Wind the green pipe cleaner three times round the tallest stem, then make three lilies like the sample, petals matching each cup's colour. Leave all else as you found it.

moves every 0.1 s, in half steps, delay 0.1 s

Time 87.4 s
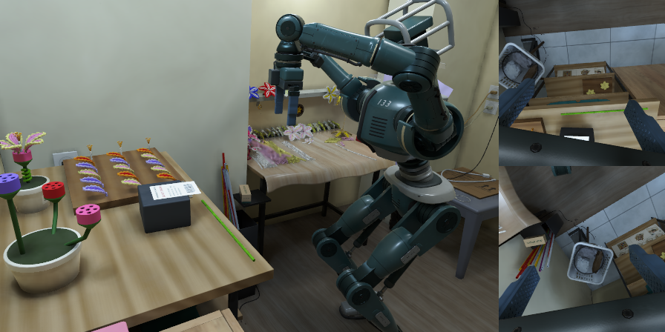C522 R533561566500600500519500402110e557521635 L523558478501600500519500402110e593523460

hold
R500496500 L500496500
R500484500e500484500 L500484500e500484500
R500470500e500468500 L500470500e500468500
R500456500e500458500 L500456500e500458500
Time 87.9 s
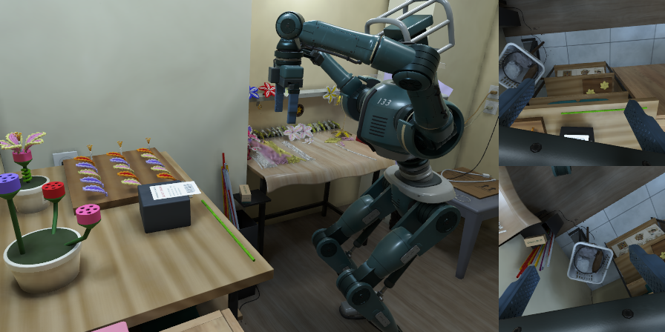C522 R532559566500600500519500402110e558520635 L523556478501600500519500402110e593522460

R500448500e501456498 L500448500e499456504
R500452500e501456498 L500450500e500456503
R500456500e500458500 L500454500e500458500
R500458500e500458500 L500458500e500458500
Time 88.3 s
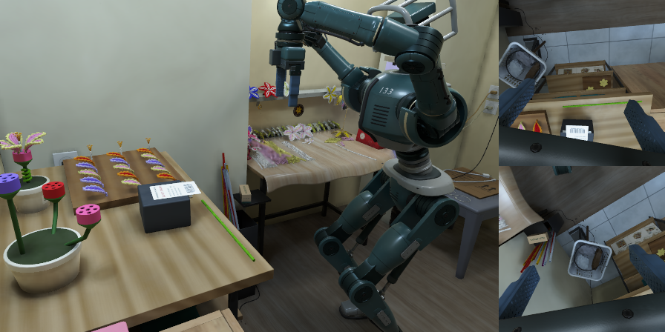C522 R533549566500600500519500402110e558510635 L523545478501600500519500402110e593513461

R500458500e500458500 L500460500e500458500
R500458500e500458500 L500460500e500458500
R500458500e500458500 L500458500e500458500
R500460500e500458500 L500458500e500458500
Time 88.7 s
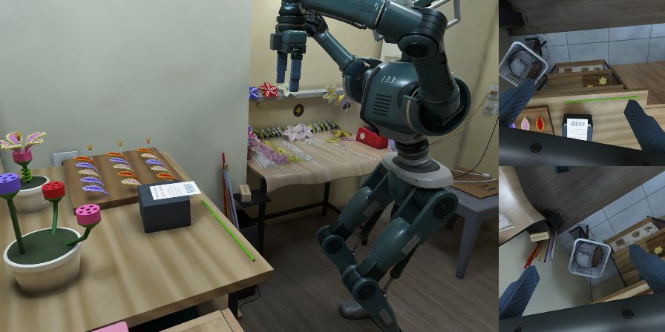C522 R533540566500600500519500402110e558501635 L523538478501600500519500402110e593504461

R500462500e500460500 L500460500e501460498
R500466500e499462502 L500466500e501462496
R500478500e497468503 L500478500e502468494
hold
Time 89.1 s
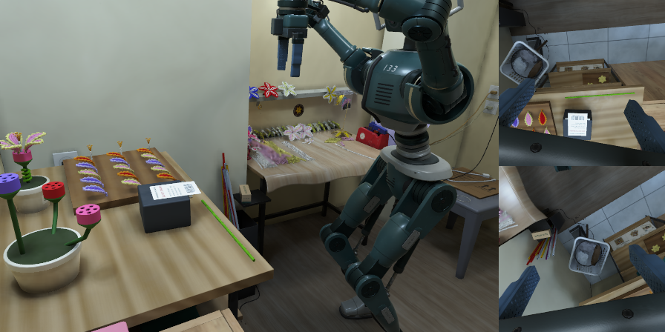C522 R533532566500600500519500402110e558493635 L523529478501600500519500402110e593495460

hold
hold
R500496500
L500498500
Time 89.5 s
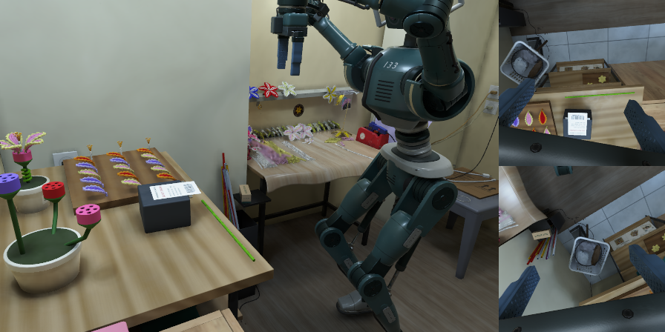C522 R532531566500600500519500402110e557491635 L523528478501600500519500402110e593493460

hold
R500500497498502499500
R503502493495504496500
R508504486492508494500
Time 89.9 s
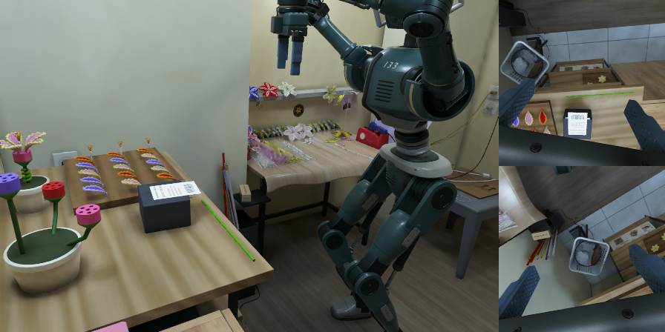C522 R533531566500600499518499402110e557491635 L523528478501600500519500402110e593493460

R513506480488512490500
R520504472483516486500
R524504468479522481500
R527502463478526477500
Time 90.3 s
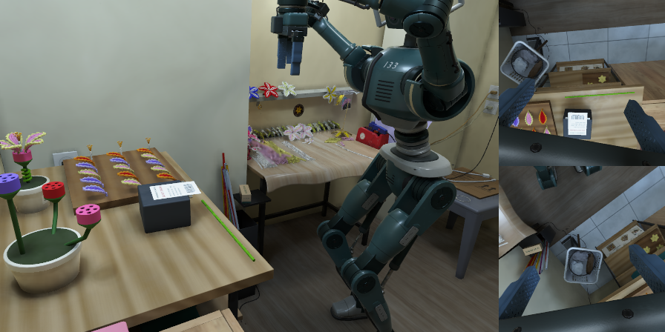C522 R536532561508599489508488401110e556492636 L523528478501600500519500402110e593493460

R531498455477530471500e492512509
R534492451474534466500e494512511
R537486448473540457500
R535476446473544450500
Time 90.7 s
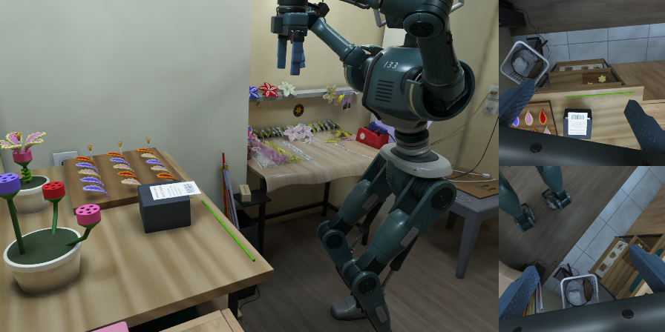C522 R543532551524591468480472406110e555495638 L523528478501600500519500402110e593493460

R534464445474548443500
R531456445475552436500
R524446448478554428500
R513434452481554418500
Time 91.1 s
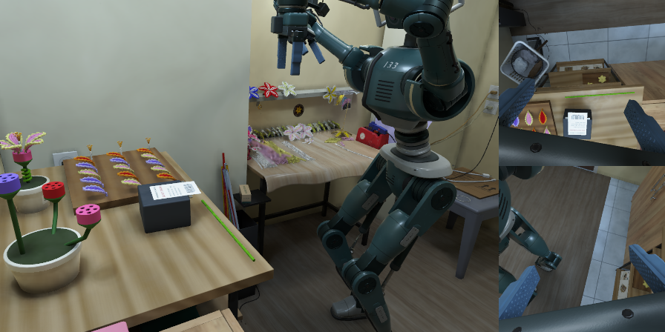C522 R550524540543568440437475427110e552500641 L523528478501600500519500402110e593493460

R499424456483554409500
R484420462486554399500
R470418471488550390500
R451418478489548383500
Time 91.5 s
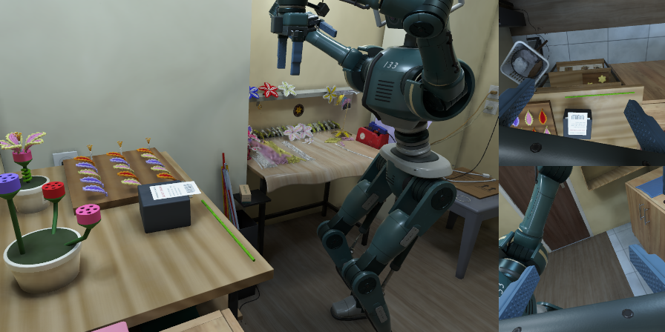C522 R549508531547527416412524459110e550506645 L523528478501600500519500402110e593493460

R432422489489544376500
R417430498490538369500
R404440505488534365500
R396456508488532362500e495534516
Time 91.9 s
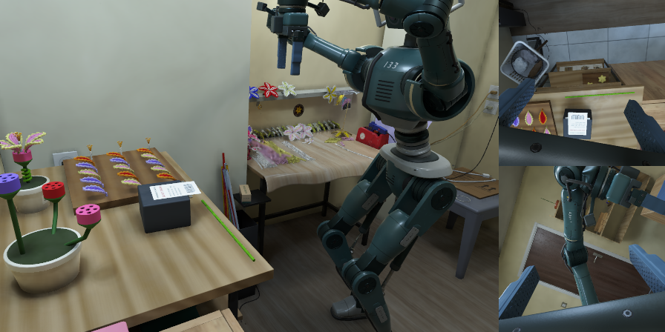C522 R534492529524486404458588477110e549513649 L523528478501600500519500402110e593493460

R393474514486528361500e494532513
R399492517485526365500e494530508
R411510515486524373500
R426526515487524382500
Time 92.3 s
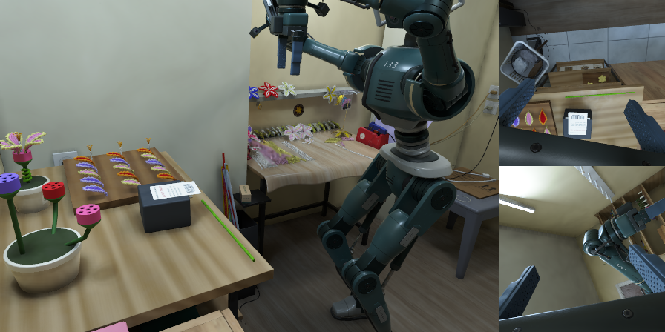C522 R512487531481474405545583468110e548520652 L523528478501600500519500402110e593493460

R443542513491524390500
R456558513496524397500
R469570513500526405500
R482584516505528411500
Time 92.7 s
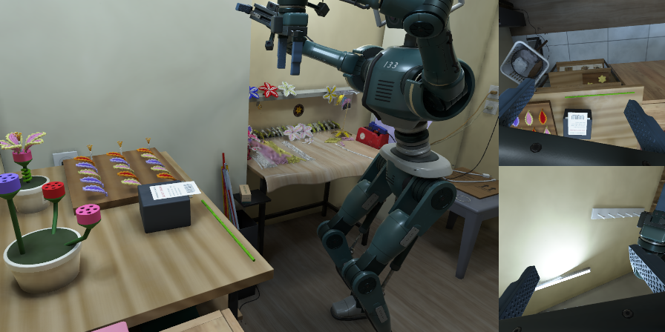C522 R501497534452496412584526453110e547522651 L523528478501600500519500402110e593493460

R494596521511528416500e495502491
R506604525517528421500e495502491
R516610531523526426500e496498489
R528608538527526432500e498494490
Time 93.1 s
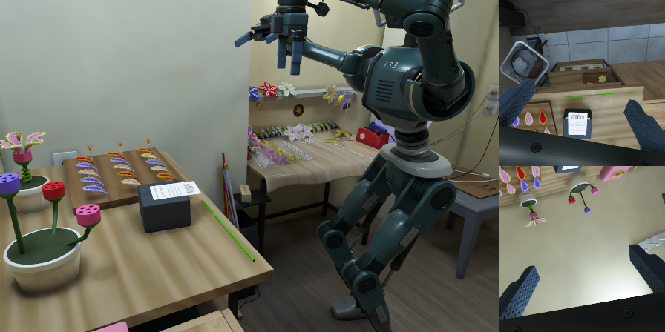C522 R500517539445536424575481437110e546523650 L523528478501600500519500402110e593493460

R538602546530526437500e498494490
R545596549534524442500e496496489
R550586553535522446500e496496489
R553574555536520452500e496496489
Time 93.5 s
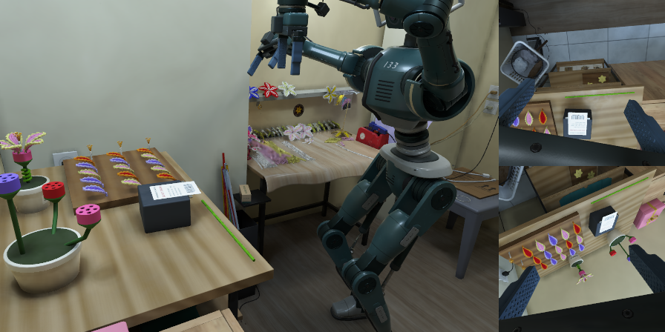C522 R509539548458573446550469419110e545522648 L523528478501600500519500402110e593493460

R555560557537518458500
R553548555536516462500
R550538553532514467500
R547530550529512470500
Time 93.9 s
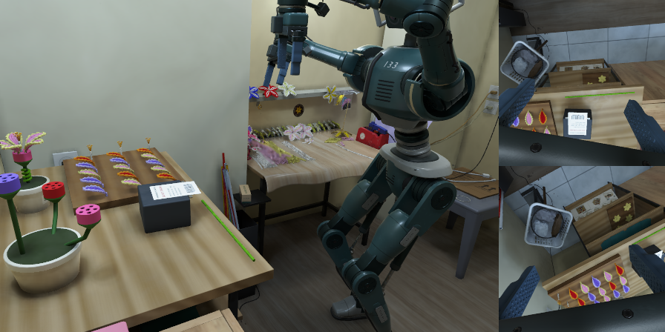C522 R519550558475592469532477408110e545521646 L523528478501600500519500402110e593493460

R542520547527510476500
R537514540525508479500e496502492
R529510534521506483500
R523506529518504487500
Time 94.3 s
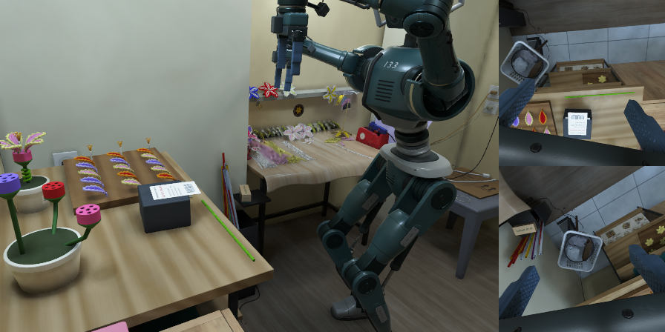C522 R529555569493599491521492402110e545521646 L523528478501600500519500402110e593493460

R518504522513502490500
R513502513508502493500
R507502508505502497500
hold
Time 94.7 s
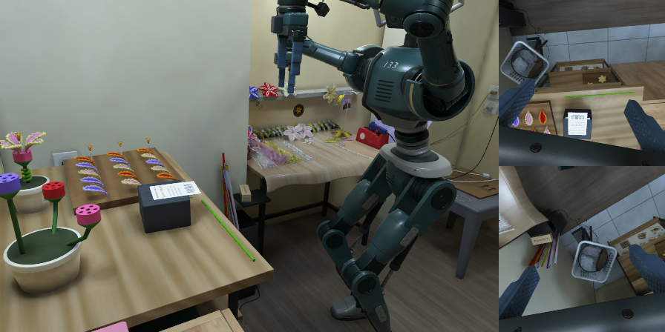C522 R532556573500600499518499402110e544520645 L523528478501600500519500402110e593493460

hold
R500498500
B502501501
B508504505
B516507510
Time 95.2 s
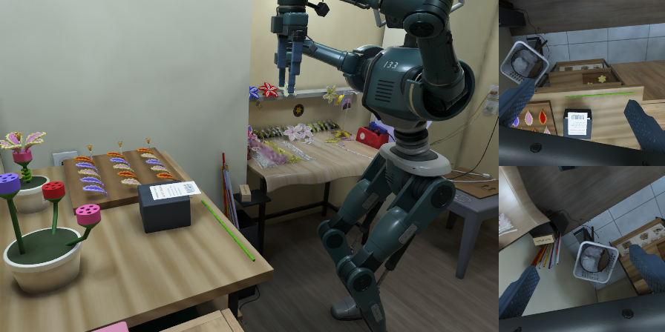C522 R532556573500600500518500402110e544520645 L523528477501600500519500402110e593493460

B524511516
B531515521
B538519525
B544521529
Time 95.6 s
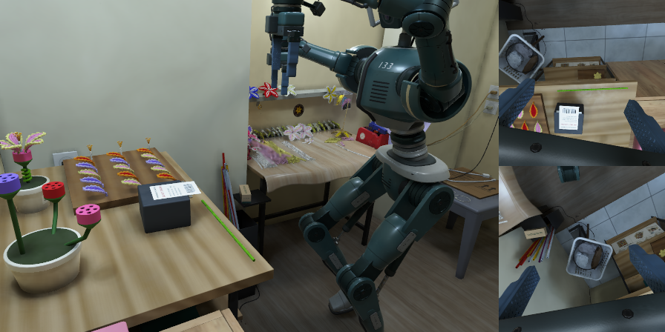C522 R523556563500600500522500403110e533520635 L518528467501600500523499403110e589493452

B550524532
B554527536
B558529539
B561531541
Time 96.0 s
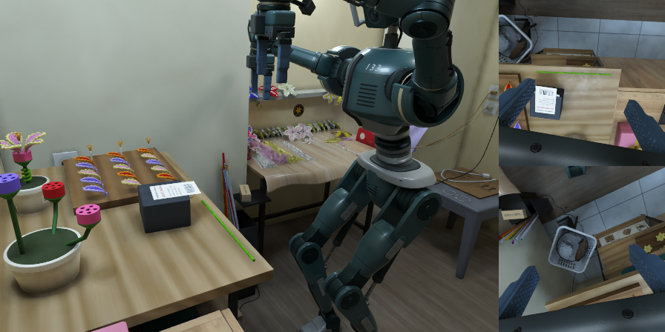C522 R508556542500600500530500405110e508520611 L511528446501600500531499405110e581493434

B564532542
B564532542
B564532543
B564532542
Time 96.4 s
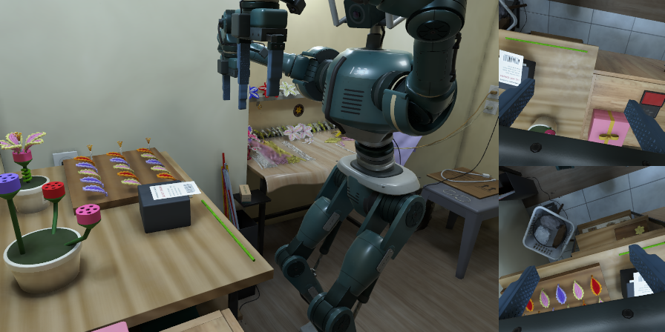C522 R486556504500600500543500410110e480520576 L502528409501600500543500410110e574493410

B563531541
B559530539
B555528537
B551525534
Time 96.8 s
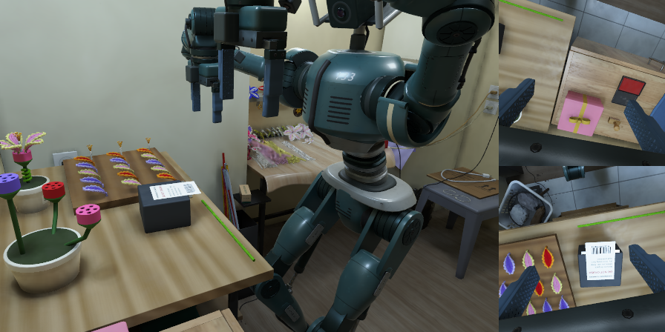C522 R471556467500600500553500416110e456520538 L499528375501600500554500416110e570493385

R502500501 B546522531
B540519527
B533516522
B526513517
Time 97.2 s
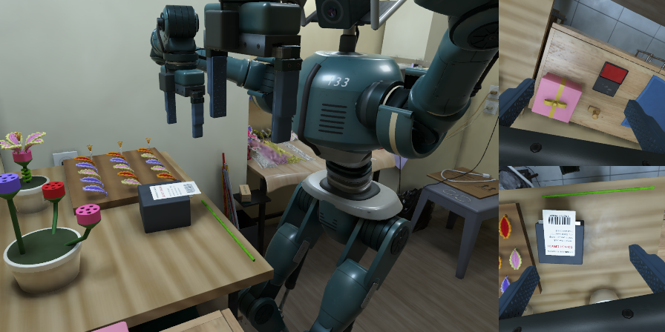C522 R463556439500600500561500421110e442520508 L499528349501600500562500421110e570493366

B518509512
B511505507
hold
hold
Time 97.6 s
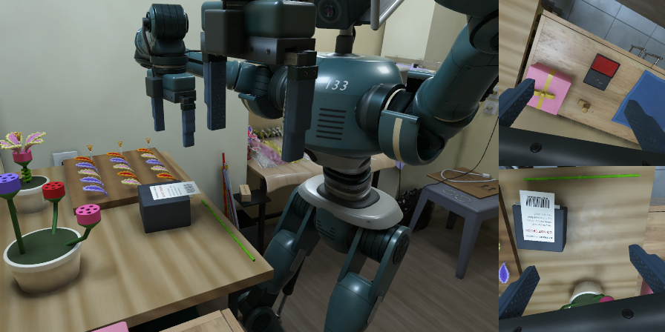C522 R461556426500600500564500423110e437520495 L500528338501600500565500424110e570493358

hold
hold
hold
hold
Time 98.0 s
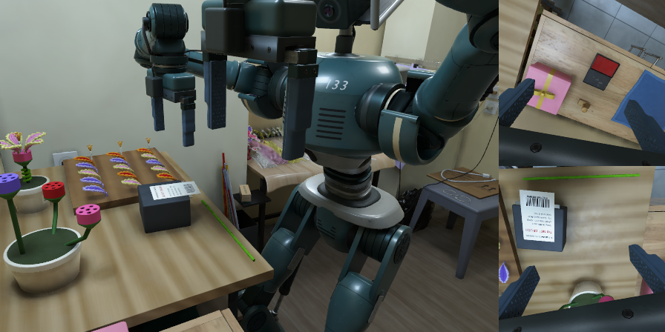C522 R461556427500600500564500423110e437520495 L500528339501600500565500424110e570493358

hold
R482506481500504500493e505486494
R460510460500508500482e508484481
R442514441500510500500e507496462
R433518430500512500487e507508449
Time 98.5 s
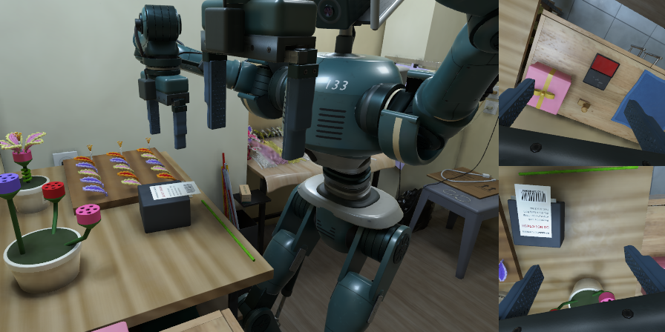C522 R457557423500600500562500422095e437518493 L500528339501600500565500424110e570493358

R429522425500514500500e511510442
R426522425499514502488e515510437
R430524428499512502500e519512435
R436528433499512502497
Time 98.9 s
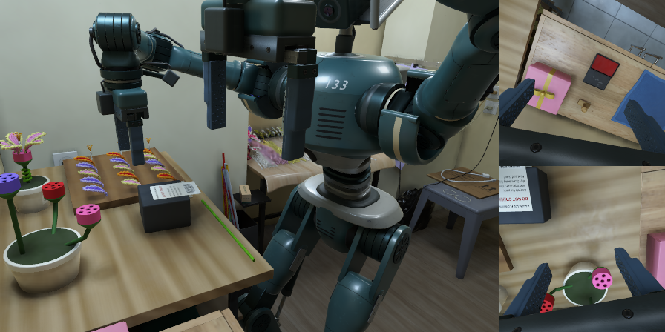C522 R442561408500600500554500416073e440520481 L500528339501600500565500424110e570493358

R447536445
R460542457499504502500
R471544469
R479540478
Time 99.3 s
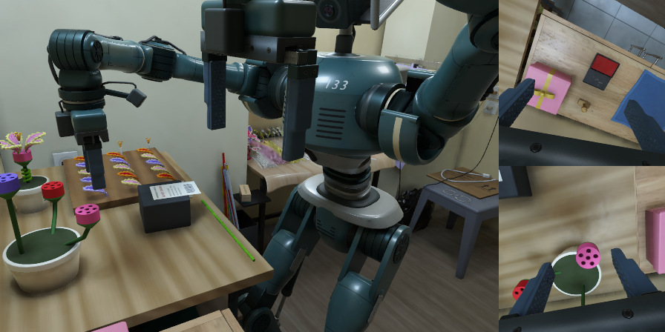C522 R431568396500600500549500413070e444524469 L500528339501600500565500424110e570493358

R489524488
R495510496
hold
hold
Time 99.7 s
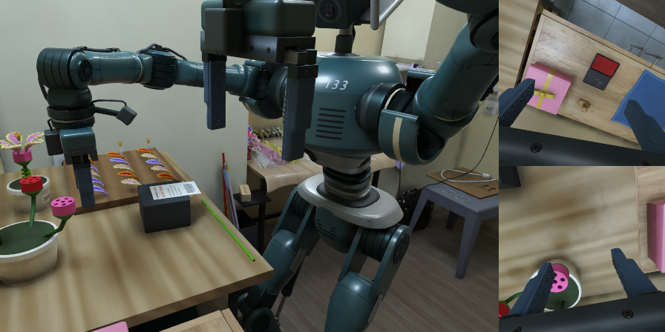C522 R428573393500600500549500413070e445527465 L500528339501600500565500424110e570493358

hold
R481498511
R461498520
R445498527
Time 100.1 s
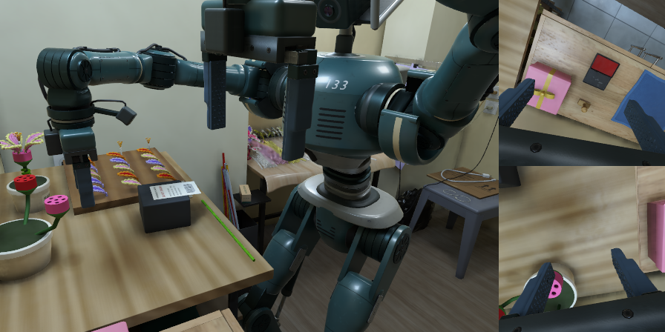C522 R427573394499600500549500413070e445527466 L500528339501600500565500424110e570493358

R443498529500500497500
R449498525
R458500520500500500500
R476500514
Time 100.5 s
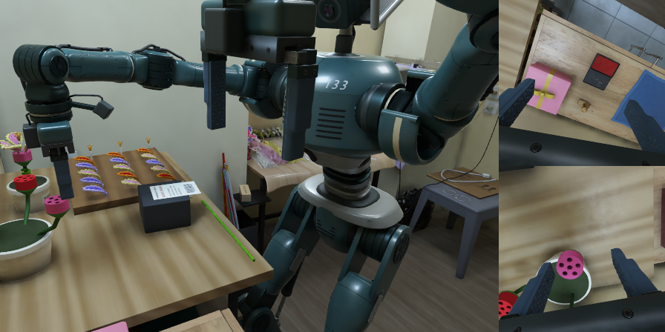C522 R415573399501600500549499413070e443528468 L500528339501600500565500424110e570493358

R491500505
hold
R501500498
R500502500500500500493
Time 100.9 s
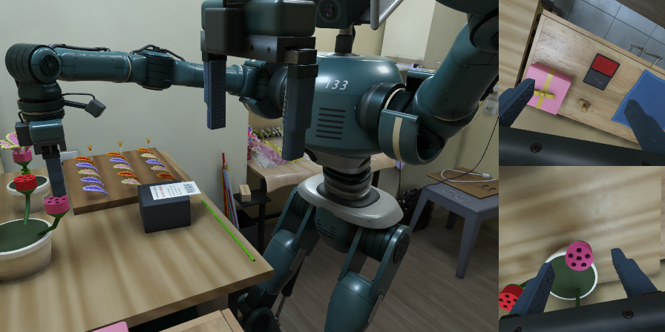C522 R412573401500600500549500413070e443528468 L500528339501600500565500424110e570493358

R496518502
R492534504500500500492e496510505
R493542502
R497538500500500500496
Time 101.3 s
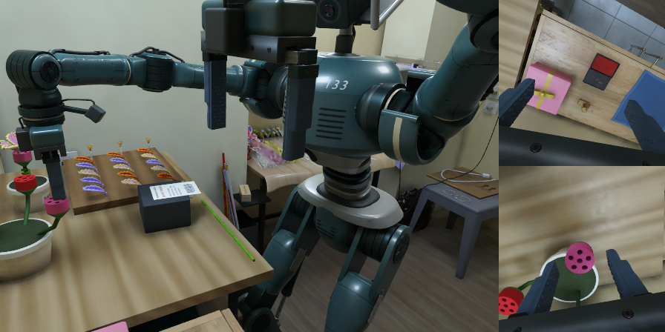C522 R411577401500600500549500413058e443530469 L500528339501600500565500424110e570493358

R500538500
R500534500
R500522500
hold
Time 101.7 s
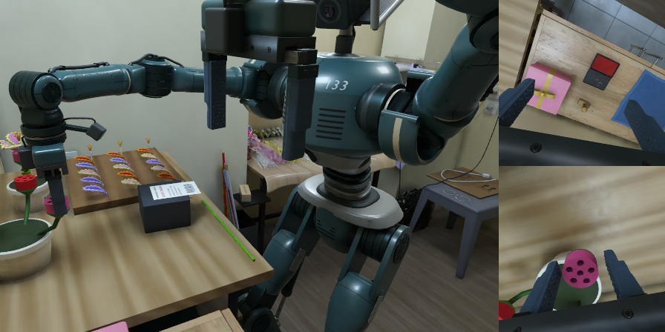C522 R411585401500600500549500413054e442533469 L500528339501600500565500424110e570493358

hold
R500498500500500500481
hold
hold
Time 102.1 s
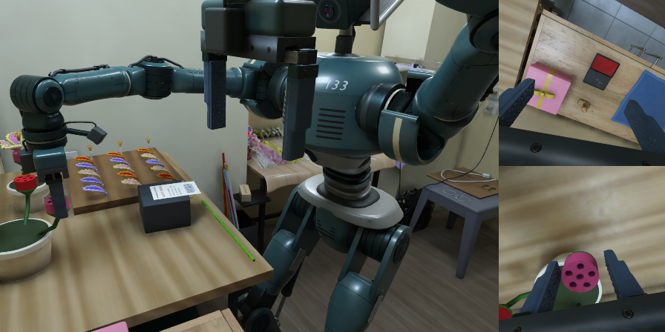C522 R411585401500600500549500413050e442534470 L500528339501600500565500424110e570493358

hold
hold
hold
R501500498500500500493
R501500498500500500504
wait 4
R510500500
R518498499
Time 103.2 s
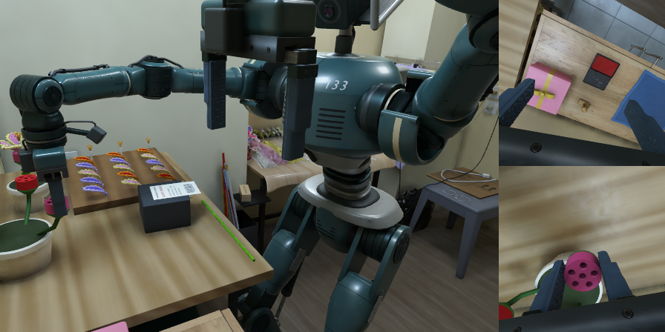C522 R411585402500600500549500413040e442534470 L500528339501600500565500424110e570493358

R527496501500502500500
R534494499
R544494499500502497500
R550494502500504500500
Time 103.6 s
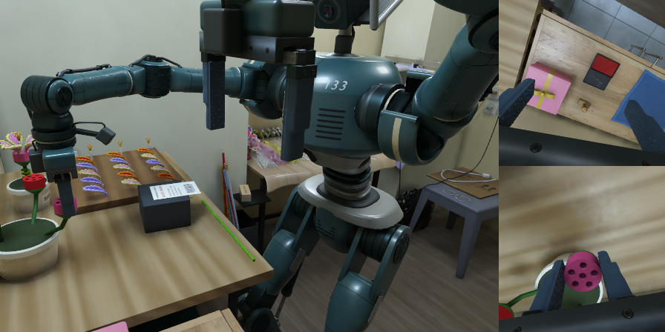C522 R415585402500600500548500412040e440534472 L500528339501600500565500424110e570493358

R557494502500504500500e493486518
R557494502500504500500
R557494502500504500500
R557496502500504500500
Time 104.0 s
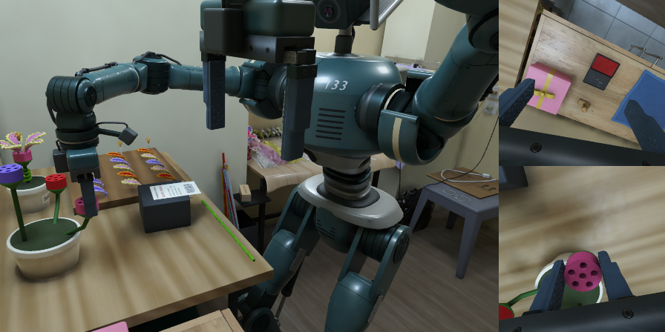C522 R426585402500600500545500411040e439532476 L500528339501600500565500424110e570493358

R557494502
R557494502500504500500
R557494502
R557496502500504500500
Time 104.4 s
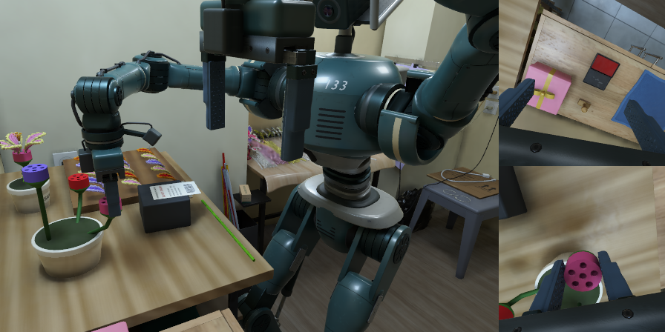C522 R437585403500600500542500409040e438532478 L500528339501600500565500424110e570493358

R557496502500504500500
R560494502
R560494502500504500500
R557496502
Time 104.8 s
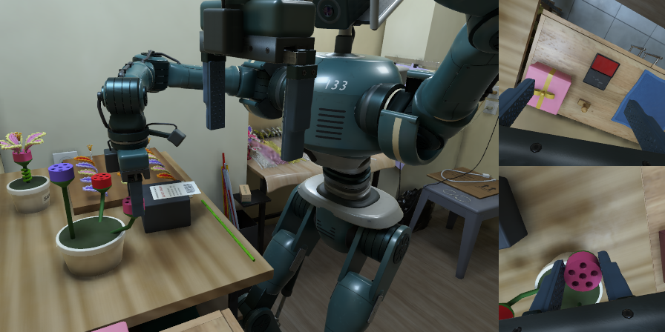C522 R448585403500600499540499408040e438531478 L500528339501600500565500424110e570493358

R557496502502504501500e506488489
R558494501e507484488
R560494502501504498500
R557494502500504500500
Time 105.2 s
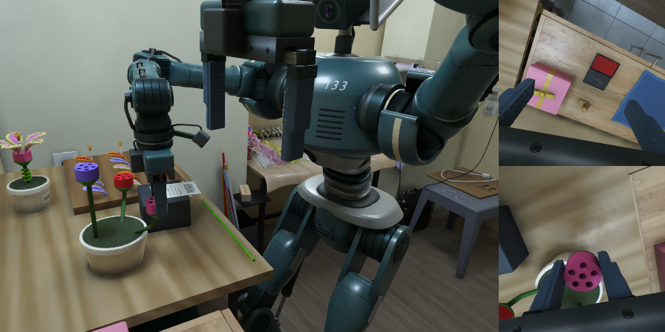C522 R459585404500600500537500407040e439530477 L500528339501600500565500424110e570493358

R556494504
R550496502502502501500
R543496501
R534498502500502500500
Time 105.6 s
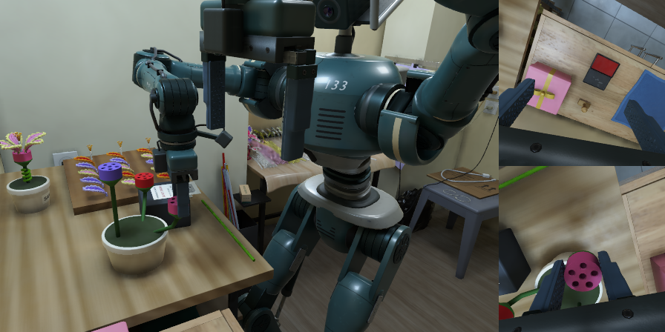C522 R469585404500600500534500406040e440529474 L500528339501600500565500424110e570493358

R529498503500502500500
R527500501
R520498501501502498500
hold
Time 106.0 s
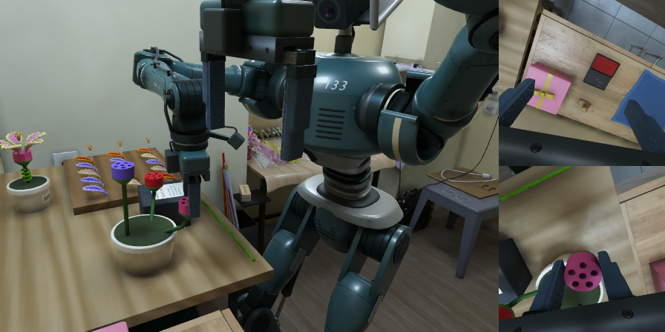C522 R473586405499600500534500406040e441529472 L500528339501600500565500424110e570493358

hold
hold
R500500500500500500500
hold
hold
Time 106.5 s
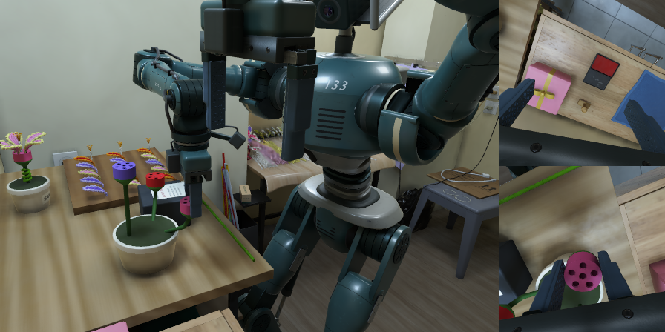C522 R473586405500600500534500406040e441529472 L500528339501600500565500424110e570493358

hold
R500500500
hold
hold
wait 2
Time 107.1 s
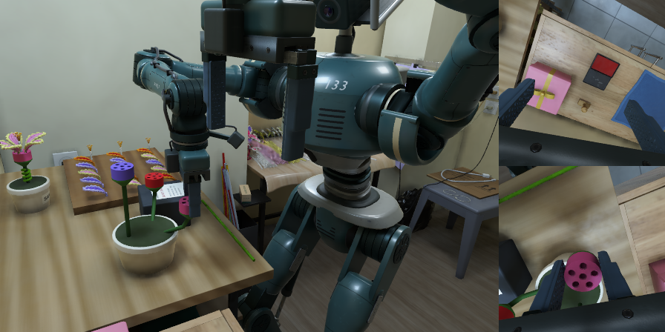C522 R473585405500600499534499406040e441529473 L500528339501600500565500424110e570493358

R503500500500500500518
hold
hold
hold
hold
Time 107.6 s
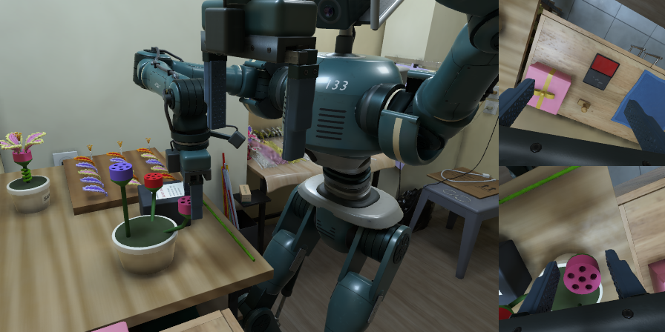C522 R474585405500600499534499406058e441529472 L500528339501600500565500424110e570493358

hold
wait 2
L501506511501496498475
L503518528504492495500
R502490501 L505534545509484492460
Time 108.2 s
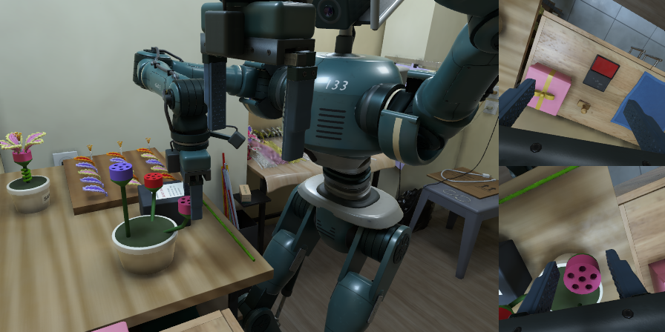C522 R473585405500600499534500406058e441529472 L500529340502600501566500425104e570493358

R506470502 L508552557513478487460
R507452501 L509568569517470485460
R503446500 L510580580524462483460e499514489
R500442500501502498488 L509586587528456481460e497518487
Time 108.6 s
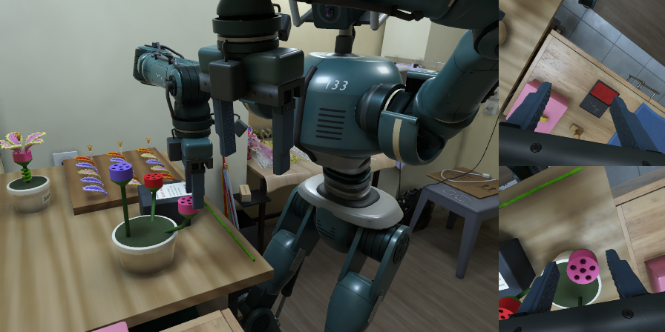C522 R474578405500600499534499406058e441527472 L502541353510599512579500438068e570495356

R498432499 L507588587531454484463e498524483
R490424502502498501474 L504588588534452486500
R475420508500496500500 L505588586536450488500e510554465
R452432518500492500479 L502586587539448490500e519564461
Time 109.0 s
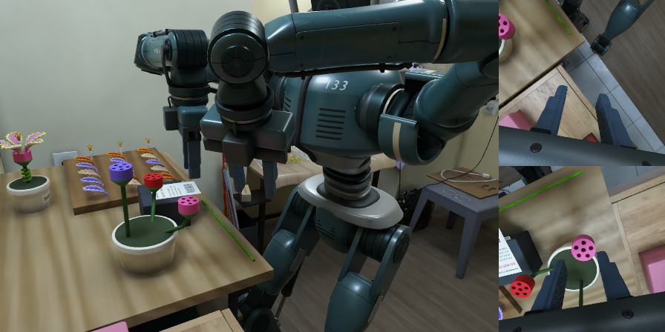C522 R473564405500600500534500406033e443520473 L503560372513592537595500468032e570500353

R427454526500488500500 L499586584541448494500e526562464
R414472531501484498487 L498586583540448499500e529558470
R411480534501484498500 L496586582537450502500
R422484530500486500492e489496540 L496588579535452505500
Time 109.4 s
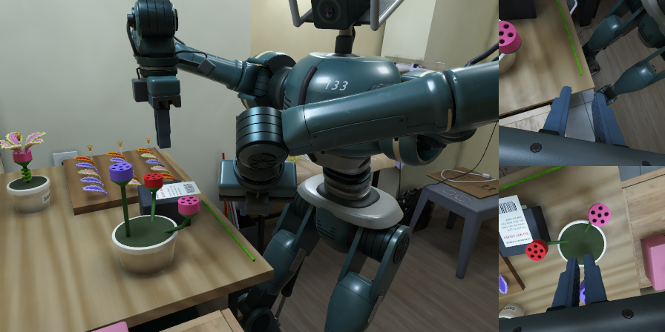C522 R458554411501600500543500409005e441517480 L503578390497577563600500505026e575512346

R438488522500490500500e496484533 L494588575534454509500
R460492514500492500500e501482521 L495588570531456509500
L496586566527462511500
L496578553520470511500
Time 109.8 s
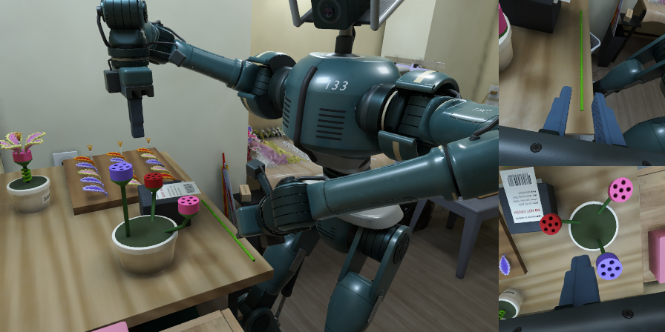C522 R446552415501600500549499413000e439515487 L502597406472560575593499536026e579527341

L497562536512480507500
R500500500 L498540519505490504500
L499518507
hold
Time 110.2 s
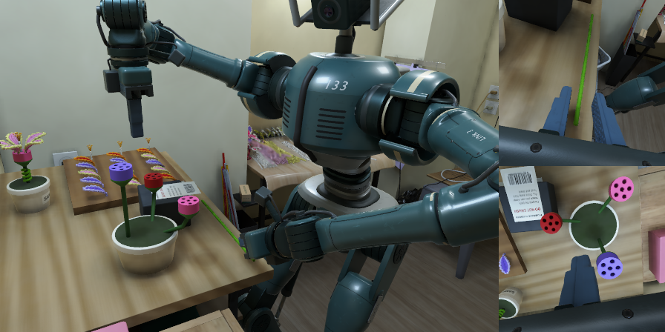C522 R446552415501600500549500413000e439515488 L502608413460553575588499548026e580540339

hold
L500502500
L501506498
L503508500
L504510498
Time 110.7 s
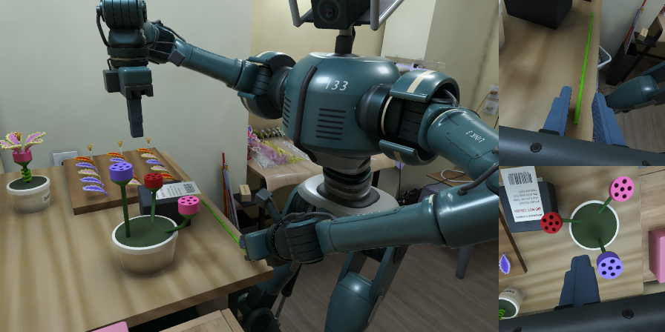C522 R446552415501600500549500413000e439515488 L502609413460553575588500547026e579541339

L504512498
L504512498
L503510500
L501510498
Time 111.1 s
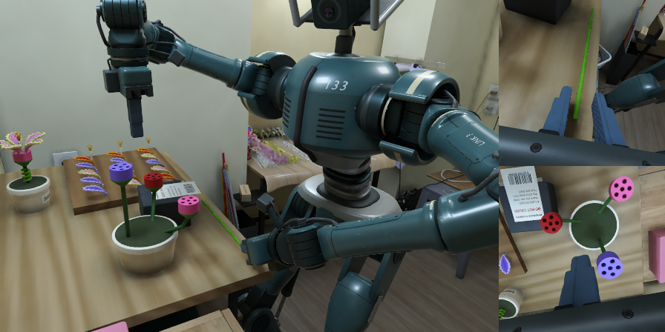C522 R446552415501600500549500413000e439515488 L503611413460553575588500547026e580543339

L501512498
L502512501
L500510500
L500510500
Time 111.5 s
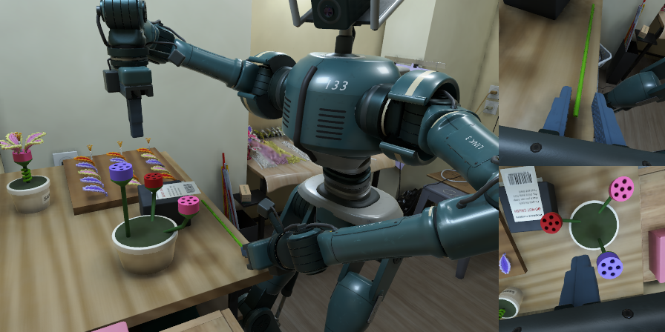C522 R446552415501600500549500413000e439515488 L503614413460553575588500547026e580544339

L500510500
L500512500
hold
hold
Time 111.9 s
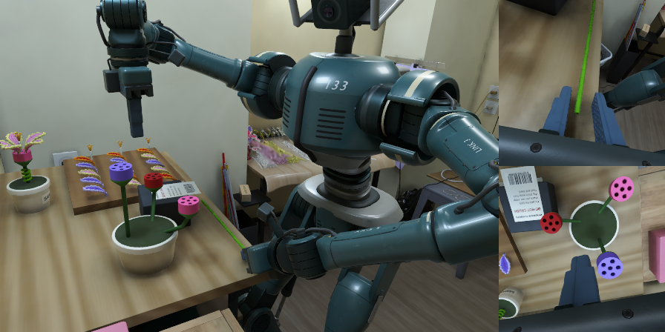C522 R446552415501600500549500413000e439515488 L503616413460553575588500547026e580546340

L500500500500502500474
hold
hold
hold
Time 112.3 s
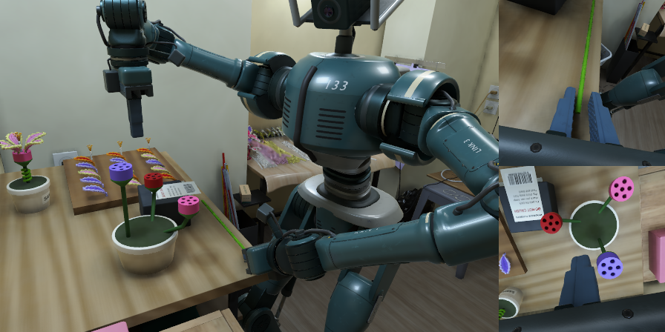C522 R446552415501600500549500413000e439515488 L503616412461553575588500547013e579546340

hold
hold
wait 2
L500500500500500500510
L500500500500500500509
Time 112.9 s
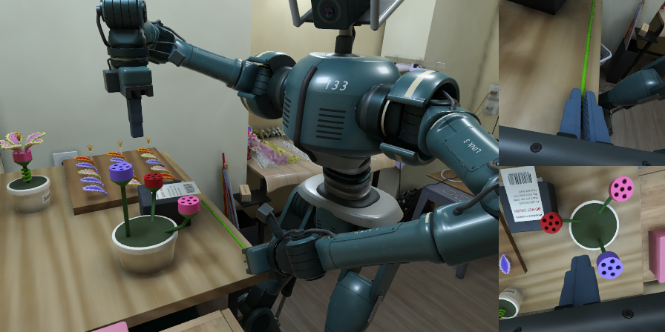C522 R446552415501600500549500413000e439515488 L503616413461553575588500547005e579546340

hold
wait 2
L499504502
L497508503
L500500500
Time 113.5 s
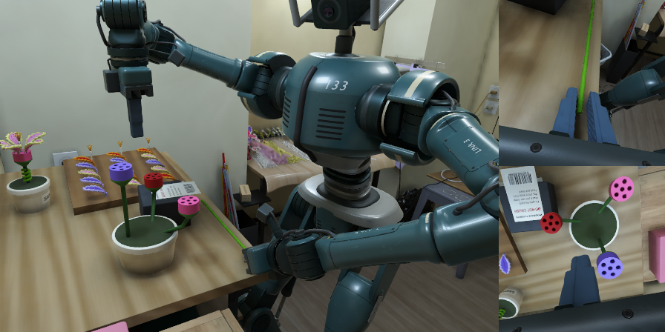C522 R446552415501600500549500413000e439515488 L503616413461553575588500547014e579547340

hold
hold
hold
hold
hold
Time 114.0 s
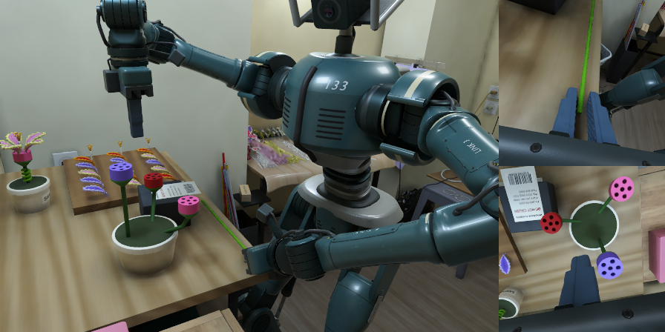C522 R446552415501600500549500413000e439515488 L503616413461553575588500547014e579547340

hold
L500498500499500502486
hold
hold
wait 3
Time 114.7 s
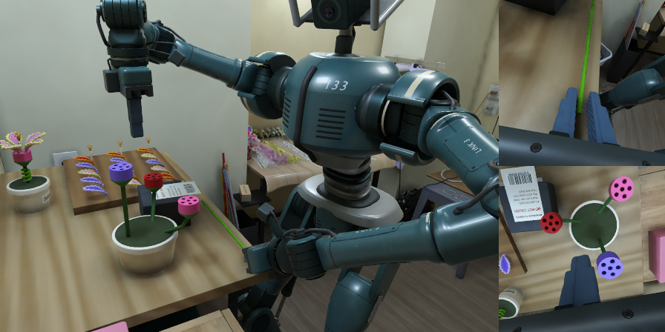C522 R446552415501600500549500413000e439515488 L503616413460553575589500547014e580546340

hold
hold
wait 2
L503474497510500503500
L506444492519500508500
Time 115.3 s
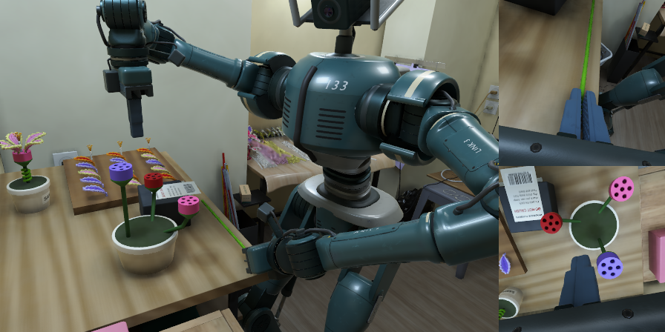C522 R446552415501600500549500413000e439515488 L503616413460553575588501547005e580546340

L507418482527500514500
L506404474533502516500
L501402460539502519500e553516507
L495408449542500521500e536514506
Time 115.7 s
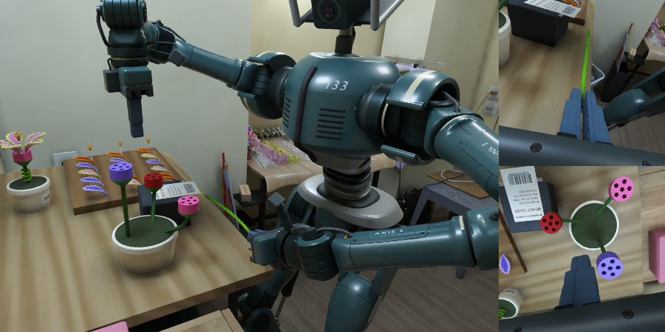C522 R446552415501600500549500413000e439515488 L504601409457535583589499546005e592549340

L481420444541500523500
L465436441536500519500
L443460444522500510500
L424484444509498505500
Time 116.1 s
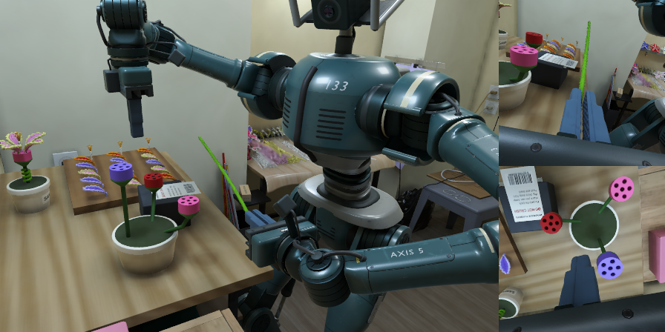C522 R446552415501600500549500413000e439515488 L501584398454504589589500546005e595553341

L413498448
L411504451e418506503
L411506454e411504508
L414506457498496499500
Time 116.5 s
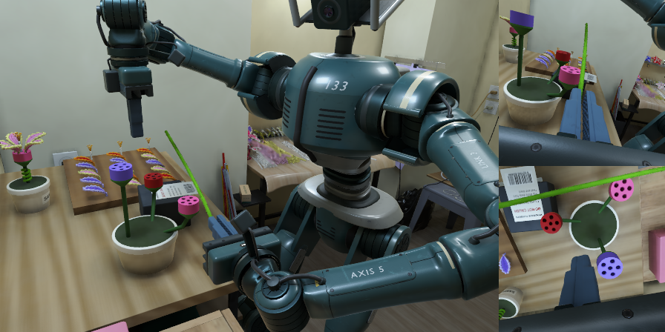C522 R446552415501600500549500413000e439515488 L484582387454499589589500546005e579556341

L429506464
L450506473
L473504486
hold
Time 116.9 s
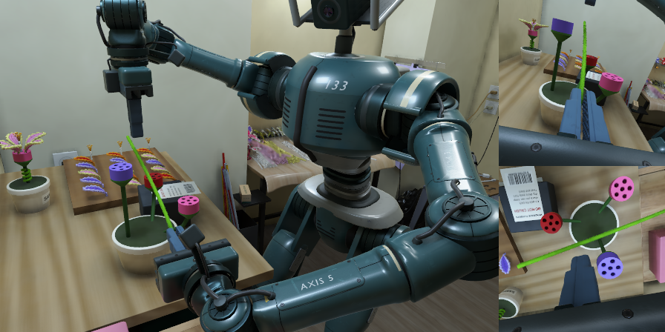C522 R446552415501600500549500413000e439515488 L469583379453500588588500547005e564558344

L498500499
hold
hold
hold
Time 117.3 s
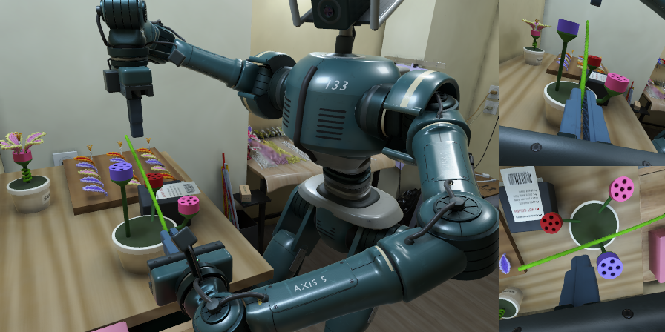C522 R446552415501600500549500413000e439515488 L468583378452500588588499548005e563558344

hold
hold
hold
hold
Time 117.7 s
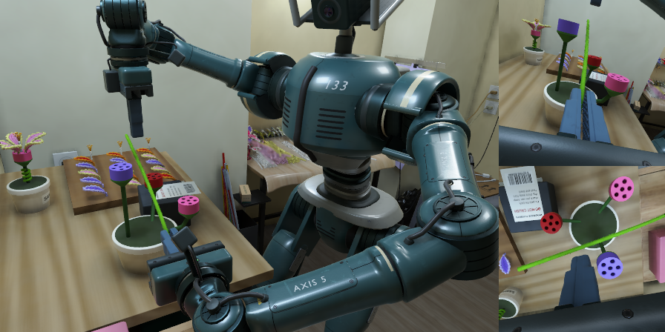C522 R446552415501600500549500413000e439515488 L468583378452500588588499548005e563558344

hold
hold
hold
hold
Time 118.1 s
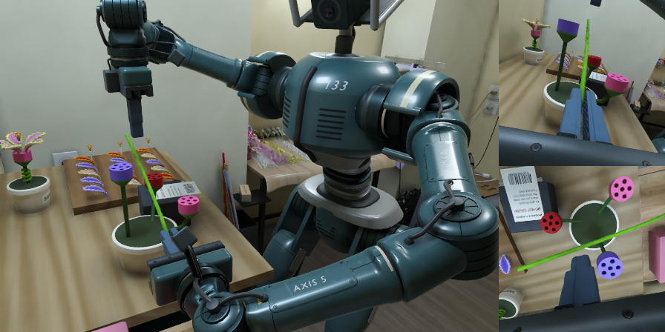C522 R446552415501600500549500413000e439515488 L468583378452500588588499548005e563558344

hold
hold
hold
hold
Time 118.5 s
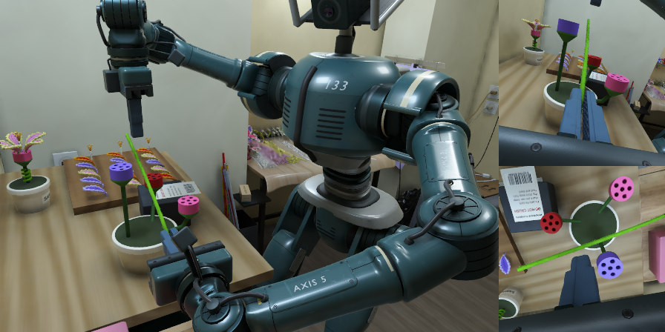C522 R446552415501600500549500413000e439515488 L468583378452500588588499548005e563558344

hold
hold
hold
R512512494498500512500 L485504519
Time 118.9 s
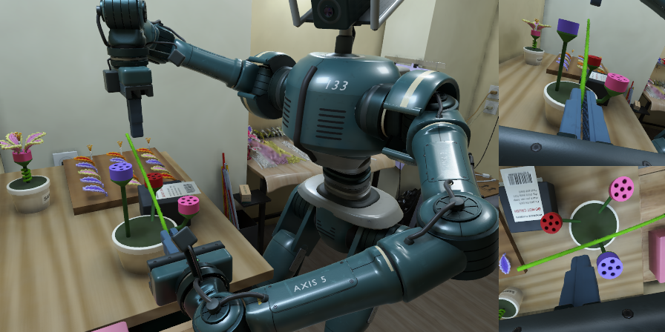C522 R446552415501600500549500413000e439515488 L468583378452500588588499548005e563558344

R526526487497500523500 L470506540
R538540479495500535500 L457510560
R537550476494500539500 L449510564e454508519
R519564482496500527500 L448510555e451508522
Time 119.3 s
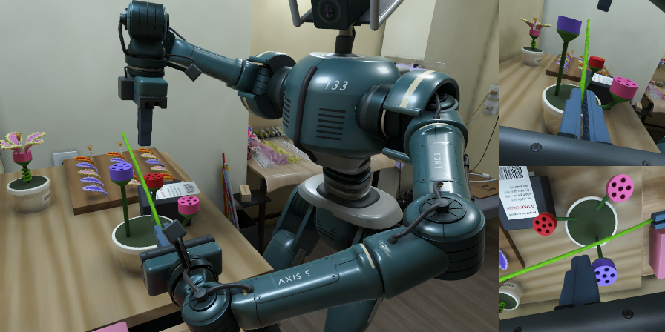C522 R451557413486599498548505413000e440514486 L462584385452500588588499548005e559560346

R498576490497500510500 L453508539e454506522
R483582496 L457508527
R481576498 L462506518
R484560497 L478502508502500501500
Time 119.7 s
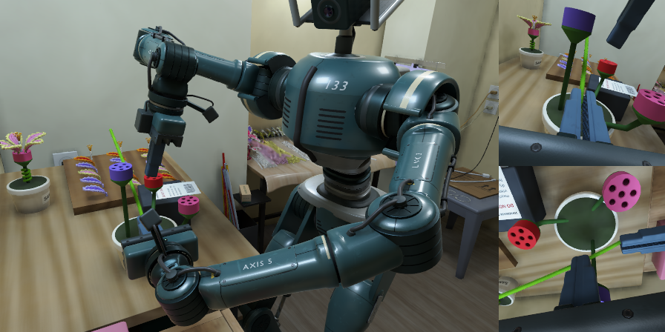C522 R452572410474596496548509412000e440519482 L452586395453500588588499547005e549561351

R487542500 L493500502
R482522506488498496500
R473508511476496491500e481514565 L502500501
R464500512474496484500 L500502503
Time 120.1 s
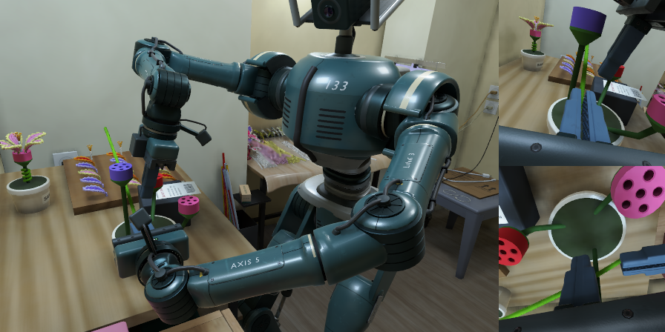C522 R449582410475597493548506413000e437525485 L449586396452499588588500548005e546562353

R465500505478496480500 L500502500
R465500495482496475500 L500504497
R465502490487496472500
R468500482495496471500 L499502502
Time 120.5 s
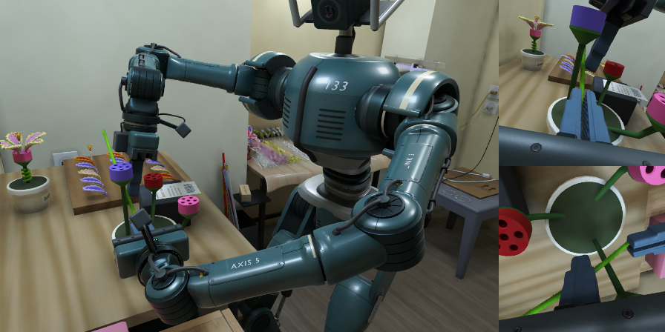C522 R441582411489597476550485415000e434529498 L449587396452500588588500548005e546562353

R475500477501496470500 L500502500
R480500471507496472500
R484500466511498473500 L501504498
R493500464517496475500
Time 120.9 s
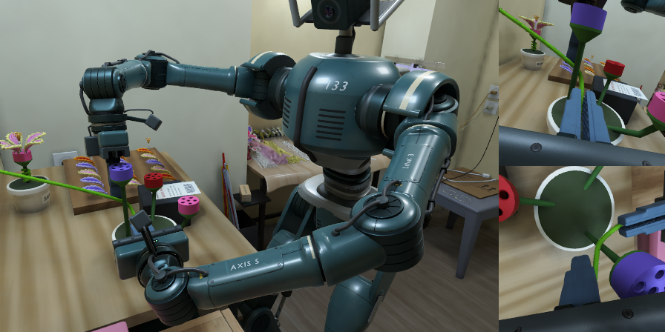C522 R435582407511596476548474416000e434533495 L449587396453500588588500547005e546563353

R502500463523496480500 L500502500
R508498465527496489500 L500502500
R515496466529496493500
R521494471531496499500
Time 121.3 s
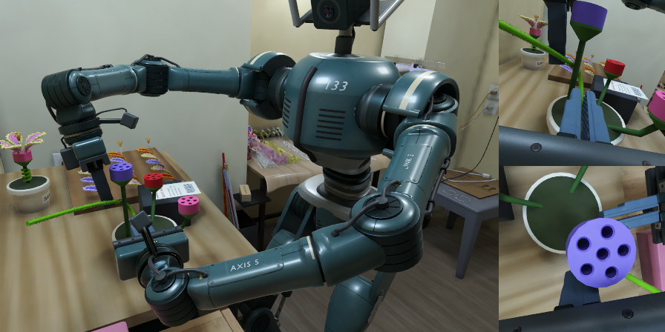C522 R435582399526596492547480414000e439534476 L449588396452500588588500548005e546563353

R527496476531496507500
R529496483527496514500
R533494488522498520500e536476452
R534496496518498525500
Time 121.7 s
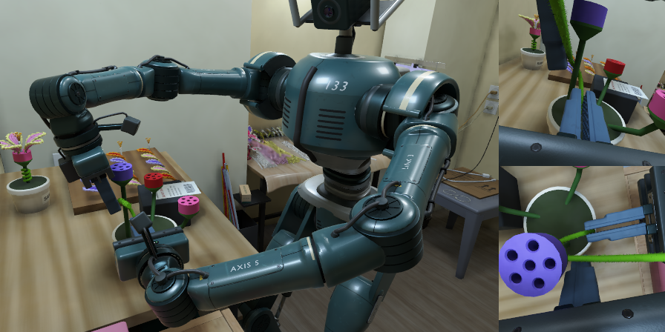C522 R440581394523596514550501413000e449532458 L449588396453499588588500547005e546563353

R535498505513496528500
R533500514507496529500
R529500518501496531500
R524500524493496528500
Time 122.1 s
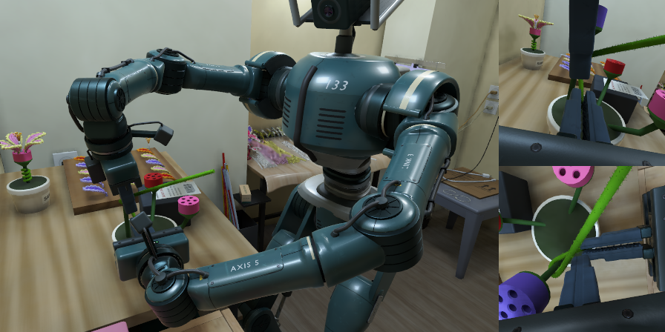C522 R448581394503597524549520415000e452527456 L449588396453499588588500547005e546563353

R520500529487496526500
R514500534481498521500
R508500535476498517500
R500500536474498510500
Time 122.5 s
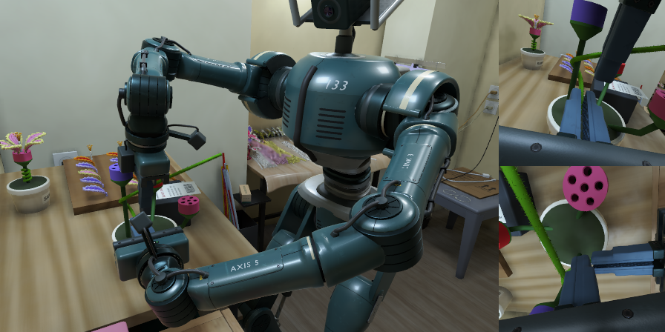C522 R452581399485597517548522415000e446522465 L449588396453500588588500547005e546563353

R492500535473496504500
R485502534473496499500
R479502529473498491500e472508583
R473502524476498486500
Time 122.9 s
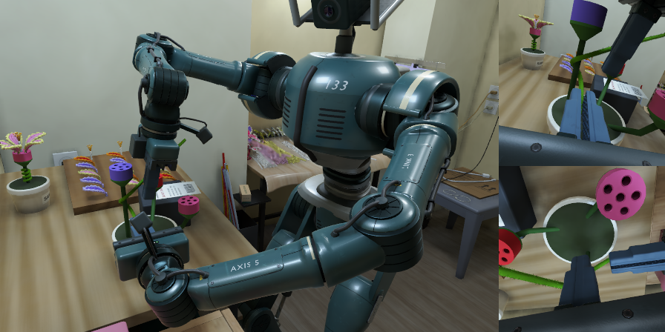C522 R451581408479598495549506413000e439521481 L449588396453500588588500547005e546563353

R469500516481498482500
R467502509486498479500
R465502502492496475500
R465502495496496473500
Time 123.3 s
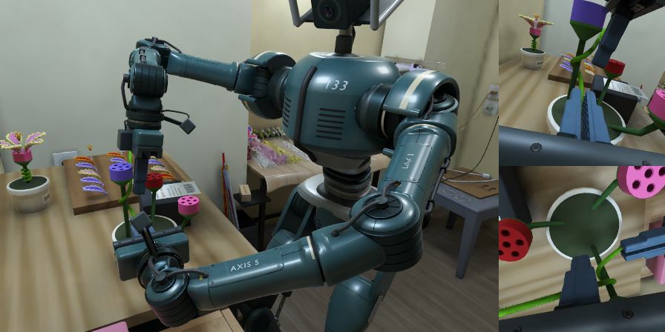C522 R445581411491598480549487414000e435525496 L449588396452500588588500548005e546563353

R466500488500498474500
R469502481506498477500
R474502474512498479500
R481502469518498481500
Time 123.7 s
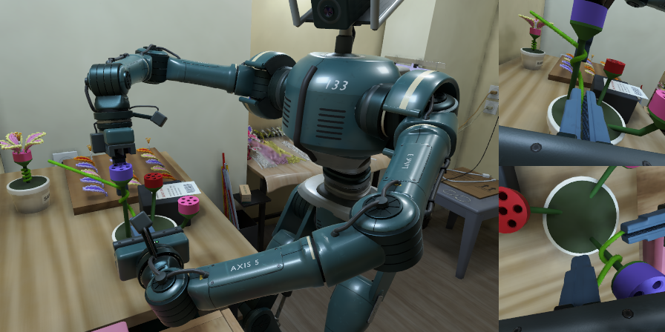C522 R437581409510598480548478415000e434530495 L449588396452500588588500548005e546563353

R487500469520498485500
R495500478512498492500
hold
hold
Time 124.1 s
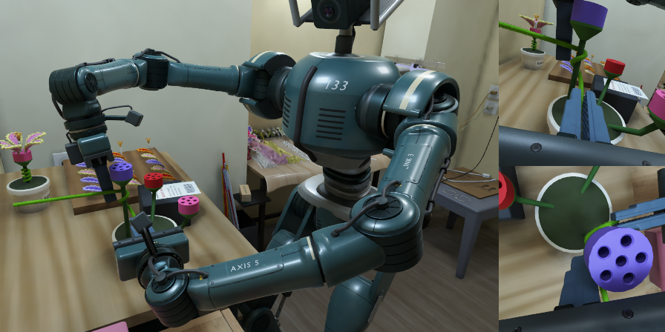C522 R434581403521597492547483413000e437531482 L449588396452499588588500548005e546563353

hold
hold
hold
hold
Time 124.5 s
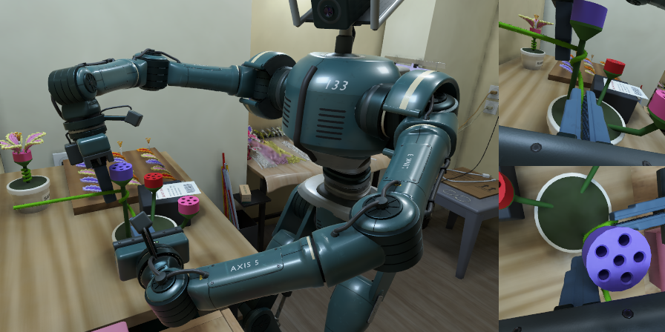C522 R434581404521597492547483414000e437531482 L449588396453500588588500547005e546563353

hold
R503500513492500507500
R507500526484502513500
R515498533482504516500e487486574 L500502500
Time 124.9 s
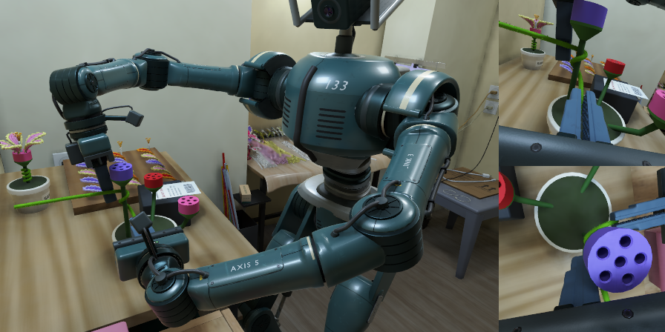C522 R435581404519598490547482414000e437531484 L449588396453499588588500547005e546563353

R520498529485502519500 L500506500
R521500519491502518500 L500512500
R517500511494502513500 L500518500
R511500506 L500520500
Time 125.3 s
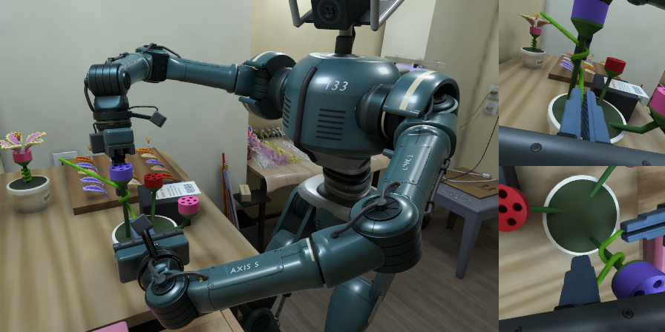C522 R438581410506598479548479415000e435528497 L449589396452500588588500548005e545564354

R502500501 L500520500
R485502490506498489500 L500512500
R474502479512496479500
R474502466517496475500
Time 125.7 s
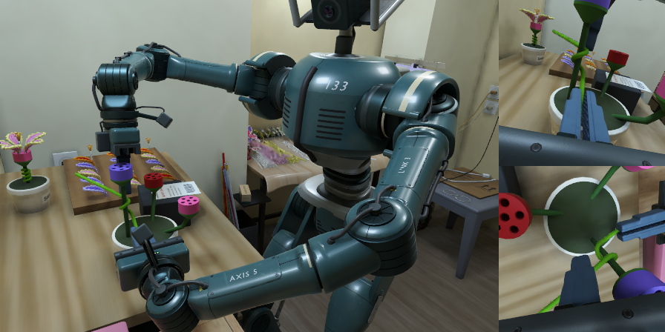C522 R438581410506598479548479415000e435528497 L449593396452500588588500548005e545566355

R482502462521498481500
R491500460524498486500
R501500460526498493500
R511500460527496501500
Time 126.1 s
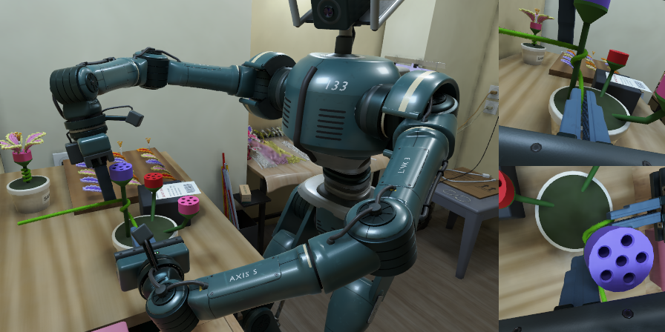C522 R434581404520598492547483413000e438530479 L449593396452500588588500548005e545566355

R520500462527496509500
R528498469524498514500
R533500478519498521500
R537500486514498524500
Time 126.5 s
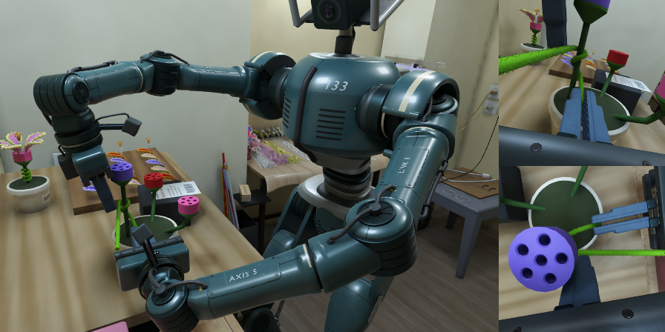C522 R438581395517598514549504413000e448530460 L449593396453500588588500547005e545566355

R539500496509498528500e513472490
R539498506503496528500
R536500516496496527500
R531500525488498524500
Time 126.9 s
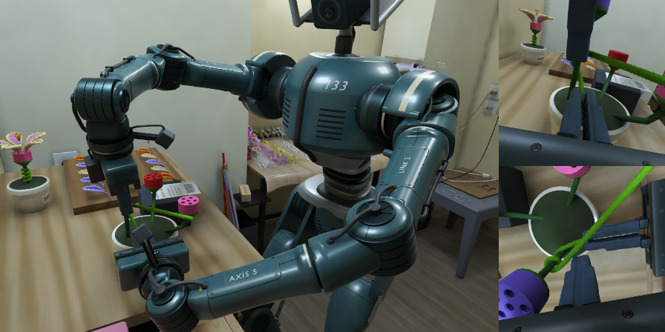C522 R446581394497598521549519415000e451525457 L449593396453499588588500547005e545566355

R525500533482498522500
R517500537477498515500
R509500540474498510500
R497500542473498504500
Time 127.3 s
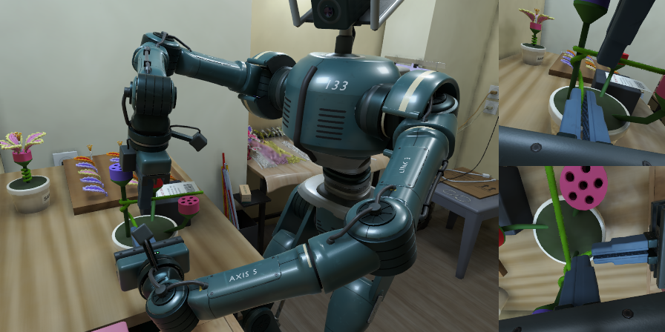C522 R452581400481598509547517414000e446519468 L449593396453499588588500547005e545566355

R490502541474496497500
R481502536475496490500
R473500530477498484500e475516582
R465500521482498478500
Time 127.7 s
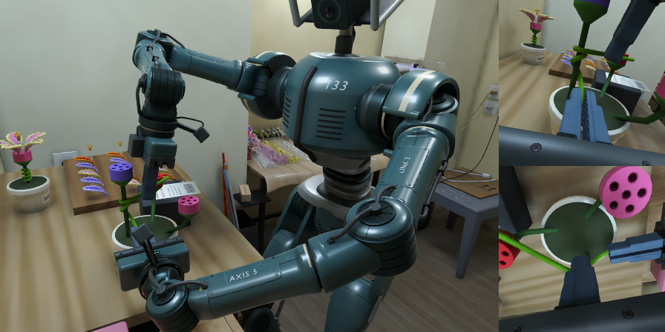C522 R450581408482598489549499413000e438520486 L449593396452499588588500548005e545566355

R462502513487496474500
R459502503494496472500
R459500493501498473500
R463502483509498473500
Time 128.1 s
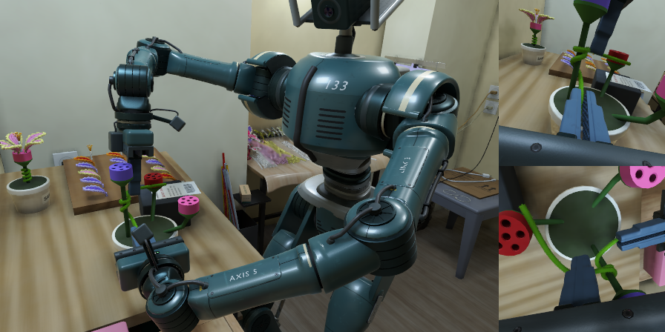C522 R442581411500598479549482415000e435525497 L449593396452500588588500548005e545566355

R467502474513498477500
R474502466519498482500
R485498465521498486500
R493498477515498491500
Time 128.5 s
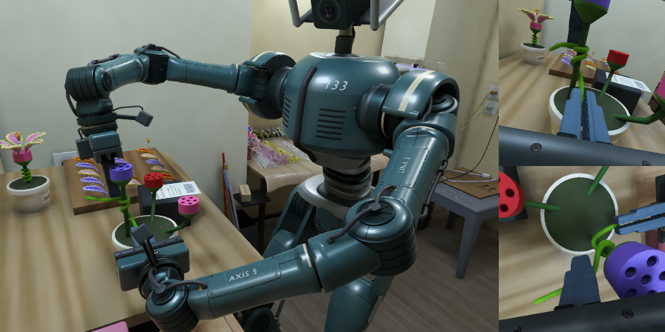C522 R435582407517598488547481414000e436529487 L449593396452500588588500548005e545566355

R496500492
hold
hold
hold
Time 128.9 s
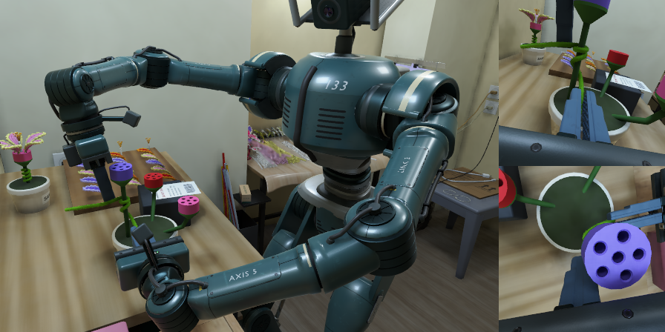C522 R434581404521598495547485413000e438529480 L449593396453500588588500547005e545566355

R502502510491500498500
R507504521484502497500
R512504530479504504500e483496576 L500500500498500499500
R520502529477504515500e486492581 L500498500
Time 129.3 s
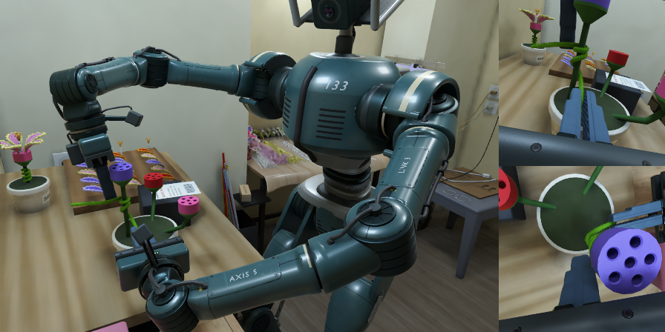C522 R435582406522597489547480414000e436530485 L449593396453499588588500547005e545566355

R528500525481504523500e492488571 L500494500
R533500519486504527500e498482547 L500492500
R532500511491502527500 L500492500
R527500504498502522500 L500490500
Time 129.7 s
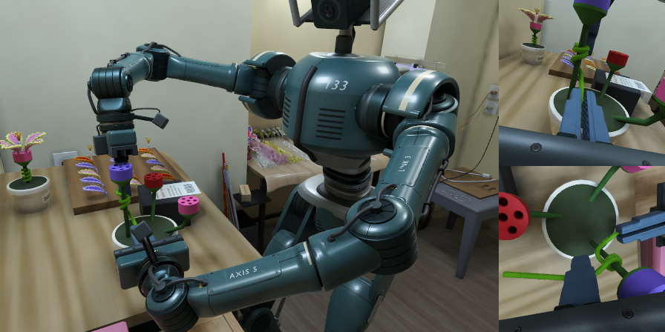C522 R440582411507597475548475416000e434527499 L449592396453500588588500547005e545565355

R516500503500502513500 L500490500
L500490500
R500500500 L500494500
hold
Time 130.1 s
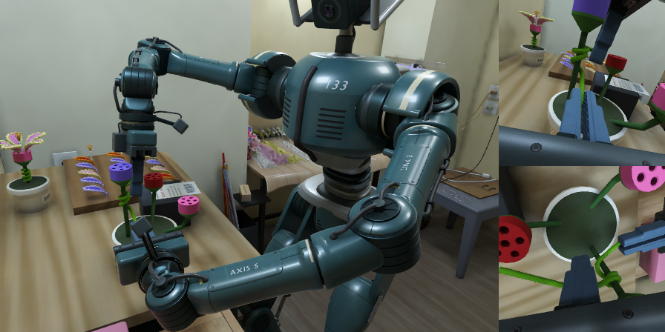C522 R444582412496596474549479416000e435525500 L449590396453500588588499547005e545564354

hold
hold
R483500496500498490500
R467500494502496478500 L500500500
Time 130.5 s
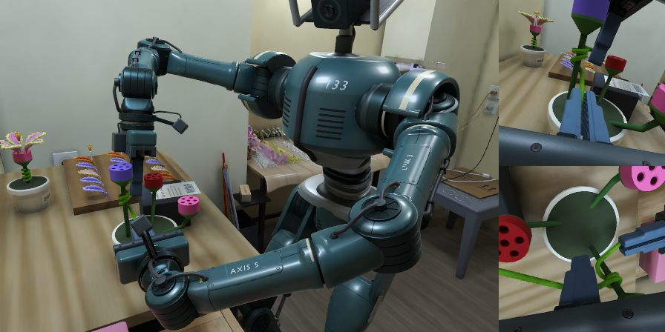C522 R444582412497597474549479416000e435525500 L449590396453500588588500547005e545564354

R460500486506498474500
R466500478507498475500
R474500469514496476500
R480500464523496478500
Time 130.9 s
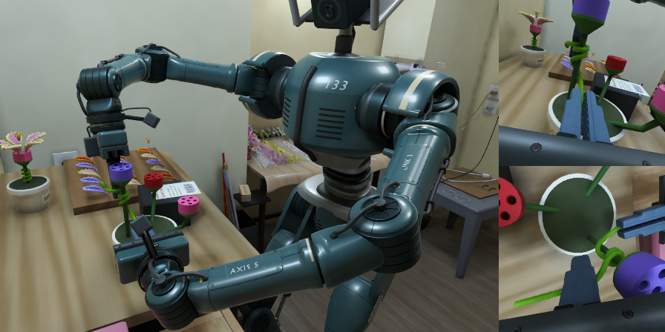C522 R436582408515596478547474416000e434529496 L449590396452500588588499548005e545564354

R490500458528496484500
R498498458530496491500
R509500461532496498500
R517500463533496506500
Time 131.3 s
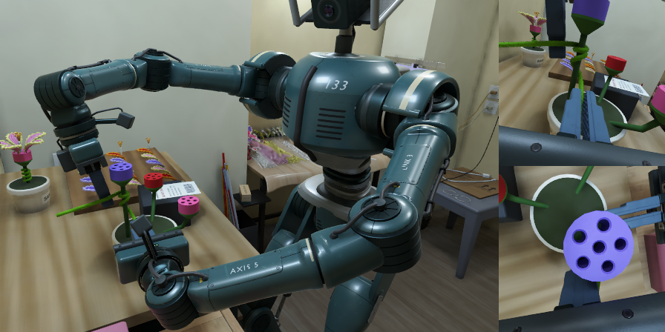C522 R434582400526597500547487413000e440530475 L449590396453500588588499547005e545564354

R527498470529496515500
R533496475526496521500
R535498485520498526500
R539500493513496531500e520472485
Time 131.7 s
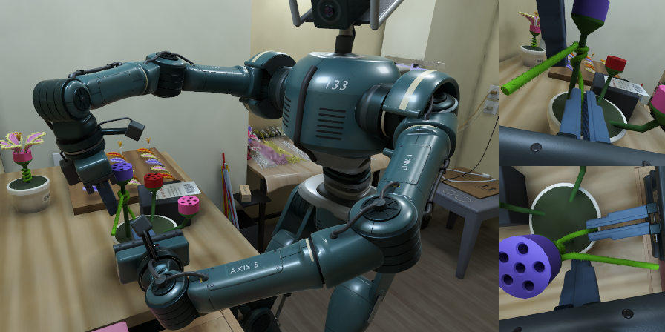C522 R440582394515597521550511414000e451529456 L449590396453500588588500547005e545564354

R538500507505496535500e500460513
R537498514498496534500e490458525
R532500524488496531500e479458542
R526500531480496528500
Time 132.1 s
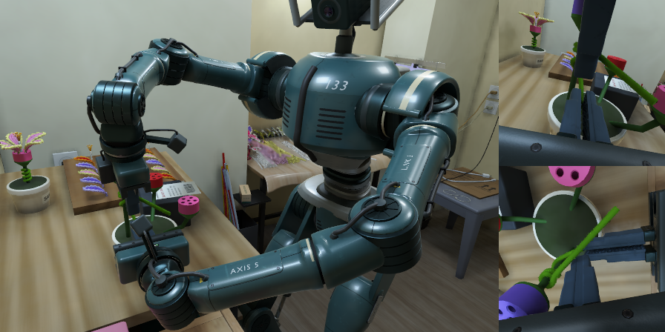C522 R448582395494597524548524416000e453522456 L449590396452500588588499548005e546564354

R516500538475496521500
R509500540470496515500
R500502541468496505500
R493500541468496498500
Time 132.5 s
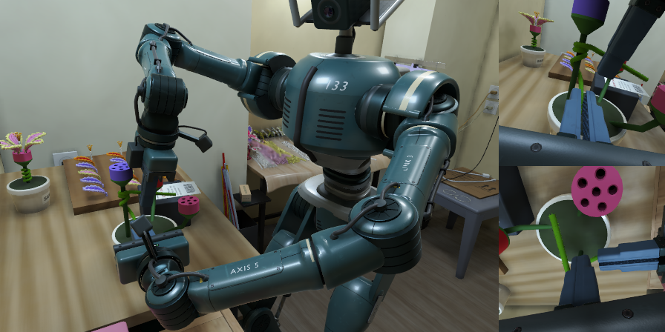C522 R452582403476597503547515413000e446515470 L449590396453500588588499547005e546564354

R484500536470496489500
R475500531474496482500
R466502524479498475500
R462502516485498470500e482528560
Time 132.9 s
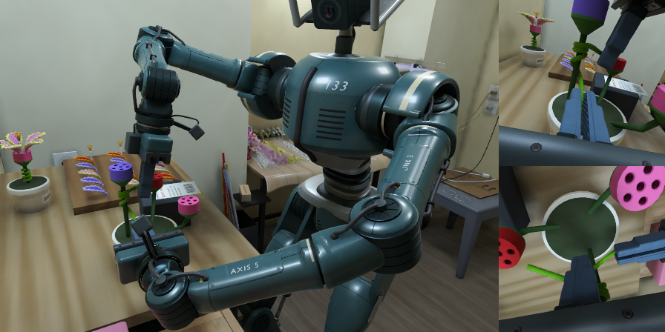C522 R447581410485597482550492414000e438517490 L449590396452500588588500548005e546564354

R459500503494496469500
R461500494501496470500
R464502484508496471500
R468502476514496473500
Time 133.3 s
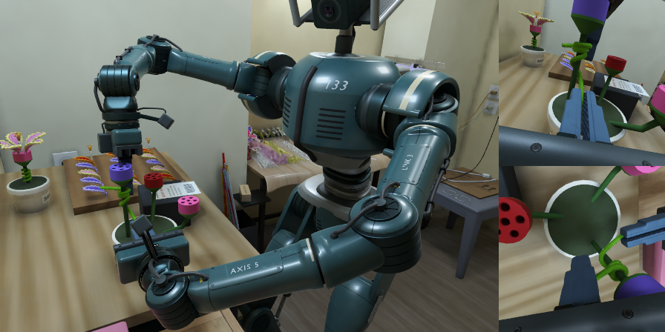C522 R439582411507597479548478415000e435523498 L449590396452500588588500548005e546564354

R475500467520498478500
R482500462525498484500
R493498458528496491500
R500498462527496499500
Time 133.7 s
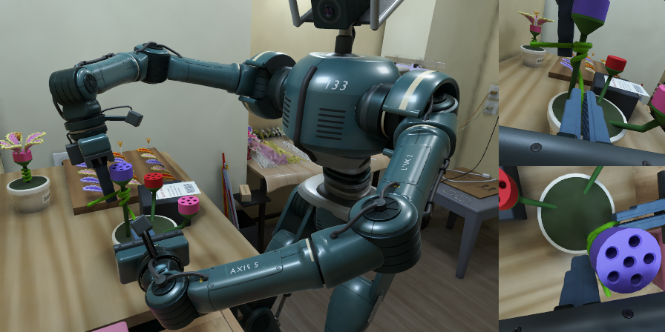C522 R434582404522597495547484413000e438527483 L449590396453500588588499547005e545564354

R503498474517498501500
R501500493506500502500
R492502509496502505500
R488500521491502508500
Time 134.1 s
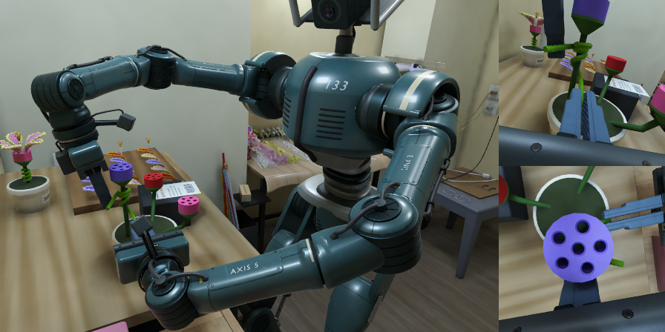C522 R434582400522597505549493413000e443527469 L449590396453500588588500547005e545564354

R492500532487502513500
R499498540485502516500e476474584
R509498546488502518500e481474577
R521496545493500518500e489478565
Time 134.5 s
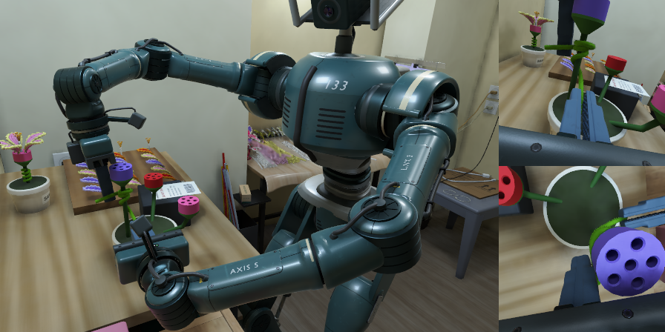C522 R433581407512599495548490413000e438524481 L449590396453500588588499547005e545564354

R533498539499500517500e495480545
R543498532504500514500e500482526
R549496519507500508500e505482504
R548496508509500505500
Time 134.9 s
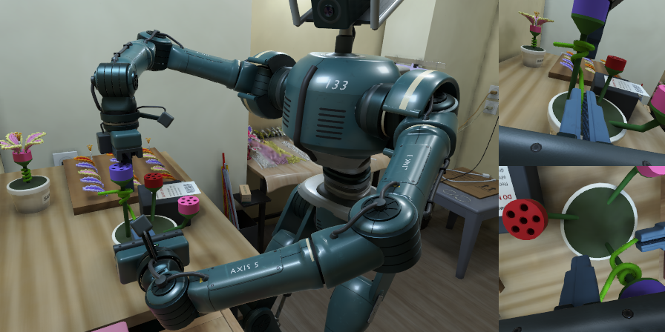C522 R441581415501600495549495413000e437520492 L449590396453500588588500547005e545564354

R544496497509500502500
R535496492506500499500
R521496493
R507498498501500498500
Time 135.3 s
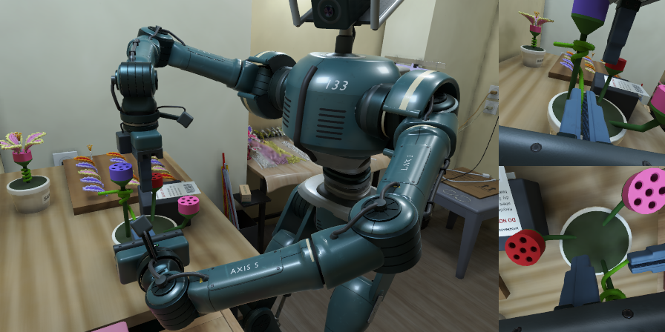C522 R449580414500600500549500413000e439517488 L449590396453500588588499547005e545564354

hold
hold
R515500481496500502500
R530502463492500507500
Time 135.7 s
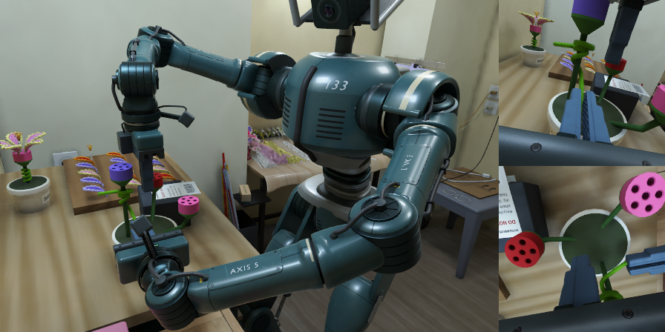C522 R450580414500600500549500413000e439517488 L449590396453500588588499547005e545564354

R530502450492500509500
R517502444496500512500e521488448
R501500444502500514500
R489500447507500516500
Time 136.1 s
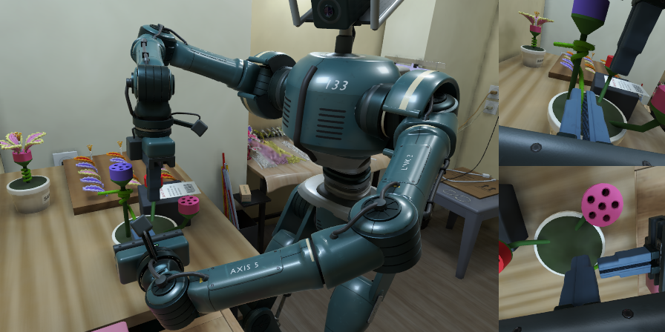C522 R455580403493600496549500413000e442516479 L449590396452500588588499548005e546564354

R475502454514500514500
R466502460521502509500
R460502470524502502500
R457504481527502496500
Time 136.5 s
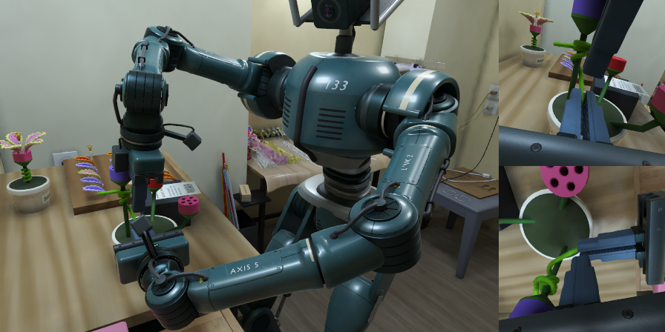C522 R449580393485599508548515413000e449517465 L449590396452500588588499548005e545564354

R451504494523502488500
R452502505516502480500
R456502516509504473500
R462502526503504471500
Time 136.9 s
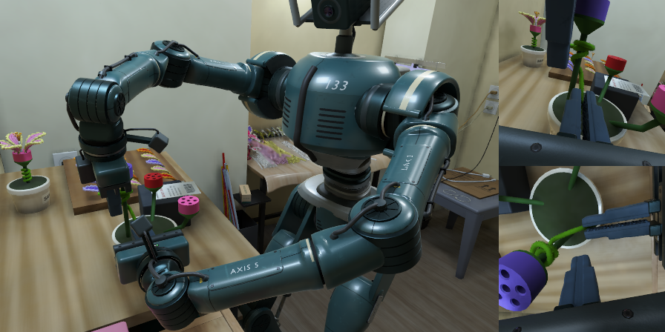C522 R439581393496597523549522416000e454523454 L449590396452500588588499548005e546564354

R468502533494504472500
R476500540486504473500
R486500543480504477500e449494577
R496502540478504482500e451494584
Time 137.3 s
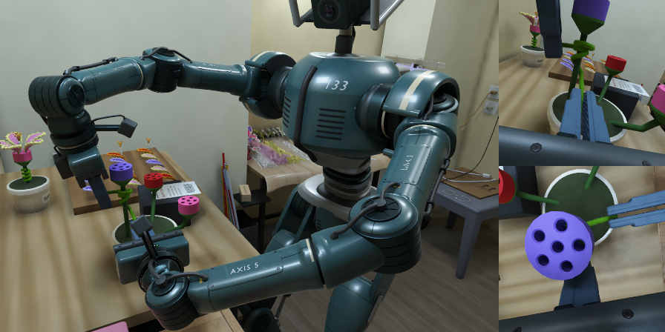C522 R433581400517597517550507413000e448527460 L449590396453500588588499547005e546564354

R506500538476504488500
R512500536472504493500
R522498533472504500500
R529500528472504506500
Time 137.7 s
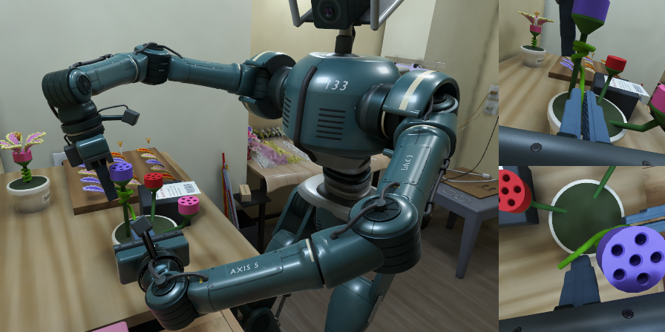C522 R435582408524597498547487413000e439527480 L449590396453500588588499547005e546564354

R535500520476502511500
R537500514477502515500
R540500504482502519500
R541500497487504523500e503476518
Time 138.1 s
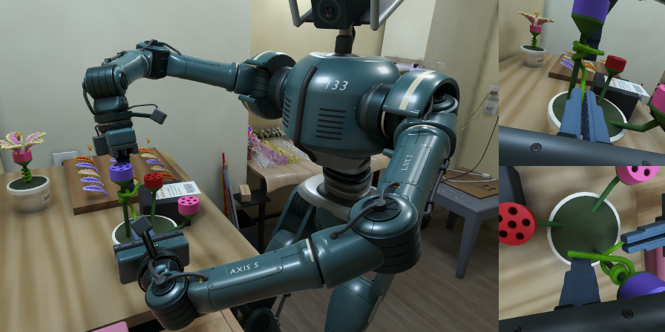C522 R442581412514597480547476415000e435526497 L449590396453500588588499547005e545564354

R538500487493504528500
R532500482497502526500
R520500488499500517500
R504500498501500506500
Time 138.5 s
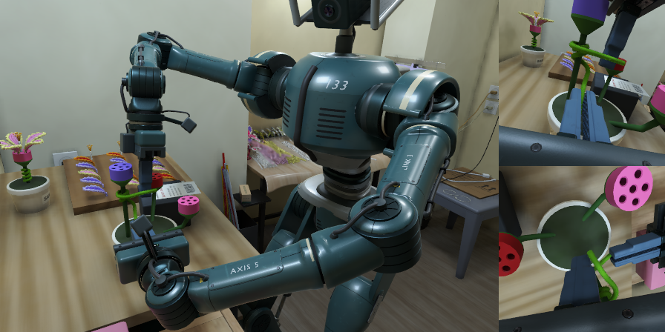C522 R450582410496597476550480415000e436521497 L449590396453500588588500547005e545564354

R491500508505500494500
R480500515510500485500
R471500517514498483500
R461500517517498485500
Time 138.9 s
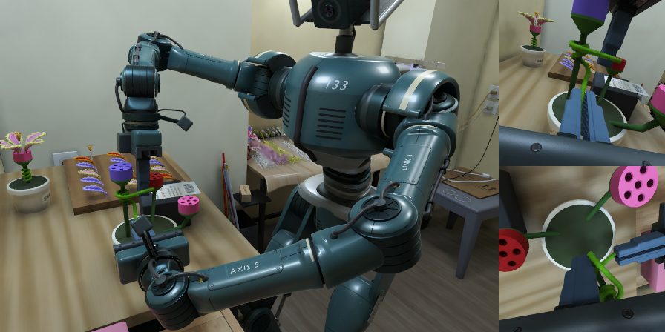C522 R447581411502598480549482415000e436521496 L449590396453500588588499547005e545564354

R454500509520498491500
R450498498520498498500
R450496488516500503500
R452496480511500506500
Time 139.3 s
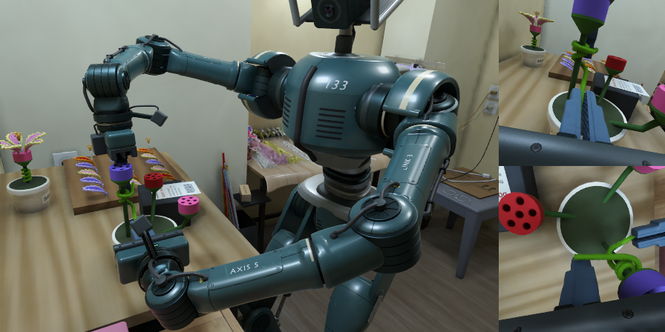C522 R437581412507600493549491413000e436523492 L449590396452500588588499548005e545564354

R459496472508500509500e514490450
R469496468508500512500
R482494478
hold
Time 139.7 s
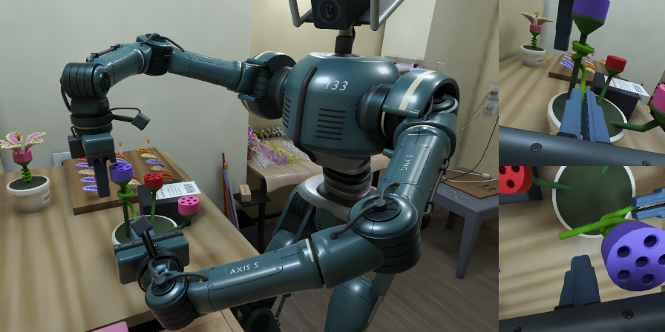C522 R429580407501600500549500413000e439521482 L449590396453500588588499547005e545564354

hold
hold
R501486498 L500510500496500499500
R500468500 L500522500491500495500
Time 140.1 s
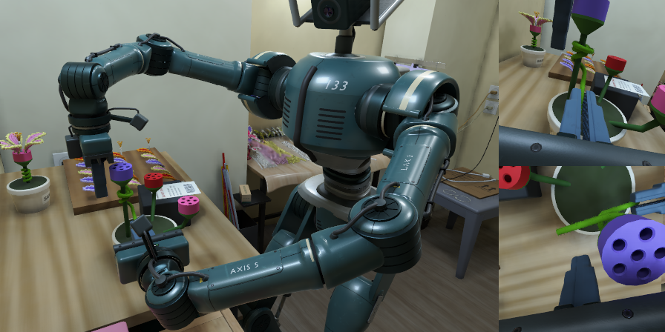C522 R429580407500600500549500413000e439521481 L449590396453500588588500547005e546564354

R500452500 L500526500489500494500
R499446504500500500520 L500522500491500495517
R497448523 L500514500494500498500
R493454553500500500540
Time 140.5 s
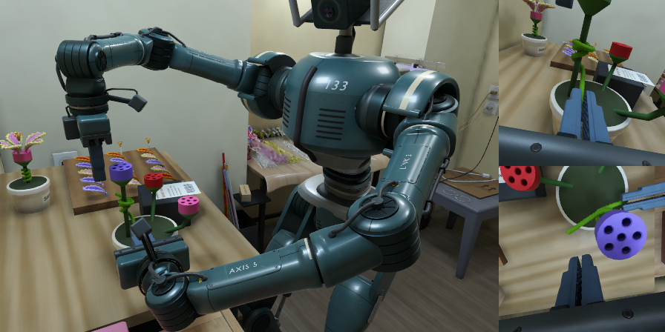C522 R429570407500600500549500413007e440518481 L449595396453508588588500547010e545563354

R491482588500500500534e484488587
R489510612e482500611 L501498498
R486534622e486514622 L508496483
R488542621 L519492467
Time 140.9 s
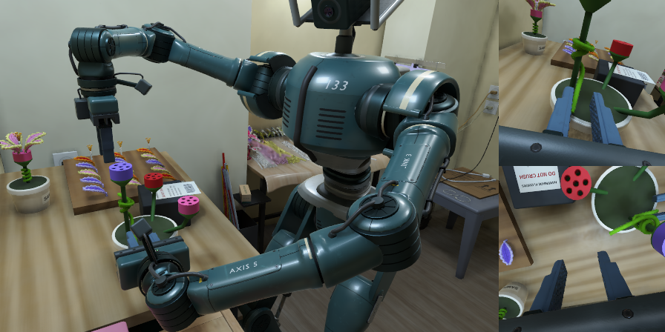C522 R427567423500600499549500413039e438516498 L449595396453509588588500548022e545563354

R489548619 L524490455
R488554616 L528488453e521484483
R488560614 L531488445502500501500
R489564609 L539488436
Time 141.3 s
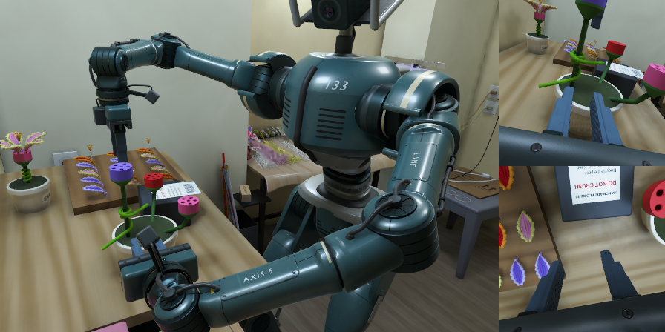C522 R424577449500600499549499413046e438523523 L454593387453509588588500548022e549561351

R491568603 L546486424503500503500
R492572593 L549484416506500502500
R493566569 L552484416506500502500
R496554540 L552484416506500502500e516494490
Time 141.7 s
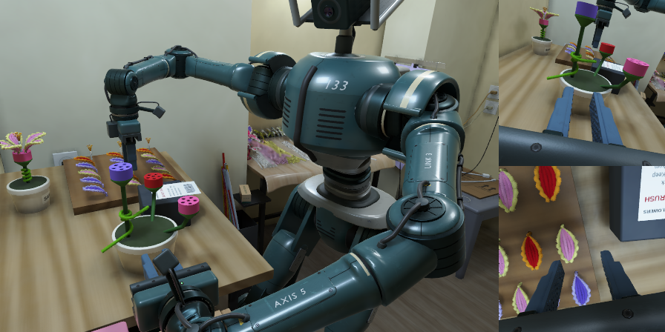C522 R422593473500600499549500413046e444533543 L464589370452505588588500548022e556560347

R499530517 L551486418506500502500
L547486420505500504500
L540488435
L529490454503502503500
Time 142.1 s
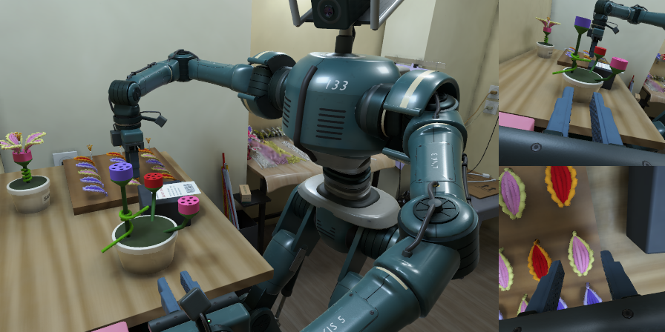C522 R422599476500600500549500413046e446536547 L475586353452501588588500548022e559560346

L514494476
hold
hold
hold
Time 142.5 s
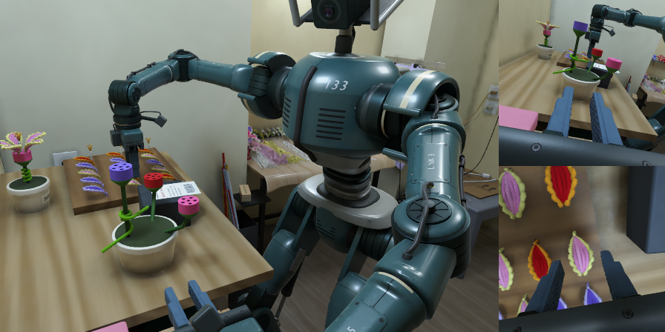C522 R422599476500600500549500413046e446535547 L478585348453500588588500547022e557560347

R497522500500502500500
R496544502
R496552502500502500500
R497544500500502500472e497498495
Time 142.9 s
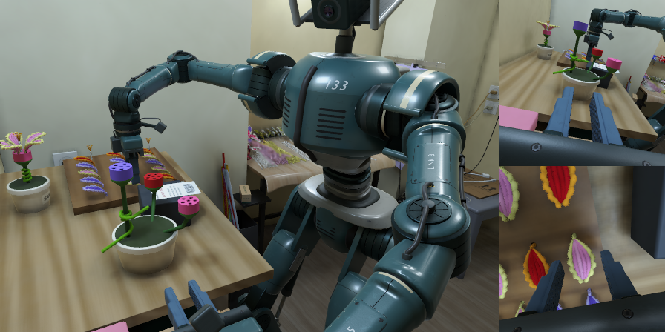C522 R421604476500600500548500412046e445536546 L478585348453500588588500547022e557560347

R500526500e497496495
hold
hold
R500500500 L500502500
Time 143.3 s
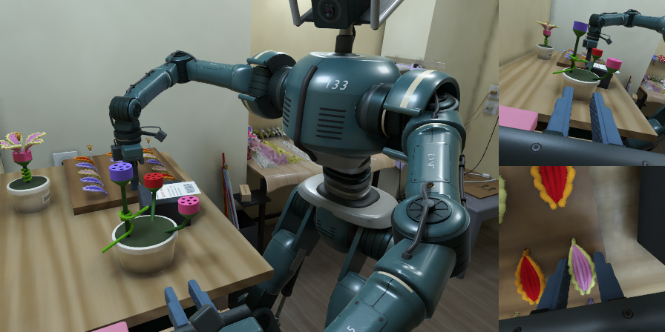C522 R421609476500600500548500412026e445536545 L478585348453500588588500547022e557560347

R500488500
R500472500
R501456498
R501448498
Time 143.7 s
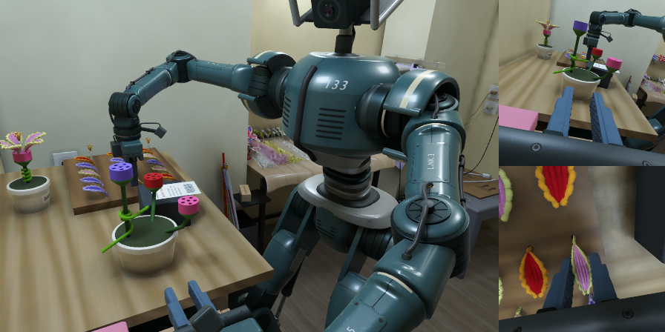C522 R421605476500600500548500412020e445536546 L478585348453500588588500547022e557560347

R505436491500498500500
R511424480
R524418455499496502500
R535420434499496502500e479460452
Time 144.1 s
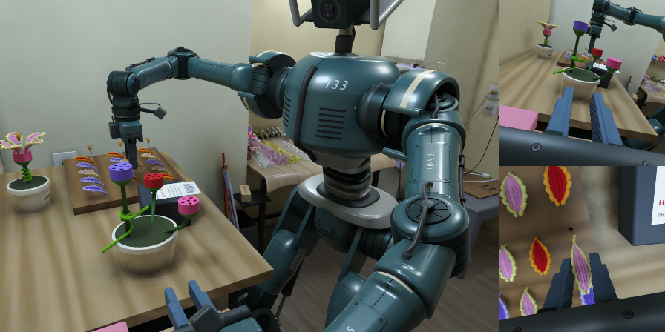C522 R423591473500600500548500413020e445534546 L478585348453500588588500547022e557560347

R546428417502496501500e474448433
R550438409502494501500
R553448402499494502500
R555456400497494500500
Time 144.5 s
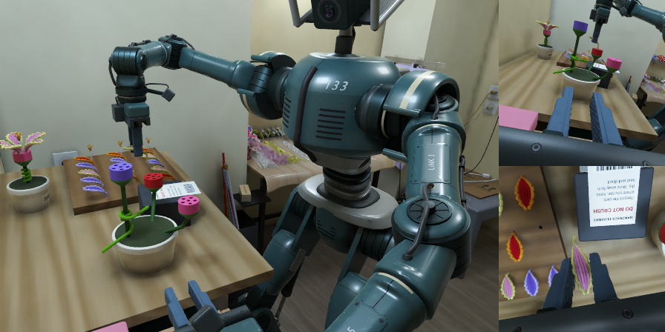C522 R433576455498600500552501415020e440524533 L478585348453500588588500547022e557560347

R556462399499494502500
R556468396499494502500e496458397
R558472393497494503500e504460396
R560476394496494502500e511468394
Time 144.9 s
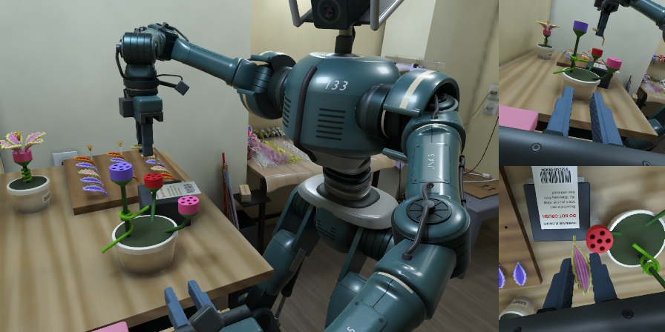C522 R445568434497600499556501417020e438516512 L478585348453500588588500547022e557560347

R558482396e518476391
R557488394497496500500e525482392
R558498396499494502500e530492393
R555508403e533498401
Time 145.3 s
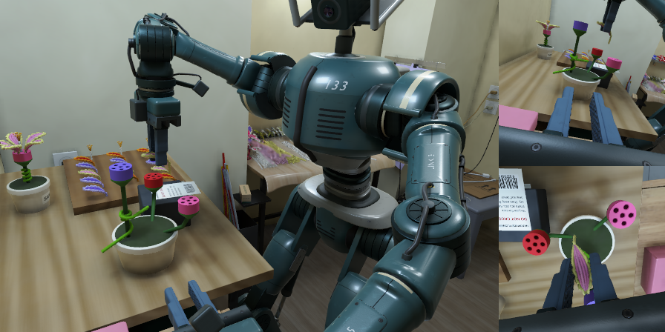C522 R457565411496600497558500419020e441510488 L478585348453500588588500547022e557560347

R540518427499498502500
R524526455
R511520480497498500500
hold
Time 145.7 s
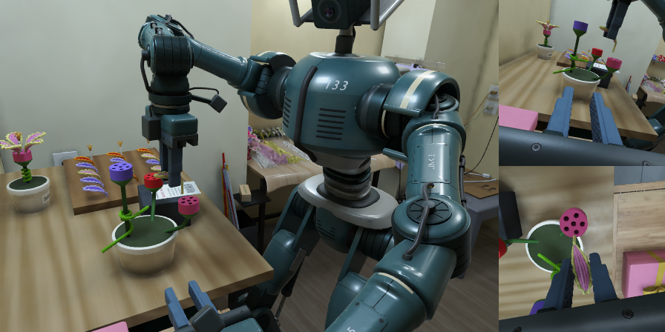C522 R465569397496600498560501420020e447511472 L478585348453500588588500547022e557560347

hold
hold
hold
R497504500
R497510500
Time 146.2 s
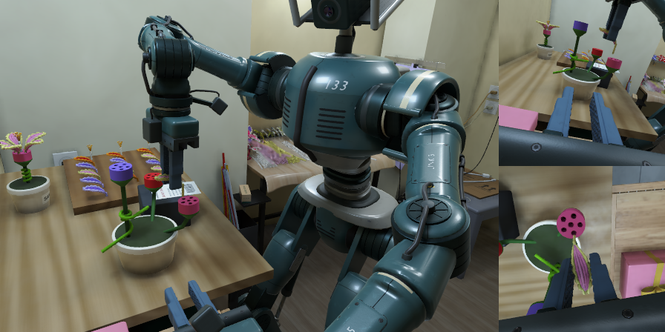C522 R465569397496600497560500420020e447511471 L478585348453500588588500547022e557560347

R497512500
R497512500
R499512502
R499512502
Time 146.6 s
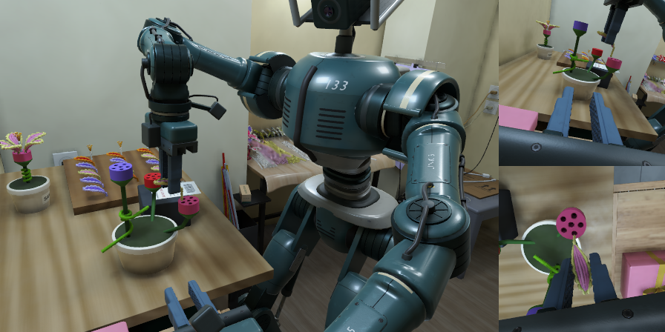C522 R465572397496600497560500420020e447512471 L478585348453500588588500547022e557560347

R500512500
R500512500
R500512500
R500512500
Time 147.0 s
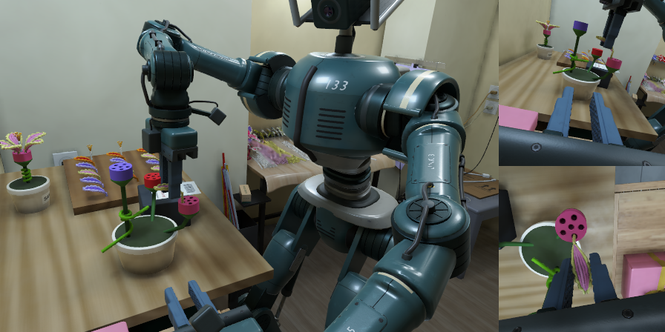C522 R465574398496600497560500420020e446513471 L478585348453500588588500547022e557560347

R500512500
R500512500
R500510500
hold
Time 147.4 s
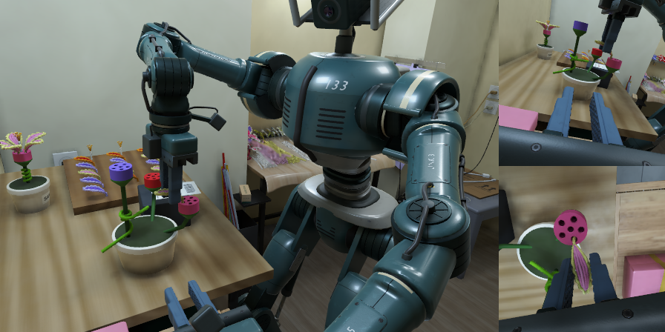C522 R465577398496600497560500420020e446515471 L478585348453500588588500547022e557560347

hold
hold
R500500500500500500520
hold
hold
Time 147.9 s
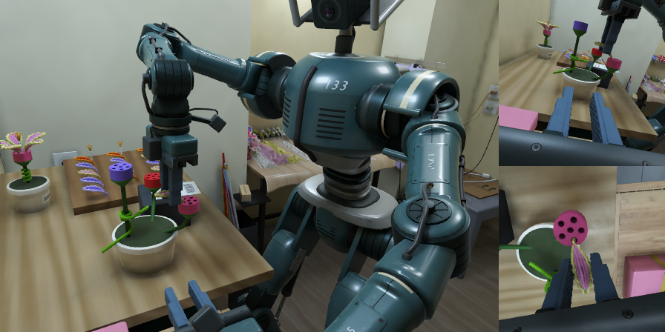C522 R465577398496600497560500420027e446515471 L478585348453500588588500547022e557560347

hold
hold
hold
R500494500
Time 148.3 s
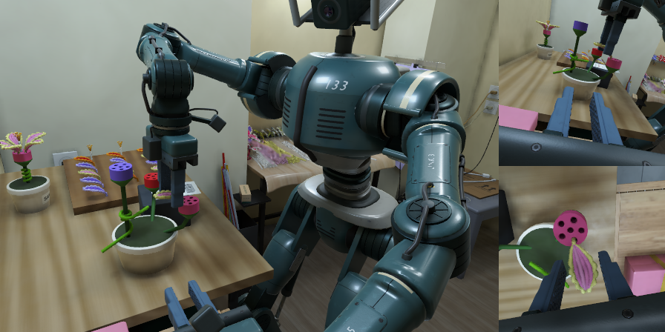C522 R465577398496600497560500420040e446515471 L478585348453500588588500547022e557560347

R500480500
R500464500
R499454504
R494456521500500500503e501476521
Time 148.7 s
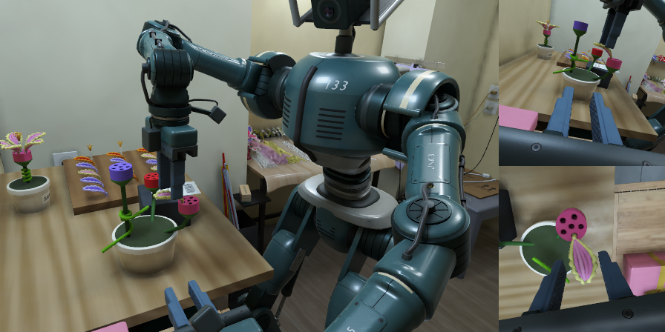C522 R465572398496600497560500420040e446514471 L478585348453500588588500547022e557560347

R486476553500502500500e486480553
R475498588501504498504e470494581
R468512610e464506605
R465520620501504498500e469514619
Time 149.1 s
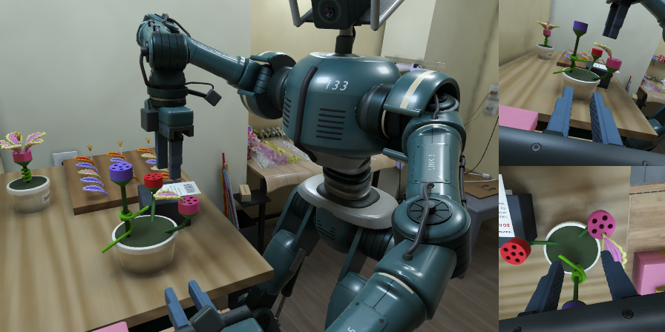C522 R461568411496600497559500419046e443510482 L478585348453500588588500547022e557560347

R467524625501504498500e477520625
R467526625503504497500e486526622
R464528625504506498500
R464532625504506498500
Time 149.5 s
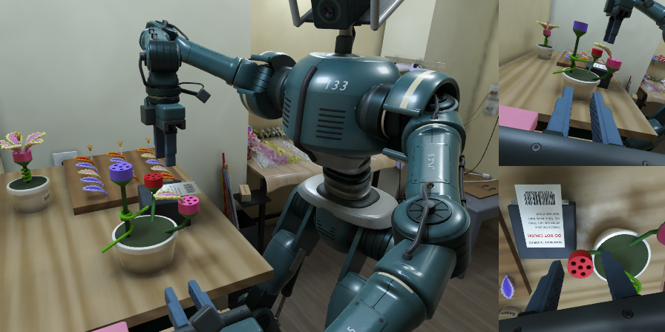C522 R453573437497600497557499418046e438514508 L478585348453500588588500547022e557560347

R465532623503504497500
R468534623503504497500
R466536622503506500500
R466540622503506500500
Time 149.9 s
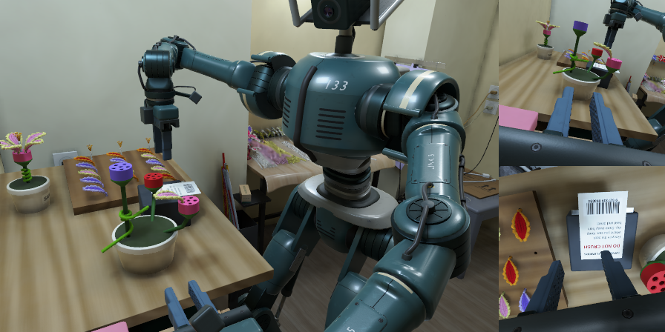C522 R446580463499600498553499415046e441525535 L478585348453500588588500547022e557560347

R466542622501504498500
R466544619503504497500
R468550613
R472552598503504500500
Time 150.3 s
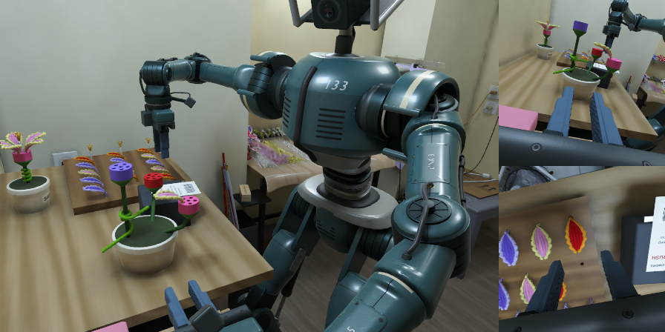C522 R439589488500600499550499414046e455539559 L478585348453500588588500547022e557560347

R481550572e555538539
R487540541
R495520516
R499506504
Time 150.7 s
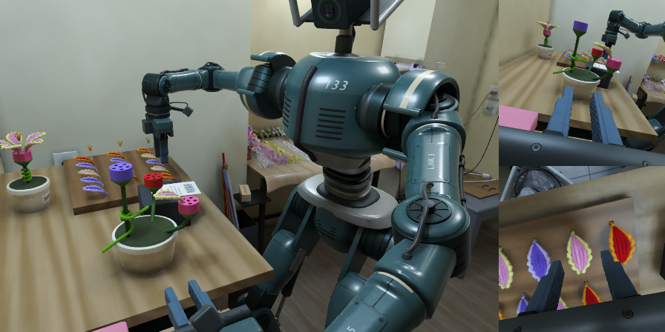C522 R435598501500600500549500413046e467547569 L478585348453500588588500547022e557560347

hold
hold
hold
R497522500
R494544501
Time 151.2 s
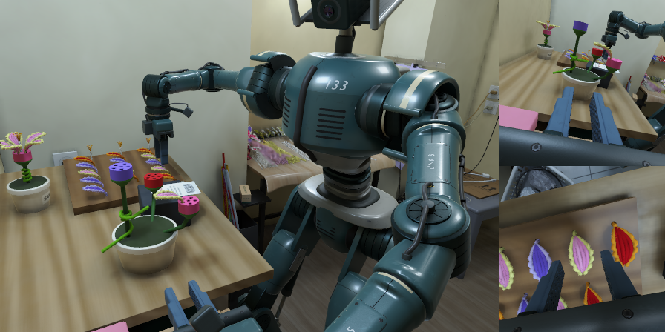C522 R435599501500600500549500413046e468548569 L478585348453500588588500547022e557560347

R496554502
R500546500500502500472
R500528500
R500510500500500500500
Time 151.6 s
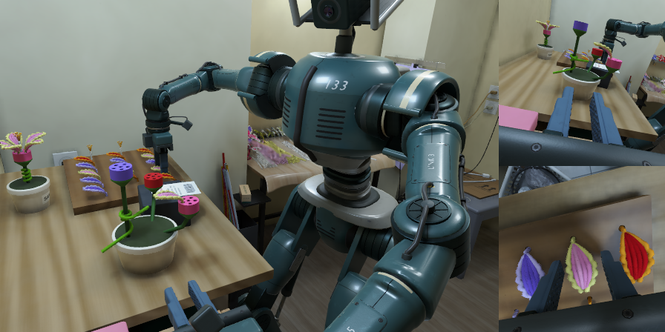C522 R435609501500600500548500413042e467547568 L478585348453500588588500547022e557560347

hold
hold
L500500500
R498498499
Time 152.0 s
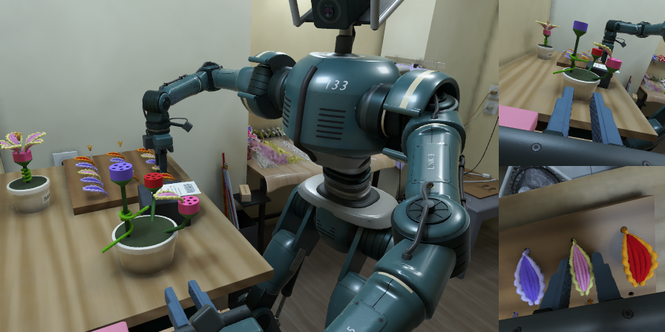C522 R435609501500600500549500413024e467547568 L478585348453500588588500547022e557560347

R498486499
R498470499
R501454498
R504448495500498500496
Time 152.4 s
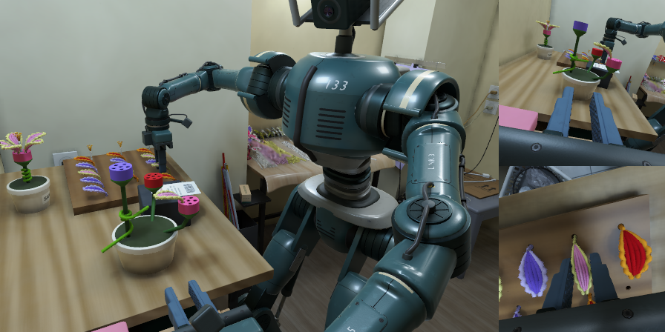C522 R435605501500600500549500413021e467547569 L478585348453500588588500547022e557560347

R510448475500492500500
R520450447500484500500
R531452417500474500500
R537452399500466500500
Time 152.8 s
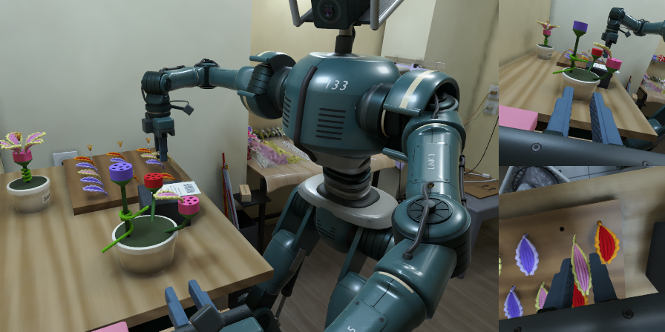C522 R438594493499600500556500417020e463544566 L478585348453500588588500547022e557560347

R541454392497460500500e426440417
R542458390497456500500e432432406
R542460390497454500500
R543462389497454500500
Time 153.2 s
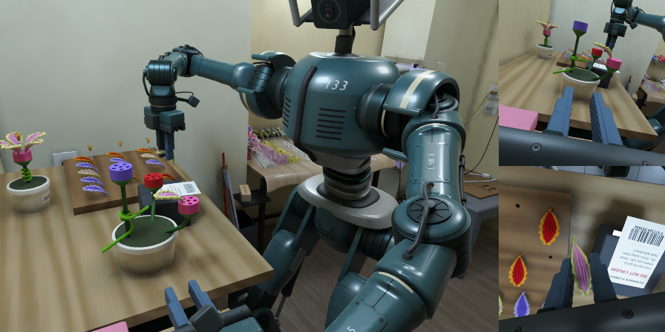C522 R447585471499600499578500437020e448532549 L478585348453500588588500547022e557560347

R542462387497452500500
R545464387497450500500
R545466387497450500500e483452378
R543466386497450500500e492458378
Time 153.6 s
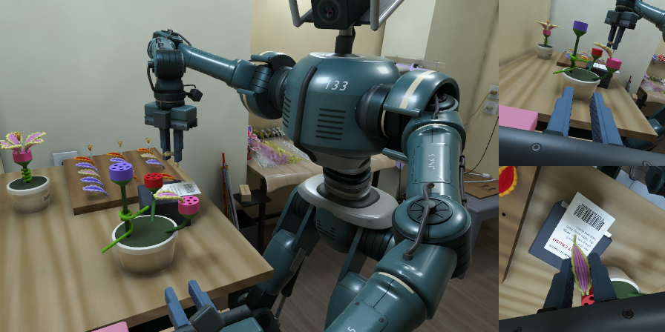C522 R456577447499600498595500468020e438520524 L478585348453500588588500547022e557560347

R543466386497452500500e502468379
R546470385497454497500e511476381
R546474385497456497500
R544476384497458500500
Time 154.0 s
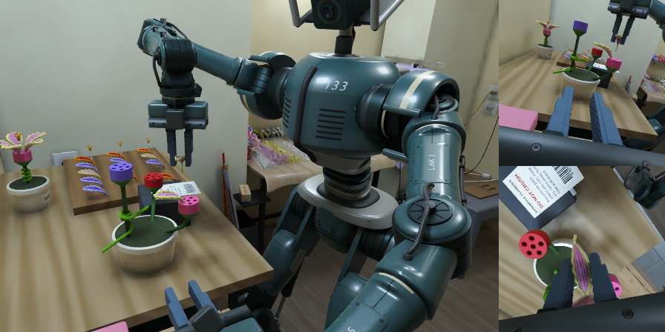C522 R466570423501600497600500503020e439513498 L478585348453500588588500547022e557560347

R545482387497462500500
R541490395497468500500e537500399
R530504419497478500500e533504424
R520516447497486500500e522510451
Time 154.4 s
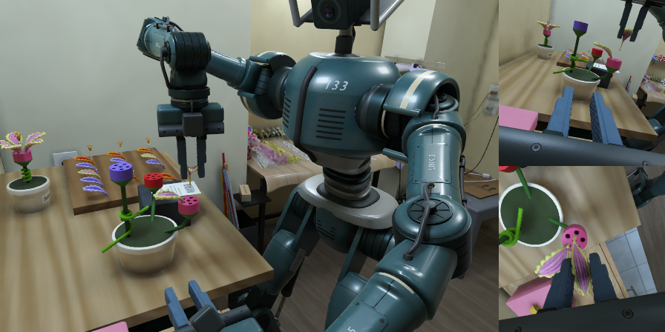C522 R475567400502600496596500529020e445512474 L478585348453500588588500547022e557560347

R507516475e509508476
hold
hold
hold
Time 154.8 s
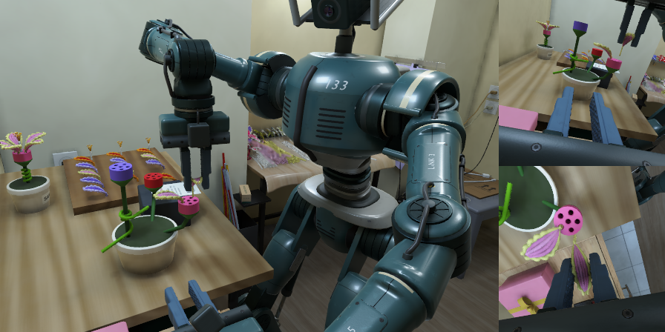C522 R477569395502600495595500533020e448513467 L478585348453500588588500547022e557560347

R498500499
hold
R497502500
R496506502
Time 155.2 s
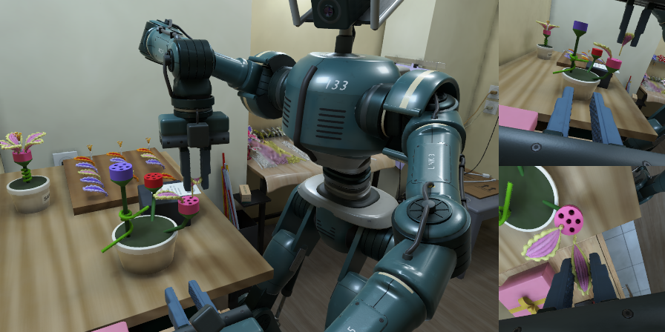C522 R477569395502600495595500532020e448513468 L478585348453500588588500547022e557560347

R493508502
R493508502
R495508503
R497510500
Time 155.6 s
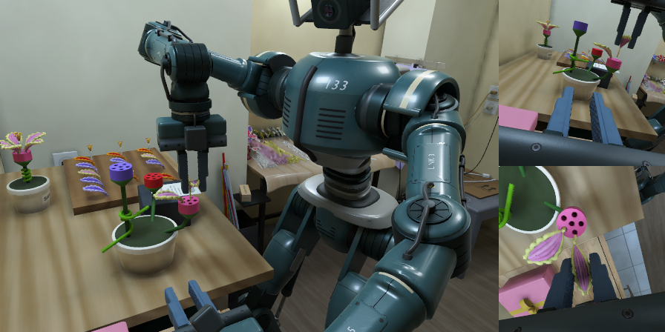C522 R476571395502600495595500532020e448514468 L478585348453500588588500547022e557560347

R500512500
R500512500
R500512500
R500512500
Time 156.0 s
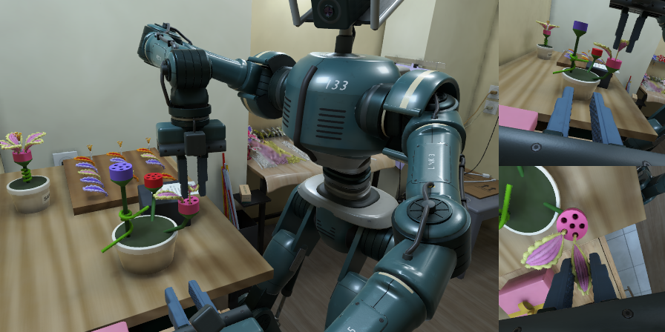C522 R475573395502600495595500532020e447515468 L478585348453500588588500547022e557560347

R500512500
R500512500
R500512500
R500510500
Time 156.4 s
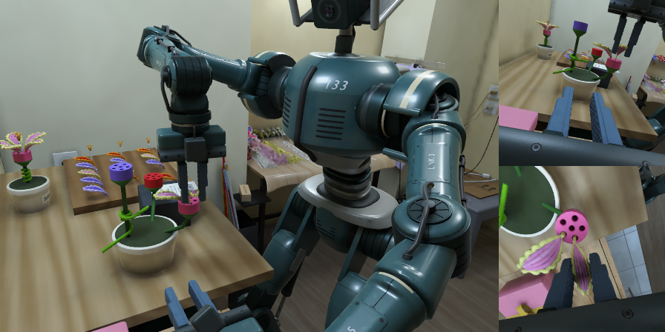C522 R475576395502600495595500532020e447516468 L478585348453500588588500547022e557560347

R500506500
hold
hold
R500500500500500500520
hold
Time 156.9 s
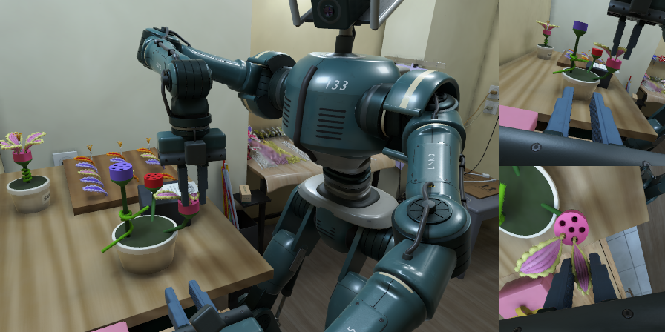C522 R475577395502600495595500532020e447517468 L478585348453500588588500547022e557560347

hold
hold
hold
R500490500
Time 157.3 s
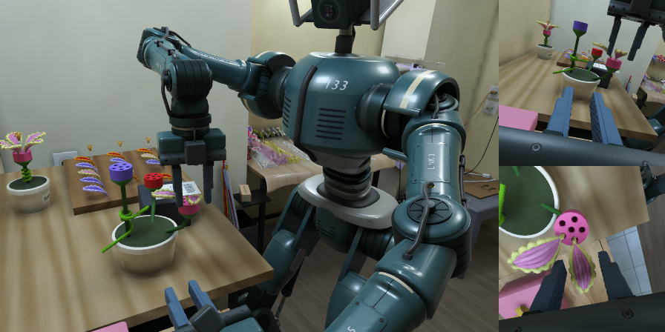C522 R475577395502600495595500532040e447517468 L478585348453500588588500547022e557560347

R500476500
R500460500
R499452502500500500503
R485462522500506500500e496478525
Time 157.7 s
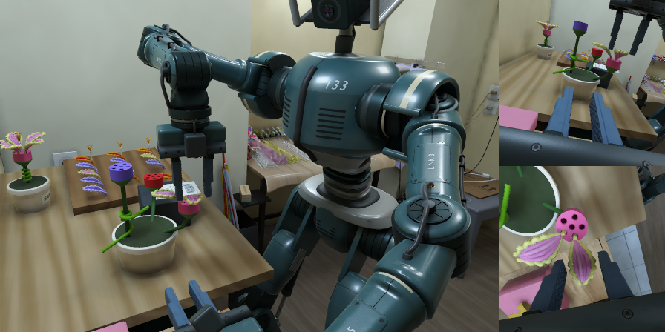C522 R475572395502600495595500532040e447515468 L478585348453500588588500547022e557560347

R467480551500514500506e480484553
R449498580502522501500e468494582
R439510595503528500500e464504596
R434516601503534500500e466510606
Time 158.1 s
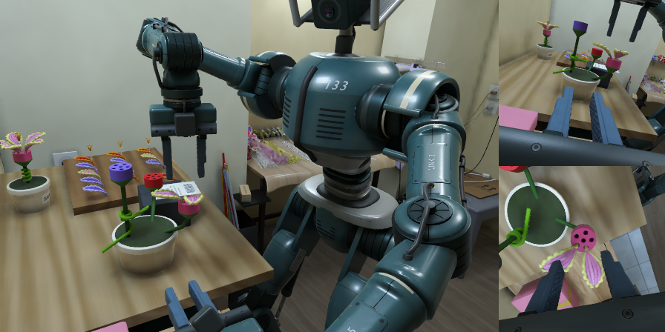C522 R469567405501600495597500524046e443512478 L478585348453500588588500547022e557560347

R433518603503536500500e474510612
R434520604503538500500
R434522604503542500500
R434524604503542500500
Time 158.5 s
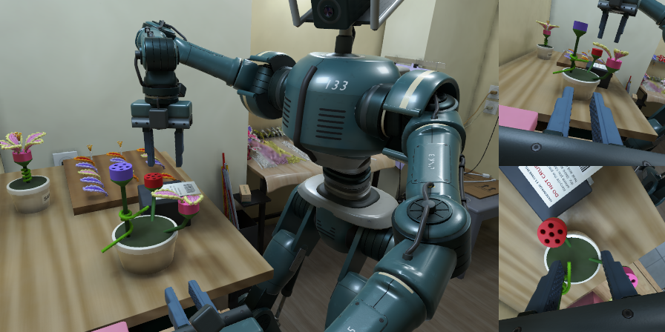C522 R455571426500600496600500498046e438515502 L478585348453500588588500547022e557560347

R434524604503544500500e508524609
R436524602503544500500
R436526602503544500500
R434528601503544500500
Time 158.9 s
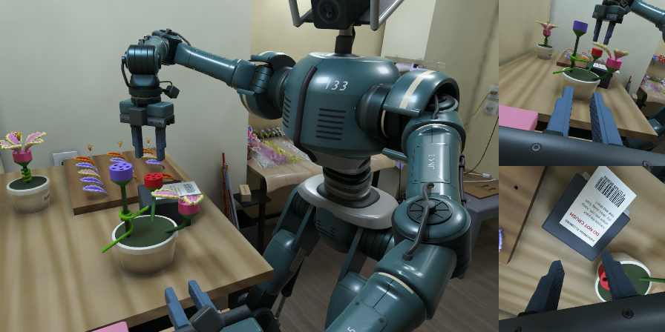C522 R441576448500600497594499466046e439521525 L478585348453500588588500547022e557560347

R436530602503542500500
R437530601503542500500
R437532601503542500500
R435534599503540500500
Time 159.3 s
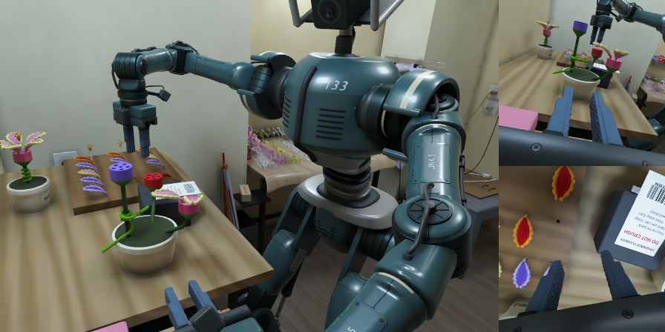C522 R427582470500600498579499438046e445531544 L478585348453500588588500547022e557560347

R435538599503536500500
R438542596503532500500
R443544590502530501500
R455544572502522501500
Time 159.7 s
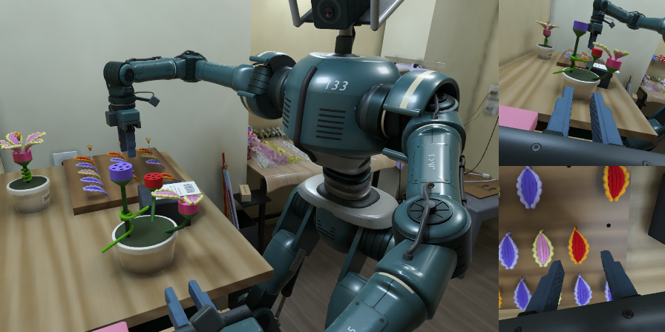C522 R415589489500600499561499421046e452538556 L478585348453500588588500547022e557560347

R470542547500514500500
R484528523500506500500
hold
R499500502502500501500
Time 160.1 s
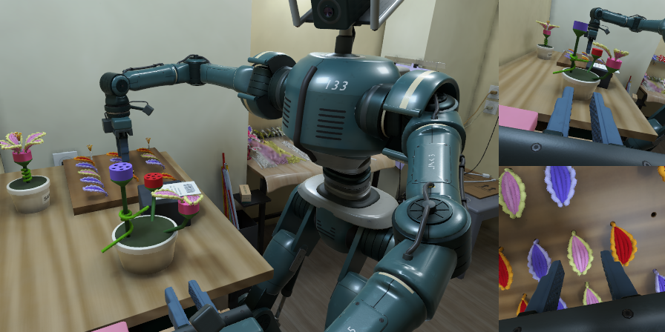C522 R407599502501600500549499413046e456541559 L478585348453500588588500547022e557560347

hold
hold
R500516497
R497536497500502500500
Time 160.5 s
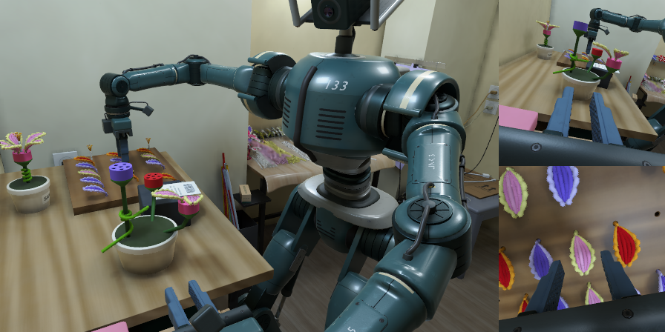C522 R407599503500600500549500413046e456541559 L478585348453500588588500547022e557560347

R497550500
R499548502500500500472
R502532501
R500514500
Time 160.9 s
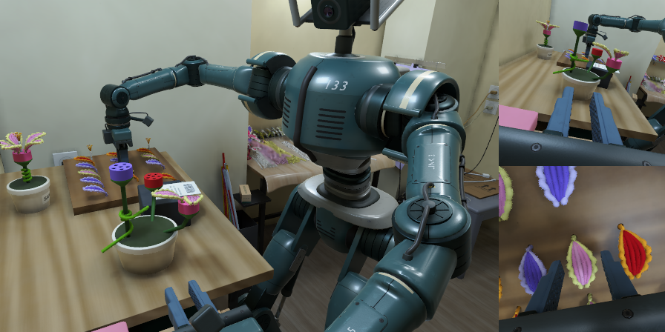C522 R406607502500600500549500413043e455541558 L478585348453500588588500547022e557560347

hold
hold
R500492500
R500478500
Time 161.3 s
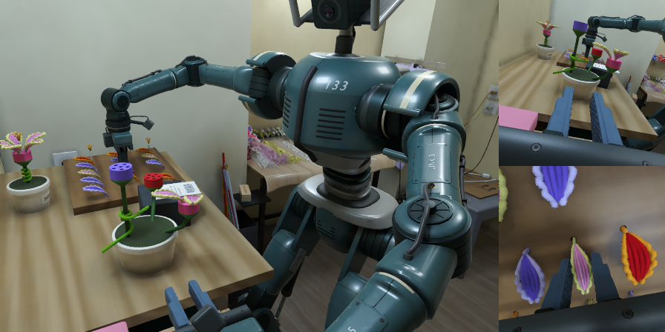C522 R406609502500600501549500413022e454541558 L478585348453500588588500547022e557560347

R500462500
R501452498
R513448484500492500500
R527450463500478500500
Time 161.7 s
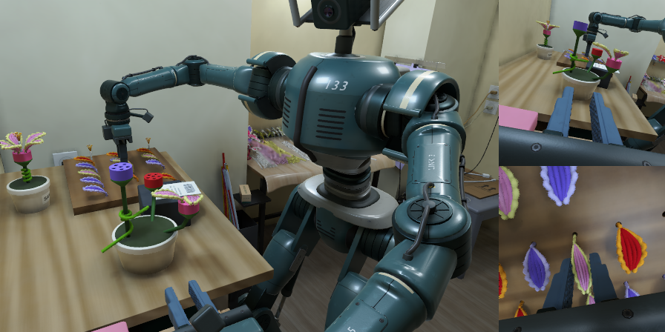C522 R406602502500600500549500413020e455541559 L478585348453500588588500547022e557560347

R545454441500460500500
R560456422497446500500e480478477 Le500498500
R567458413497436500500
R570458410500430500500
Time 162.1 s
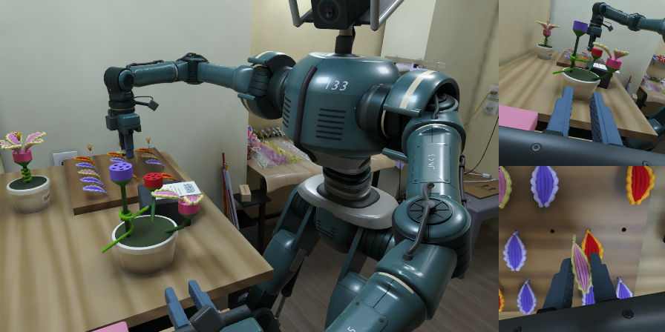C522 R415592491499600500570500428020e453538556 L478585348453500588588500547022e557560347

R571462408498426499500
R572464407498422499500
R572466407498418499500e464458433
R572466407498416499500e466454424
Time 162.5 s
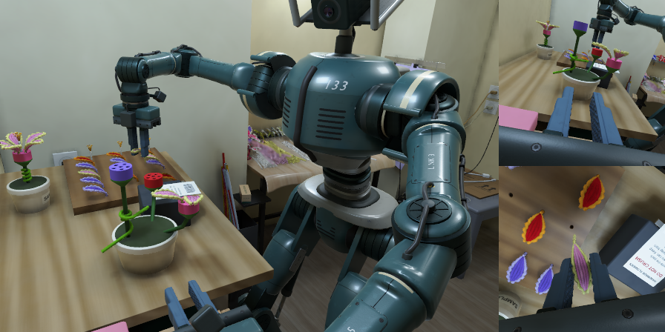C522 R430584472499600499597500474020e446531546 L478585348453500588588500547022e557560347

R572466407497416497500e471456418
R572468407497416497500e475460410
R572468407497416497500e479464401
R574470405497416497500e486466396
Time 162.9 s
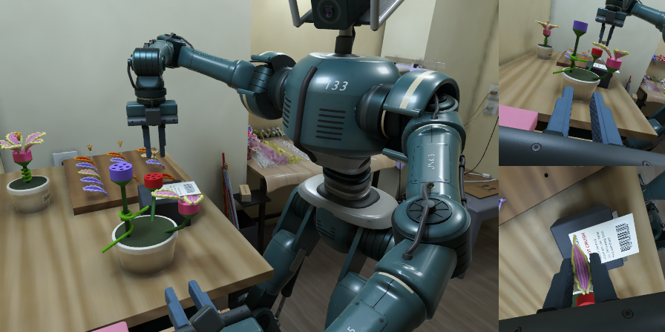C522 R446577452501600498593500536020e439522528 L478585348453500588588500547022e557560347

R574474405497418497500e492470391
R572474407498420499500e501476388
R575476406498424499500e507482385
R575478406498428496500e517484386
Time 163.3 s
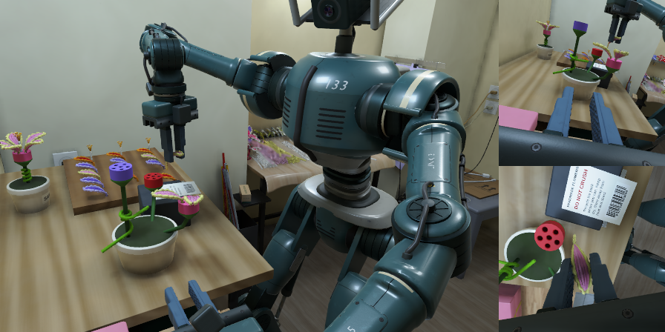C522 R461570432503600498556500583020e437515505 L478585348453500588588500547022e557560347

R572484407498434496500
R570490410498442499500
R559502427498456499500
R540514450498474499500
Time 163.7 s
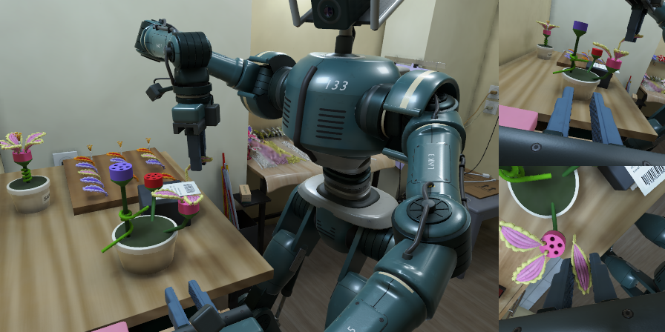C522 R477567413505600500511499599020e442513480 L478585348453500588588500547022e557560347

R520516475498488499500
hold
R500502497
hold
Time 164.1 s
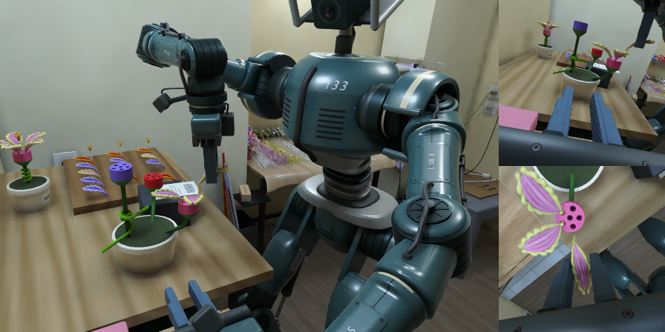C522 R483569406505600500498500600020e445515472 L478585348453500588588500547022e557560347

hold
R497502500
R494504501
R490508500
R490508500e500496503
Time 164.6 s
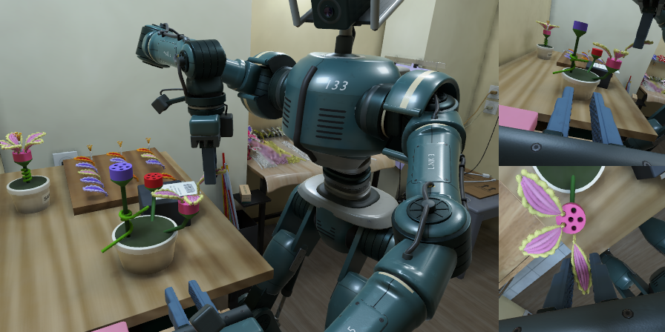C522 R482570405505600500498500600020e445516472 L478585348453500588588500547022e557560347

R493508499e500500500
R498508499e500500500
R500512500e498504499
R500512500
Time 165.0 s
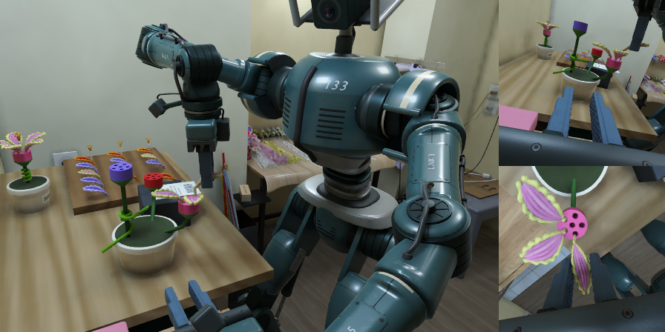C522 R481572405505600500498500600020e445516472 L478585348453500588588500547022e557560347

R500512500
R500512500
R500512500
R500512500
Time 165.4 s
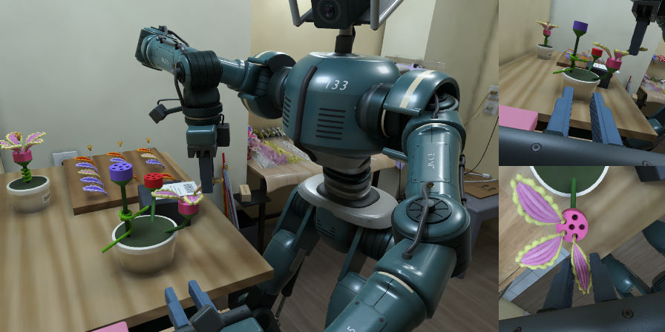C522 R481574405506600500498500600020e444517472 L478585348453500588588500547022e557560347

R500512500
R500512500
hold
hold
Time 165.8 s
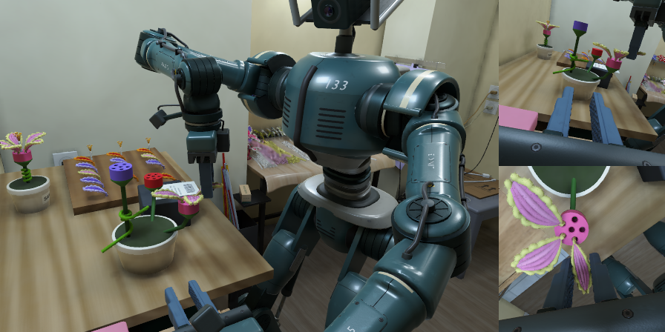C522 R481577405505600500498500600020e444518472 L478585348453500588588500547022e557560347

R500500500
hold
R500500500500500500519
hold
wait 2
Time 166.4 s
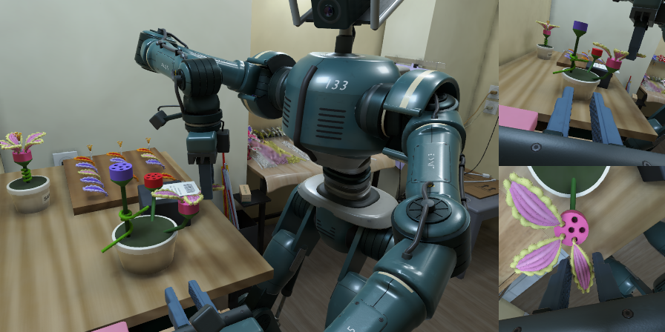C522 R481577405505600500498500600031e444518472 L478585348453500588588500547022e557560347

hold
R500488500
R500474500
R500460500
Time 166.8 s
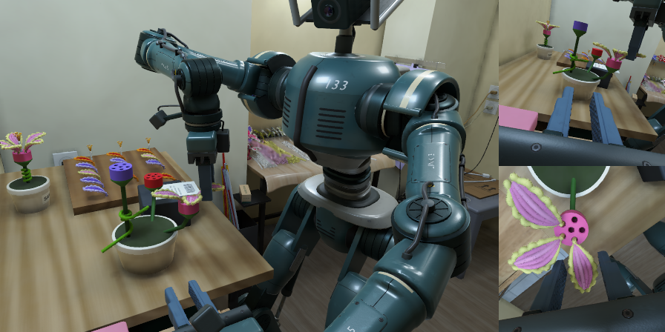C522 R481577405505600500498500600039e444518472 L478585348453500588588500547022e557560347

R497454503500502500503
R477464520500514500500
R453486542502528501506e480490556
R429506563502542501500e473496581
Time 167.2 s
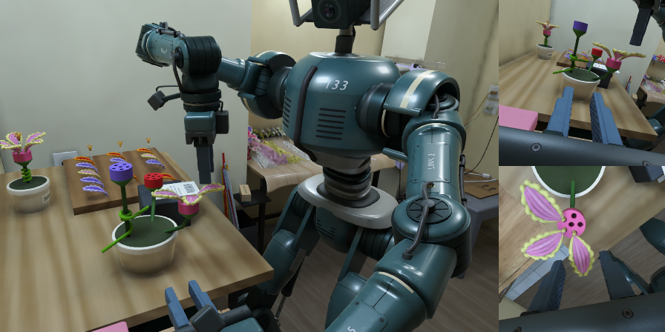C522 R479568407505600500502500600042e444515475 L478585348453500588588500547022e557560347

R417514574500554503500e471504597
R410520579500564503500e474510605
R409522581502570501500e481514603
R409524581502576501500e488518601
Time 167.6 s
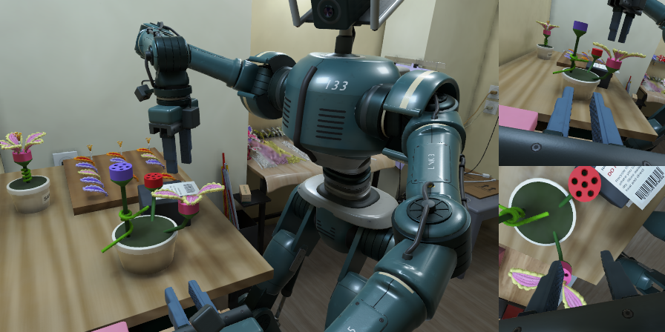C522 R463570421504600498539500592046e438515494 L478585348453500588588500547022e557560347

R409526581502578501500e495520596
R409528581502580501500e501522591
R409528581503582503500e506522585
R409528581503584503500e510524577
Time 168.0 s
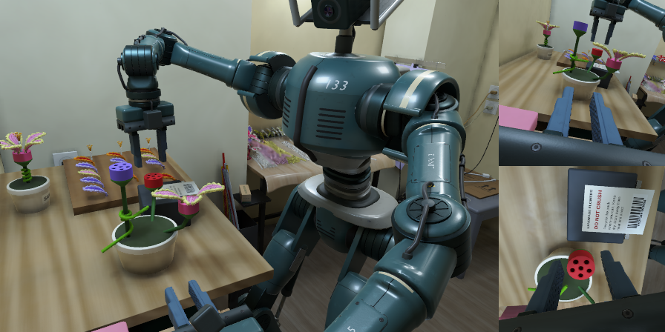C522 R443576439502600497583500556046e437520515 L478585348453500588588500547022e557560347

R410528579503584503500e512524568
R412530581503584503500e514526563
R411530582503584500500e514524553
R412530581503580500500
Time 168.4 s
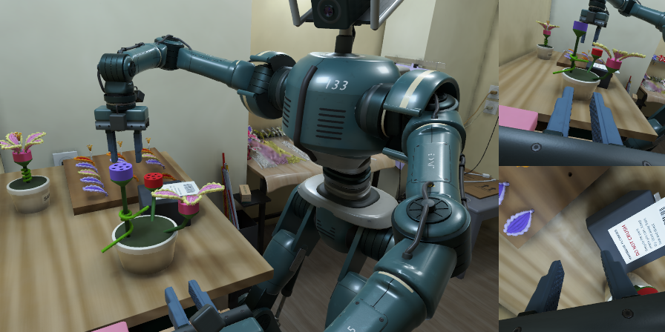C522 R424582456500600498600500498046e439525530 L478585348453500588588500547022e557560347

R410532579502578501500
R412534581502574501500
R412536581503570500500
R416536576503562500500
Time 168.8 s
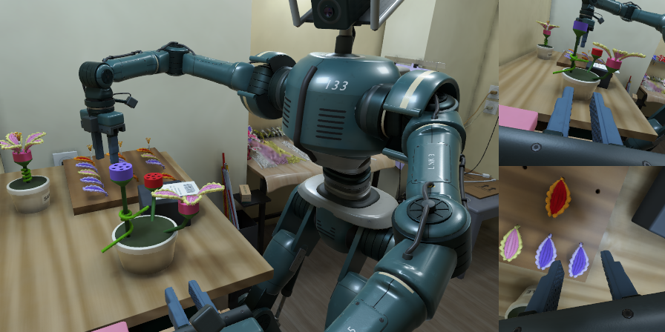C522 R405588473500600499582499443046e442530539 L478585348453500588588500547022e557560347

R420538571502556501500e500510503
R435534558502542501500e497502495
R455530540502524501500
R475518521502510501500
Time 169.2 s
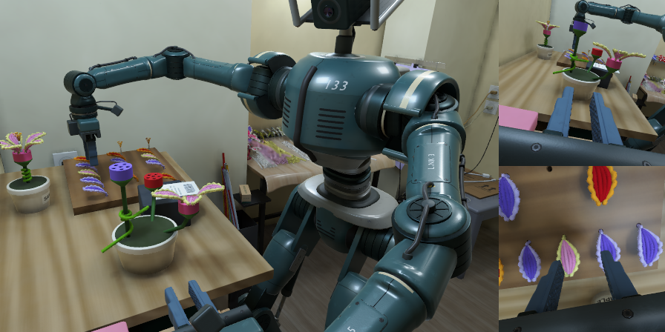C522 R389596488500600500553500415046e442533540 L478585348453500588588500547022e557560347

hold
R498500499
hold
hold
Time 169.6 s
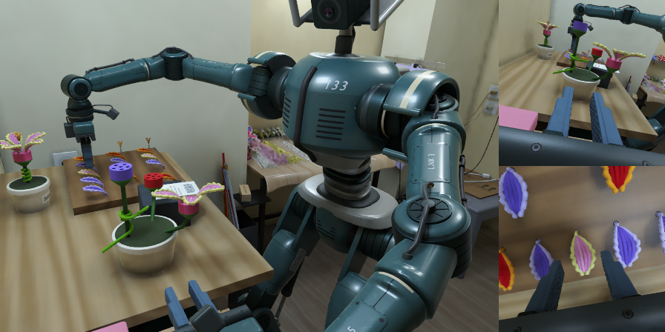C522 R385599491500600500549500413046e442533539 L478585348453500588588500547022e557560347

R498518499
R498540499
R497550500
R497546500497500500472
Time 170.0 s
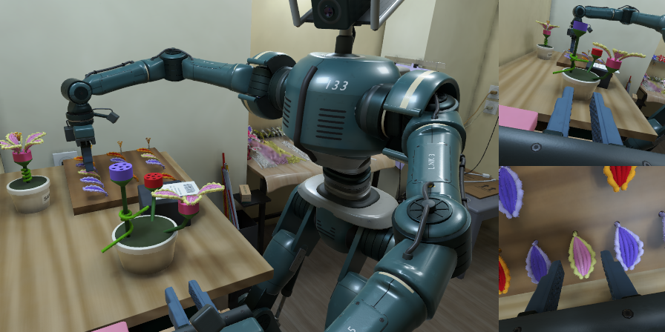C522 R385601491500600501549501413046e441534538 L478585348453500588588500547022e557560347

R500530500
R500512500500500500500
hold
hold
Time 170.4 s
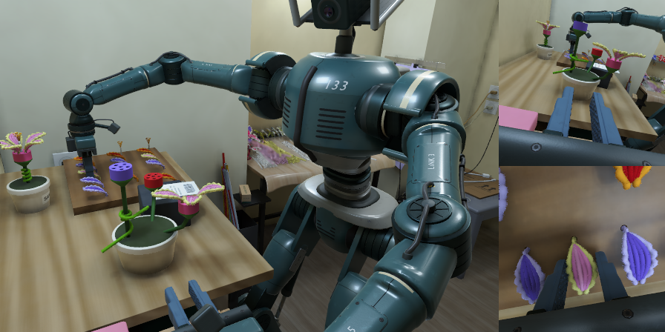C522 R385609491500600500549500413031e441536538 L478585348453500588588500547022e557560347

R500490500
R500476500
R501458498
R501446498
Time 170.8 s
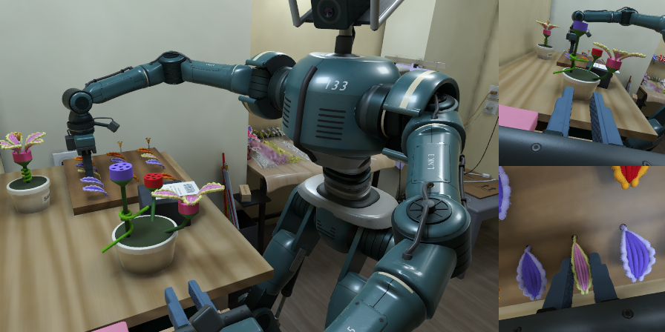C522 R385607491500600500549500413021e441536538 L478585348453500588588500547022e557560347

R514440488500482500500
R533436472500456500500
R554438451500432500500e507480508
R571444437498414499500e503476500
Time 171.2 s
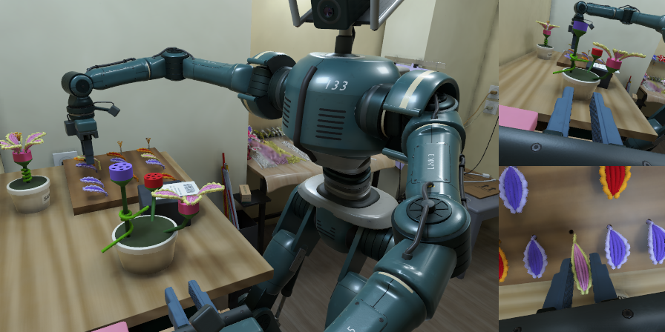C522 R388595488500600500561500421021e442533540 L478585348453500588588500547022e557560347

R579452430498404499500
R576458431498400499500
R574464434498400499500
R573468435498402499500e492482475
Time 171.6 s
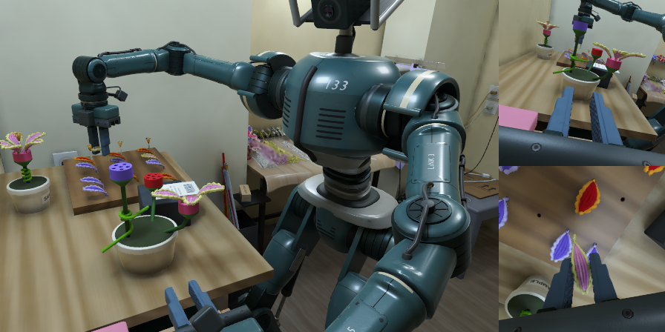C522 R404584474499600499597500476021e442529539 L478585348453500588588500547022e557560347

R571472437498402499500e491480472
R570472438497400497500e491478467
R569474440498400496500
R568476441498400499500
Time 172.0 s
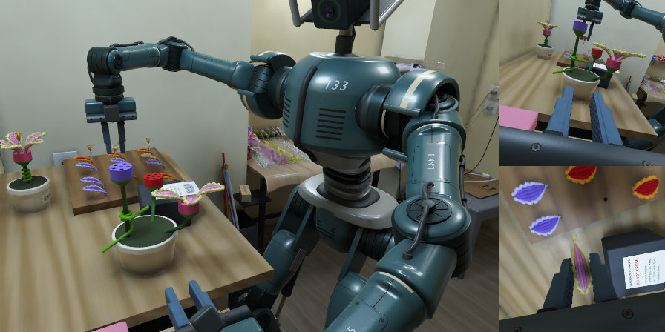C522 R419578461501600498588500547021e440525533 L478585348453500588588500547022e557560347

R568478441498400499500
R569478440500400497500e490478446
R570480438500402497500e490478438
R571480437500402497500e493478435
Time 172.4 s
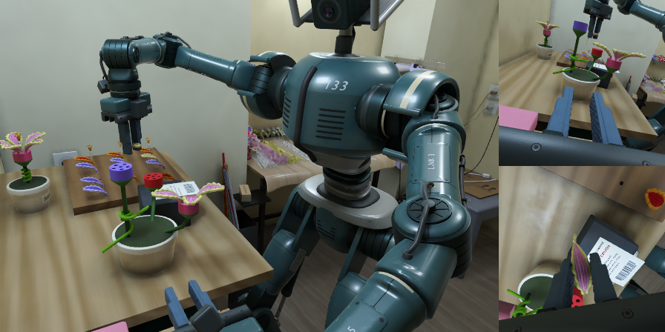C522 R433573448502600499534500594021e438522523 L478585348453500588588500547022e557560347

R573482438500400497500
R574482436500400497500
R578484432501402496500e502486414
R580486429501402496500e508484407
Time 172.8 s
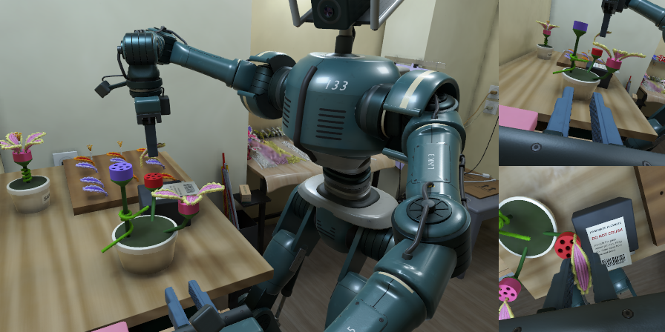C522 R449568435503600502462499593021e437518508 L478585348453500588588500547022e557560347

R584490424500404497500e515490399
R587496424500410497500e520494398
R570508438498434499500
R549520458498460499500
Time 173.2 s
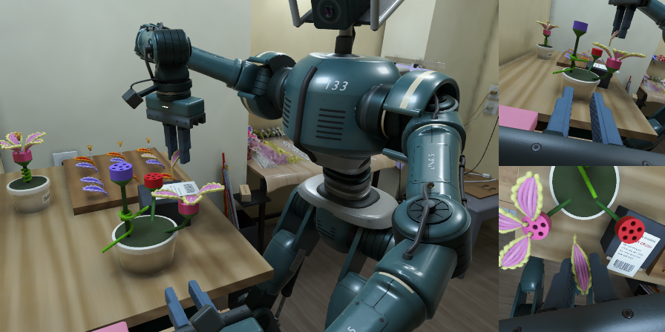C522 R467566419502600505412500547021e440515487 L478585348453500588588500547022e557560347

R523518478500480500500
hold
hold
R499500502
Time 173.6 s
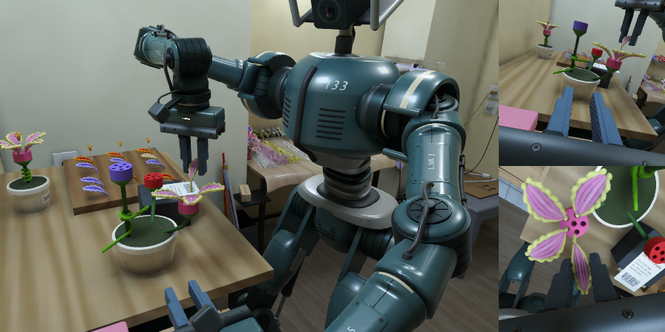C522 R474569413501600506404500529021e442517478 L478585348453500588588500547022e557560347

hold
R499504502
R499508502
R499512502
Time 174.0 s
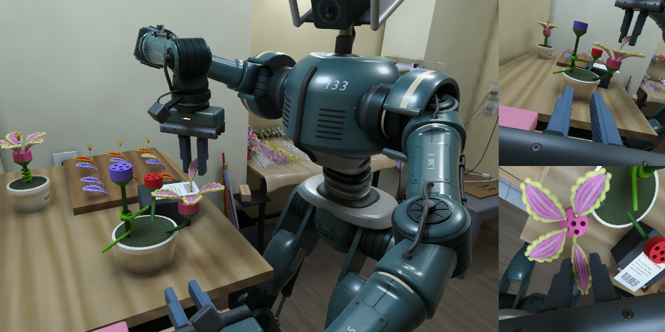C522 R474569413501600505404500529021e442517478 L478585348453500588588500547022e557560347

R500512500
R500512500
R500512500
R500512500
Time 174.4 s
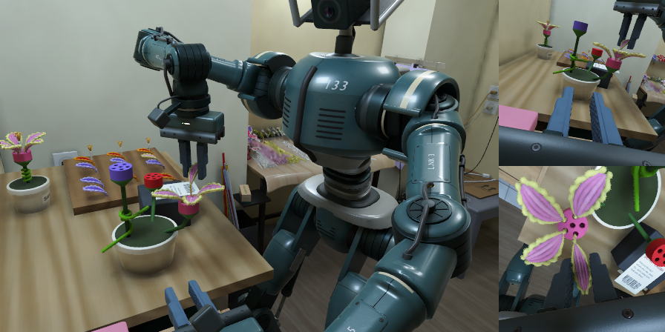C522 R474572413501600505404500529021e441518478 L478585348453500588588500547022e557560347

R500512500
R500512500
R500512500
R500512500
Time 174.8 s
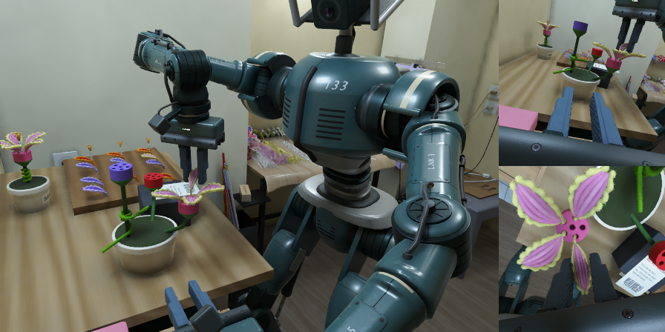C522 R474575413501600505404500529021e441520478 L478585348453500588588500547022e557560347

R500512500
R500508500
hold
hold
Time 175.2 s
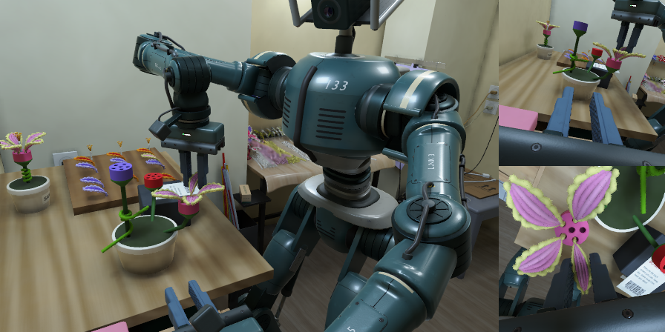C522 R474577413501600505404500529021e441521478 L478585348453500588588500547022e557560347

R500500500500500500519
hold
hold
hold
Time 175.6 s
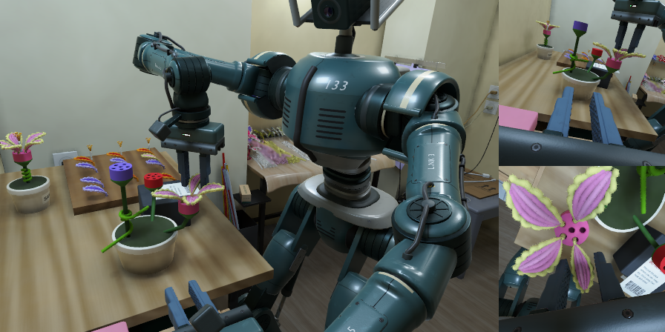C522 R474577413501600505404500529035e441521478 L478585348453500588588500547022e557560347

hold
hold
R500496500
R500484500
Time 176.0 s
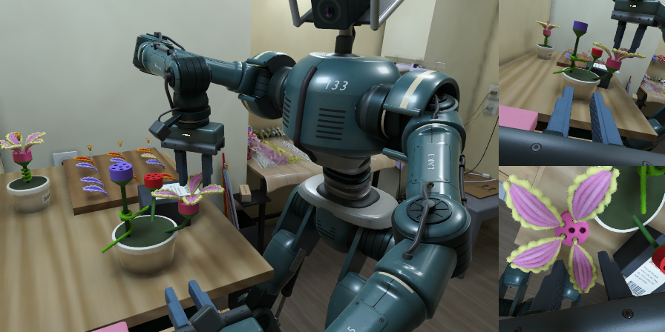C522 R474577413501600505404500529040e441521478 L478585348453500588588500547022e557560347

R500470500
R499456502e506474505
R495448509500508500504
R484456536500530500500
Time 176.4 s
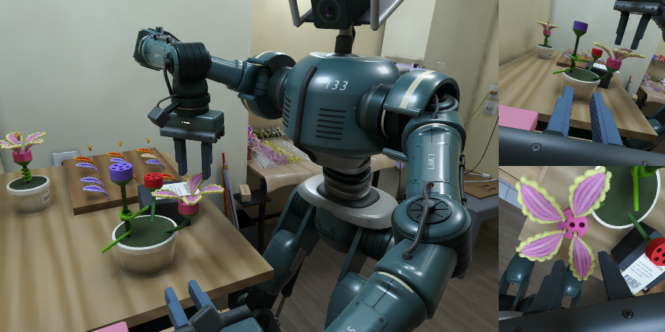C522 R473570414501600505405500530040e441518479 L478585348453500588588500547022e557560347

R470474566500552500506
R457494591499574502500e479494606
R452508605499588502500e484500626
R452516608499596502500e491510629
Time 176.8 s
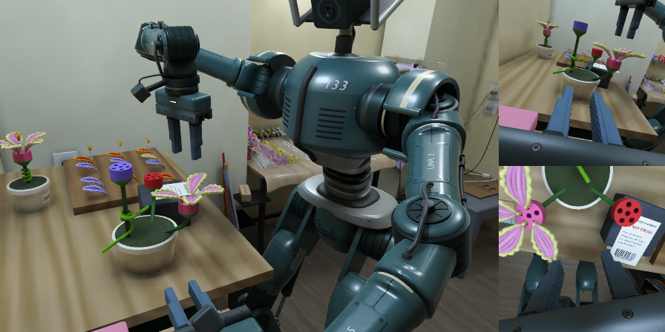C522 R466565429503600503425500567046e438515493 L478585348453500588588500547022e557560347

R453520603502600501500e499518625
R455522597502600501500e508524617
R456524593502600501500e517530613
R457524591500600503500e524536607
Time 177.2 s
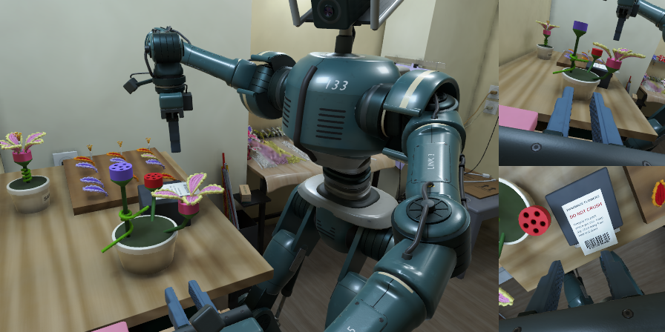C522 R457570450504600500488500599046e438518520 L478585348453500588588500547022e557560347

R459524590502600504500e529540601
R458526587503600503500e534544594
R458526587502600501500e542546585
R458528587502600501500
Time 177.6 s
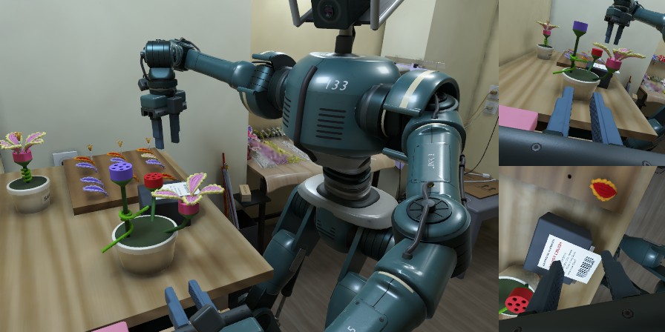C522 R448575469502600498558500582046e444527542 L478585348453500588588500547022e557560347

R461528587503600503500
R460530588504600501500
R459530590503600500500
R457532591503600500500
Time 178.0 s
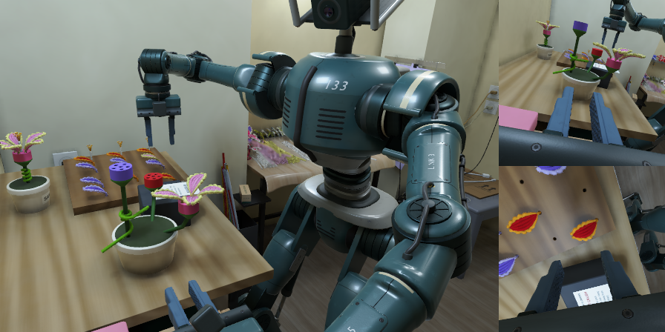C522 R439581487501600498598500522046e455538559 L478585348453500588588500547022e557560347

R456534593503600503500
R454536599504600501500e561546542
R454540602503598500500
R453544600503590500500
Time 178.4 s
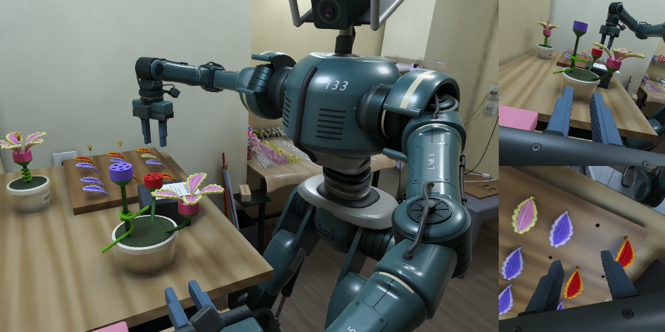C522 R429589508500600499587499450046e468548569 L478585348453500588588500547022e557560347

R456544596503580500500
R467540573502556501500
R478532549502532501500e518512507
R490518522e510512503
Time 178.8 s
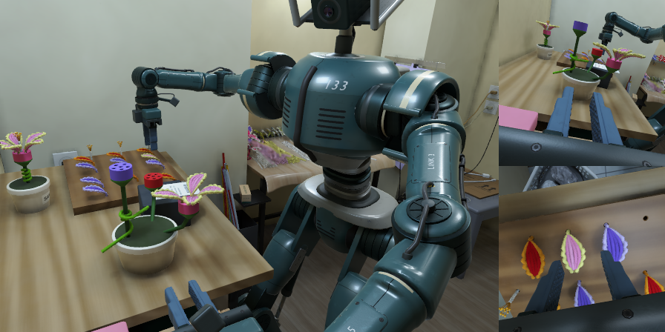C522 R421598526500600500552499414046e477553574 L478585348453500588588500547022e557560347

R495504506
hold
R501500498500500500500
R501500498
hold
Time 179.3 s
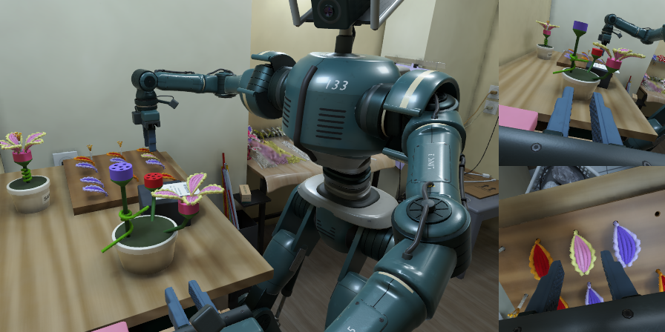C522 R420599528500600500549500413046e478554574 L478585348453500588588500547022e557560347

hold
R500504500
R497522500
R497540500500502500500
R497548500
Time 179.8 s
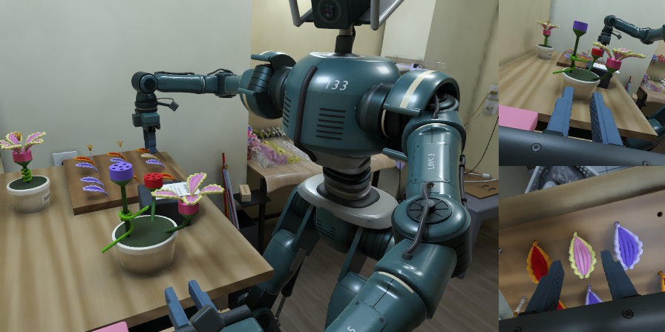C522 R420602528500600500549500413046e479554574 L478585348453500588588500547022e557560347

R500544500500500500472
R500528500
hold
hold
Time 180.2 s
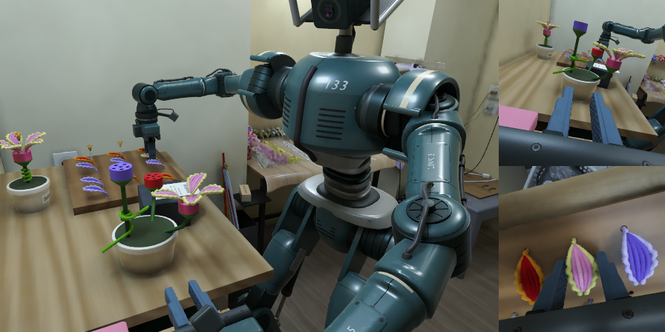C522 R420609528500600500549500413034e479553574 L478585348453500588588500547022e557560347

R500500500
R500486500
R500470500
R500456500e498504499
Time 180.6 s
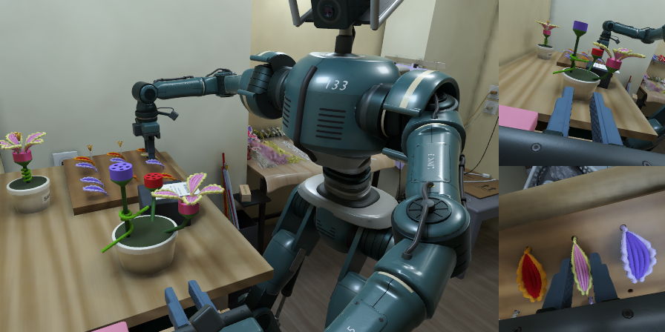C522 R420607528500600500549500413021e479553574 L478585348453500588588500547022e557560347

R501448496e498508499
R509442473500506500500
R519440448502512501500
R527436424502518501500
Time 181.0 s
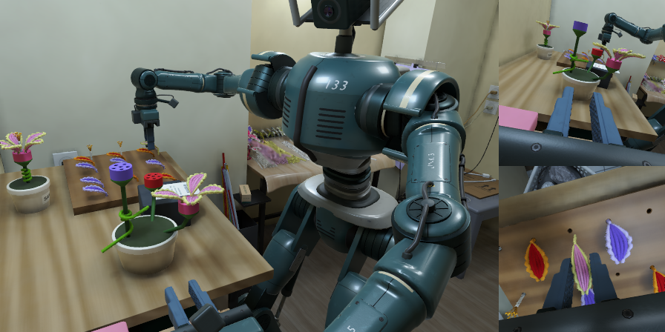C522 R421596524500600500546500411021e477554574 L478585348453500588588500547022e557560347

R533434408499522502500
R536436401499524502500
R536438398500526500500
R537438396500530500500
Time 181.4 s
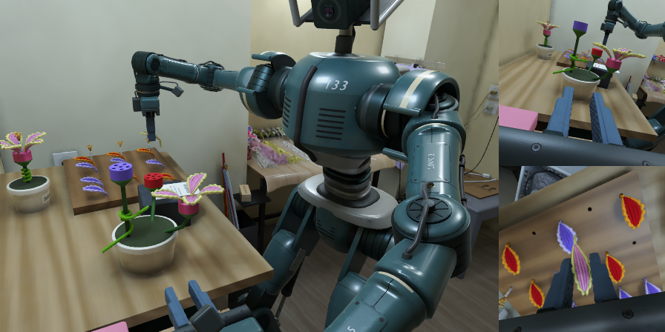C522 R428582505498600500531500405021e467547569 L478585348453500588588500547022e557560347

R537440394499530502500
R537444394499532502500
R538446392499532502500e439430420
R538448392499532502500e448424412
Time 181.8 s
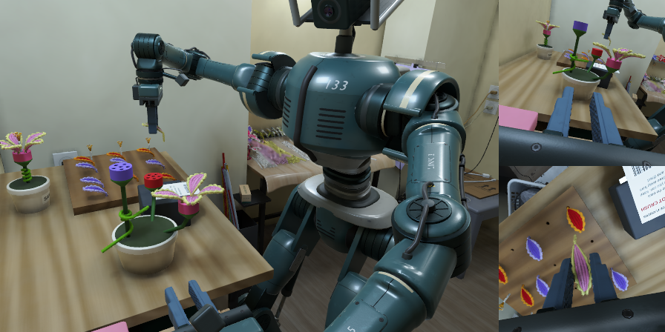C522 R436570482498600500510500400021e453535556 L478585348453500588588500547022e557560347

R538450392499534502500e456426405
R539454390499534502500e465428397
R541458389499532502500e474430392
R541462389499532502500e485436388
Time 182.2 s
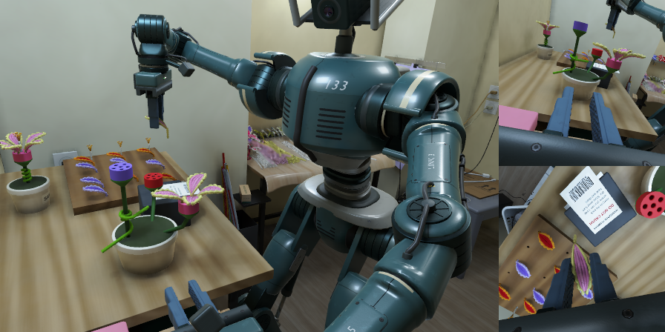C522 R445560459497600501486500401021e443519535 L478585348453500588588500547022e557560347

R540466386499532502500e496440384
R540472383499532502500
R541482382499530502500
R543498383500528503500
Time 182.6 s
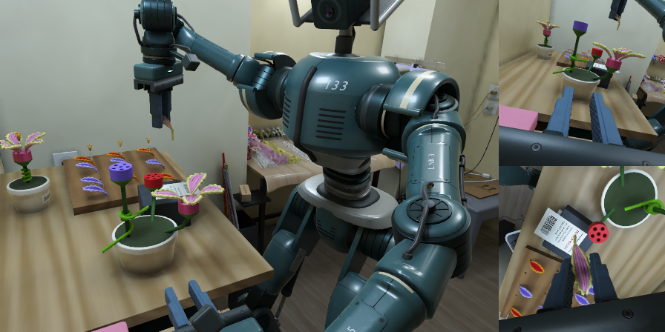C522 R454553435496600502463500407021e441506511 L478585348453500588588500547022e557560347

R542516387500526503500e524480384
R535548402499522502500e521498401
R526572423499520502500
R514576457499514502500
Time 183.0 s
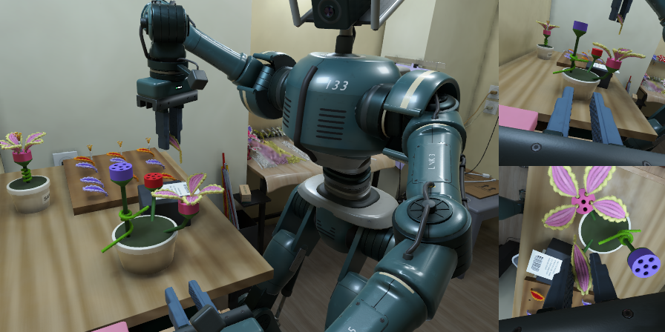C522 R462559413496600503447501415021e446502486 L478585348453500588588500547022e557560347

R504562483497508500500
R500536497498504499500
hold
hold
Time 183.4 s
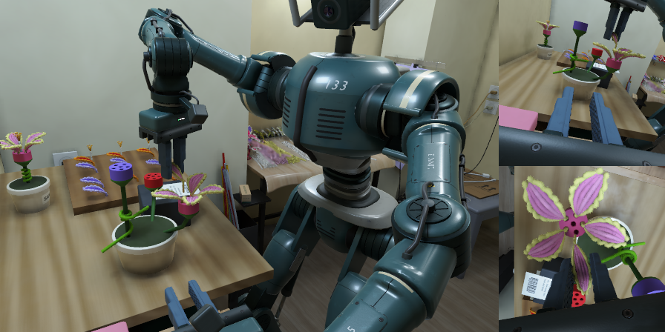C522 R464569409496600503442500418021e446507479 L478585348453500588588500547022e557560347

hold
R499502502
R498506499
R498512499
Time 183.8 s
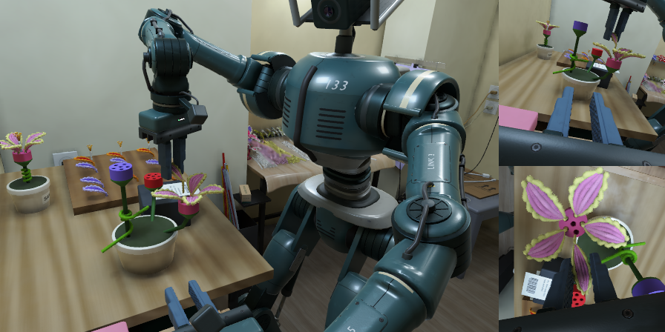C522 R463570409496600503442500418021e446507479 L478585348453500588588500547022e557560347

R498512499
R500512500
R500512500
R500512500
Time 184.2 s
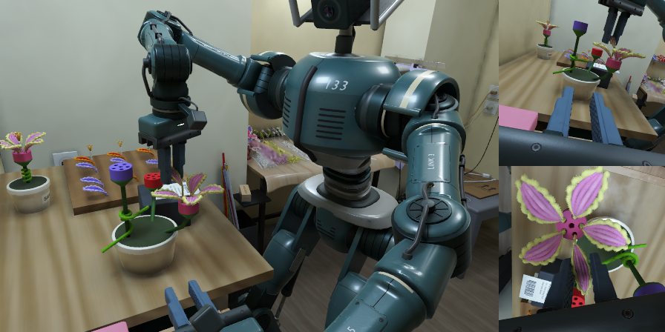C522 R463572409496600503442500418021e445508479 L478585348453500588588500547022e557560347

R500512500
R502512501
R502512501
R500512500
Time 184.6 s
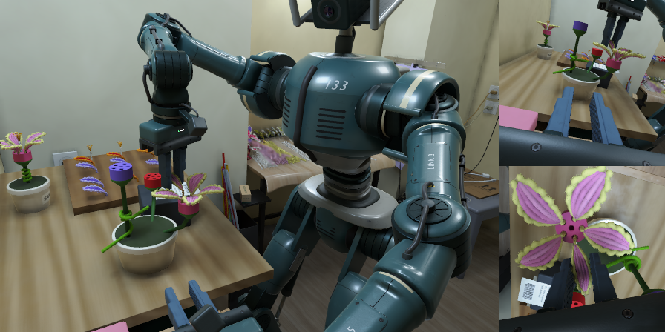C522 R463575409496600503442500418021e445510478 L478585348453500588588500547022e557560347

R498512499
R500510500
hold
hold
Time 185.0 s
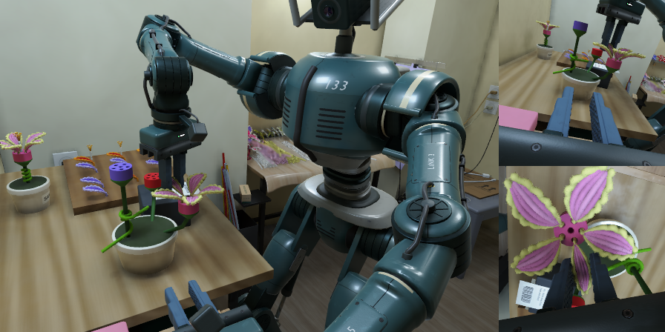C522 R463577409496600503442500418021e444511478 L478585348453500588588500547022e557560347

hold
R500500500500500500519
hold
hold
hold
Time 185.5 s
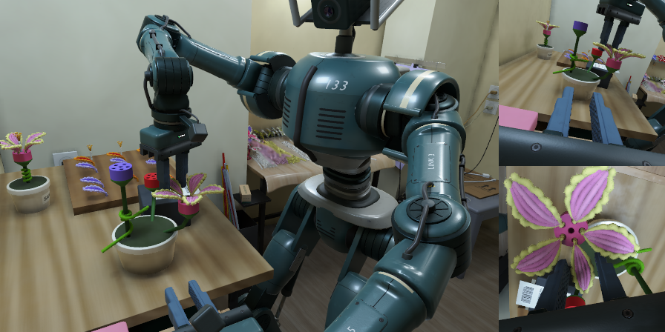C522 R463577409496600503442500418032e444511478 L478585348453500588588500547022e557560347

hold
hold
R500496500
R500482500
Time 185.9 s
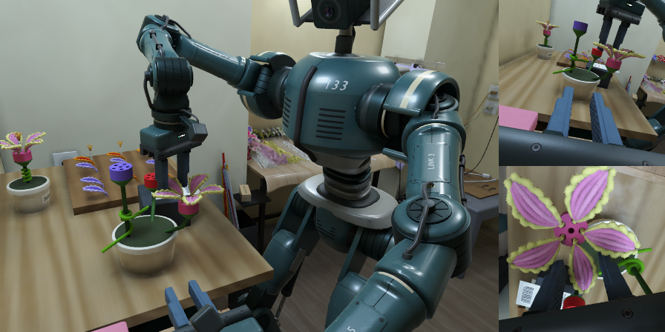C522 R463577409496600503442500418040e444511478 L478585348453500588588500547022e557560347

R500466500
R500454500e509476508
R493456512500500500497
R477472541500498500500
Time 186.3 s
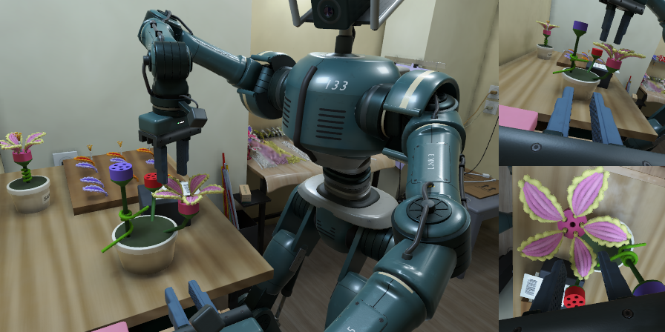C522 R463569409496600503442500418040e445508479 L478585348453500588588500547022e557560347

R461490571500498500493
R450502594500496500500
R444508604500494497500e477516612
R444512609500494497500e484520618
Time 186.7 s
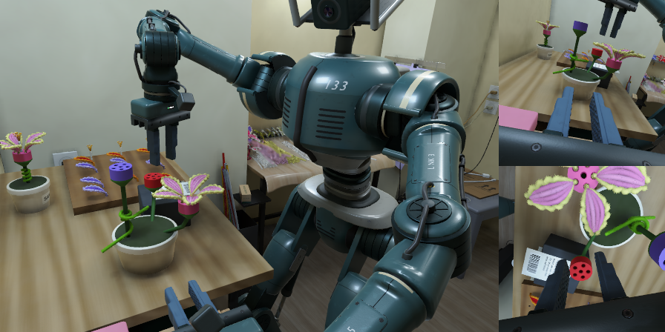C522 R455568425496600502444500417032e441508493 L478585348453500588588500547022e557560347

R444514609
R444514609500494500500
R444516609501494498500
R444516609501494498500
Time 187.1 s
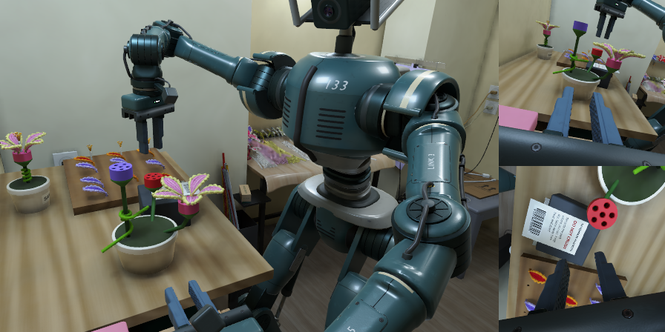C522 R443570448497600501448499415032e439514519 L478585348453500588588500547022e557560347

R444516609501494498500
R444516609500492500500e533548596
R444518609500494500500e539546588
R443518606500494500500
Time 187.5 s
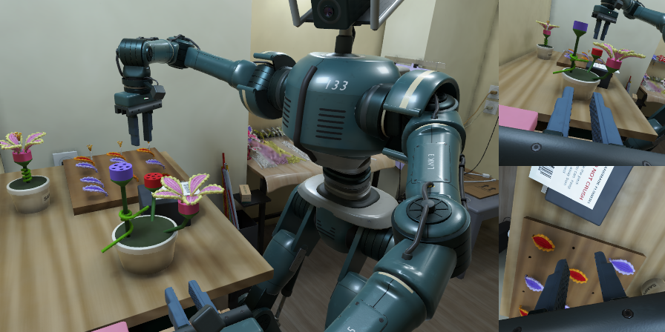C522 R431574471498600501452499412032e444525541 L478585348453500588588500547022e557560347

R443518606501494498500
R442520607501494498500
R444520609501494498500
R444520609500492500500
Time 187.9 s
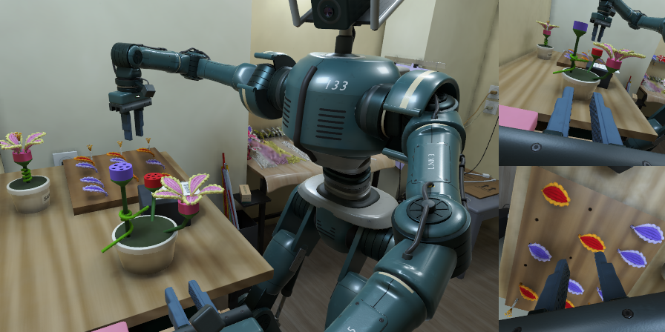C522 R419578493499600500456500410032e453536557 L478585348453500588588500547022e557560347

R442520607500494500500
R442522607500494500500
R440522606500494500500
R440522606500494500500
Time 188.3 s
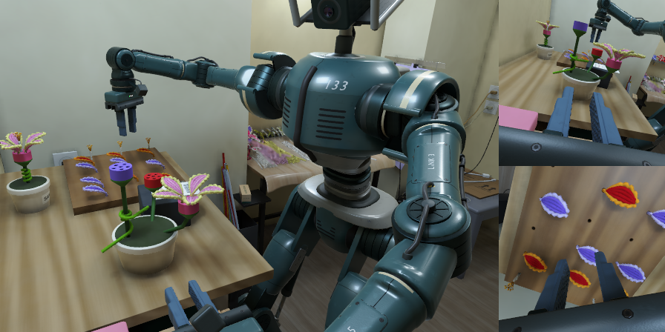C522 R407583516499600500461499408032e461544564 L478585348453500588588500547022e557560347

R442524604500496500500e507512503
R444526601500496500500e500508500
R450526591500496500500
R462526570
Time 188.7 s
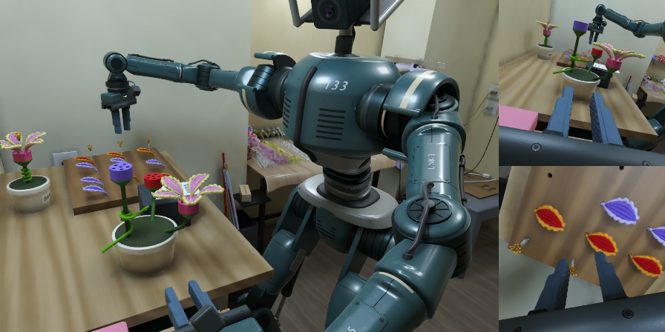C522 R395589538500600499464499407032e464546566 L478585348453500588588500547022e557560347

R473518543
R485508519
hold
R498500499502500501500
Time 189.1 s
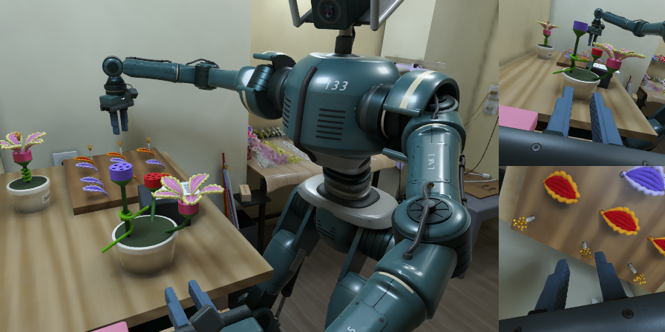C522 R391592546500600499465499406032e463545566 L478585348453500588588500547022e557560347

hold
R498508496
R497528495
R498544493
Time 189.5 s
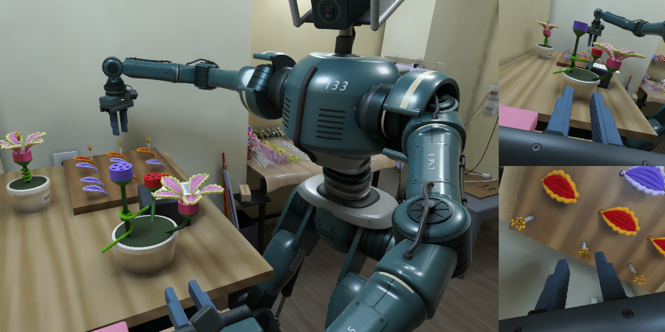C522 R390593546500600500465500406032e463545565 L478585348453500588588500547022e557560347

R500548497
R500540500500500500482
R500522500
hold
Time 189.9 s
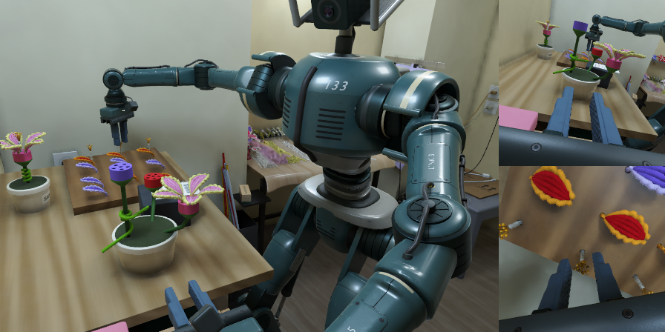C522 R390602545500600500465500406022e463545565 L478585348453500588588500547022e557560347

hold
R500494500
R500480500
R501466498500500500496
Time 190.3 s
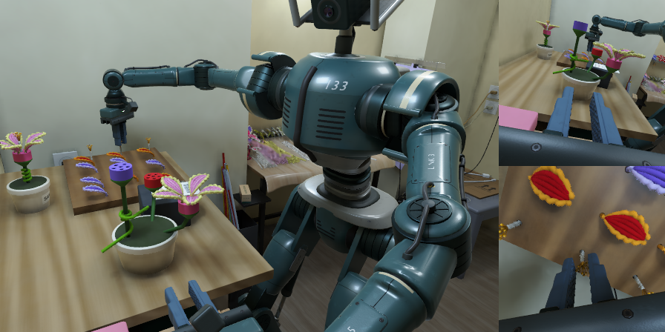C522 R390602545500600500465500406017e463545565 L478585348453500588588500547022e557560347

R503454497500498500500
R508448486
R519444464500496500500
R533444439500492500500
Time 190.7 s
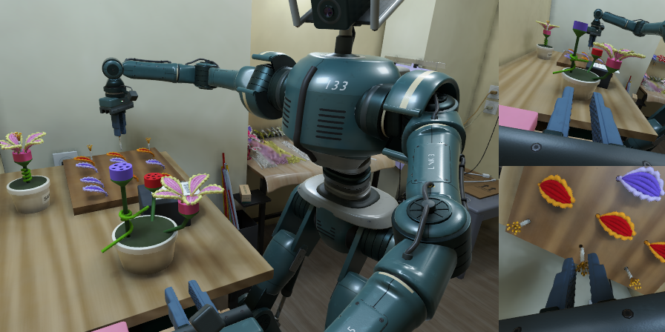C522 R392592543500600500466500406016e463545566 L478585348453500588588500547022e557560347

R547444420500490500500
R554446407500488500500
R557448400501488498500
R559450398500486497500
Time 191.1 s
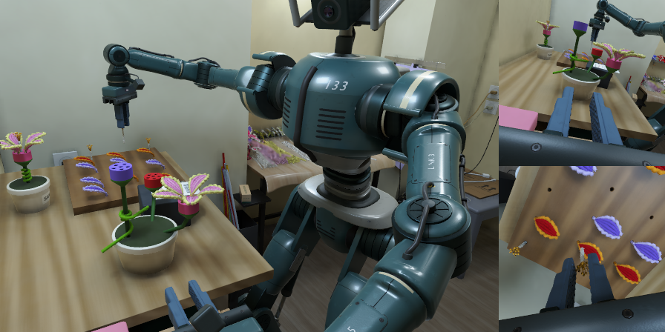C522 R401580526499600501473500404016e463545566 L478585348453500588588500547022e557560347

R560454397498486499500
R560458397498486499500
R560460394498484499500
R560460394500484497500e463456460
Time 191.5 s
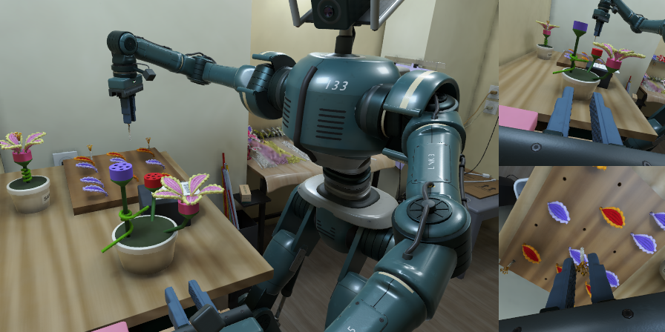C522 R414570505499600500483500401016e458540562 L478585348453500588588500547022e557560347

R562462394500484497500e464448456
R561464392498484499500e465440448
R560466394500484500500
R561468392500484500500
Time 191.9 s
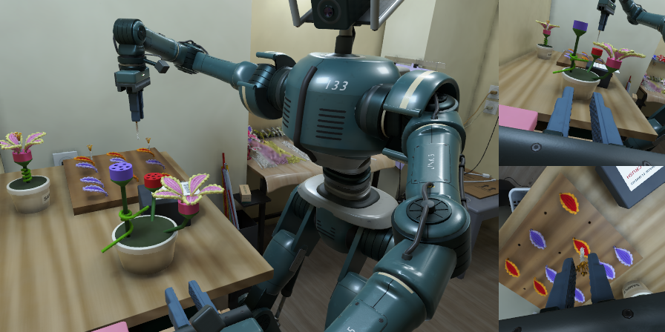C522 R427562482500600500495500400016e450530552 L478585348453500588588500547022e557560347

R561470392498484499500
R562472391498484499500
R562474391498484499500e480440407
R562476391498484499500e488442403
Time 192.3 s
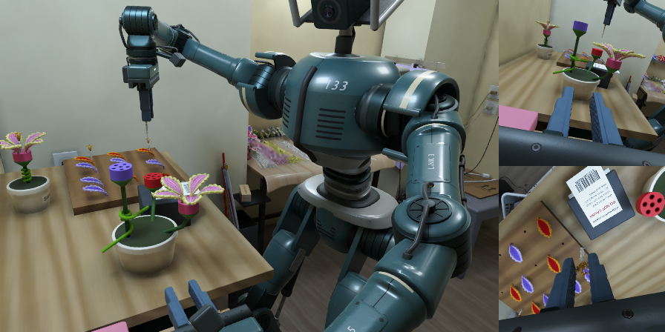C522 R440556460500600501507501400016e443517535 L478585348453500588588500547022e557560347

R562478391497484500500e493448397
R562482391497484500500e500456392
R562488391498486499500e506462387
R563494389498486499500e513472385
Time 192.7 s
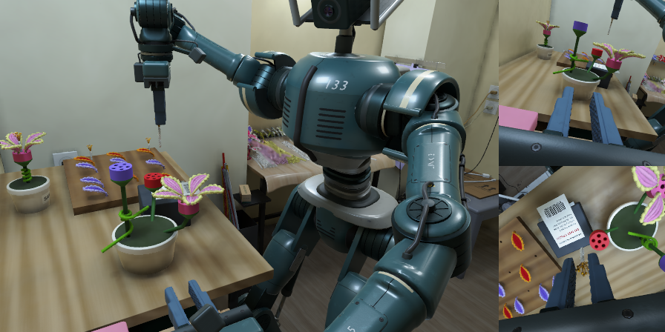C522 R454552437500600500518501402016e442506513 L478585348453500588588500547022e557560347

R562500388500488500500e520478385
R561512392498488499500e525490389
R557530400497488500500e524502396
R545546418497490500500e521514414
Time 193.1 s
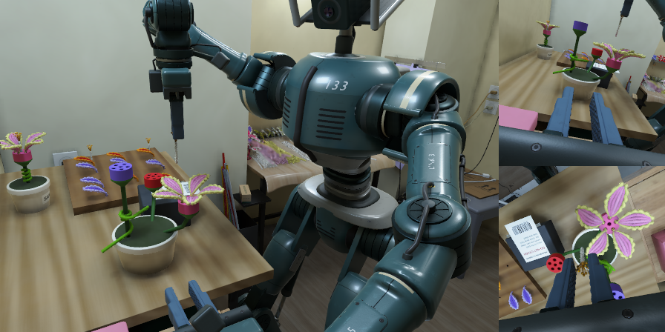C522 R467553414500600501527501404016e446501489 L478585348453500588588500547022e557560347

R527552450
R510546478500498500500
R502526494
hold
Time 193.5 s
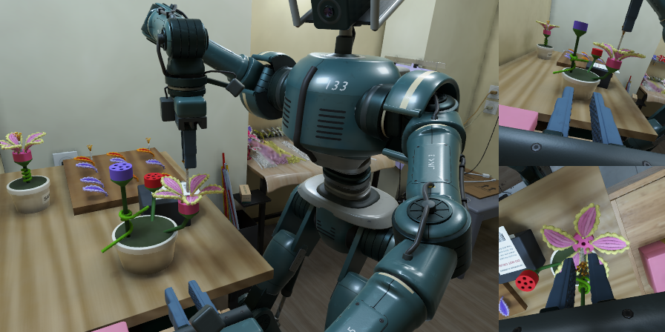C522 R473563405500600501531501405016e449505476 L478585348453500588588500547022e557560347

hold
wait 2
R498502499
R500506497
R503510497
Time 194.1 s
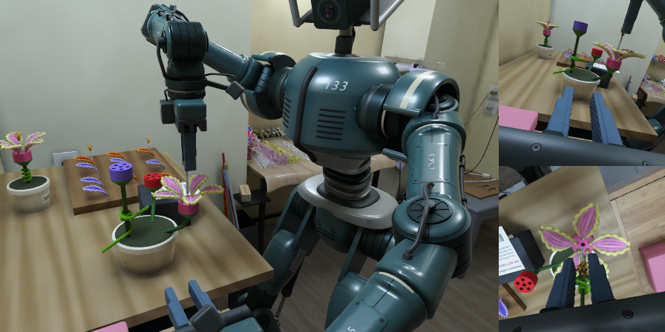C522 R472563404500600500531500405016e448505475 L478585348453500588588500547022e557560347

R501512498
R501512498
R500512500
R500512500
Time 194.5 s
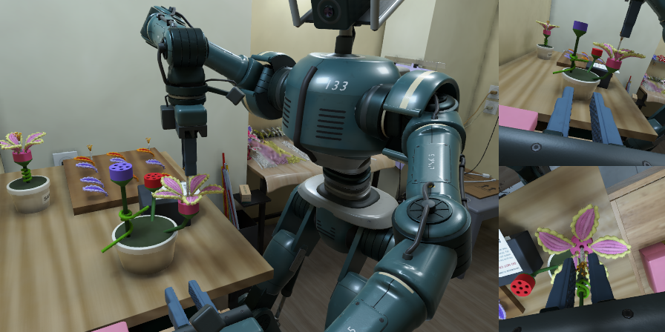C522 R473565404500600500531500405016e448506475 L478585348453500588588500547022e557560347

R500512500
R500510500
R500512500
R500512500
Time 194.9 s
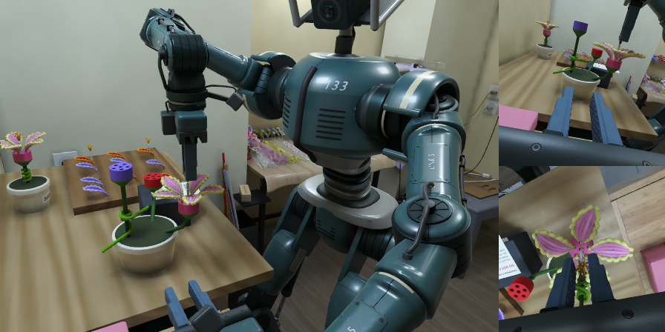C522 R473568404500600501530501405016e448507474 L478585348453500588588500547022e557560347

R500512500
R500510500
R500508500
hold
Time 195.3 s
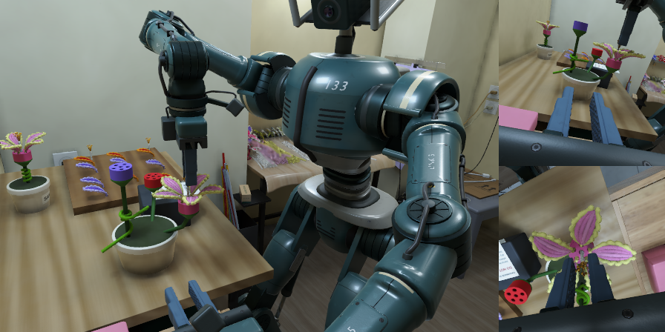C522 R473570404500600501531501405016e447508474 L478585348453500588588500547022e557560347

hold
R500500500500500500512
hold
hold
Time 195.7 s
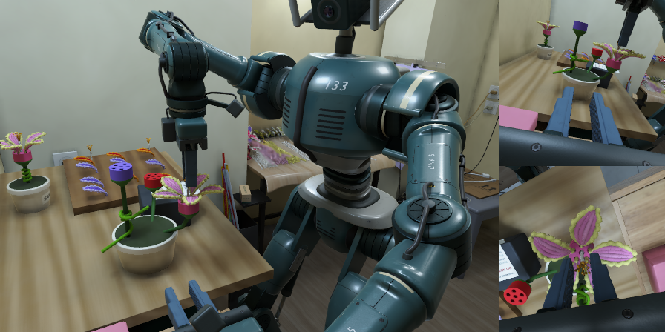C522 R473571404500600501531501405025e447509474 L478585348453500588588500547022e557560347

hold
hold
R500488500
R500474500
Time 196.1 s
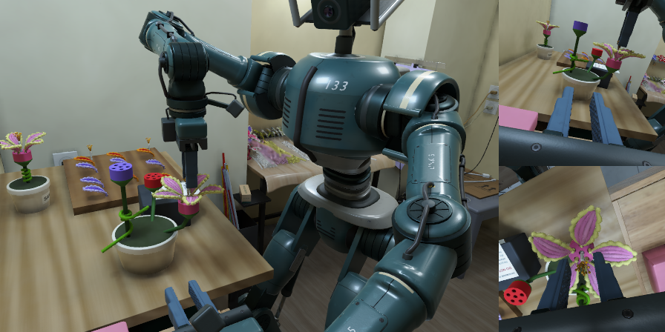C522 R473571404500600501531501405028e447509474 L478585348453500588588500547022e557560347

R499460502e508478506
R498452506500498500510
R489466532
R476492565500498500518
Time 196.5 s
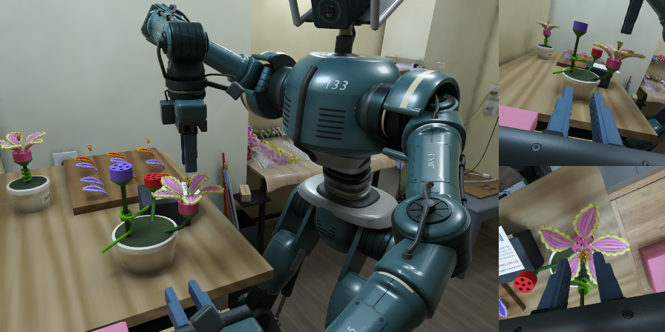C522 R472562405500600500531500405033e448505475 L478585348453500588588500547022e557560347

R466516593500496500500
R461528610500492500500e466516609
R458536615501492498500e472524618
R457540617501492498500e478534623
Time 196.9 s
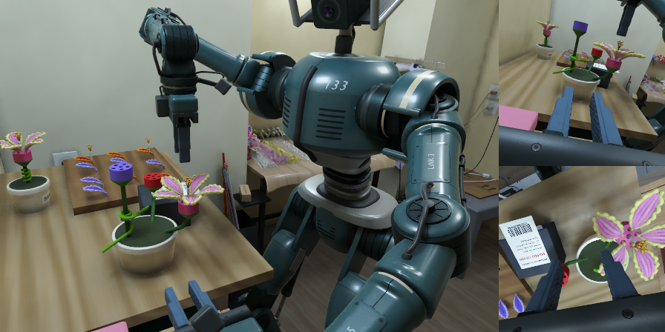C522 R465566425500600500535500406046e442506493 L478585348453500588588500547022e557560347

R457542617500492500500
R458544615500490500500
R460548614503490500500
R461550612503492500500
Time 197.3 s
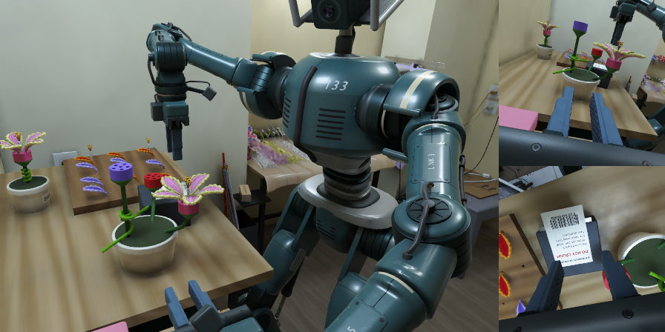C522 R456575450500600499541499409046e439516520 L478585348453500588588500547022e557560347

R461552612502492501500
R461554612500492500500
R462560608500492500500
R464564599501494498500
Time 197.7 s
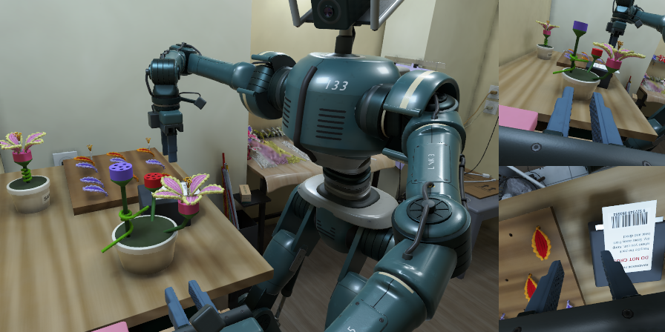C522 R448586473500600499546499411046e446530546 L478585348453500588588500547022e557560347

R473560578503496500500
R481552552502498501500
R490534525
R495514509
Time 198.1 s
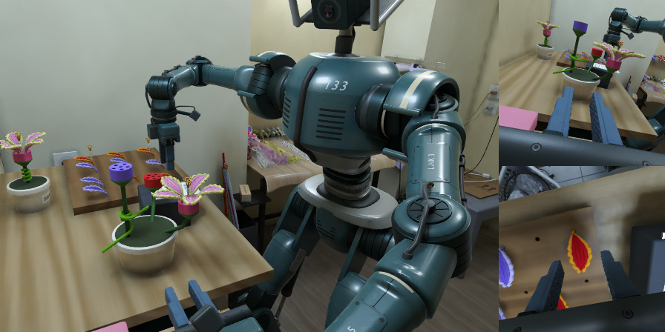C522 R443598488500600500549500413046e457541561 L478585348453500588588500547022e557560347

hold
hold
hold
R498522496
R497544497500502500500
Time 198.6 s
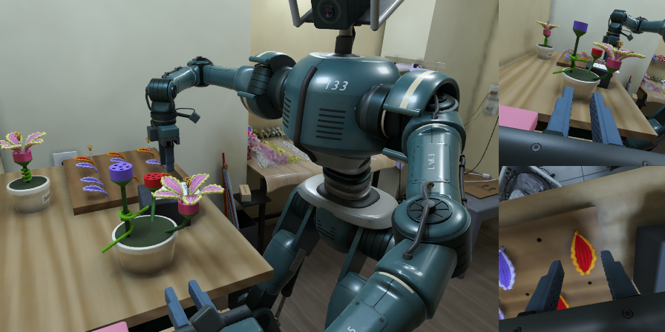C522 R442599488500600500549500413046e458542562 L478585348453500588588500547022e557560347

R498552499
R498544499500502500472
R500526500
R500508500
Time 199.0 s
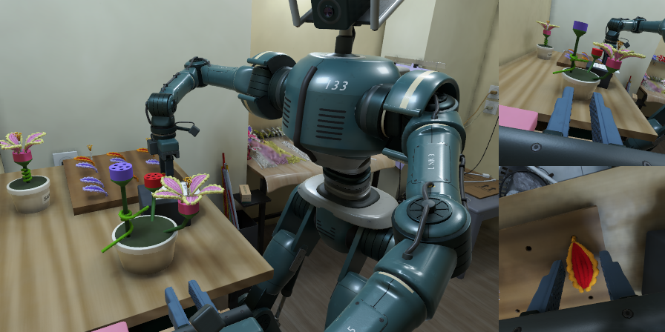C522 R442608488500600500548500412043e457542560 L478585348453500588588500547022e557560347

hold
hold
R500488500
R500474500
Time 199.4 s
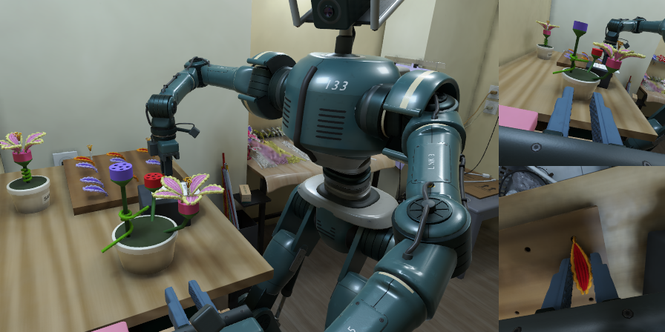C522 R442609488500600500548500412022e457542560 L478585348453500588588500547022e557560347

R500460500
R500452497
R500442487500498500497
R499434473
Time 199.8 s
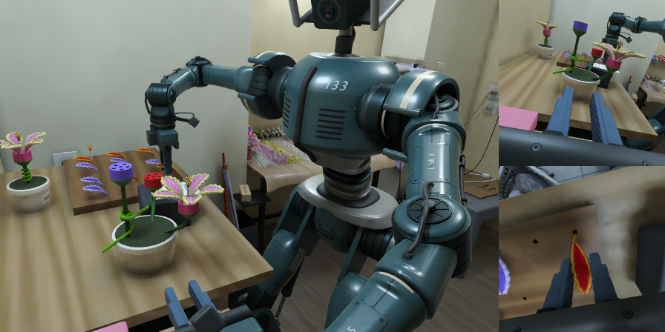C522 R442600488500600500548500412021e457542561 L478585348453500588588500547022e557560347

R499430448499496502500e461460456 Le500498500
R499432422499494502500e446444433
R497436405499492502500e442434415
R500444398499492502500e448436405
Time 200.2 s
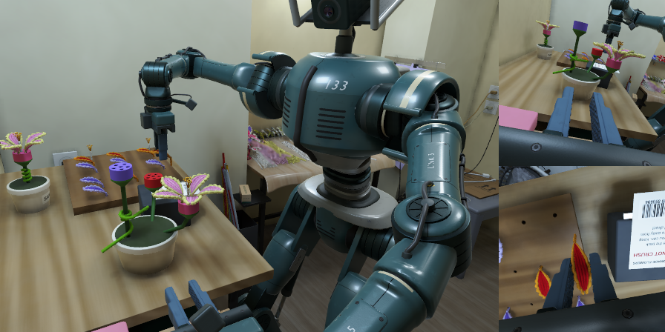C522 R441587478499600499550500414020e450534552 L478585348453500588588500547022e557560347

R497448392497492503500e458438399
R498452391497492503500e466444396
R498458391497492503500e476448396
R499462389497492503500
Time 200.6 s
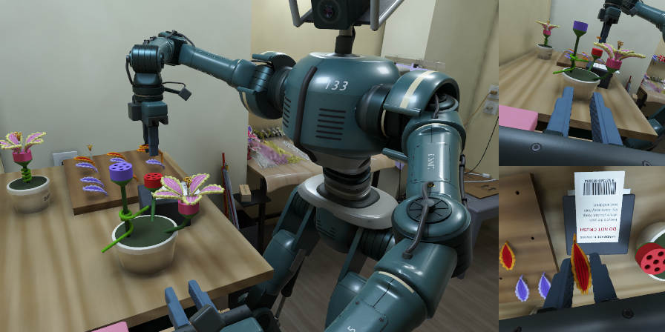C522 R441575452497600498556500417020e440521531 L478585348453500588588500547022e557560347

R498468391499494502500
R499476396497494500500
R498490419
R498502445499498502500
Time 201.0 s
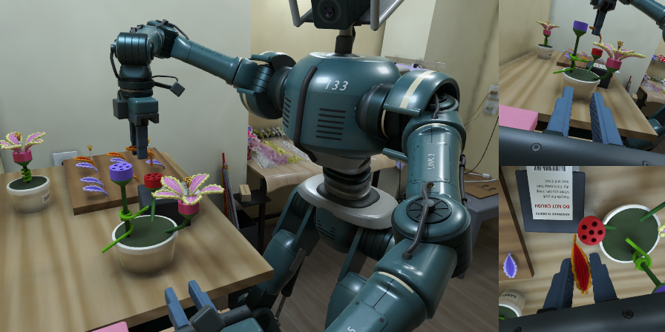C522 R441569430496600497560500420020e438514508 L478585348453500588588500547022e557560347

R499506473
R499504492
hold
hold
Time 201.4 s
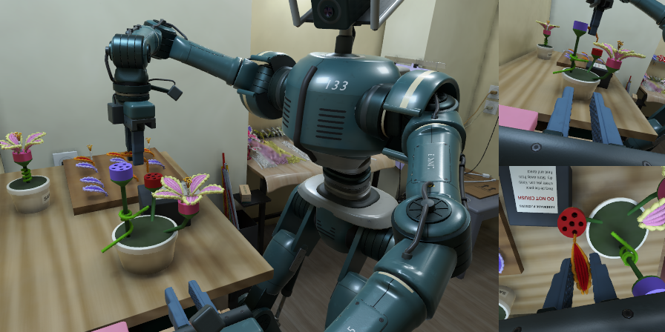C522 R441569425496600497560500420020e438513501 L478585348453500588588500547022e557560347

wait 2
R498504499
R497508500
R497512500
R498512499
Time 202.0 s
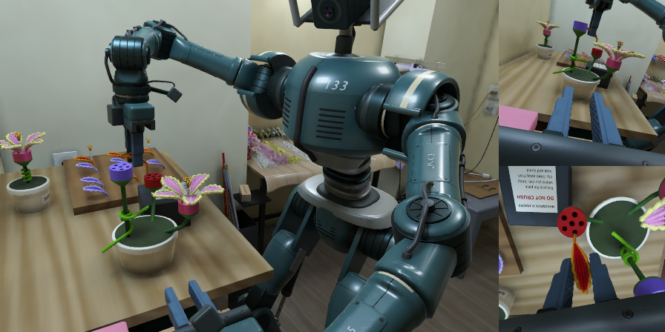C522 R441570425496600497560500420020e438514501 L478585348453500588588500547022e557560347

R498512499
R500512500
R500512500
R500512500
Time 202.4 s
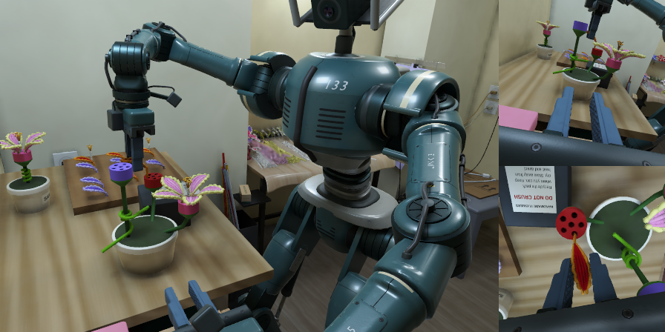C522 R440573425496600497560500420020e438515501 L478585348453500588588500547022e557560347

R500512500
R500512500
R500512500
R500512500
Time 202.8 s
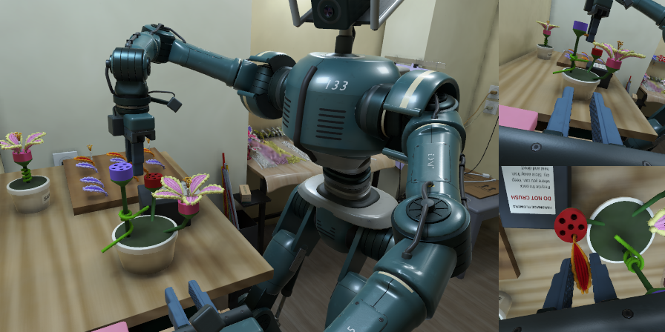C522 R440576425496600497560500420020e437516501 L478585348453500588588500547022e557560347

R500508500
Re502494501
hold
R500500500
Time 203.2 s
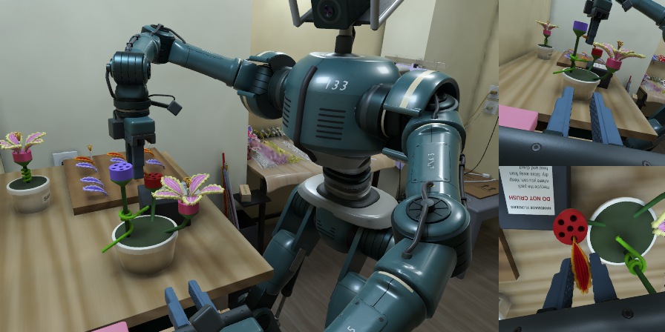C522 R440577425496600497560500420020e437516501 L478585348453500588588500547022e557560347

R500500500500500500520
hold
hold
hold
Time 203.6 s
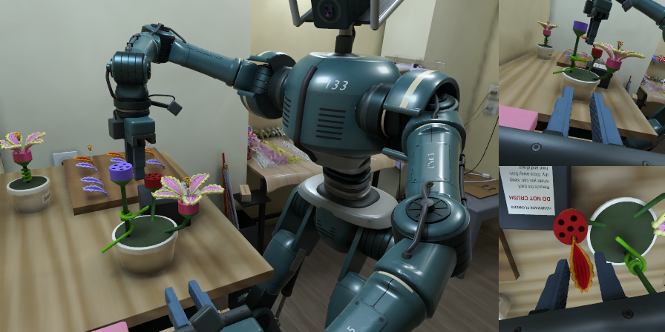C522 R440577425496600497560500420035e437516501 L478585348453500588588500547022e557560347

hold
R500492500
R500478500
R500462500
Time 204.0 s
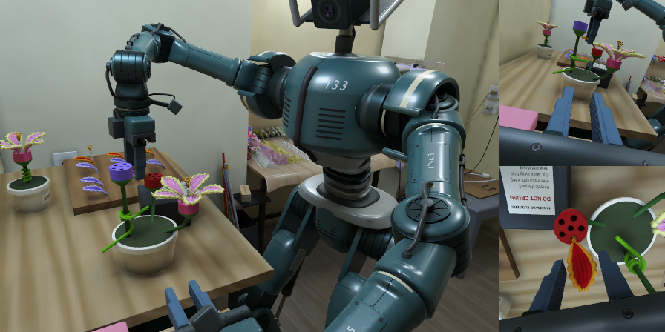C522 R440576425496600497560500420040e437516501 L478585348453500588588500547022e557560347

R500450500500500500503
R493454518
R481466546501502498503
R467490576501504498500e501506572
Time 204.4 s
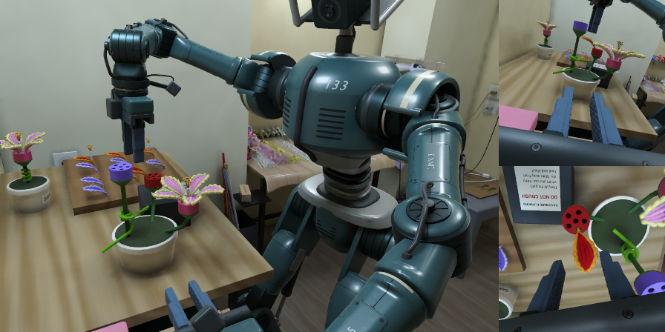C522 R440567427496600497560500420046e438513502 L478585348453500588588500547022e557560347

R459516595501506498500e502520594
R458538607501506498500e504536601
R456548609503506497500e509544600
R456552606503506497500e516546595
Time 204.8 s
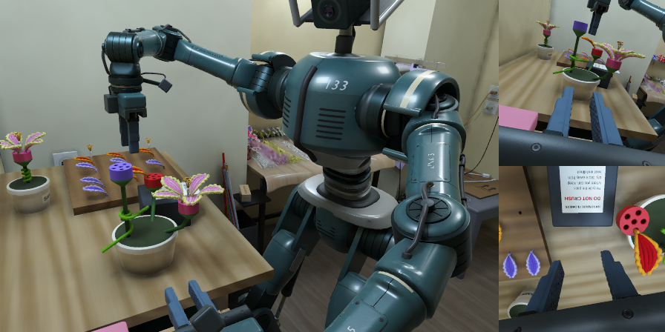C522 R432569444497600497557500418046e439517521 L478585348453500588588500547022e557560347

R457556604503506497500e521550589
R460558601503506497500e526548583
R460562601503508497500e531546576
R461564597501506498500
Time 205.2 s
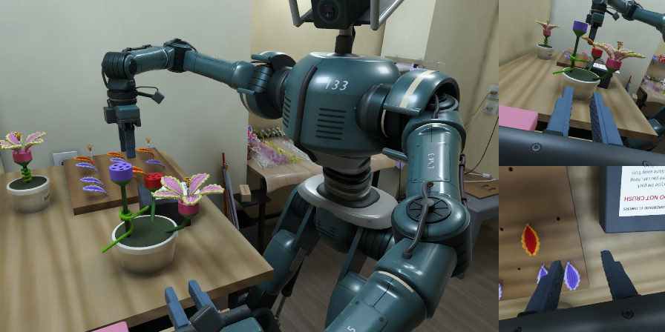C522 R422583469499600499553499415046e443527540 L478585348453500588588500547022e557560347

R463566594503506500500
R470562576
R479550552
R487532528500502500500
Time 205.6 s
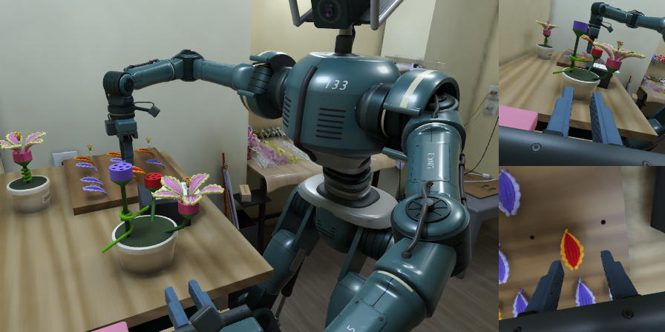C522 R415596487500600500550500413046e450536552 L478585348453500588588500547022e557560347

hold
R499502502
hold
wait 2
R498522499
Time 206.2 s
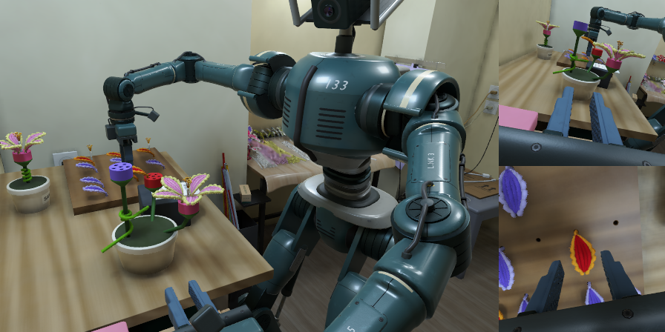C522 R414599490500600500549500413046e451538554 L478585348453500588588500547022e557560347

R497542497
R498552499
R498544499500502500472
R500526500
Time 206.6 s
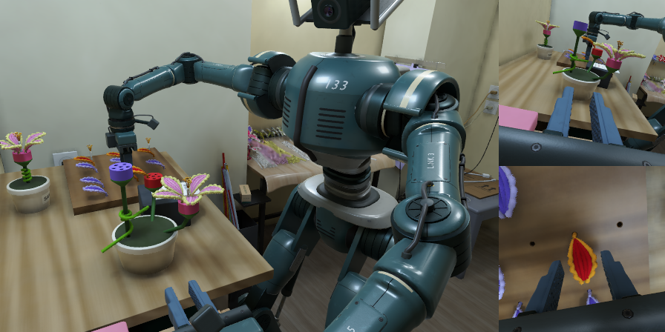C522 R413606489500600500549500413046e450538553 L478585348453500588588500547022e557560347

R500510500500500500500
hold
R500498500
R500486500
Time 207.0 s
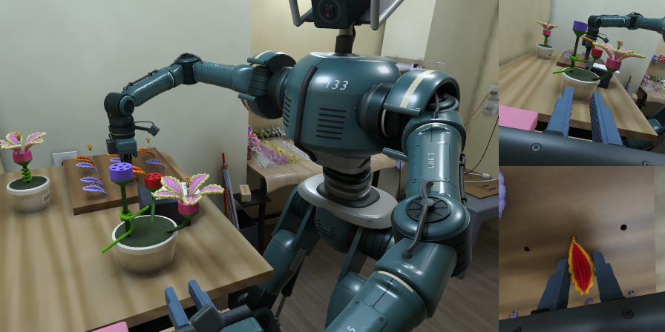C522 R413609489500600500549500413025e450539553 L478585348453500588588500547022e557560347

R500470500
R500454500
R504444495500498500500
R517440473500484500497
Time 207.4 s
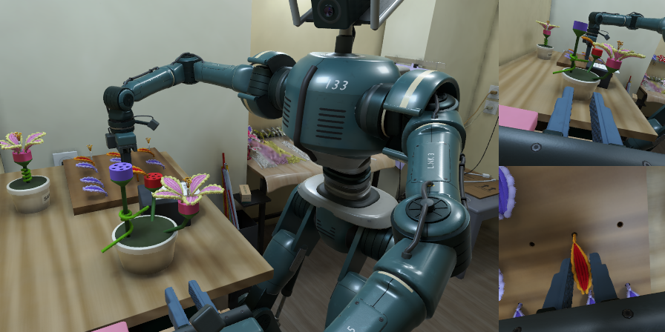C522 R413604489500600500549500413021e450538553 L478585348453500588588500547022e557560347

R531438445500468500500e483476476
R544436420499454502500e473464457
R552438406499444502500e467458442
R557440400497434500500e466456431
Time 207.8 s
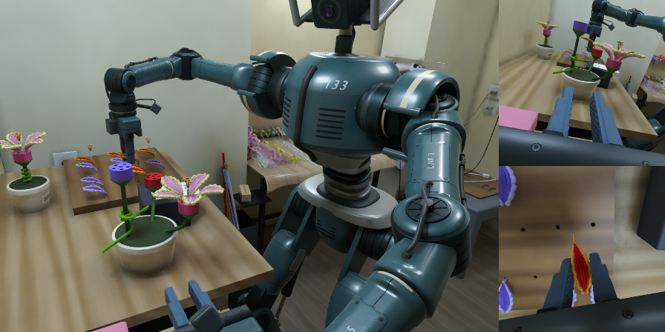C522 R419591479499600499565500424020e447534549 L478585348453500588588500547022e557560347

R557442397497430500500e468454425
R558446396497428500500e471454418
R561448395497428500500e476456412
R561452395496430499500e483456407
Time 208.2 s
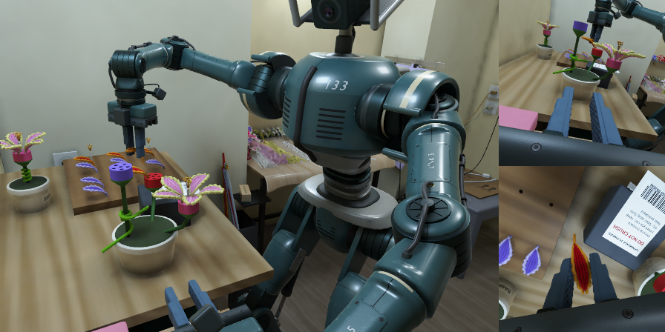C522 R431578457499600498594501465020e441524533 L478585348453500588588500547022e557560347

R561456392496434499500
R561462392497438497500
R559474398498446499500
R545496421498464499500
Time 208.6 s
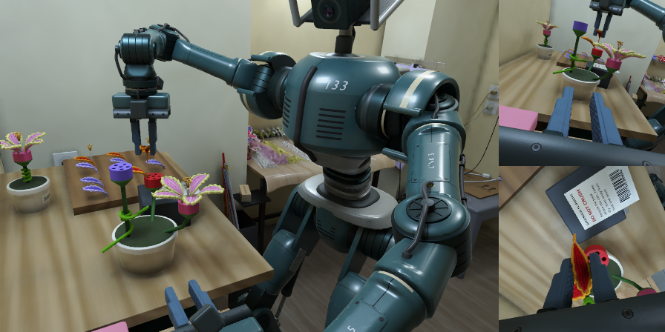C522 R445569435501600496599500514020e438516512 L478585348453500588588500547022e557560347

R531514448497480500500e503496448
R514514476497492500500
hold
hold
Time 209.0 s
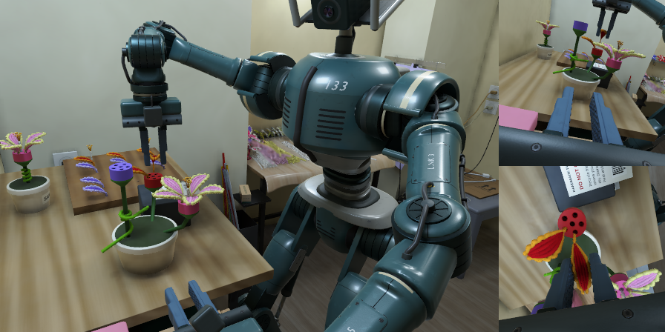C522 R452569423501600495595500533020e438514499 L478585348453500588588500547022e557560347

hold
hold
hold
R498504499
R500510497
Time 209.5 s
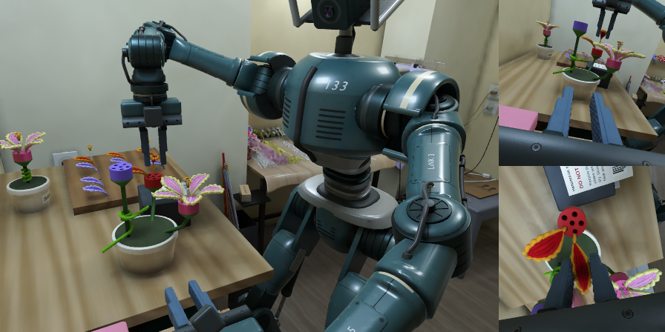C522 R452569423501600495595500532020e438514499 L478585348453500588588500547022e557560347

R501512498
R500512500
R500512500
R500512500
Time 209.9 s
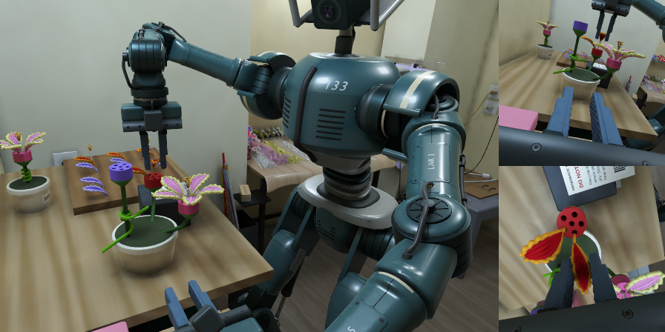C522 R452571422501600495595500532020e438515499 L478585348453500588588500547022e557560347

R500512500
R500512500
R500512500
R500510500
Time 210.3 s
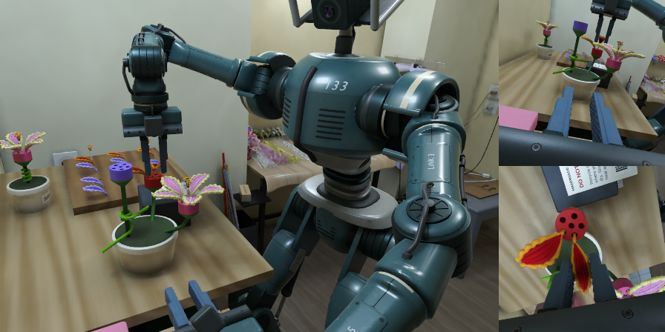C522 R452574422501600495595500532020e437517499 L478585348453500588588500547022e557560347

R500510500
R500512500
hold
hold
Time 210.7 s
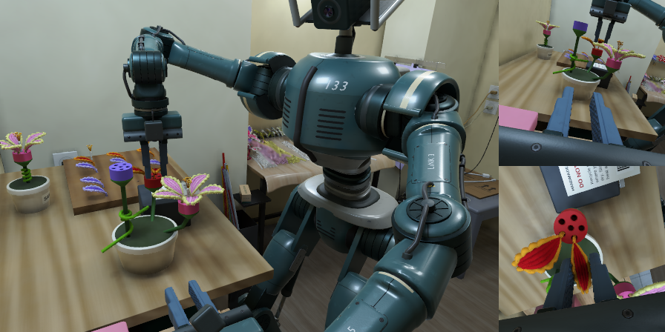C522 R452577422501600495595500532020e437518499 L478585348453500588588500547022e557560347

R500500500
hold
R500500500500500500520
hold
hold
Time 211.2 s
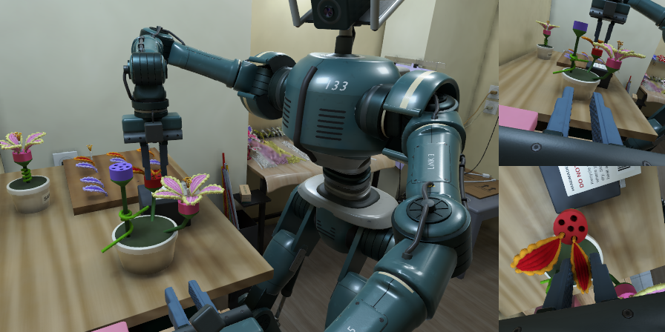C522 R452577422501600495595500532021e437518499 L478585348453500588588500547022e557560347

hold
hold
R500488500
R500474500
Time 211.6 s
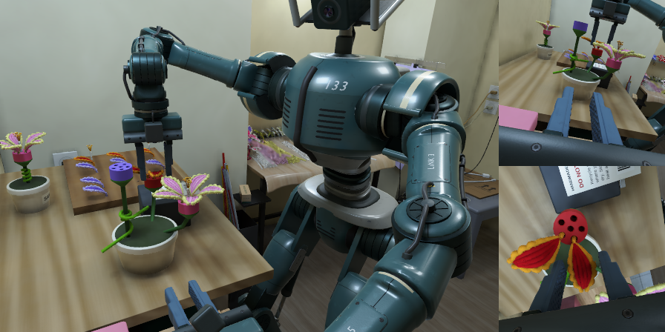C522 R452577422501600495595500532040e437518499 L478585348453500588588500547022e557560347

R499458502
R495450506500502500503
R479464532500508500500e504484537
R463486565500518500503e500496567
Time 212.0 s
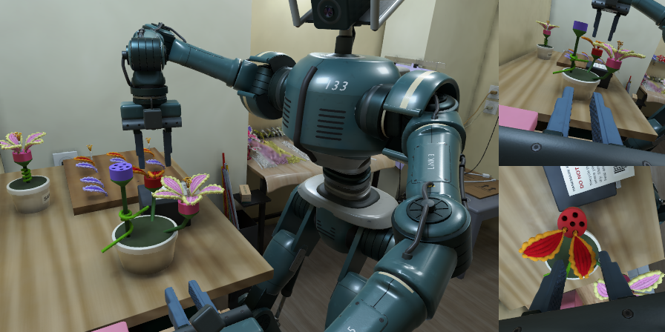C522 R451569423501600495595500532043e438515500 L478585348453500588588500547022e557560347

R449506592503528500500e499514594
R440514606503534500500e504524606
R437520614503538500500
R437520614502542501500
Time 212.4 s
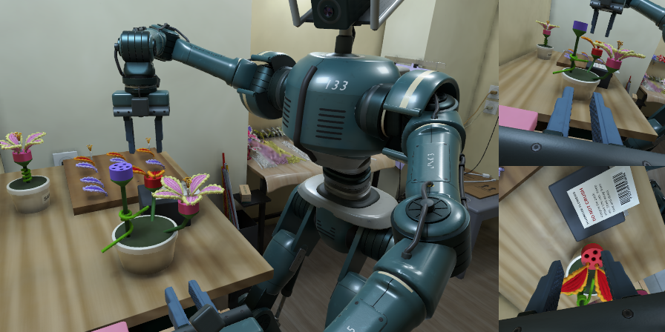C522 R442569440501600495599500514046e438517517 L478585348453500588588500547022e557560347

R437524614503544500500
R437526611503546500500
R437528611503548500500
R437528611503548500500
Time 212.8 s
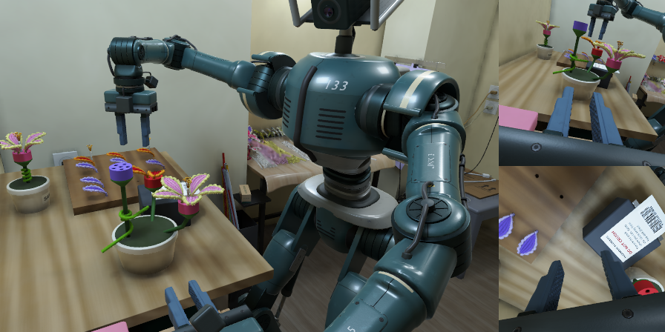C522 R428574464500600496598500482046e443526539 L478585348453500588588500547022e557560347

R437530611503548500500
R438532612504548501500
R439532610503546500500
R438532609503544500500
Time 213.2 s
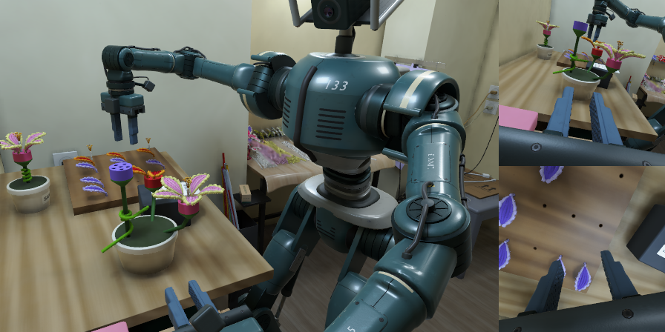C522 R415580488499600498586500449046e451536554 L478585348453500588588500547022e557560347

R438536609503544500500
R439540608503542500500
R440544603503538500500
R444546599502532501500
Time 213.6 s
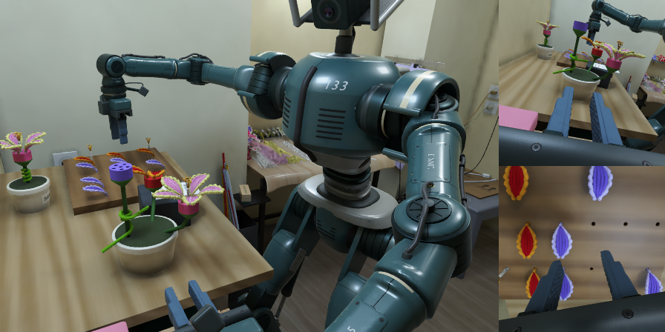C522 R402588511500600499565499424046e457541561 L478585348453500588588500547022e557560347

R456548577500524500500
R470544550500514500500
R485528522502506501500
R495510506
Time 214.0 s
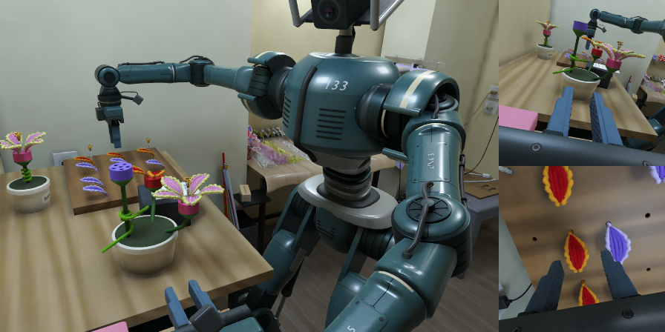C522 R392598528501600500550499413046e459542562 L478585348453500588588500547022e557560347

R498500499
hold
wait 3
R500500497
hold
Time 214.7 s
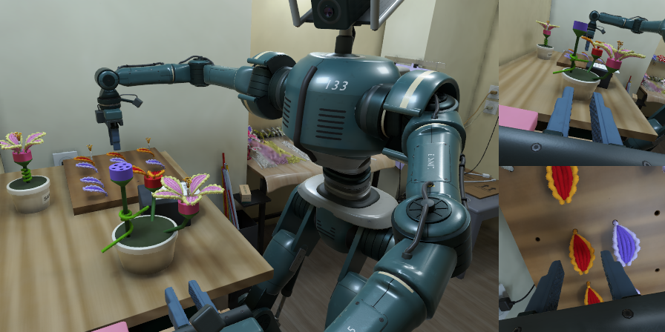C522 R391599529500600500549500413046e459542562 L478585348453500588588500547022e557560347

hold
hold
R499522502500502500500
R499542502
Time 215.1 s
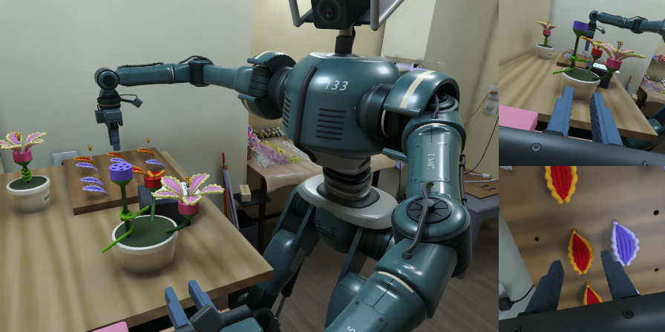C522 R391599528500600500549500413046e458542562 L478585348453500588588500547022e557560347

R499550502500502500500
R499544502500502500472
R500528500
hold
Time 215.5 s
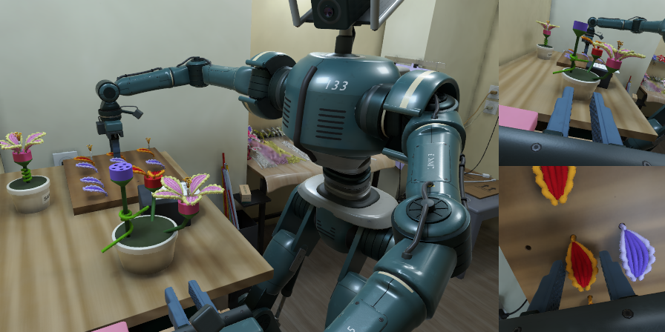C522 R391609529500600500548500412038e458542561 L478585348453500588588500547022e557560347

hold
R500498500
R500486500
R500470500
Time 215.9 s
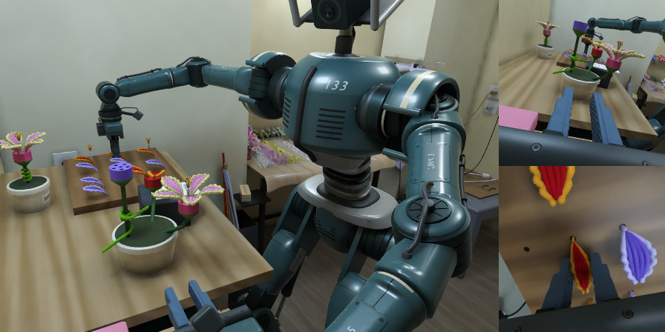C522 R391609528500600500548500412022e457542561 L478585348453500588588500547022e557560347

R500456500
R503448497500496500500
R516448474500482500497
R534452448500466500500
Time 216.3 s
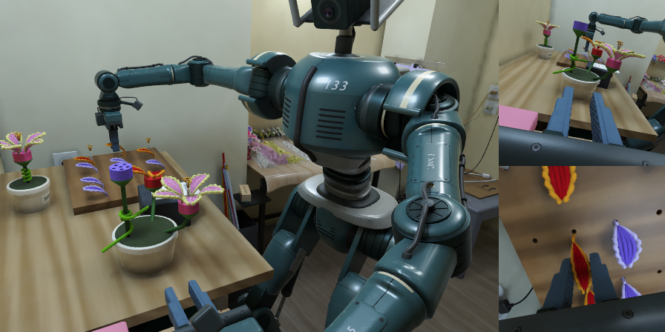C522 R392599528500600500550500413021e458542562 L478585348453500588588500547022e557560347

R551456423497448500500
R561458408497434500500
R566462402498424499500
R569464399498418499500
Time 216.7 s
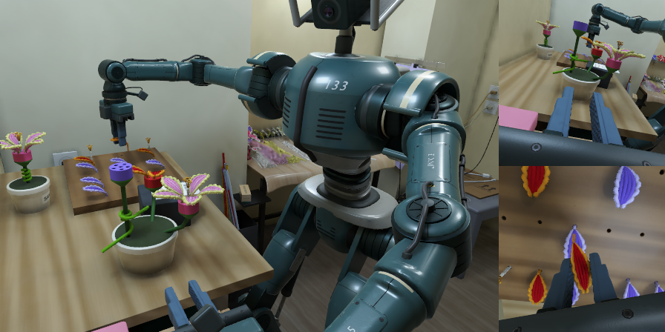C522 R403590511499600499580500440020e459541562 L478585348453500588588500547022e557560347

R569466399498414499500
R569466399497410500500
R569466399497408497500e466476460
R569468399497406497500e460468447
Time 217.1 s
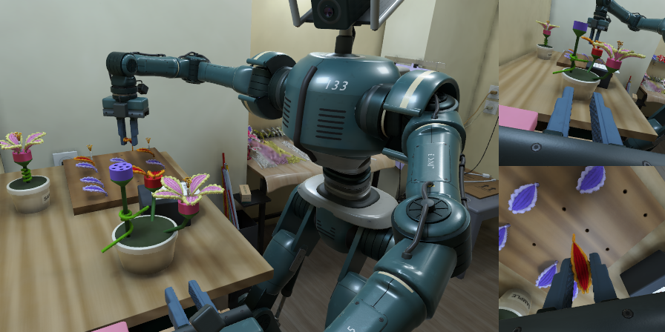C522 R417583490499600498600501500020e454539557 L478585348453500588588500547022e557560347

R570468397497406497500e458464441
R570470400497408497500e458464431
R569470399497410497500
R569472399497412497500
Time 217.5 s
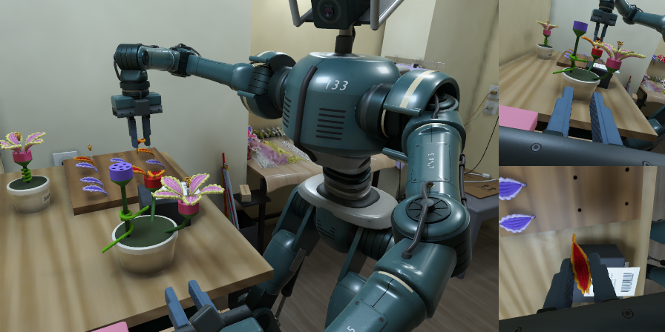C522 R432576468502600498577500564020e445532545 L478585348453500588588500547022e557560347

R570474397498416496500
R570474397500420497500e471462392
R569478399498428499500e480466391
R565482406498438499500e489472396
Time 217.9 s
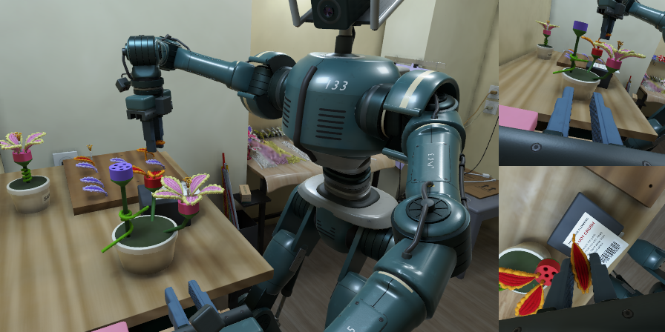C522 R447570446504600499526499596020e437524524 L478585348453500588588500547022e557560347

R552494426500456497500
R537502448498476499500
R517504473498490499500
hold
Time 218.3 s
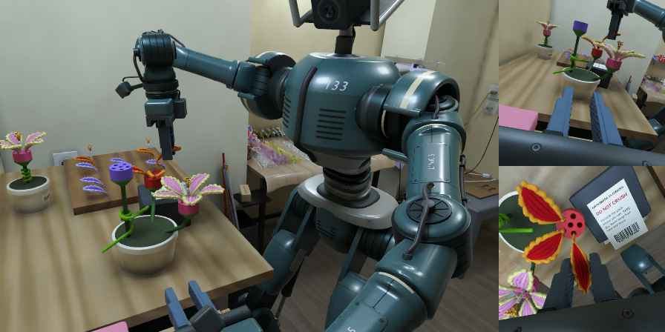C522 R457569432505600500498500600020e436520505 L478585348453500588588500547022e557560347

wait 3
R500500500
hold
R500500503
hold
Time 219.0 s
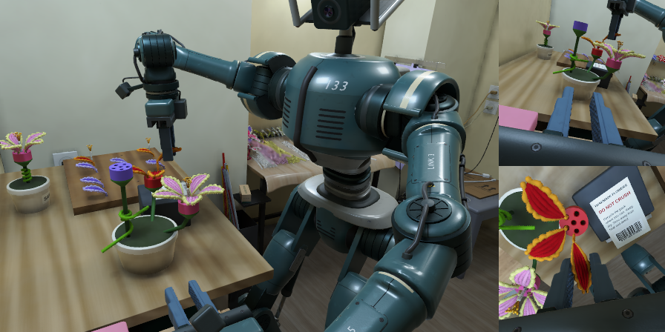C522 R457569432505600500498500600020e436520504 L478585348453500588588500547022e557560347

hold
hold
R500502500
R500508500
R500512503
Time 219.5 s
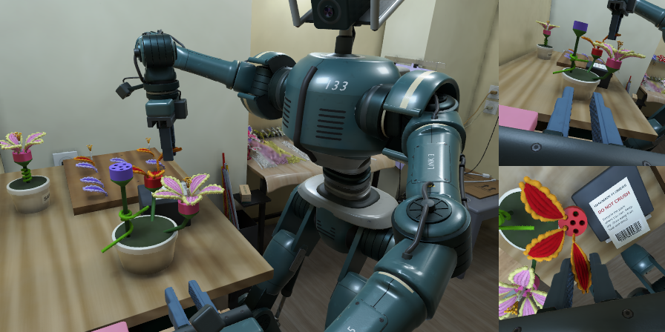C522 R457569432505600500498500600020e436521504 L478585348453500588588500547022e557560347

R500512503
R502510501
R500512500
R500512500
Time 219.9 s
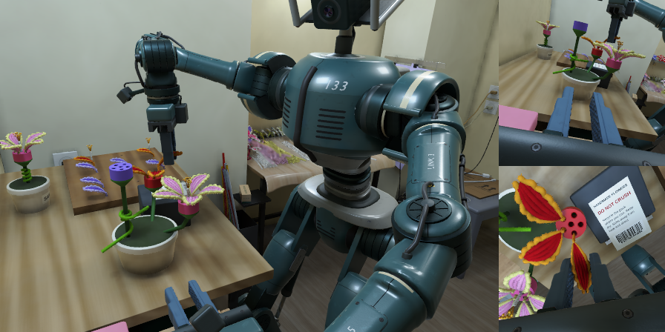C522 R458572433505600500498500600020e436522505 L478585348453500588588500547022e557560347

R500512500
R500512500
R500512500
R500512500
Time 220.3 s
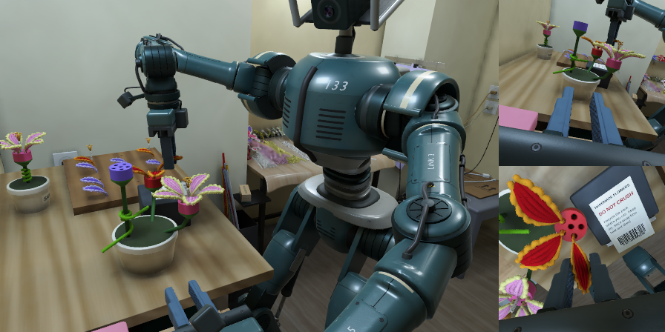C522 R458575433505600500498500600020e435523505 L478585348453500588588500547022e557560347

R500512500
R500510500
R500506500
hold
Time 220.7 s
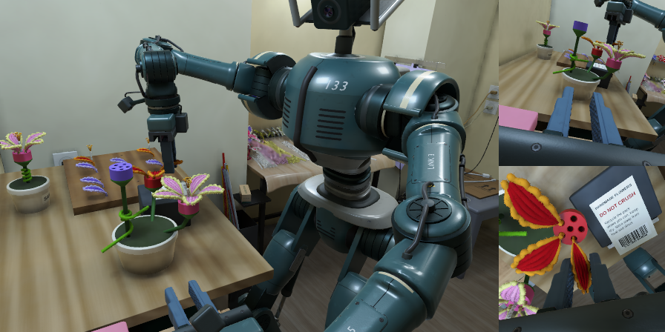C522 R458577433505600500498500600020e435524505 L478585348453500588588500547022e557560347

hold
R500500500500500500520
hold
hold
hold
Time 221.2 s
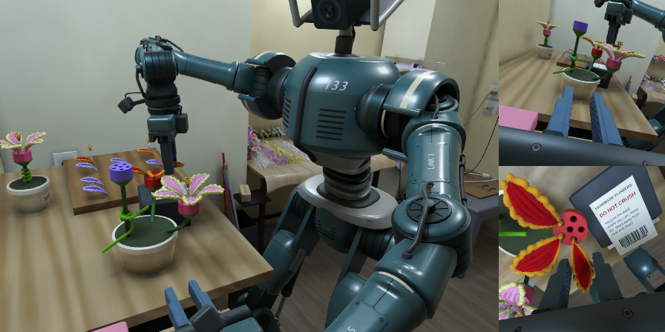C522 R458577433505600500498500600032e435524505 L478585348453500588588500547022e557560347

hold
R500488500
R500474500
R499460502e506476502
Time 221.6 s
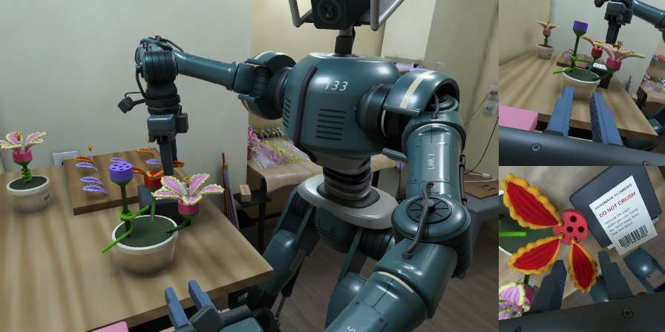C522 R458576433506600500498500600040e435524505 L478585348453500588588500547022e557560347

R496452505500502500503
R477464522500516500500
R452486546500532500503
R429508569502550501500
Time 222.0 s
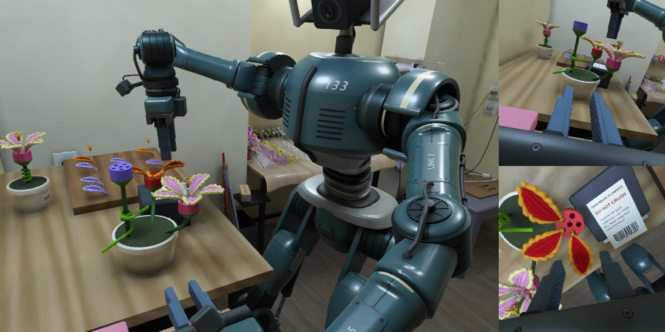C522 R456568434505600500503500600043e436520507 L478585348453500588588500547022e557560347

R415518580500564503500
R410524587500572503500e518522596
R409526588502578501500
R409528588502584501500
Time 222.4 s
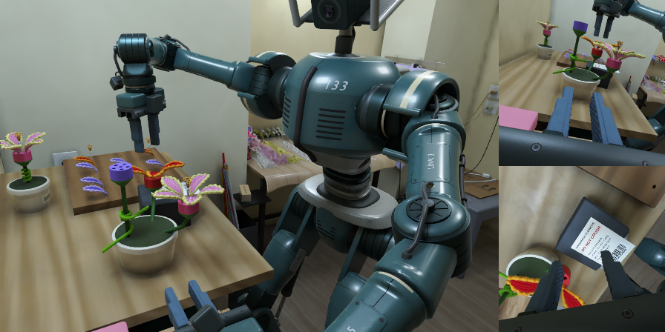C522 R439571450504600498545500589046e438525526 L478585348453500588588500547022e557560347

R410530587503588503500
R410530587503590503500
R411532588503592503500
R411532588503592503500
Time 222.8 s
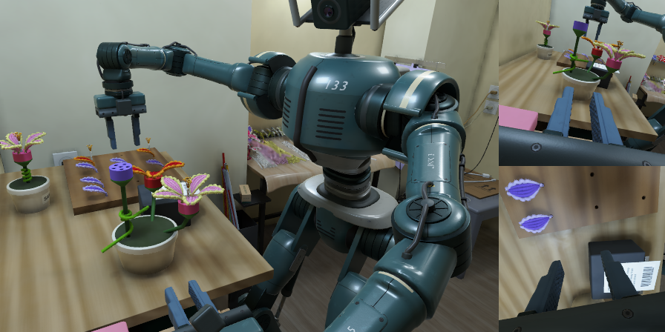C522 R419577469502600497589500545046e443531541 L478585348453500588588500547022e557560347

R411532585504592501500
R411534585503590500500e512510520
R410536587502588501500e507504511
R411536588503584503500
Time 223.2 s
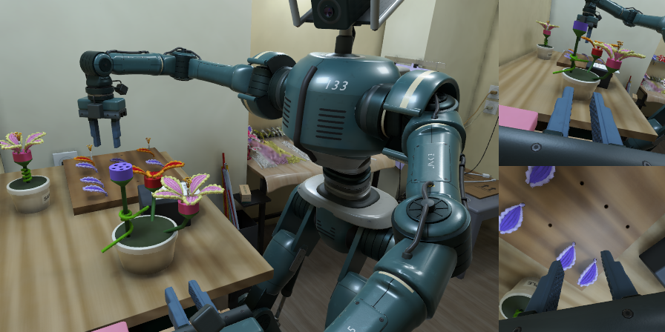C522 R400584487501600498598499479046e446535547 L478585348452500588588500548022e557560347

R411536585504580501500
R414538582503572500500
R417540577502564501500
R430538564502548501500
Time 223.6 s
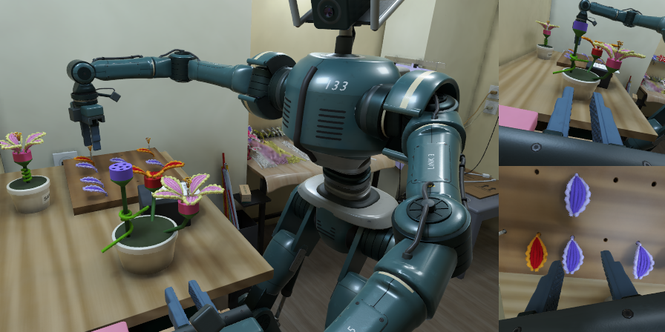C522 R382592506501600500570499428046e445536546 L478585348453500588588500547022e557560347

R451532545502528501500
R472522521500512503500
R488508506499504502500
hold
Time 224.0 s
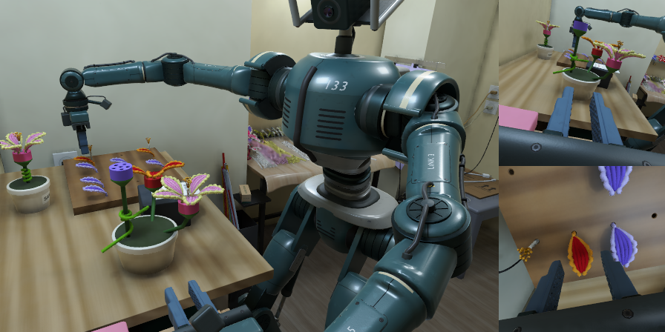C522 R371599517500600500549500413046e442538540 L478585348453500588588500547022e557560347

hold
R501500498
hold
R500506500
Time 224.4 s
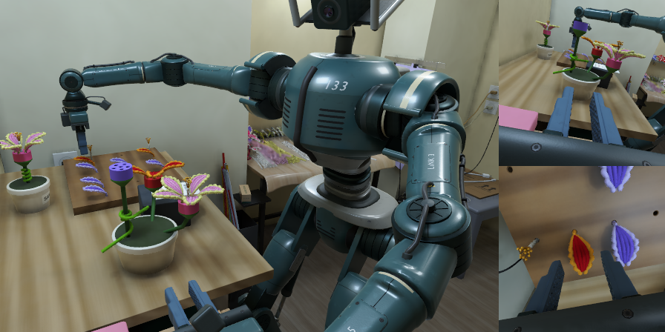C522 R371599517500600500549500413046e442538540 L478585348453500588588500547022e557560347

R497526500500502500500
R496546502e498506490
R497550500502502501500
R498540499502502501472
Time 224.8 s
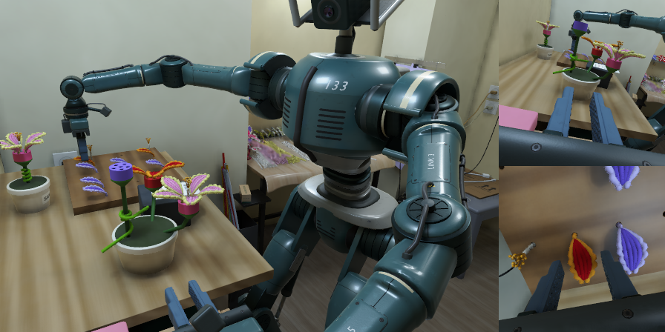C522 R370605517500600500548500412046e441539539 L478585348453500588588500547022e557560347

R500524500500500500500
hold
hold
hold
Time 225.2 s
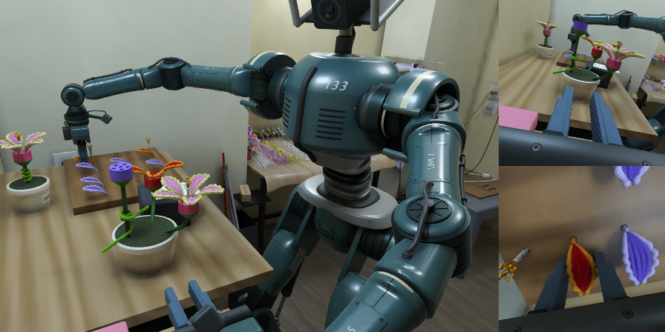C522 R370609517500600500548500412030e441540538 L478585348453500588588500547022e557560347

hold
R500496500
R500482500
R500466500
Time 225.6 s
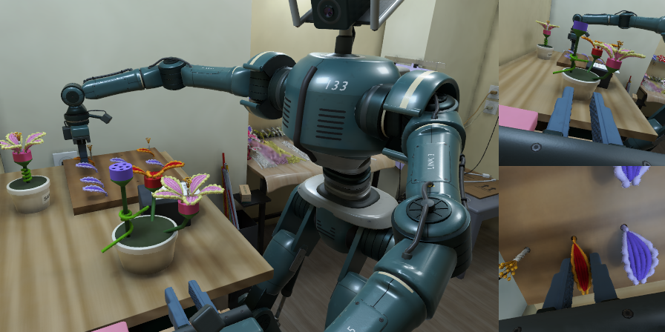C522 R370609517500600500548500412021e441540538 L478585348453500588588500547022e557560347

R500454500500500500497
R508450493500492500500
R526450474500470500500
R546452455500444500500
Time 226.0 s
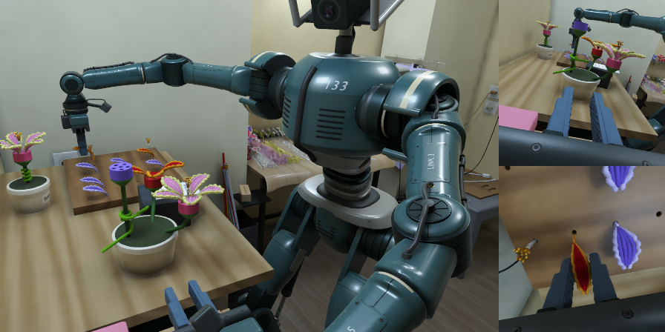C522 R371599516500600500552500415020e442538540 L478585348453500588588500547022e557560347

R563456441498422499500
R571462431498408499500
R571466431498402499500e513492518
R568470434498402499500e508492512
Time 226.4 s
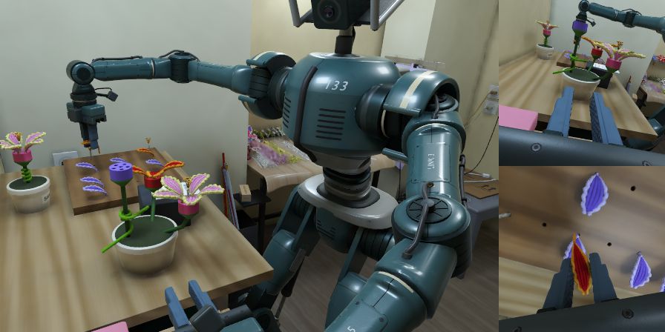C522 R384590503499600500591501458020e445537546 L478585348453500588588500547022e557560347

R566472437497402497500e505494507
R563474438497400497500e502494501
R562476439497400497500e498494496
R560478441498402499500e495492491
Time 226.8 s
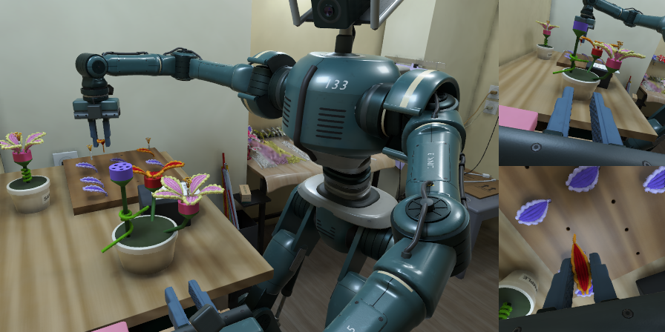C522 R398584490500600498596500529020e447535548 L478585348453500588588500547022e557560347

R559476442500402497500e493488487
R559476442500402497500
R559478445498402496500
R561480444498400496500
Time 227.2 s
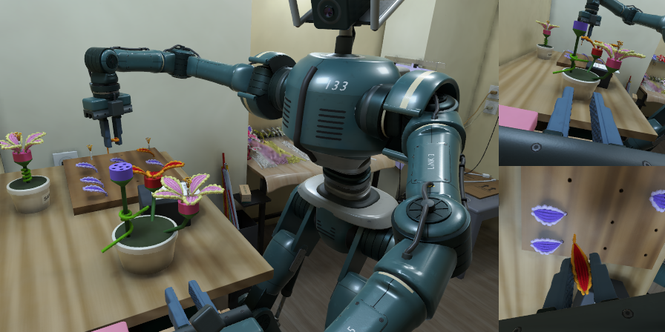C522 R411579478502600499553500585020e445533545 L478585348453500588588500547022e557560347

R561478444500400497500
R560478441500402497500e483478461
R562478439500402497500e482476455
R566478437500402497500e482480452
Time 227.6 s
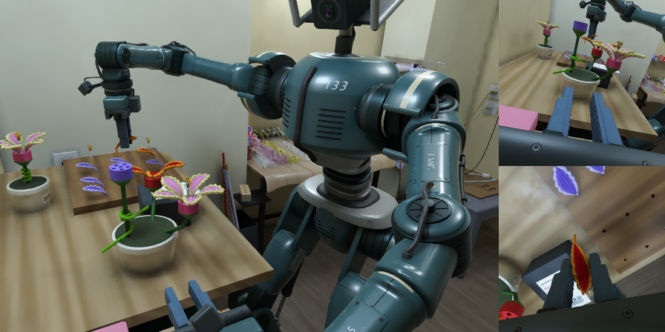C522 R424575465503600501483499599020e441530538 L478585348453500588588500547022e557560347

R570480436500402497500e482478442
R571480431500402497500e483476435
R573480428500406497500e485476423
R573486428500416497500e487480420
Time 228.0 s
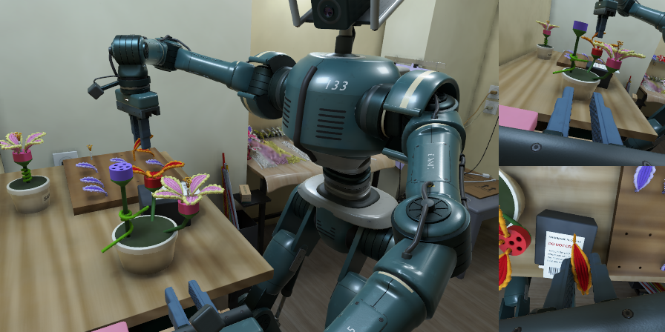C522 R439570451502600504422499563020e438525526 L478585348453500588588500547022e557560347

R559496442501442498500
R540502463500466500500
R519502482498486499500
hold
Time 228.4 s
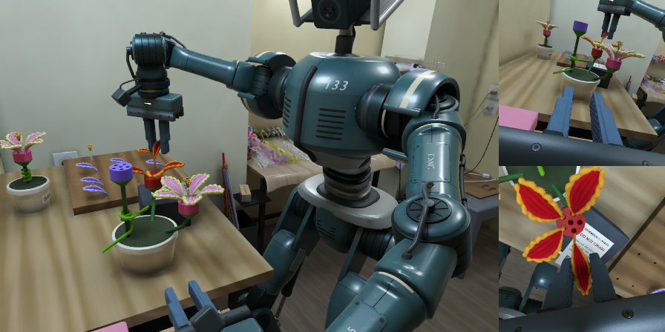C522 R450569441501600506404499529020e436522512 L478585348453500588588500547022e557560347

hold
hold
R500502500
R499506502
R497510503
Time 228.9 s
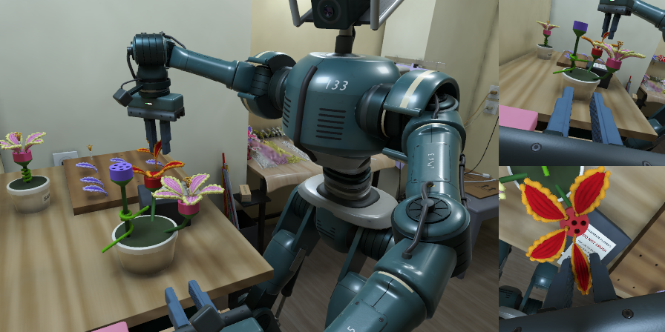C522 R450569440501600505404500529020e436522511 L478585348453500588588500547022e557560347

R496512502
R497512500
R500512500
R500512500
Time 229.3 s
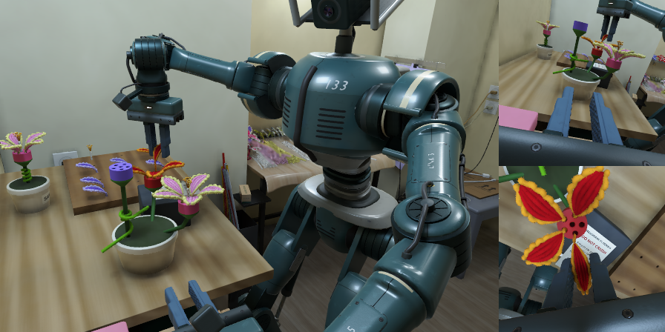C522 R450572441502600505404500529020e435523512 L478585348453500588588500547022e557560347

R500512500
R500512500
R500512500
R500512500
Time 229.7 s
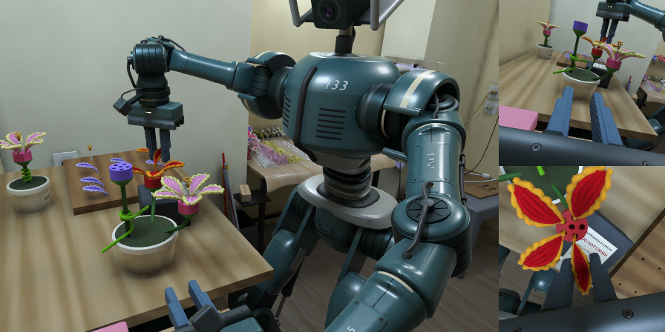C522 R450574441502600505404500529020e435524512 L478585348453500588588500547022e557560347

R500512500
R499510502
R499506502
hold
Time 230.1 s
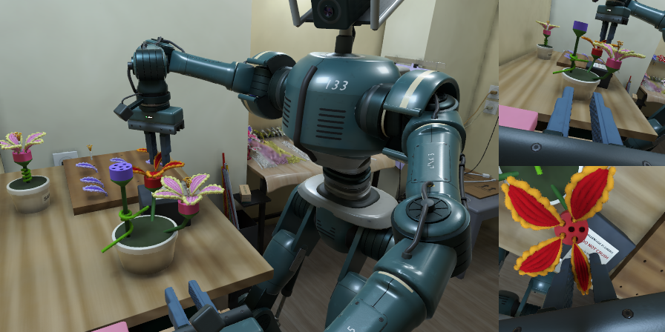C522 R450577441501600505404500529020e435525512 L478585348453500588588500547022e557560347

hold
R500500500500498500520
hold
hold
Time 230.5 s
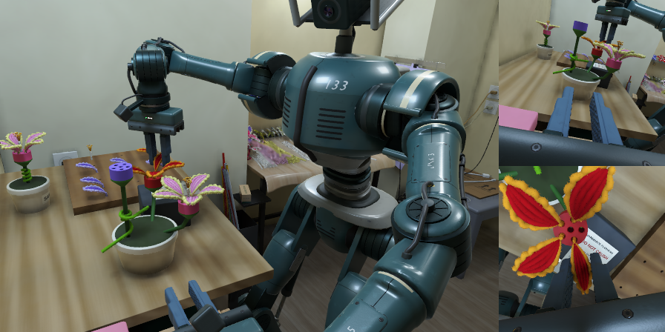C522 R450577441501600505404500529026e435526512 L478585348453500588588500547022e557560347

hold
hold
R501488498
R501474498
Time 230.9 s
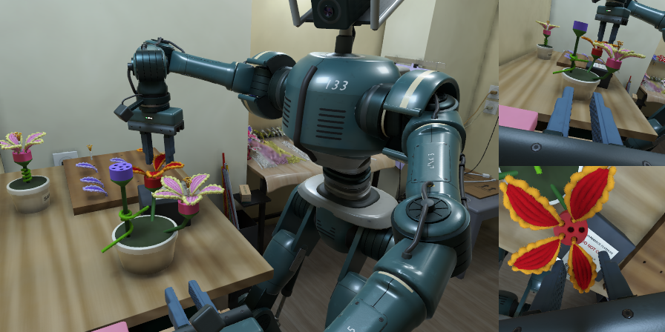C522 R450577441501600505404500529040e435526512 L478585348453500588588500547022e557560347

R500458500500502500500e506476499
R499450504500506500503
R490456528500526500500
R480468556500552500503
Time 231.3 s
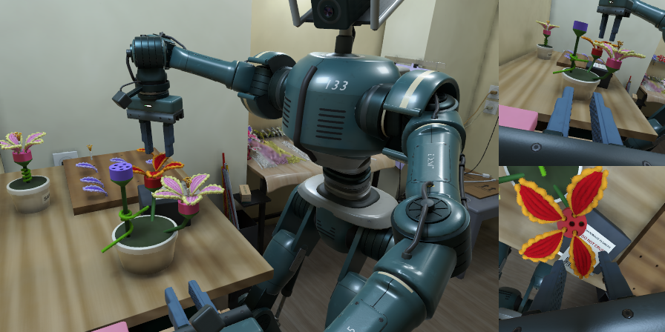C522 R450569441501600505405500530043e436522512 L478585348453500588588500547022e557560347

R470486581499574502500
R466504593500588503500e522518600
R465516595500596503500e529524601
R468520587502598501500
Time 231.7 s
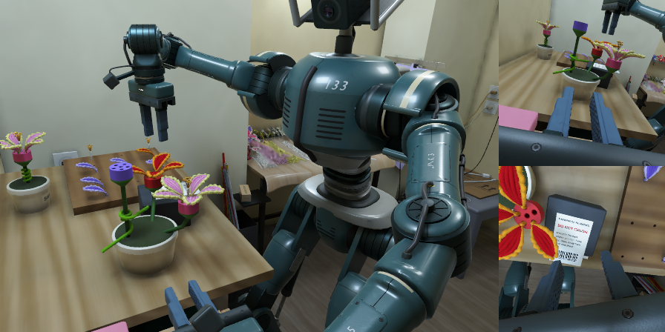C522 R444566456503600503431500572046e439524529 L478585348453500588588500547022e557560347

R471522584502598501500
R470522581500598503500
R471524577500598503500
R471524577502598501500
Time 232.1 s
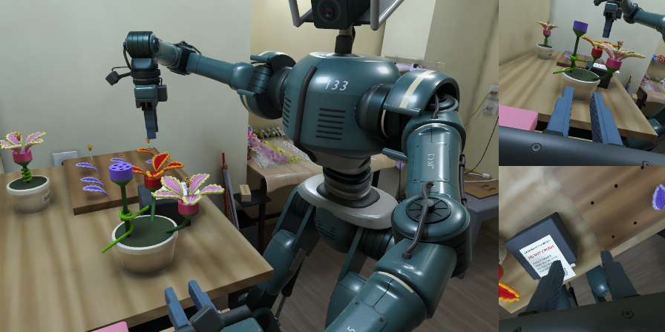C522 R437570474503600500495500600046e446531547 L478585348453500588588500547022e557560347

R471526574502598501500
R471526574502598501500
R472526573503596503500
R474526574503596503500
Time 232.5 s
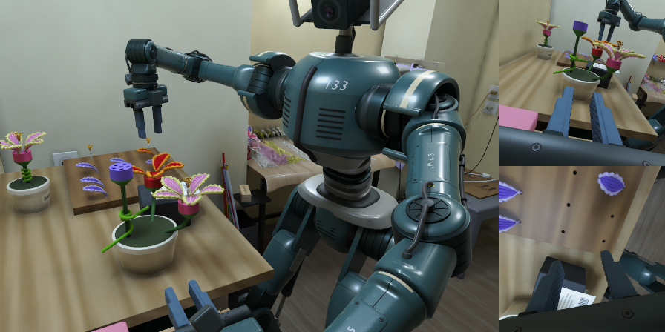C522 R431576490502600498562500578046e456539560 L478585348453500588588500547022e557560347

R473528576503598503500e546530535
R471530577502598501500e545532531
R471530577502598501500e541528525
R470532579502598501500e543520527
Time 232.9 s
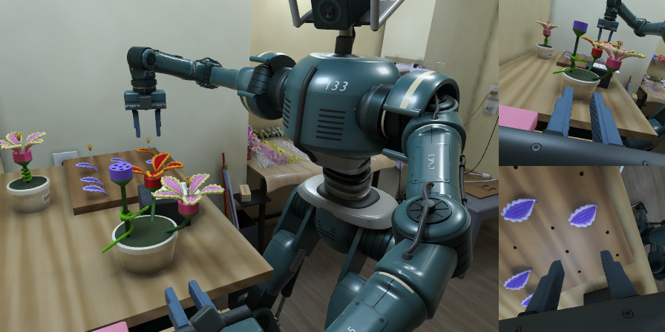C522 R425582507500600498598500518046e466545568 L478585348453500588588500547022e557560347

R470536581503598500500e538522520
R469538586503596500500
R467540589502594501500
R469546590503590500500
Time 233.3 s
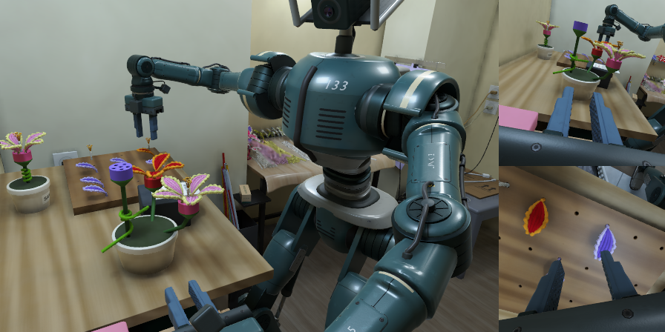C522 R419589524500600499586500449046e474550572 L478585348453500588588500547022e557560347

R474542574503566500500
R481536552502540501500
R490522525502518501500
hold
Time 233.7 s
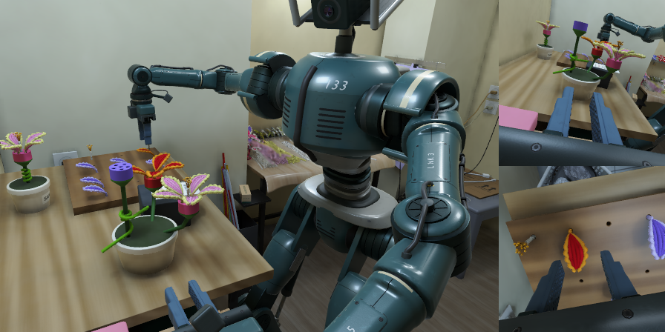C522 R413598539500600500551500414046e479551575 L478585348453500588588500547022e557560347

hold
R500500500
R500502500e498506499
R498520499e498506499
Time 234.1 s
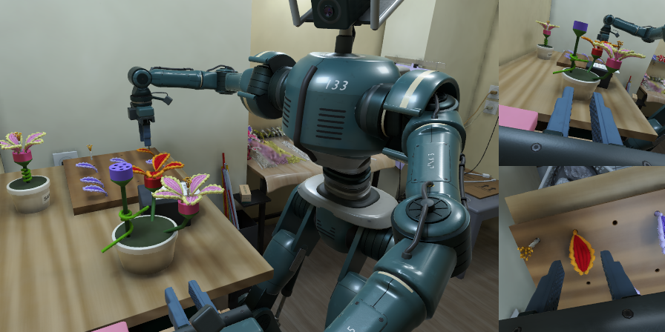C522 R413599541500600500549500413046e479551575 L478585348453500588588500547022e557560347

R497540500500502500500e498504499
R497548500e498502499
R500544500500500500473
R500528500
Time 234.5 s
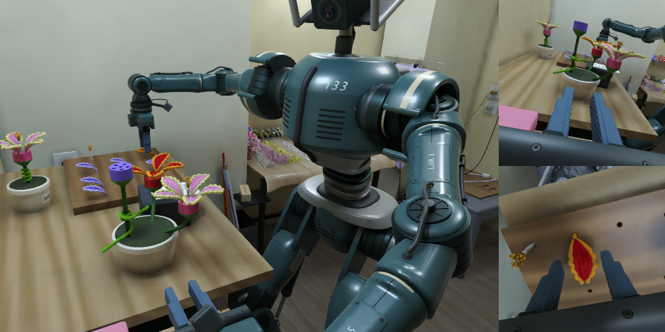C522 R412606541500600501548500413046e479552575 L478585348453500588588500547022e557560347

hold
hold
hold
R500490500
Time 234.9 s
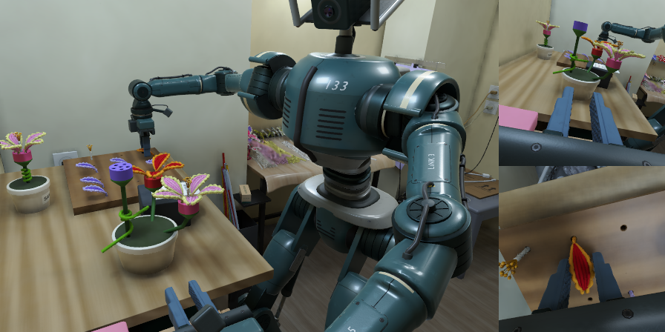C522 R412609541500600501549501413024e479552575 L478585348453500588588500547022e557560347

R500474500
R500458500
R503448497500500500497
R506442479499506502500
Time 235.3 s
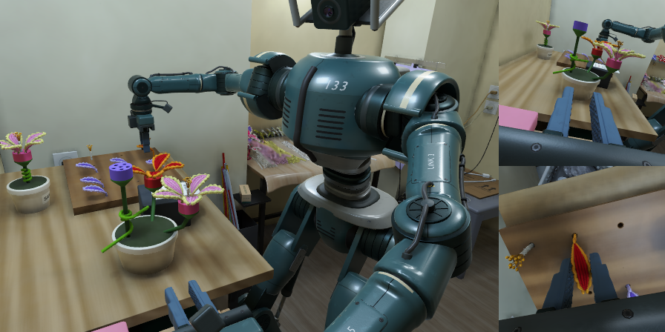C522 R412604541500600501549501413021e479551575 L478585348453500588588500547022e557560347

R511438455499512502500
R517434431500518500500e468494485
R521430414500524500500e459490480
R524428404500528500500e454480478
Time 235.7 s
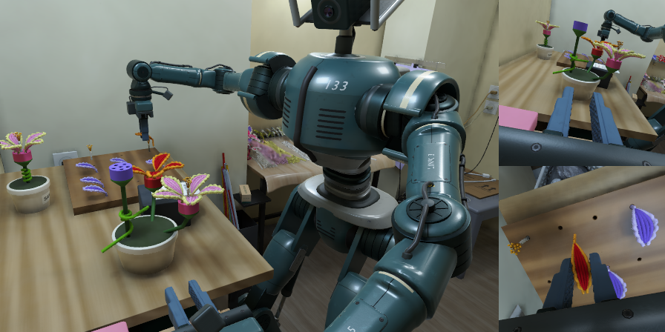C522 R415591532499600500542500409020e476550573 L478585348453500588588500547022e557560347

R526430400500530500500e445474469
R526434398499532502500
R526436398499534502500
R527440396499534502500
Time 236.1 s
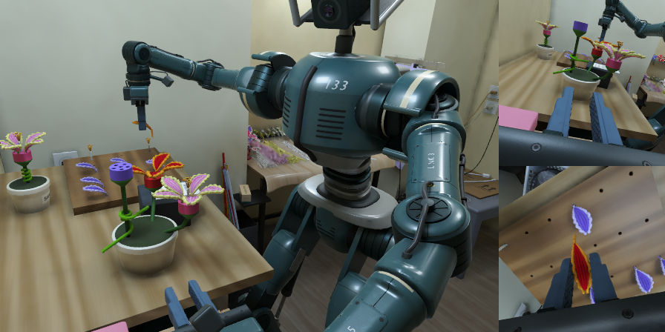C522 R420576511498600500521500402020e465545567 L478585348453500588588500547022e557560347

R526442395499536502500
R527444393500536503500
R528446392500538503500
R529452390499536502500
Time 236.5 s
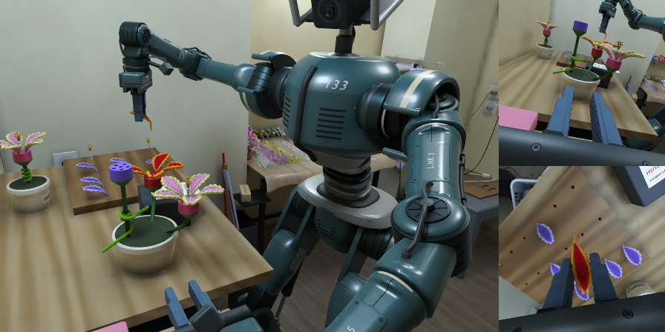C522 R426564489497600501496500400020e452534555 L478585348453500588588500547022e557560347

R529456387499536502500
R530464386499536502500e464440404
R530472383499534502500e472442398
R530490383499532502500e479452396
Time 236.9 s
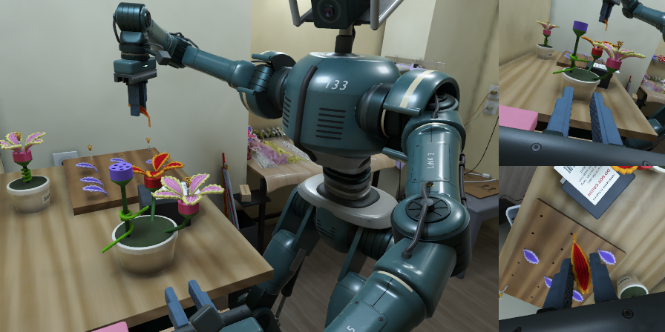C522 R432554465496600501470500404020e442522535 L478585348453500588588500547022e557560347

R529510385499530502500e484466395
R524544404502528501500
R519574425502524501500
R511578458499516502500
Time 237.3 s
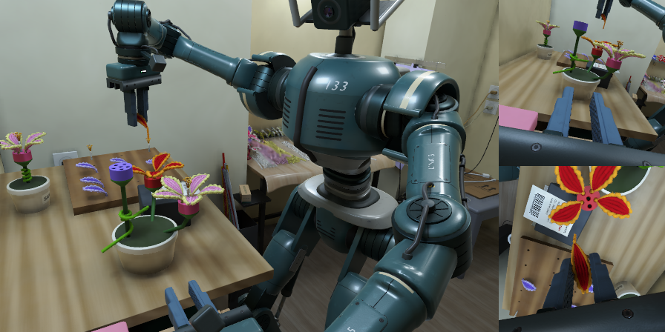C522 R439556442496600503450501413020e438515514 L478585348453500588588500547022e557560347

R504564483497510500500
R501536498
R499514502
hold
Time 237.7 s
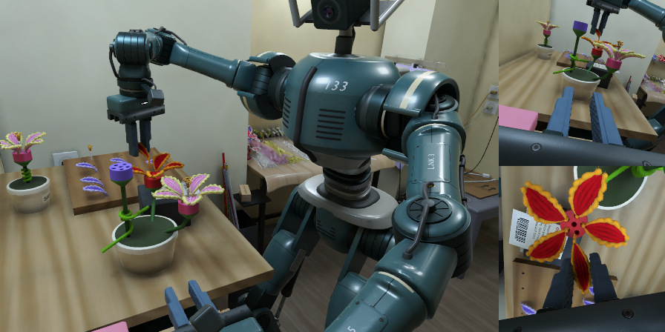C522 R440569436496600503443500418020e437519509 L478585348453500588588500547022e557560347

hold
hold
R500504500
R497508500
R496512502
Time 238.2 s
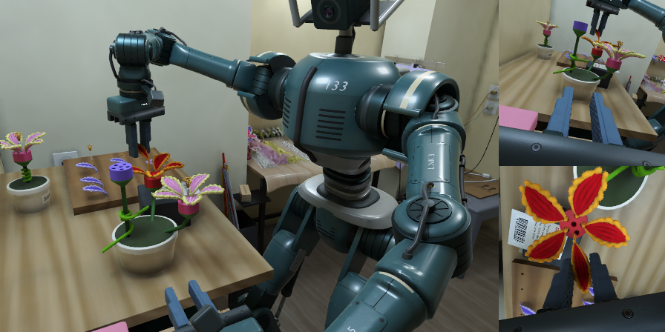C522 R440570436496600503443500418020e436519509 L478585348453500588588500547022e557560347

R497512500
R500512500
R500512500
R500512500
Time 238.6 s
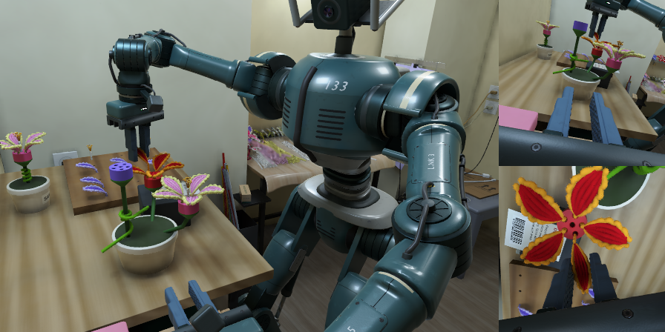C522 R439572436496600503443500418020e436520509 L478585348453500588588500547022e557560347

R500512500
R500512500
R500512500
R500512500
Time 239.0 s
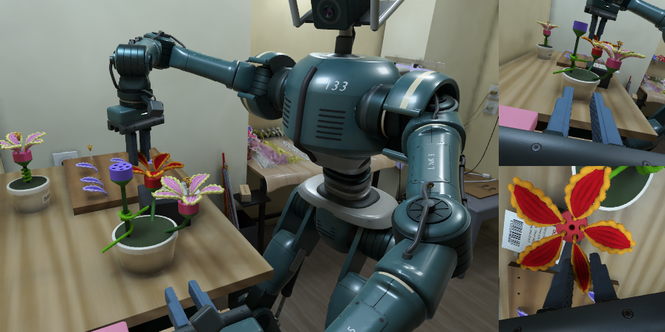C522 R439575436496600503443500418020e436521509 L478585348453500588588500547022e557560347

R500510500
R500508500
hold
hold
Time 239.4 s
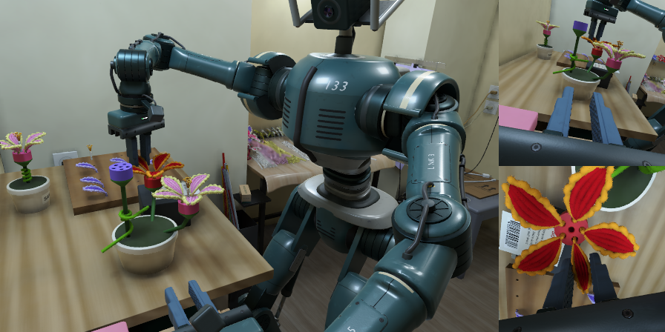C522 R439577436496600503443500418020e436522509 L478585348453500588588500547022e557560347

R500500500500500500520
hold
hold
hold
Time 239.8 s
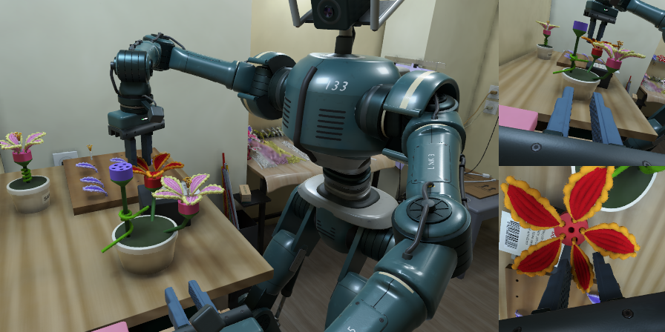C522 R439577436496600503443500418027e436522509 L478585348453500588588500547022e557560347

hold
R500490500e503488500
R500476500
R499460502
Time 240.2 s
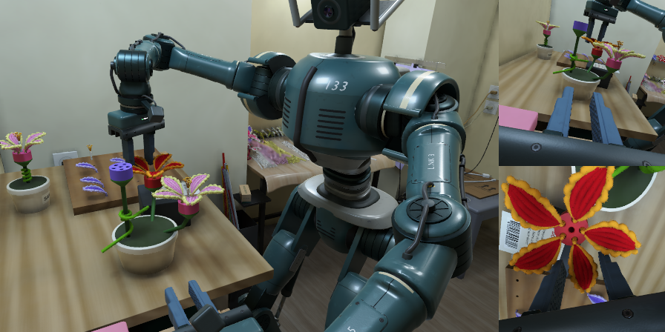C522 R439576436496600503443500418040e436522509 L478585348453500588588500547022e557560347

R497452503500500500495
R485460522500498500500
R464480551500498500493
R445500579500496500500
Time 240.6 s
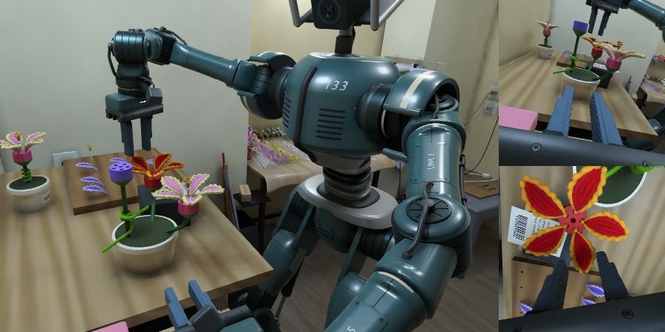C522 R438568438496600503443500418035e437519511 L478585348453500588588500547022e557560347

R432510594498494499500
R430516600500492497500e517530588
R429518602500492497500e522528582
R427520603500492500500e525528577
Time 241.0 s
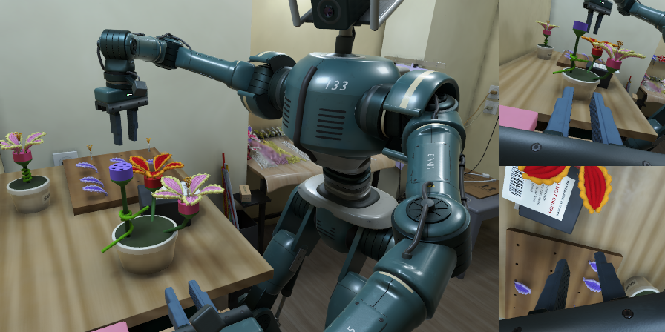C522 R425569456497600502447500415032e439524529 L478585348453500588588500547022e557560347

R427522603500492500500
R429522602501492498500
R429524602500492497500
R427524600498492499500
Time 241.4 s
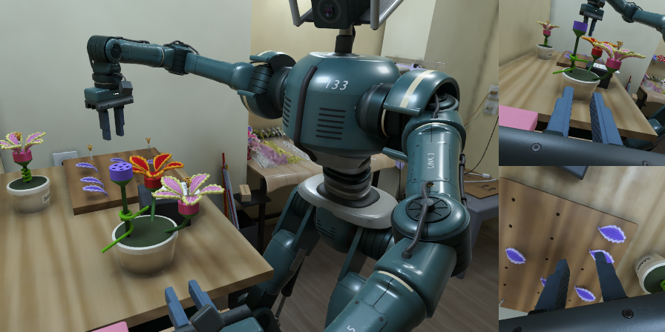C522 R410573478498600501452500412032e444531543 L478585348453500588588500547022e557560347

R427526600500492500500
R428526599500490500500
R430528600500490500500
R427528600500492500500
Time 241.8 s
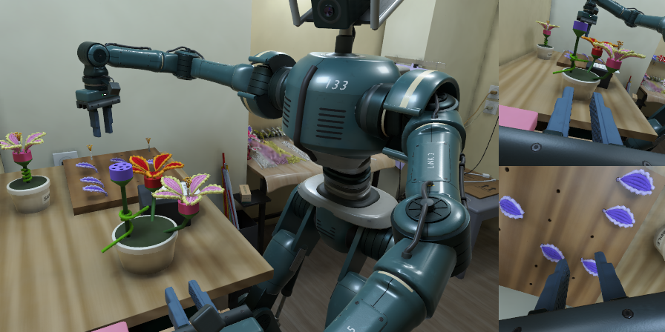C522 R394579500499600500457500410032e448535551 L478585348453500588588500547022e557560347

R427530600498492499500
R429532597500492500500e491492485
R432532594500494500500e482492475
R440530578500496500500
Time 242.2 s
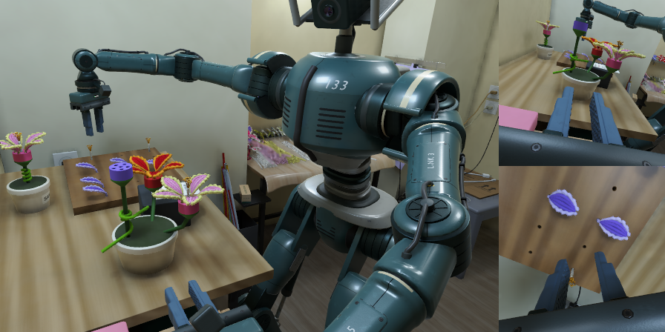C522 R379586521500600500463500407032e448536550 L478585348453500588588500547022e557560347

R458532556
R473520530502498501500
R490508510
hold
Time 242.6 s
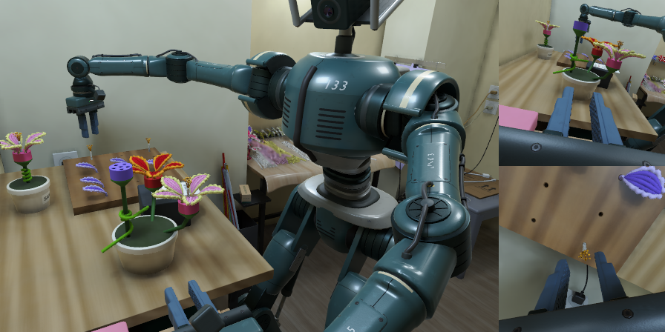C522 R370592534501600500464500407032e444536544 L478585348453500588588500547022e557560347

hold
hold
hold
R498522496
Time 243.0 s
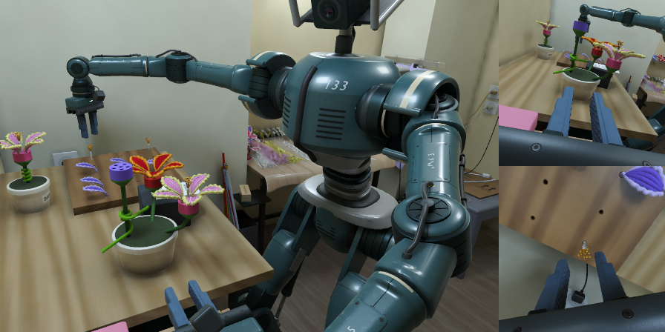C522 R370592534500600500465500406032e444536544 L478585348453500588588500547022e557560347

R497542495
R497552497
R498544499500500500482
R500526500
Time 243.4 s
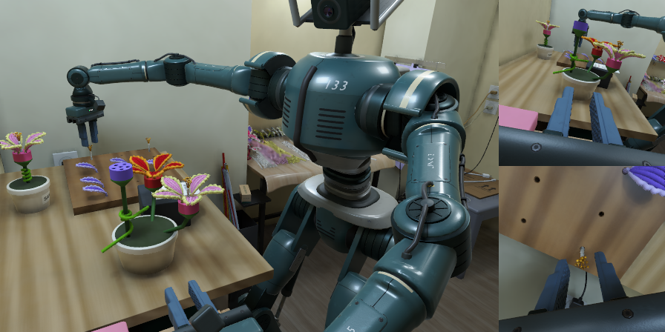C522 R369600534500600500465500406032e443538543 L478585348453500588588500547022e557560347

R501510498
hold
R500498500
R500484500
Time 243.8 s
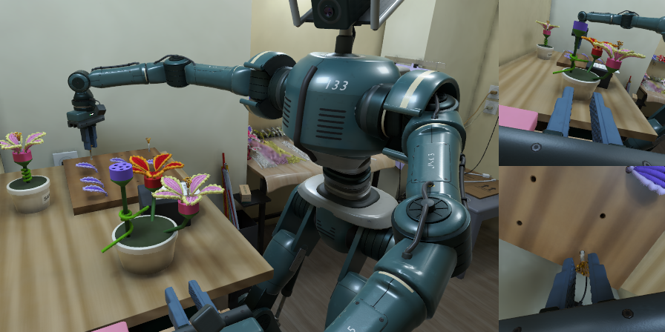C522 R369602534500600500465500407017e443539543 L478585348453500588588500547022e557560347

R501470498500500500496
R505456494
R510450485
R526446464500504500500
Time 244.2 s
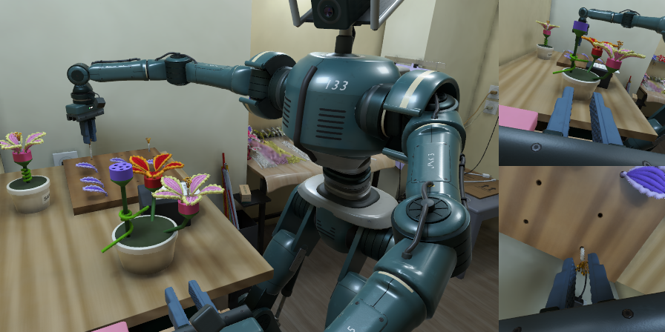C522 R370595533500600500465500406016e444538544 L478585348453500588588500547022e557560347

R545446444500508500500
R559444424500512500500
R567444413500514500500
R572444407498514499500e511486512
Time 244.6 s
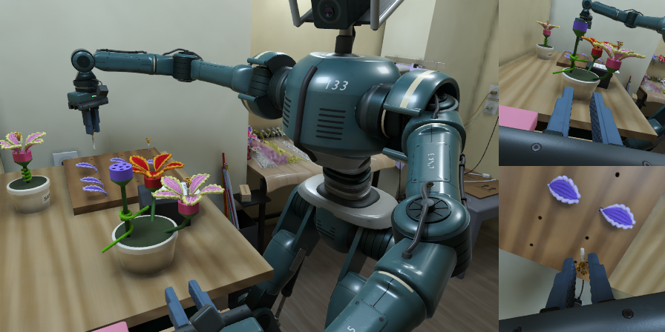C522 R378585522499600500460500408016e448536550 L478585348453500588588500547022e557560347

R574444405498516499500
R575446404500518497500
R575450404500518497500
R575450401500518500500
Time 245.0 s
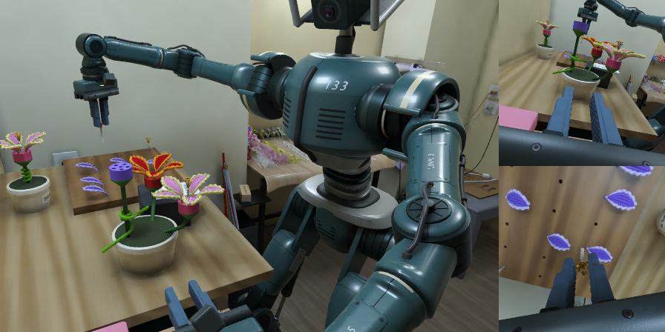C522 R395572500499600500448500415016e449534551 L478585348453500588588500547022e557560347

R575452401500518500500
R576454399500518497500
R576458399500518497500e478464451
R576460399498518499500e480458445
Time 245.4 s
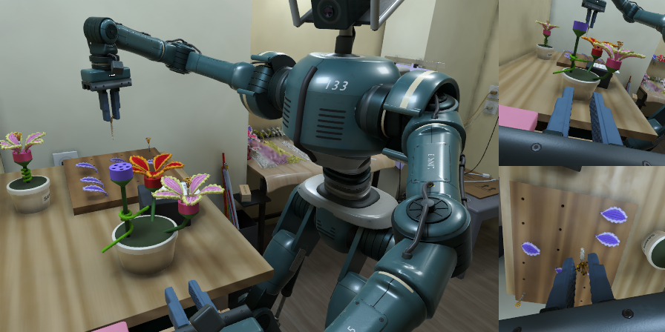C522 R411562479500600500437500422016e445529544 L478585348453500588588500547022e557560347

R579462399500518500500e480456438
R579466399500516500500e481458428
R577472398498516499500e485458423
R578480396498516499500e488460416
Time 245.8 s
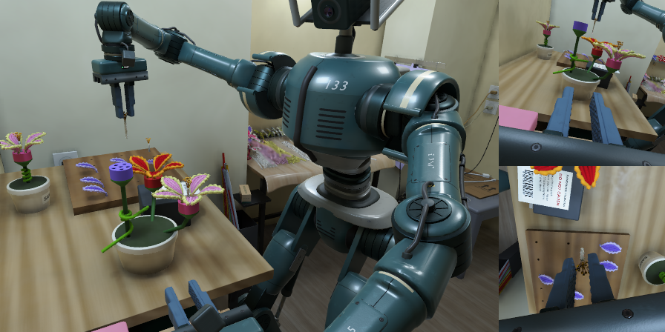C522 R428554458500600501428500430016e441520531 L478585348453500588588500547022e557560347

R578490396500516500500e492462411
R576514402500514500500e496472412
R569534411497512500500
R545550441498508499500
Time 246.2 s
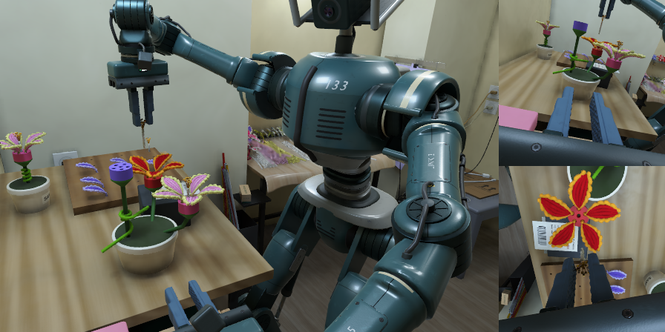C522 R444554437500600501421500438016e439512512 L478585348453500588588500547022e557560347

R521552471498506499500
R506536492
hold
hold
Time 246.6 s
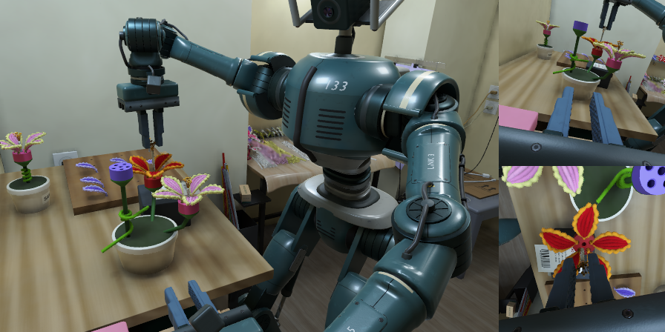C522 R449563431500600500419500441016e438514505 L478585348453500588588500547022e557560347

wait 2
R498504499
R497510497
R497512497
R498512499
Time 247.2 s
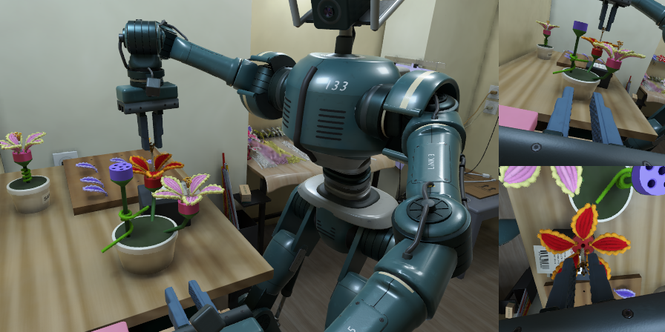C522 R449564430500600500419500441016e438514505 L478585348453500588588500547022e557560347

R500512500
R500512500
R500512500
R500512500
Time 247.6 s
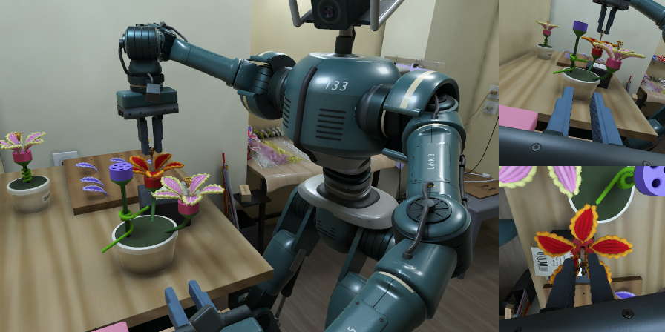C522 R448566430500600500419500441016e437515504 L478585348453500588588500547022e557560347

R500512500
R500512500
R500512500
R500512500
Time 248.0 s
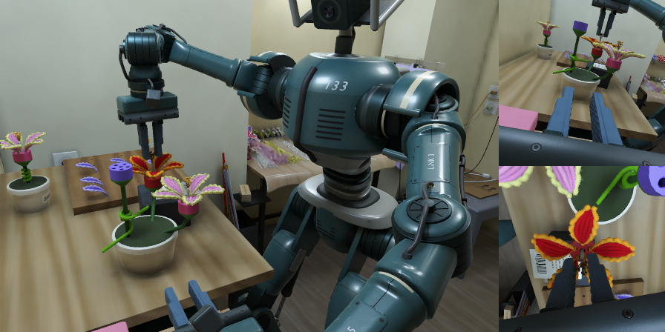C522 R448569430500600500419500441016e437517504 L478585348453500588588500547022e557560347

R500510500
hold
hold
hold
R500500500500500500512
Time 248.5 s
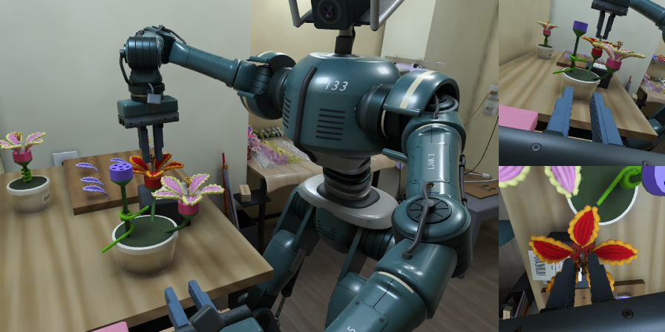C522 R448570430500600500419500441016e437517504 L478585348453500588588500547022e557560347

hold
hold
hold
R500494500
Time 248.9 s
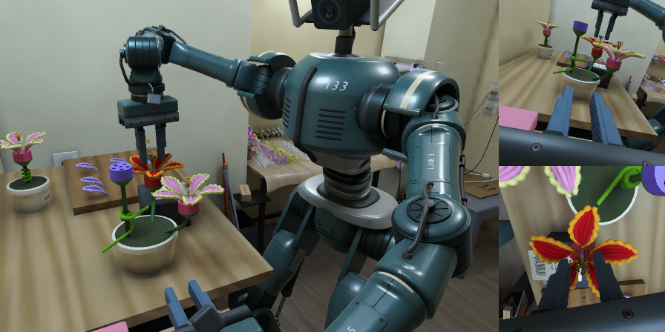C522 R448570430500600500419500441028e437517504 L478585348453500588588500547022e557560347

R500482500
R500468500
R500458500
R493456505500494500507e507478503
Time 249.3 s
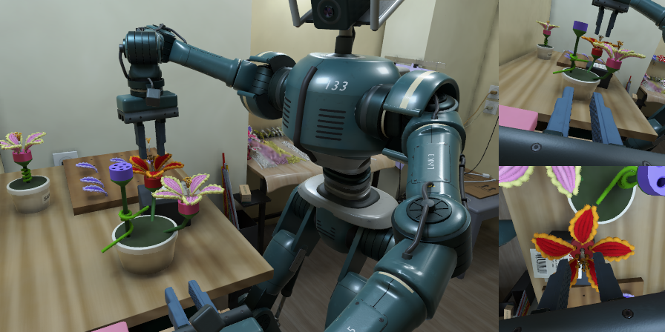C522 R448567430500600500419500441028e437516504 L478585348453500588588500547022e557560347

R475464518500482500500
R452482534500466500517
R433514549500450500500
R421542557501438498500
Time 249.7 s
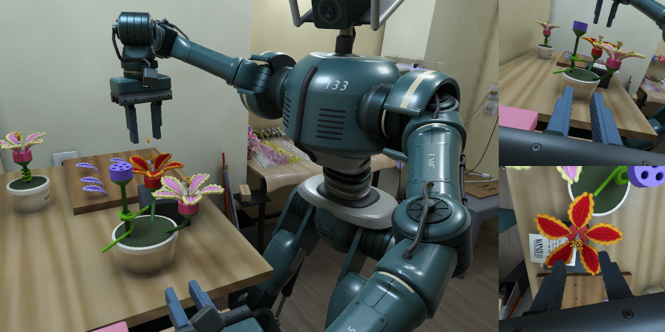C522 R443560434500600500427500431044e438514508 L478585348453500588588500547022e557560347

R417558559501430498500
R418564557500424500500
R421568557500422500500e502534548
R422570555500420500500
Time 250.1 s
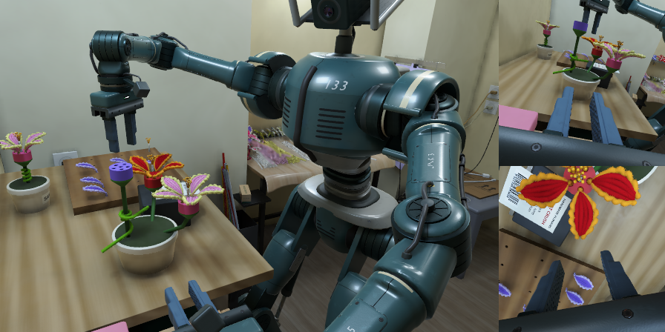C522 R426570446500600500468500405046e436524520 L478585348453500588588500547022e557560347

R423572554500422500500
R426574554500428500500
R431574550500436500500
R441570542500446500500
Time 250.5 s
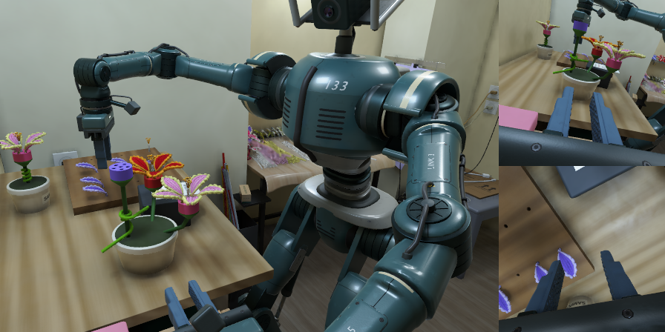C522 R410586457500600500523500403046e437532527 L478585348453500588588500547022e557560347

R458558530500464500500
R476540517500482500500
R489518507
hold
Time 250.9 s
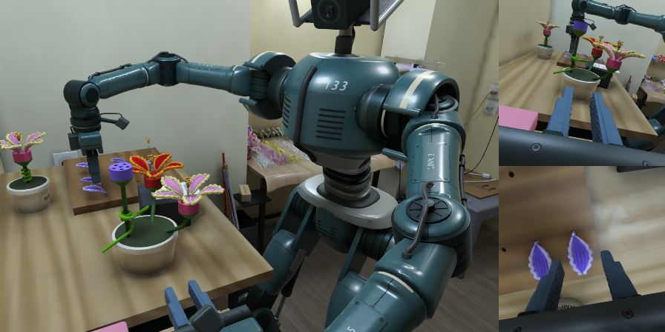C522 R400598464500600500549500413046e437536529 L478585348453500588588500547022e557560347

hold
hold
hold
R498522499
R497542500500502500500
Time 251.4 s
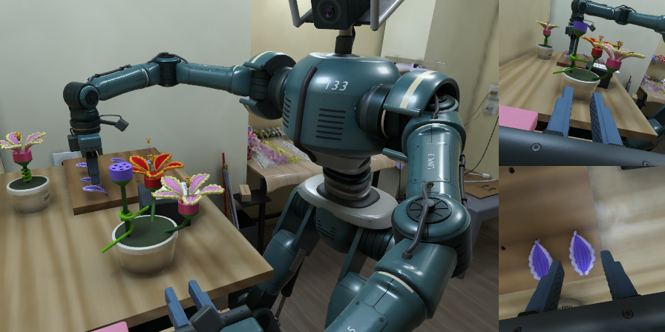C522 R400599464500600500549500413046e437537529 L478585348453500588588500547022e557560347

R497552500500504500500e498508493
R498544499499502502472
R500526500
R500510500500500500500
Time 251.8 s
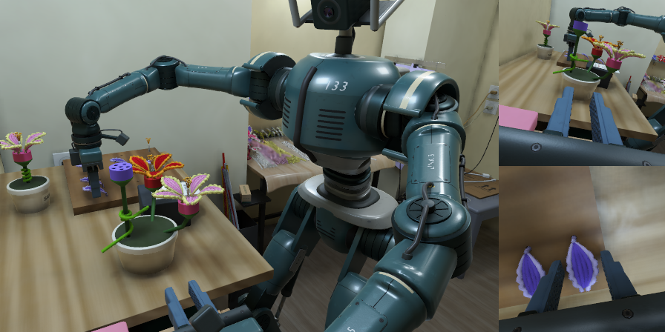C522 R399609464499600500548500412041e437539528 L478585348453500588588500547022e557560347

hold
R500498500
R500486500
R500470500
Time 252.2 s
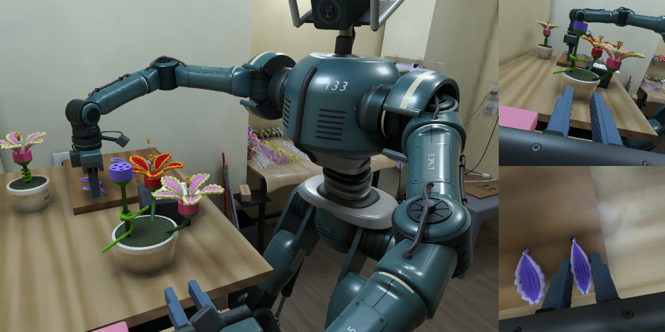C522 R399609464500600500548500412021e437539528 L478585348453500588588500547022e557560347

R500456500
R503448497
R512440479500498500500
R521434458
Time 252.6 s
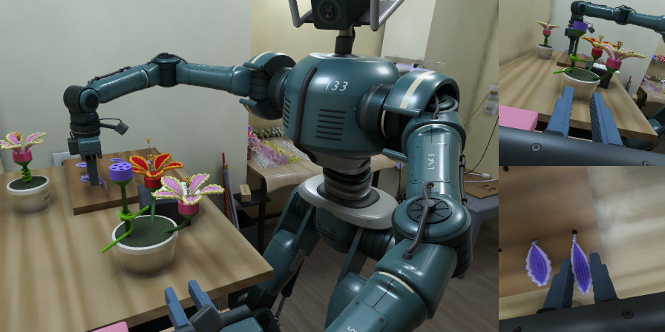C522 R400599464500600500548500412020e437537529 L478585348453500588588500547022e557560347

R531428435499496502500
R540424419499494502500e492464450
R545426413499494502500
R546426411499494502500
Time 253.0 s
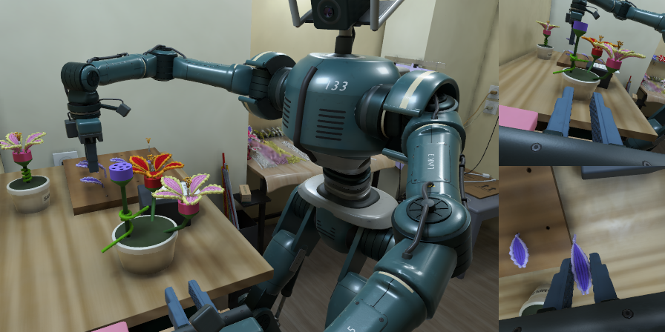C522 R407584449499600499551500414021e436531521 L478585348453500588588500547022e557560347

R546428408499494502500
R547428407499494502500
R547432407499494502500e509458415
R548434405499492502500
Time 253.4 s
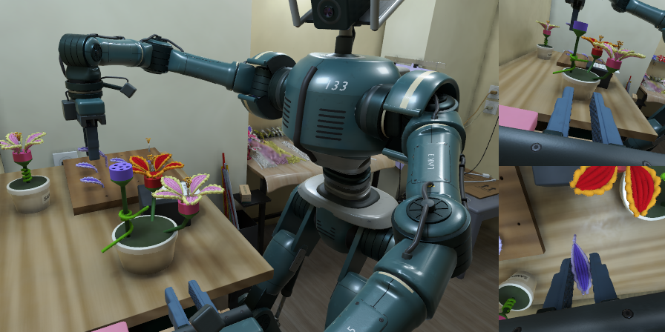C522 R417568430498600498554500416021e435524506 L478585348453500588588500547022e557560347

R549436404499494502500
R549438404499494502500
R549444404499494502500
R547454407497494503500e541472410
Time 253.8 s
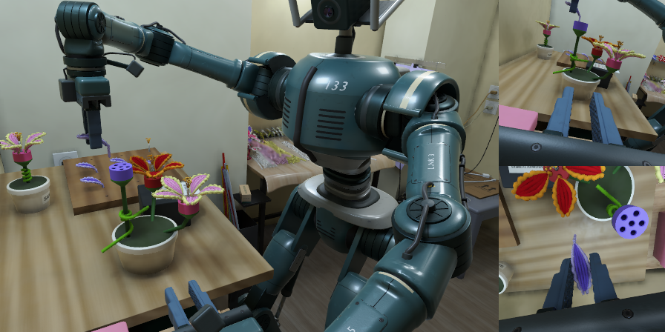C522 R427555410497600498558500419020e439516486 L478585348453500588588500547022e557560347

R539480426e535482431
R524502450
R512510476
hold
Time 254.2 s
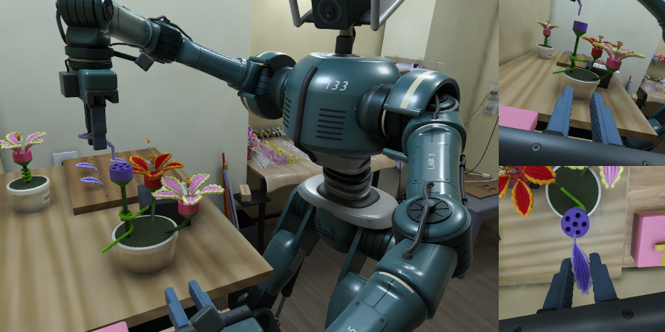C522 R435551396496600497560500420021e447513471 L478585348453500588588500547022e557560347

hold
hold
hold
R498504499
R497510500
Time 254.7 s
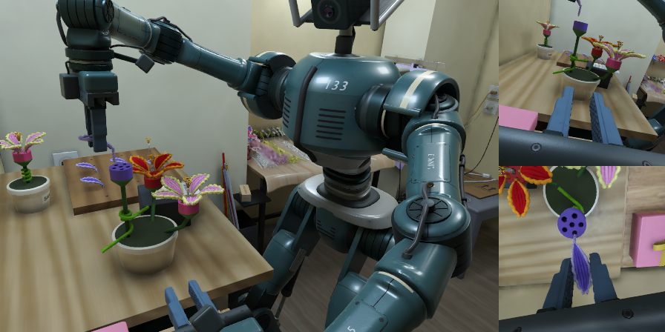C522 R435552396496600497560500420020e447513470 L478585348453500588588500547022e557560347

R497512500
R497512500
R497512500
R499512502
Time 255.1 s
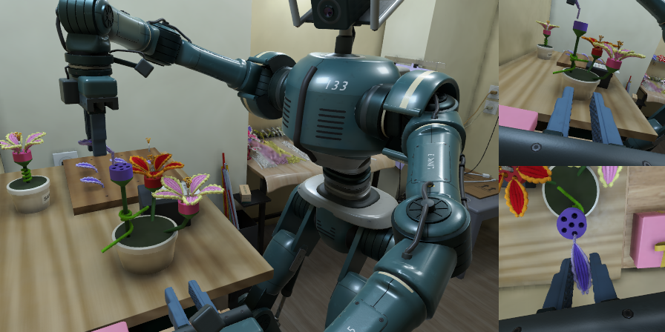C522 R435554396496600497560500420021e446514470 L478585348453500588588500547022e557560347

R500512500
R500512500
R500512500
R500512500
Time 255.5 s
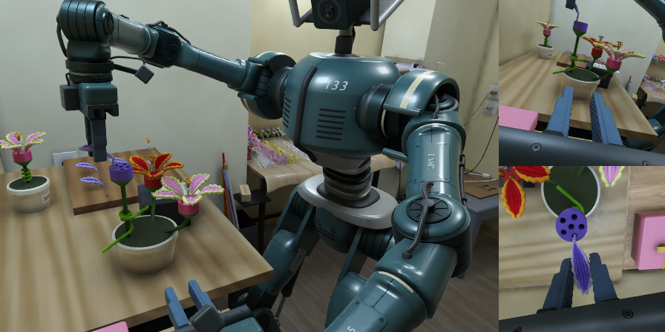C522 R434556396495600497560500420021e446515471 L478585348453500588588500547022e557560347

R500512500
R500512500
hold
hold
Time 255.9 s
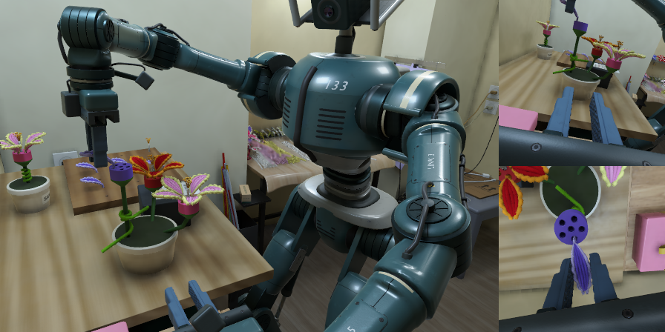C522 R434559396496600497560500420020e445517471 L478585348453500588588500547022e557560347

hold
R500500500500500500519
hold
hold
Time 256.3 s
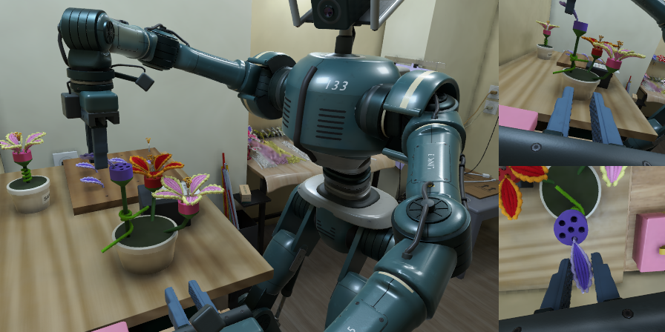C522 R434559396496600497560500420028e445517471 L478585348453500588588500547022e557560347

hold
hold
hold
R500494500
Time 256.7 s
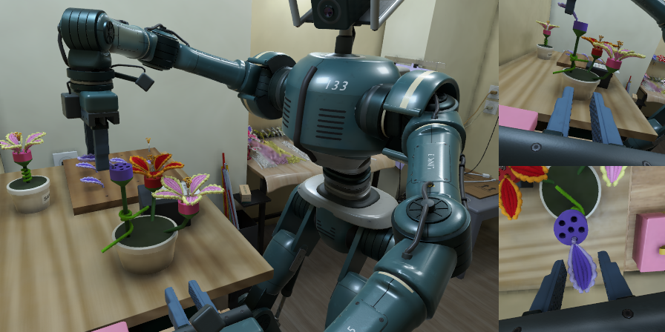C522 R434559396496600497560500420039e445517471 L478585348453500588588500547022e557560347

R500482500
R501466498
R501454498
R496454512500500500503
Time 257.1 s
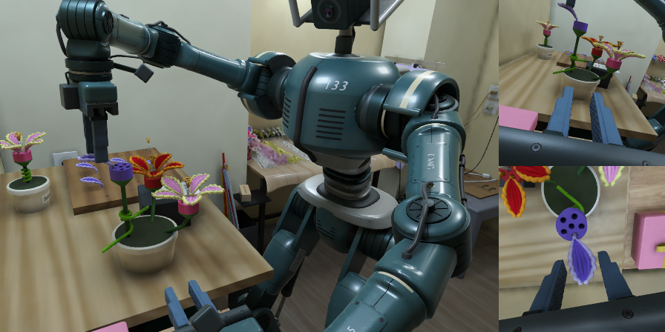C522 R434554395496600497560500420039e446515470 L478585348453500588588500547022e557560347

R480468538e491482534
R465492566501502498503e475492562
R453520590501504498500e462508585
R450540601501504498500e459524598
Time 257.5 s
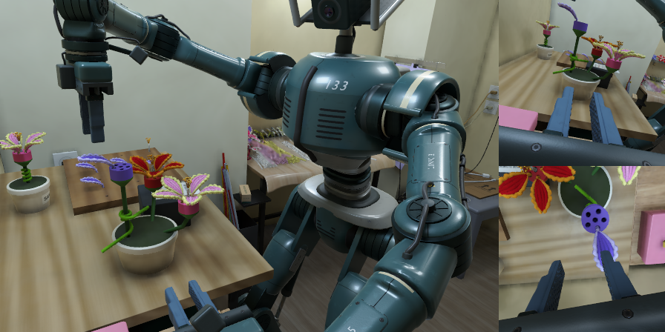C522 R429550405496600497559500419045e444512477 L478585348453500588588500547022e557560347

R449550602501504498500e465530598
R450554601501504498500e473534594
R451558599503506497500e482536593
R451560599503506497500e488536585
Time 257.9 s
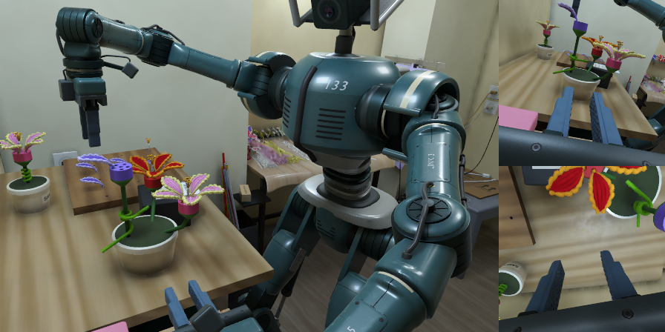C522 R419560427497600498557500418045e437518498 L478585348453500588588500547022e557560347

R451562596501506498500e495532583
R451564596501504498500
R452564595501504498500
R452566595503506497500
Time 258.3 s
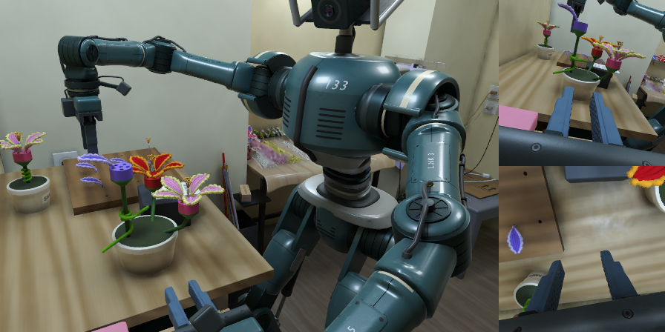C522 R408574447498600498554500416045e435525516 L478585348453500588588500547022e557560347

R453568593
R454568592501504498500
R455570587501504498500e515526551
R461566577e514516540
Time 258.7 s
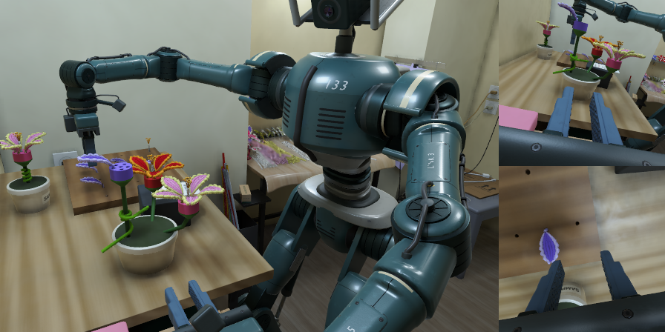C522 R398588467500600499551500414045e438533530 L478585348453500588588500547022e557560347

R472554557500502500500
R482538535
R493520515
R499504502502500501500
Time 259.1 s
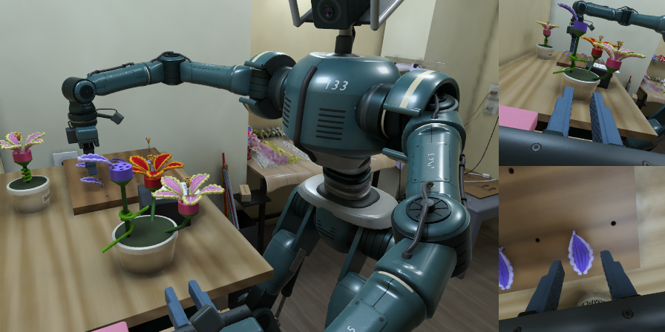C522 R393599478500600499549499413045e440536536 L478585348453500588588500547022e557560347

hold
hold
R500500500
R500502500
R497518500500502500500
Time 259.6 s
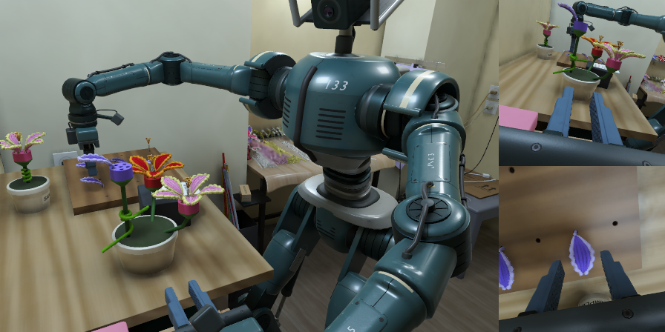C522 R393599478500600500549500413045e440537536 L478585348453500588588500547022e557560347

R494538501500504500500
R497550500
R498546499500502500473
R500530500
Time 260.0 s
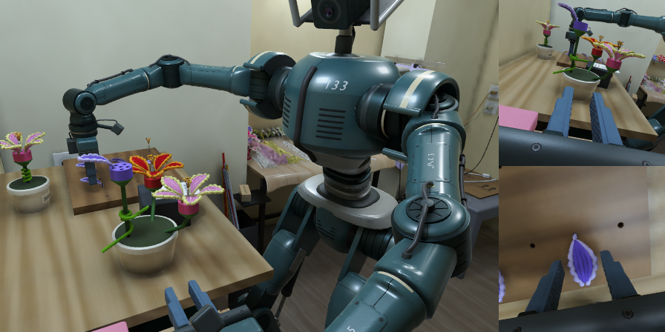C522 R392607478500600500548500412045e439539535 L478585348453500588588500547022e557560347

R500512500
hold
hold
R500492500
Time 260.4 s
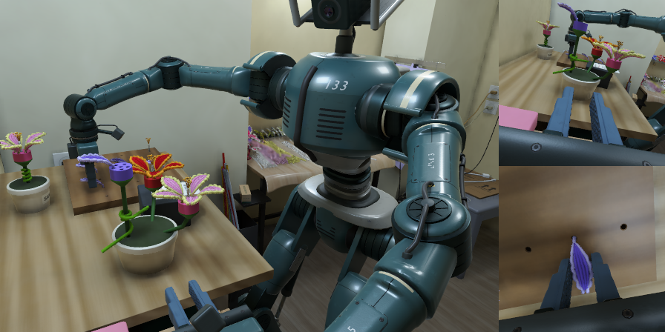C522 R392609478500600500547501412023e439540534 L478585348453500588588500547022e557560347

R500478500
R501460498
R501450498500500500497
R510444485500494500500
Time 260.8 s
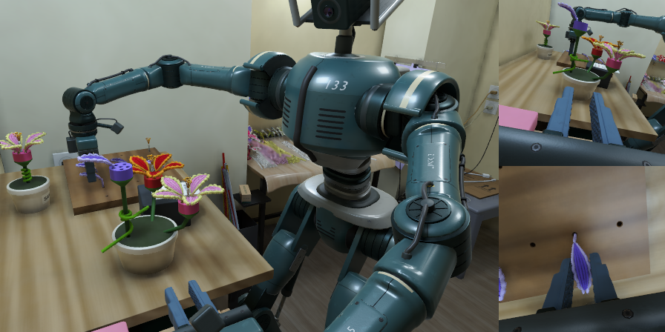C522 R392603477500600500547500412021e439539535 L478585348453500588588500547022e557560347

R520438465500486500500
R535434444500474500500e495472481
R546430427499466502500
R551430418499460502500
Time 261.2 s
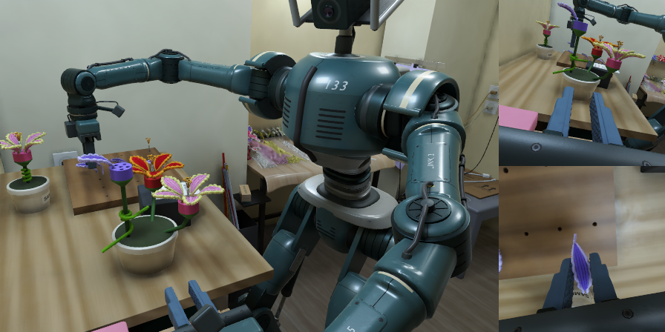C522 R397590469499600500559500419020e439535533 L478585348453500588588500547022e557560347

R553432415498458499500
R555434413498456499500
R556434411499452502500
R556436411499450502500e494464434
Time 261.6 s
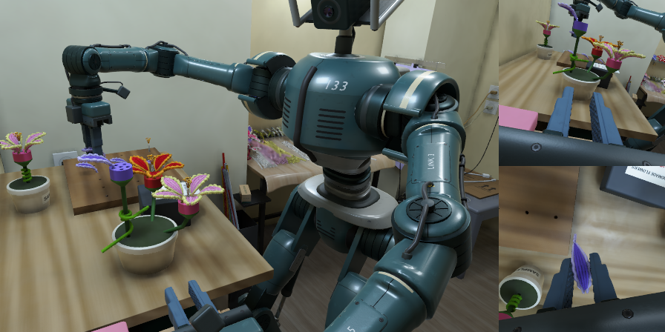C522 R409575451499600498581500441020e436529523 L478585348453500588588500547022e557560347

R557438410498450499500e498462429
R556440409498450499500e501464422
R556442409497450500500
R557444407497452500500
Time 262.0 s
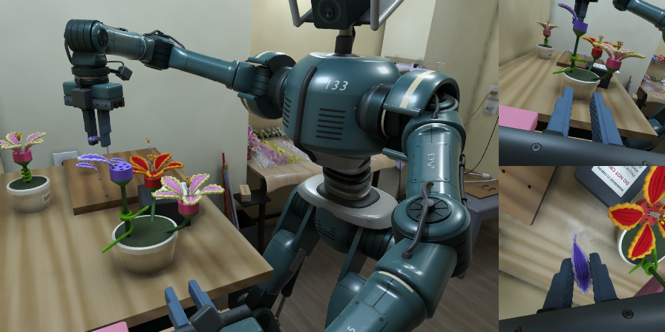C522 R421562432499600497597500475020e436522508 L478585348453500588588500547022e557560347

R560448407498454499500
R561450405498454499500e524472406
R561454402497456500500e533470408
R561466402497462500500e538478405
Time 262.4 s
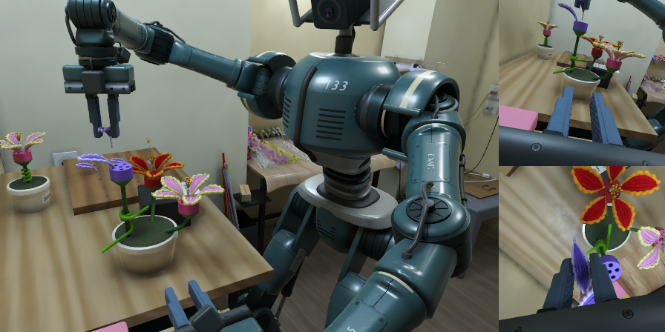C522 R434551412501600496600500509020e439516489 L478585348453500588588500547022e557560347

R561482405497466500500e540490409
R546506430498474499500e530502434
R527528457498486499500
R509528482498494499500
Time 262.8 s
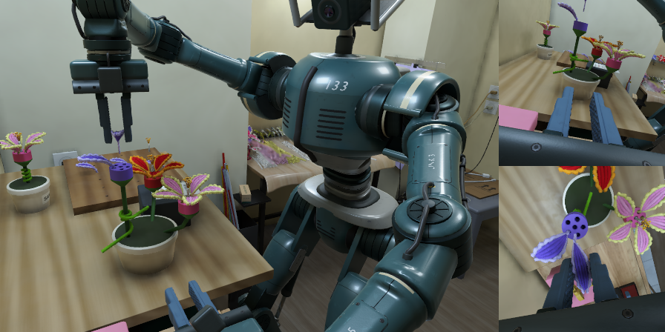C522 R445549395502600496595500531020e447513470 L478585348453500588588500547022e557560347

R502512494499498502500
hold
hold
hold
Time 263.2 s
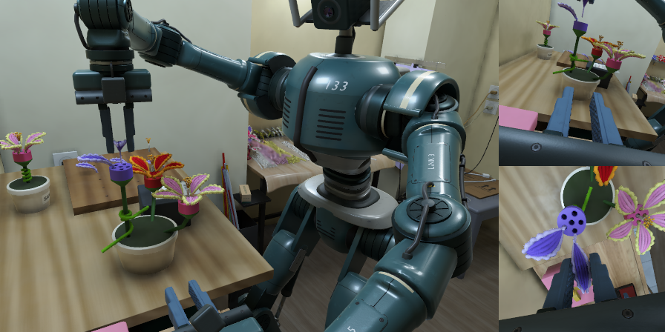C522 R446552393501600495595500533020e447515469 L478585348453500588588500547022e557560347

R499504502
R500510500
R500512497
R500512497
R500512500
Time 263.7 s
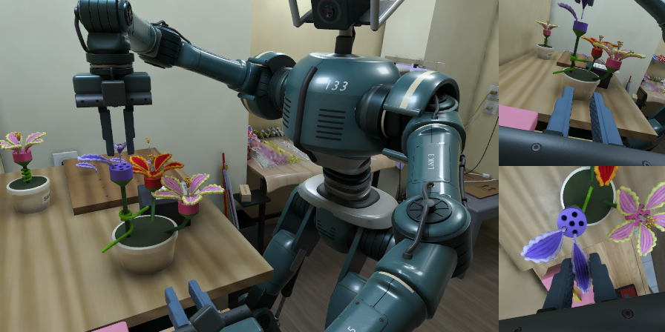C522 R446553393501600495595500532020e447515469 L478585348453500588588500547022e557560347

R500512500
R500512500
R500512500
R500512500
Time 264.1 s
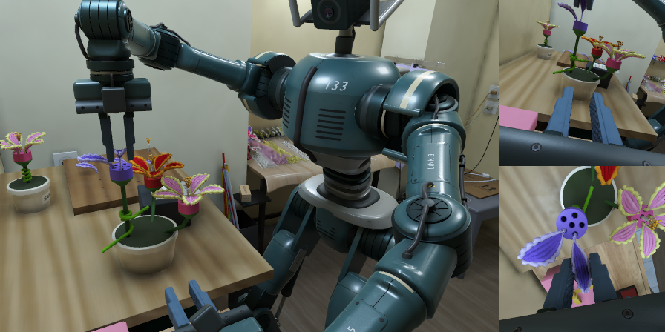C522 R446556393501600495595500532020e446517469 L478585348453500588588500547022e557560347

R500512500
R500512500
R500512500
R500508500
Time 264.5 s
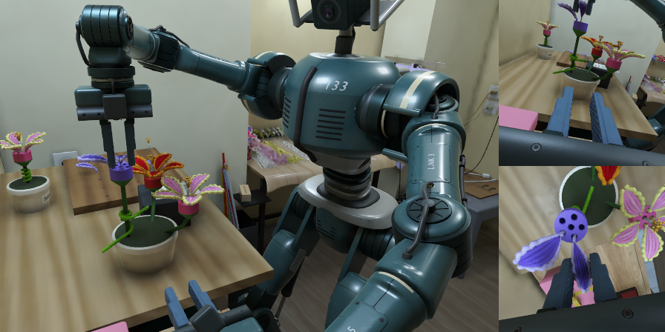C522 R446558393501600495595500532020e446518469 L478585348453500588588500547022e557560347

R500504500
hold
hold
R500500500500500500520
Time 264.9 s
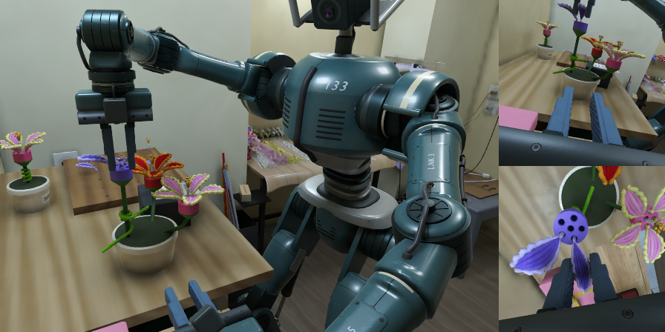C522 R446559393501600495595500533020e445519469 L478585348453500588588500547022e557560347

hold
hold
hold
hold
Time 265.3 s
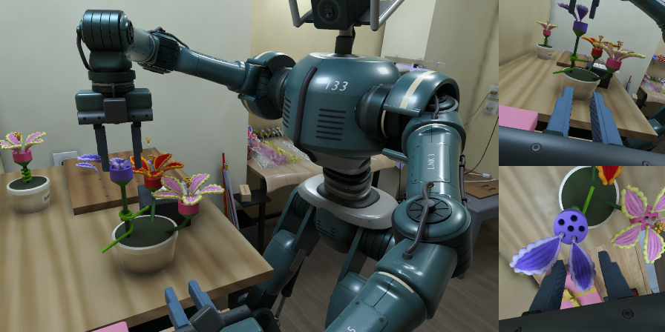C522 R446560393501600495595500533040e445519469 L478585348453500588588500547022e557560347

R500490500
R498476499
R500460500
R502452501500500500503
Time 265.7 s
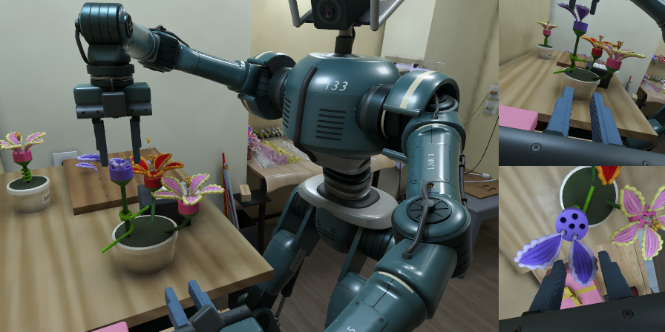C522 R445556393501600495595500532040e446518469 L478585348453500588588500547022e557560347

R498458522500506500500e501474518
R491472552500514500505
R484494587502522501500
R482514609503528500500
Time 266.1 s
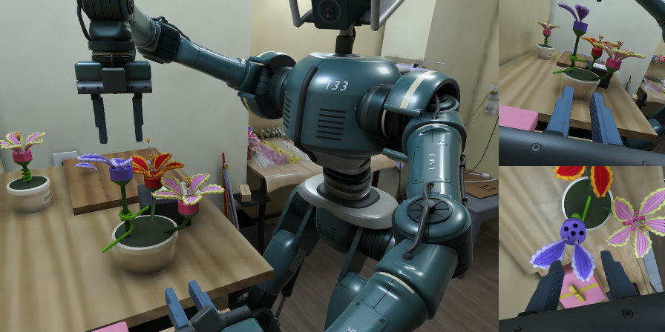C522 R444549400501600495597501526046e445513473 L478585348453500588588500547022e557560347

R483530617501532498500
R483538620501536498500e472518621
R483542620503540500500e483520620
R483544620503542500500e491526616
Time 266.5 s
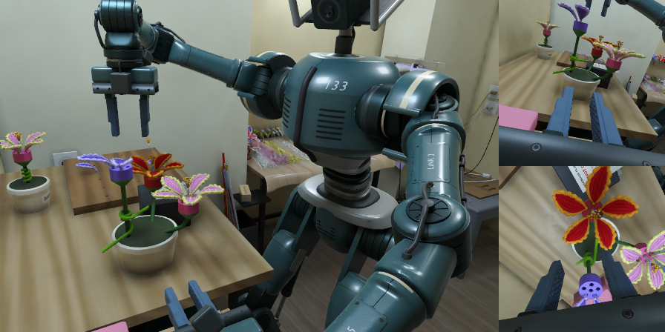C522 R441554421500600495600501506046e438516497 L478585348453500588588500547022e557560347

R483546617503542500500e500532615
R483548617503542500500e509534613
R484550616503544500500e519538613
R484550616504544498500
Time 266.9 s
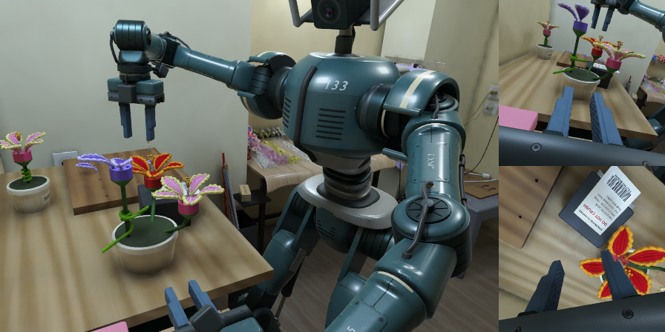C522 R437565449498600497596501471046e437523522 L478585348453500588588500547022e557560347

R484550616503544497500
R484552616501544498500
R484552613503542500500
R484554613503540500500
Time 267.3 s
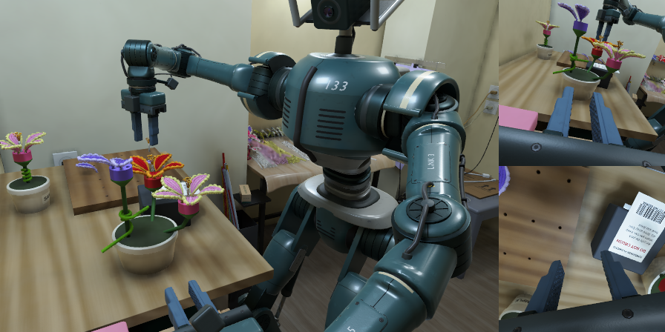C522 R433576474499600498581500442046e445532545 L478585348453500588588500547022e557560347

R485554611503540500500
R485556611501538498500
R485558608501534498500
R486558604501530498500
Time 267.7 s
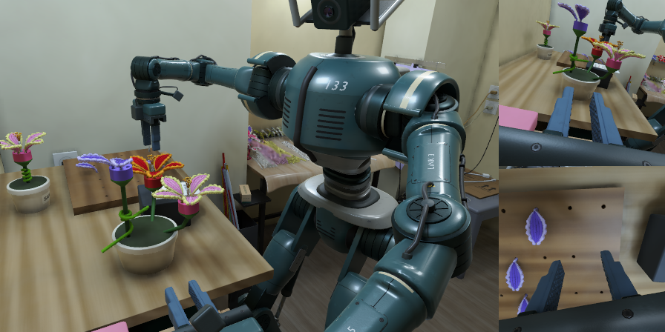C522 R430588497500600499562500421046e460542563 L478585348453500588588500547022e557560347

R489554586503524500500e564524541
R491544562503514500500e544520525
R494528533500506500500
R497512513500502500500
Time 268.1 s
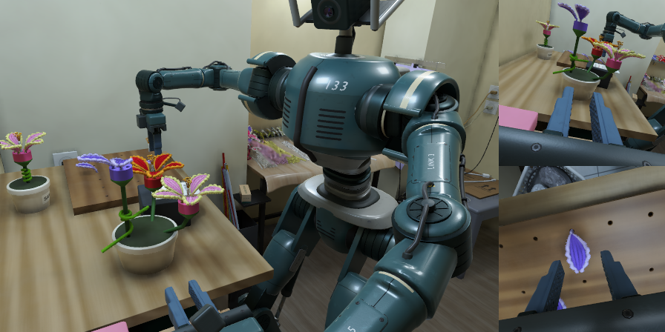C522 R428597513500600500550500413046e473547572 L478585348453500588588500547022e557560347

hold
hold
hold
hold
R498520499500502500500
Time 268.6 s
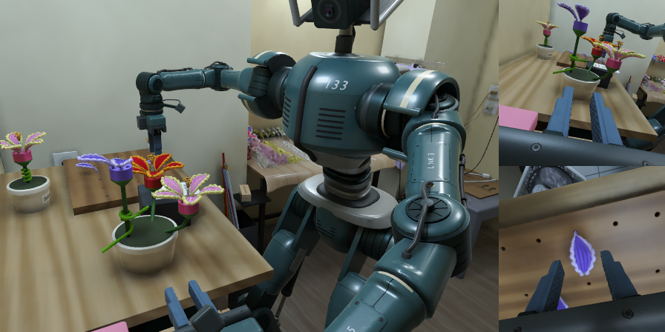C522 R428599515500600500549500413046e475547573 L478585348453500588588500547022e557560347

R496542499
R497552500
R500544500500500500472
R500526500
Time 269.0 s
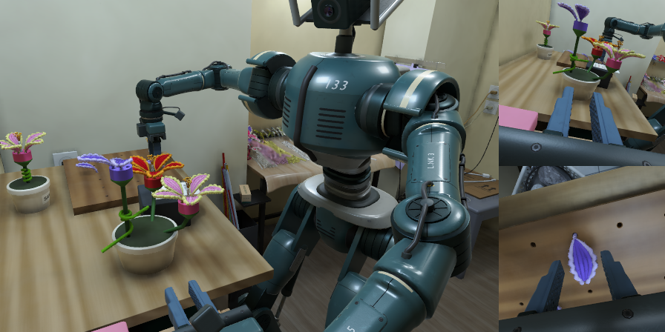C522 R427606514500600500549500413046e474547573 L478585348453500588588500547022e557560347

hold
hold
R500498500
R500486500
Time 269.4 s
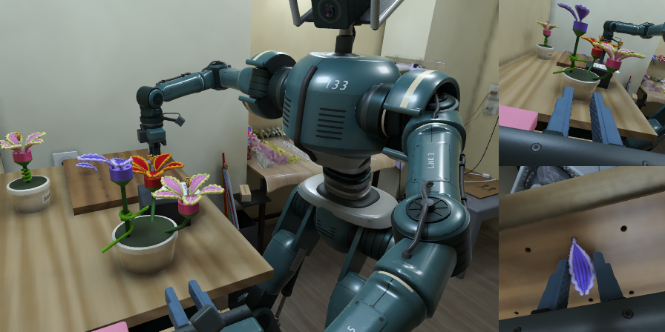C522 R427609514500600500549500413025e474546573 L478585348453500588588500547022e557560347

R500470500
R500454500
R501444496499498502500
R504436475499482502500
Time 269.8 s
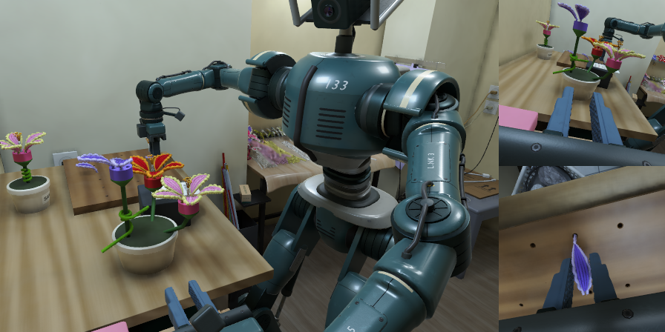C522 R427604515500600500548500413020e474546573 L478585348453500588588500547022e557560347

R510432449500464500500
R516432420500446500500
R519434400500434500500
R522438389500424500500
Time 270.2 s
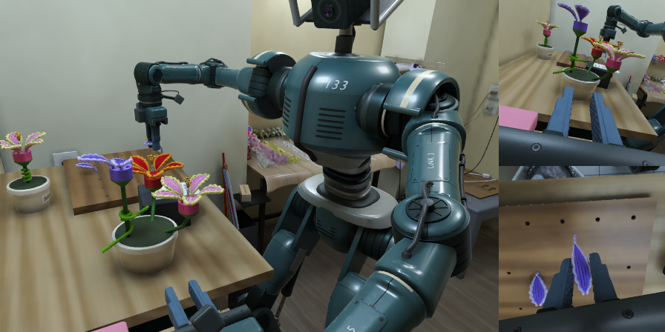C522 R429589505499600499568500426020e467544569 L478585348453500588588500547022e557560347

R523442385498418499500
R523446385497414500500
R524448384497412500500e433450410
R526450382497408497500
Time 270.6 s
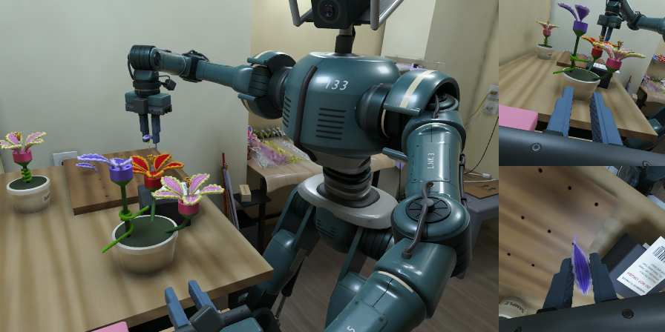C522 R434577481499600499597500476020e450537553 L478585348453500588588500547022e557560347

R523450382497408497500
R524454381497408497500
R525456379496408499500
R525458379496410499500e478462380
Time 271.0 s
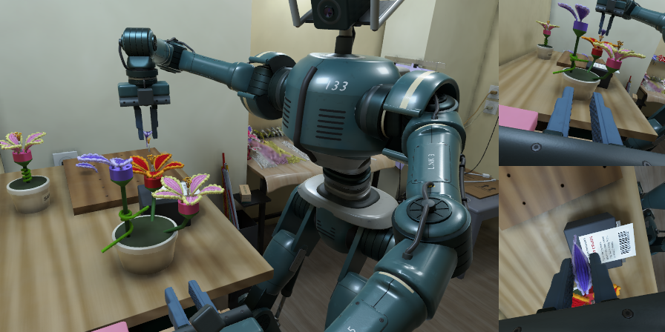C522 R439567459501600498594499535020e439526530 L478585348453500588588500547022e557560347

R525460379498412499500e489464376
R525460379498416499500e499470373
R528464379498420499500e510476372
R526466382498428499500
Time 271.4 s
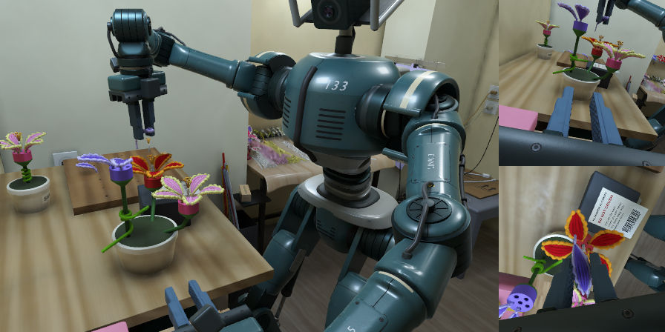C522 R445557430504600499547499588020e436519504 L478585348453500588588500547022e557560347

R525472386498436499500
R519484410498456499500
R513496436498474499500
R504500467
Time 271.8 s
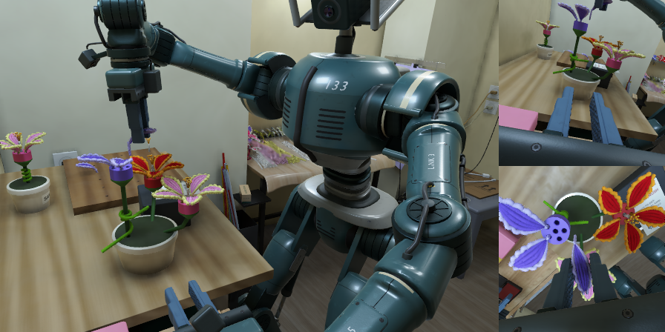C522 R451552407505600501503499600020e442516479 L478585348453500588588500547022e557560347

hold
R498500499499500502500
hold
R499502502
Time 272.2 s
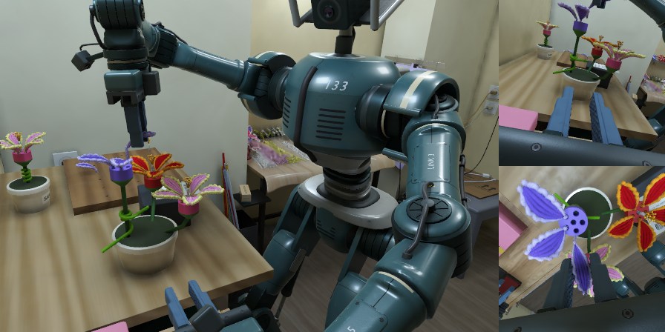C522 R451552403505600500499500600020e443516475 L478585348453500588588500547022e557560347

R499506502
R499510502
R499512502
R499512502
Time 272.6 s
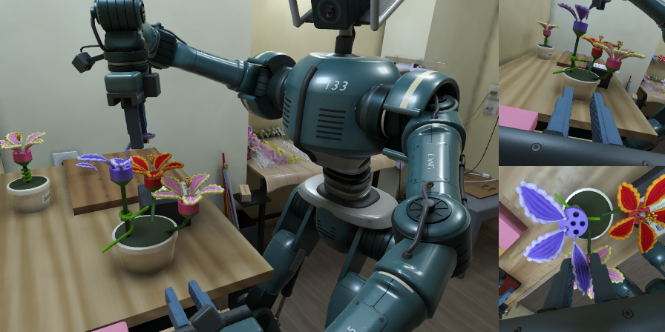C522 R451553403505600500498500600020e443517475 L478585348453500588588500547022e557560347

R499512502
R500512500
R500512500
R500512500
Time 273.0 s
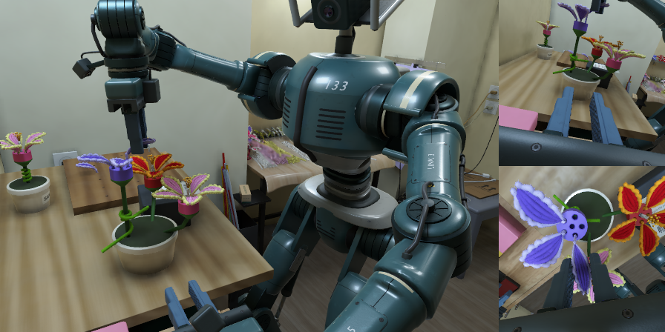C522 R451555403505600500499500600020e442518476 L478585348453500588588500547022e557560347

R500512500
R500512500e499498502
R500512500
R500510500
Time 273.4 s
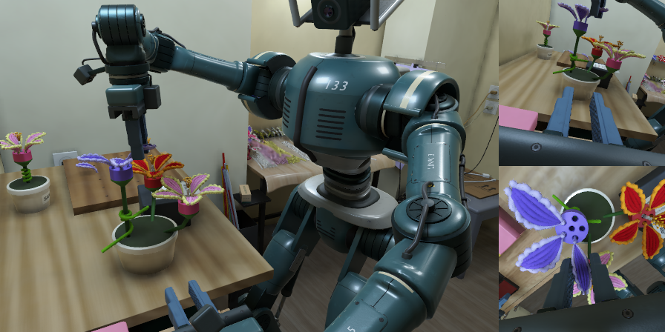C522 R451558403505600500499500600020e442519476 L478585348453500588588500547022e557560347

R500508500
hold
hold
R500500500500500500520
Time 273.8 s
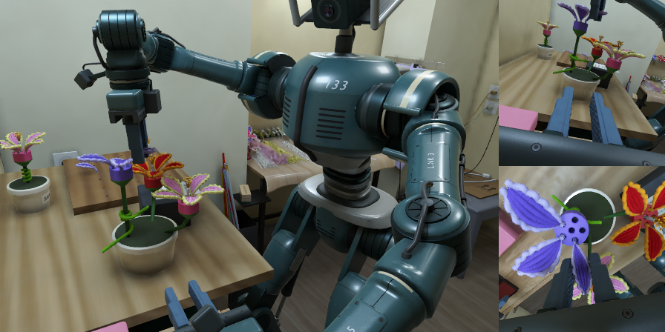C522 R451559403505600500499500600020e442519476 L478585348453500588588500547022e557560347

hold
hold
hold
hold
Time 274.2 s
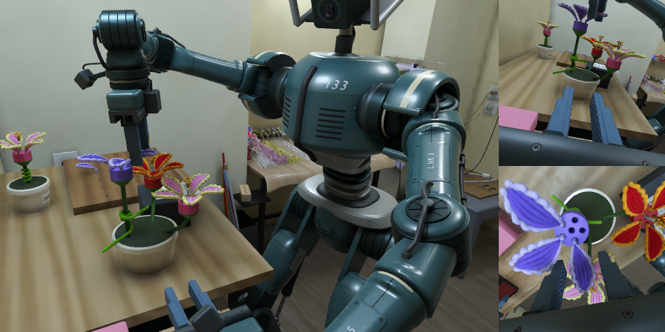C522 R451559403505600500499500600040e442519476 L478585348453500588588500547022e557560347

R500490500
R500476500
R500460500
R499450502500502500503
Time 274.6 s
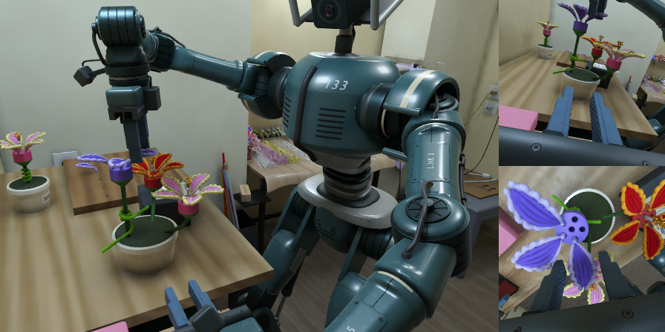C522 R451557403505600500499500600040e442518476 L478585348453500588588500547022e557560347

R485456522500512500500
R465474546500528500500
R445498574500544500500e476498578
R434518591502556501500e474506597
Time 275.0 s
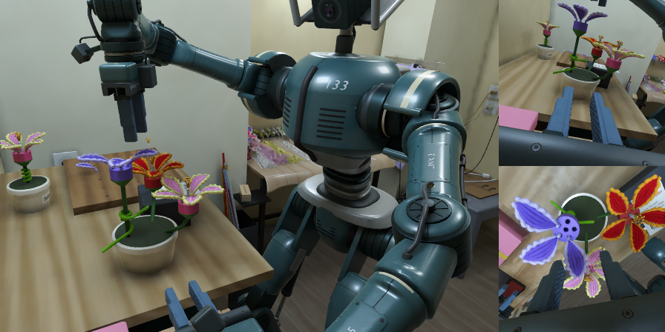C522 R447549408505600500508500600043e442515480 L478585348453500588588500547022e557560347

R429530597502564501500e476516604
R428536599502570501503
R429542597502574501500
R431546596502576501500
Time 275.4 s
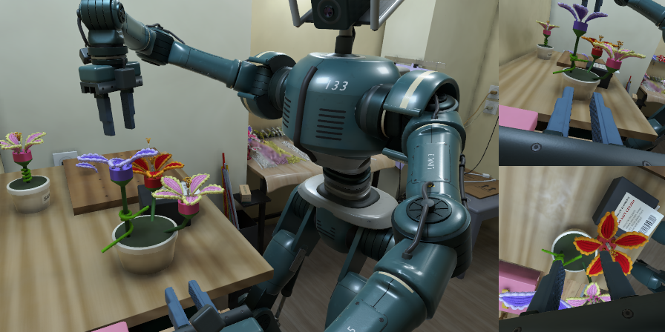C522 R433554427504600498551500586043e437518501 L478585348453500588588500547022e557560347

R431546596503580503500e503524589
R431546596503582503500e508522583
R432546594502582501500e511526578
R434550595502584501500e513528570
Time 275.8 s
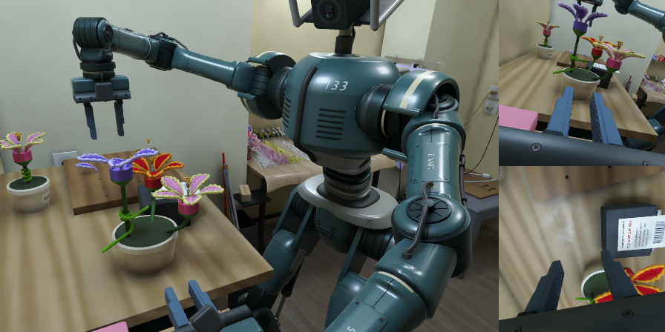C522 R420563445502600497587500550046e437524520 L478585348453500588588500547022e557560347

R432552594504584501500e517528565
R432552594504582501500e516526554
R433552593502580501500e517524549
R434554595502578501500
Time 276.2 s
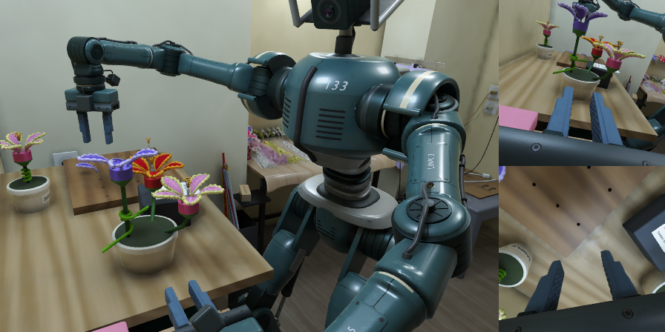C522 R405573465500600498600500491046e440530534 L478585348453500588588500547022e557560347

R433556593503574500500
R434556591503570500500
R437558588502564501500
R440558588502558501500
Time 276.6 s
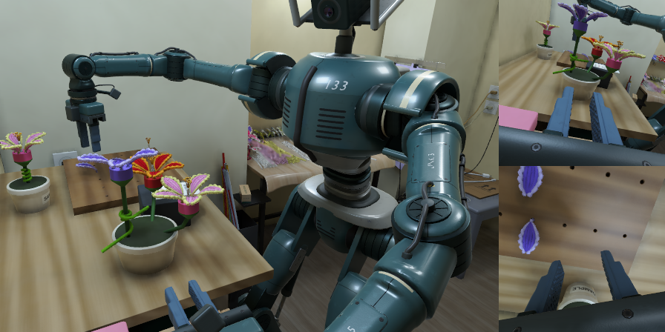C522 R389586487500600499576500434046e442535541 L478585348453500588588500547022e557560347

R451552571500542500500
R466542549500526500500
R480526525502512501500
R492510509
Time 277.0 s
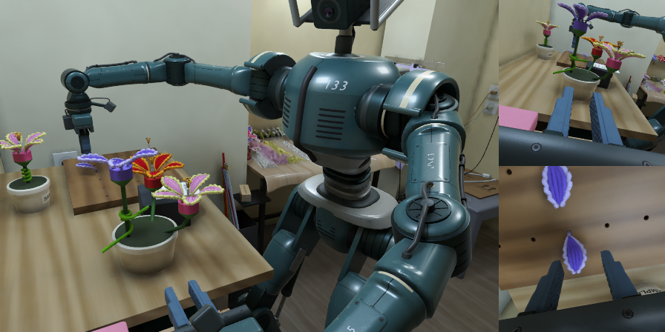C522 R380597502500600499552499414046e443538542 L478585348453500588588500547022e557560347

hold
hold
hold
hold
R498522499500502500500
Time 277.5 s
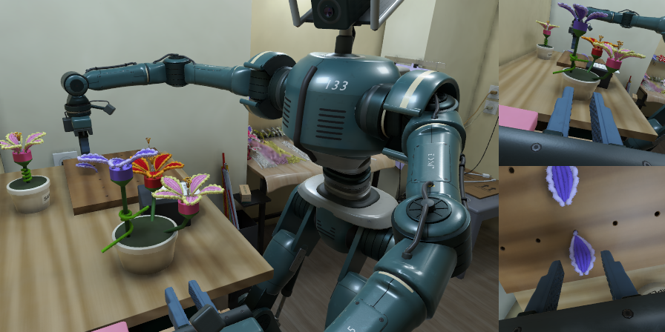C522 R378599504500600500549500413046e443539542 L478585348453500588588500547022e557560347

R496544499e494502488
R496552499498502499500
R497544500500502500472
R500528500500500500500
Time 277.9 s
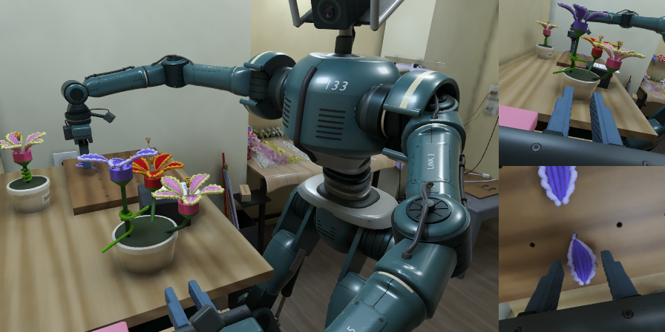C522 R377605504500600500548500412046e442539540 L478585348453500588588500547022e557560347

hold
hold
hold
hold
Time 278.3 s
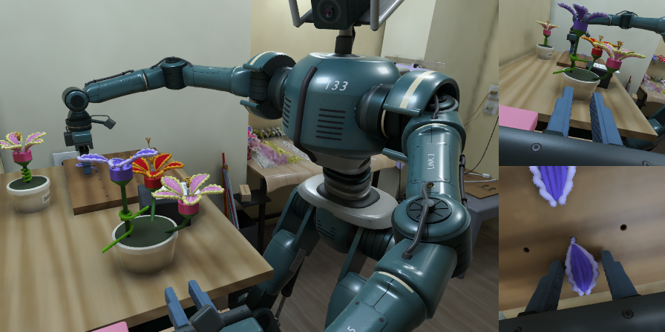C522 R377609504500600500548500412042e441540540 L478585348453500588588500547022e557560347

hold
hold
R500498500
R500486500
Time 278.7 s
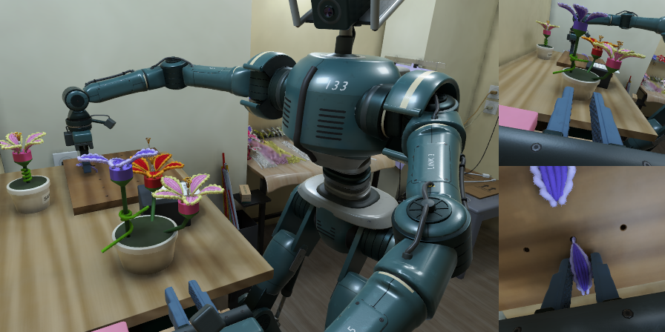C522 R377609504500600500548500412022e442540540 L478585348453500588588500547022e557560347

R500470500
R500454500500500500496
R500444500500496500500
R504428495500478500500
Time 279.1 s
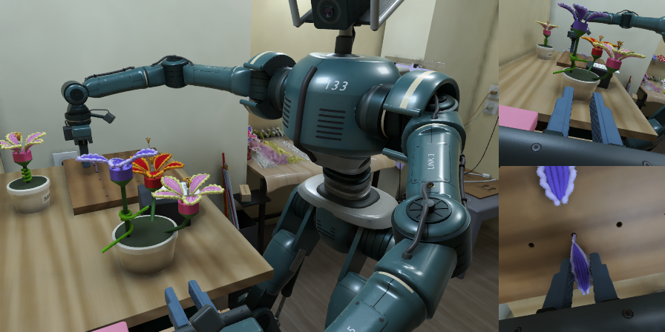C522 R377604504500600500548500412021e442539541 L478585348453500588588500547022e557560347

R511416483500454500500
R524406463500428500500
R538404446500410500500
R547412432498402499500e499474492
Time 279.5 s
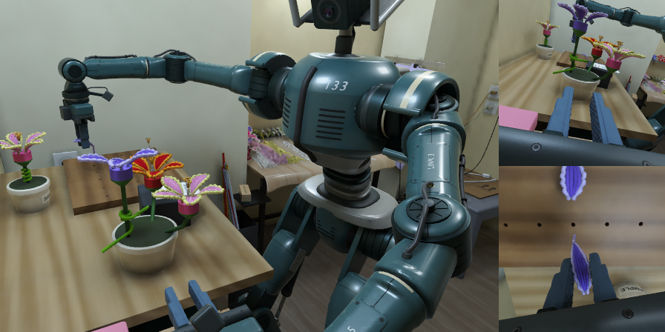C522 R380587500500600500573500431020e443536542 L478585348453500588588500547022e557560347

R550426428498400499500e494470482
R554440423498400499500
R554448423498400499500
R554454423497400497500
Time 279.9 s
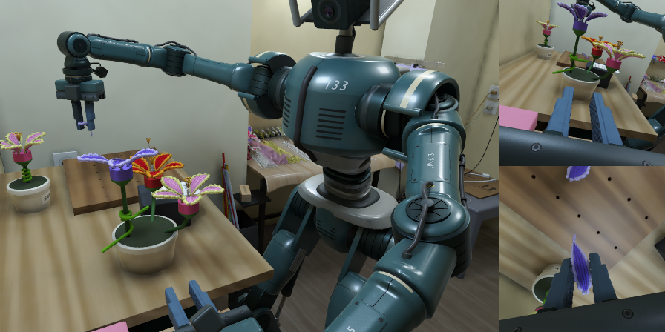C522 R391570485500600499600500497020e442530539 L478585348453500588588500547022e557560347

R554460423497400497500
R555466421498400499500e489478460
R557470423498398499500e488474454
R557472423498398499500
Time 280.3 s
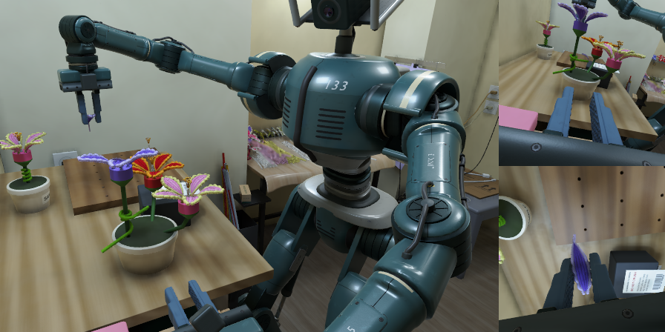C522 R402561469501600498576500565020e439527531 L478585348453500588588500547022e557560347

R555474421498400496500
R557476420500400497500
R558478418500400497500e493478435
R559480417500400497500
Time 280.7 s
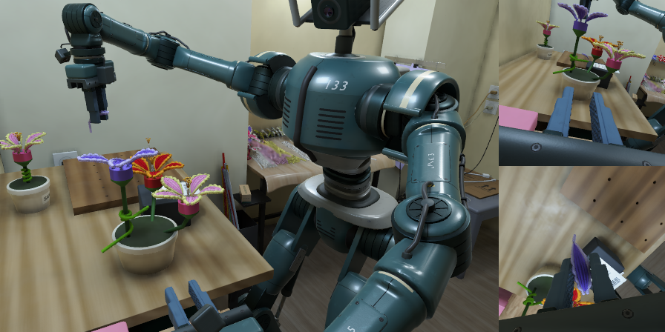C522 R414556452503600500513500599020e437523520 L478585348453500588588500547022e557560347

R562480414500400497500e502472424
R566484409500400497500e507468418
R566484405500400497500e512474412
R569490401500406497500e515482404
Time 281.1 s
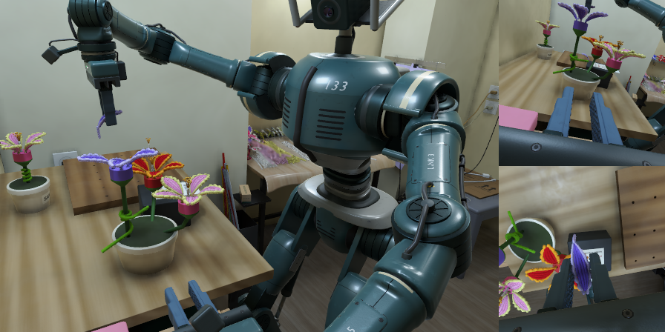C522 R428552434503600503443499582020e437517503 L478585348453500588588500547022e557560347

R566496405498416499500
R554504423498440499500
R537510448500464500500
R518510474500484500500
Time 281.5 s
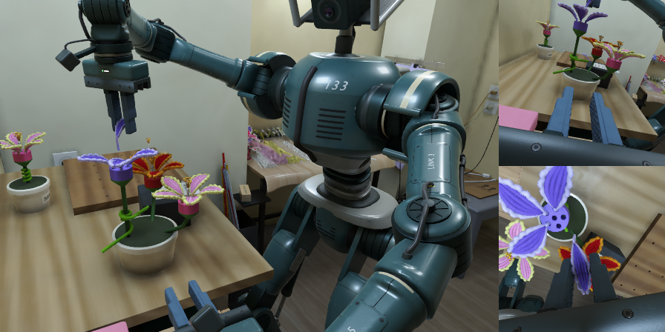C522 R441550414502600505407500536020e441515484 L478585348453500588588500547022e557560347

hold
hold
hold
hold
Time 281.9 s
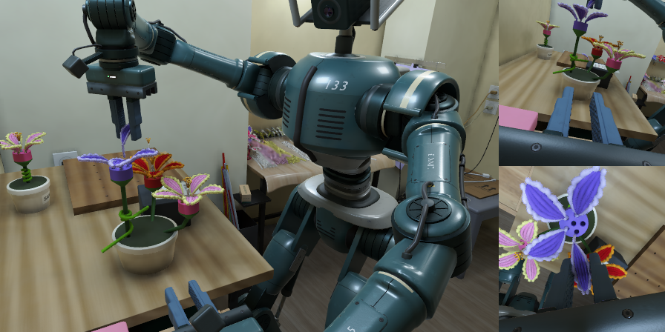C522 R444552411501600505404500529020e441515481 L478585348453500588588500547022e557560347

hold
R499504502
R499508502
R497512500
R497512500
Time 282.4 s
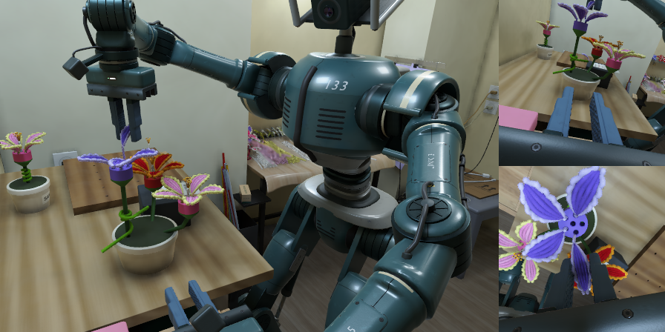C522 R444553411502600505404500529020e441516481 L478585348453500588588500547022e557560347

R499512502
R499512502
R500512500
R500512500
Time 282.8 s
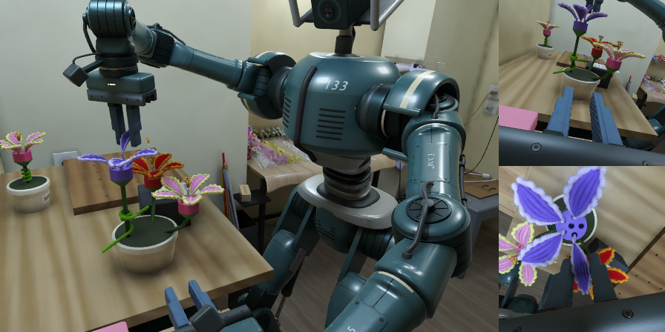C522 R443555411502600505404500529020e440517482 L478585348453500588588500547022e557560347

R500512500
R500512500
R500512500
R500512500
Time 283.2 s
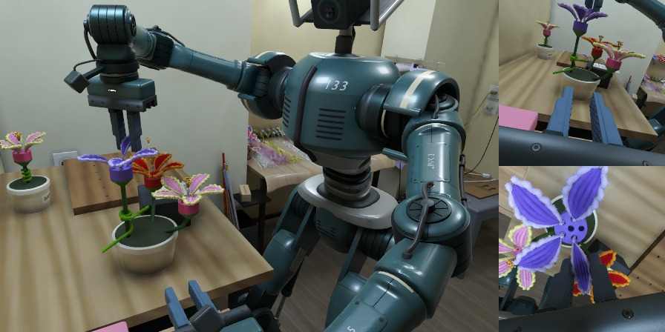C522 R443557411502600505404500529020e440518482 L478585348453500588588500547022e557560347

R500508500
R500504500
hold
hold
R500502500500500500520
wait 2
R500500500
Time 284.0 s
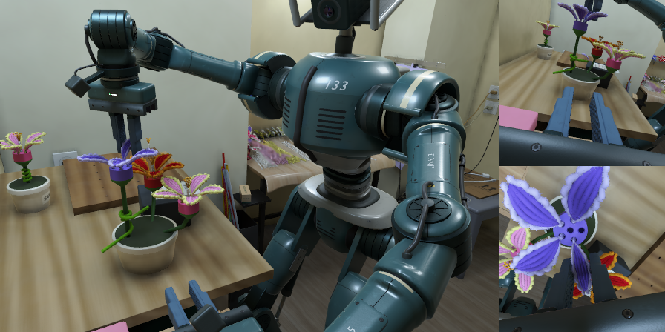C522 R443559411501600505404500529020e440519482 L478585348453500588588500547022e557560347

hold
hold
hold
hold
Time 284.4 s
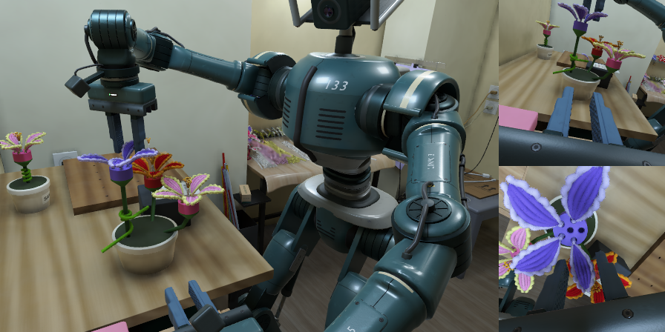C522 R443559412501600505404500529039e440519482 L478585348453500588588500547022e557560347

R500496500
R500482500e504486501
R501466498e508478496
R500454500500502500500e509476495
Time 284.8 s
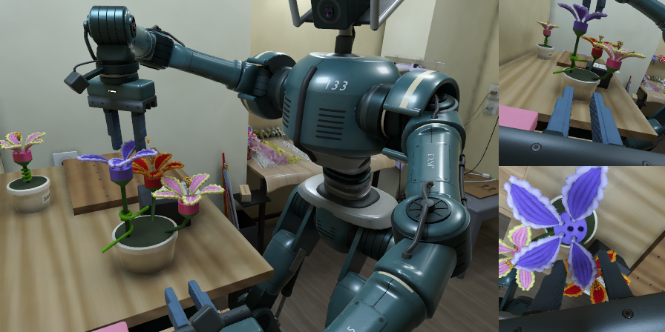C522 R443557412502600505404500529040e440518482 L478585348453500588588500547022e557560347

R495452509500510500503e507478503
R484466539500532500500e495486535
R470486569500556500503e485496570
R462510592499576502500e478510595
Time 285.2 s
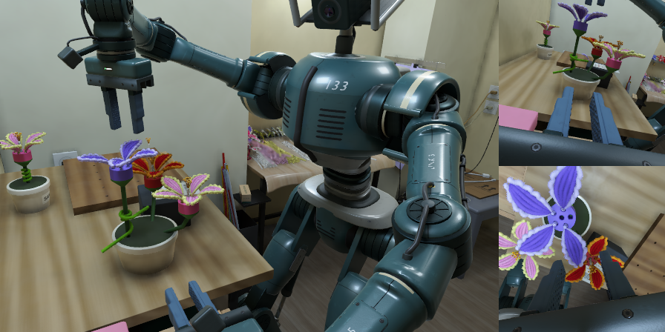C522 R441549417502600505410500544046e441514485 L478585348453500588588500547022e557560347

R458526600499590502500e480518607
R459536598499596502500e488520608
R460538594502600501500e497520600
R463538588502600501500e503522592
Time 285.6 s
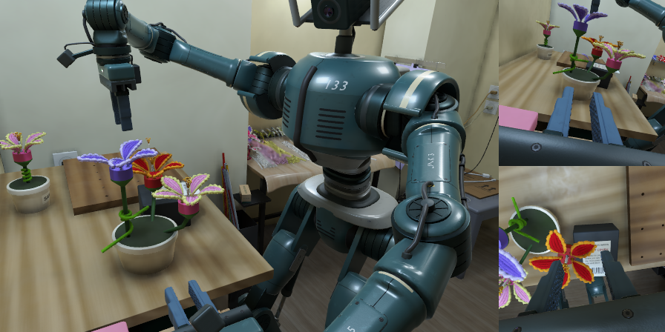C522 R432554437504600501456501590046e437517506 L478585348453500588588500547022e557560347

R465538585502600501500e508524589
R466538580502598501500
R466538580502600501500
R467538579502600501500
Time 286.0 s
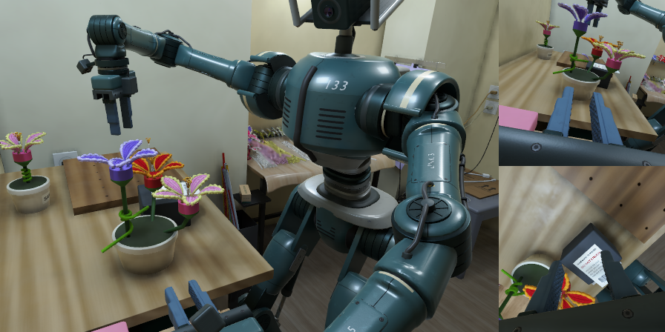C522 R425562455503600499527500596046e438522525 L478585348453500588588500547022e557560347

R467540579503600503500
R466540578503598503500e525524564
R466540578503598503500
R467540579502600501500
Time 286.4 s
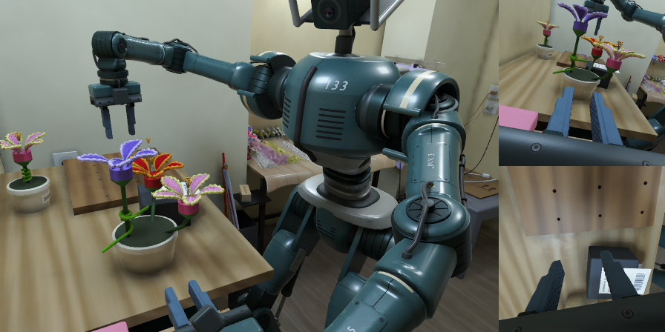C522 R418571471501600498584500554046e443528540 L478585348453500588588500547022e557560347

R466544580502600501500
R465546582503598500500
R465548585503598500500
R464552586503600500500
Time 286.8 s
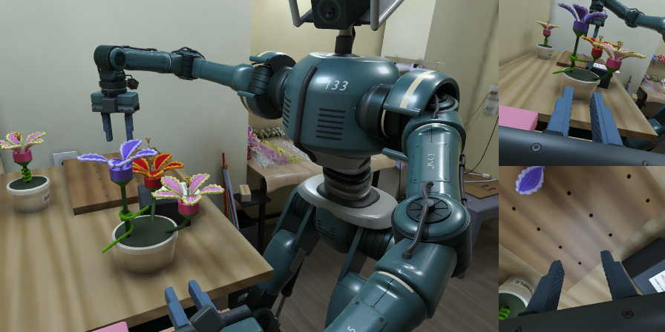C522 R410580489500600498599499485046e449535551 L478585348453500588588500547022e557560347

R463556591503598500500
R462558592503592500500
R464558586502580501500
R473550566502556501500
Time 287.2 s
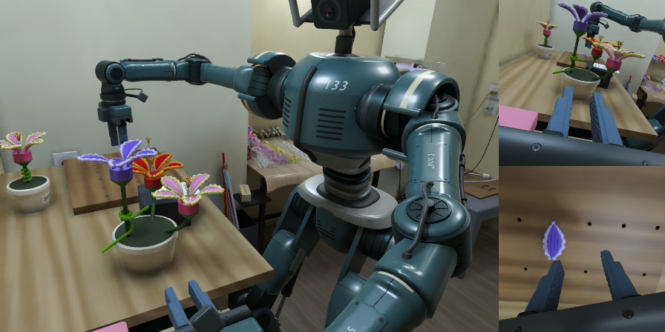C522 R403591506500600499572499430046e456540559 L478585348453500588588500547022e557560347

R483538543502532501500
R492520519
hold
R500500500500500500500
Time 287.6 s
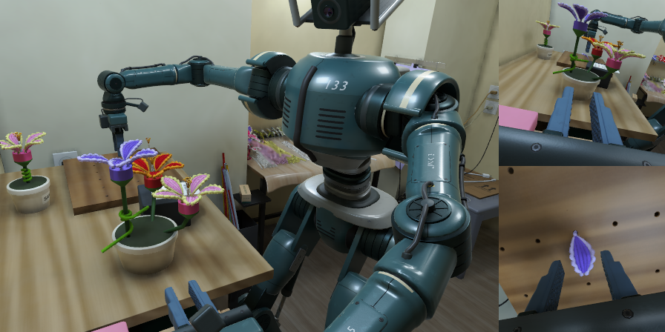C522 R399599516500600500549500413046e458542562 L478585348453500588588500547022e557560347

hold
R498504499
R497524497
R497544497500502500500
R500550500
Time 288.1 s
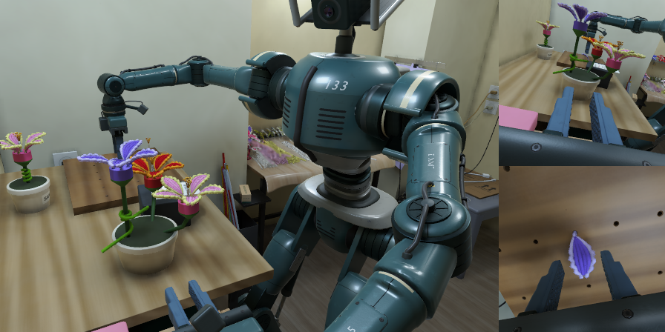C522 R399602516500600500549500413046e458542562 L478585348453500588588500547022e557560347

R500540500500500500472
R500522500
R500508500
hold
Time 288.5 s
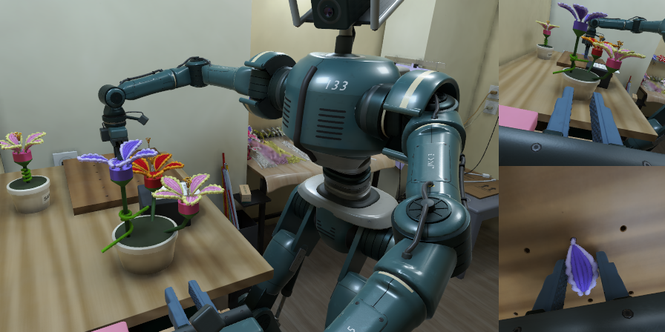C522 R399609516500600500548500412034e457542561 L478585348453500588588500547022e557560347

hold
hold
R500496500
R500484500
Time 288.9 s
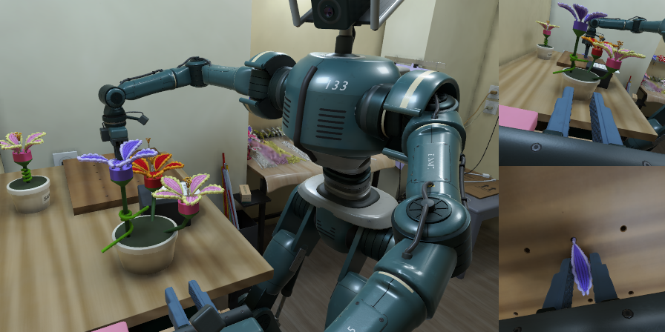C522 R399609516500600500548500412021e457542561 L478585348453500588588500547022e557560347

R500466500
R500452500
R501442493500502500500
R507434475500508500500
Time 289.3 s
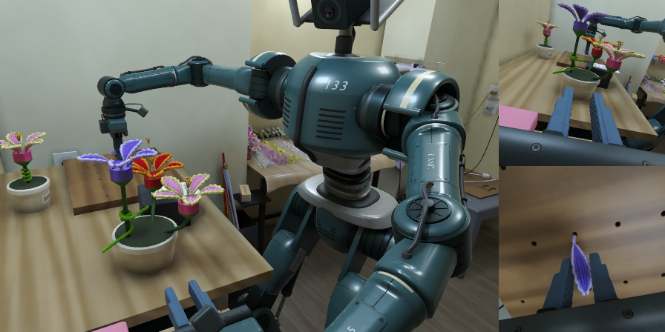C522 R399602516500600500548500412020e458542561 L478585348453500588588500547022e557560347

R514424454500514500500
R521420429500522500500
R527418412502526501500e468474466 Le500502500
R529422403502528501500e464462456
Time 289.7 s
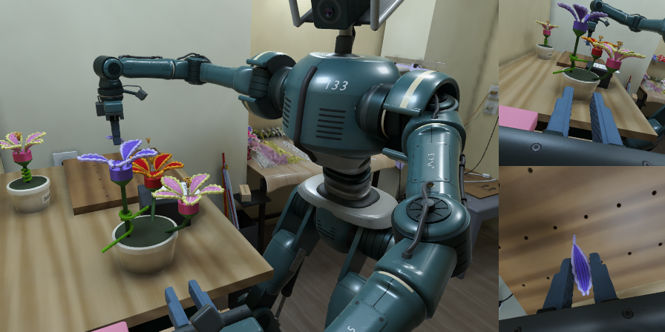C522 R402586504500600499537500407020e455540559 L478585348453500588588500547022e557560347

R531424401500530503500e464460453
R532430400499532502500
R533432395499534502500
R531436394499536502500
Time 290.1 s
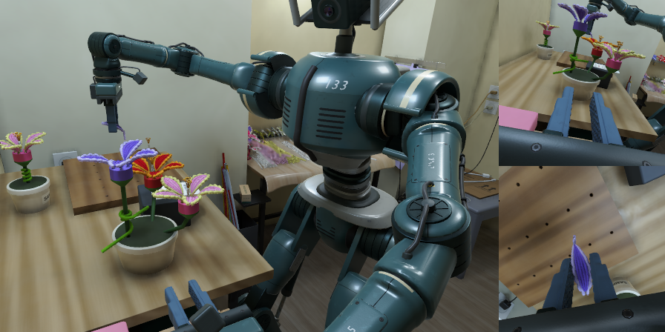C522 R409570483498600500516500401020e447532549 L478585348453500588588500547022e557560347

R532438393500536500500
R534440391499536502500e475444413
R534442391500536503500
R534444391500536503500
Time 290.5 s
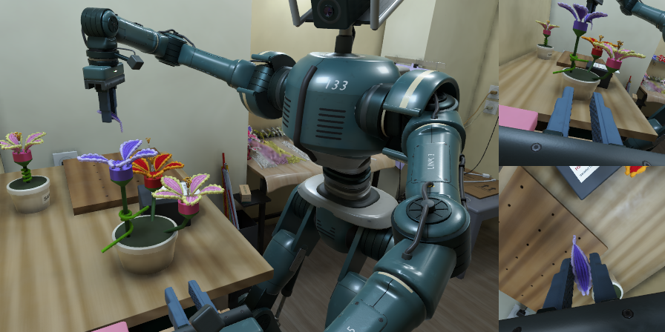C522 R416557460497600500490500401020e440522531 L478585348453500588588500547022e557560347

R536448388500534503500
R537454386499534502500e504452393
R536460385499532502500e512456392
R536468382500530503500e520464385
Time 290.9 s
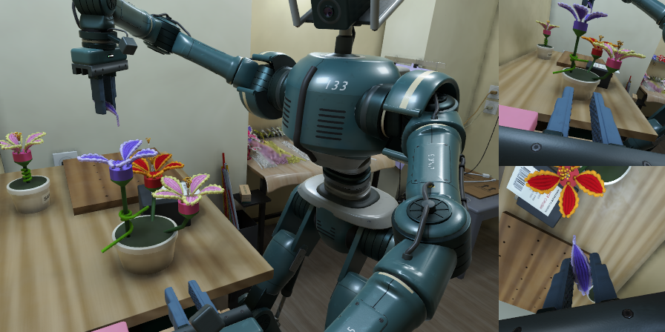C522 R424546436497600502465500406020e439511510 L478585348453500588588500547022e557560347

R536482382500528503500e524476384
R536508388499526502500e526492395
R531530404499522502500e521506409
R519548441500514500500e510516446
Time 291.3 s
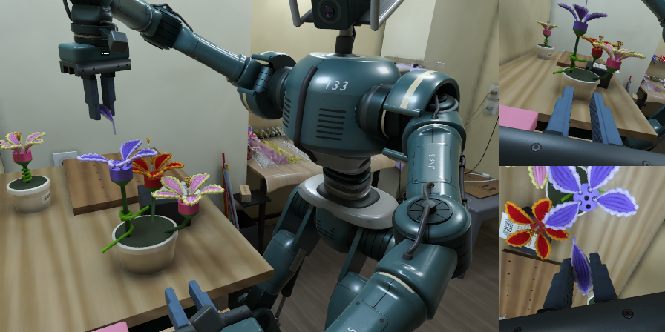C522 R431543415496600503449500414020e444506486 L478585348453500588588500547022e557560347

R509548473500508500500
R502530494
hold
R500500500
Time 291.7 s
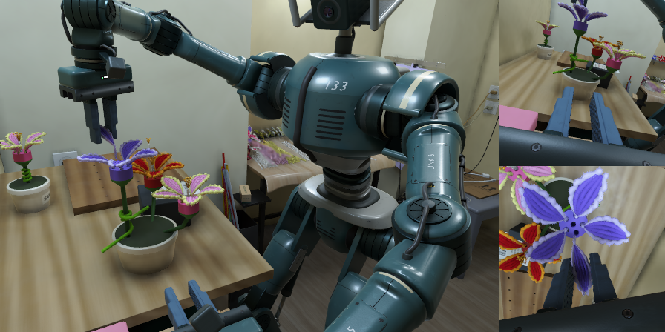C522 R434552407496600504442501418020e445509478 L478585348453500588588500547022e557560347

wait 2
R497504500
R498510499
R497512497
R498512499
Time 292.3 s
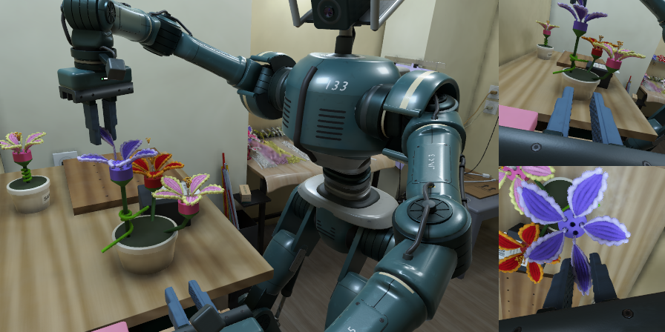C522 R433553406496600503443500418020e445509478 L478585348453500588588500547022e557560347

R500512500
R499512502
R499512502
R500512500
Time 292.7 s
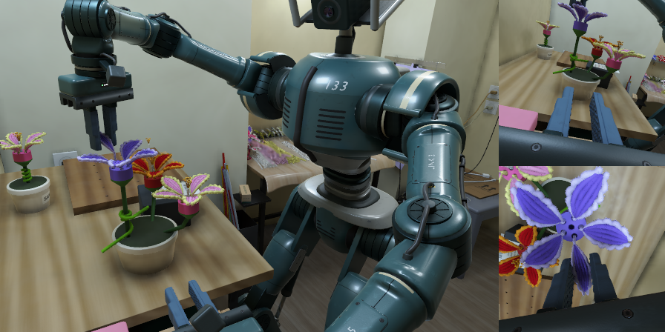C522 R433555406496600503443500418020e444510478 L478585348453500588588500547022e557560347

R500512500
R500512500
R500512500
R500512500
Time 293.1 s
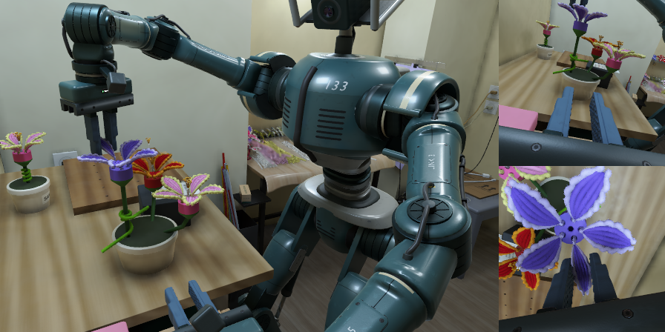C522 R433558406496600503443500418020e444512479 L478585348453500588588500547022e557560347

R500508500
hold
hold
R500500500500500500520
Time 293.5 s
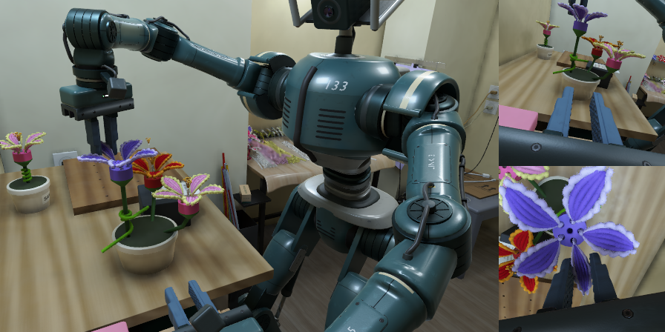C522 R433559406496600503443500418020e443512479 L478585348453500588588500547022e557560347

hold
hold
hold
hold
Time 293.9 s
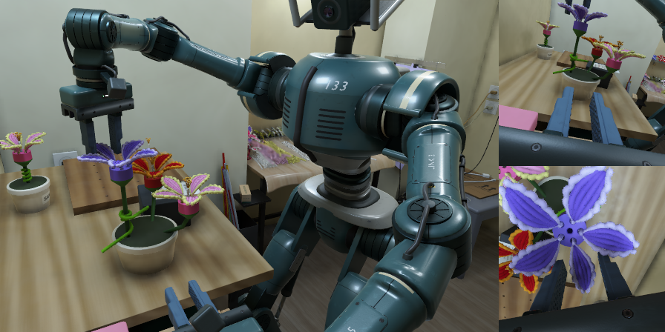C522 R433559406496600503443500418040e443512479 L478585348453500588588500547022e557560347

R500488500
R500474500
R500458500
R500450503500500500495
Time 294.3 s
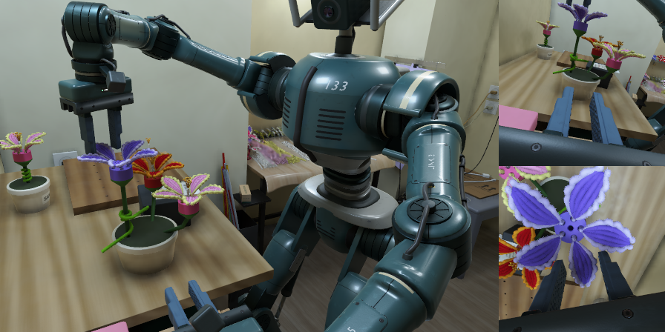C522 R433556406496600503443500418040e444511479 L478585348453500588588500547022e557560347

R496456527
R492470561500498500492e488482560
R486490594498496499500e478490595
R484506613
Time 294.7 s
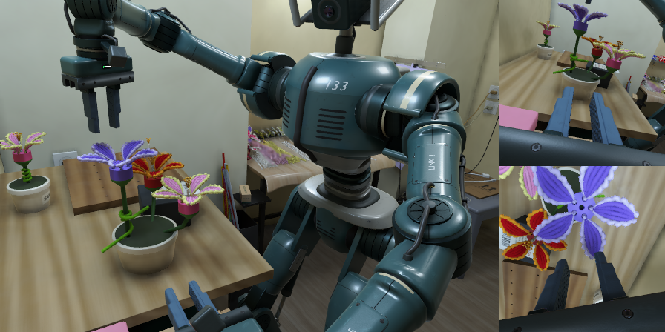C522 R432548412496600503443500418032e444508484 L478585348453500588588500547022e557560347

R482518621500496497500
R483522623501494498500
R483528623501494498500
R485530621501494498500e506534617
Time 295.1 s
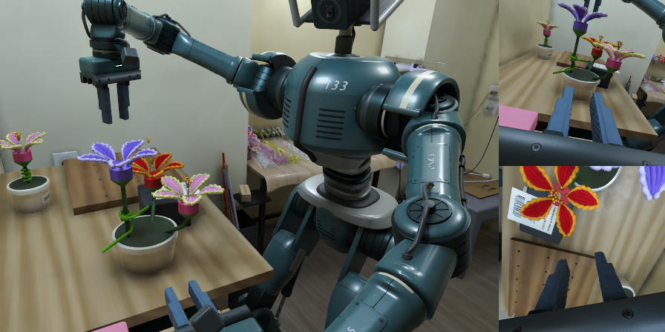C522 R428552440497600502446500416032e439511509 L478585348453500588588500547022e557560347

R485530621500494497500
R485530621498494499500
R482534621501494498500
R483534620501492498500
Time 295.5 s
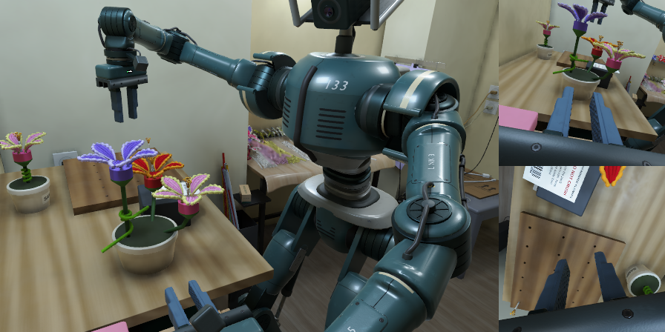C522 R425558466497600501450499413032e442520533 L478585348453500588588500547022e557560347

R484534618501492498500
R484536618500494497500
R484538618500494497500
R484538618501494498500
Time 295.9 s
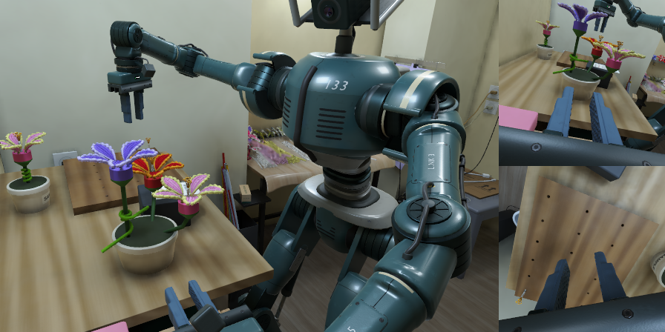C522 R421566491499600500455500411032e451533553 L478585348453500588588500547022e557560347

R484538618500494500500
R484538618500494500500e562558547
R484540616500494500500e560552540
R484542616500494497500e561526539
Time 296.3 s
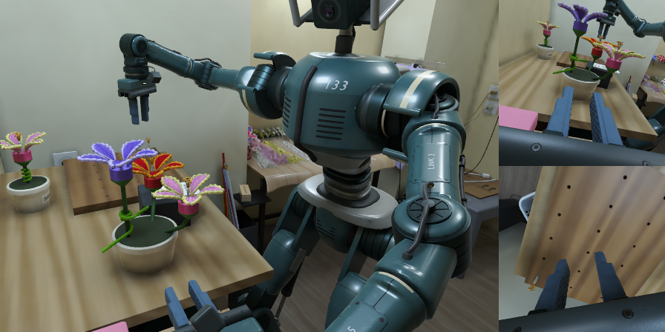C522 R418574516499600500459499409032e464545567 L478585348453500588588500547022e557560347

R484544618501494498500e562500537
R484542616500494500500e561484533
R484542613500494500500e551480526
R485544608
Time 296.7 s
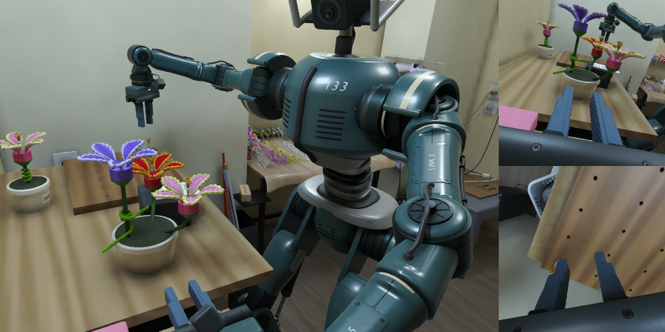C522 R415582538500600500462500407032e477548574 L478585348453500588588500547022e557560347

R487542587500498500500
R491536559500498500500
R496522530
R500508510
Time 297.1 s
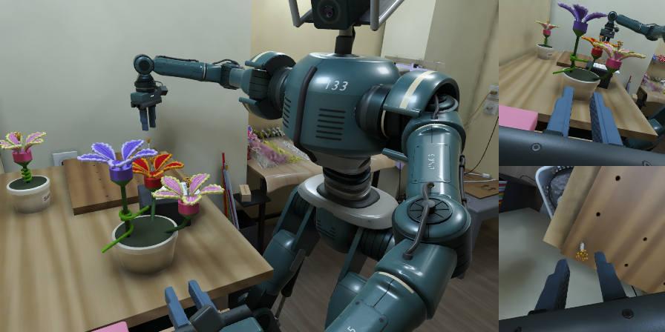C522 R412592558500600499464500407032e484546577 L478585348453500588588500547022e557560347

hold
hold
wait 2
R498520496
R497542495
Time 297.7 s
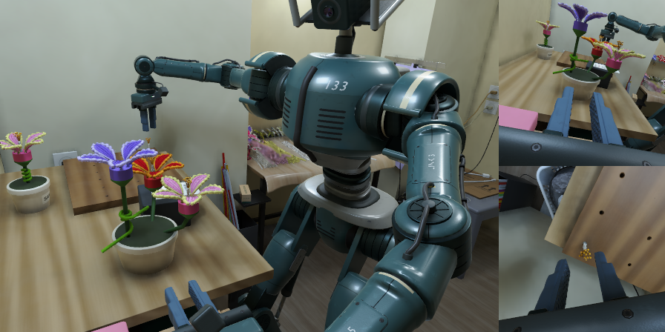C522 R412592558500600500464500407032e484546577 L478585348453500588588500547022e557560347

R497552495
R498546499500500500482
R500526500
hold
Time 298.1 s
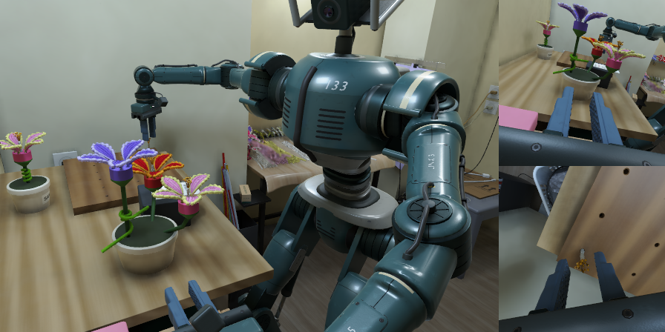C522 R412601557500600500464500407027e484546577 L478585348453500588588500547022e557560347

hold
R500498500
R500486500
R501472498500500500496
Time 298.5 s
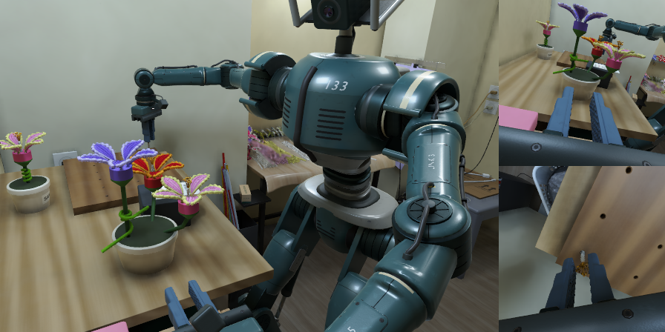C522 R412602557500600500465500407017e484546577 L478585348453500588588500547022e557560347

R502460494
R503452487e498506499
R506450464500504500500
R510448436500506500500
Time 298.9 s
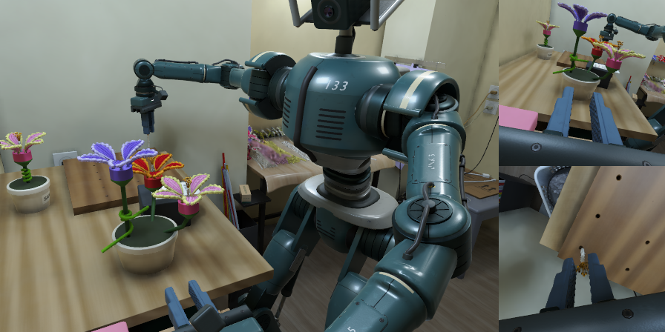C522 R412593555500600500464500407016e484546577 L478585348453500588588500547022e557560347

R516446413500508500500
R519444400500508500500
R521444394500510500500
R521444391500512500500
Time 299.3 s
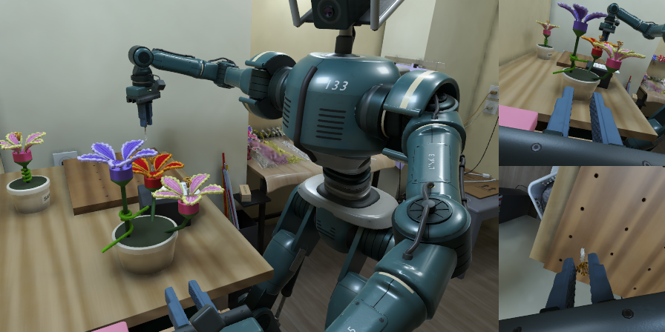C522 R416581536500600500459500409016e479545575 L478585348453500588588500547022e557560347

R521444388500512500500
R521444388498512499500
R522446389498514499500
R522448389500514500500
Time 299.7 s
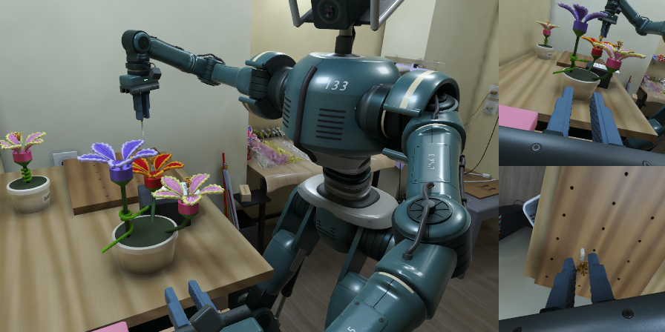C522 R420569513500600500451500413016e467542568 L478585348453500588588500547022e557560347

R521450388500514500500
R521450388500514500500
R520450385500514500500e436462417
R522452387500514500500e444454414
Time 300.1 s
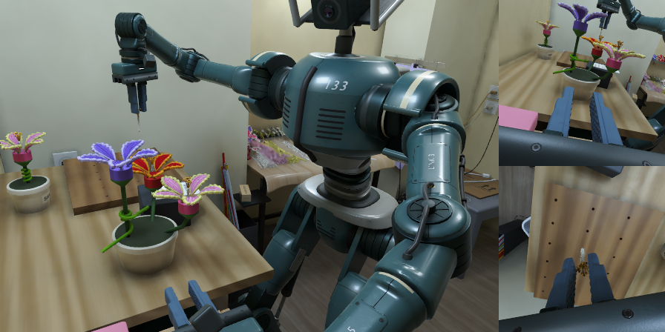C522 R425559489500600500442500418016e451537554 L478585348453500588588500547022e557560347

R522454387500516500500e452450407
R523456385498516499500e464440407
R522458384497514500500e480422410
R522458384499514502500e493414410
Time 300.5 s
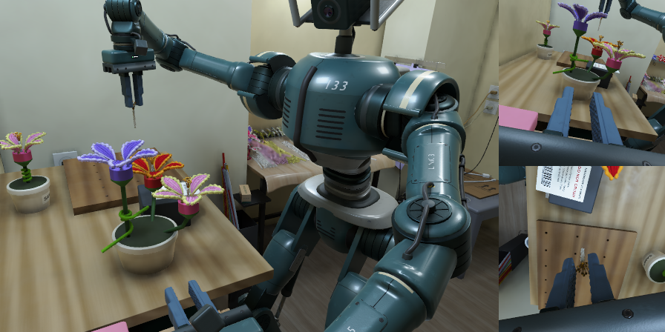C522 R430549465501600500434501425016e441526535 L478585348453500588588500547022e557560347

R522460384499514502500e499422402
R523464382499512502500e503442394
R523468382499512502500e507456390
R522472379500512500500e521450388
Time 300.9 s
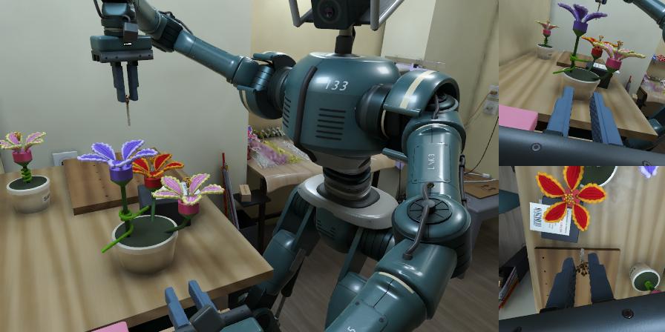C522 R435541440500600501427500432016e440510514 L478585348453500588588500547022e557560347

R524478378498512499500e529456387
R522486379499510502500e533472385
R522506384499510502500e532494390
R520526395499508502500e528508402
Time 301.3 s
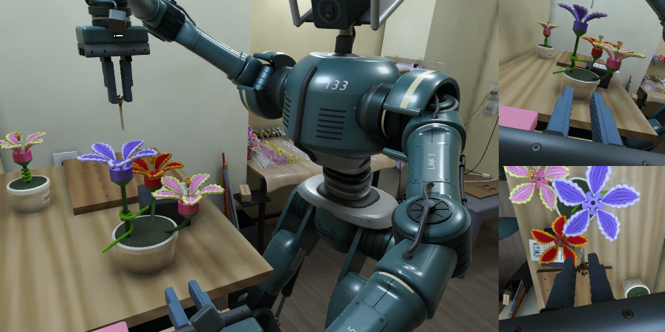C522 R440536415500600501421501438016e446501489 L478585348453500588588500547022e557560347

R514542429497506500500e513518436
R506548464e500520474
R500532490
R498512499500500500500
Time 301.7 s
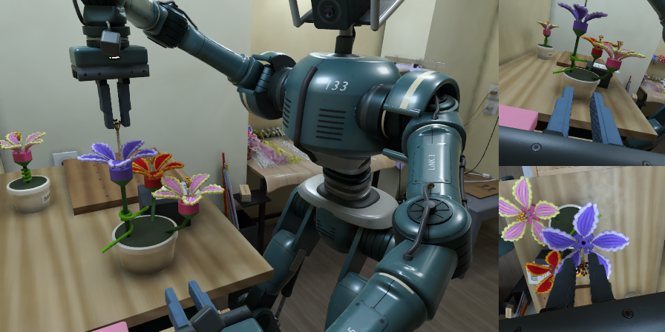C522 R442545401500600500419500441016e449504475 L478585348453500588588500547022e557560347

R500500500
hold
hold
R500504500
R498510499
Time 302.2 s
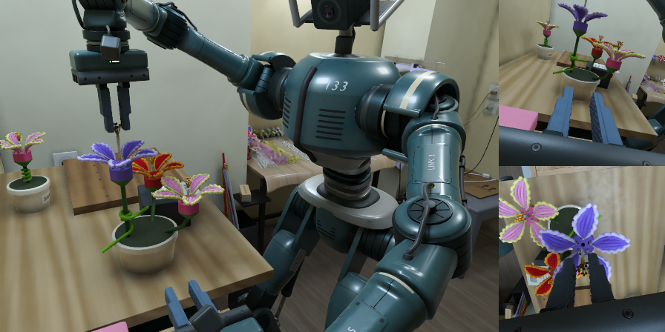C522 R442545401500600500419500442016e449505475 L478585348453500588588500547022e557560347

R498512499
R498512499
R500512500
R500512500
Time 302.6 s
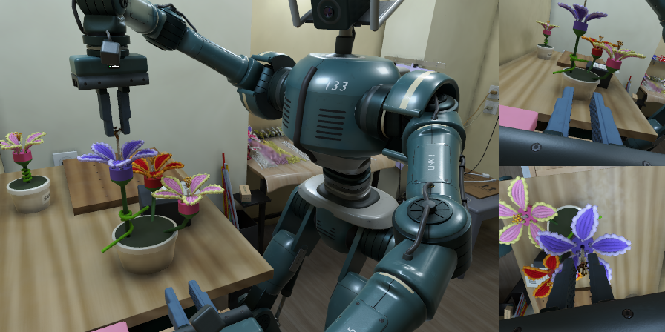C522 R442547401500600500419500441016e449506475 L478585348453500588588500547022e557560347

R500512500
R500512500
R500512500
R500510500
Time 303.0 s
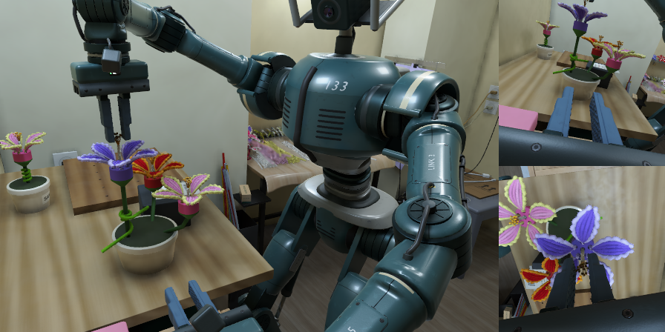C522 R442549401500600500419500441016e448507475 L478585348453500588588500547022e557560347

R499512502
R499512502
R500510500
hold
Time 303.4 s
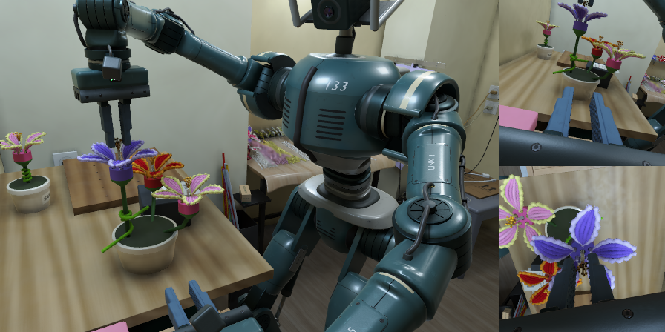C522 R442552401500600500419500441016e447508475 L478585348453500588588500547022e557560347

hold
R500500500
hold
R500500500500500500512 L501502506498496499506
L508506522498490499500
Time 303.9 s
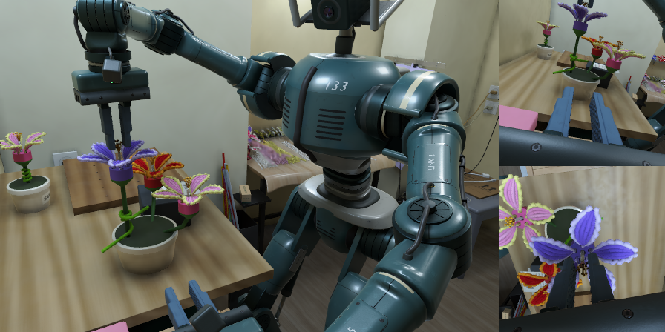C522 R442553401500600500419500441016e447508475 L478585348453500588588500547022e557560347

R500496500 L517510539498484499516
R500484500 L523512554497478497500
R500470500 L524514563495474496511e605482482
R500458500 L525516568495472496500e597484491
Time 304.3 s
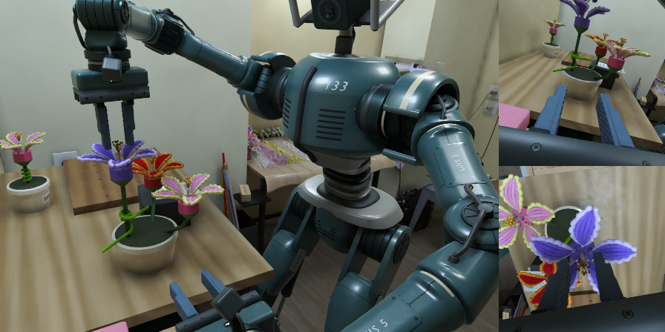C522 R442552401500600500419500441028e447508475 L480587356443502582582500557038e574558342

R500454500 L524518566497472497500
R500470500 L517512542498482499500e556508504
Le528522507
L499500502e512526507
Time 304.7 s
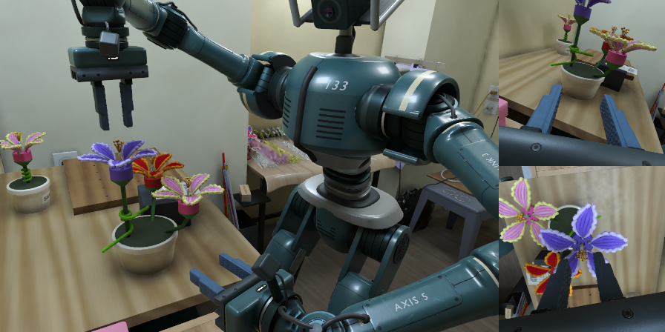C522 R442543401500600500419500441028e449505474 L485590368429505571571500571047e591557341

Le508530509
L500498500e508530509
R500496503 L500500503500498500508e512528510
R497470513 L503506525498488499500e530520511
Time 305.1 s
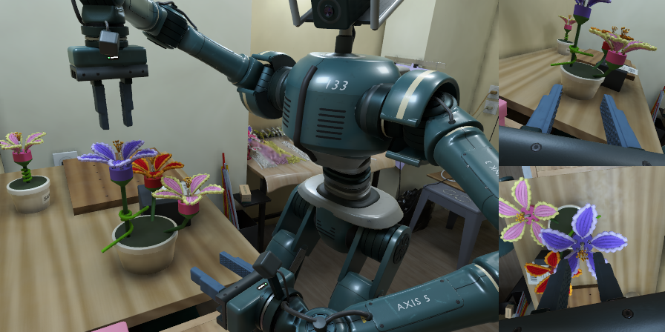C522 R442543401500600500419500441028e449504474 L485590368429505571571500571047e593563343

R493442531 L510514552497478497500
R488452560 L511516563498472496500
R484482584 L505514558498470496500
R478502598e472500598 L497514554498470496500
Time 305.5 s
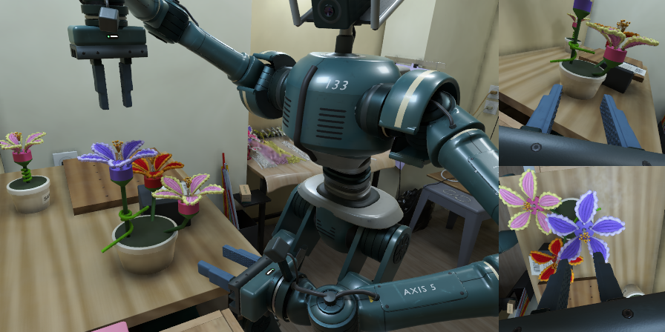C522 R441535407500600500419500441028e449501479 L486593377421507560561500580047e601566345

R477506599e478504598 L496516553500470497500
R479506599e482510596 L496516553498470499500
R479508599e486516594 L493516553497470497500
R479510599e490520592 L490516551498470496500
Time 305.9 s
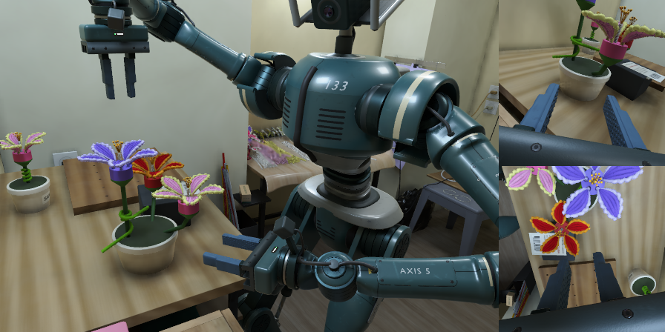C522 R437536426500600499419499441028e444502500 L486595387411509544544499590055e607574350

R478508598e495524589 L488516550500470497500
R479506596e501526585 L486516546500470497500
R480508595 L483516540500468497500
R484506580 L478514536500468497500e482590593
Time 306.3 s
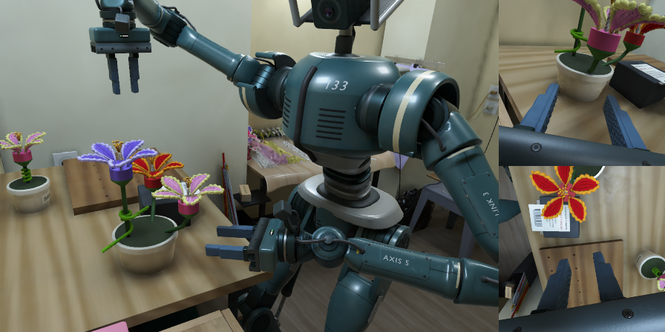C522 R432538449500600499419499441028e442507520 L483599400403512521521500598055e607591362

R488504560 L477514535501470498500
R493502531 L476514532501470498500
L476514530500470497500
R500500500 L473514524498474499500
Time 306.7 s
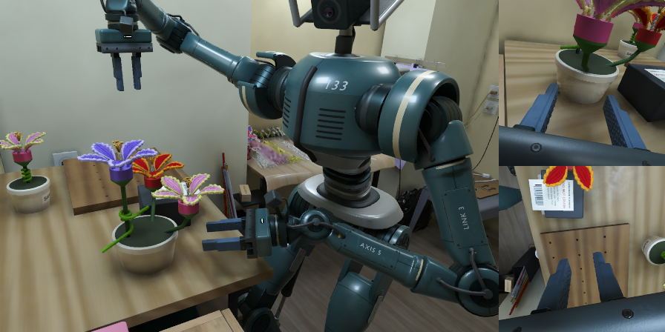C522 R429539462500600499419499441028e443512530 L478602407401513499499500600055e602608383

L469514519500480500500
L466514511500486500500
L463512504500492500500
L474508500
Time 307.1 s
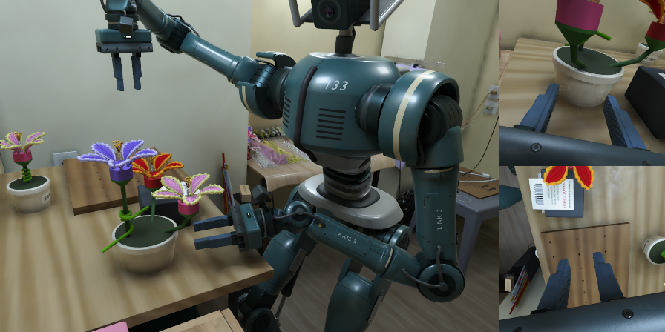C522 R429539462500600500419500441028e443512530 L472605411402514483483500599055e595616400

hold
L500500500
hold
L499500502
L487502503
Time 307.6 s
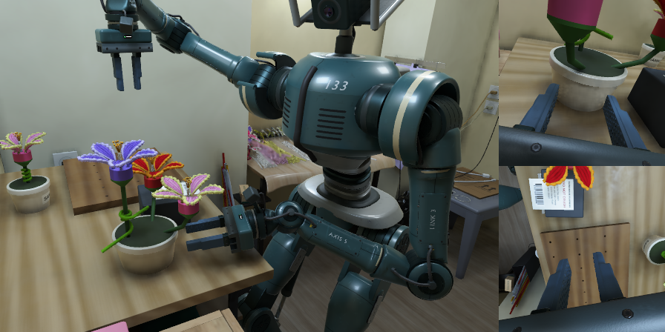C522 R429539462500600500419500441028e443512530 L468606411403514482482500598055e592617401

L477502507
L472502506
L476502504e476504514
L479502501e481502511
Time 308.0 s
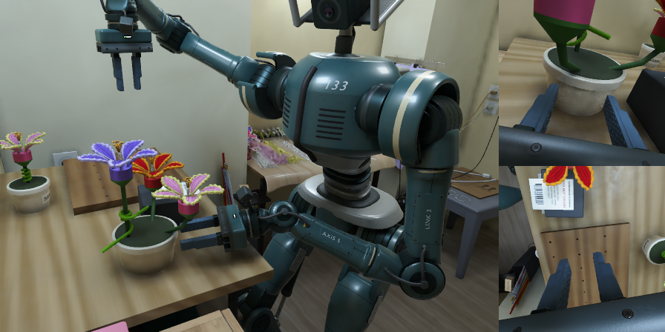C522 R429539462500600500419500441028e443512530 L464606412403514482482500598055e588617402

L483500499
L481500498
L476500498501500498500
L468502498
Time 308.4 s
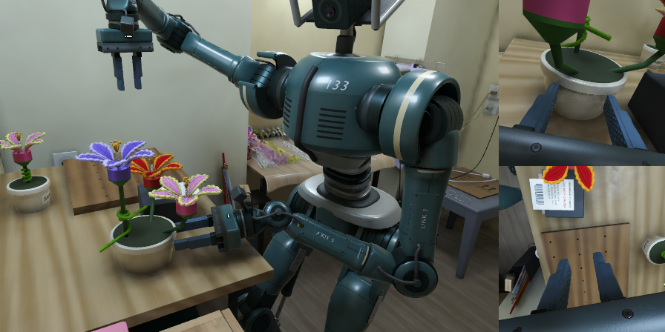C522 R430539462500600500419500441028e443512530 L462606412403513481481501598056e585618404

L464502497
L457504493
L451504494
L448504491
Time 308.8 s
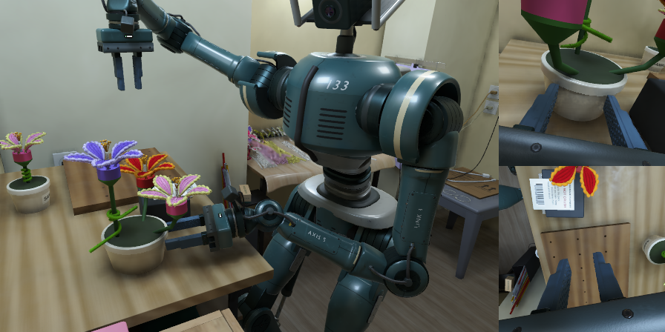C522 R430539462499600500419499441028e443512530 L458606412403514481481500598056e580617403

L443506490
L439506490
L438508488
L440506488
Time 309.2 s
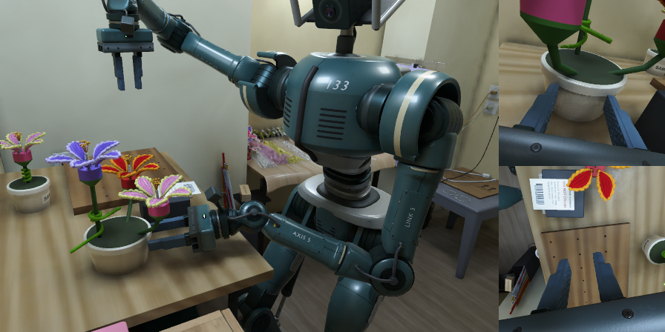C522 R430539462499600500419499441028e443512530 L448606410403513482482500598056e572616403

L442506489
L497498500500500500500
hold
hold
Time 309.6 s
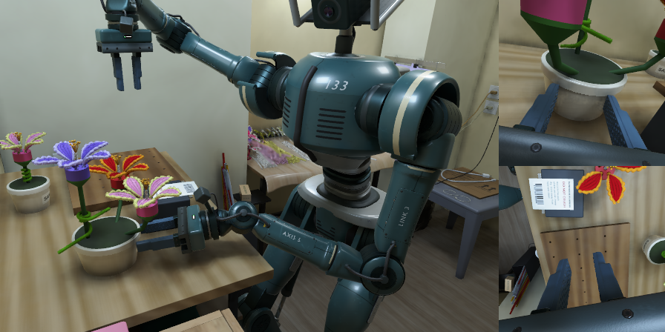C522 R429539462500600500419500441028e443512530 L444606410403513482482500598055e569616402

hold
hold
hold
hold
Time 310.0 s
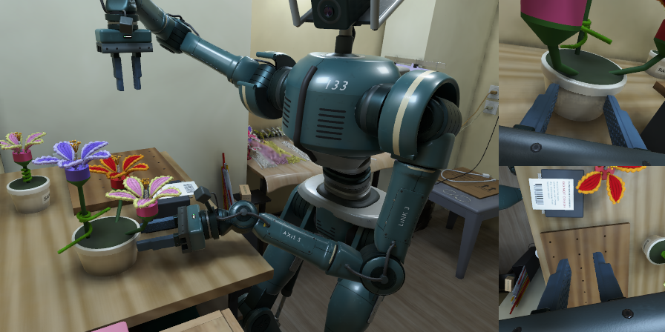C522 R429539462500600500419500441028e443512530 L444606410403513482482500598055e569616402

L498504499
L496508499501502498500
L493506499
L490506500
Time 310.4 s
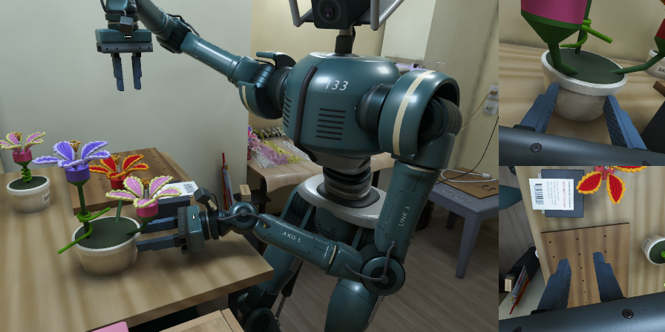C522 R429539462500600500419500441028e443512530 L444606410402513482482500598055e569616402

L486506499
L481506498
L480506497
L483506496
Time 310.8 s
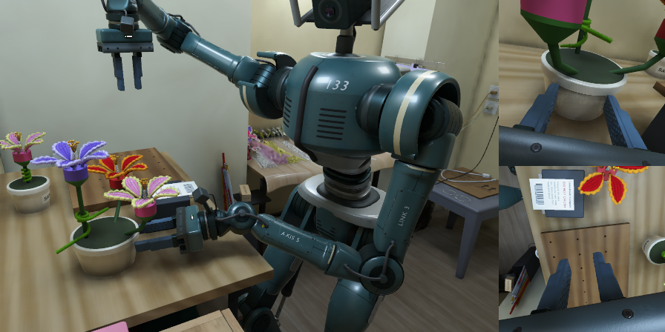C522 R430539462500600500419500441028e443512530 L443606410403513482482500598056e567615402

L484506497
L483506496
L481506495500500497500
L481506495
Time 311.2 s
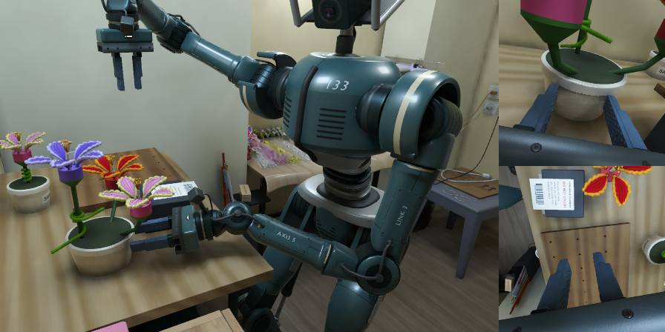C522 R430539462500600500419500441028e443512530 L441606409402513482482500598056e565615402

L483506496
L483506496
L483506496
L483506496
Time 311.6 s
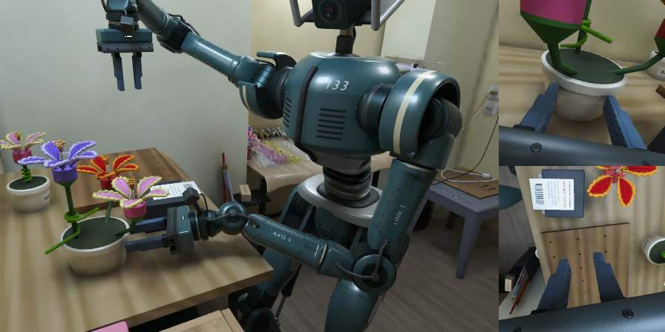C522 R429539462500600500419500441028e443512530 L438606409402513482482500598056e563614402

L483506496
L484506495
L484506495
L484506495
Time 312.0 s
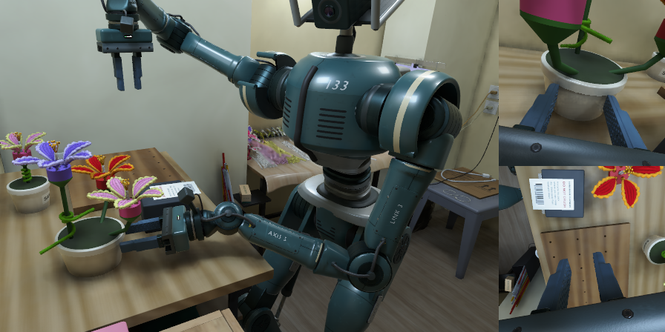C522 R429539462500600500419500441028e443512530 L436606409402514483482500598056e561614402

L481506495
L481506495
L483506496
L484506495
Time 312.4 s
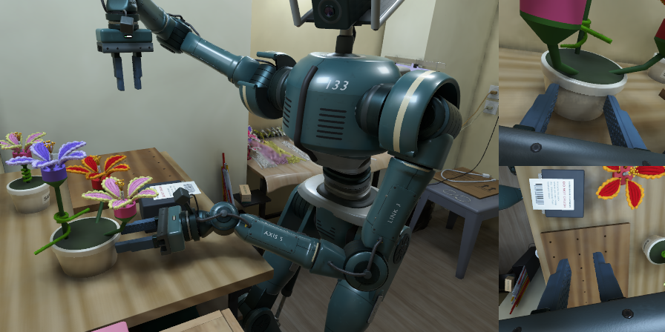C522 R429539462500600500419500441028e443512530 L434606408402513483482500598055e559613402

L484506495
L482506493
L485506496
hold
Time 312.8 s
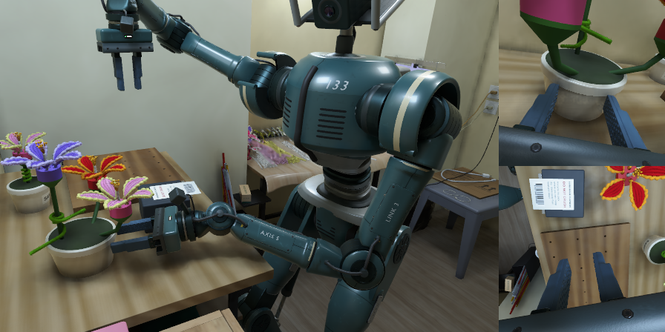C522 R429539462500600500419500441028e443512530 L432606408402513483483500598056e557612402

hold
hold
L490506497
L487506497
L484504495
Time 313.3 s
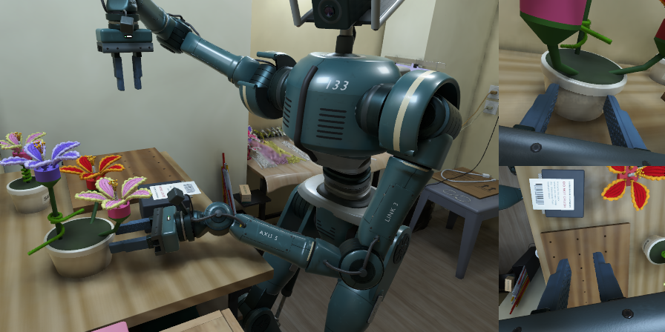C522 R430539462500600500419500441028e443512530 L431606408402513483482500598056e557612402

L481504495
L481504495
L483502496
L484502495
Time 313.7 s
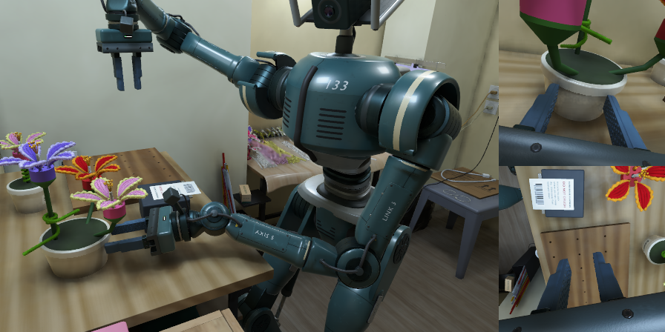C522 R429539462500600500419500441028e443512530 L429606407403514483482500598055e555611402

L484502495
L484502495
L481502495
L483502496
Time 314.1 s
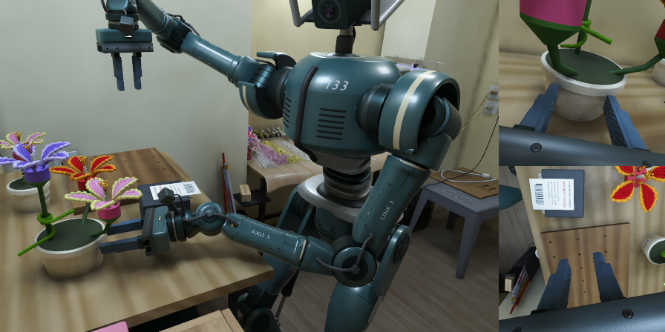C522 R429539462500600500419500441028e443512530 L427606407403514483483500598056e553610401

L483502496
L484502495
L484502495
L484502495
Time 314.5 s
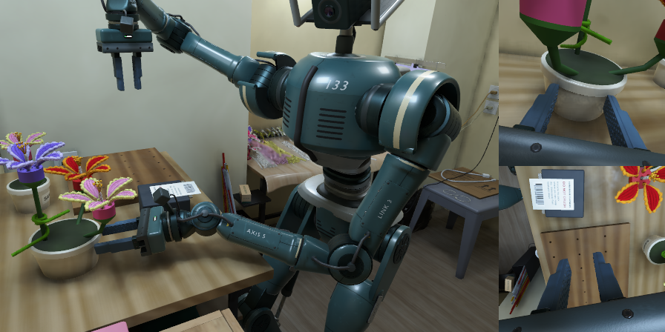C522 R429539462500600500419500441028e443512530 L425606406403514482482500598056e551609402

L483502496
L483504496
L483504496
L484504495
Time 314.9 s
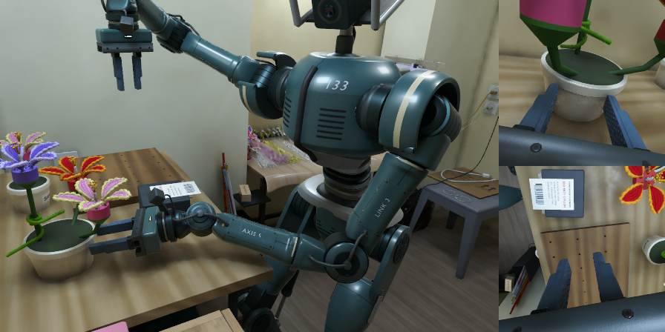C522 R429539462500600500419500441028e443512530 L422605406403514483482500598056e549608402

L484504495
L484504495
L481504495
L481504495
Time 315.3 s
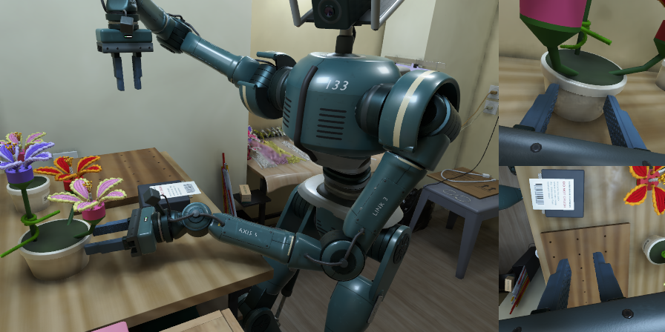C522 R429539462500600500419500441028e443512530 L420605406403514483482500598056e547607402

L484504495
L484504495
L484504495
L481504495e485494509
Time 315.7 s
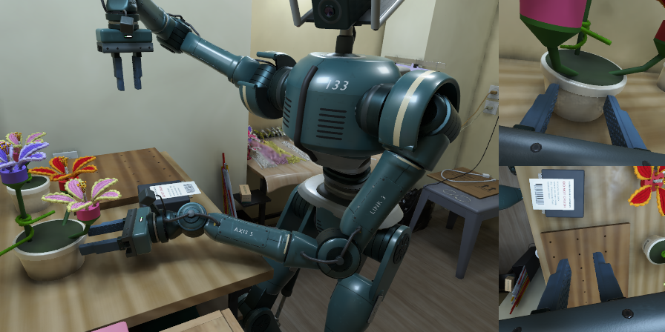C522 R429539462500600500419500441028e443512530 L418605405402514483482500598056e545606402

L484504495e487494510
L484504495
L484504495
L481504495
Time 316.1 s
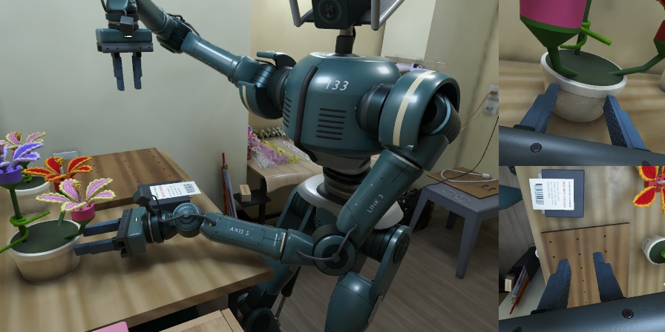C522 R429539462500600500419500441028e443512530 L416605405402514483482500598056e543605404

L483504496
L484504495
L484504495
L484504495
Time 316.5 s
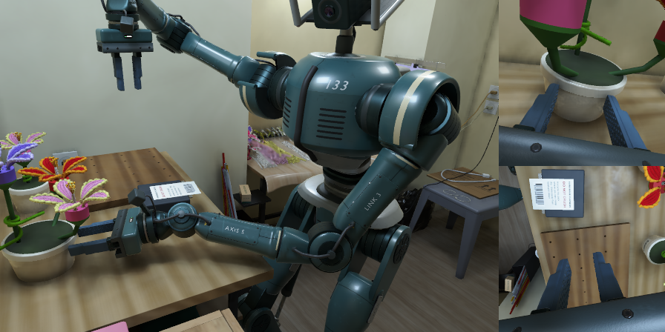C522 R429539462500600500419500441028e443512530 L413605404403514482482500598056e541604404

hold
hold
hold
R498502499500500500508 L498504499
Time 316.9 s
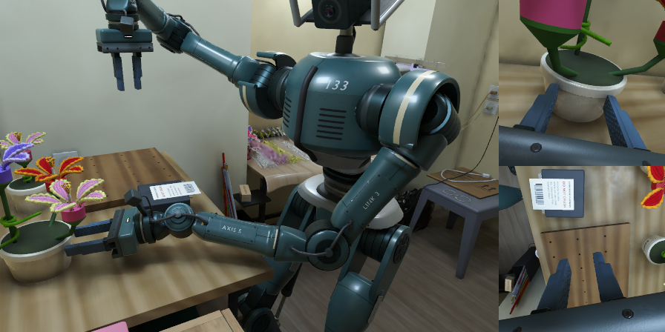C522 R429539462500600500419500441028e443512530 L412605404403514482482500598055e540603404

R498502499500500500517 L506504499
L510504500
R500498500500500500516 L516500503
L530498504
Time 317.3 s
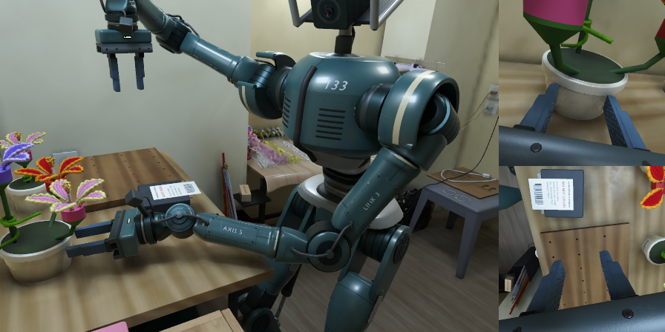C522 R429539462500600500419500442045e443512530 L413606404403514482482500598055e541604404

R500500500500500500509 L547494505
L557492505
R500500500500500500509 L562488506500500500507
L563480505
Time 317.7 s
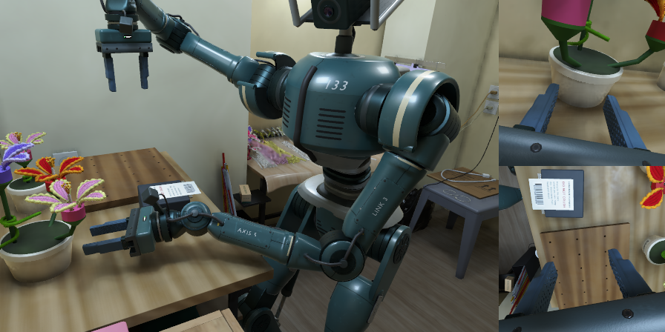C522 R429539462500600500419500441063e443512530 L422605405403514482482500598055e548608401

R500500500500500500509 L563472502500500500516
L564460500
R500500500500500500509 L564448497500500500519e539508477
L562442499
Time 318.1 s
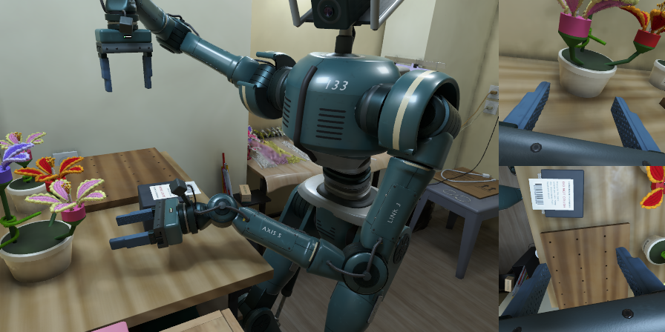C522 R429539462500600500419500441081e443512530 L435599405403515482482500598077e559611396

R500500500500500500510 L561442498500500500513
L552450499
L540460499
L521478499
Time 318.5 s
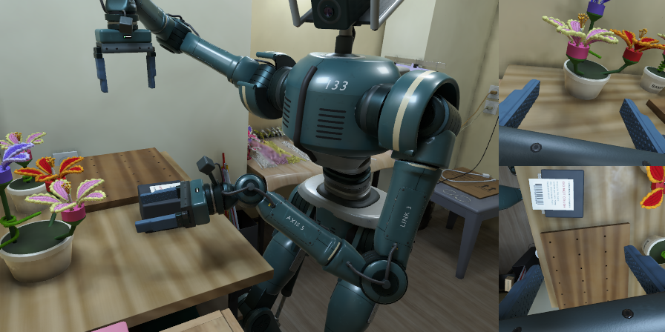C522 R429539462500600500419500441099e443512530 L448587405403515482482500598098e565612391

L507492498
hold
hold
hold
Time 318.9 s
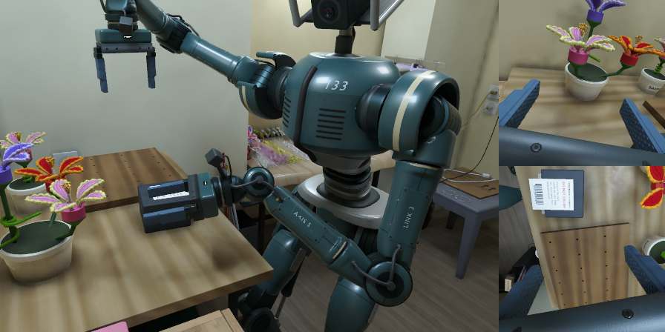C522 R429539462500600500419500441099e443512530 L451584405403515482482500598098e566611390

hold
hold
hold
hold
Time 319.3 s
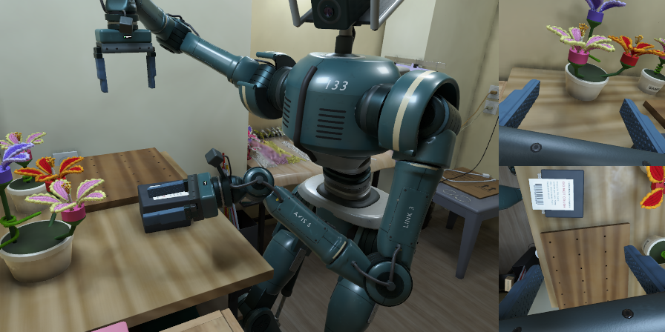C522 R429539462500600500419500441099e443512530 L451584405403515482482500598098e566611390

hold
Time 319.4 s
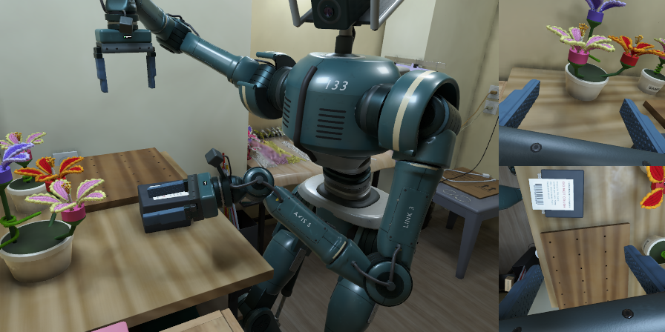C522 R429539462500600500419500441099e443512530 L451584405403515482482500598098e566611390

hold
hold
hold
hold
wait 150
done
